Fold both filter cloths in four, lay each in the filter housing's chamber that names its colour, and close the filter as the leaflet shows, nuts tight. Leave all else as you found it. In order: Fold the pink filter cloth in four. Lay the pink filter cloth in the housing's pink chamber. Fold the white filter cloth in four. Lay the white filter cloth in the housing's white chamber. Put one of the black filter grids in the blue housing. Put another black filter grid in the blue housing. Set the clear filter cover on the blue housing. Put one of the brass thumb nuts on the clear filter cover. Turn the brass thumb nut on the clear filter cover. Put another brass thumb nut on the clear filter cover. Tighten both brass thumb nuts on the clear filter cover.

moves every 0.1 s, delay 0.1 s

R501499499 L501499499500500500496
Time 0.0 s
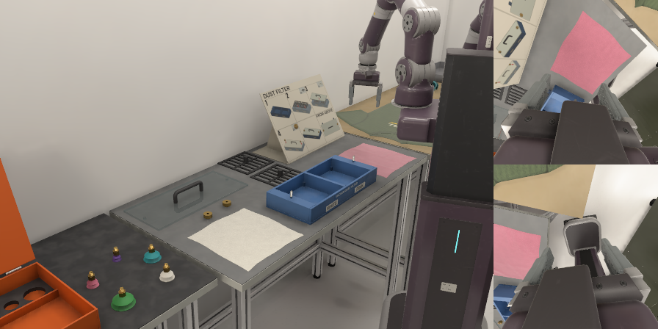C524 R701673718501600499595499468094e710554690 L616649736500600501595500468094e629536695

R504496498500498500500 L509500498500503500500
R509491498500495500491 L522503496500509500492
R520491496500489500500 L536506494500515500500
R533495494501481500491 L547508493500519500493
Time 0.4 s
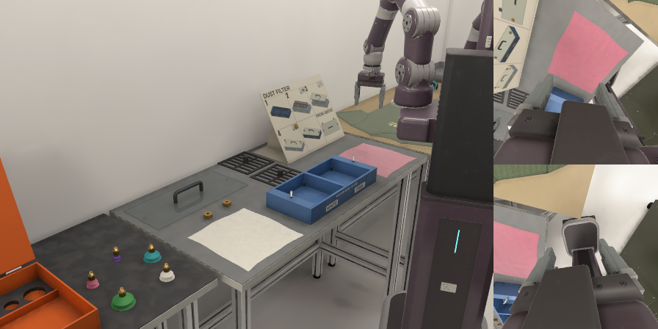C524 R704671718501600499596499473085e711552689 L623651735500600500591500459084e631536696

R544499492501475500500 L553509492500522500500
R551499491500470500491 L556509492500523499494
R554499491500468499500 L556510492500523499500
R555500491500468499491 L555510492500523499493
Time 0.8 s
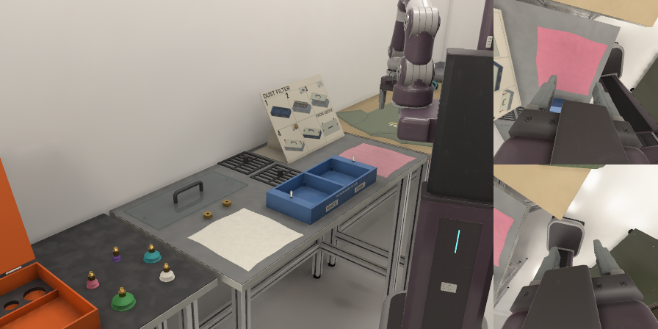C524 R724671714499600500599501514067e723549689 L646655733499600500573501432071e641538697

R555500490500468498500 L555510492500523498500
R555499490500468498490 L556510492500523498494
R555499490500468499500 L555510493500523498500
R555500490500468499492 L555510493500524498493
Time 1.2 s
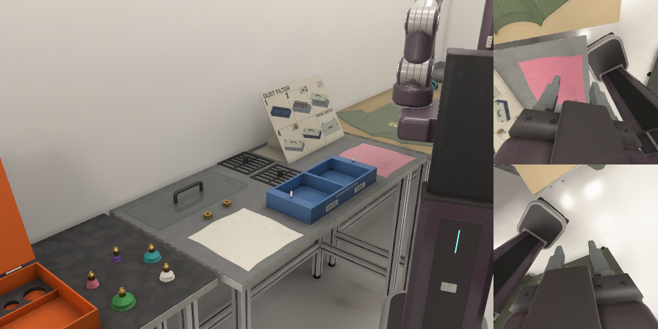C524 R751671710499600500577501564048e744549686 L673660729499600500541501409058e658542699

R553500490500468498500 L556510493500523499500
R551499491500469498496 L556510493500523499494
R543499492500474498500 L555510493499523498500
R532499494500481499500 L555510493499523498494
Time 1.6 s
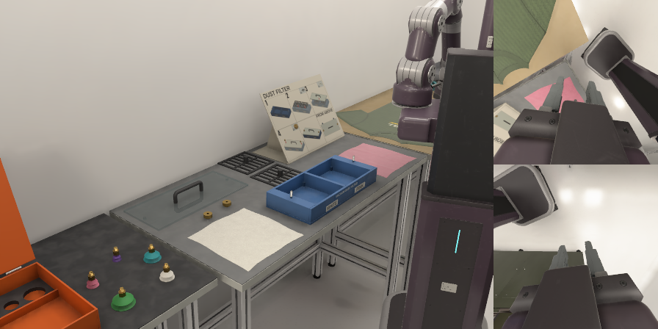C524 R772671706499600500542500591036e758550682 L698665726499600500507500400045e673549699

R519499497500489499500 L554510493500523498500
L552510493500522498497
R500499499 L543508494500519499500
R499499499500500499500 L532506496500514499500
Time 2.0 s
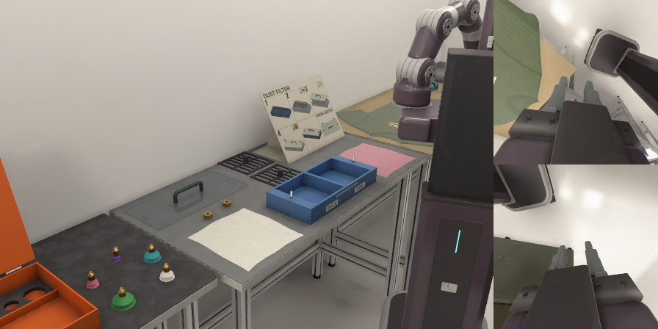C524 R777671706499600500533500595036e761551681 L720669724499600500475500403036e687557698

L519504498500508498500
L507501498
L500499499500501499500
hold
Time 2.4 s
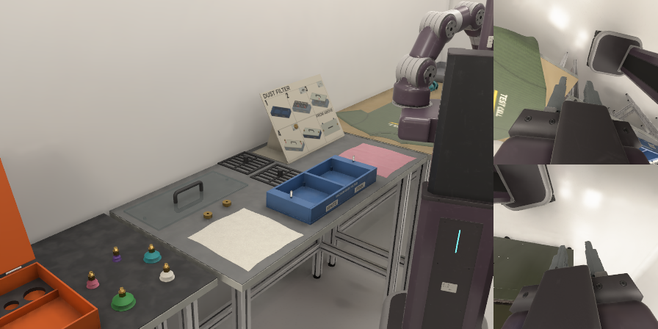C524 R777671706500600500533500595036e760551681 L726671723500600500468500405036e689559698

hold
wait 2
R498498499
L498498500
hold
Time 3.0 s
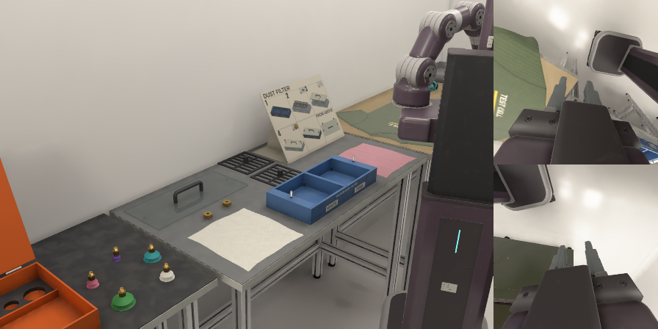C524 R777671705500600500533500595036e760551681 L726671723500600500468500405036e689559698

hold
hold
B500500502
B500500509
R498499500 B500501517
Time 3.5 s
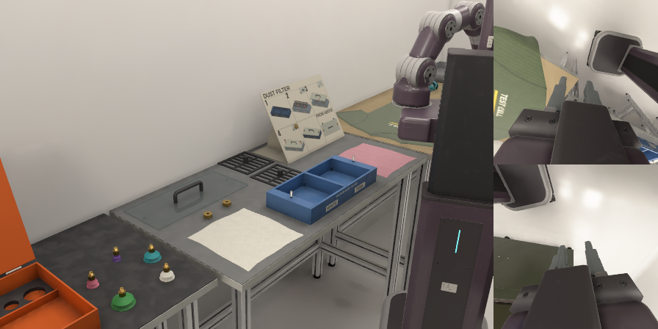C524 R777671706500600500532500595036e760550682 L725670723500600500468500405036e688559698

B499502526
B499502534
B500502542
B500502549
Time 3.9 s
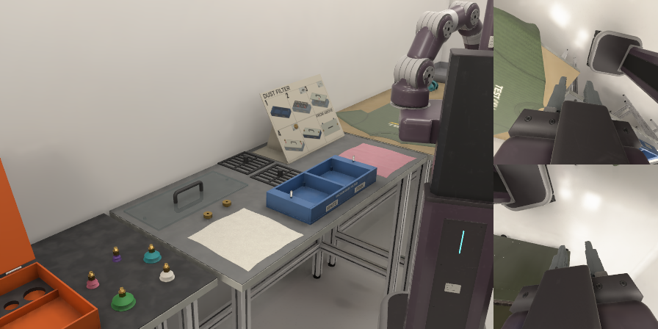C524 R769671714500600500524500597036e753550690 L716670727500600500477500403036e681559699

B499502555
B498503562
B499503567
B499503571
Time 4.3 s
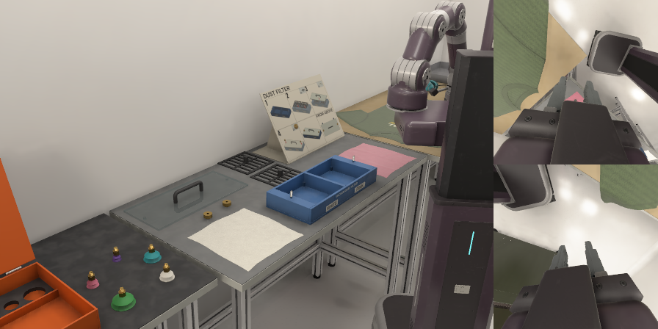C524 R752671729500600500506500600036e740550703 L698670732500600500494500400036e668559698

B499504575
B499504579
B498504581
B498504580
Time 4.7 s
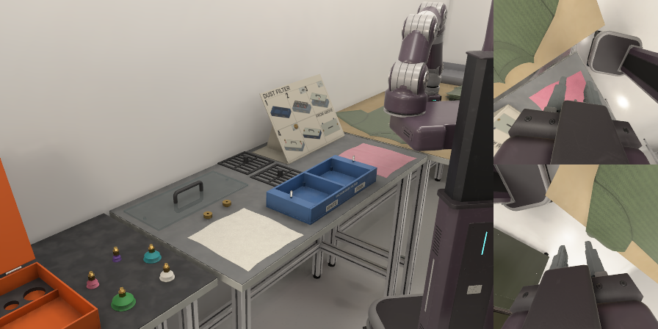C524 R730671742500600500486500599036e726551712 L676670734500600500515500401036e655559695

B499504580
B499503580
B498503577
B498504574
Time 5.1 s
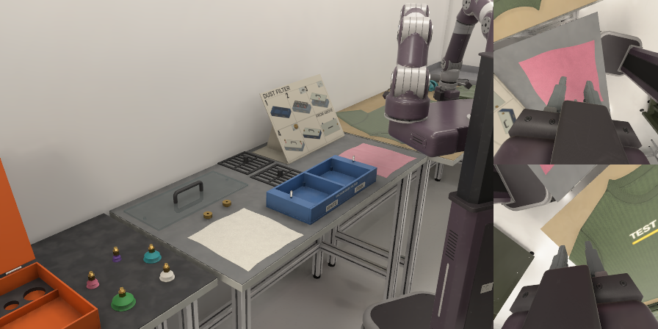C524 R699671751500600500462500592036e703550721 L649670730500600500539500408036e639559687

B499504571
B499503567
B499502561
B499502555
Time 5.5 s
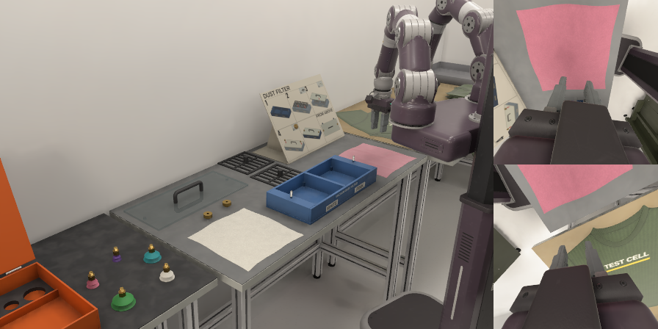C524 R669671752500600500440500580036e678551724 L625670719500600500560500420036e625559674

B499502549
B499502541
B500502533
B500502525
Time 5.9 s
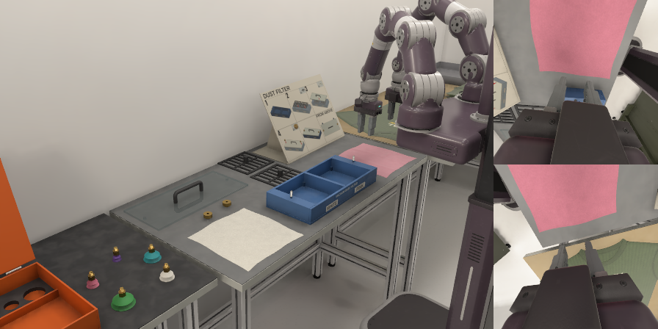C524 R651671749500600500430500571036e665550723 L613670711500600500570500429036e619559667

B500501516
B500500508
hold
hold
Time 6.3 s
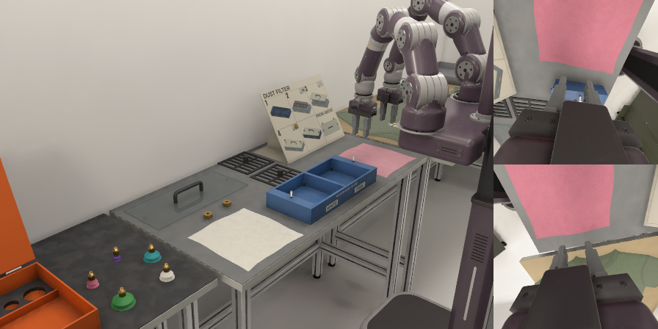C524 R646671748500600500427500568036e662550723 L609670708500600500573500432036e618559665

hold
hold
hold
R500502499 L500502499
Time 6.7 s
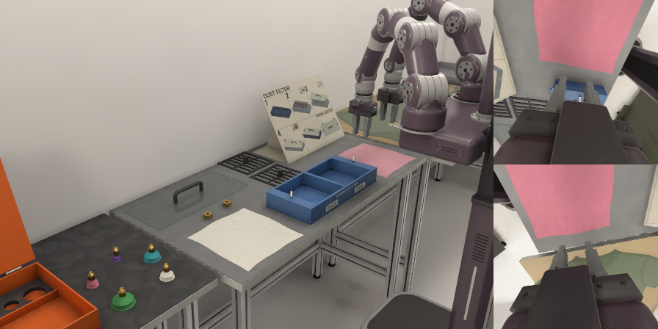C524 R646671748500600500427500568036e662550723 L609670708500600500573500432036e618559665

R500508499e500510501 L500509499e500510501
R500516499e500518500 L500517498e500518500
R500522499e499523501 L500523498e500523501
R500523499e499523502 L500523499e500523502
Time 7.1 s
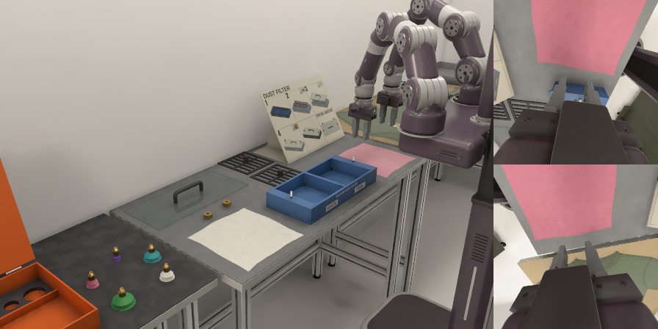C524 R646676748500600500427500568036e662557723 L609676708500600500573500432036e618566665

R500522499e499522501 L500521499e500522501
R500520498e500521500 L500519499e500521500
R500519498e500520500 L500519499e500520500
R500517499e500519500 L500518498e500520500
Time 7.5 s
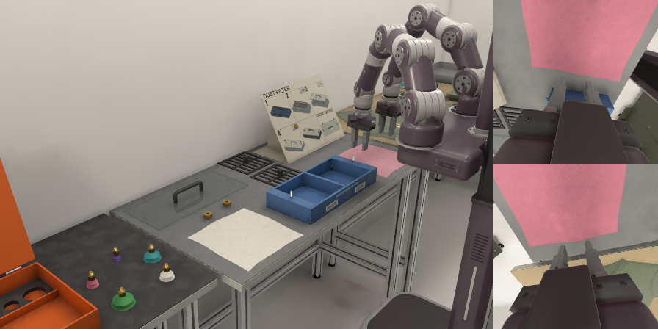C524 R646686748500600500427500568036e661567724 L609686708500600500573500432036e617575666

R500515499e501518499 L500516499e500518499
R500511499e502514497 L500511499e500514498
hold
hold
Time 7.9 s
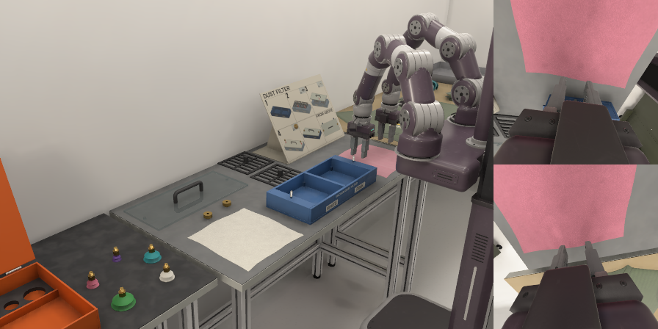C524 R646693748500600500427500568036e662573723 L609692708500600500573500432036e618581665

hold
hold
hold
R507508496 L503510497
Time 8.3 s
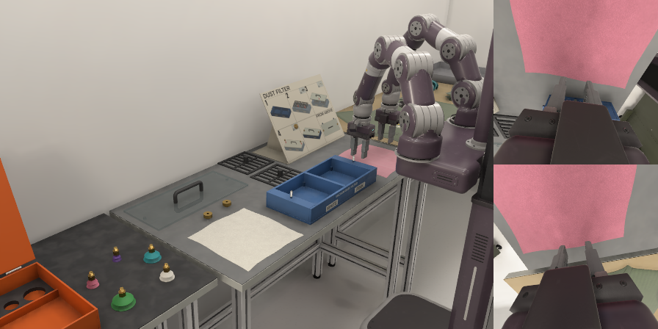C524 R646692748500600500427500568036e662572723 L609692708500600500573500432036e618581665

R512516494 L505519495500501500500
R510517496 L504519496
R505514497 L502515498
R502509498 L501509499
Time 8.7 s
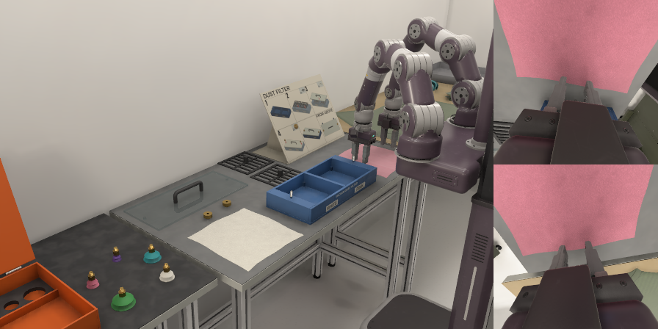C524 R650699747500600500427500568036e662577726 L611699707500600500573500431036e618586668

R501503498501501500500 L500503499
R501500498
R500499499500500500500
hold
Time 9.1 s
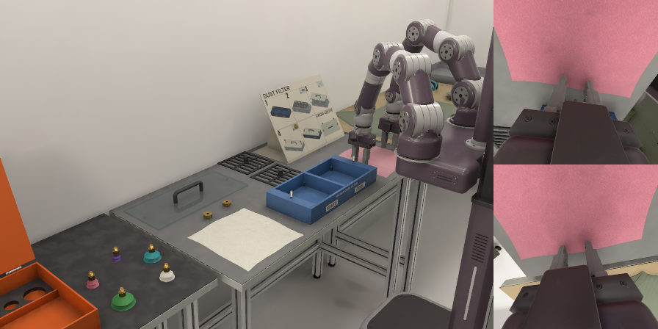C524 R650701747500600500427500569036e662578727 L611701707500600500573500431036e618587668

hold
R500500499 L500500499
R500503498 L500503498
R500507498 L499505498
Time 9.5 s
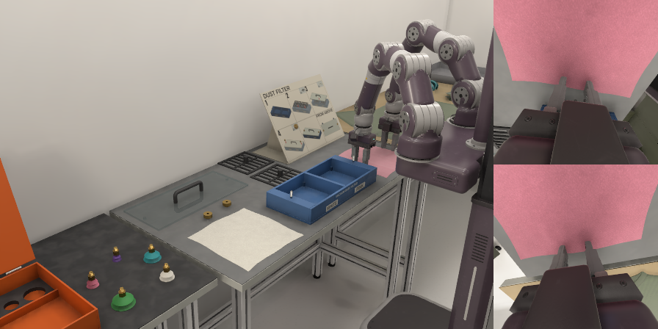C524 R650701747500600500427500569036e661579727 L611702707500600500573500431036e618587668

R500506499 L499505498
R500503499 L500503499
R500502499 L500502499
R500501499500500500492 L500503498500500500492
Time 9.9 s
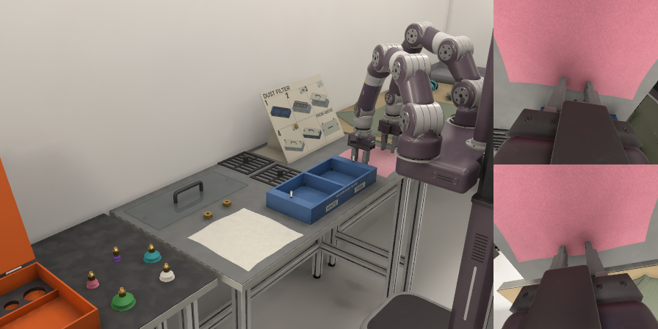C524 R650703747500600500427500569036e661580728 L610703707500600500573500431036e618588668

hold
R499502499500500500493 L500502498499500500493
hold
R500501499501500500493 L501502498500500500493
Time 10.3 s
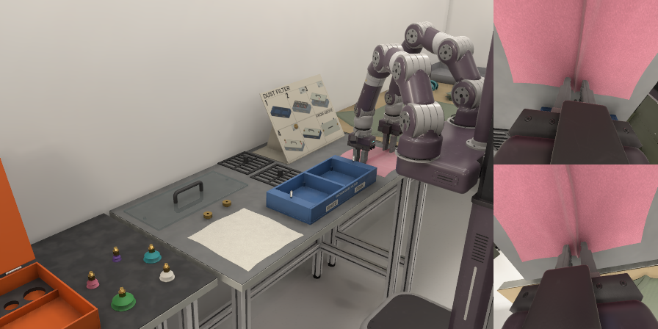C524 R650703747501600500427501569021e661580728 L610703707500600500573500432021e618589669

hold
R500501499500499501495 L500502498500500499494
hold
R500501499500500500495 L500502498499500500495
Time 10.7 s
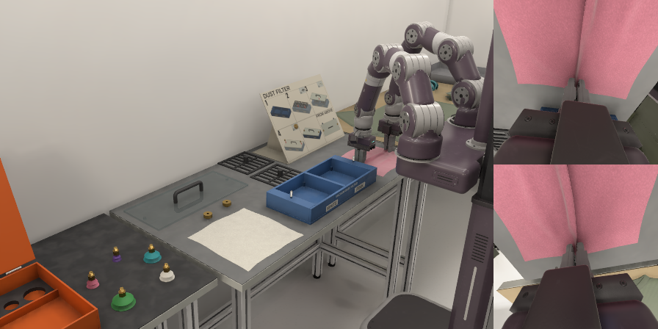C524 R650703747500600500427500568008e661580728 L610703707500600501573500431007e617588669

hold
L500502498500499500500
R500502499
hold
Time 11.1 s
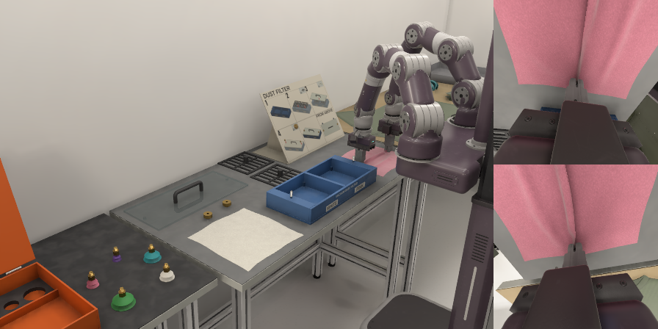C524 R650703747500600500427500568002e661580728 L610703707500600500573500432002e617589669

hold
R503489496 L503490496
R505476494 L505477493
R506467493 L507467492
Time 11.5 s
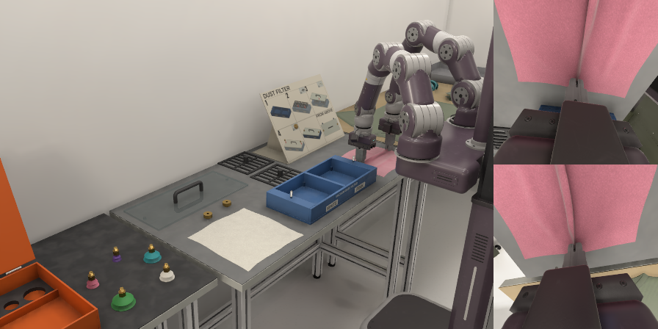C524 R651698746500600500427500568002e663576725 L611699706500600500573500432002e618584666

R507463491 L508464491
R507462492 L507463491
R507463493 L507463492
R506465493 L507464493
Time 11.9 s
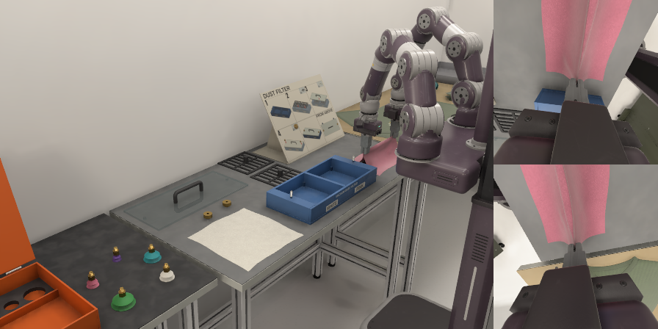C524 R654682743500600501427500568002e669563716 L615683703500600501573501432002e621572658

R505468493 L505468494
R502479496 L502480497
R498493501 L498493501
R492507508 L492507508
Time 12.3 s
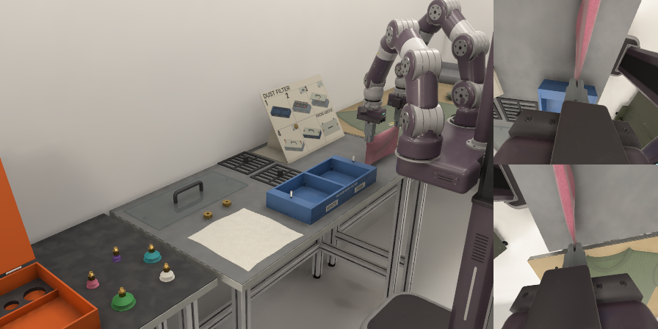C524 R655674741500600500427500568002e673557710 L616674702500600500573500432002e622567654

R487516512 L487516512
R485520513 L485520513
R486520513 L486520513
R487520512 L487520513
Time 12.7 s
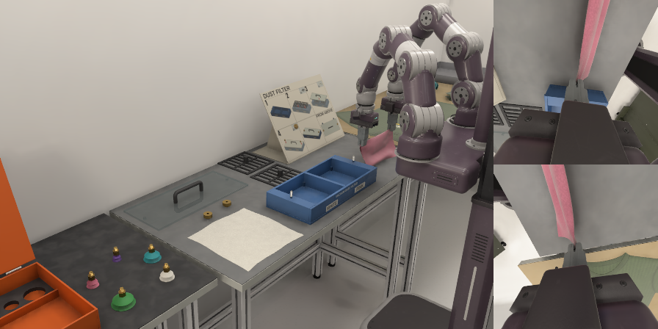C524 R649682748501600500427501568002e667565718 L610682708500600499573499432002e618575661

R486520512 L487520513
R486519512 L486519512
R486518512 L486519512
R487518512 L487518512
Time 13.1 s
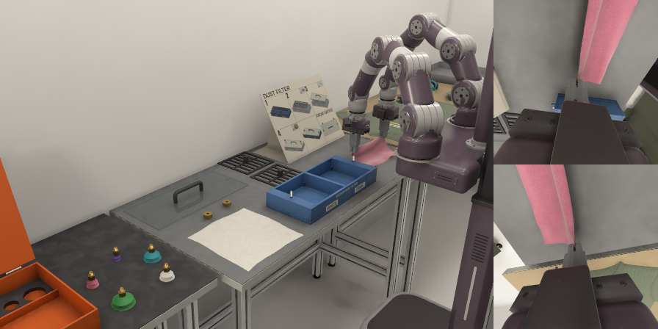C524 R643691754501600500427501568002e661574724 L604691714500600499573499432002e614584667

R487518512 L487517513
R487516511 L487516512
R487514511 L487516511
R489511510 L489512510
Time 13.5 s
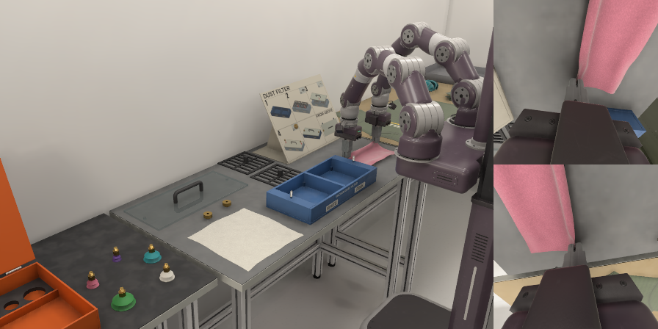C524 R637699759501600500427501568002e657582729 L598699720500600499573499432002e611593672

R491509508501500501507 L491509508501500500510
R493506505 L493505506501500500507
R495502504500500501508 L495503504501500501514
R496498503 L496499503
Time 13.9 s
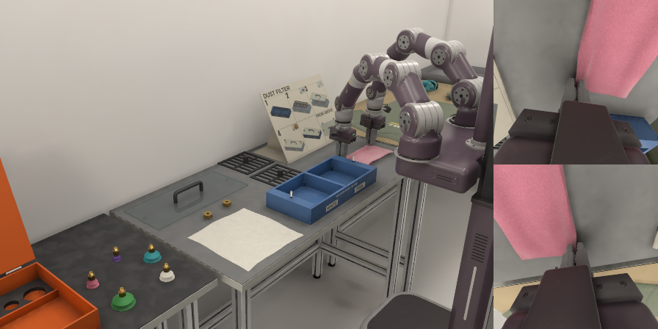C524 R634702762500600500427500568016e655586730 L595702723500600500573500432008e609597674

R495495504 L495495504500500500500
R493492506 L493492506
R491491507 L492491508
R494493505 L494493505
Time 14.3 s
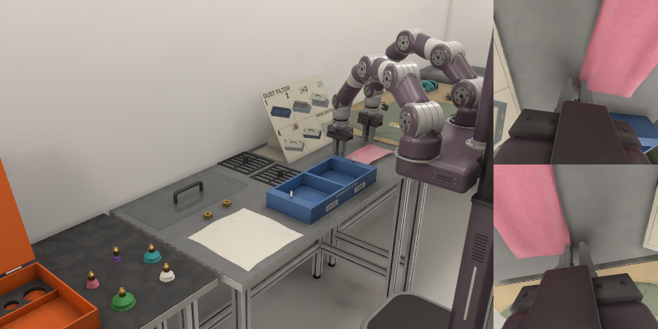C524 R631699765500600500427500568016e654586731 L592699726500600500573500432016e608598674

R498497501
hold
hold
R501486498 L500486499
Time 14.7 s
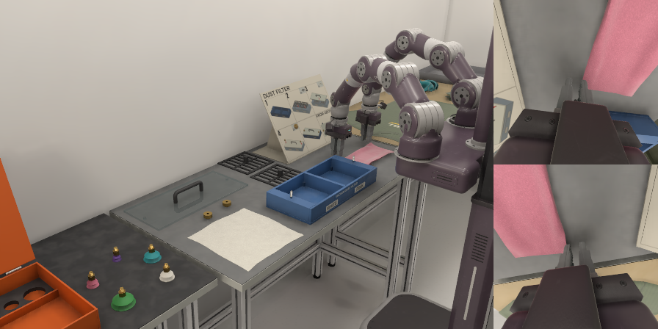C524 R630699766500600500427500568016e654586731 L591699726500600500573500432016e607598674

R502474496500501500508 L501471498
R501473489500509500500 L502457496
R499479482500520500523 L501450494
R497488475500532499500 L496455487
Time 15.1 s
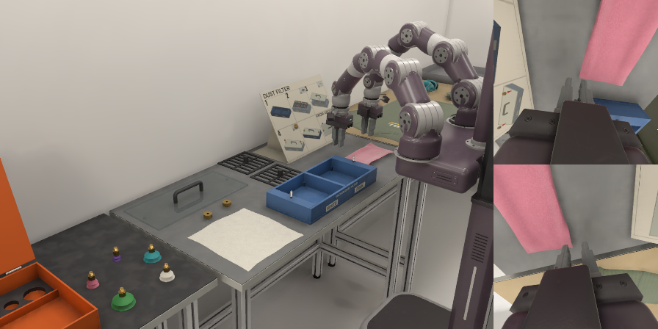C524 R631689762499600500438499579039e656578726 L591682725500600500573500432016e609586670

R495497470499540499516 L490466477500500500505
R493500467499544500500 L482480463
R494501466499546500515 L476491450499500499503
R494501466499546500500 L471497439
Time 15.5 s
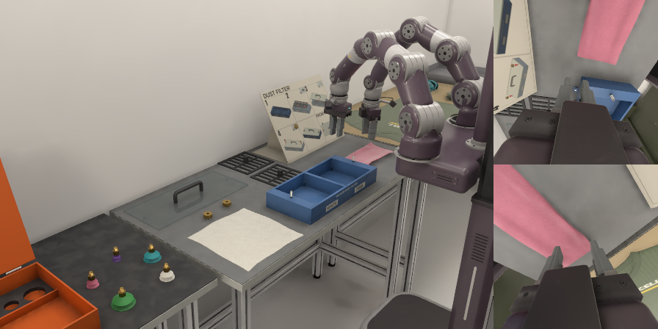C524 R628688750500600500490500599069e654574721 L586673714500600501573501432024e608576662

R494501466499545500516 L468500434499500500504
R494502468499545501500 L467501431
R496505471499542501500 L467501431499500500504
R497510479499528500500 L468502431
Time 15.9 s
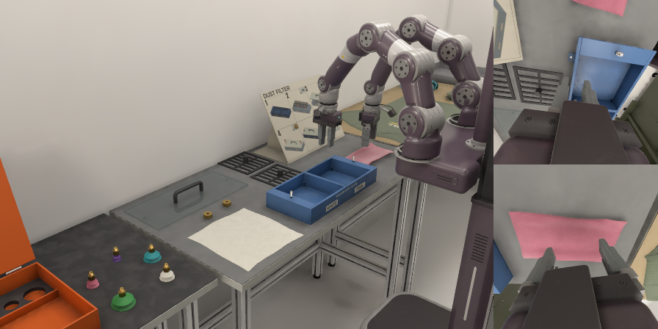C524 R625690735500600500561500579086e650572712 L570673682501600501573500432032e599566643

R499516488499513500500 L468502432499500501503
R500520495500505500500 L471501439
R500519499500501500503 L476501448
R501511500 L481500460
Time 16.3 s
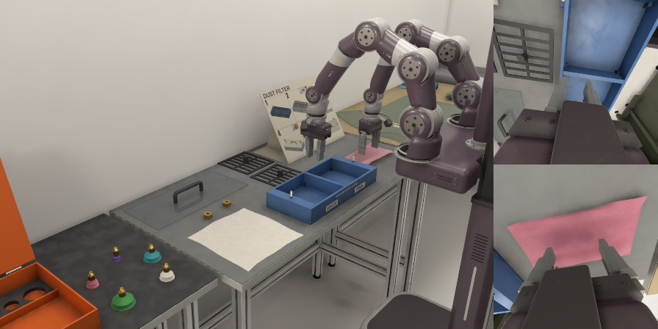C524 R625698732501600500571499571089e646578713 L557674655500600501573501432035e593563630

L488500473
L494500485
L499499494499500500500
R500500500
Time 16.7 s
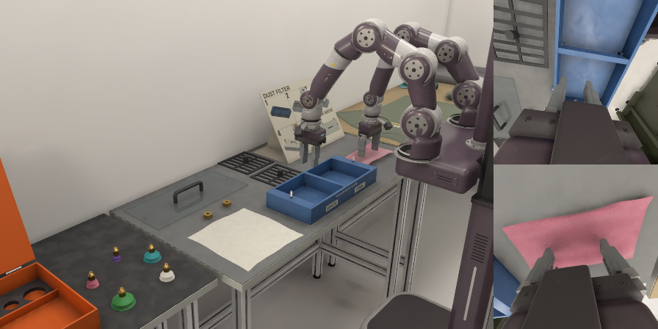C524 R625699732501600500571500571089e646578714 L553674648500600501573501432035e592563626

hold
hold
hold
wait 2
R502499500 L501500500
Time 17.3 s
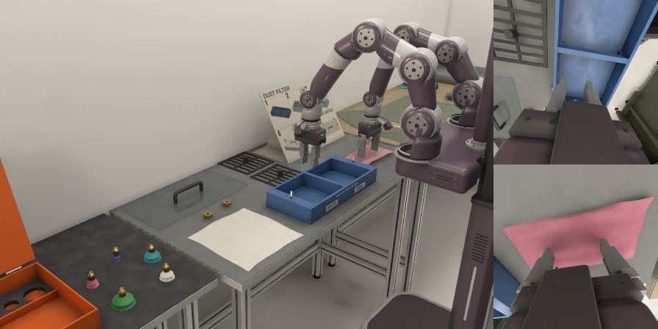C524 R625699732501600500570500571089e646579714 L553674648500600500573500432035e592563626

hold
L501499500
hold
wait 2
R501503499
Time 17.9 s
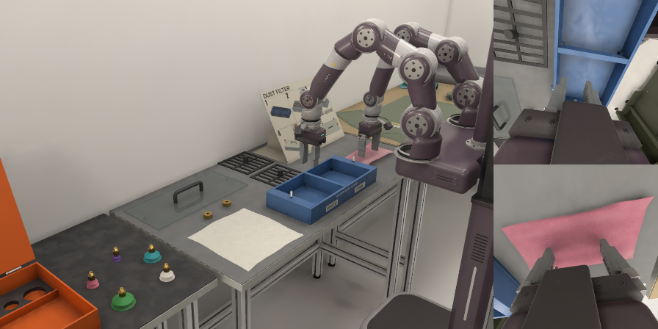C524 R625699732501600500570500571089e646578714 L553674648500600500573500432035e592563626

R502510499
R502511499 L501499500
R501506500
R500503500
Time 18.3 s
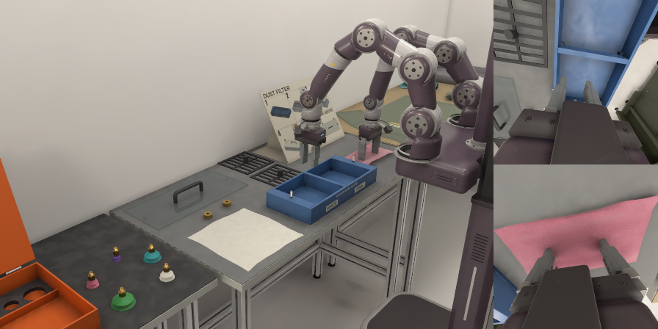C524 R625703732501600500570500571089e645581715 L553674648500600500573500432035e592563626

R501502499500500500497
R500502498
R499502497
R497502496500500500492
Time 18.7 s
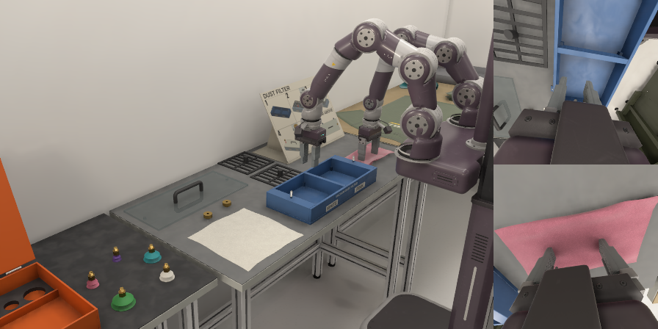C524 R625703731501600500571500571086e644582715 L553674648500600500573500432035e591563626

R497502495
R497502495500500501490
R497502495
R498502494500499500490
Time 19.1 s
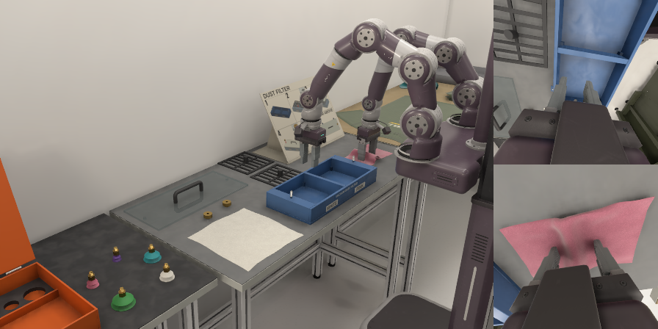C524 R623703730500600500571500571068e643582713 L553674648500600500573500432035e591563626

R497502494
R497502495499500500490
R498502495
R498502495500500500490
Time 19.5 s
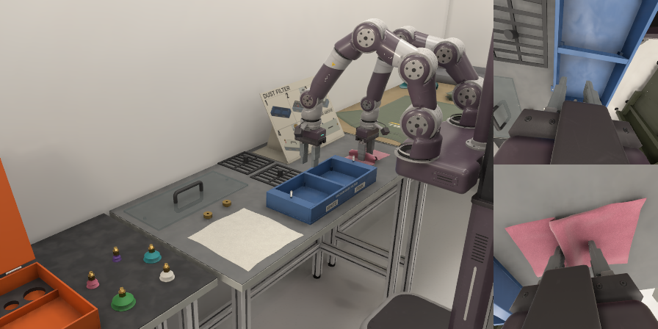C524 R621703728501600500570500571048e642582712 L553674648500600500573500432035e592563626

R497502495
R497502495500499500490
R497502495
R497502495499500500490
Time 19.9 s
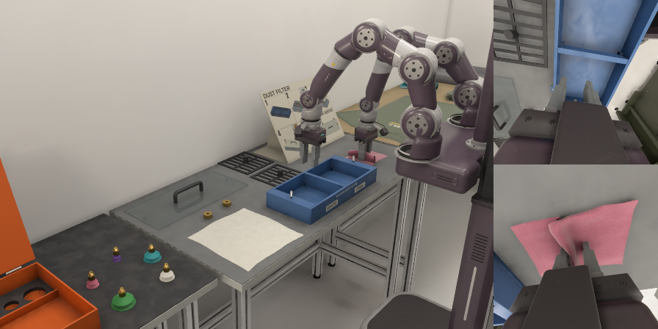C524 R620703726501600500570499572028e641582711 L553674648500600500573500432035e592563626

R497502495
R497502495500500501491
R497502495
R498502496500499500495
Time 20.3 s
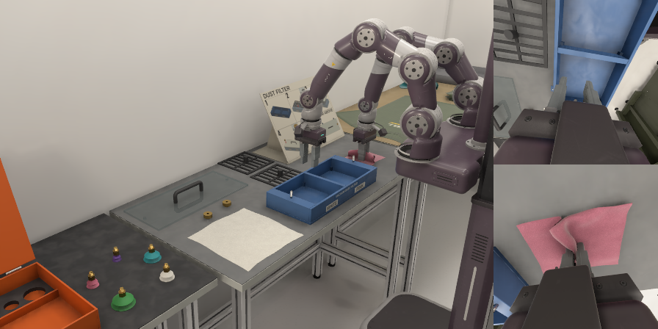C524 R618703725500600500570500572009e640582710 L553674648500600500573500432035e592563626

hold
hold
hold
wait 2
R501493499
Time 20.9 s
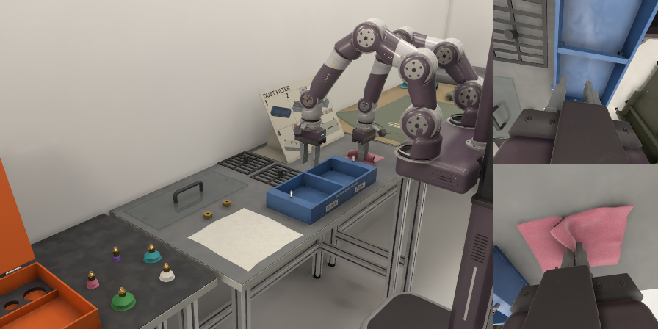C524 R618703724500600500569500572006e640582709 L553674648500600500573500432035e592563626

R501484499
R501478499
R501477499
R501478499
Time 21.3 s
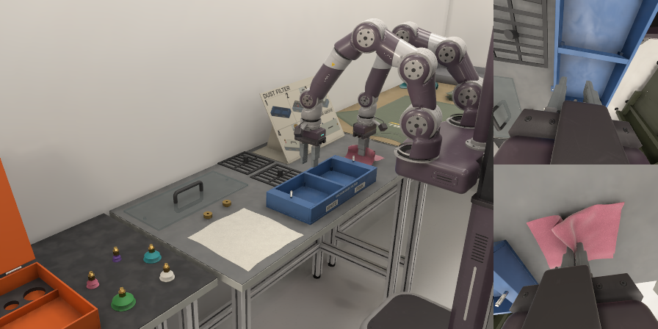C524 R618695724500600500569500572006e643575707 L553674648500600500573500432035e592563626

R500482499
R500489500
hold
hold
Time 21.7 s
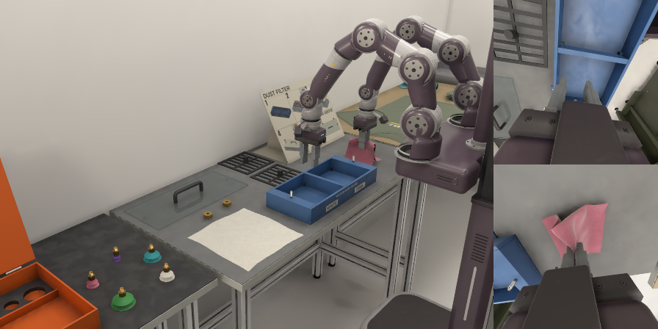C524 R617690724500600500569500572006e645572705 L553674648500600500573500432035e592563626

hold
hold
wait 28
R501487498 L497499489
R502473496 L493499477
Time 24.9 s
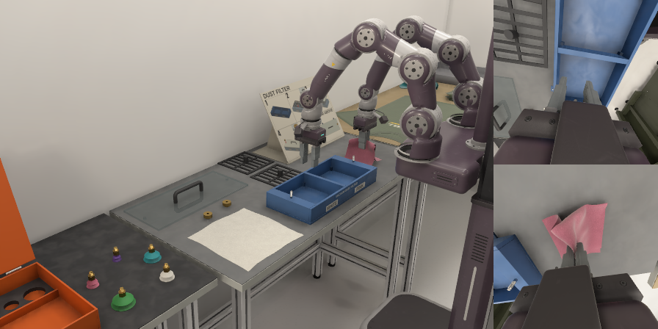C524 R618688724501600500569500572006e646570705 L552674646500600500573500432035e591563625

R502466494 L488499465
R503465491500499500500 L484499455
R506468484499492500500 L481499448
R510473475499484500500 L479499445
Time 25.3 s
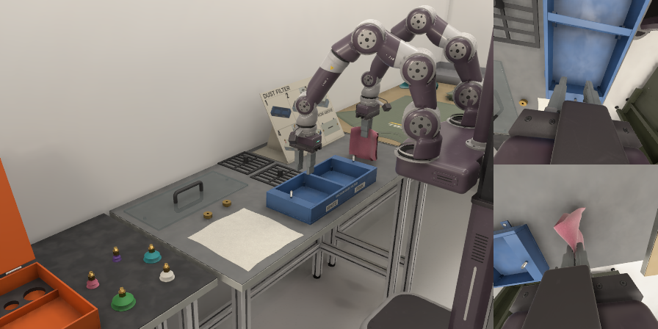C524 R619674719500600500565500576006e654560698 L545674628500600501573500432035e588563616

R514477463500475500500 L479499444
R517480453500469500500 L478499444
R516483449500466499500 L479500443
R513485449499466499500 L479499444
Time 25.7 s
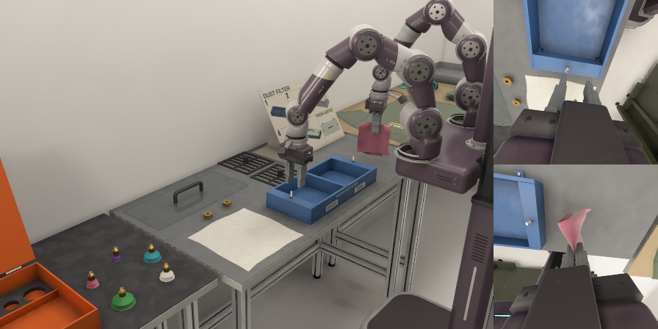C524 R625665700500600501527499596006e663552685 L536674603500600501573500432035e582565604

R505489449499469499500 L480499449
R498493448499472500500 L483499456
R489496448498474500500 L488499467
R483498448498476500500 L492499478
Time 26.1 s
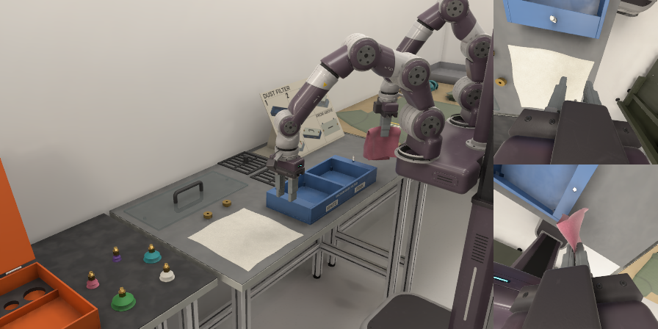C524 R624662678500600501485499599006e666550676 L528674584500600501573500432035e577569594

R480500448498476500500 L496499489
R479501448498477500500 L500499497
R479503451499477500500 L501498500500500500500
R481506457499479500500
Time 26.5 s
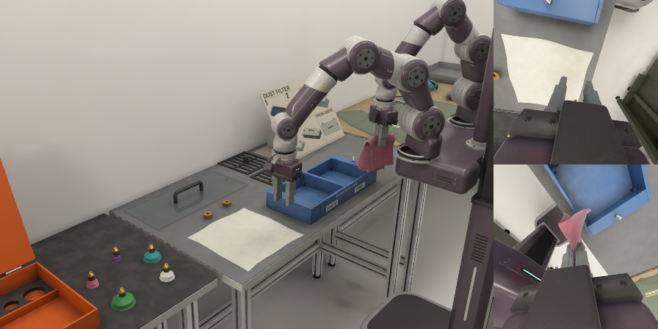C524 R615662659501600501456499590006e661552668 L527674581500600500573500432035e577570593

R483514467498487501500
R485522481498495501500
R485523494 L501499501
R483520503
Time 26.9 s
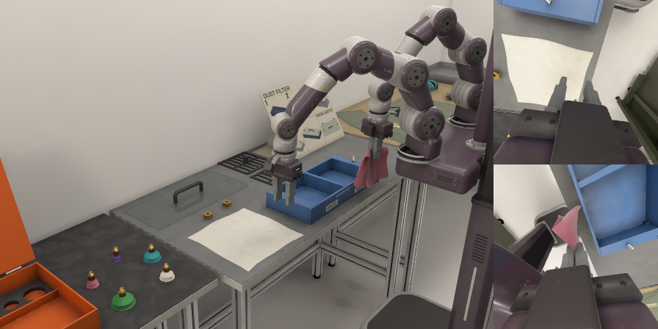C524 R607670647501600500441500581006e649560660 L527674581500600500573500432035e577570593

R480514512
R478508518
R478506520
R478507521
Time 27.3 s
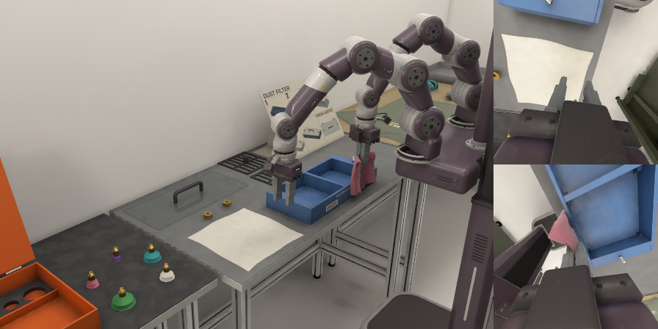C524 R597675654501600499442501581006e641566663 L527674581500600500573500432035e577570593

R479509520
R481512518
R482514517
R483516516
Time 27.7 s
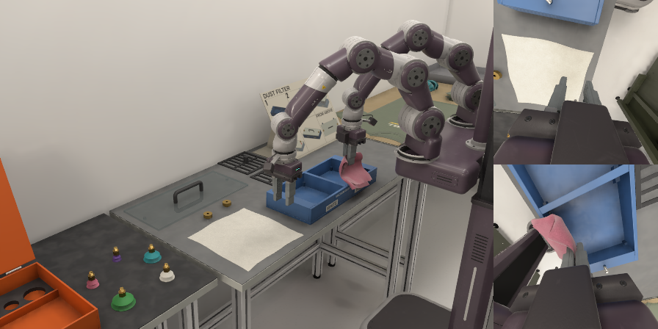C524 R588680662501600499442501581006e634572667 L527674581500600500573500432035e577570593

R485517515
R486518514
R488519512
R489520511
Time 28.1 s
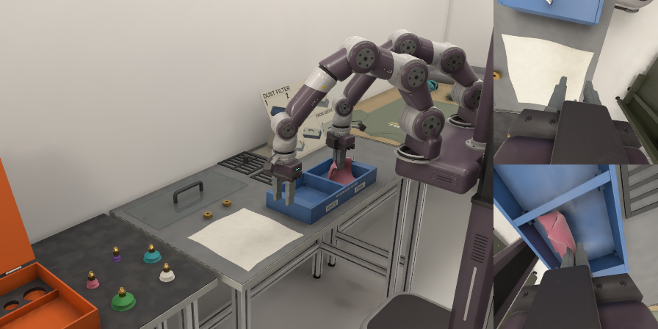C524 R582688668501600499442501581006e628580670 L527674581500600500573500432035e577570593

R491519509
R493517508
R495516506
R496514505
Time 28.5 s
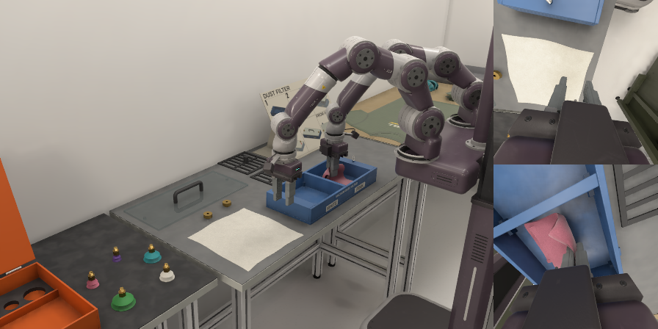C524 R578696671501600499442501581006e625586672 L527674581500600500573500432035e577570593

R498508503
hold
hold
R501499500
hold
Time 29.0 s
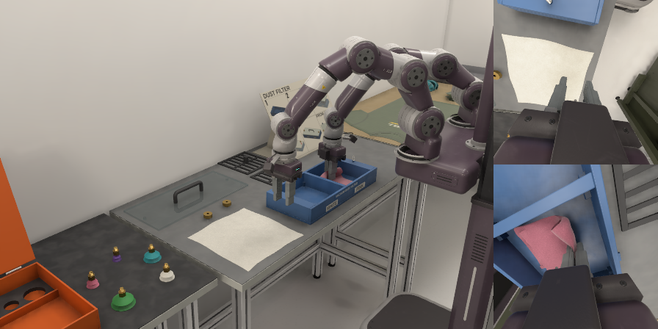C524 R577699672501600499442501581006e623590673 L527674581500600500573500432035e577570593

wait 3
L502499501
hold
hold
L501498500
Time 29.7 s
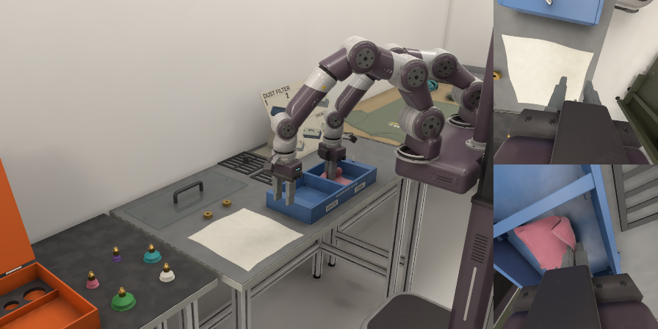C524 R577699672500600499442501581006e623590673 L527674581500600500573500432035e577570593

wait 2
R500497501500500500518 L506499512
R498494503500500500519 L511500525
R495490507 L516500538500501500500
R492487509 L520499546
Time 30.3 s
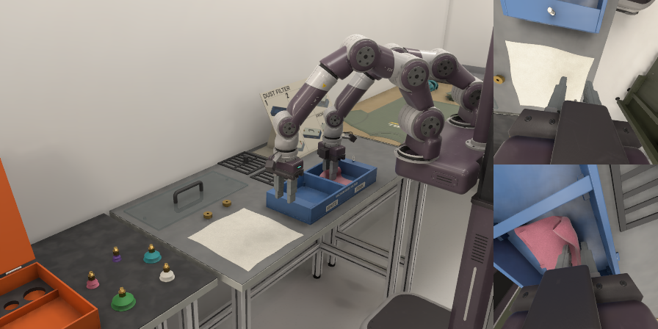C524 R576697673501600500442501581025e623589674 L530674588500600500573500432035e579567598

R493485507 L521500549500501500500
R495482505501499500507 L521500550
R498472501 L521500551
R504466499500500500504 L521500550501501500500
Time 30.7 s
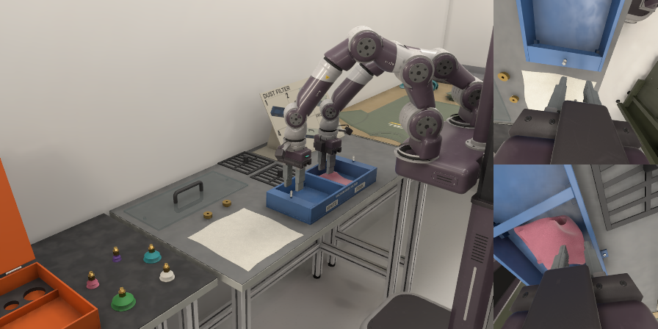C524 R573691676501600500441500581032e623587675 L537675608500600499572500431035e583565607

R513468502500498500500 L522501551
R521475508500495500500 L521500551501501500500
R530483517500493500500 L520500549
R536491522500491500500 L519500546501501500500
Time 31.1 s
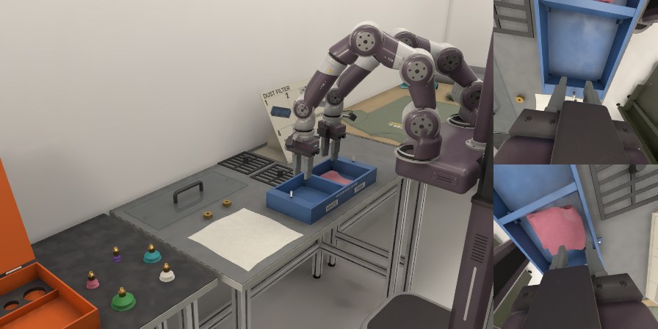C524 R579678678500600500437500578036e632573677 L547675633500600499571500430035e588563621

R533496520500492500500 L515500537
R524497515501494500500 L511500526
R513498507501496499500 L506499513
hold
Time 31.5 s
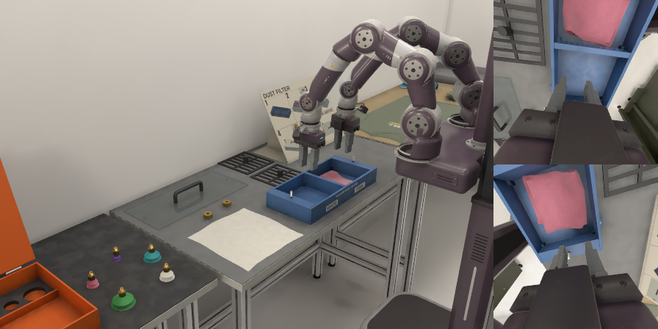C524 R590676685499600500430499571036e638568680 L553676646500600499571500430035e590564626

R502500500 L500499500
L500499500500500500500
L501499500
hold
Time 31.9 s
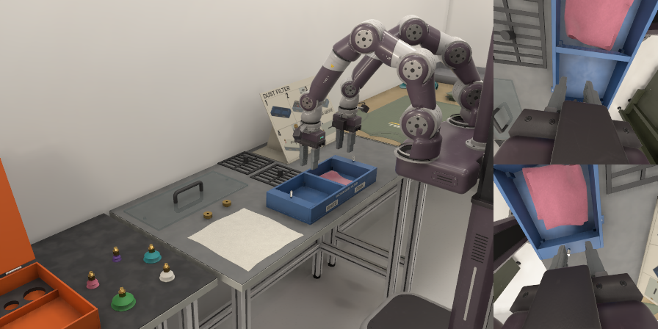C524 R591676686500600500428500570036e638568680 L553676647500600500571500430035e590564627

hold
hold
B500502500
B500508501
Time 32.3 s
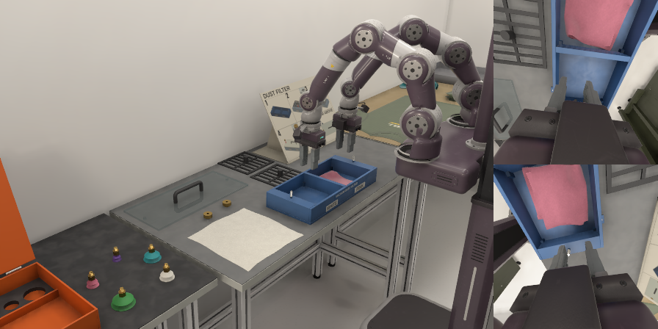C524 R591676686500600500428500570036e638568680 L553676647500600500571500430035e590564626

B500518501
B500527501
B499536501
B499543501
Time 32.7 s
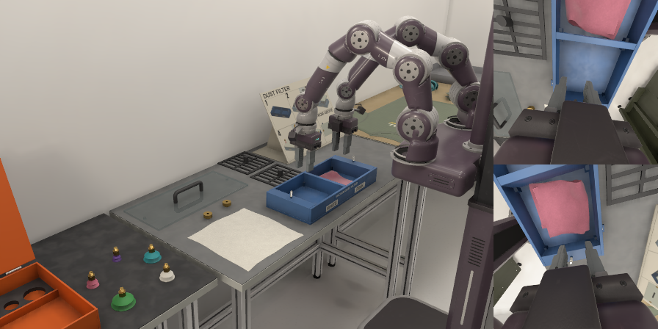C524 R585676679500600500428500570036e633568675 L547676641500600500571500430035e586564621

B499550501
B499556501
B499561501
B500564502
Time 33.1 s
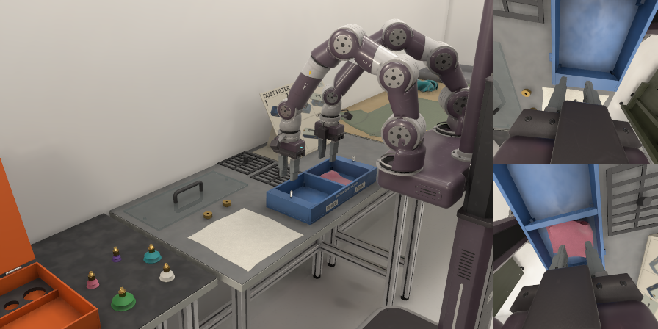C524 R567676659500600500428500569036e614568653 L529676620500600500571500430035e567564600

B499567502
B499568502
B499568502
B499565502
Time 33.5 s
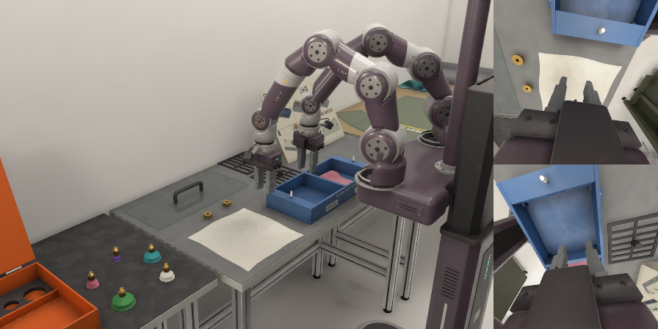C524 R549676639500600500428500569036e599568636 L511676600500600500572500430035e552564583

B499563501
B499559501
B499553502
B500547502
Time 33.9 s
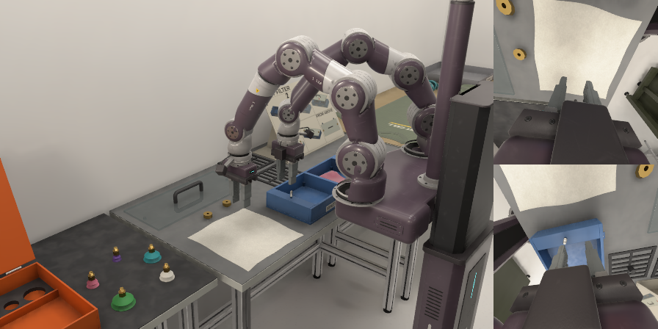C524 R529676616500600501427500569036e576568611 L491676576500600500572500431035e530564557

B500540501
B500531500
B499522500
B499513501
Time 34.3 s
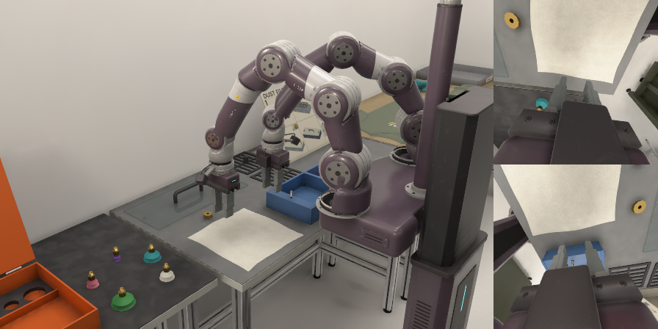C524 R520676605500600501427500569036e567568601 L482676566500600500572500431035e520564546

hold
hold
hold
hold
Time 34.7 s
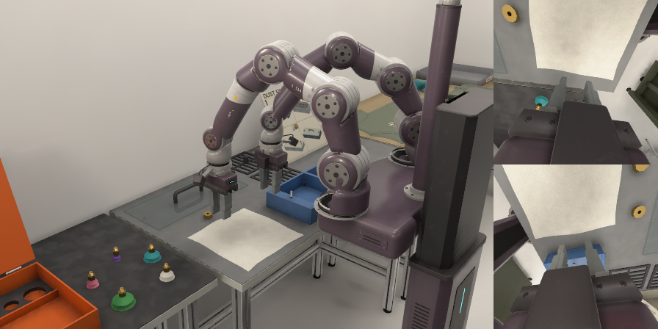C524 R519676604500600500427500568036e566568599 L482676565500600500572500431035e520564545

hold
hold
hold
hold
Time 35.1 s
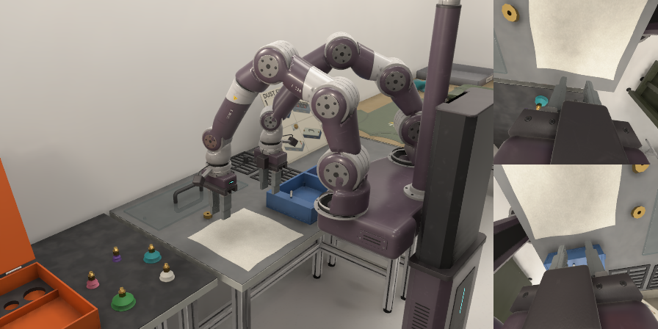C524 R519676604500600500427500568036e566568599 L481676565500600500572500431035e520564545

R502510499 L501510498
R502522498 L500522496
R502530498 L499530494
R502534498 L500534493
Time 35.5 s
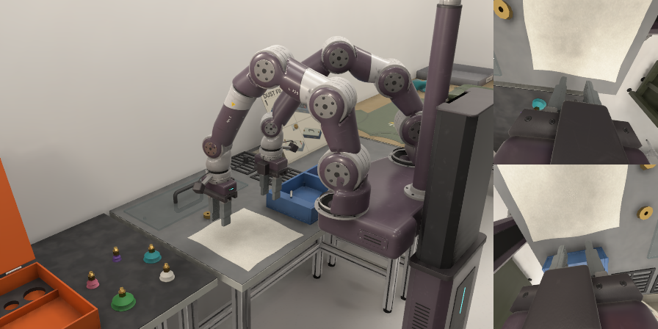C524 R520685604501600500427500568036e562573599 L481685563500600500572500431035e515569546

R503534497 L500534494
R503530497 L500530495
R503523498 L501523496500499501500
R502515500 L501515499
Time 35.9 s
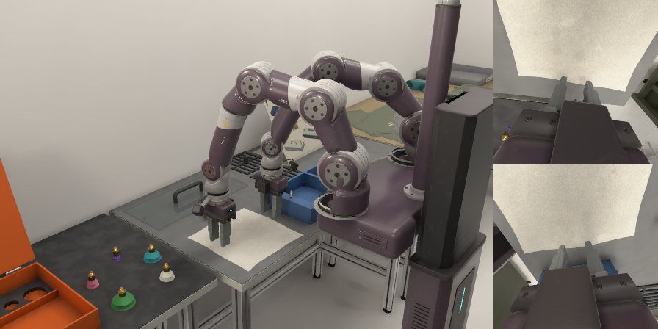C524 R520698602501600500427500568036e557582599 L480698561500600500573500432035e508578548

R502508500 L502508500
R501503500 L502503500
hold
hold
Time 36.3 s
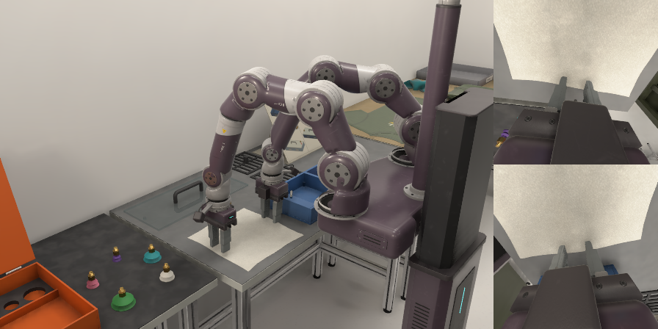C524 R520701602500600500427500568036e556584599 L481701561500600500573500432035e507580549

R501500500 L501500500
R501505500 L502504501
R500510500 L503508503
R500508500 L502507502
R501504500 L502504500
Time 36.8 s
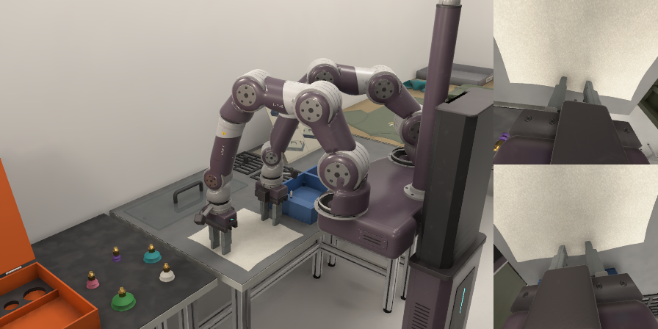C524 R520703602500600500427500568036e555586599 L481703562500600500573500432035e507582550

L502503500
R502503500500500500492 L502502500500500499494
R502502500
R501502500500500501490 L502502499500500499492
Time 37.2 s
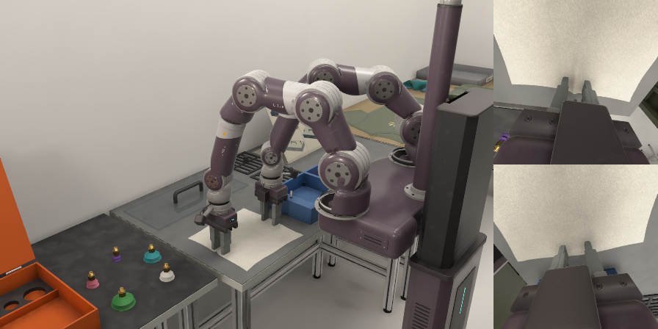C524 R520703602500600500427500568028e555586599 L481703562499600500573500432029e506582550

R501501500500500501493 L502501499
R501501500500500500490 L502501499500500500493
hold
R502502500500500500494 L502501499500500499495
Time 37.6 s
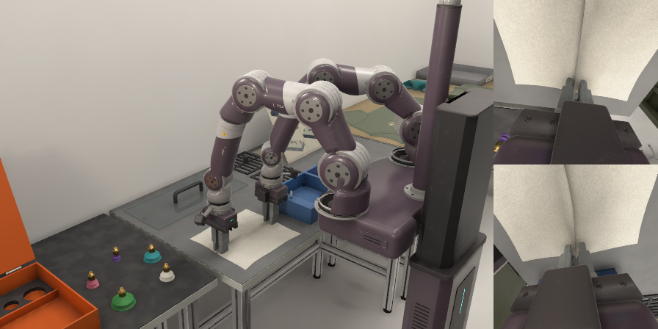C524 R520703602500600500427500568015e555586599 L481703562499600500573501432014e506582550

hold
R502501500500500501495 L501502500499499500495
hold
R501502500500499500500
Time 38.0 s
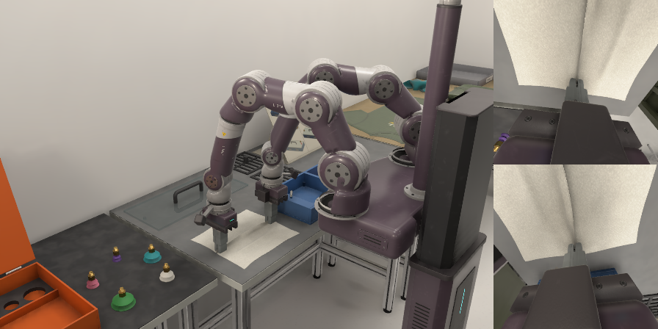C524 R520703602499600500427499568002e555586599 L481703562499600500573500432002e506582550

L502501499
hold
hold
R504489497 L504489497
R506476495 L506476495
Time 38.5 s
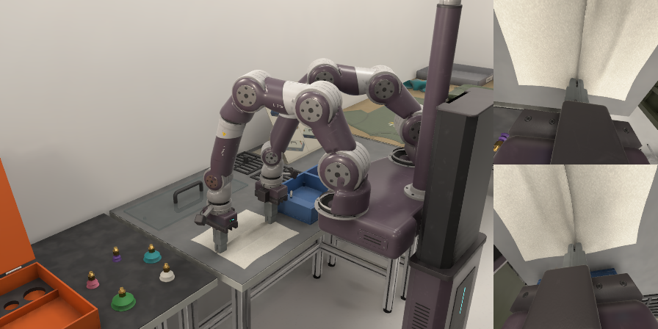C524 R520703602500600500426500568002e556585599 L481703561500600500573500432002e507581549

R508467494 L508466494
R510463493 L509463493
R509463493 L509463493
R508463493 L508463493500500499500
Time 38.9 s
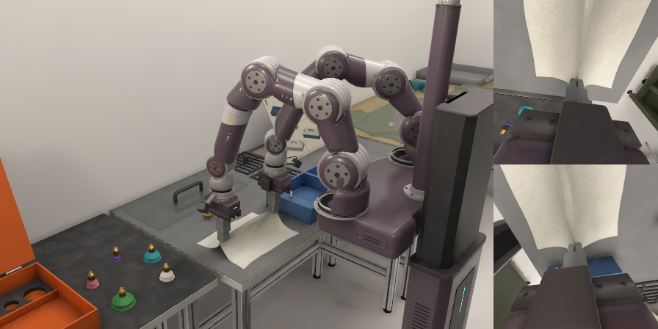C524 R522690600499600500426499568002e561575597 L484691559499600500574501432002e513571546

R508465493499500499500 L508464494
R507467494 L507467495
R503479498 L504479498
R498493503 L499493502
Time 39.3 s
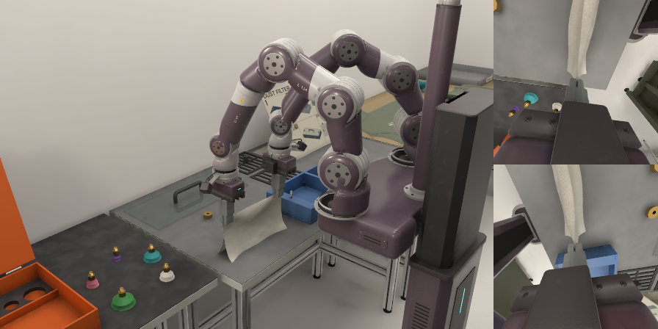C524 R525674597499600500426500568002e571564596 L487674556499600500573501432002e524560540

R492507508 L492507508
R488516512 L487516512
R486520514 L486520514
R487520514 L487520514
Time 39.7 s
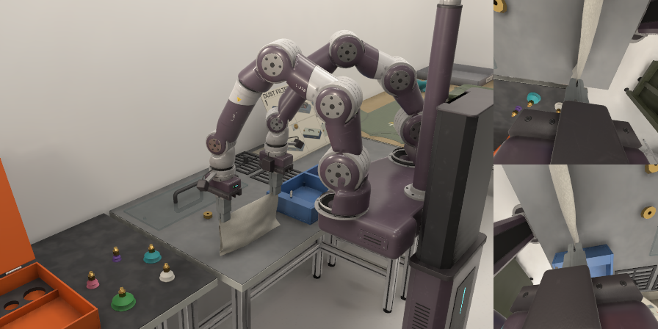C524 R521678601500600499426501568002e565570598 L482678560500600500574500432002e517565544

R488520514 L488520513
R487520514 L488519513
R487519514 L487519513
R487519513 L487518513
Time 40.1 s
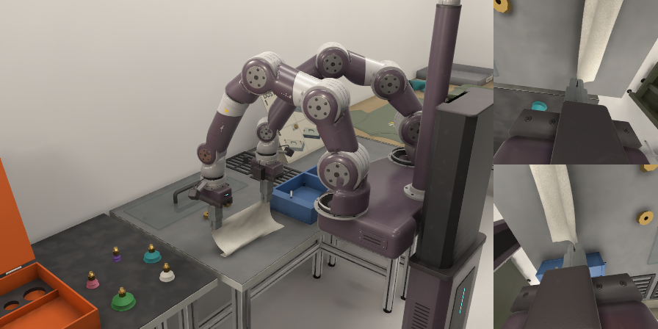C524 R515688607501600499426501568002e558579602 L476688566501600500574499432002e510574549

R487518513 L488517513
R488517513 L488517513
R488516512 L487516513
R488516512 L488515512
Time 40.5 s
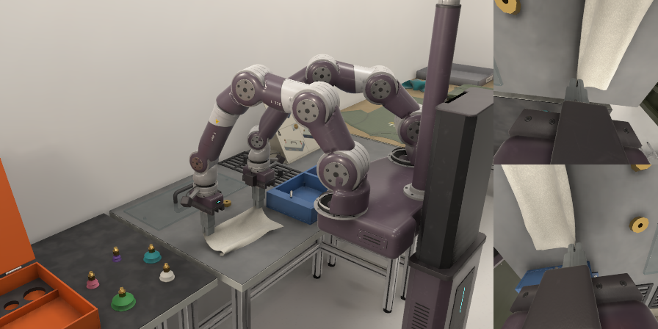C524 R510695612501600499426501568002e554585605 L471695571501600500573499432002e506580553

R490512511 L490512511
R492509509501500501510 L492509510500500501507
R494505507501500501507 L494505507
R496502505500500501504 L496502505501500501508
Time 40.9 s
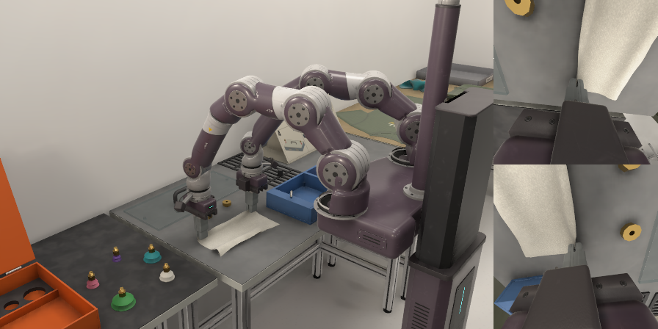C524 R504701617500600500426500568011e551594608 L466702576500600499573499432008e502588557

R497499504 L497498504
R496495505 L496494504
R493492507 L494492507
R492491508 L492491509
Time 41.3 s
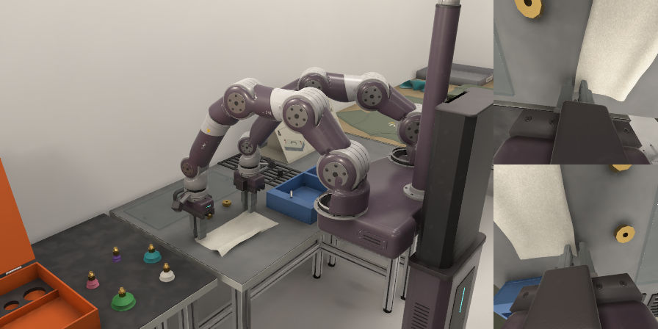C524 R502700619500600500426500568016e550594609 L463701578500600500573500432016e501589557

R495494506 L495494506
hold
hold
hold
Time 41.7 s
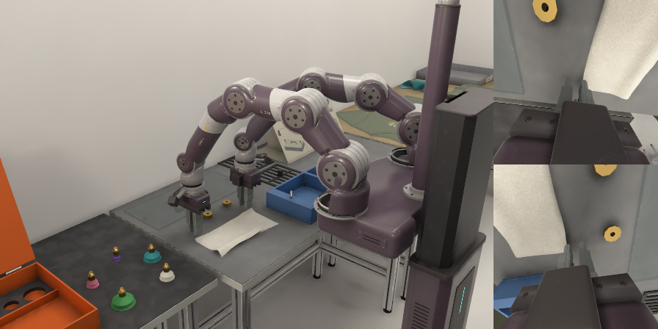C524 R500699621500600500426500568016e550595610 L461699581500600500573500432016e501589558

R502486499 L502486499
R502472499 L504474499500499500507
R503459499 L511473499500491500500
R505452499 L517479501499481500516
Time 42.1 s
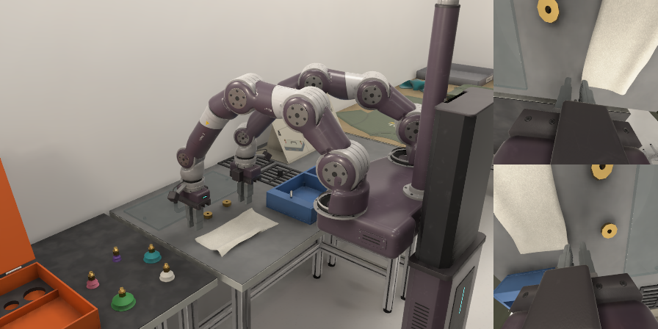C524 R500691621499600500427500568016e553587609 L462692580500600500575501434023e504582556

R511455504 L524489504499470500500
R519464510500500499504 L530497507500460500516
R531478519 L533500508500456500500
R543490526500500499504 L534500507500456500516
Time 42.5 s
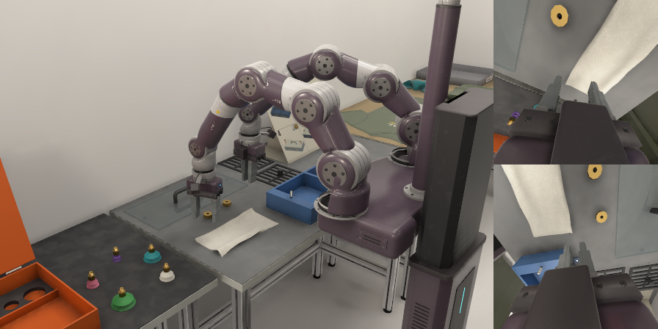C524 R506673624499600500427499568020e562574610 L473688582499600500598501479055e511577558

R553497533 L534501507500456499500
R560499538500500499504 L534501507500455499515
R563500539 L532503507499456500500
R562501539501500499504 L529505506500460500500
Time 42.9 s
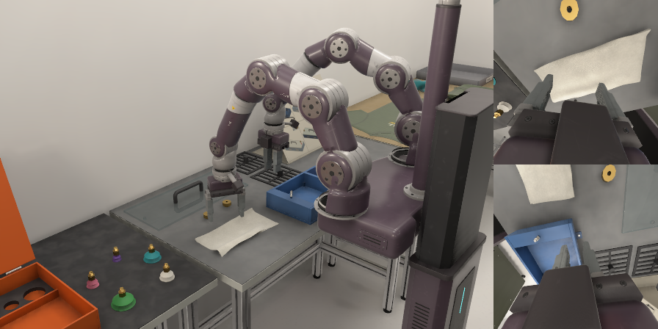C524 R526672636499600500427500568028e572567616 L486689585500600500593500538086e516574560

R562501539 L521511503500473499500
R561501538 L511516501500488499500
R555501534 L504519501
R548501529501500499504 L502519500501499500503
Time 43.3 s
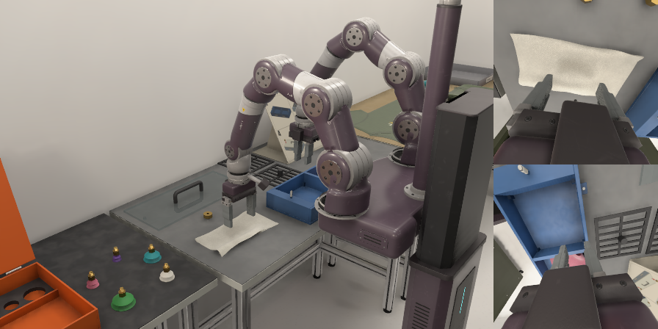C524 R556673655499600499426500568032e589561627 L495695587500600499569500572086e518578564

R536500521 L501511499
R524500514
R513500507
R505499502
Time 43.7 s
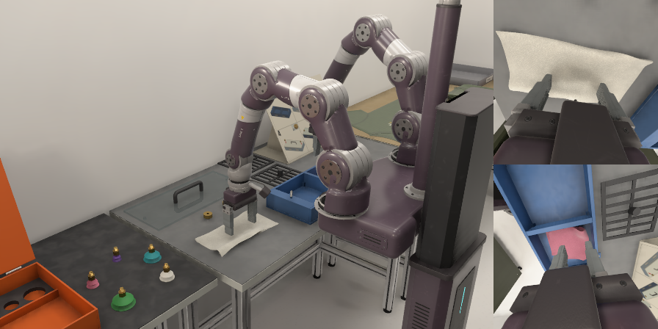C524 R568673663499600499426500568036e594560630 L495699587500600500568500573089e518580565

R501499500
hold
hold
hold
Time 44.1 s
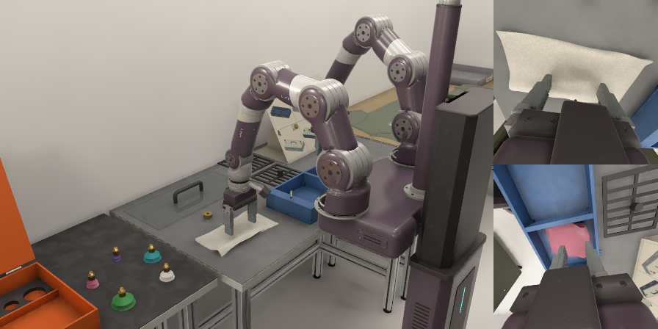C524 R570673663500600500426500568036e594560630 L495699587500600500569500573089e518580565

hold
hold
L499500499
hold
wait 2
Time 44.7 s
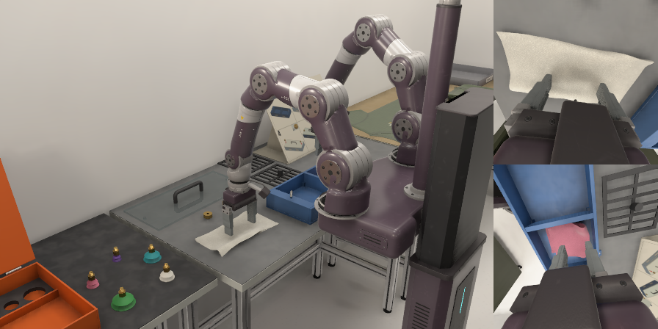C524 R570673663500600500426500568036e594560630 L495699587500600500569500573089e517580565

L499502499
L495509497
L494511497
L497507498
L500503499
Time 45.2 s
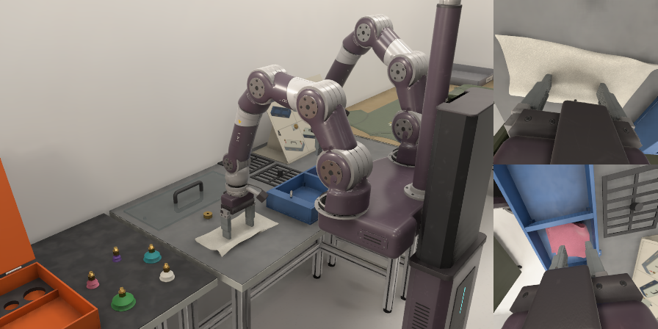C524 R570673663500600500426500568036e594560630 L493703586500600500569500573089e515583565

L501502499500501500497
L502502500
L503502502500500500500
L505502503500499500492
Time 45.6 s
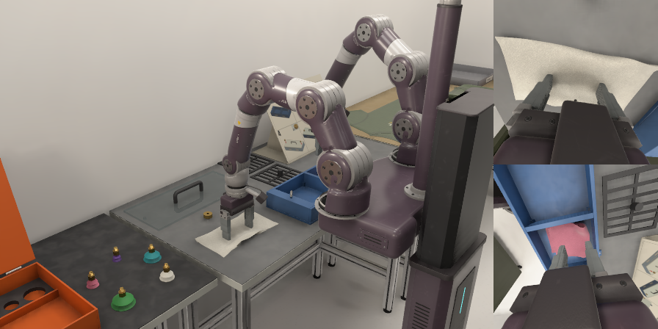C524 R570673663500600500426500568036e594560630 L493703586500600500569500572086e515583565

L505502503
L505502503500500500490
L505502504
L505502503500500500490
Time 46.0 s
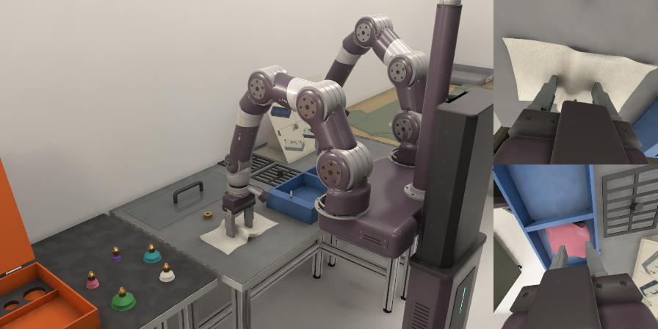C524 R570673663500600500426500568036e594560630 L495703588500600500568500573068e516583567

L505502503
L505502503499500499490
L505502503
L505502503500500500490
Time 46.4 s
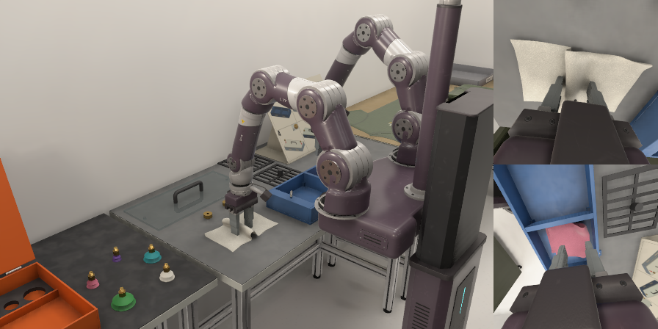C524 R570673663500600500426500568036e594560630 L496703590500600500568500573048e517583568

L506502503
L506502503500499500490
L505502503
L505502503500500500490
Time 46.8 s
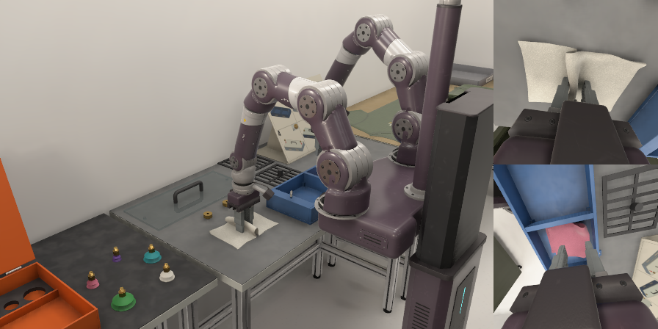C524 R570673663500600500426500568036e594560630 L498703592500600500568500574028e519583569

L505502503500500500490
L505502503500500500492
L505502504
L504502502500500499495
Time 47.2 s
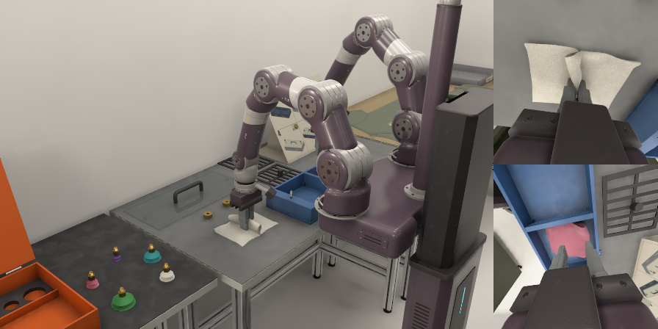C524 R570673663500600500426500568036e594560630 L500703594500600500568500574010e520583570

L502502501500500499495
hold
hold
hold
hold
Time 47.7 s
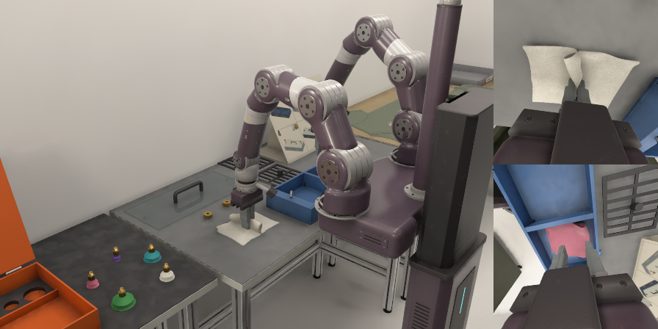C524 R570673663500600500426500568036e594560630 L500703594500600500568500574007e520583571

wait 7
L502494499
L502484499
L501478499
L501477499
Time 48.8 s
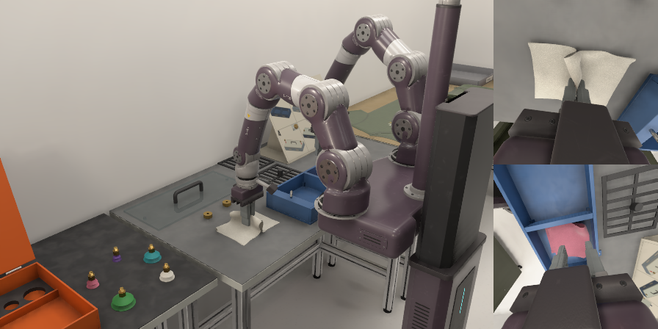C524 R569673663500600500426500568036e594560630 L501698594500600500568500574006e522579569

L501478499
L501482499
L500490500
L500497500
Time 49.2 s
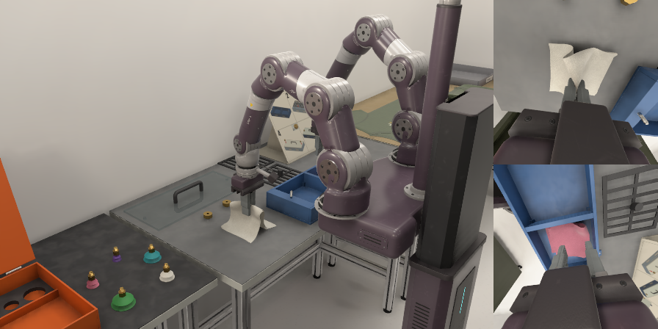C524 R570673663500600500426500568036e594560630 L501690594500600500568500574006e524574566

hold
hold
hold
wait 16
R511499505 L502487499
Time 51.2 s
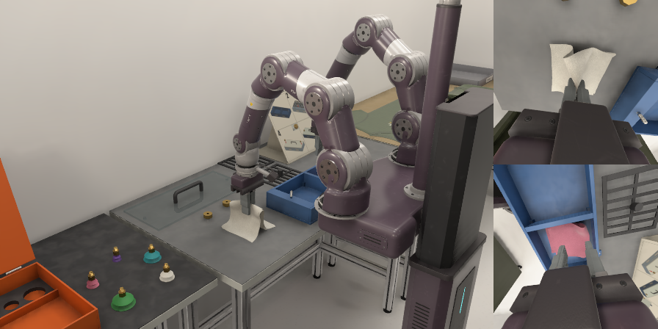C524 R570673663500600500426500568036e594560630 L501690594500600500568500574006e524574566

R523499511 L503474499
R535499517 L505467499
R543500521 L507466498
R549500524 L512468496499504500500
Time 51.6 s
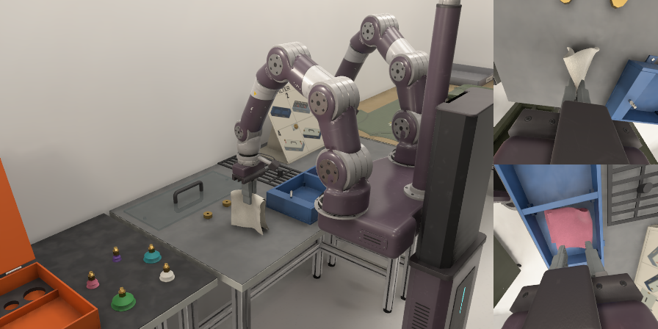C524 R583673670499600500426500568036e602560634 L503677594500600501568500574006e529565561

R554499527 L520473493499510500500
R556499528 L532478488500518500500
R555500528 L543481484500525500500
R555499527 L548483482500528499500
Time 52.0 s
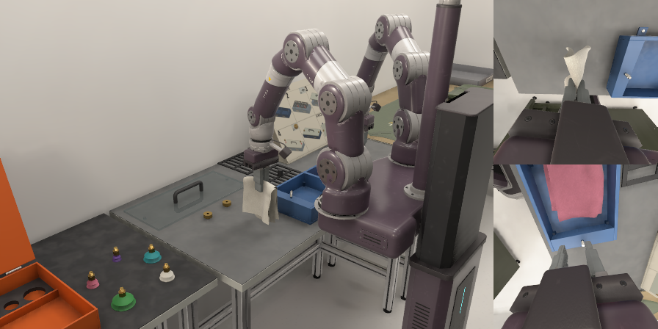C524 R604673681498600499426500568036e611561639 L513668590499600500581500559006e537558555

R554499526 L549485484499528499500
R550500524501500498500e514505507 L549487490499528499500e524485485
R543500521e511507505 L548490497499527499500e519486493
R532499516e510507504 L547494506500525499500e516492501
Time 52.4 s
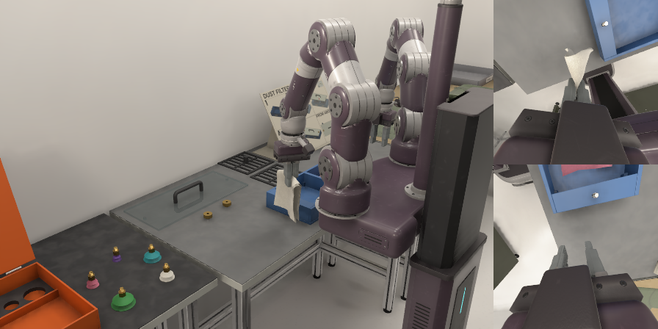C524 R626673692499600499426500568036e623565645 L535662585498600500598501520006e550551546

R522499511 L547497514500524498500
R511499505e506499508 L546499520499524498500e507502506
R503499501 L546501525500523498500
L547501527500523499500
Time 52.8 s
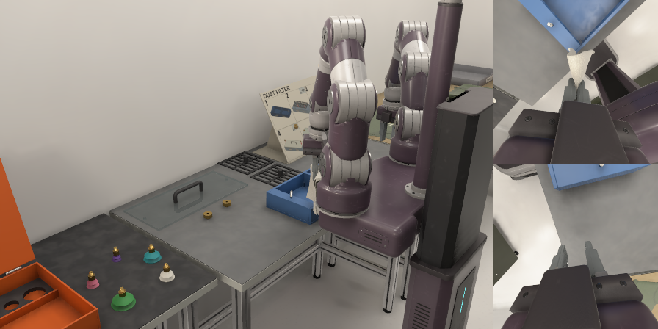C524 R634673696500600499426500568036e628567649 L558661594499600500598501480006e559551549

L546502527500522499500
L540505525501519498500
L532510521501515498500
L520518518501509498500
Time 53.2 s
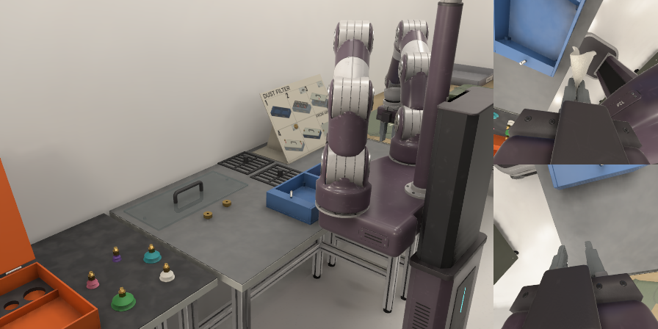C524 R634673696500600500426500568036e628566649 L575664605499600500589501454006e566555559

L510525516
L499522516
L489515516
L482510517
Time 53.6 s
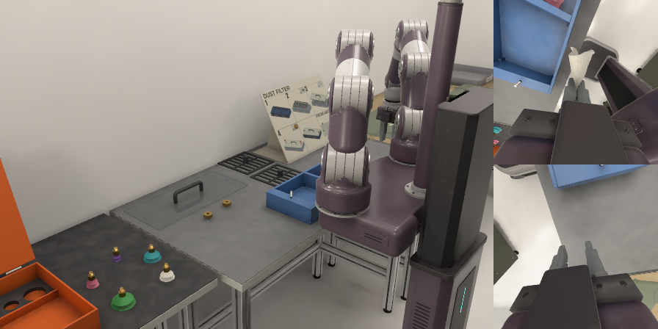C524 R634673696500600500426500568036e628566649 L576672613500600500587500451006e567562569

L479507518
L478506519
L478507519
L479510517
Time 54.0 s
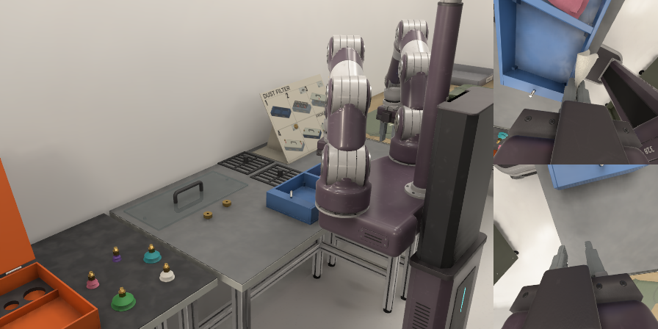C524 R634673696500600500426500568036e628566649 L566676621500600500587500451006e563566575

L481512516
L482514515
L483516514
L484517513
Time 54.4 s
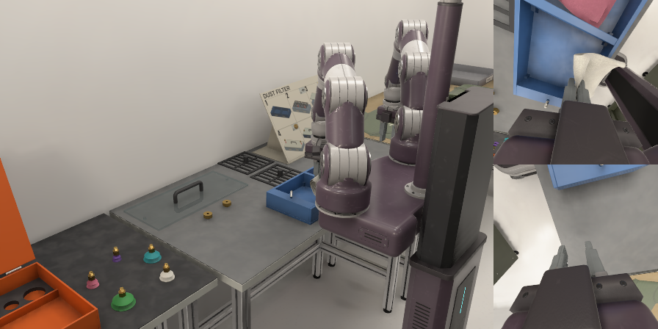C524 R634673696500600500426500568036e628566649 L559681627500600500587500451006e559571580

L486517512
L487518510
L488519509
L490518507
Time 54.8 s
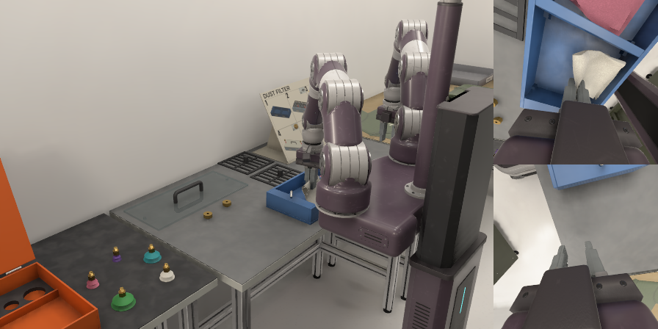C524 R634673696500600500426500568036e628566649 L552690633500600500587500451006e555581588

L493517505
L494516504
L495514503
L497508502
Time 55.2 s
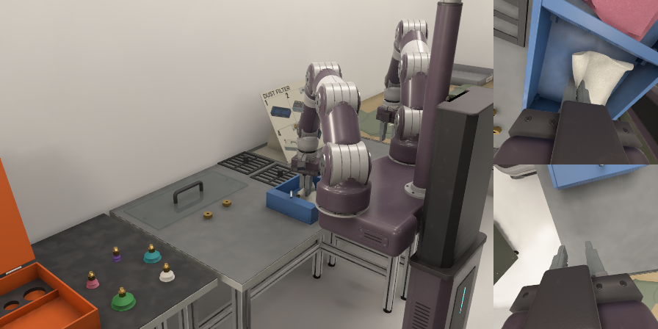C524 R634673696500600500426500568036e628566649 L550698636500600500587500451006e553587591

hold
hold
hold
hold
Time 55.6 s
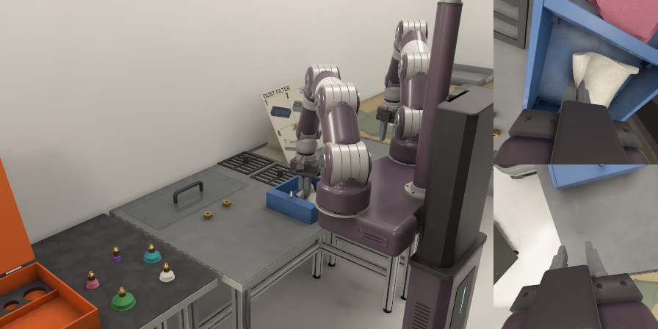C524 R634673696500600500426500568036e628566649 L549698636500600500587500451006e553588591

hold
R499499498
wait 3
L498498500500500500518
L496495501500500500519
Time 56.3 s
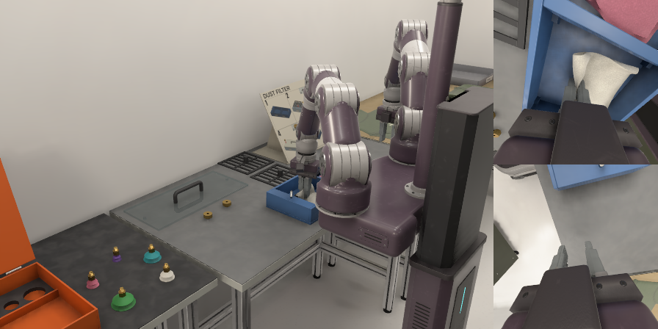C524 R634673696500600500426500568036e628566649 L549698636500600500587500451006e553588591

L493491504
L491487507
L492484507
L494482504500500500507
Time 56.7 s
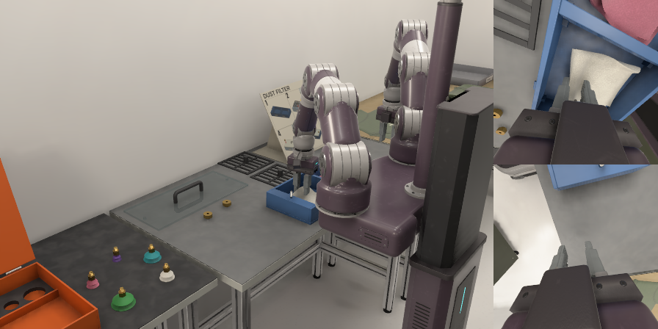C524 R634673696500600500426500568036e628566649 L546694639500600500587500451025e551586591

L498474501
L502466497500500500504
L504468495
L503475496
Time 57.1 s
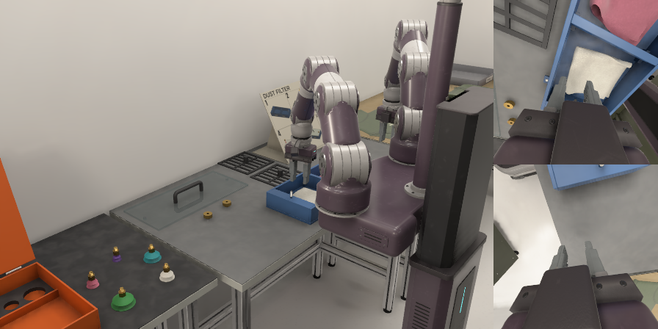C524 R634673696500600499426500568036e628566649 L545684640500600501587500451036e551580588

L501486498
L500496499
L500499499
hold
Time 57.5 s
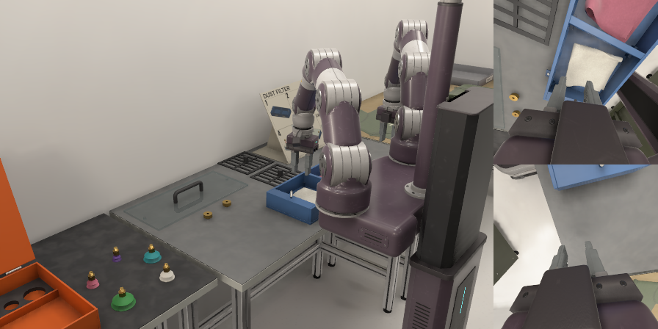C524 R634673696500600500426500568036e628566649 L546677639500600500587500451036e552576586

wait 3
L500499498
hold
hold
R487498497500504500500 L494496490
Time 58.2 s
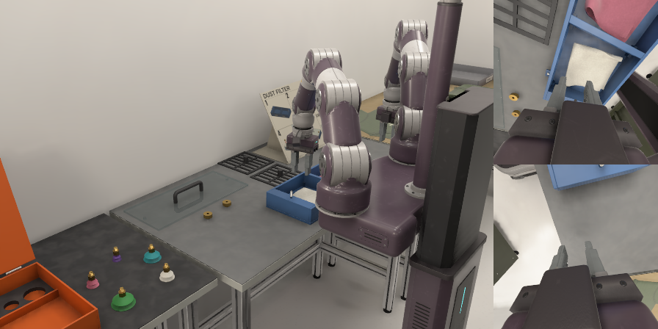C524 R634673696500600500426500568036e628566649 L546677639500600500587500451036e552576585

R472499496500508500503 L487492480
R457499494500512500500 L479488470
R446499492500515501503 L473486463500500500503
R439499491500517501500 L469486459499501500500
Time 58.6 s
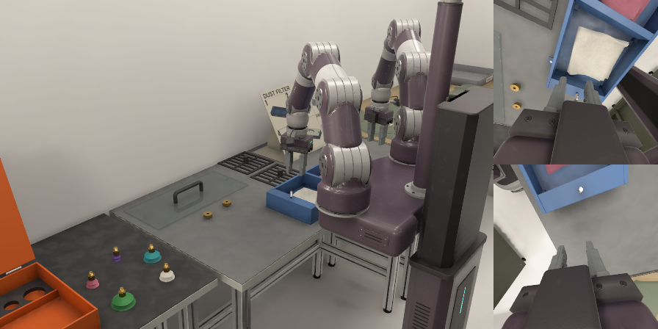C524 R619673695500600500437501578043e622566648 L539674629500600501587500451036e549570580

R436500492500518501500 L465489458499503500506
R435500492500518501500 L460493459499505500500
R434500491500519501505 L456497460499507500507
R435500491500519501500 L455499461499508501500
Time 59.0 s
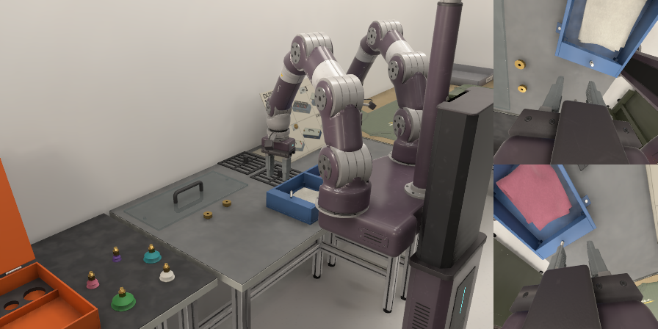C524 R591674692501600500460500592048e607566647 L522670612501600501584500446053e542563568

R435500492500518501500 L455499461499508501505
R435502492500518502500 L459499465499507501500
R436505491500517502500 L464500469499507501503
R442509491500511501500 L473500476499505501500
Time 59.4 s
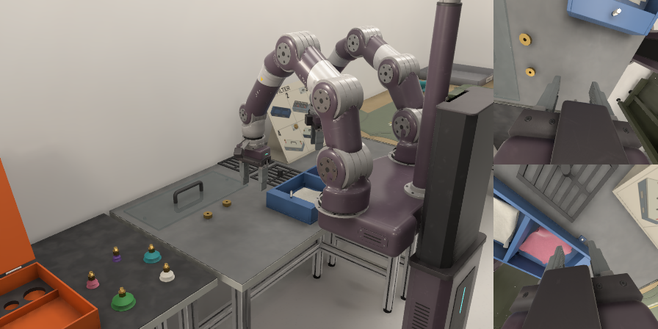C524 R563675689501600501487500599047e591571645 L504670596500600500578500437061e533561560

R447513492499504501503 L482499484500503500500
R451515493 L491499492
R457518493500500502500 L497499497499501501500
R469520494
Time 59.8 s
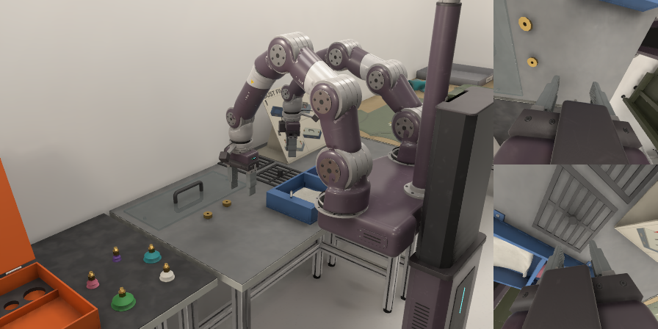C524 R538682686501600500494500600050e575584645 L497670590500600500575500433061e528561557

R483521497
R493521499
R499520499
R500512500
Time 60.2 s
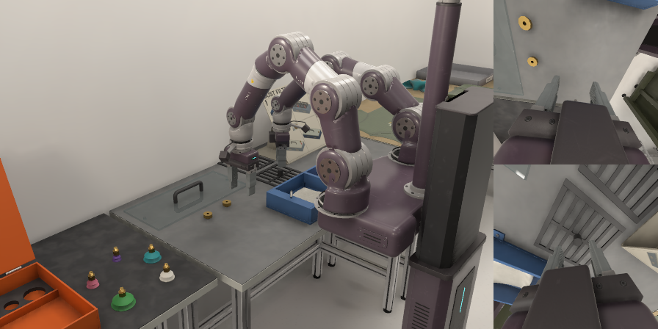C524 R533692685500600500494500600050e571592646 L497670591500600500575500433061e529561557

hold
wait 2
R501499499
hold
L501500500
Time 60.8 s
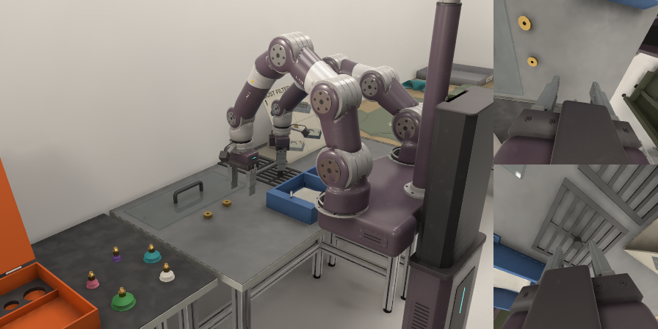C524 R533693685500600500494500600050e571592646 L497670591500600500575500433061e529561557

hold
hold
hold
R501507501500500500497
R501516503500500500492
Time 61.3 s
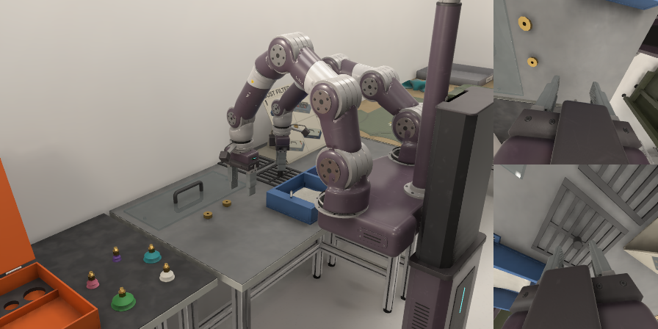C524 R533693685500600500494500600050e571592646 L497670591500600500575500433061e529561557

R501519502
R501516500
R501508499
hold
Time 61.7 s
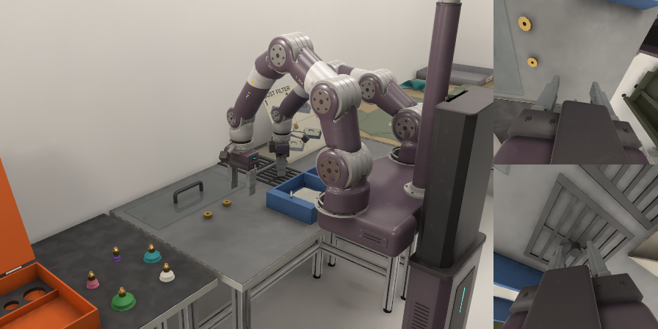C524 R533700686500600500494500600042e570598648 L497670591500600500575500433061e529561557

R500499499
R500499499501500500483
hold
hold
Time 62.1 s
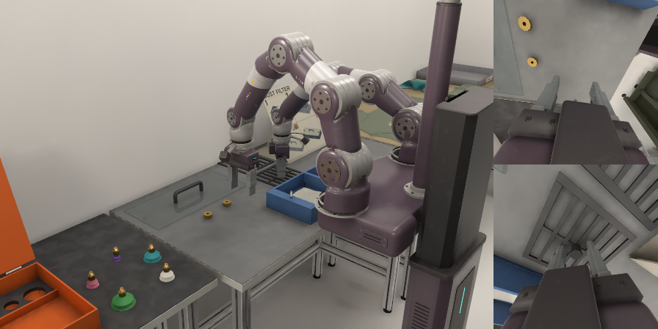C524 R533701686500600501494499600025e569598648 L497670591500600500575500433061e529561557

hold
R501499499500500500475
hold
hold
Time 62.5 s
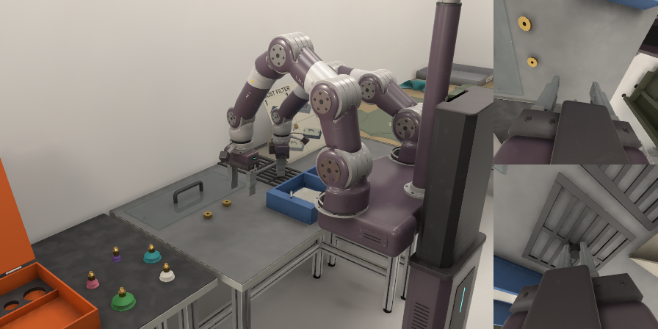C524 R533701686500600501494499600019e569598648 L497670591500600500575500433061e529561557

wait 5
R501499500
hold
hold
hold
R501488499
R501475499
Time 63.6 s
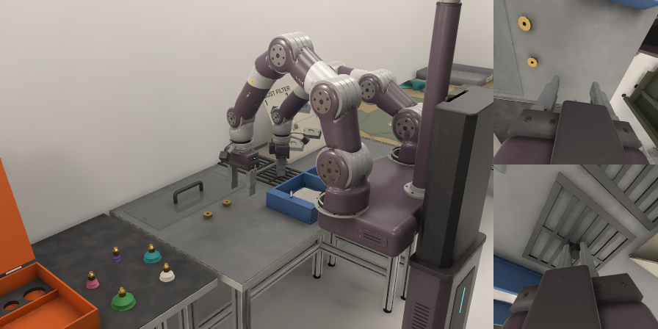C524 R533699686500600501494499600019e570597648 L497670591500600500575500433061e528561557

R501466499
R500463499
R501464498
R502468495
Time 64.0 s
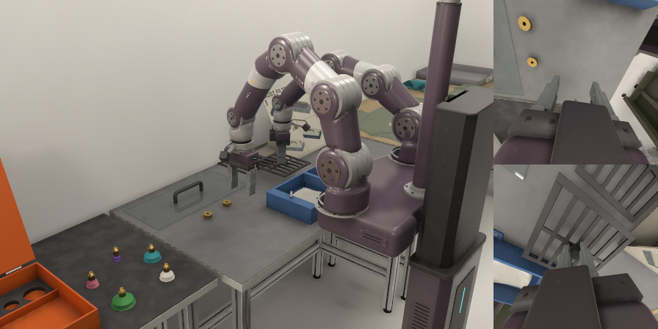C524 R533684686500600501494499600019e572587645 L497670591500600500575500433061e529561557

R506478485
R511488474499500500500
R516495464
R519498456
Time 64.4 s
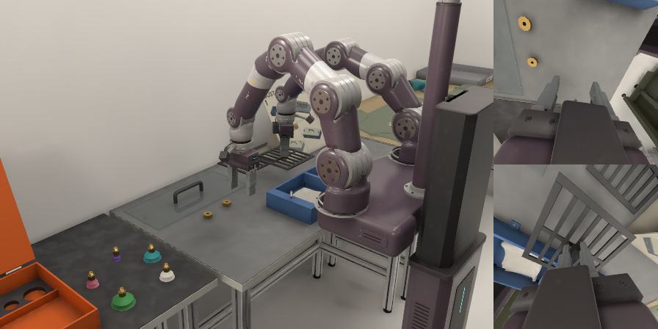C524 R537679678500600501494499600019e575579641 L497670591500600500575500433061e528561557

R520499452
R521499451
R521499451
R521499451
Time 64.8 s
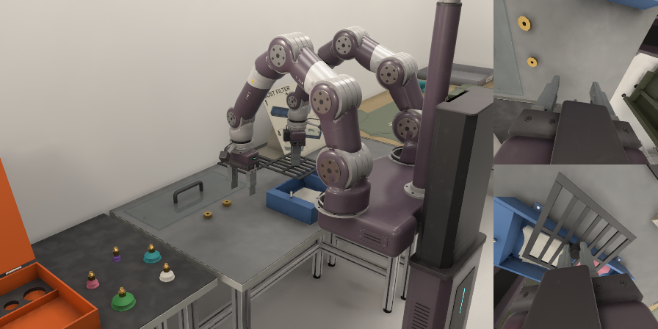C524 R546679655499600501494499600019e580567627 L497670591500600500575500433061e528561557

R520500452
R519500455
R515499466
R510499477
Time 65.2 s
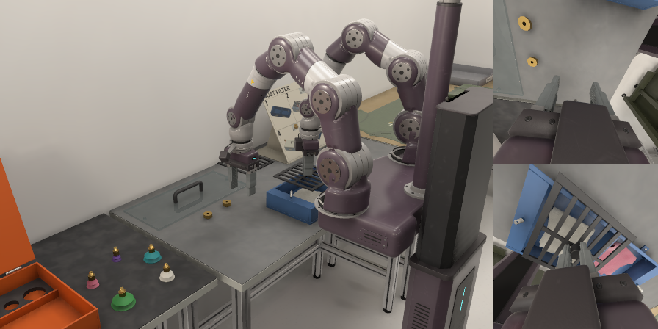C524 R553679638499600501494499600019e583562620 L497670591500600500575500433061e528561557

R506500488
hold
R501499499
hold
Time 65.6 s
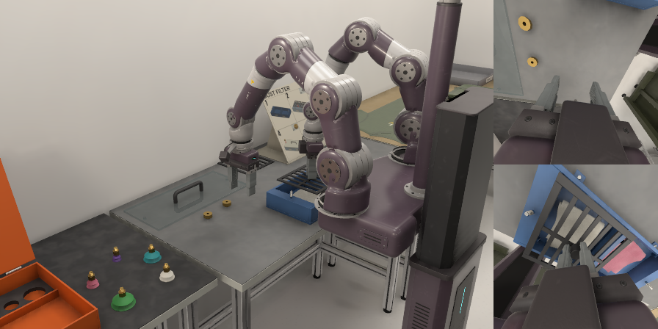C524 R555679634500600500494500600019e584561617 L497670591500600500575500433061e528561557

R500500499
R500506497
R500513496
R500514498
R501512499
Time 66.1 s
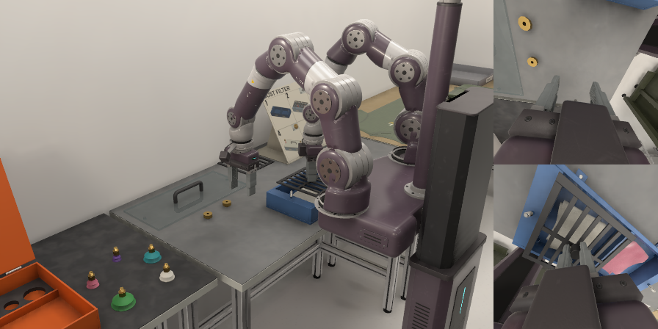C524 R555682633500600500494500600019e582563617 L497670591500600500575500433061e528561557

R500506500500500500500
R501502499
R501500499
hold
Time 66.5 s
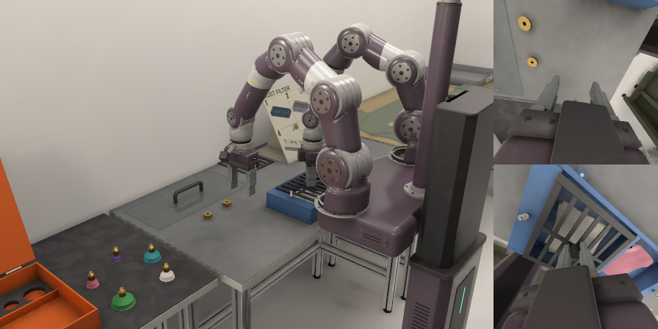C524 R554686633500600500494500600019e579565618 L497670591500600500575500433061e528561557

hold
R500499501
R500500503
R500501504500499500500
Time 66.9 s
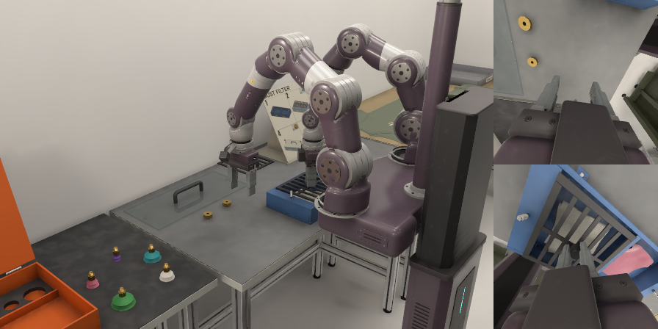C524 R554686633500600500494500600019e579566619 L497670591500600500575500433061e528561557

R500503502
R500504500
R501504499
R501504499
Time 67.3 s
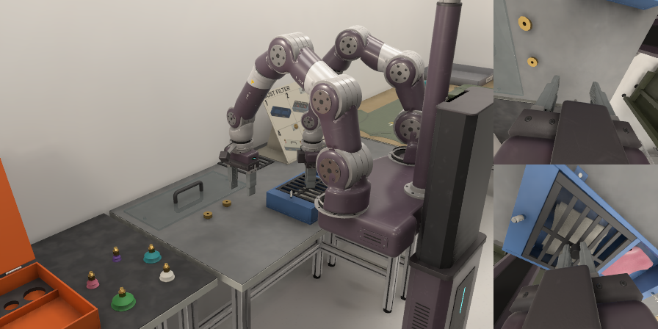C524 R554688634500600500493500600019e578567620 L497670591500600500575500433061e528561557

R501505500
R501505500
R501505499
R501505499
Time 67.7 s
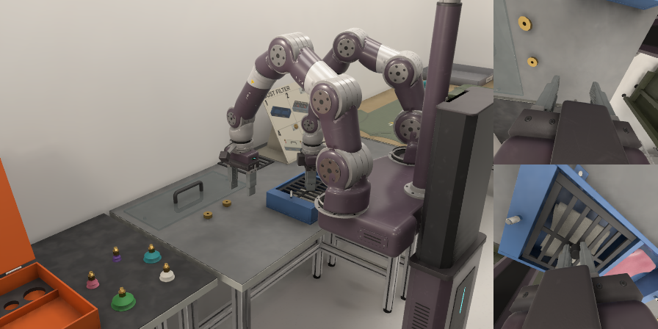C524 R554691634500600500493501600019e577569620 L497670591500600500575500433061e528561557

R501504500
R500504500
R500504499
R501505499
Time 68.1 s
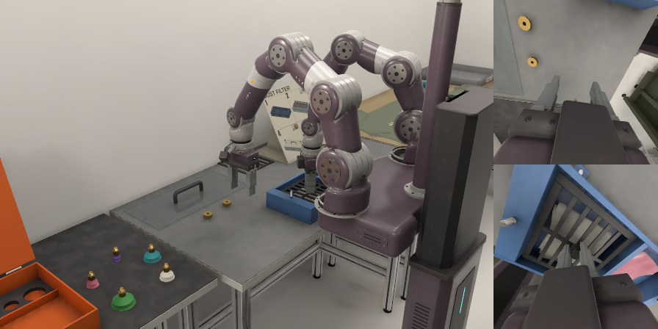C524 R554693634500600500493500600019e575571621 L497670591500600500575500433061e528561557

R501505500
R501504500
R501504499
R501503499
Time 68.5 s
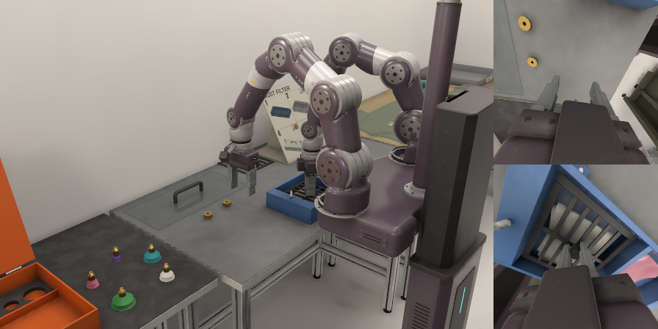C524 R554695634500600500493500600019e575572622 L497670591500600500575500433061e528561557

R501499499
hold
hold
hold
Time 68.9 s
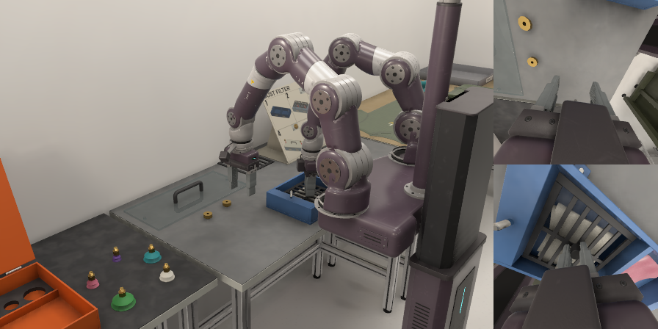C524 R554695634500600500493500600019e574573622 L497670591500600500575500433061e528561557

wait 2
R501499500500500500508 L493503506
R501499500500500500523 L484507513
L476511520
R500499499500500500508 L471514525
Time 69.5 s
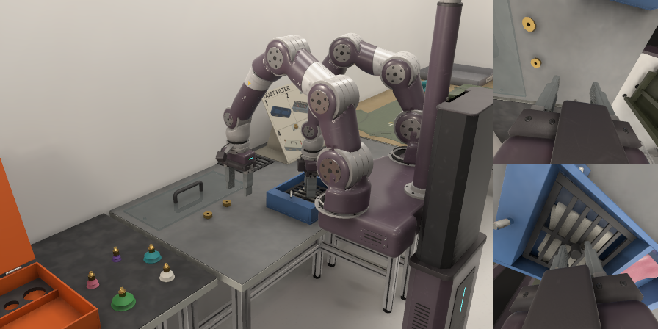C524 R554695634500600500493500600042e575573622 L492672595500600499575499433061e523566562

L468515527
R501497499 L468515526
R501489499 L475516521
R501480500 L483517515501499501500
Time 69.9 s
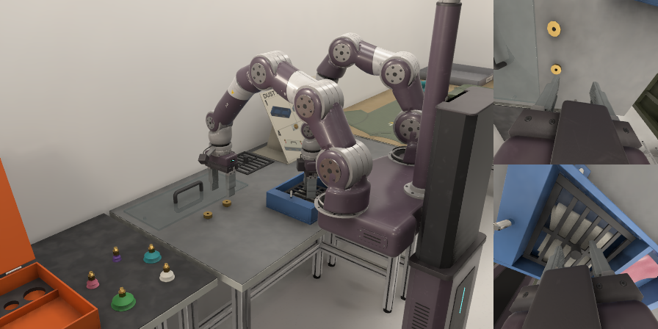C524 R554694634500600500493500600050e576571621 L478679606501600499575499433061e514578570

R500470502 L490517508
R497465505 L497516502
R491474514 L500509500
R485485525
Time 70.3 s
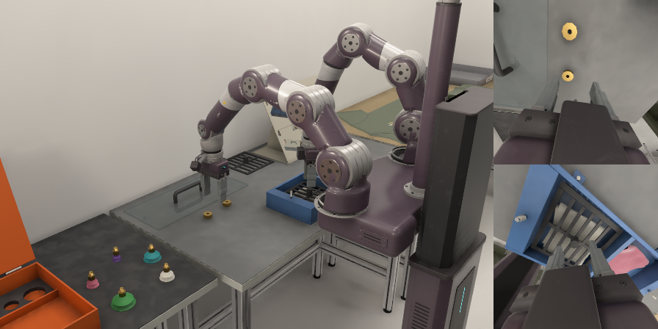C524 R553683635500600500493500600050e581564618 L474686609500600499575499434061e512584572

R478495537
R473501544
R472503547
R472503547
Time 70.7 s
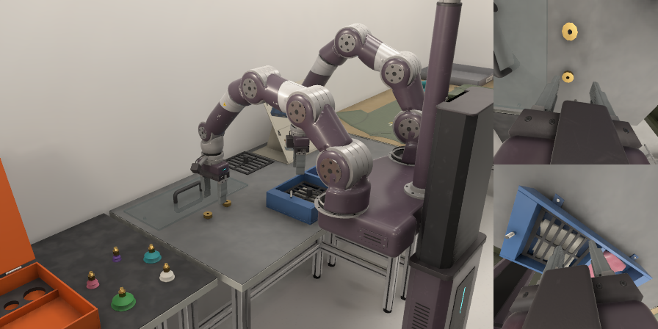C524 R543680653501600499493501600050e576570628 L474687610500600500575500434061e512584572

R472503547 L501499499
R472503547
R472503546
R474504542
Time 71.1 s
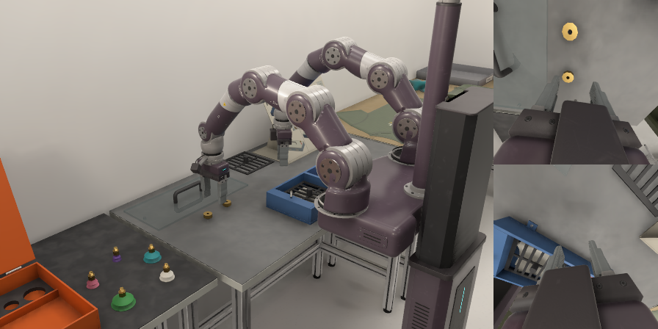C524 R532681671501600499493501600050e572579637 L474687609500600500575500434061e512584572

R481509531
R488515520
R494519509
R498520502
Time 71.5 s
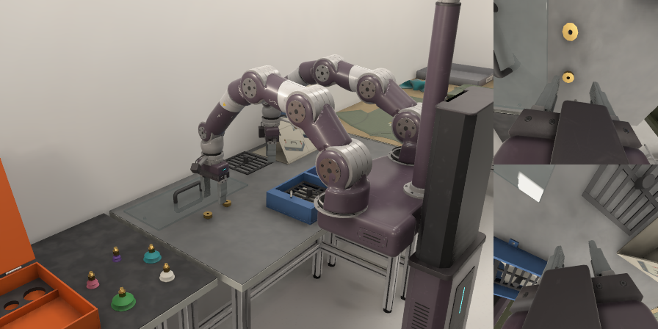C524 R523686686501600499493501600050e566596645 L474687610500600500575500434061e512584572

R500512500
hold
hold
hold
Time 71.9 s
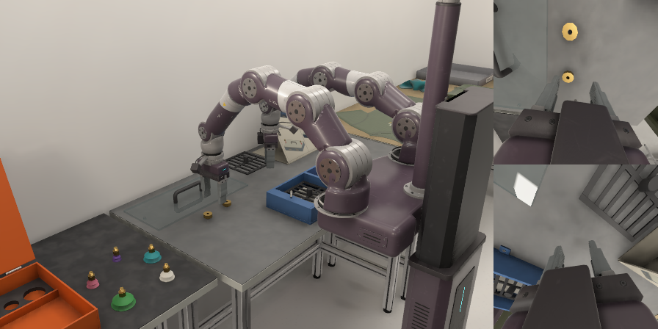C524 R523691686501600500493500600050e566598646 L474687609500600500575500434061e512584572

B503499500
B513497500
B526494500
B538491500
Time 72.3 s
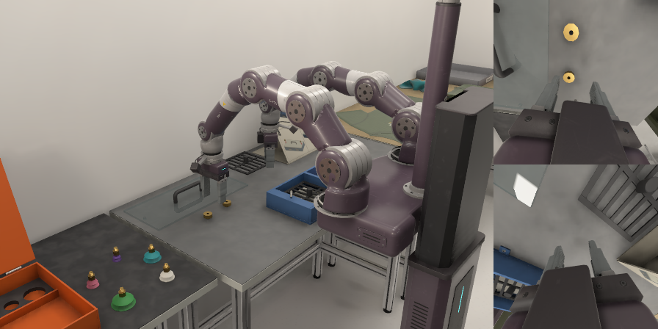C524 R522690688500600500493500600050e565598648 L473686611500600500575500434061e510584574

R498503503 B546490500
B550489499
R501499499 B549489499
B544490500
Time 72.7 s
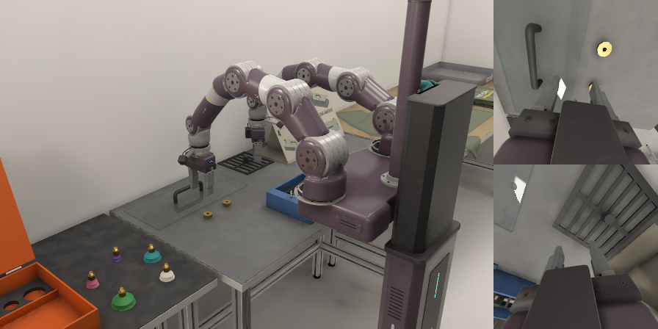C524 R508691707501600500494500600050e550599668 L459687630500600500575500434061e496584595

B535492500
B523495500
hold
hold
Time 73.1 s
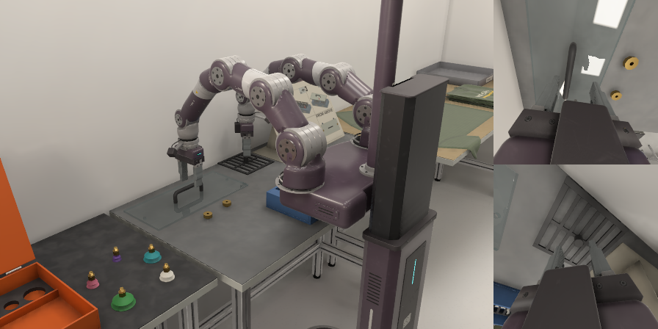C524 R500691718501600500494500600050e544598677 L452687642500600499575500434061e490584603

hold
hold
hold
hold
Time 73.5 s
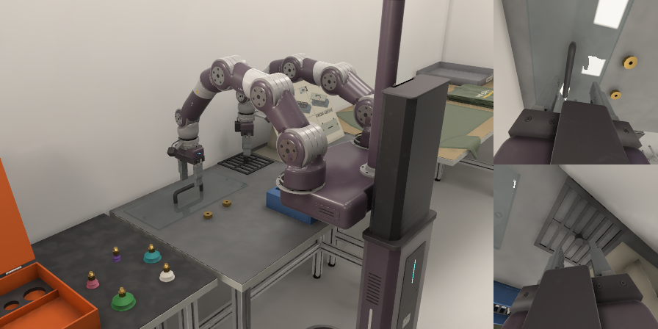C524 R501691717500600500494500600050e544599677 L452687640500600500575500434061e489584603

hold
hold
hold
hold
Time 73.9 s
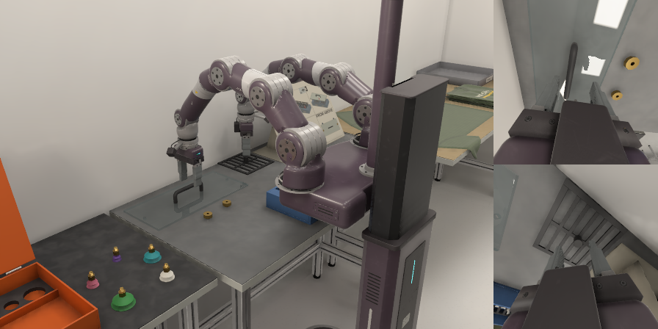C524 R501691717500600500494500600050e544598677 L452687641500600500575500434061e489584603

R501510502 L495504502
R502520503500501500492 L490510504500500500495
R501522502 L492514503
R501518500 L497516501500500500497
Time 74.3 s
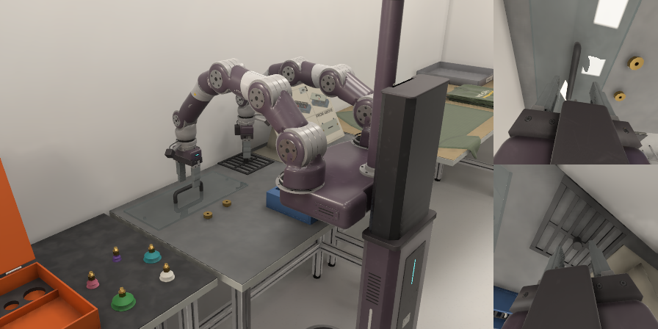C524 R501697718501600500494500600042e543604678 L449690642500600500575500434056e487589604

R501510499 L500516499
L501513499
L501508499
hold
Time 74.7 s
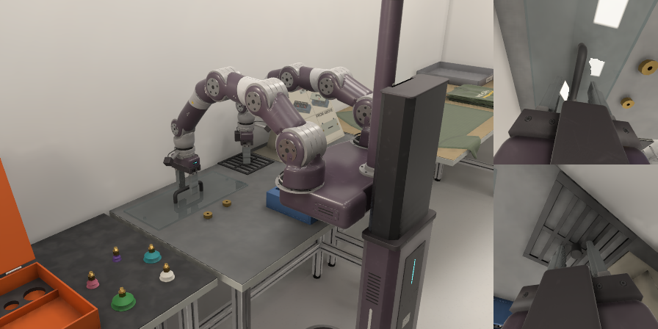C524 R501701719500600500494500600042e543606678 L449697642501600499575499434052e486593606

hold
R501499499500500501484 L501499499501500500470
hold
R501499499500500500500
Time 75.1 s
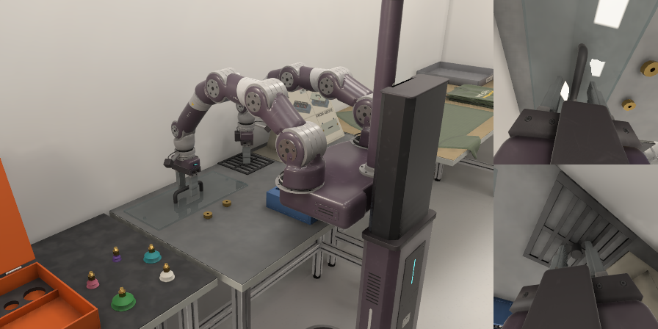C524 R501701718500600500494500600026e543606678 L449697642500600500575500434022e486593605

hold
hold
R501499499500500500474 L501498500500500500478
hold
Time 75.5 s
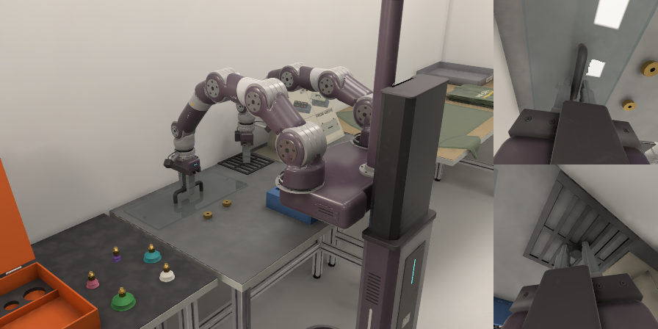C524 R501701718500600500494500600019e543606678 L449697642500600500575500434013e486593605

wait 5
R501499500
hold
L501497500
hold
hold
hold
R501486499 L501487499
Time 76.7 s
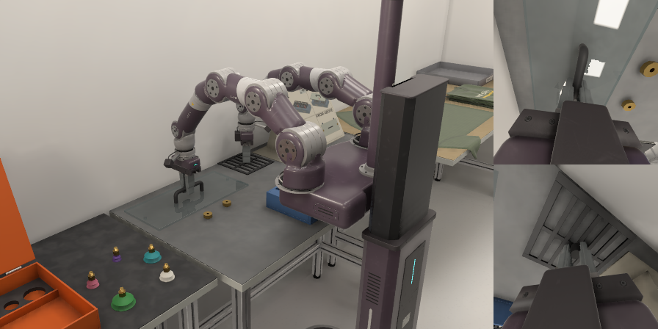C524 R501701719500600500494500600019e543606678 L449697642501600500575500434014e486593606

R502474499 L500476499
R505468496 L500469500500500501500
R509470492 L501466499
R518476484 L502466500
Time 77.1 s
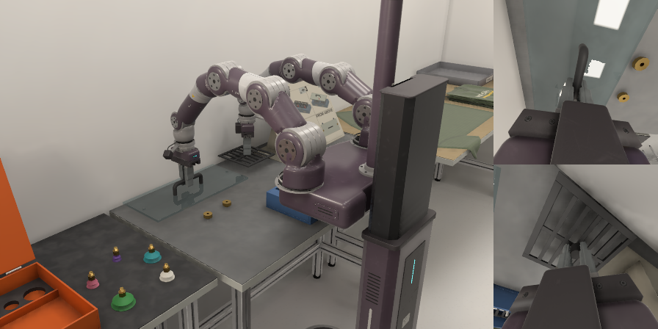C524 R502689717500600500494500600019e545595676 L449686642500600500575500434014e488586604

R529482475 L503469500
R539486467 L505470501
R545488461 L507470502
R548489459 L508473502
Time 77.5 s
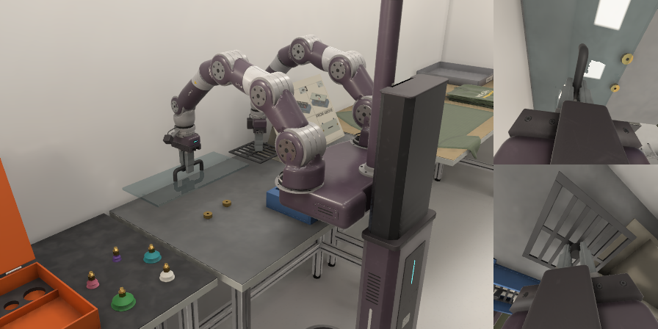C524 R518683704499600500494499600019e554577669 L451674643500600500575500434014e492578601

R547490459 L507478502
R542491458 L504487501
R533492457 L502494500
R519493456500500499500
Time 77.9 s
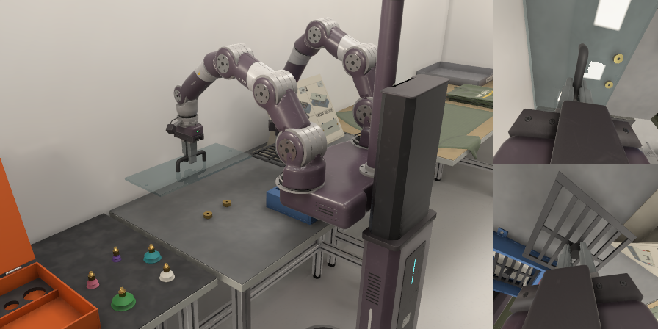C524 R535680685499600500494500600019e564564659 L453669643500600499575500434014e493575601

R504495455500500499500
R490497455
R482499457
R482499465
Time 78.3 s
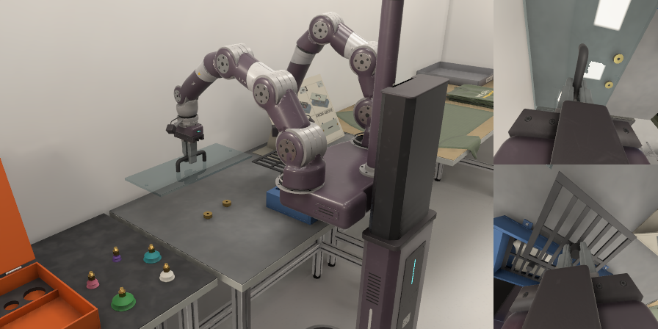C524 R532679667500600501494499600019e562561648 L453669643500600500575500434014e494575601

R486499474
R493499486
hold
hold
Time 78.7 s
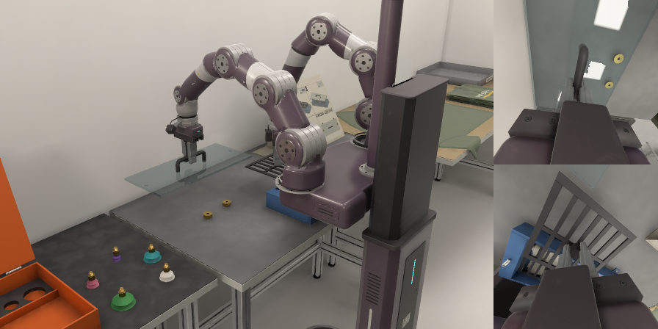C524 R529678660500600501494499600019e560561644 L452669643500600500575500434014e494575601

hold
R500499499
hold
hold
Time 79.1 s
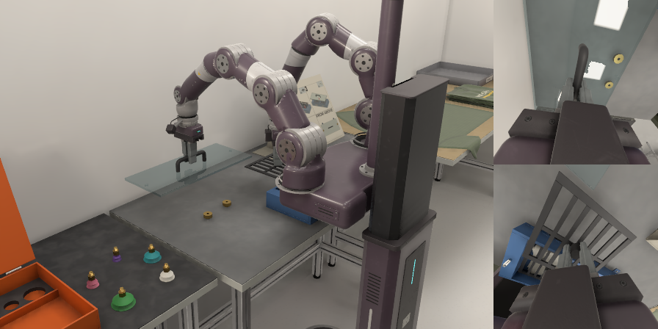C524 R528679660500600500494500600019e560561644 L452669643500600500575500434014e494575601

L501497499
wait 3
B498498500
B492491500
B483481501
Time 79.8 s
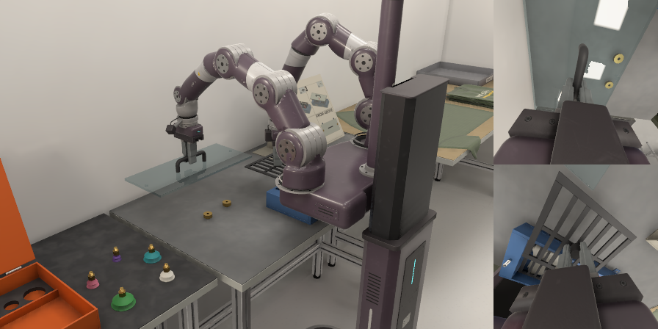C524 R529679660500600500494500600019e562561645 L453669643500600500575500434014e496575601

B474471502
B467463502
B462458502
B461456502
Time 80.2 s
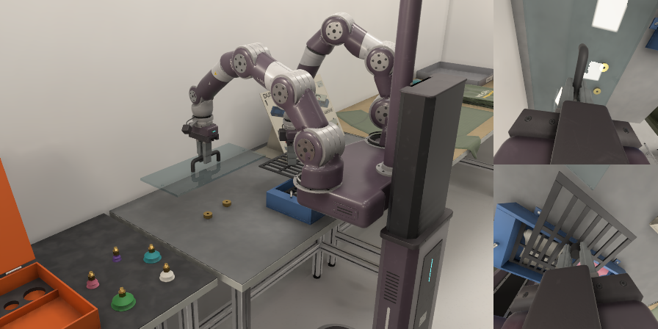C524 R547678662500600500494500600019e582561647 L472669645500600500575500434014e516575603

B460455502
B462458502
B466462502
B472469501
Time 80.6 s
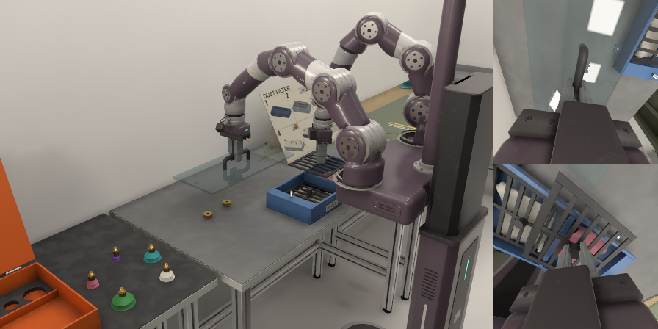C524 R572679665500600500493500600019e606561650 L497669647500600500576500435014e540575605

B480478501
B488487500
hold
hold
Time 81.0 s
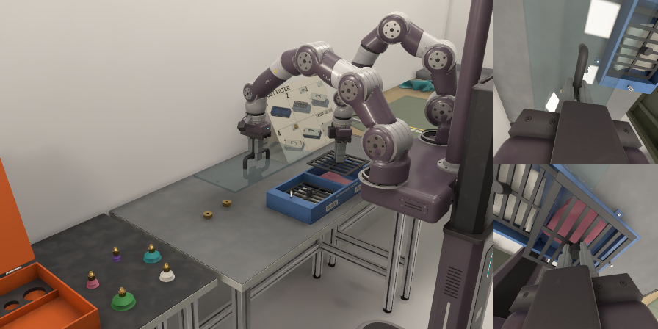C524 R584678666500600500493500600019e615561651 L508669648500600500576500435014e549576606

hold
hold
hold
hold
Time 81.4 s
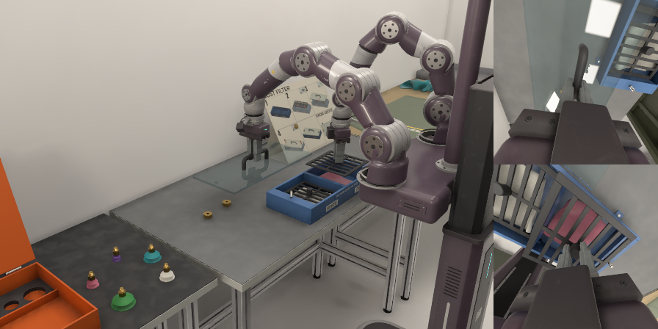C524 R583679666500600500493500600019e615561650 L507669648500600500576500435014e549575606

hold
hold
hold
hold
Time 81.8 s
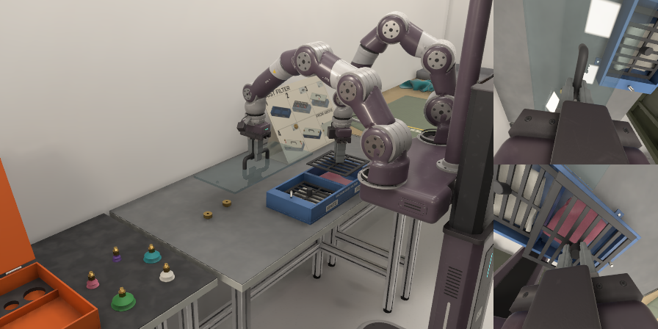C524 R583679666500600500493500600019e615561650 L507669648500600500576500435014e549575606

R503506502500501500500
R505513504
R503514504
R501511501
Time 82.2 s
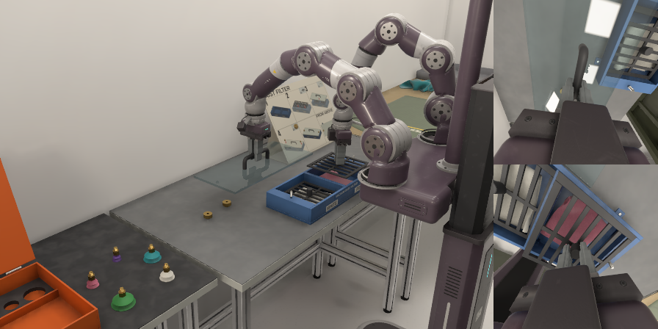C524 R584683667500600500494500600019e612564653 L507669648500600500576500435014e549575606

R501507499
R502503499
hold
hold
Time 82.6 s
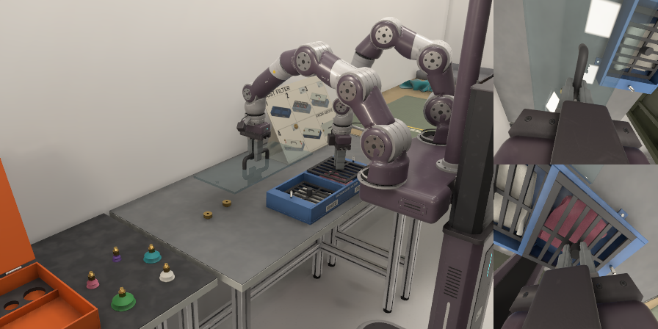C524 R584686667500600500494500600019e611566653 L507669648500600500576500435014e549575606

hold
R501501499
R501504499
R501504499
R501504499
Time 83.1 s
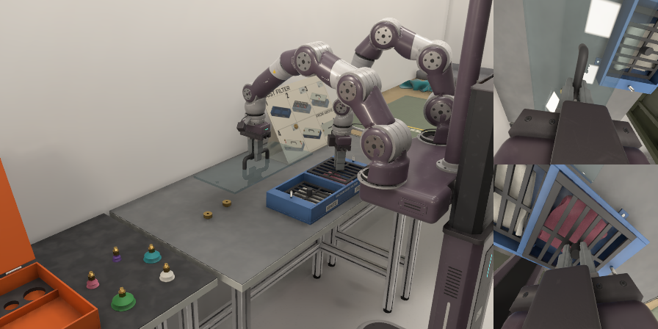C524 R584687667500600500494500600019e610567654 L507669648500600500576500435014e549575606

R501505499
R501504499
R501504499
R502504499
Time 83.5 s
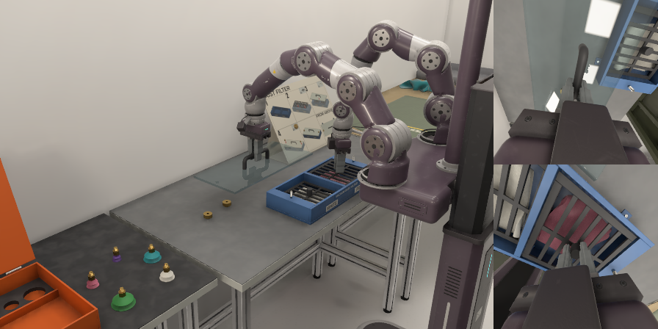C524 R584689667500600500494500600019e609569654 L507669648500600500576500435014e549575606

R502505500
R501505500
R501504499
R501504499
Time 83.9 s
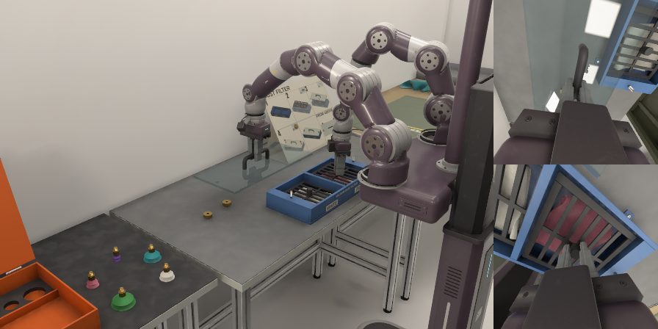C524 R584692667500600500494500600019e607571655 L507669648500600500576500435014e549575606

R501504499
R501504500
R501505500
R501505500
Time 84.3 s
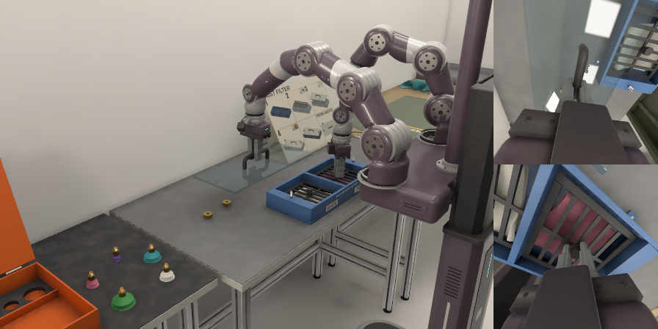C524 R584694667500600500494500600019e606573656 L507669648500600500576500435014e549575606

R501503499
R501499499
hold
hold
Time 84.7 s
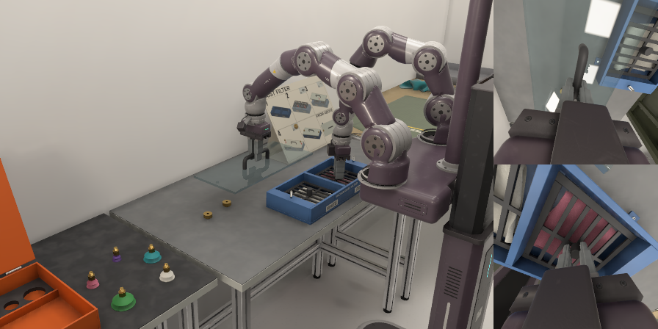C524 R584695667500600500494500600019e606573656 L507669648500600500576500435014e549575606

hold
hold
hold
R502499500500500500507
hold
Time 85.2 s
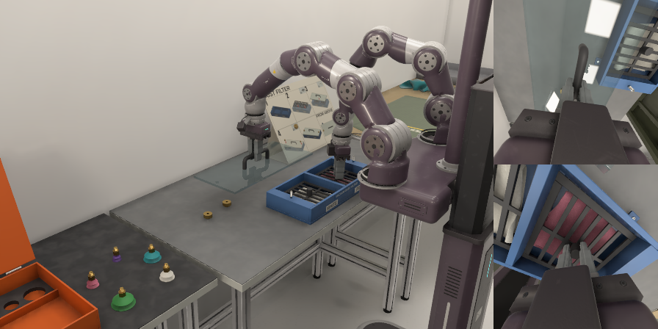C524 R584695667500600500494500600019e606573656 L507669648500600500576500435014e549575606

R501499499501501500518
hold
R501499499500500500500
hold
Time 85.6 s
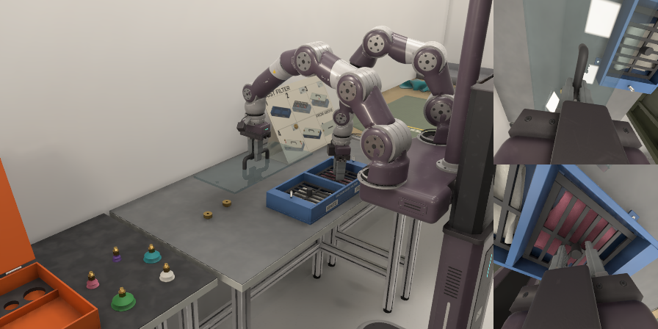C524 R584695667500600501494499600037e606573655 L507669648500600500576500435014e549575606

R501499500500500500507
R501498500
R501495500
R501488499
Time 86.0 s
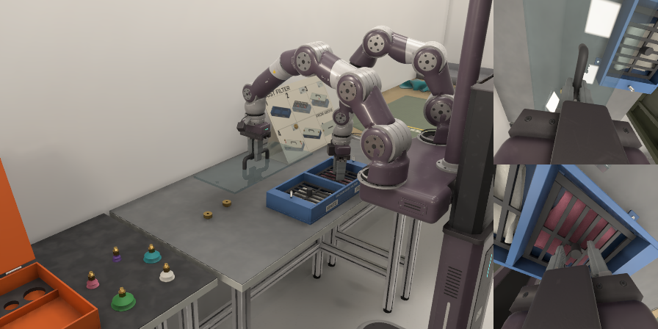C524 R584695667500600501494500600044e606573655 L507669648500600500576500435014e549575606

R501479499
R501468499
R503463501
R507465504500498500500
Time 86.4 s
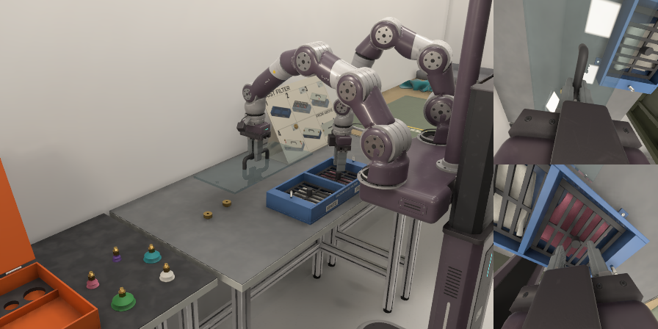C524 R584682667500600501494499600044e614563652 L507669648500600500576500435014e549575606

R513471509499496500500
R523482518500492500500
R534491526500488499500
R542495532500485499500
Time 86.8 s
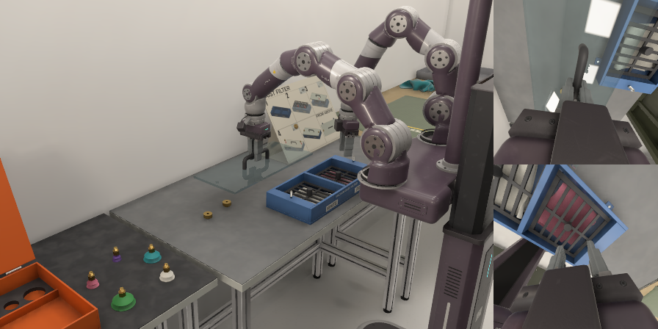C524 R593673674499600500483500598044e624557653 L507669648500600500576500435014e549575606

R546496536501484499500
R548497537501484499500
R549498537501483499500
R549498536502483499500
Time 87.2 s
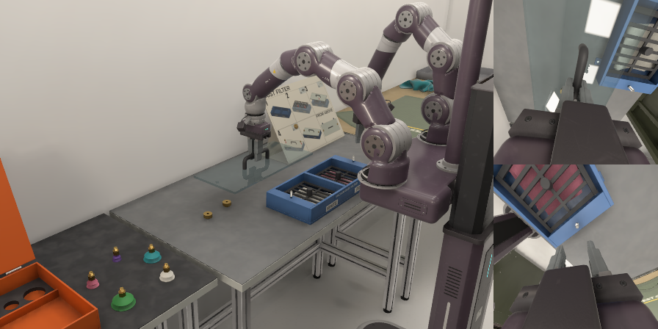C524 R613672690499600499459500591044e635555661 L507669648500600500576500435014e549575606

R548497536502484499500
R548497537501484498500
R548497536501484498500
R545497533502484498500
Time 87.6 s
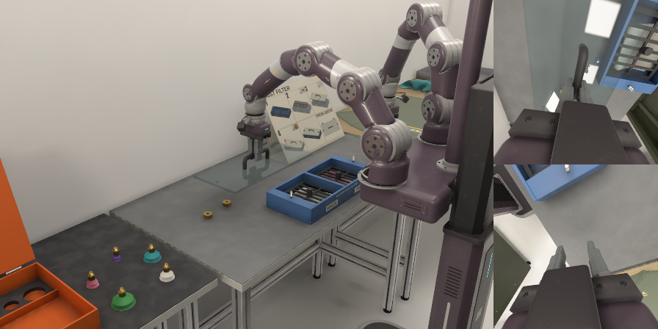C524 R634671706498600499438500578044e645556669 L507669648500600500576500435014e549575606

R539498529502486498500
R530498522501490499500
R520498514501494499500
R510499506501497499500
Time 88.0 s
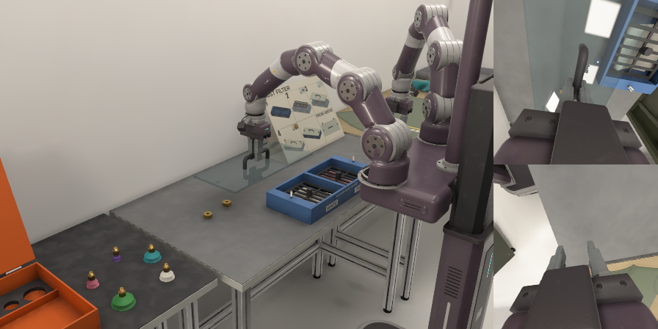C524 R647670716499600500426499567044e651558674 L508669648500600500576500435014e549575606

hold
hold
L512497499
L525498499
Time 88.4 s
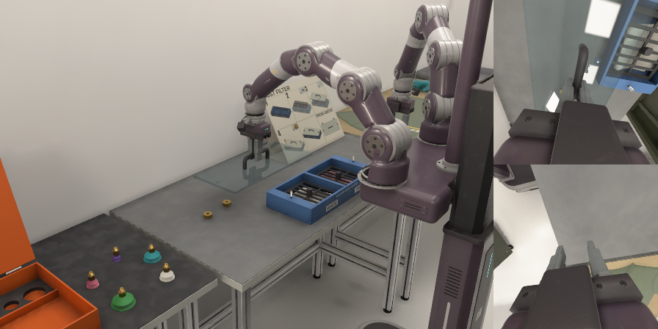C524 R647670717500600500425500567044e651558674 L509669648500600500576500435014e550574606

L535498499
L541497500
L544498500500501499500
L544499499
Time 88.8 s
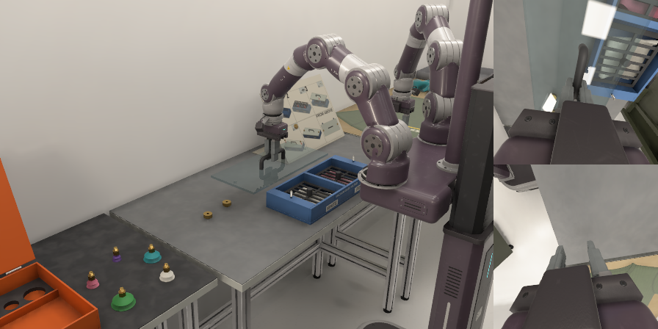C524 R647670716500600500425500567044e651558674 L524670649499600500576501435014e557570606

L543499499
L544499499
L545499499
L544498500
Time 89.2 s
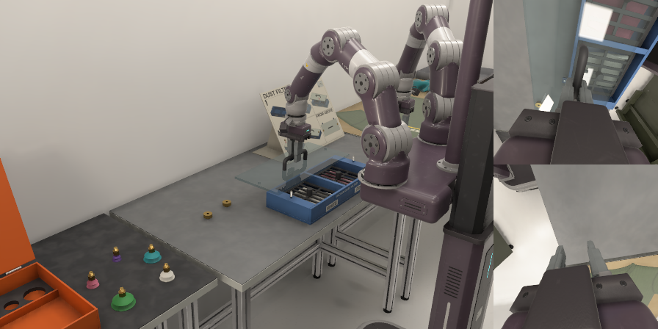C524 R647670717500600500425500567044e651558674 L543671649500600500576500435014e567565605

L543498500
L542499499
L536500499
L528500499500501499500
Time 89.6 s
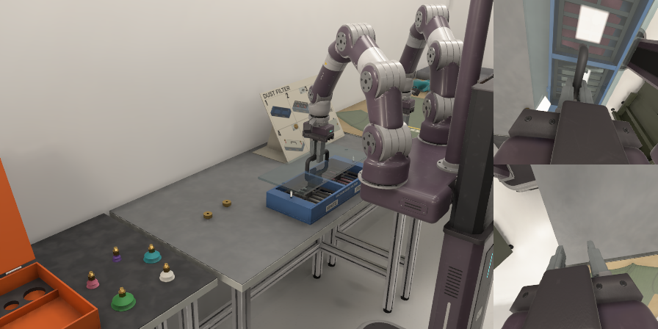C524 R647670717500600500425500567044e651558674 L562671649500600500576500435014e576563605

L517502499
L507504499
L502502499500500500500
L501500499
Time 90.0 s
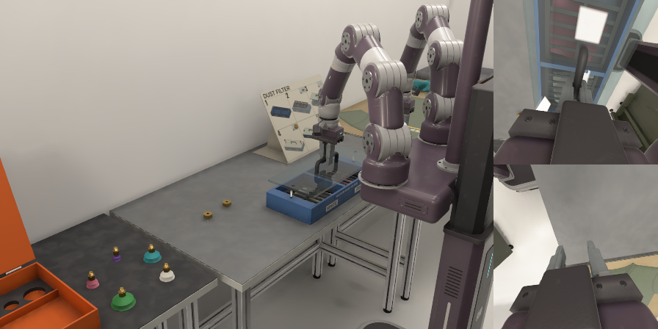C524 R647670717500600500425500567044e651558674 L568674649500600500575500434014e580563607

hold
R501499498
hold
hold
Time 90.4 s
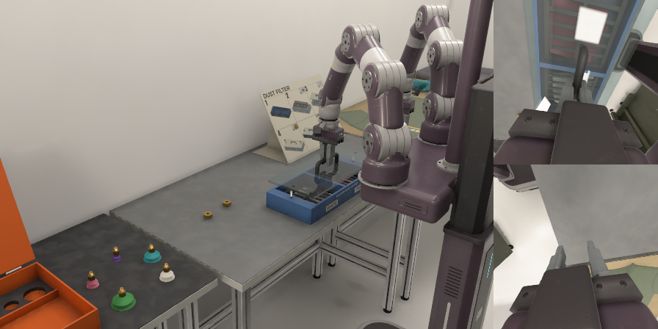C524 R647670716500600500425499567044e651558674 L568674649500600500575500434014e580563607

hold
hold
hold
L499497498
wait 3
L499497500
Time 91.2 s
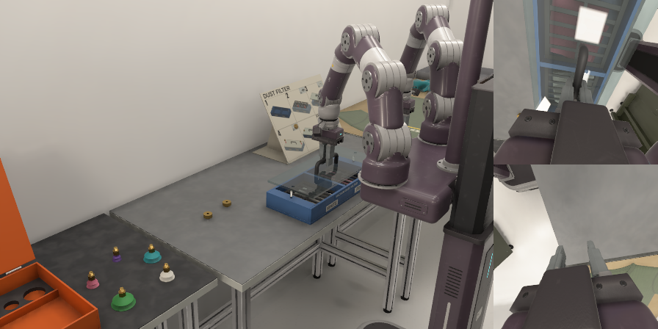C524 R647670716500600500425499567044e651558674 L568674649500600500575500434014e580563607

L498498501
L496500501
L497501500
L499502499
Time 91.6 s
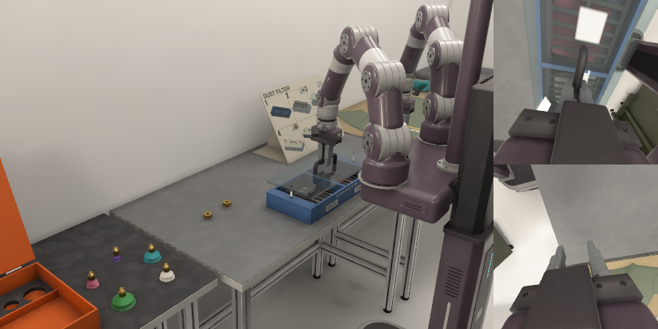C524 R647670717500600500425499567044e651558674 L567675650500600500575500434014e579564607

L501502498
L501502498
L500502499
L500502499501501500500
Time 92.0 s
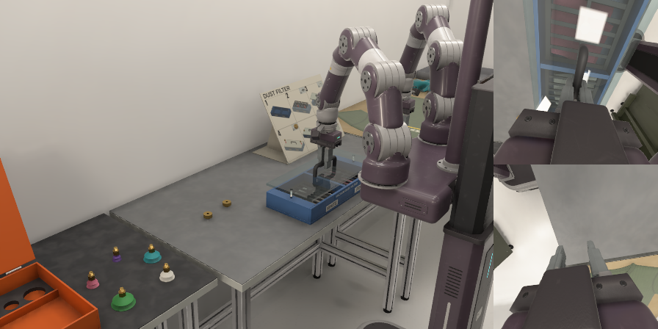C524 R647670716500600500425499567044e651558674 L567678650500600500575500434014e579566609

L500502499
L500502499
L500503499
L500503499
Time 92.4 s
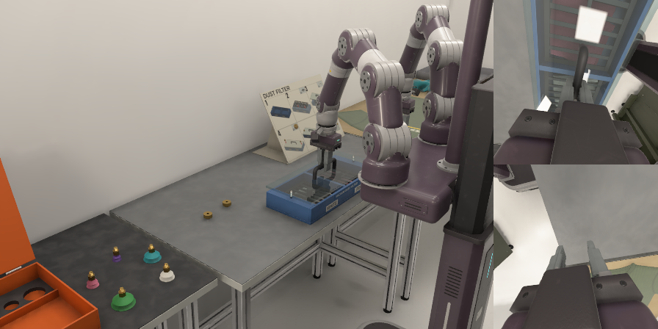C524 R647670716500600500425499567044e651558674 L567680650500600500575500434014e578567610

L500502499
L500502498
L501503498
L500497499500500500500
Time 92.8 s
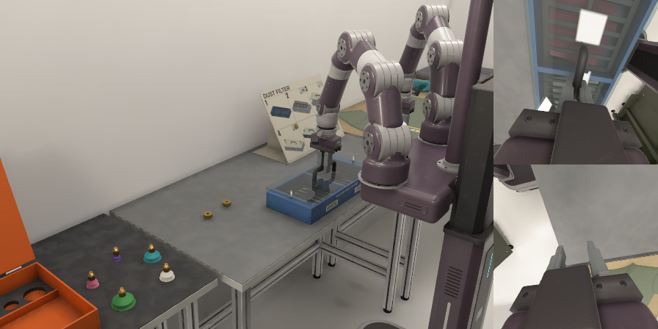C524 R648670716499600500425499567044e651558674 L567682650499600500575500434014e578568611

hold
L500497499
L500497498501501500500
hold
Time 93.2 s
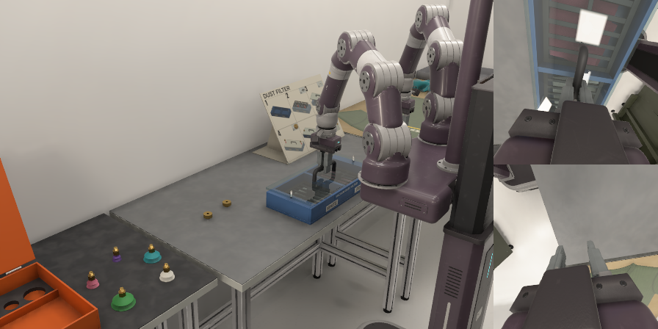C524 R647670717500600500425499567044e651558674 L567682650499600500575500434014e578568611

hold
L500499499500500500510
L500499499500500499503
L501499498501500499517
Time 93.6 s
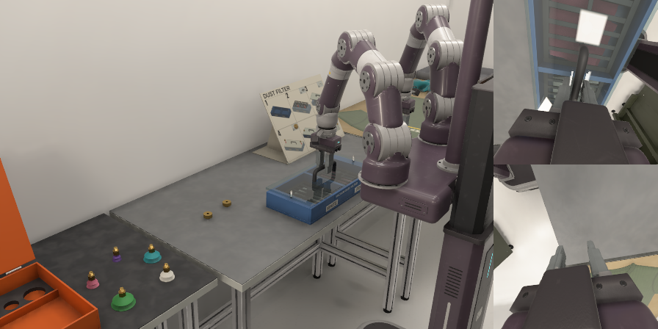C524 R647670716500600500425499567044e651558674 L567682650500600500575500434017e578568611

hold
L500500499500500500500
L500499499
L500499499500500500509
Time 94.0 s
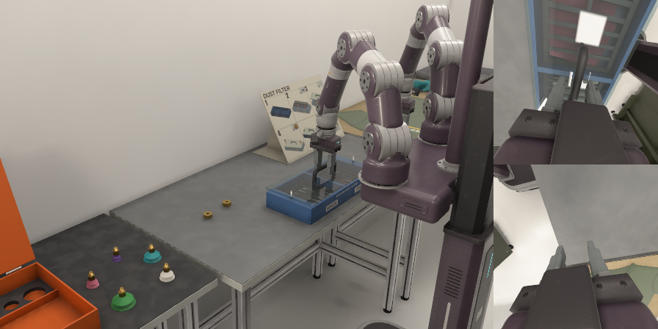C524 R647670717500600500425499567044e651558674 L567682650500600500575500434041e578568611

hold
L500499498
L501493498
L500484499
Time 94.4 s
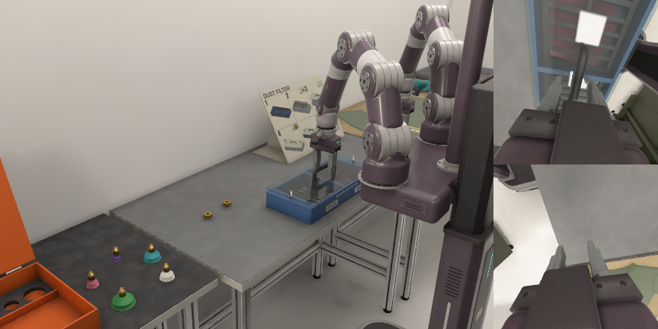C524 R647670716500600500425499567044e651558674 L567681650500600500575500434050e578568611

L499475499
L496469498
L488475495500494500500
L478486493500487500500
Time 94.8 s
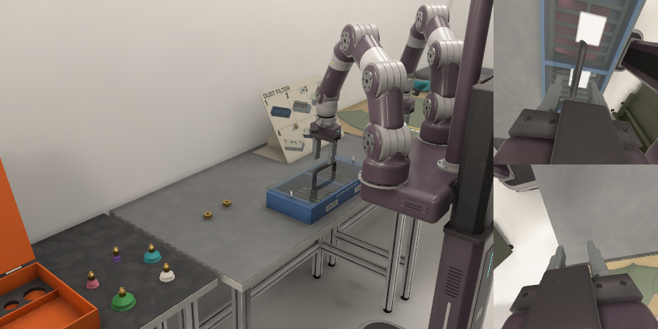C524 R648670716499600500425499567044e651558674 L565670650500600501576500435050e579562606

L465499490499480500500
L453509488499474500497
L446514486500471500500
L442515484500469501500
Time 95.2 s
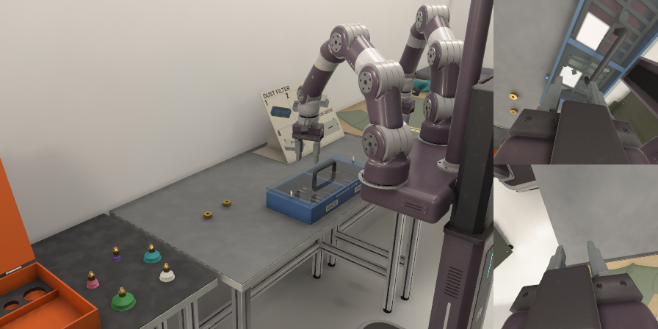C524 R647670716499600500425499567044e651558674 L548671646501600500593499463050e572563604

L441516484500468502500
L441516484500468502500
L441515484500468502500
L441516484500468502500
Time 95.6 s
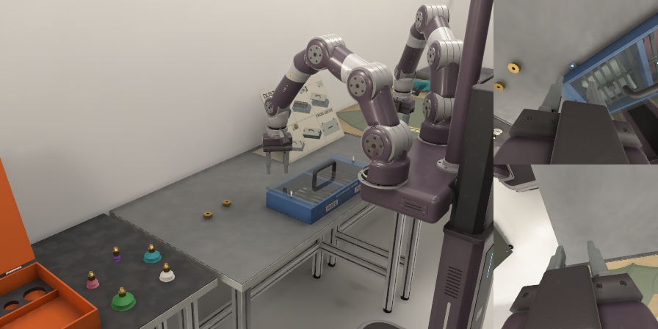C524 R647670716499600500425499567044e651558674 L519679638501600500599499517047e552572603

L441516484500468501500
L441516484500468501500
L445515486500471502497
L452514487500474502500
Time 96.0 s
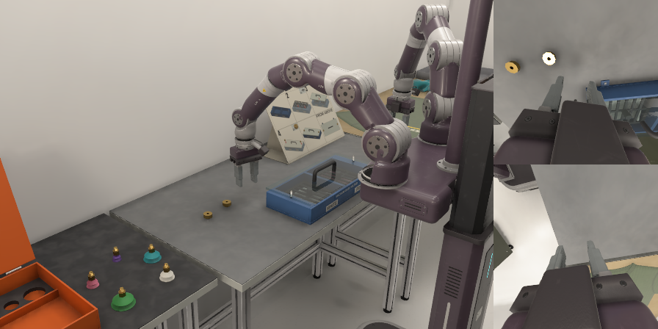C524 R647670716499600500425499567044e651558674 L494686632501600500580499560044e537585600

L466515490500481502500
L479517494500489501500
L490518497500495501500
L497518499
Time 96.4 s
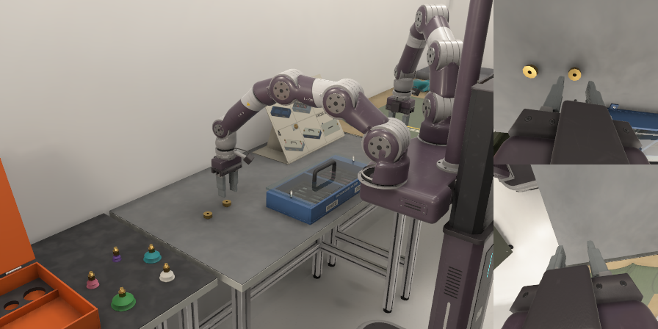C524 R647670716500600500425499567044e651558674 L483693629501600500567499574044e530595599

L500512500
L500505500
hold
L501500499
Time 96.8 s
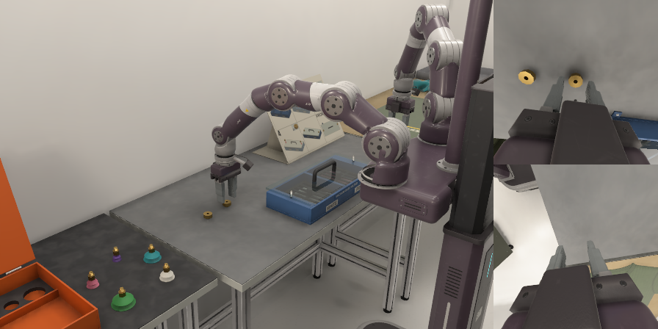C524 R647670716500600500425499567044e651558674 L483697629500600500567500574044e530598600

hold
hold
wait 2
L500504500
L500510500
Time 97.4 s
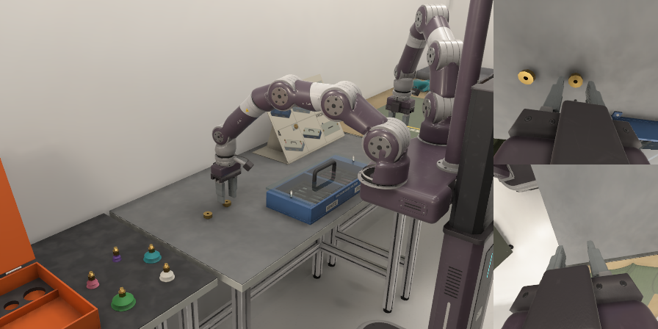C524 R647670716500600500425499567044e651558674 L483697629500600500567500574044e530598600

L501511499
L501509499
L500505499
hold
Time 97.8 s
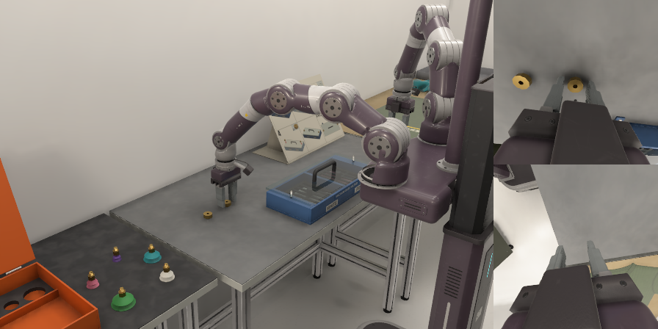C524 R647670716500600500425499567044e651558674 L483702629500600500567500574044e529602600

hold
L501499499500499500491
hold
hold
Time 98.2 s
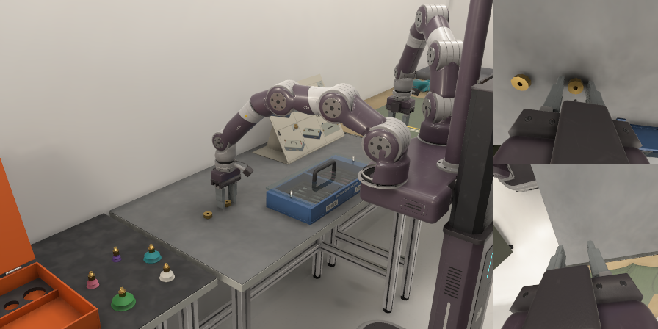C524 R647670716500600500425499567044e651558674 L483702629500600500566500575042e529602600

hold
L501499500500500500465
hold
L500499499
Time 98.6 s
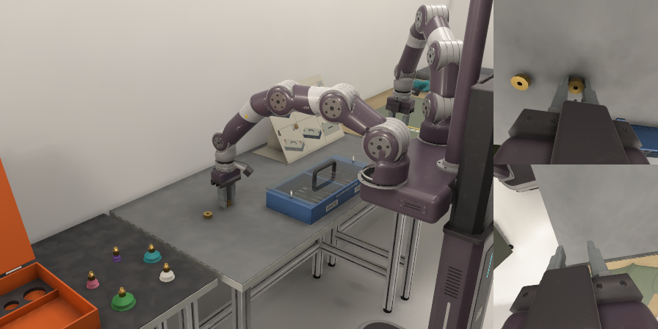C524 R647670716500600500425499567044e651558674 L483702629500600500566500575028e529602601

hold
hold
hold
L503487501
L507475502
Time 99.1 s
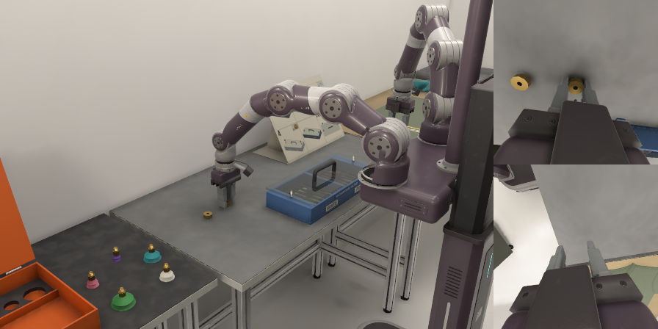C524 R647670716500600500425499567044e651558674 L483702629500600500566500575028e530600600

L513467505
L520465508500499500500
L530472514
L541482519499499499500
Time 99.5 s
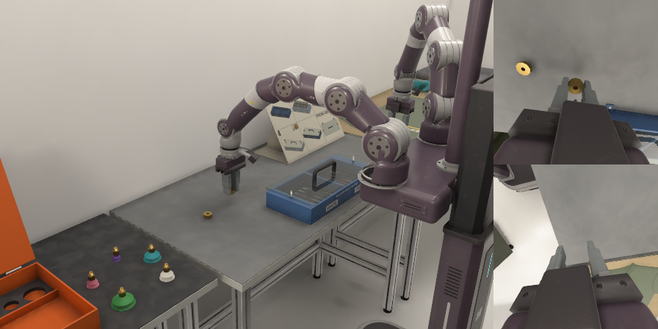C524 R647670716500600500425500567044e651558674 L490688633499600501566500575028e537587601

L550488523
L555491526500499499500
L557492527
L557491527500499499500
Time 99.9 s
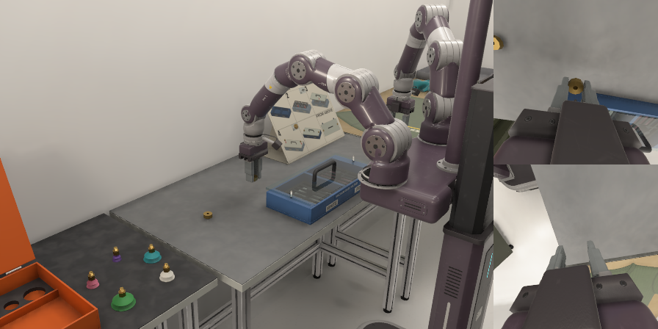C524 R647670716500600500425500567044e651558674 L512683644499600500565501576028e550579608

L557492526500499499500
L556492526500499499500
L556492526500499499500
L557492527
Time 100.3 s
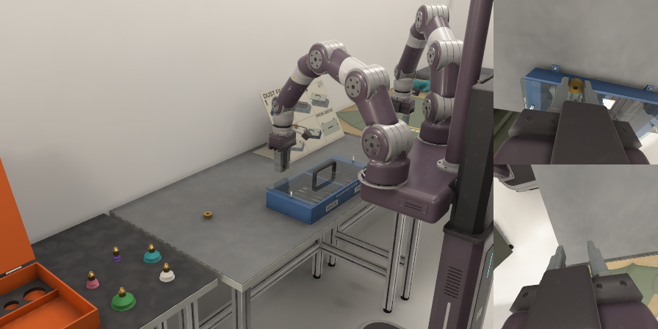C524 R647670716500600500425500567044e651558674 L536680656499600499563501577028e564574614

L557493526501499499500
L557492526
L556492526500499499500
L556492527500499499500
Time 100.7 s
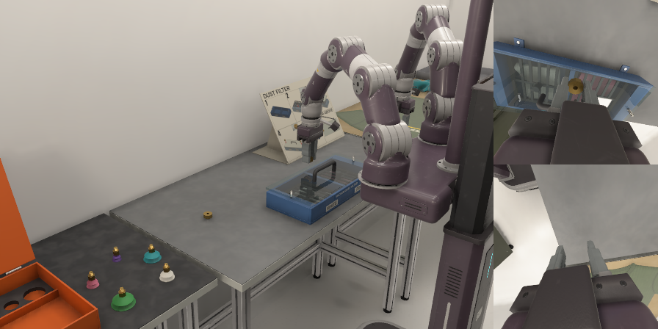C524 R648670716500600500425499567044e651558674 L561677668499600500562501578028e578573619

L556492527501499500500
L556492527501499500500
L552493524
L545494521501499499500
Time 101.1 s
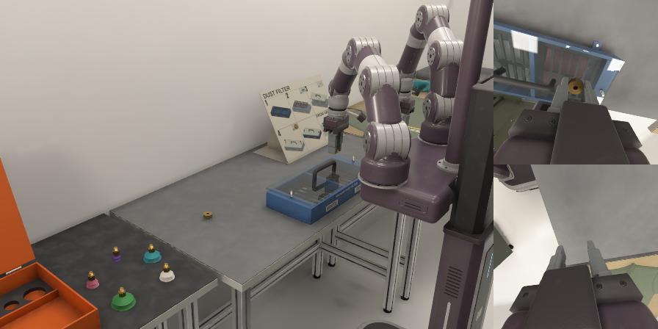C524 R648670716500600500425499567044e651558674 L586674680499600499561501579028e591577624

L533500515
L521506509
L512511505
L505512502
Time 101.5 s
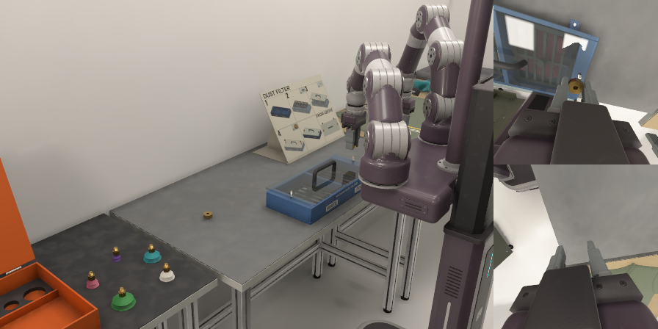C524 R648670716500600500425499567044e651558674 L598674686499600500560501580028e595580627

L502508500
L501503499
hold
hold
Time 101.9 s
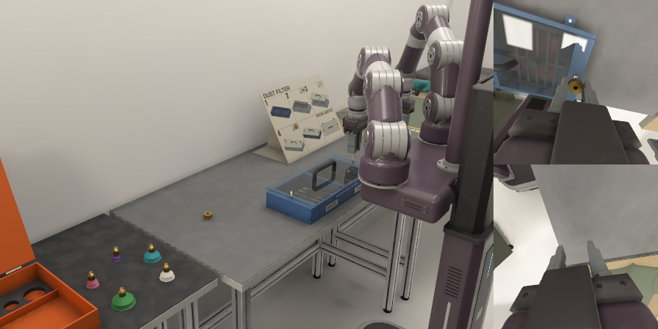C524 R647670716500600500425499567044e651558674 L599678687500600500560500580028e596583629

hold
L501503498
L501507498
L501505498
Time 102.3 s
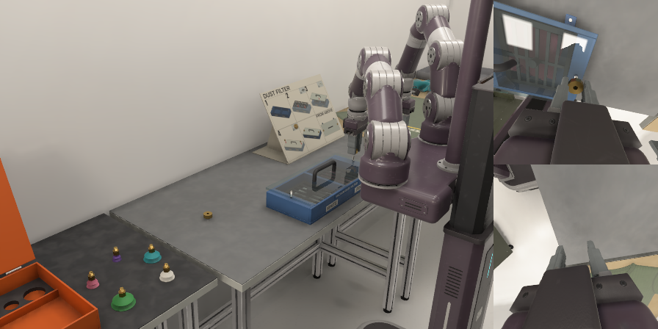C524 R647670716500600500425499567044e651558674 L600680686500600500560500580028e596584629

L501501499
hold
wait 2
L499500499
L500502499
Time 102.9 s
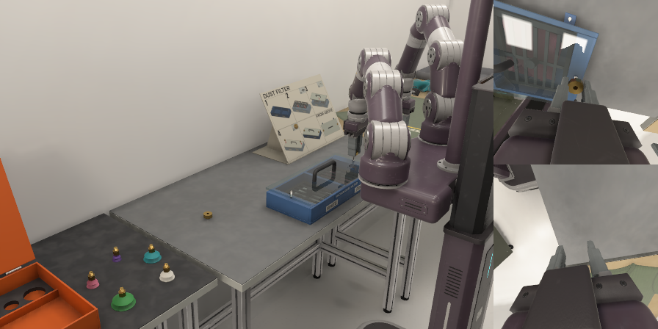C524 R647670716500600500425499567044e651558674 L600681686500600500560500580028e596584629

L500503498
L500502498
L500502498
L500503499
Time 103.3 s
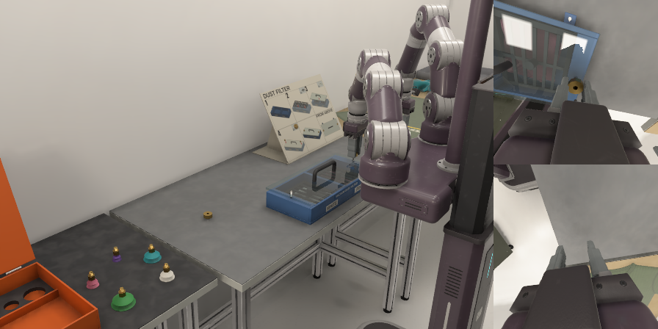C524 R647670716500600500425499567044e651558674 L600682686500600500560500580028e597585630

L500503499
L500502499
L500503498
L500503498
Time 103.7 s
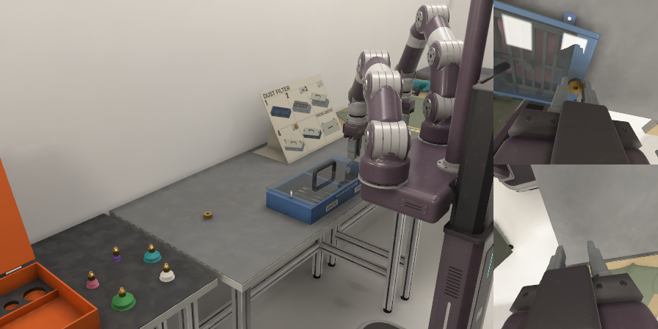C524 R647670716500600500425499567044e651558674 L600684686500600500560500580028e597586630

L500502498
L500502498
L500503498
hold
hold
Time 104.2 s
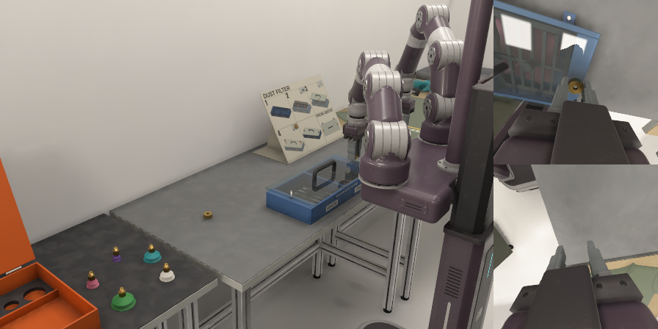C524 R648670716499600500425499567044e651558674 L600685686500600500560500580028e597586630

hold
hold
L500499499500500500500
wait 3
L500500499
L500501499
L500502498500500500510
hold
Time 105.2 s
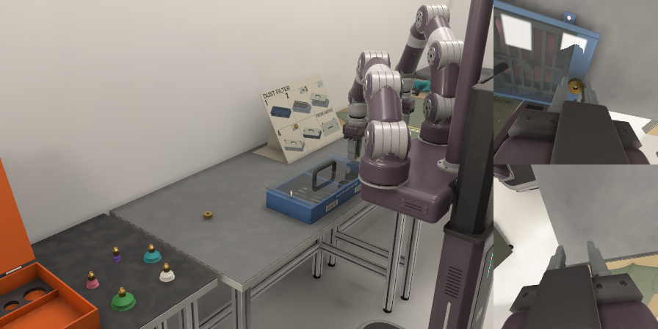C524 R647670716500600500425499567044e651558674 L600685686500600500560500580028e597586630

hold
hold
L500498499500500500506
hold
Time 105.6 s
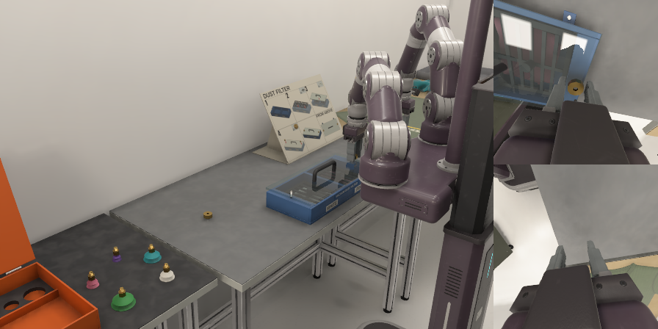C524 R647670717500600500425499567044e651558674 L600685686500600500560500580044e597587630

L500494499
L500485499
R496499496500497500500 L499476498
R487498490500491500500 L496470496
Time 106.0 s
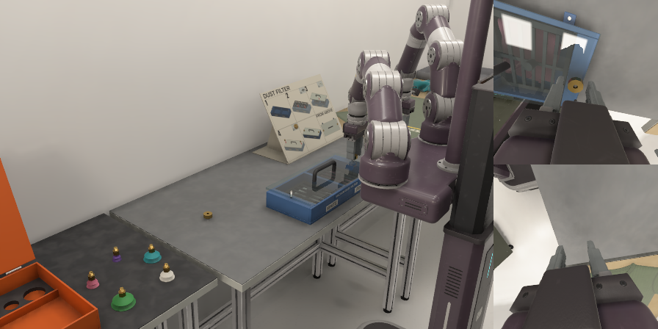C524 R647670716500600500425499566044e651558674 L600681686500600500560500580044e596583629

R477498483500484500500 L489470493
R467498477501477500500 L479480487
R460497473501473500500 L467491482
R457497471500471500500 L454498476
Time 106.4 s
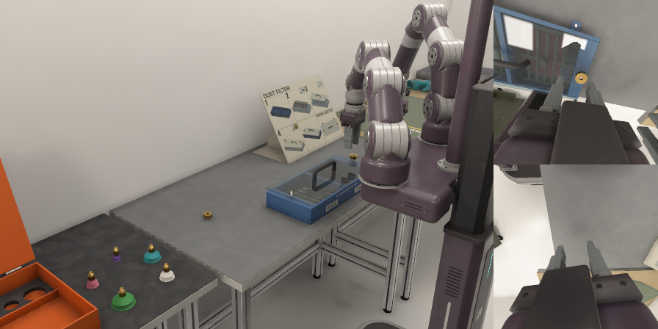C524 R636670709500600501410500543044e644556668 L593671683500600501560499580044e591575623

R456498470499470500500 L445502471
R456498470499470501500 L442503469
R457498470499470501500 L440503468
R458497471500471501500 L439503467
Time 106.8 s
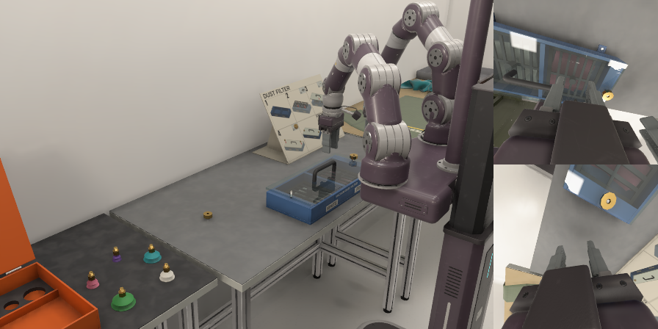C524 R617669697501600500400501499044e635555662 L568672671501600501560499580044e578571617

R463499474500474501500 L439503467
R472504480499479501500 L438504467
R481510487499486501500 L439504468
R490515493 L440505468
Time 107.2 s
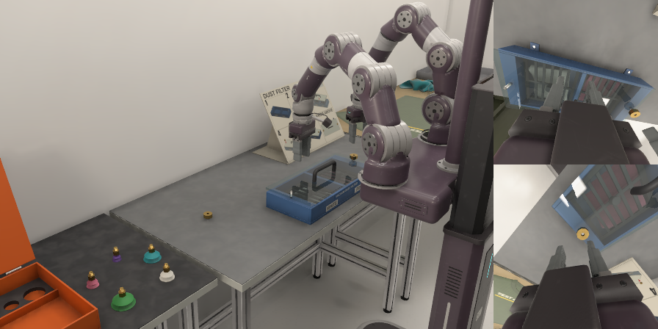C524 R603670688501600501406501466044e630556659 L545673658501600501560499580044e567570612

R496518496 L441506467
R499519498500500501500 L444508466
R500516499 L447510465500501501500
R501508499 L450512465500502501500
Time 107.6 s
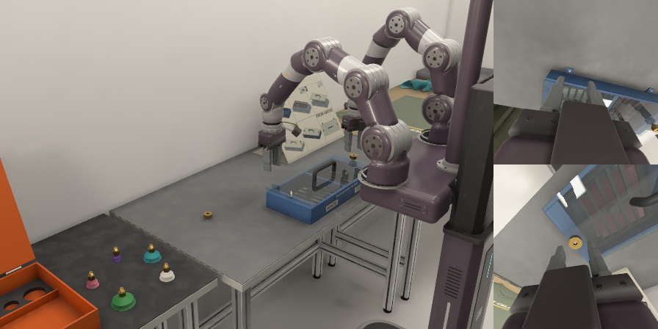C524 R600678686501600500408501461044e624560662 L519676644501600500560499580044e553573605

L450513464499502501500
L450513464499502501500
L450514464500502501500
L451514465500502501500
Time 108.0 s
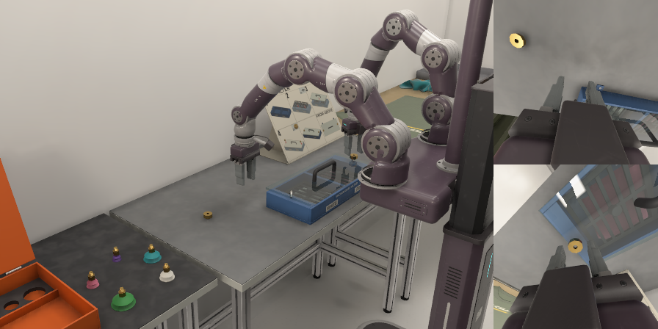C524 R600680686500600500408500461044e623562663 L496682629501600500563499578044e540580598

L453513466499502501500
L457513469499502501500
L465513474500502502500
L477515483
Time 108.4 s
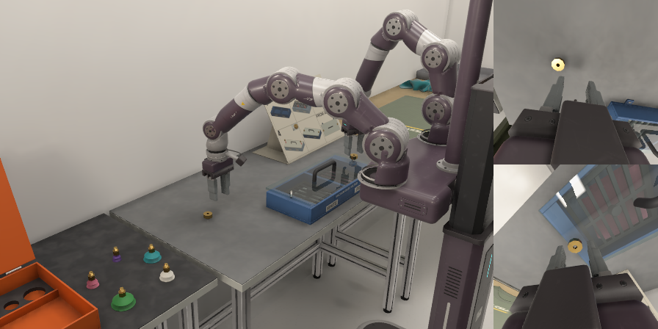C524 R600680686500600500408500461044e624561663 L474689612501600500566500575044e525594589

L488517491
L495518497
L499514500
L500508500
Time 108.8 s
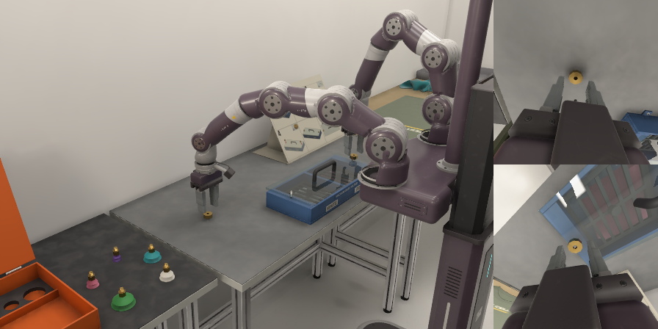C524 R600680686500600500408500461044e624561663 L469696609500600500566500575044e523600588

hold
L501500500
L501499500500500500500
hold
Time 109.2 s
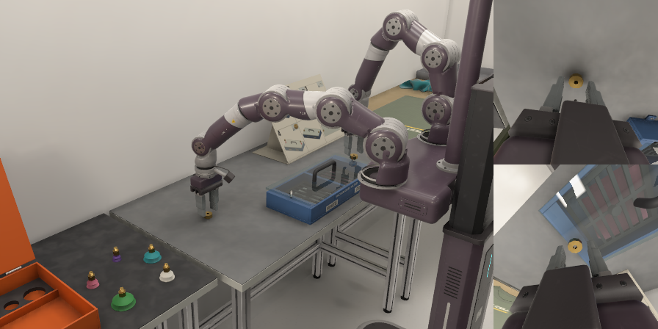C524 R600680686500600500408500461044e623561663 L469698609500600500566500575044e522602588

hold
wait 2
L502499500
L502498501
hold
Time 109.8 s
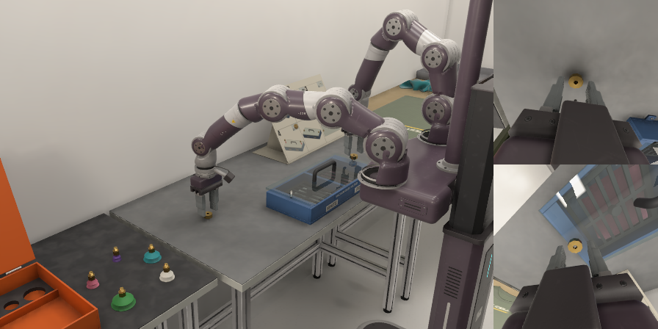C524 R600680686500600500408500461044e623561663 L469698609500600500566500575044e522602588

L501499500
hold
hold
R502503500 L501502500
R503508500500500500497 L500507500500500500497
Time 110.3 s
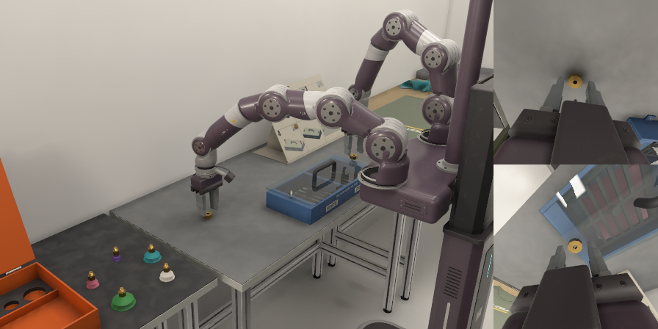C524 R600680686500600500408500461044e623562663 L469698609500600500566500575044e522602589

R502510501 L500509500
R501510500 L501509499
R501506500
L501501500
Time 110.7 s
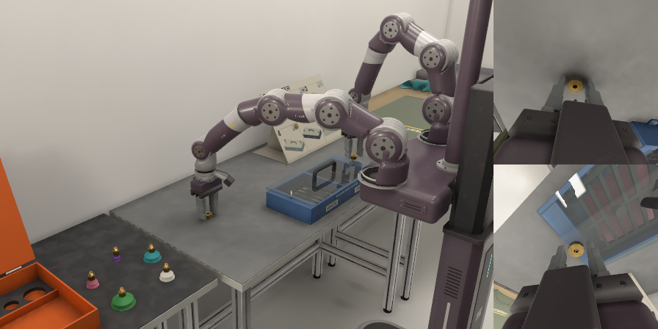C524 R601684686500600500408500461041e622564665 L468702609500600499566500575041e522605589

hold
R501499499500500501494 L501499500501500500494
hold
hold
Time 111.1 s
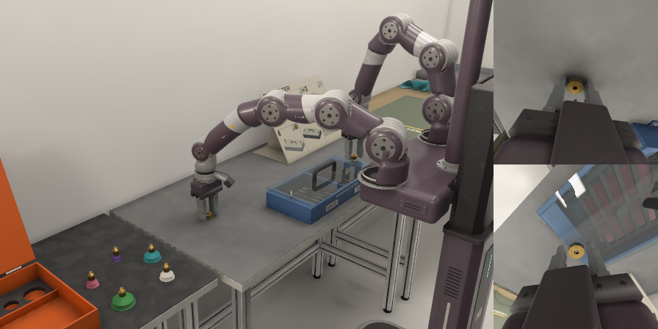C524 R601685686500600500408500461035e622565665 L468702609500600500566500575035e522605589

hold
R501499500500500500465 L502499500500500500465
hold
hold
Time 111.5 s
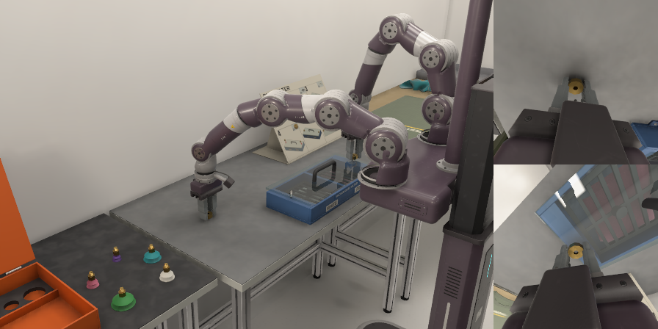C524 R600685686500600500408500462027e622565665 L468702609500600500566500575027e522605589

hold
hold
hold
L504487500500493501500
L507475500499485501500
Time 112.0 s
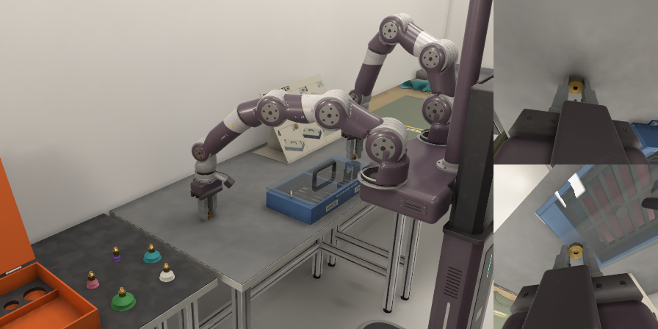C524 R600685686500600500408500462027e622564665 L469701609500600500563500578027e522603588

L513465501499478500500
L519463501500472500500
L526470502500465500500
L533479503499460499500
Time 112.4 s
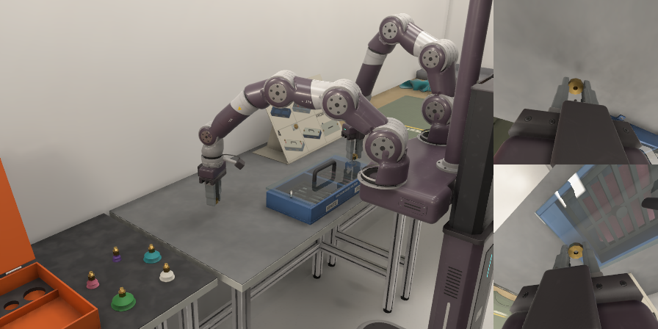C524 R600685686500600500408500462027e622565665 L477687610499600500525500597027e529588588

L537486503499459499500
L539489503500459499500
L540489503500458499500
L541489503500457499500
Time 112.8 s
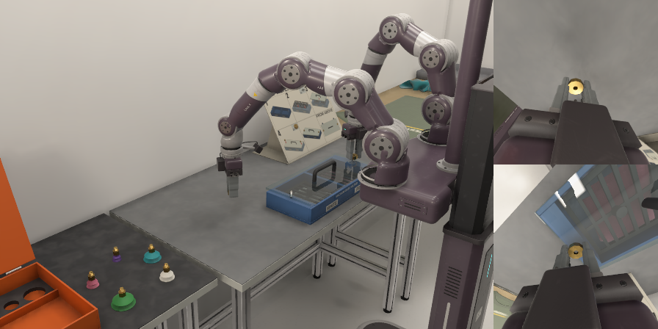C524 R600685686500600500408500462027e622565665 L493682611500600500463500593027e538577589

L541489503500458500500
L540489503500458500500
L540490503500458499500
L540490503500458499500
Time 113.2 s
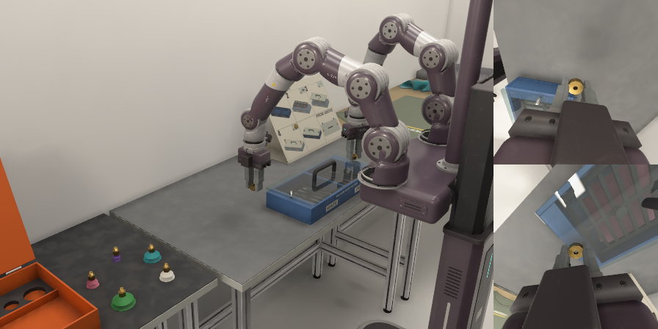C524 R600685686500600500408500462027e622565665 L510678613500600500415500552027e548568589

L540490503499458500500
L540490503499458500500
L538490503500460499500
L535492503500463499500
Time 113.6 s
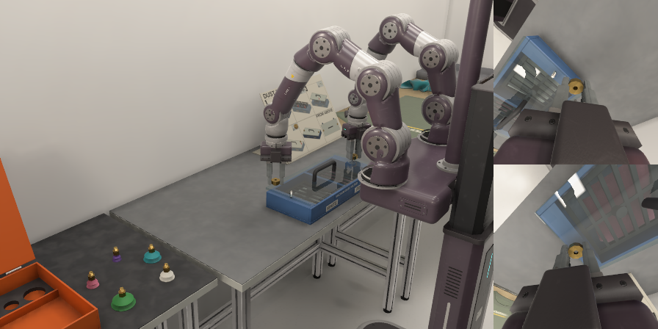C524 R600685686500600500408500462027e621565665 L525674614500600500400500499027e557562589

L528497502500470500500
L519504501500479500500
L511510501500489499500
L505512501
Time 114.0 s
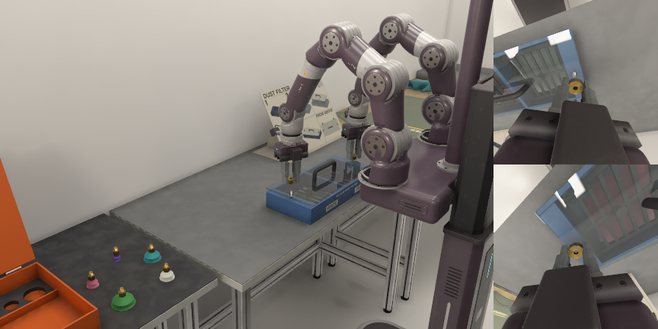C524 R600685686500600500408500462027e621565665 L535675615500600500408500461027e563559588

L502508500
hold
hold
L501499499
hold
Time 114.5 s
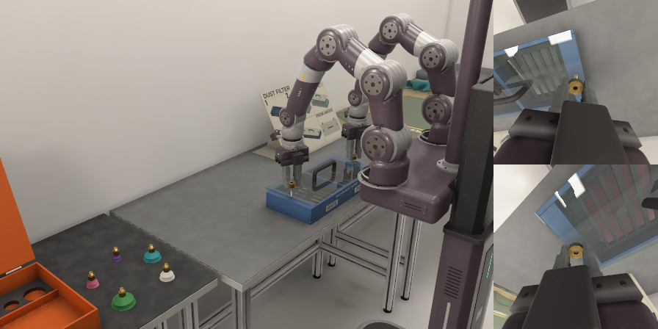C524 R600685686500600500408500462027e621565665 L536678615501600500408501460027e562561590

hold
L501504500
L502508500
hold
L501500500
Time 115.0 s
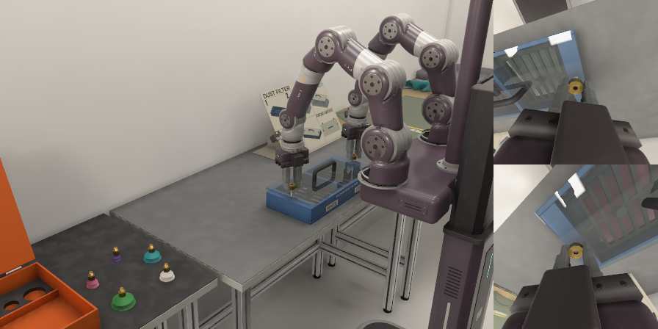C524 R600685686500600500408500462027e622565665 L536681615501600500408501460027e561563591

hold
hold
L501500499
L501501499
L501502500
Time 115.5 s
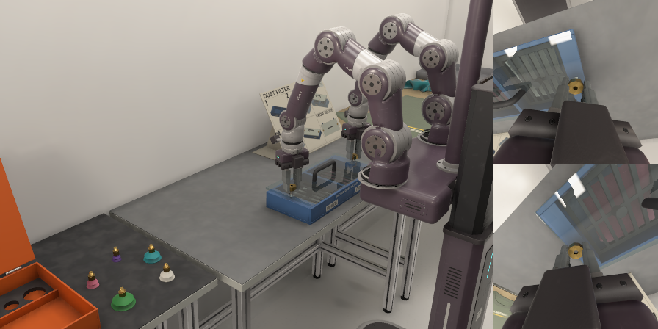C524 R600685686500600500408500462027e621565665 L536681615501600500408501460027e561563591

L501502500
L501501500
L501502499
L501502499
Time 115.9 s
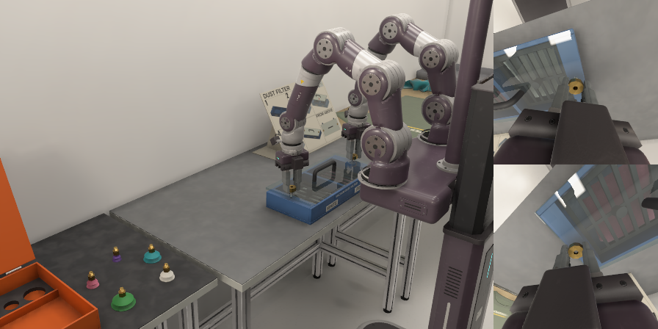C524 R600685686500600500408500462027e621565665 L536682615501600500408501460027e560564592

L501501500
L501502500
L501502500
L501502499
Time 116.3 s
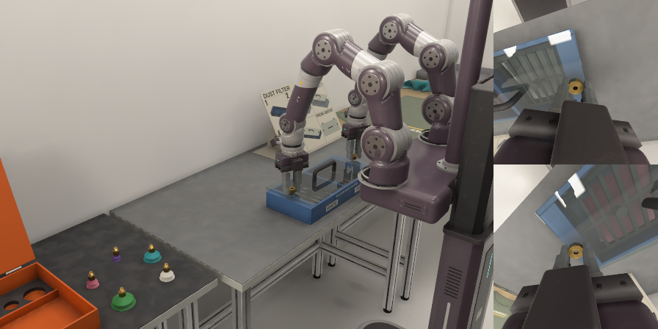C524 R600685686500600500408500462027e622565665 L536683615501600500408501460027e559565593

L502502499
L502501500
L501502500
hold
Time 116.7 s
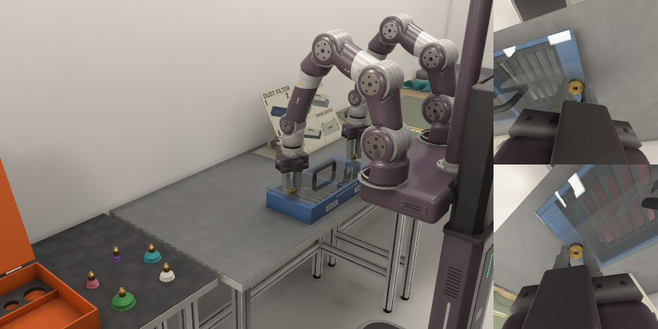C524 R600685686500600500408500462027e621565665 L536684615500600500408500460027e559565593

hold
hold
hold
R501499500500500500500
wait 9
R501499500500499500512
hold
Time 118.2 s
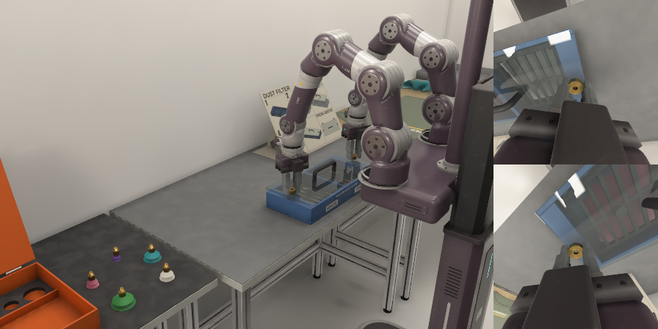C524 R600685686500600500408500461027e621565665 L536684615500600500408500460027e559565593

hold
R501499500
R501499500500500500505
R501498499
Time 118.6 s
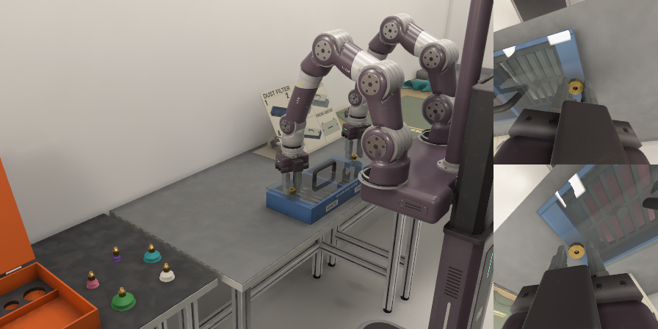C524 R601685686500600500408500461044e621565665 L536684615500600500408500460027e559565593

R500494499
R500484500
R499474499500501500500
R496470494500504500500
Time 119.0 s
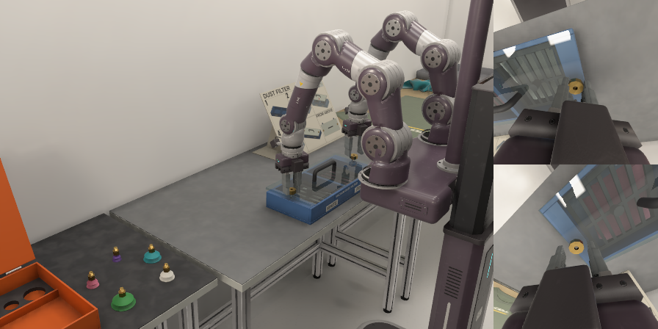C524 R601678686499600500408500462044e625560662 L536684615500600500409500460027e559565593

R491473488499509500500
R482483479499519500500
R475494471499528500500
R471500465499532500500
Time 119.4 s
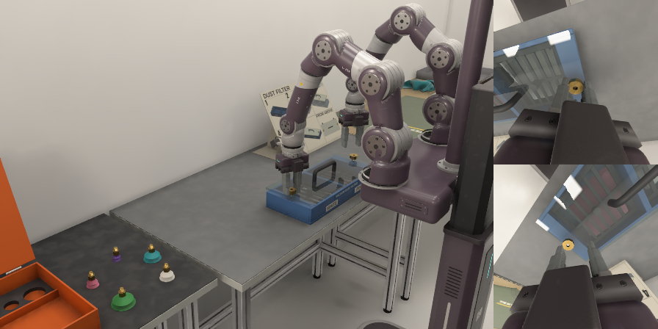C524 R593670678500600501401500488044e625556654 L536684615500600500408500460027e559565593

R469501463499534500500
R469501463498534500500
R470501463498534500500
R471501465499532501500
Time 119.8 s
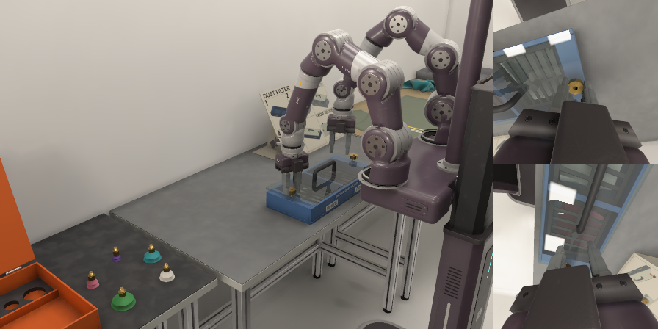C524 R580671662501600501408500538044e617558647 L536684615501600500408500460027e559565593

R475502469499528501503
R483504479498520501500
R490505488499512501500
R496504494
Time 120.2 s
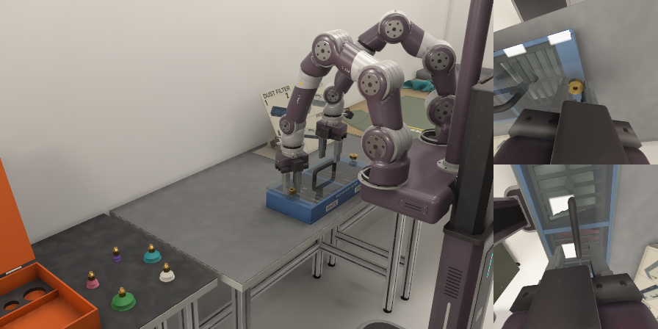C524 R572672653500600500423500564047e612559643 L536684615501600500408501460027e559565593

R499501498499501500500
R500500499
hold
hold
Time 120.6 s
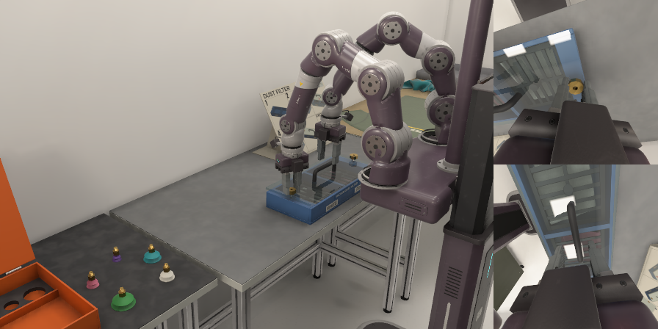C524 R571673652500600500425500566047e611560643 L536684615501600500408500460027e559565593

R500501500500500501496
R499508501
R499516502501501500497
R500519501
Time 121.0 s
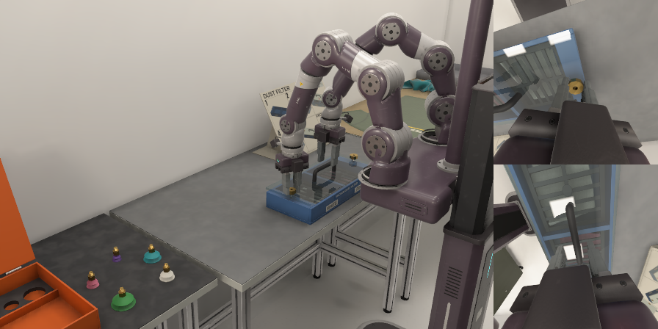C524 R571677653500600500425500566040e609563643 L536684615500600500408500460027e559565593

R500516500
R500509500
hold
hold
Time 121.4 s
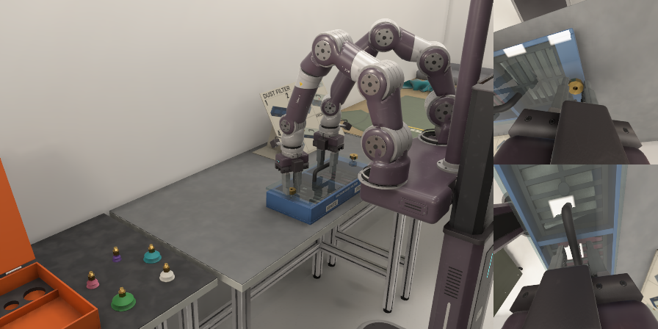C524 R570682653500600500425500567040e606566644 L536684615501600500408501460027e559565593

R501499499500500501482
hold
hold
hold
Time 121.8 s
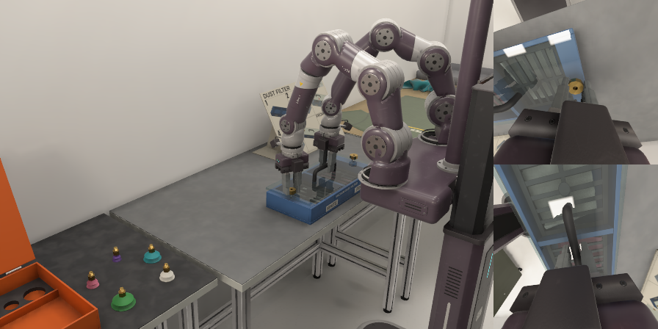C524 R570682653499600500425499567022e606566644 L536684615500600500408500460027e559565593

R501499500500500500478
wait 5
R501500500
hold
R501501500
R502501500
hold
R503501500
hold
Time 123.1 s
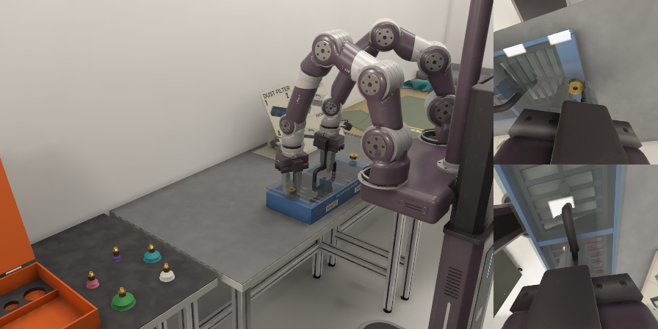C524 R570682653499600500426499567013e606565644 L536684615501600500408501460027e559565593

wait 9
R502500500 L502500499
R502498500 L502498499
R502497500 L501497499
R501495499 L501496500
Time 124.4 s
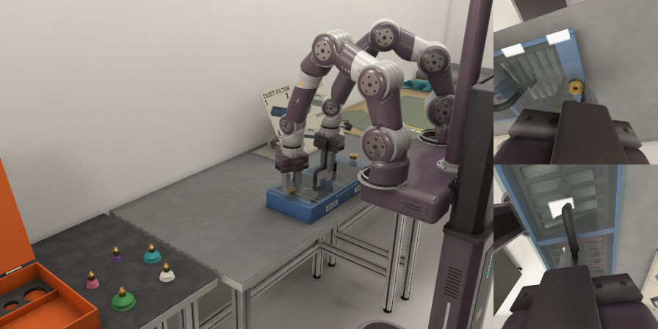C524 R571682653500600501425499567013e606566644 L536684615501600500408501460027e559565592

hold
hold
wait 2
R501499500
R501501500
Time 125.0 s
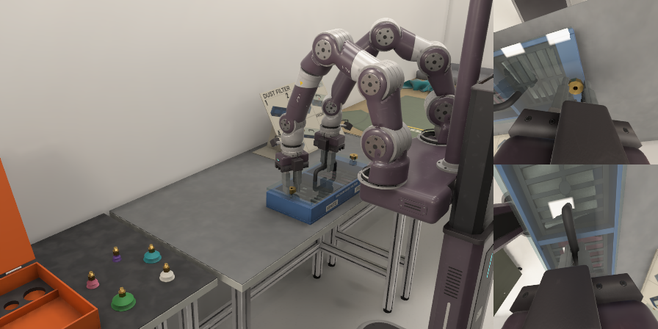C524 R571681653500600501425499566013e607565644 L536683615501600500408501460027e560565592

R501502499
R501502499499500500500
R501501499
hold
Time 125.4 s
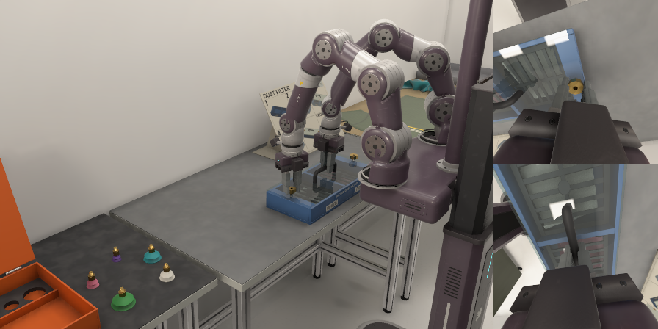C524 R571683653500600501425499567013e606566644 L536683615501600500408501460027e559565592

hold
R501499500500500500500
hold
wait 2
R501500500500500500510 L501501499
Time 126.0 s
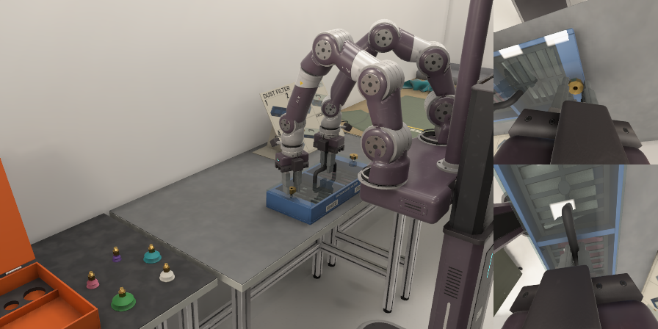C524 R571683653500600501425500567013e606566644 L536683615501600500408501460027e559565592

R501501499500500501525 L501503499
hold
R501499500500500500506
R501498500
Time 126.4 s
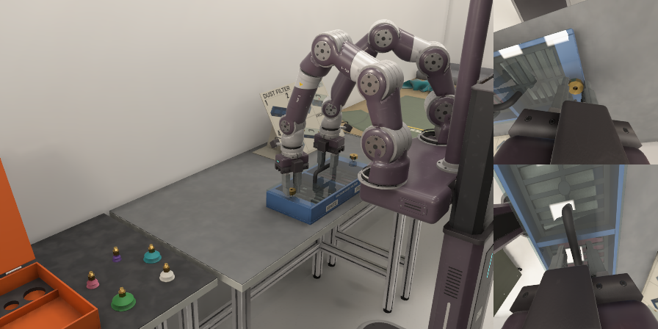C524 R571683653500600501425499566044e606566644 L536684615501600500408501460027e559565593

R501495500
R501485499
R502476500499499500500
R507475506499494500500
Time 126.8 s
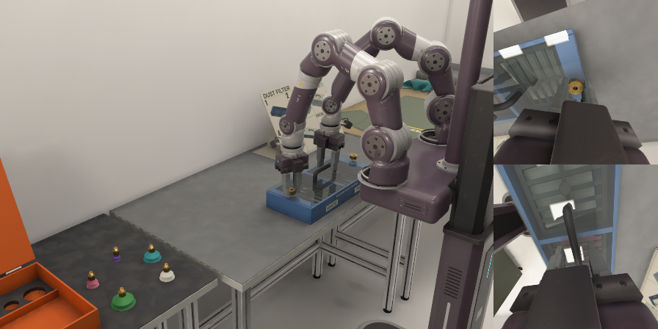C524 R571677653499600500425500566044e609563643 L536684615501600500408501460027e559565593

R513479514500487500500
R522488524501477500500
R531497533501468500500
R535502538501463499500
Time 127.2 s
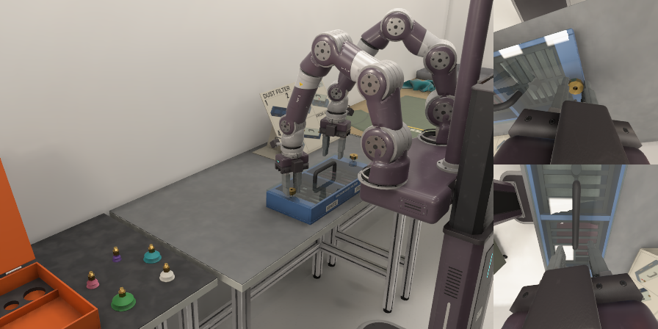C524 R580672663499600499407499538044e617558648 L536684615501600500408501460027e559565593

R537503541501460499500
R537502541501460499500
R536503539501462499500
R528507529501470499500
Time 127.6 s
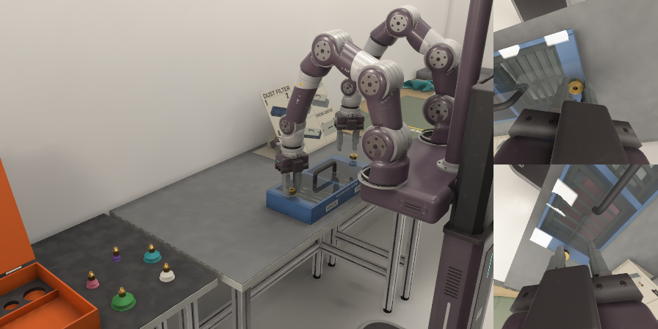C524 R595673680500600498402499480044e624557657 L536684615501600500408501460027e559565593

R519512519501479500500
R511514511502489500500
R506514505
R503510501
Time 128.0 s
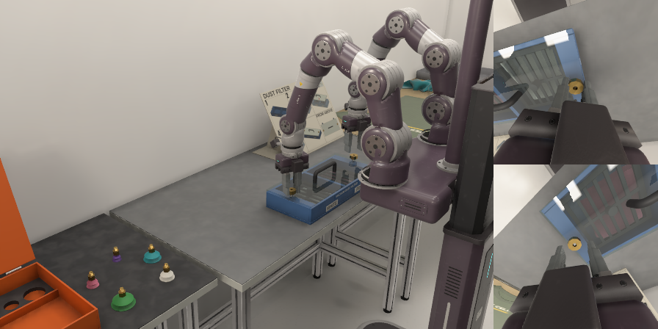C524 R601679686500600499408500461044e624561663 L536684615501600500408501460027e559565593

R501504500
hold
R501500499500500500500
hold
hold
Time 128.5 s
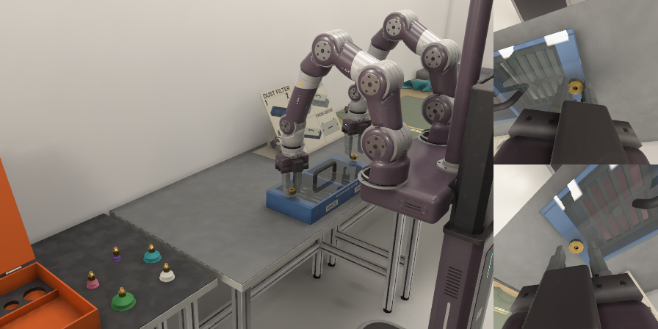C524 R601680686500600499408500461044e624562663 L536684615501600500408501460027e559565593

R500504500
R500509500501500500497
R500510500
R501508500
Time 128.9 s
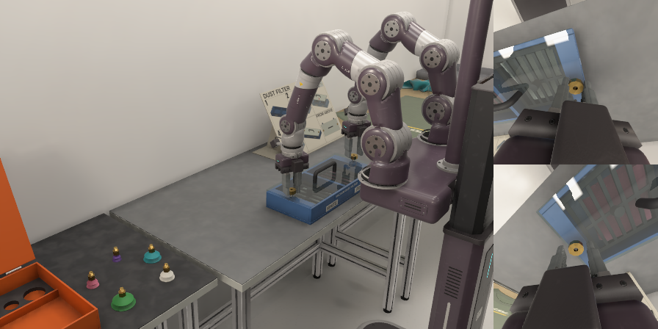C524 R600684686500600500408500461041e622564665 L536684615501600500408501460027e559565593

R501504499
hold
hold
R501499500500500500494
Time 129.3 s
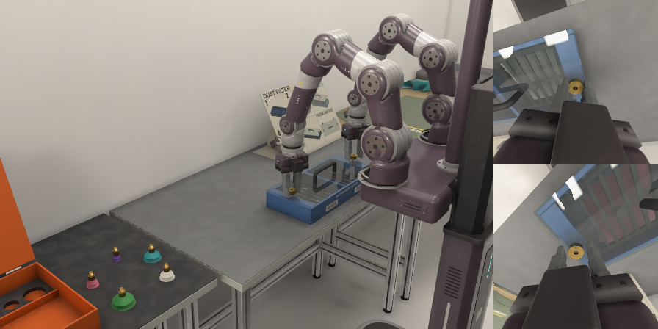C524 R600685686500600500408500461041e621565665 L536684615501600500408501460027e559565593

hold
hold
hold
R501499499500500500465
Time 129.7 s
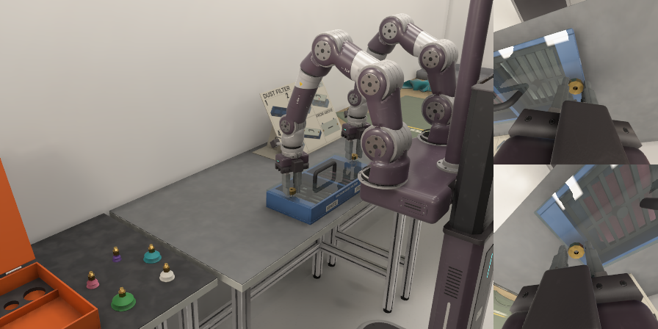C524 R601685686500600500408500461035e621565665 L536684615501600500408501460027e559565593

hold
hold
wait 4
L501501500
L501502500
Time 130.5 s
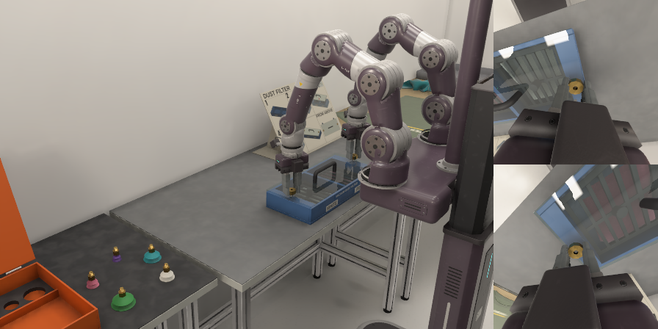C524 R600685686500600500408500461027e621565665 L536684615501600500408501460027e559565593

L502502499
L502502499
hold
L501502499
hold
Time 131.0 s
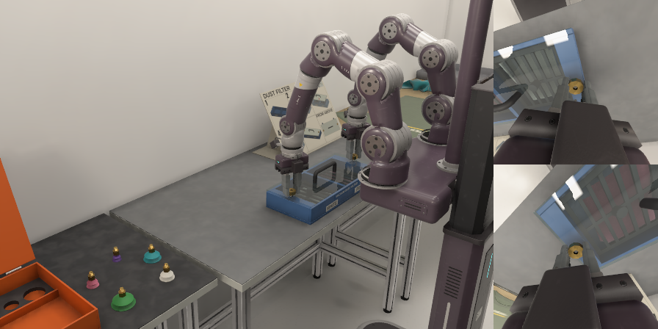C524 R600685686500600500408500461027e621565665 L536685615501600500408501460027e559566593

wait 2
R501499499500523500500 L501502499500522500500
R501499499500546500500 L501502499500545500500
R501499499500553500500 L501502499500554500500
R501499499500554500500 L501502499501555499500
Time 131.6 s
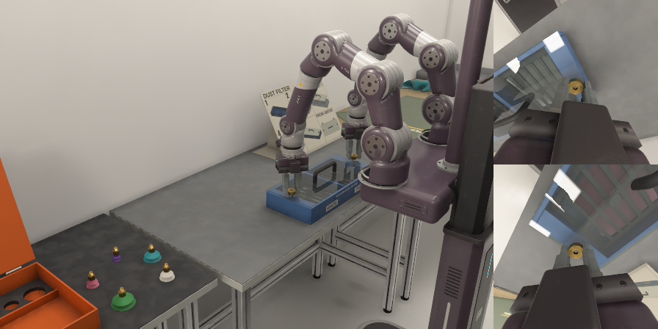C524 R601685686500600500400500494027e621565665 L536685615500600500400500491027e559566593

R501499499499555501500 L501502499501555499500
R500499499499554501500 L501502499500555499500
R500499499500554500500 L501502499500555499500
R500499500500554500500 L501502499500555499500
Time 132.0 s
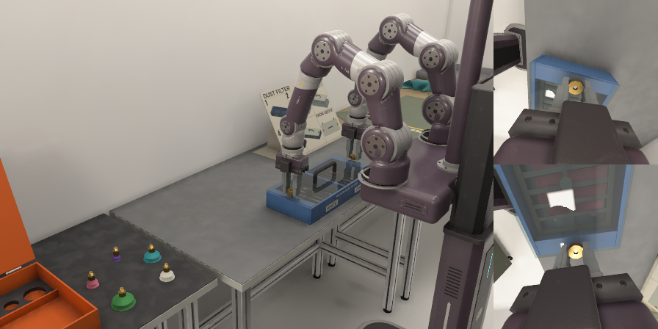C524 R601685686500600500436500577027e621565665 L536685615500600500434500575027e559566593

R500499500499554501500 L501502499500555499500
R500499500499555501500 L501502499500555499500
R500499500500554500500 L501502499500554499500
R500499500500554500500 L501502499500554499500
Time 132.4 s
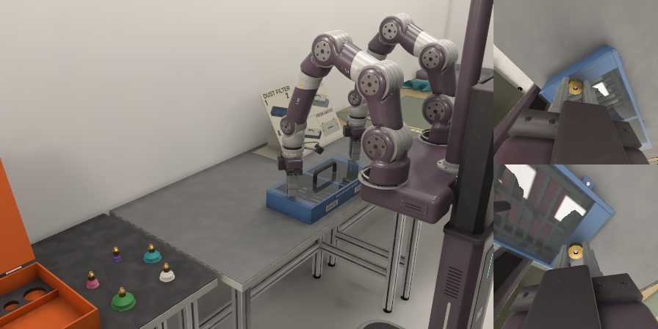C524 R601685686500600500514500599027e621565665 L536685615499600500511500599027e559566593

R500499500499554501500 L501502500500555499500
R500499501499554501500 L501502500500555499500
R500499501499554501500 L501502500500555499500
R500499501499554501500 L501502500500555499500
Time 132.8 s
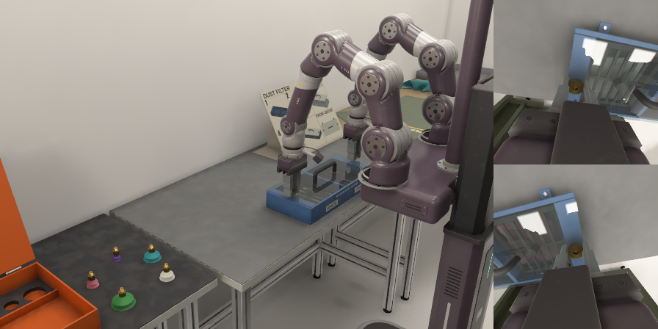C524 R601685686500600500582500557027e621565665 L536685615499600500581501559027e559566594

R500499501500554501500 L501502500500555499500
R500499501500555501500 L501502500500555499500
R500499501500555501500 L501502500500555499500
R501499501500554501500 L501502500500554499500
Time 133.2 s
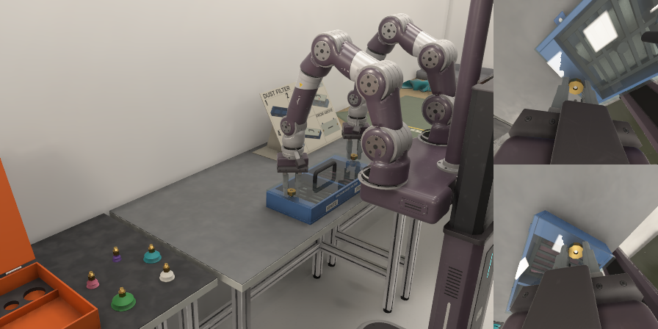C524 R600685686501600500597499477027e620565665 L536685615499600500598501480027e559566594

R501499501500553501500 L501502500500554499500
R501499501500554501500 L501502500500555499500
R501499501500554501500 L501502500500555499500
R501499501500554501500 L501502500500555499500
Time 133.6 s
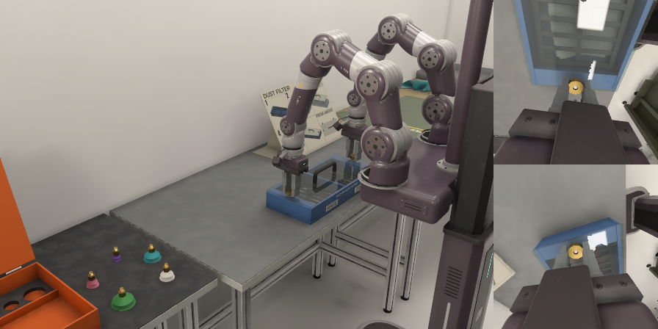C524 R600685686501600500549499413027e620565666 L536685615500600500552500414027e558566594

R501499501500554501500 L501502500500555499500
R501499501500550501511 L502502500500551499511
R502499500500531501500 L502502500500531499500
L501502500500511500500
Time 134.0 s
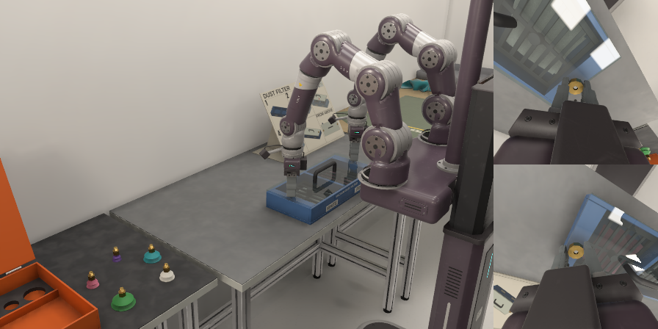C524 R600685686500600500481500402038e621565666 L536685615500600500484500401029e558566594

R500500500501501500500
R500500499501496500500 L501499499501496500500
R501499499500478500500 L501499499500478500500
R501499499500459500500 L501499499500459500500
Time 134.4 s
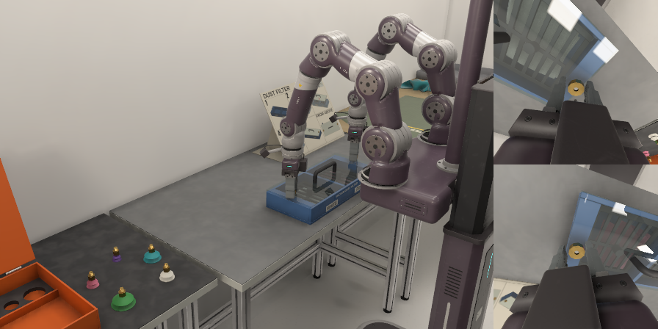C524 R601685686500600500478500402038e621565666 L536686615500600500481500402038e558566594

R500499500501450500500 L500499500500450500500
R500499500501449500500 L500499499500449500500
R501499499500449500500 L500499499500449501500
R501500499500449500500 L501499499499449501500
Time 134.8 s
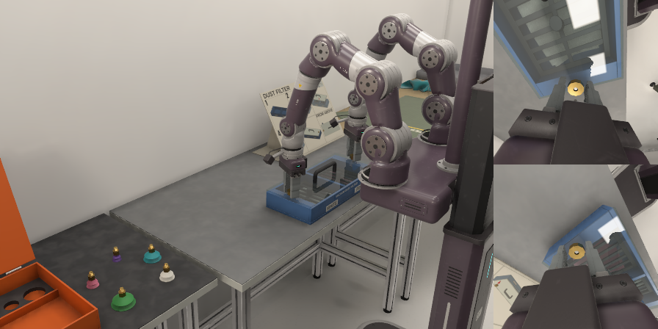C524 R600685686500600500542500409038e621565666 L536686615500600501545500411038e558566594

R501500499501449500500 L501499500499449500500
R501499500501449500500 L501500500500449500500
R500499499500449499500 L500500499500449500500
R500499499500449499500 L500499499500449500500
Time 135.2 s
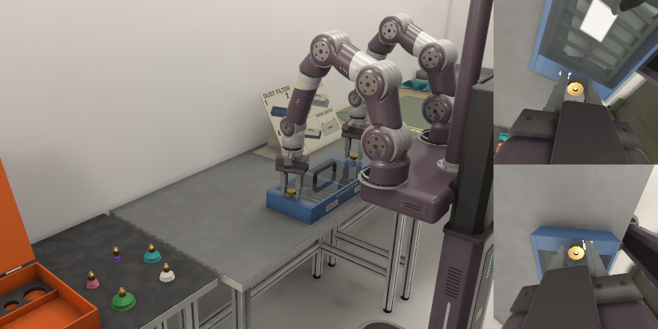C524 R601685686499600500594501465038e621565665 L536686615500600500595500468038e558566594

R501499499501449500500 L501499500500449501500
R501499500501449500500 L501499499500449501500
R501500500500449500500 L501499499500449500500
R501500499500449500500 L501499499500449500500
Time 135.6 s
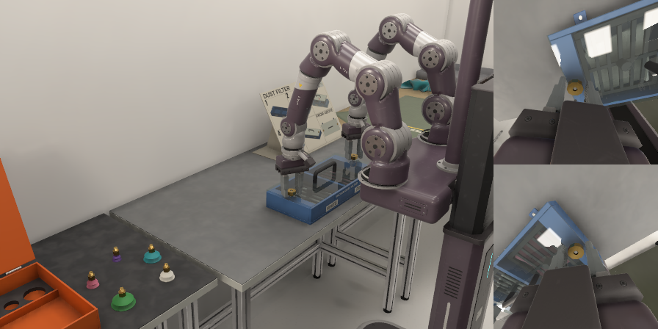C524 R600685686500600500586500551038e621565666 L536686615499600500585501553038e558566594

R501499499501449500500 L500500500500449500500
R500499499501449500500 L500500500500449500500
R500499499501449499500 L501499499500450500500
R501499500501449499500 L501499499500449500500
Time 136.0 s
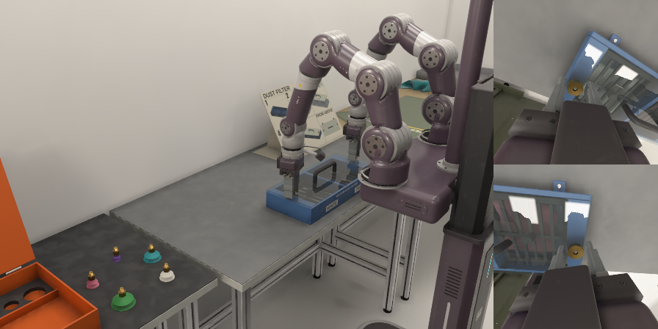C524 R600685686500600500525500597038e621565665 L536686615500600500522500597038e558566594

R501499500500449500500 L501499499500449500500
R501499499500449500500 L501499500499449500500
R501500499501449500500 L501499500499449501500
R501500499501449500500 L501499499500449501500
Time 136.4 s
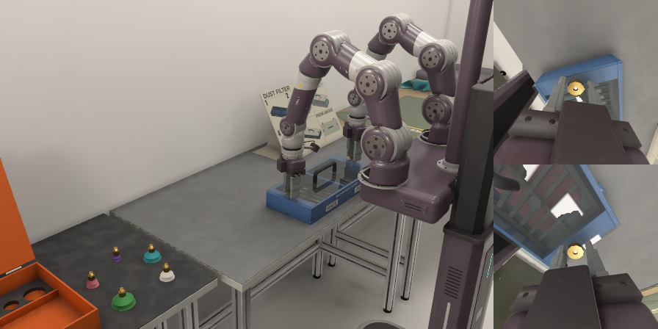C524 R601685686500600500449500586038e621565665 L536686615500600499447501585038e558566594

R500499500501449500500 L501499499500449500500
R500499500501449500500 L500499499500449500500
R501499499500449500500 L500500499500449501500
R501499499500449500500 L501500499500449501500
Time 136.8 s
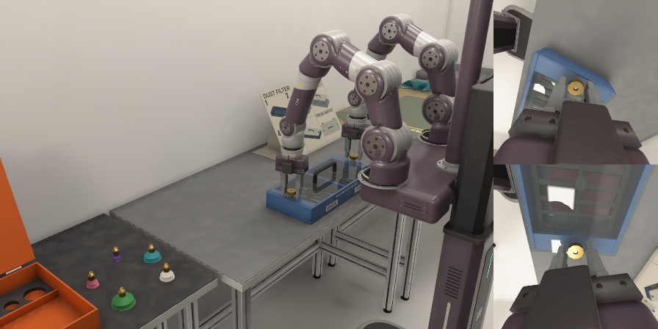C524 R600685686500600500403500525038e621565665 L536686615500600500403501523038e558566594

R501499500501449500500 L501499500500449500500
R501499500501453500500 L501499500500453500500
R500499499501471500500 L501499499500471500500
R500499499500490500500 L501499499500490500500
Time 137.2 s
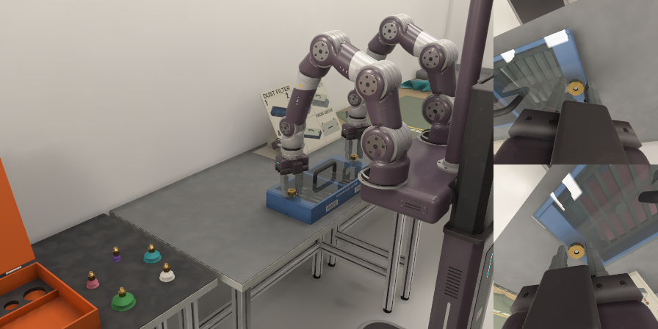C524 R601685686500600500408500460038e621565665 L536686615501600500409501458038e558566594

hold
R501499500500501500462 L500499500500500501462
hold
R501499499500500500500 L501499499500501500500
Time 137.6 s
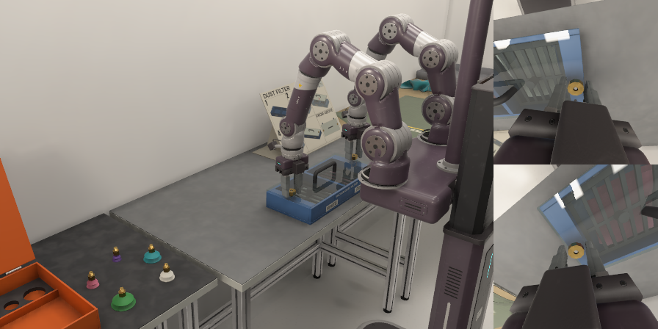C524 R600685686500600500412500452028e621565665 L536686615500600500414500449027e558566594

hold
hold
hold
R501500499500522500500 L501499499500522500500
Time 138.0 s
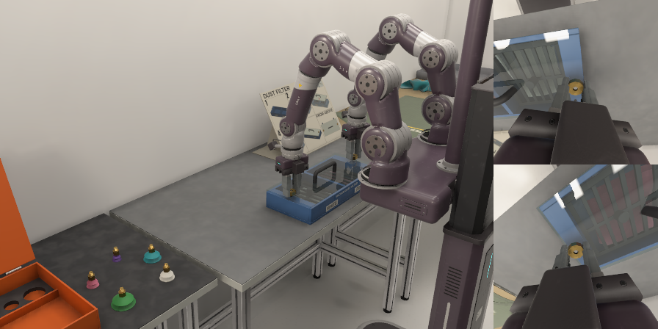C524 R600685686500600500412500452028e621565665 L536686615500600500414500450027e558566594

R501500499500544500500 L501500499500544500500
R501500499500551500500 L501500499500550500500
R501500499499551500500 L501500499500550499500
R501500499499551501500 L501500499500551499500
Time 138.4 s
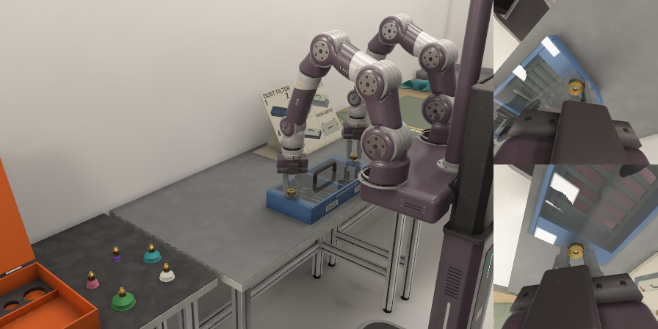C524 R601685686501600500403501522028e621565665 L536686615500600500402500519027e558566594

R500500499500551501500 L501500499500552499500
R500500499500550500500 L501500499500551499500
R500500499500551500500 L501500499500551499500
R500500499500551500500 L501500499500551499500
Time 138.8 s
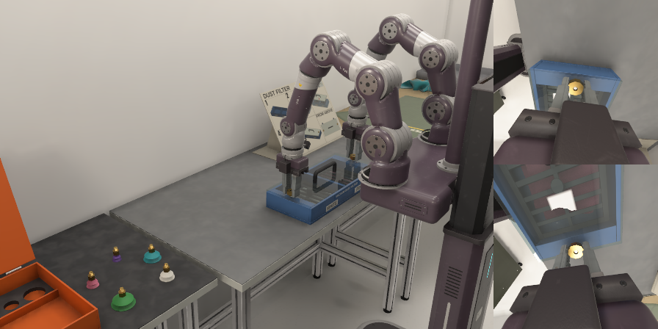C524 R601685686500600500447500585028e621565665 L536686615499600500444500583027e558566594

R500500500499551501500 L501500499500551499500
R500500500499551501500 L501500499500551499500
R500500500500551500500 L501500499500551499500
R500500500500551500500 L501500499500551499500
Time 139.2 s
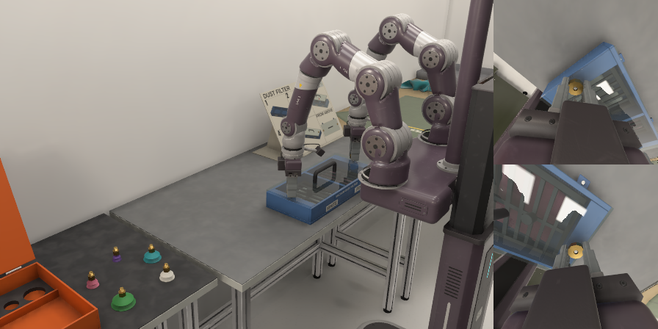C524 R601685686500600500512500599028e621565665 L536686615499600500510500600027e558566594

R500500500500551501500 L501500499500551499500
R500499501500551501500 L501500499500551499500
R500499501499551501500 L501500499500551499500
R500499501500551501500 L501500499500551499500
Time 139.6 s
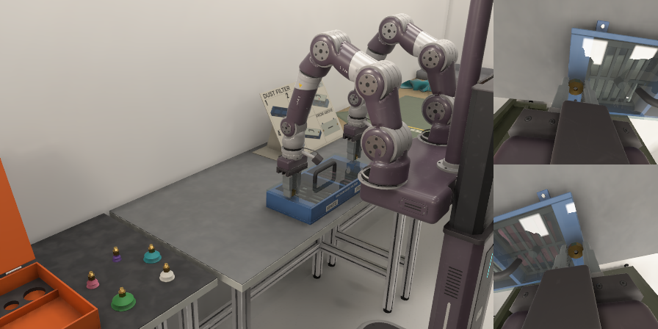C524 R601685686500600500584500554028e621565666 L536686615499600501583500556027e558566594

R500499500500552500500 L501500500500551499500
R501499500500551501500 L501500500500551500500
R501499500500551501500 L501500500500552499500
R501499500499551501500 L501500500500551499500
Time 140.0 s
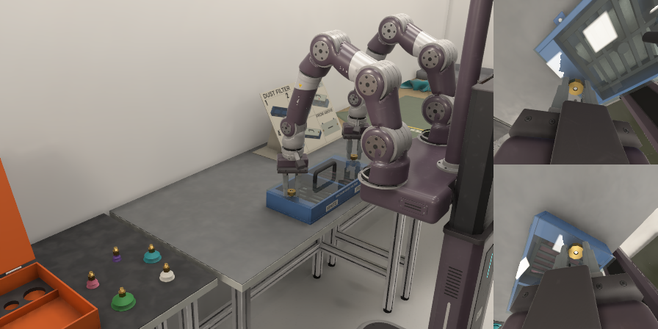C524 R601685686500600500599500488027e621565666 L536686615500600500600501490027e558566594

R500499500499551501500 L501500500500550500500
R500499500500551500500 L501499500500551500500
R501499500500551500500 L501499500500551499500
R501499500500551501500 L501499500500551499500
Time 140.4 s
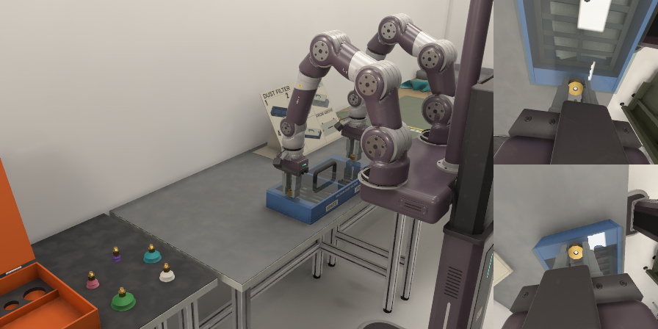C524 R601685686500600500553500415027e621565666 L536686615500600500556500417027e558566594

R501499500500551501500 L501499500500551499500
R501499500500551501500 L501499500500551499500
R501499500500548501511 L501499500500547499511
R501499500500530501500 L501499500500530500500
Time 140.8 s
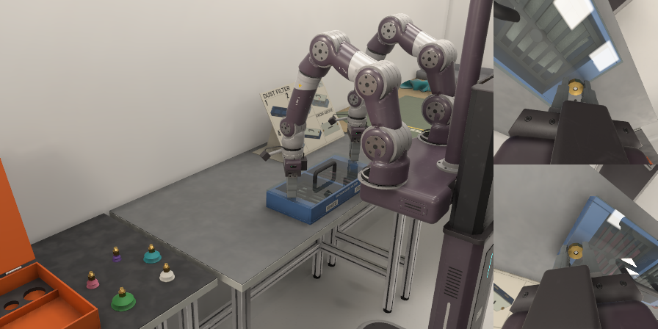C524 R601685686500600500480501402038e621565666 L536686615500600500483500401036e558566594

hold
R500500500500501500500 L501500499
R500500499500496500500 L501500499500496499500
R500499499500478500500 L500499499500478500500
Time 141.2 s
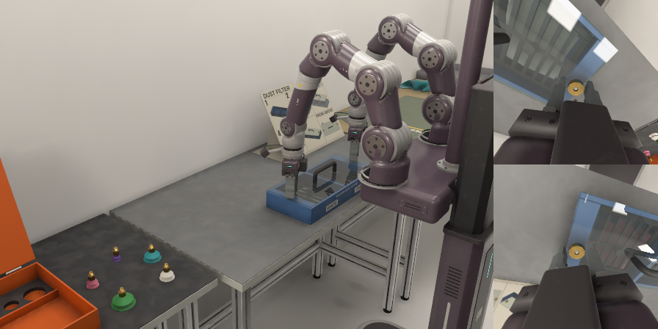C524 R601685686500600500472500404038e621565666 L536686615500600500475500403038e558566594

R501499499500459500500 L500499499500459500500
R501499500500450500500 L501499499500450500500
R501499500501448500500 L501499500500448501500
R500499499501448500500 L501499500500449501500
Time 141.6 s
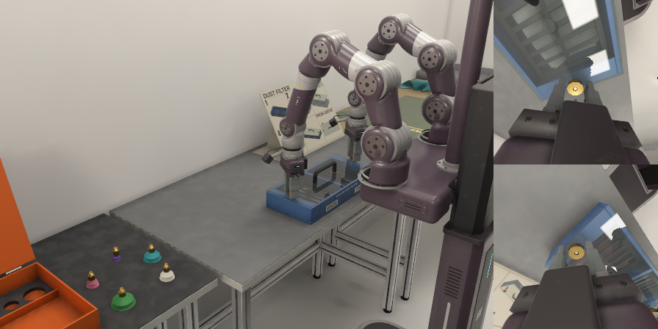C524 R601685686500600500542500409038e621565666 L536686615500600500544501410038e558566594

R500499499500449500500 L501500499500449500500
R501500499500450500500 L500500499499449500500
R501500500501449500500 L500499499499449500500
R501499500501448500500 L501499500500449500500
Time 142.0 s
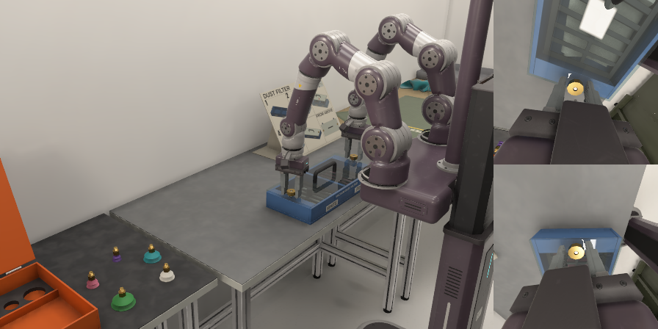C524 R600685686500600500594501465038e621565666 L536686615500600500595500468038e558566594

R501499499500448499500 L501499499500449500500
R501499499500449499500 L501499499500448500500
R500499499500449500500e499500500 L501499499500449501500e503502498
R500499499501449500500 L500500500500449501500
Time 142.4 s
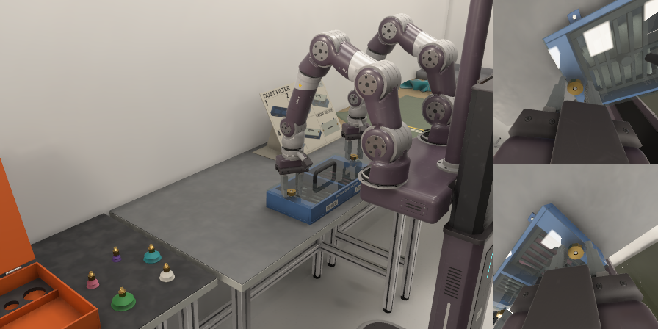C524 R600685686500600500591500542038e621565666 L536686615499600500590500544038e558566594

R501499500501449500500 L500499500500449500500
R501500499500449500500 L501499499500449500500
R501500499500449500500 L501499499500448500500
R501499500501449500500 L501499500500449500500
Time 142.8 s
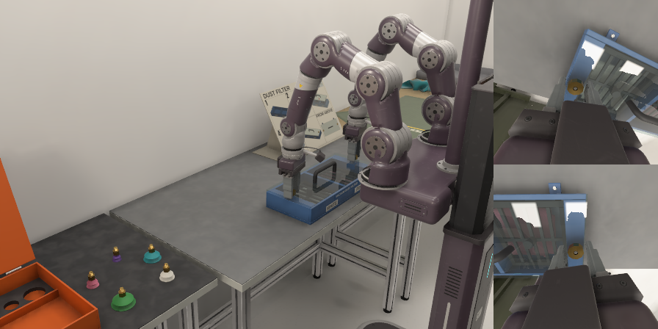C524 R601685686500600499544501590038e621565666 L536686615500600500541500591038e558566594

R501499500501449500500 L500499500500449500500
R500499499501449499500 L501500499500449500500
R500499499501449499500 L501500499499449500500
R500499499500449500500 L501499499499449500500
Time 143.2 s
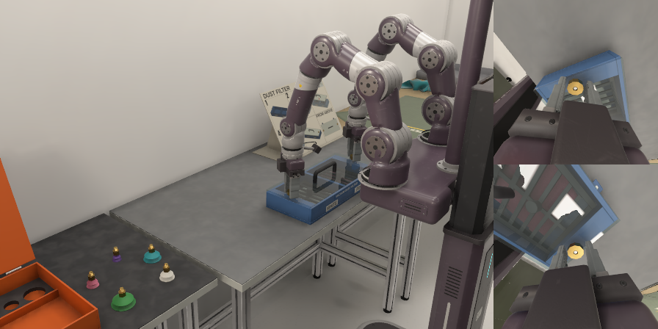C524 R600685686500600500458500591038e621565665 L536686615500600499455501589038e558566594

R501500500500449500500 L500499500500450501500
R501500500501449500500 L500499499500449501500
R501499499501449500500 L501499499500449501500
R501499499501449500500 L501499499500449501500
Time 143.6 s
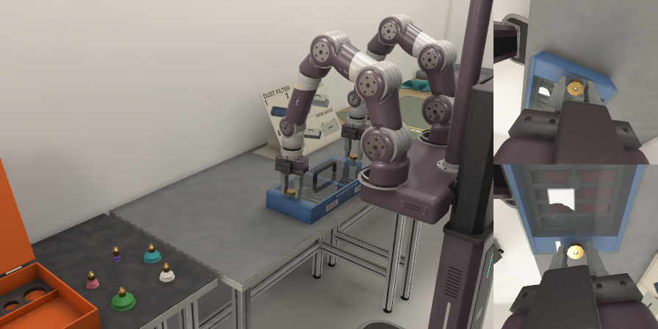C524 R601685686500600500410500544038e621565666 L536686615500600500409500541038e558566594

R501499500500453500500 L501499500500449500500
R500499500500471500500 L501499500500449500500
R500499499500490500500 L501500499500452500500
L500500499500471500500
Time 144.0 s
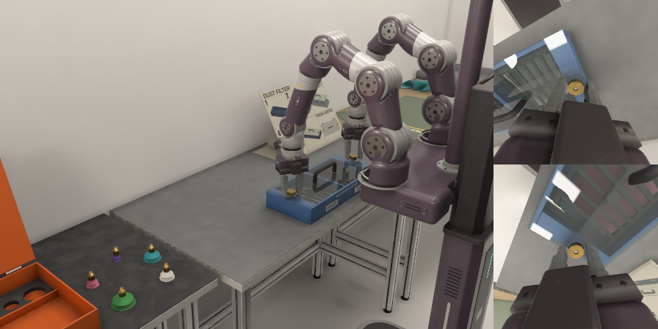C524 R600685686501600500401501489038e621565666 L536686615501600500410501457038e558566594

hold
L501499500500499501500
R501499500500500500462 L501499500500500501462
hold
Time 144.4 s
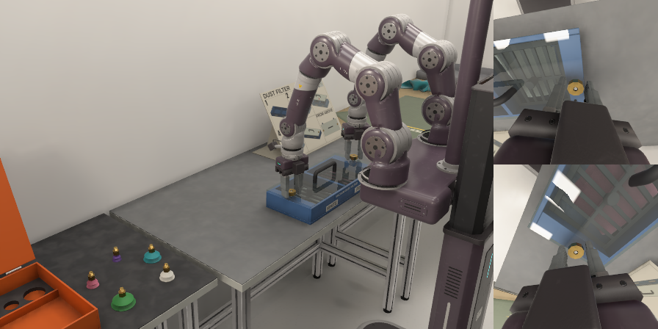C524 R601685686501600500401501489029e621565665 L536686615500600500414500450028e558566594

hold
hold
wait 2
R501500500500522501500 L501499499500522500500
R501500500500544501500 L501499499500544499500
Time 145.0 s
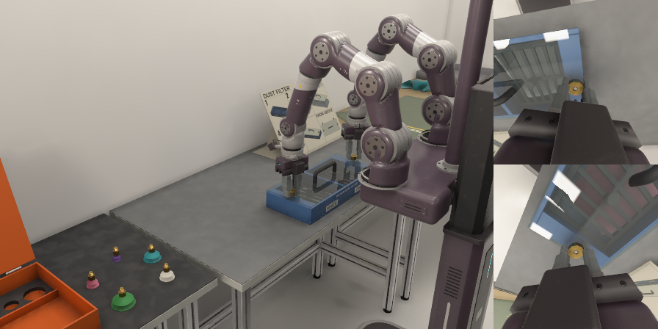C524 R601685686500600500400500494028e621565666 L536686615500600500411500454027e558566594

R501500500500550500500 L501499499500550499500
R501500500500551500500 L501499499500551499500
R500500499500552500500 L501499499500551499500
R500500499500552500500 L501499499500551499500
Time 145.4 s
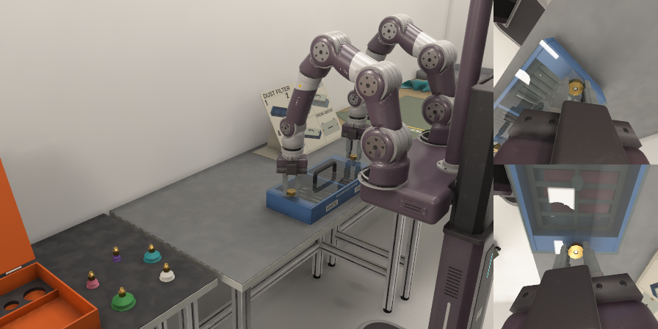C524 R601685686500600500424500565028e621565665 L536686615500600500404500529027e558566594

R500500500499551501500 L501499499500551499500
R500500500499551501500 L501499499500551499500
R500500500500551501500 L501499499500551499500
R500500500500551501500 L501499499500551499500
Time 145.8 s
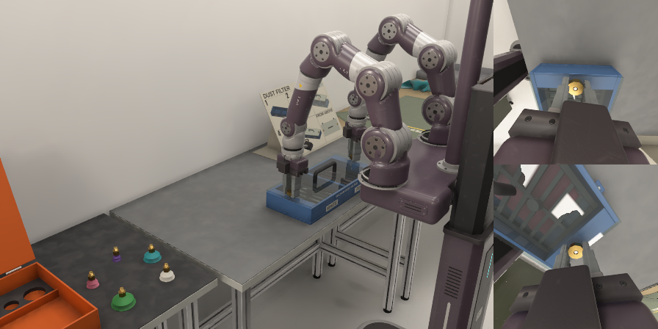C524 R601685686500600500493500600027e621565666 L536686615499600500452500588027e558566594

R500500500499551501500 L501499499500551499500
R500500500499551501500 L501499499500552499500
R500500500500552501500 L501499499499552499500
R500500501500552501500 L501499499499551500500
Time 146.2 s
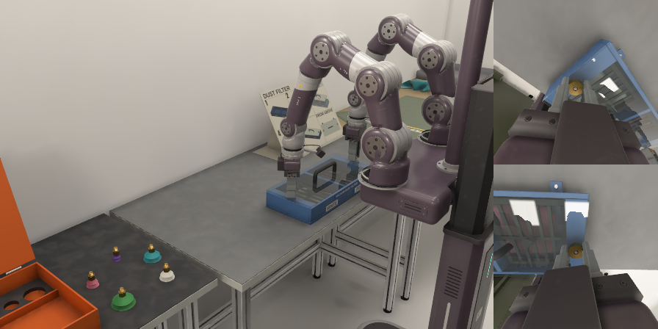C524 R601685686500600500557500582027e621565666 L536686615499600500519500598027e558566594

R500500501499551501500 L501499500500551500500
R500500501500551501500 L501499500500552499500
R500500501500551501500 L501499500500551500500
R500500501500551501500 L501499500500551500500
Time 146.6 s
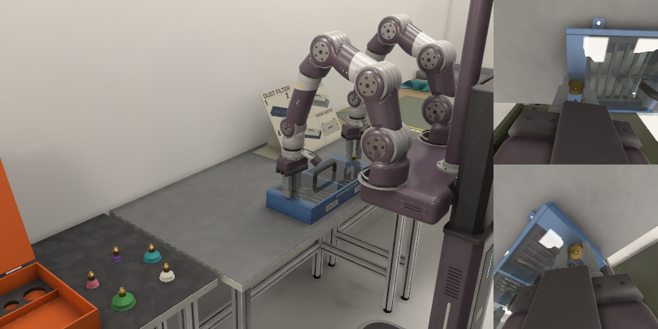C524 R601685686501600500600499507027e620565666 L536686615500600500588500547027e558566594

R501500501500551501500 L501499500500551500500
R501500501500551501500 L501499500500551500500
R501500501500552501500 L501499500500551499500
R501500501500552501500 L501499500500551499500
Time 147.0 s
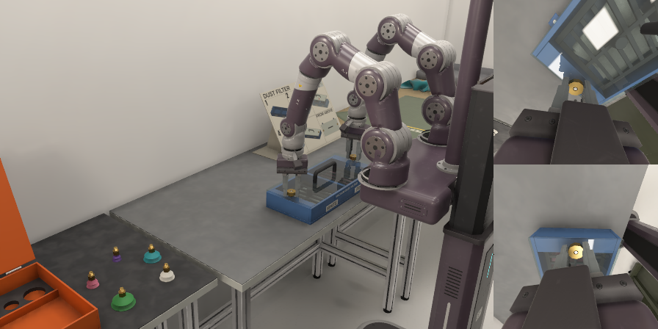C524 R600685686501600500575499434027e620565666 L536686615499600500596501471027e558566594

R501500501500551501500 L501499500500551499500
R501500501500551501500 L501499500500551499500
R501500500500551501500 L501499500500551499500
R501500500500547501500 L501499500500551499500
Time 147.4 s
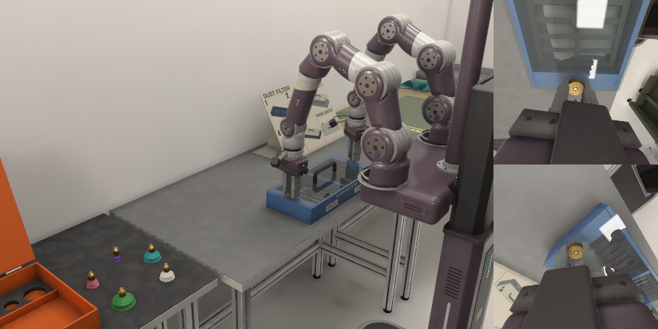C524 R600685686501600500507500400027e620565666 L536686615499600500548500412027e558566594

R501500500500529501500 L501499500500551499500
R501499500500510501511 L501499500500548499511
L501499500500530499500
hold
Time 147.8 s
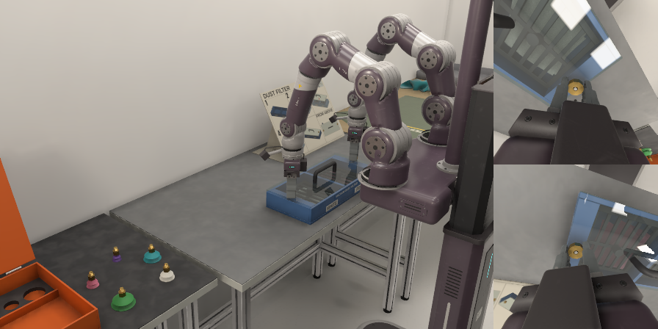C524 R600685686500600500471500404038e620565666 L536686615500600500478500403038e558566594

hold
R501500499501496500500 L501499499500496500500
R501500499501478500500 L501499499500478500500
R500499500500459500500 L501499499500459500500
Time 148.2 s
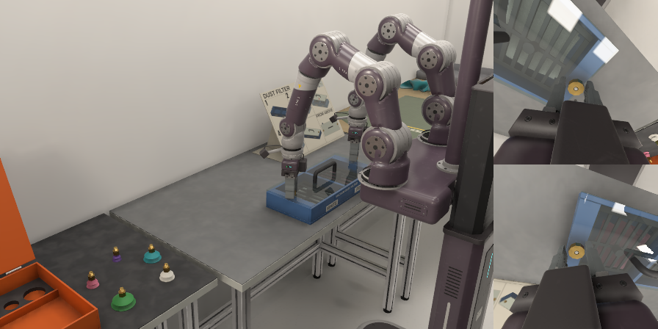C524 R601686686500600500478500402038e620565666 L536686615500600500481500402038e558566594

R500499500500451500500 L501499499500450501500
R501499499501449500500 L501500499500449501500
R501499499501449500500 L501500499500449500500
R501499499500449499500 L500499499500449500500
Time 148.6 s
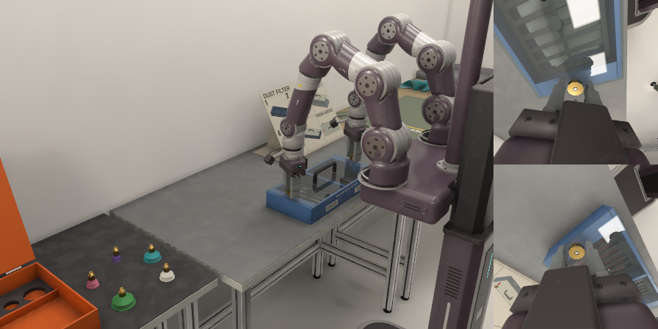C524 R601686686500600500550501414038e621565666 L536686615500600501553501415038e558566594

R500499500500449499500 L500499500499449500500
R500499500500448500500 L501499500499449500500
R501499499500449500500 L501499500500449500500
R501499499501449500500 L501499499500449501500
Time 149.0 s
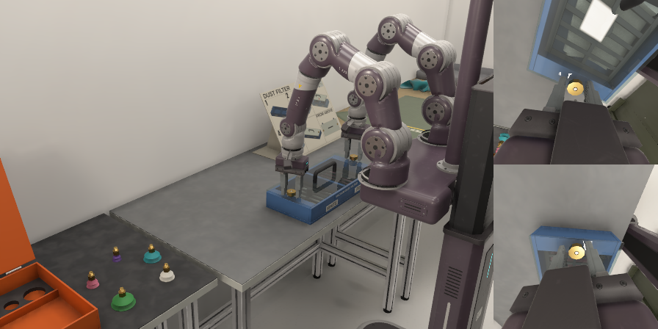C524 R600685686500600500597500475038e621565666 L536686615500600500597500477038e558566594

R501499499501449500500 L501499499500449501500
R501500499500449500500 L500499499500449500500
R501500499500449500500 L500499499500449500500
R500499500501449500500 L500500500500449500500
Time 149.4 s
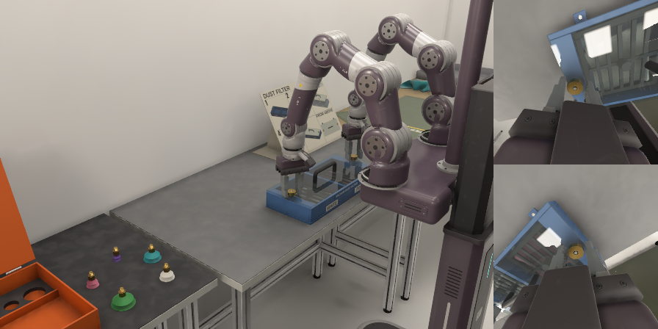C524 R601686686500600500586500550038e621565666 L536686615500600500585500553038e558566594

R500499500501449500500 L501500500500449500500
R501499499500449499500 L501499499500449500500
R501499499500449499500 L501499499500449500500
R501499500501449500500 L501499499500449500500
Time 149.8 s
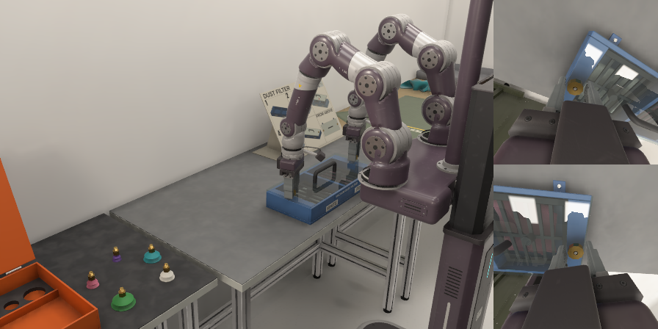C524 R601685686500600499525500597038e621565666 L536686615500600500522500597038e558566594

R501499499501449500500 L501499499499449500500
R501499499501449500500 L501499499499449500500
R500499500500449500500 L501499500500449501500
R500499500500449500500 L500499500500449501500
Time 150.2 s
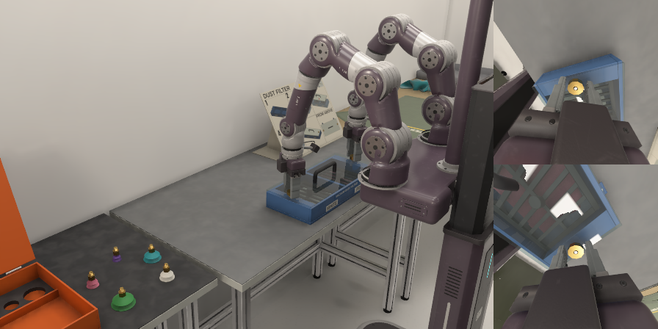C524 R601685686500600500458500591038e621565666 L536686615500600499456501590038e558566594

R501499499501449500500 L500499499500449500500
R501499499501449500500 L501499499500449500500
R501499499501449500500 L501499499500449501500
R501500500500452500500 L501499500500449501500
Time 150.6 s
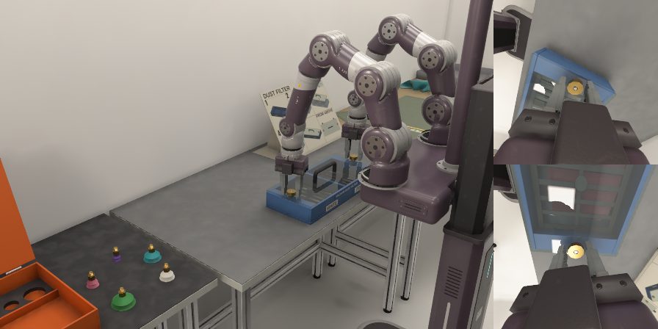C524 R601685686500600500406500535038e621565665 L536686615501600500405501532038e558566594

R500500500500471500500 L501500500500449500500
L501500500499452500500
L500499499499471500500
R501499499 L500499499500491501500
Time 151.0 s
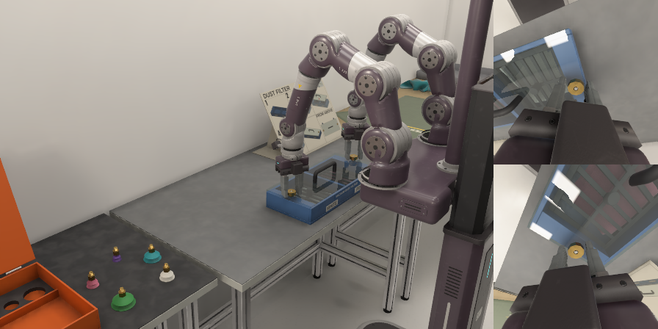C524 R600685686500600500401500490038e621565666 L536686615501600500412501453038e558566594

hold
R501499499500500500462 L501499499500500500462
hold
hold
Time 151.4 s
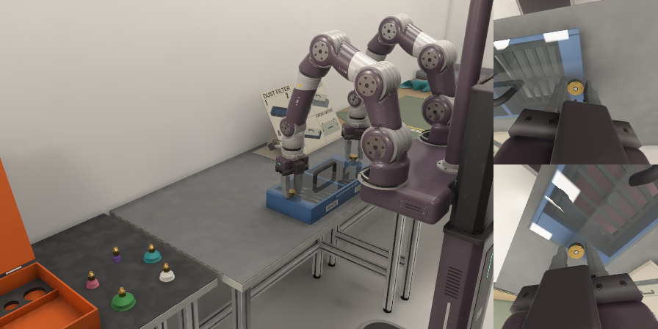C524 R600685686500600500401500490029e621565666 L536686615500600500414500449028e558566594

hold
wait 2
R501499500500522500500 L501499500500522500500
R501499500500544500500 L501499500501544500500
R501499500500550500500 L501499500501551499500
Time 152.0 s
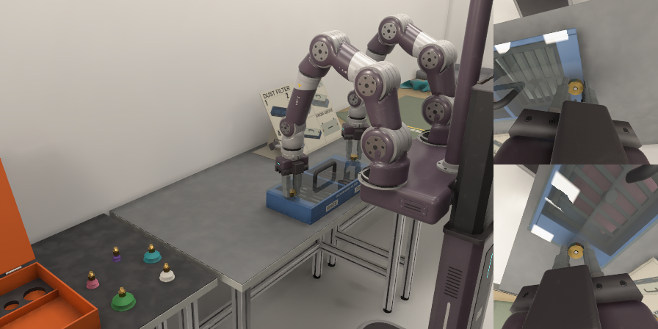C524 R601685686500600500401500513029e621565666 L536686615500600500404500471028e558566594

R501499500499551500500 L501499499500551499500
R500499500499552501500 L501499499500551500500
R500499500500551500500 L501499499500551499500
R500499500500550500500 L501499499500551499500
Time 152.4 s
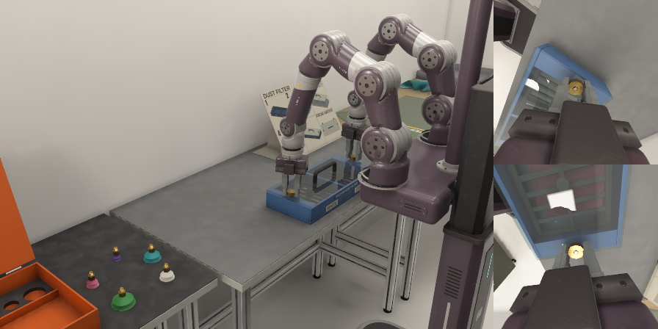C524 R601685686500600500439500579029e621565666 L536686615500600500412500547028e558566594

R500499500500551500500 L501499499500551499500
R500499500500551501500 L501499499500551500500
R500499500499551501500 L501499499500551500500
R500499500499551501500 L501499500500551499500
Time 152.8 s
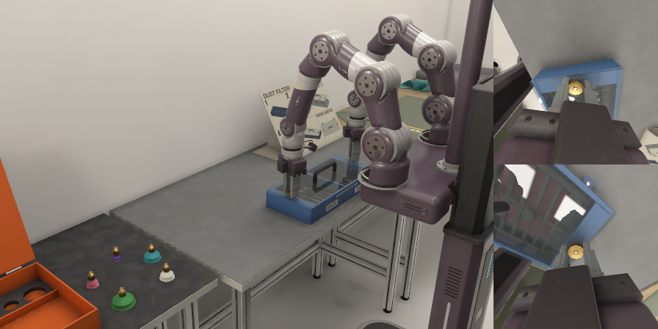C524 R601685686500600500513500599029e621565666 L536686615500600500471500596027e558566594

R500499500500551501500 L501499500500551499500
R500499500499551501500 L501499499500551500500
R500499501499551501500 L501499499500551500500
R500499501500551501500 L501499500500551499500
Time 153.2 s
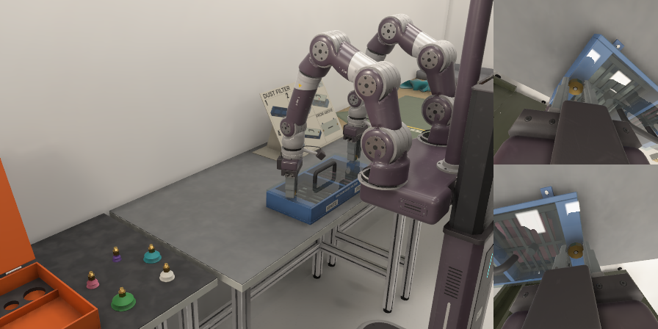C524 R601685686501600500579500561029e620565666 L536686615499600500547501588027e558566594

R500499501500551501500 L501499500500551499500
R500499501500552501500 L501499500500551499500
R500499501500551501500 L501499500501551499500
R501499501500551501500 L501499500501551499500
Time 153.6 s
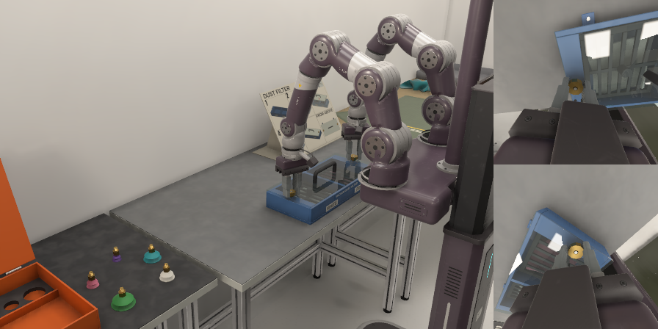C524 R600686686501600500599499487029e620565666 L536686615499600500596501529027e558566594

R501499501500551501500 L501499500500551499500
R501499501500551501500 L501499499500551499500
R501499501500551501500 L501499499500551499500
R501499501500551501500 L501499500500551499500
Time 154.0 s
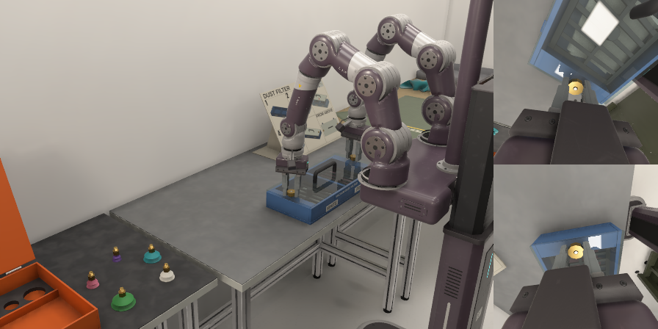C524 R600686686500600499561499421029e620565666 L536686615500600501588501453027e558566594

R501499501501551500500 L501499500500551500500
R501499501500551500500 L501499500500551500500
R501499500500547500500 L501499500500551499500
R501499500500529500500 L501499500500551499500
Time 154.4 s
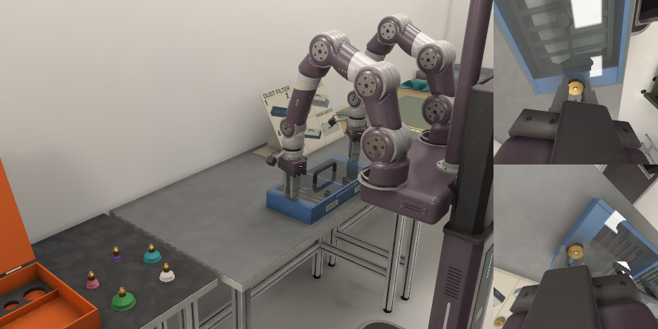C524 R600686686500600500488500401029e620565666 L536686615500600500529500404027e558566594

R501499500500510500510 L501499500500547500511
R501499500500501500509 L501499500500529500500
hold
hold
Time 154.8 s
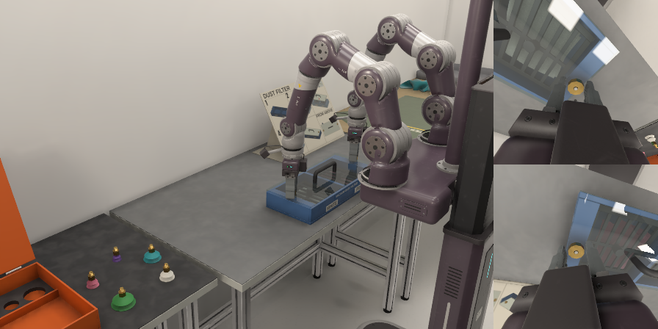C524 R600686686500600500471500404038e620565666 L536686615500600500474500403038e558566595

R501499499500496500500 L501500499500496500500
R501499499501478500500 L501500499500478500500
R501499499501459500500 L501499499500459500500
R500499499500451500500 L500499499500451500500
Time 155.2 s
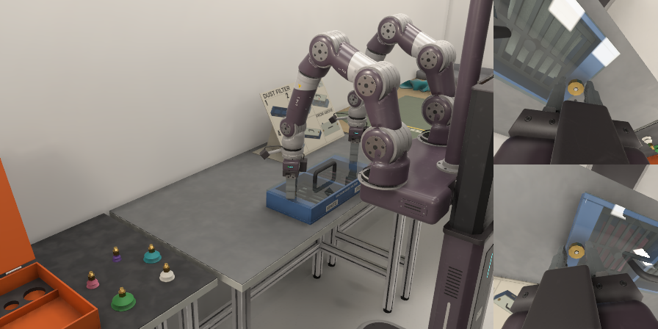C524 R601686686500600501494501400038e620565666 L536686615500600500498500400038e557566594

R500499500500449500500 L500499499500449501500
R501500500500449500500 L500499500500449501500
R501500499500449500500 L501499500500449500500
R501499499501449500500e499501500 L501499499500449500500e502502498
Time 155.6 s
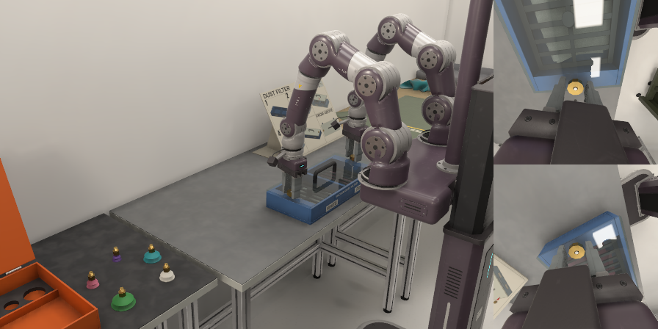C524 R601686686500600500566500425038e620565666 L536686615500600501568501427038e558566594

R501499500501449500500 L501499499499449500500
R501499499500449500500 L501499499499449500500
R501499499500449500500 L500499500500449500500
R500499499501449500500 L501500499500449500500
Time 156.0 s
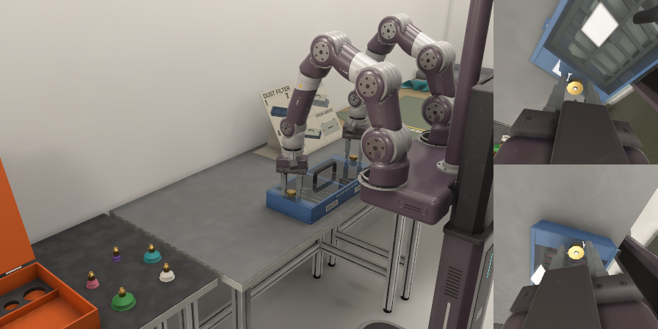C524 R601685686499600500600501494038e621565666 L536686615500600500600500497038e558566594

R500499499501449499500 L501500499500449501500
R501499499500449499500 L501499499500449501500
R501499500500449500500 L500499499500449500500
R501499500501449500500 L500499500500449500500
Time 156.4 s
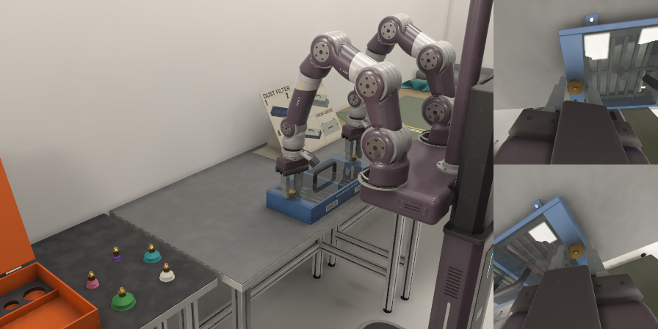C524 R601685686500600500575500566038e621565666 L536686615499600500573500568038e558566594

R500499500501449500500 L501499500500449500500
R500499499500448500500 L501499499500449500500
R501499499501449500500 L501500499500449500500
R501499500501450500500 L501500499500449500500
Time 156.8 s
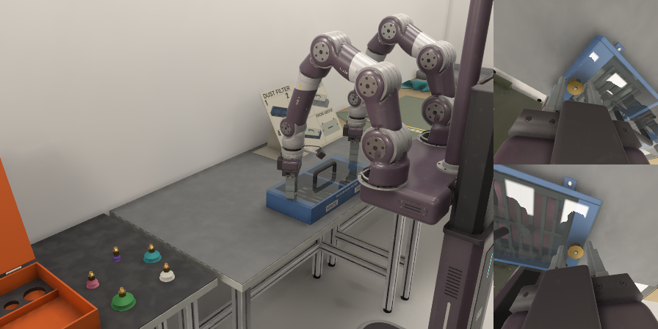C524 R600685686500600499506501600038e621565666 L536686615500600500503500600038e558566594

R500499500501449500500 L501499499499449500500
R500499499501449500500 L500499500499449500500
R501499499501449499500 L500499500500449501500
R501499500501449499500 L501499499500449501500
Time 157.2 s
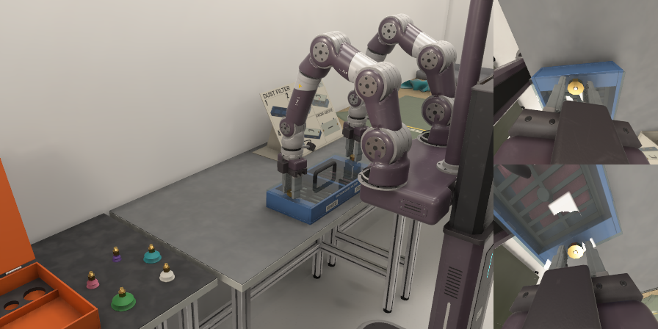C524 R600685686500600500434500575038e621565666 L536686615501600499431501573038e558566594

R501499500500449500500 L501499499500449501500
R501499499500449500500 L501499499500449501500
R501500499501453500500 L501499500500449500500
R501500499500471500500 L501499500500449500500
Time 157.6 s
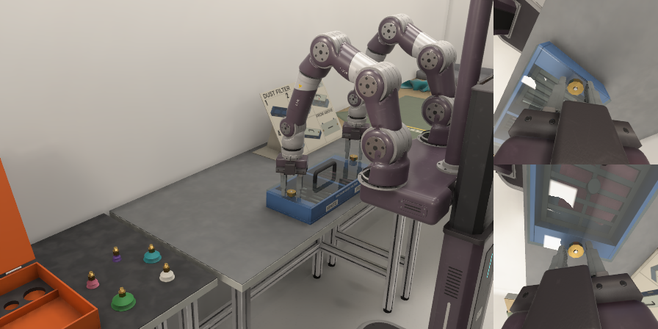C524 R601685686500600500400500507038e621565666 L536686615500600500400500503038e558566594

R500499499500490500500 L500500499500453500500
L500500499500471500500
hold
R501499500 L501499500500499501500
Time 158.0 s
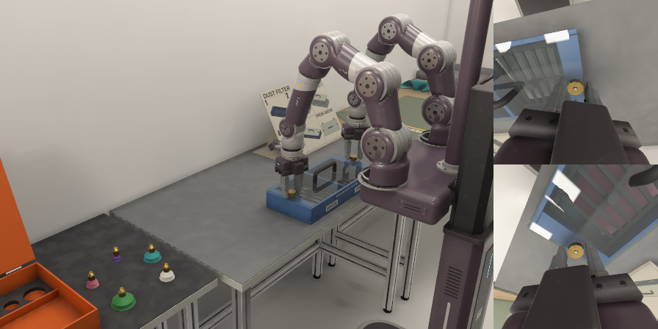C524 R600685686500600500401500489038e621565666 L536686615501600500413501450038e558566594

R501499500500500500462 L501499500500500501462
hold
hold
hold
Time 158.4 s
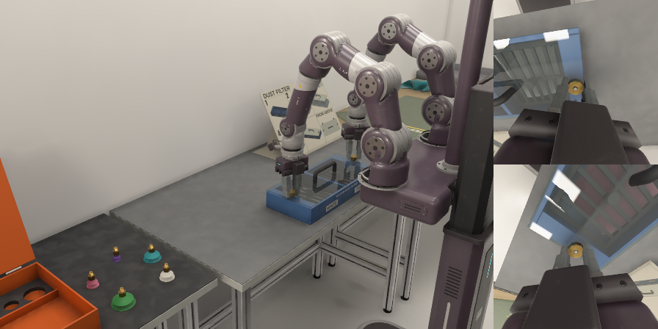C524 R600685686501600500401501489027e621565666 L536686615500600500414500450028e558566594

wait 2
R501499499500522500500 L501499499500522500500
R501500499500544501500 L501499499500544499500
R501500499500551501500 L501499499500551499500
R500500499499551501500 L501499499500550499500
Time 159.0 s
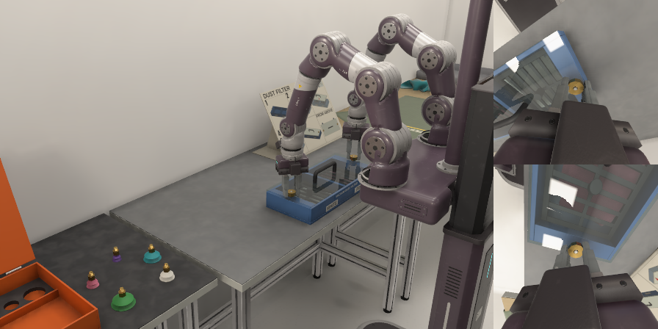C524 R601685686501600500409500541027e621565666 L536686615500600500400500500028e558566594

R500500499499551501500 L501499499500551499500
R500499499500551501500 L501499499500551499500
R500499500500552501500 L501499499500551499500
R500499500499551501500 L501499499500551499500
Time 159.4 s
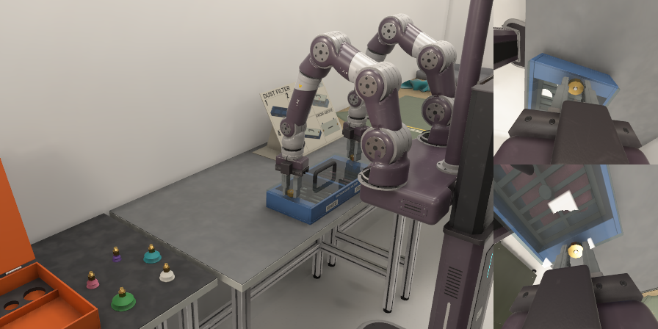C524 R601685686501600500465500594027e621565666 L536686615500600500429500570028e558566594

R500500500499551501500 L501499499500551499500
R500500500500551501500 L501499499500551500500
R500500500500551501500 L501499499500552500500
R500500500499551501500 L501499499500551500500
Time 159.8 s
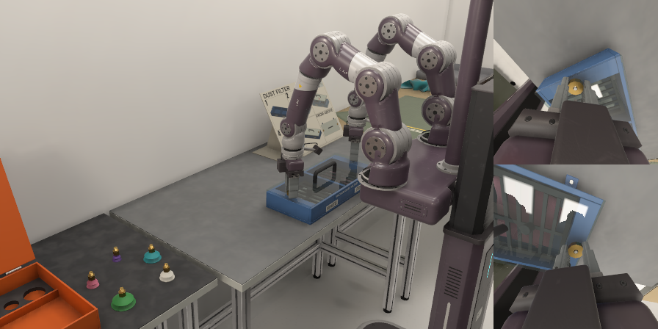C524 R601685686501600500532500595027e621565666 L536686615500600500490500599028e558566594

R500500501499551501500 L501499499500551499500
R500500501500551501500 L501499500500551499500
R500499501500551501500 L501499500500551500500
R500499501500552501500 L500499500500551500500
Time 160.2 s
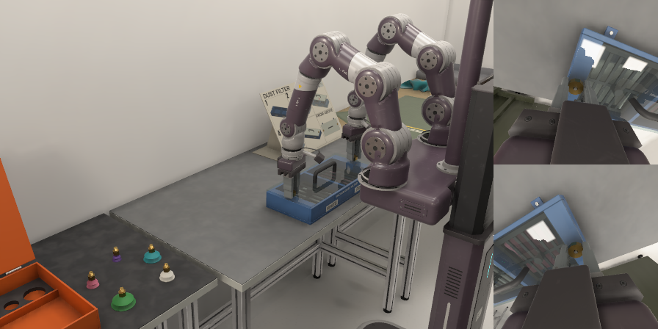C524 R601685686501600500593499536027e620565666 L536686615500600500570500571028e558566594

R500499501500551501500 L501499500500551500500
R500499501500551501500 L501499500501551500500
R501499501500551501500 L501499500501551500500
R501499501500552501500 L501499500500552500500
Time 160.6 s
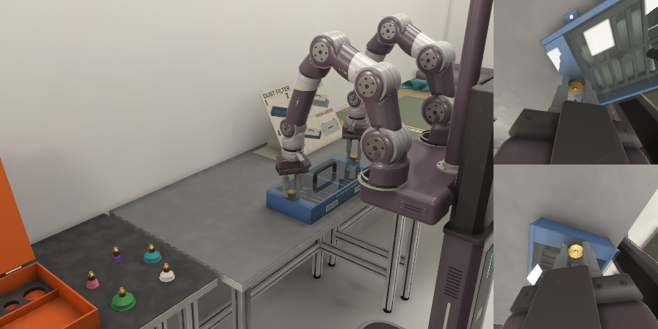C524 R600685686501600500591499459027e620565666 L536686615500600500600500501028e558566594

R501499500500498500500 L501499500500498500500
hold
hold
hold
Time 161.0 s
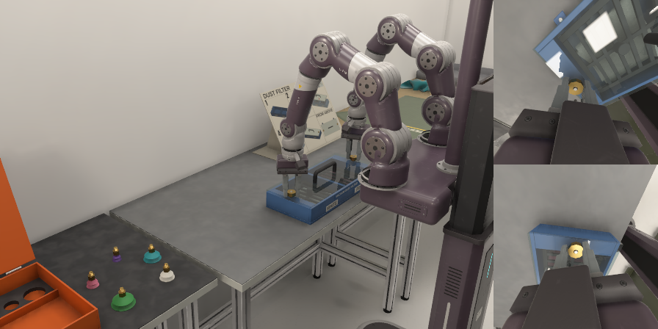C524 R600685686501600500592499461027e620565666 L536686615500600500600500502027e558566594

hold
L501499500500504500500
L501499500500510500500
L501499500500515500500
L501499499500515500500
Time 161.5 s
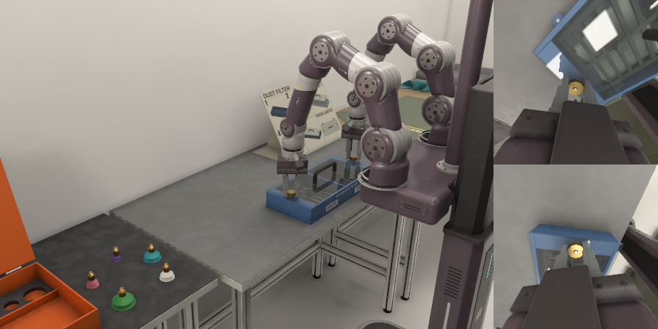C524 R600685686501600500592499461027e620565666 L536686615500600500600500492027e558566594

L501499499500510500500
L501499499500506500500
hold
hold
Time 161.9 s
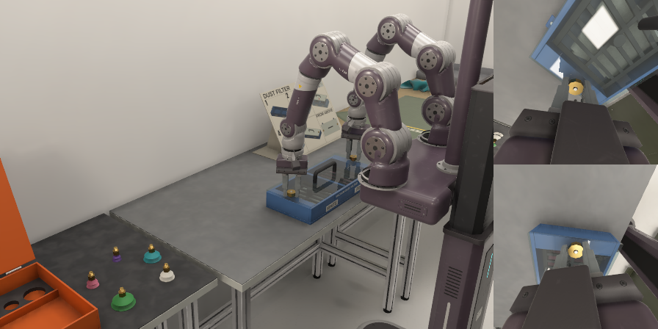C524 R600685686501600500592499461027e620565666 L536686615500600500599500485027e558566594

R501499500500520500500
R501499500500540500500
R501499500500546500500
R501499500500548501500
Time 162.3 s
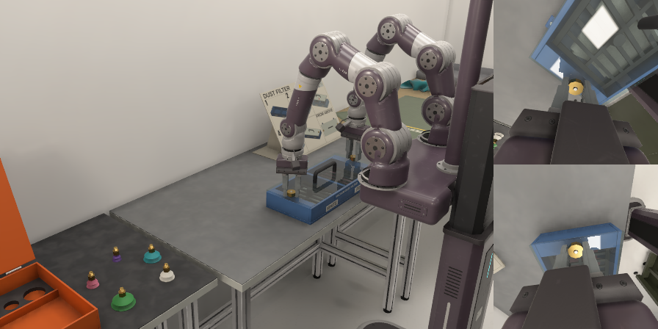C524 R600685686501600500564499423027e620565666 L536686615500600500599500484027e558566594

R502499500499548501500
R502499499499547501500
R502499499500547500500
R502499499500544500500
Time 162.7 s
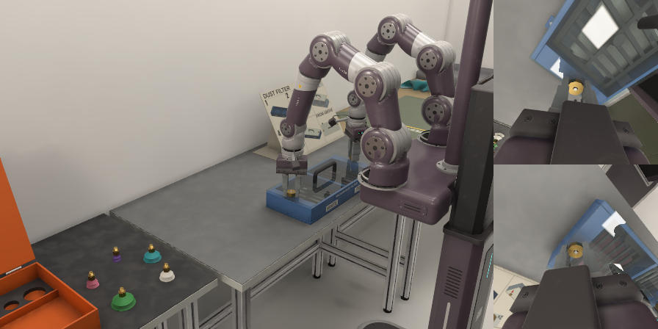C524 R600685686500600499497499400027e620565666 L536686615500600500599500484027e558566594

R501499499500488500500 L501499499500500500500
hold
hold
hold
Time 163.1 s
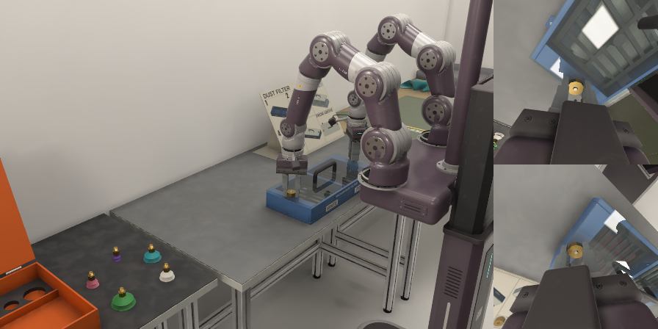C524 R600685686500600499507499400027e620565666 L536686615500600500599500484027e558566594

hold
R501499499500505500500
R501499499500511500500
R501499499500514500500
R501499499500514500500
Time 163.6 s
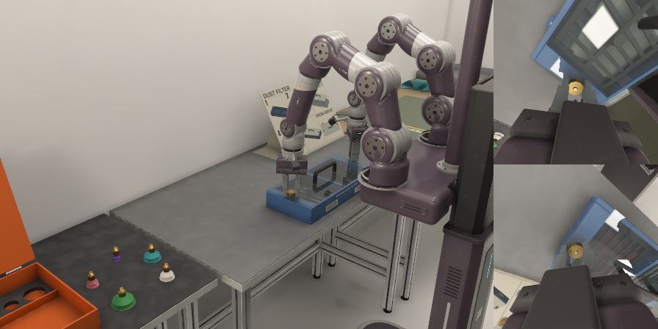C524 R600685686500600499498499400027e620565666 L536686615500600500599500485027e558566594

R501499499500510500500
hold
hold
hold
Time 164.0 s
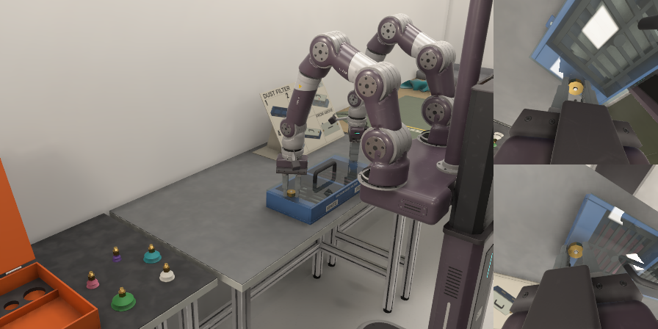C524 R600685686500600500488500401027e620565666 L536686615500600500599500485027e558566594

hold
R501499499500502500511 L501499499500501500511
hold
hold
R500499500
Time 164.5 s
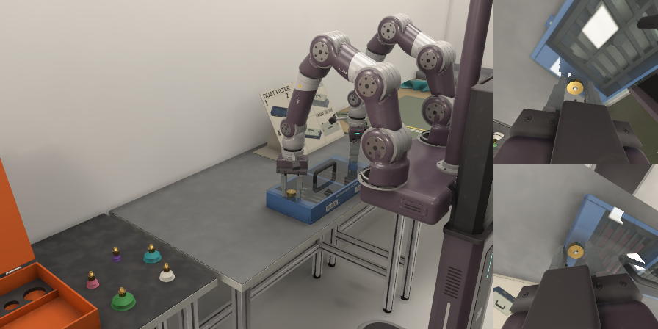C524 R601685686500600500487500401038e620565666 L536686615500600500599500484038e558566594

R500499500500500500508 L500499500500500500508
hold
R501497499 L501497500
R501490499 L501490499
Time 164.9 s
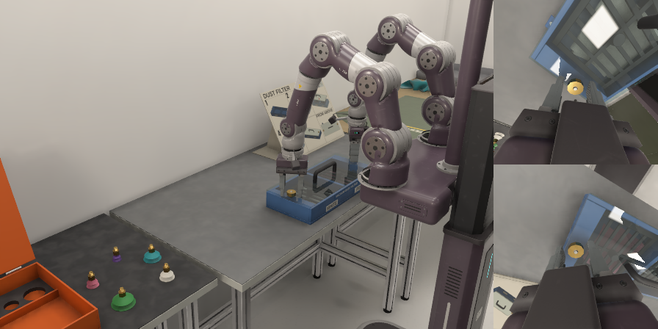C524 R600685686500600499487499401046e621565666 L536686615500600500599500484046e558566594

R501482499 L501482499
R503473499 L501473496
R508467500 L502467492
R520469499 L503469481
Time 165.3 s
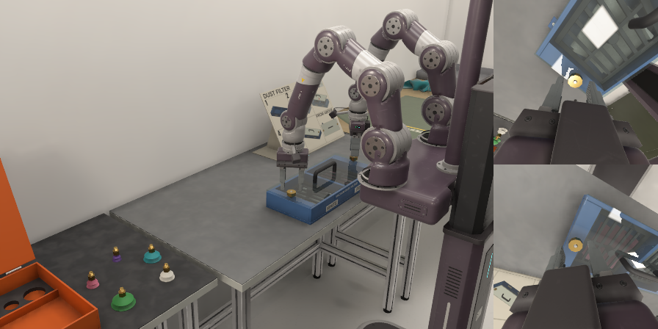C524 R601676686500600500487500401046e627557660 L536677614499600501599501484046e564559588

R531474499 L505473470
R538479499 L506478463
R539482499 L507481461
R533487499 L506485468
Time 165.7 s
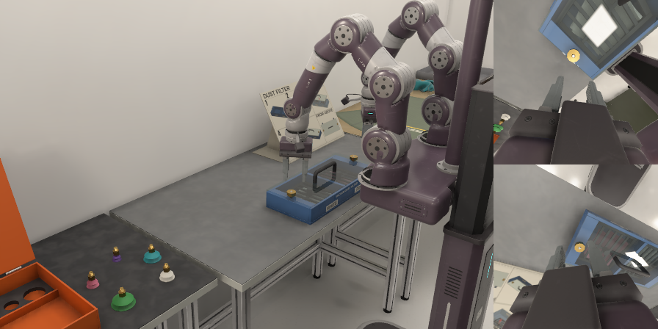C524 R613666685499600500487500401046e637552655 L537667603499600501599501484046e570553578

R524491499 L504490477
R513495500 L502495487
L500498496499500499500
hold
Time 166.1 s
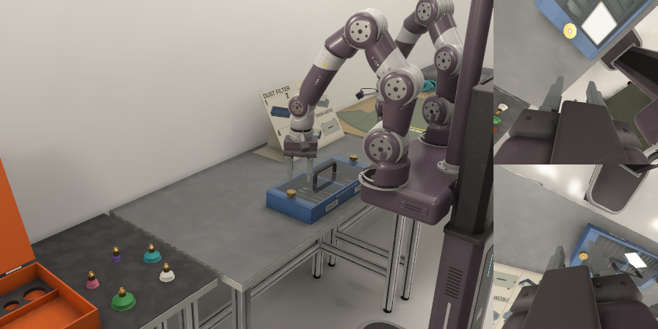C524 R623662685499600500487499401046e644549651 L539662592500600501599501484046e575549571

hold
hold
L501500499
hold
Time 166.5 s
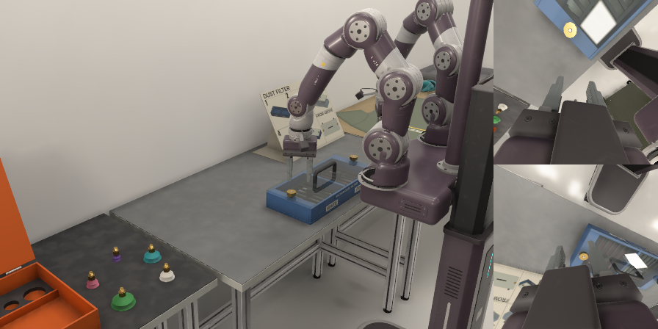C524 R623662685500600499487499401046e644549651 L539662593500600500599500484046e575549572

hold
hold
hold
hold
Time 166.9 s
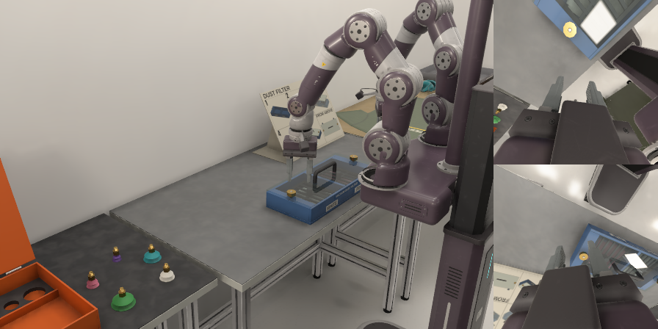C524 R623662685500600499487499401046e644549651 L539662592500600500599500484046e575549572

hold
hold
hold
hold
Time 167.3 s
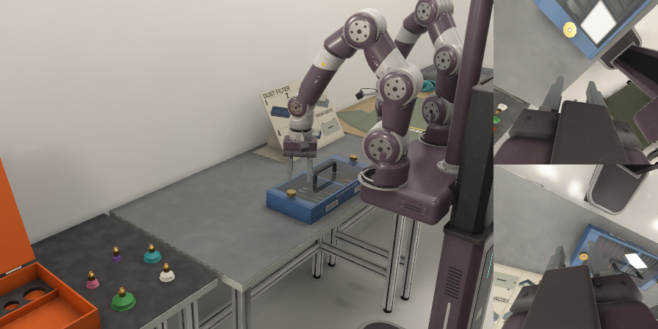C524 R623662685500600499487499401046e644549651 L539662592500600500599500484046e575549572

done
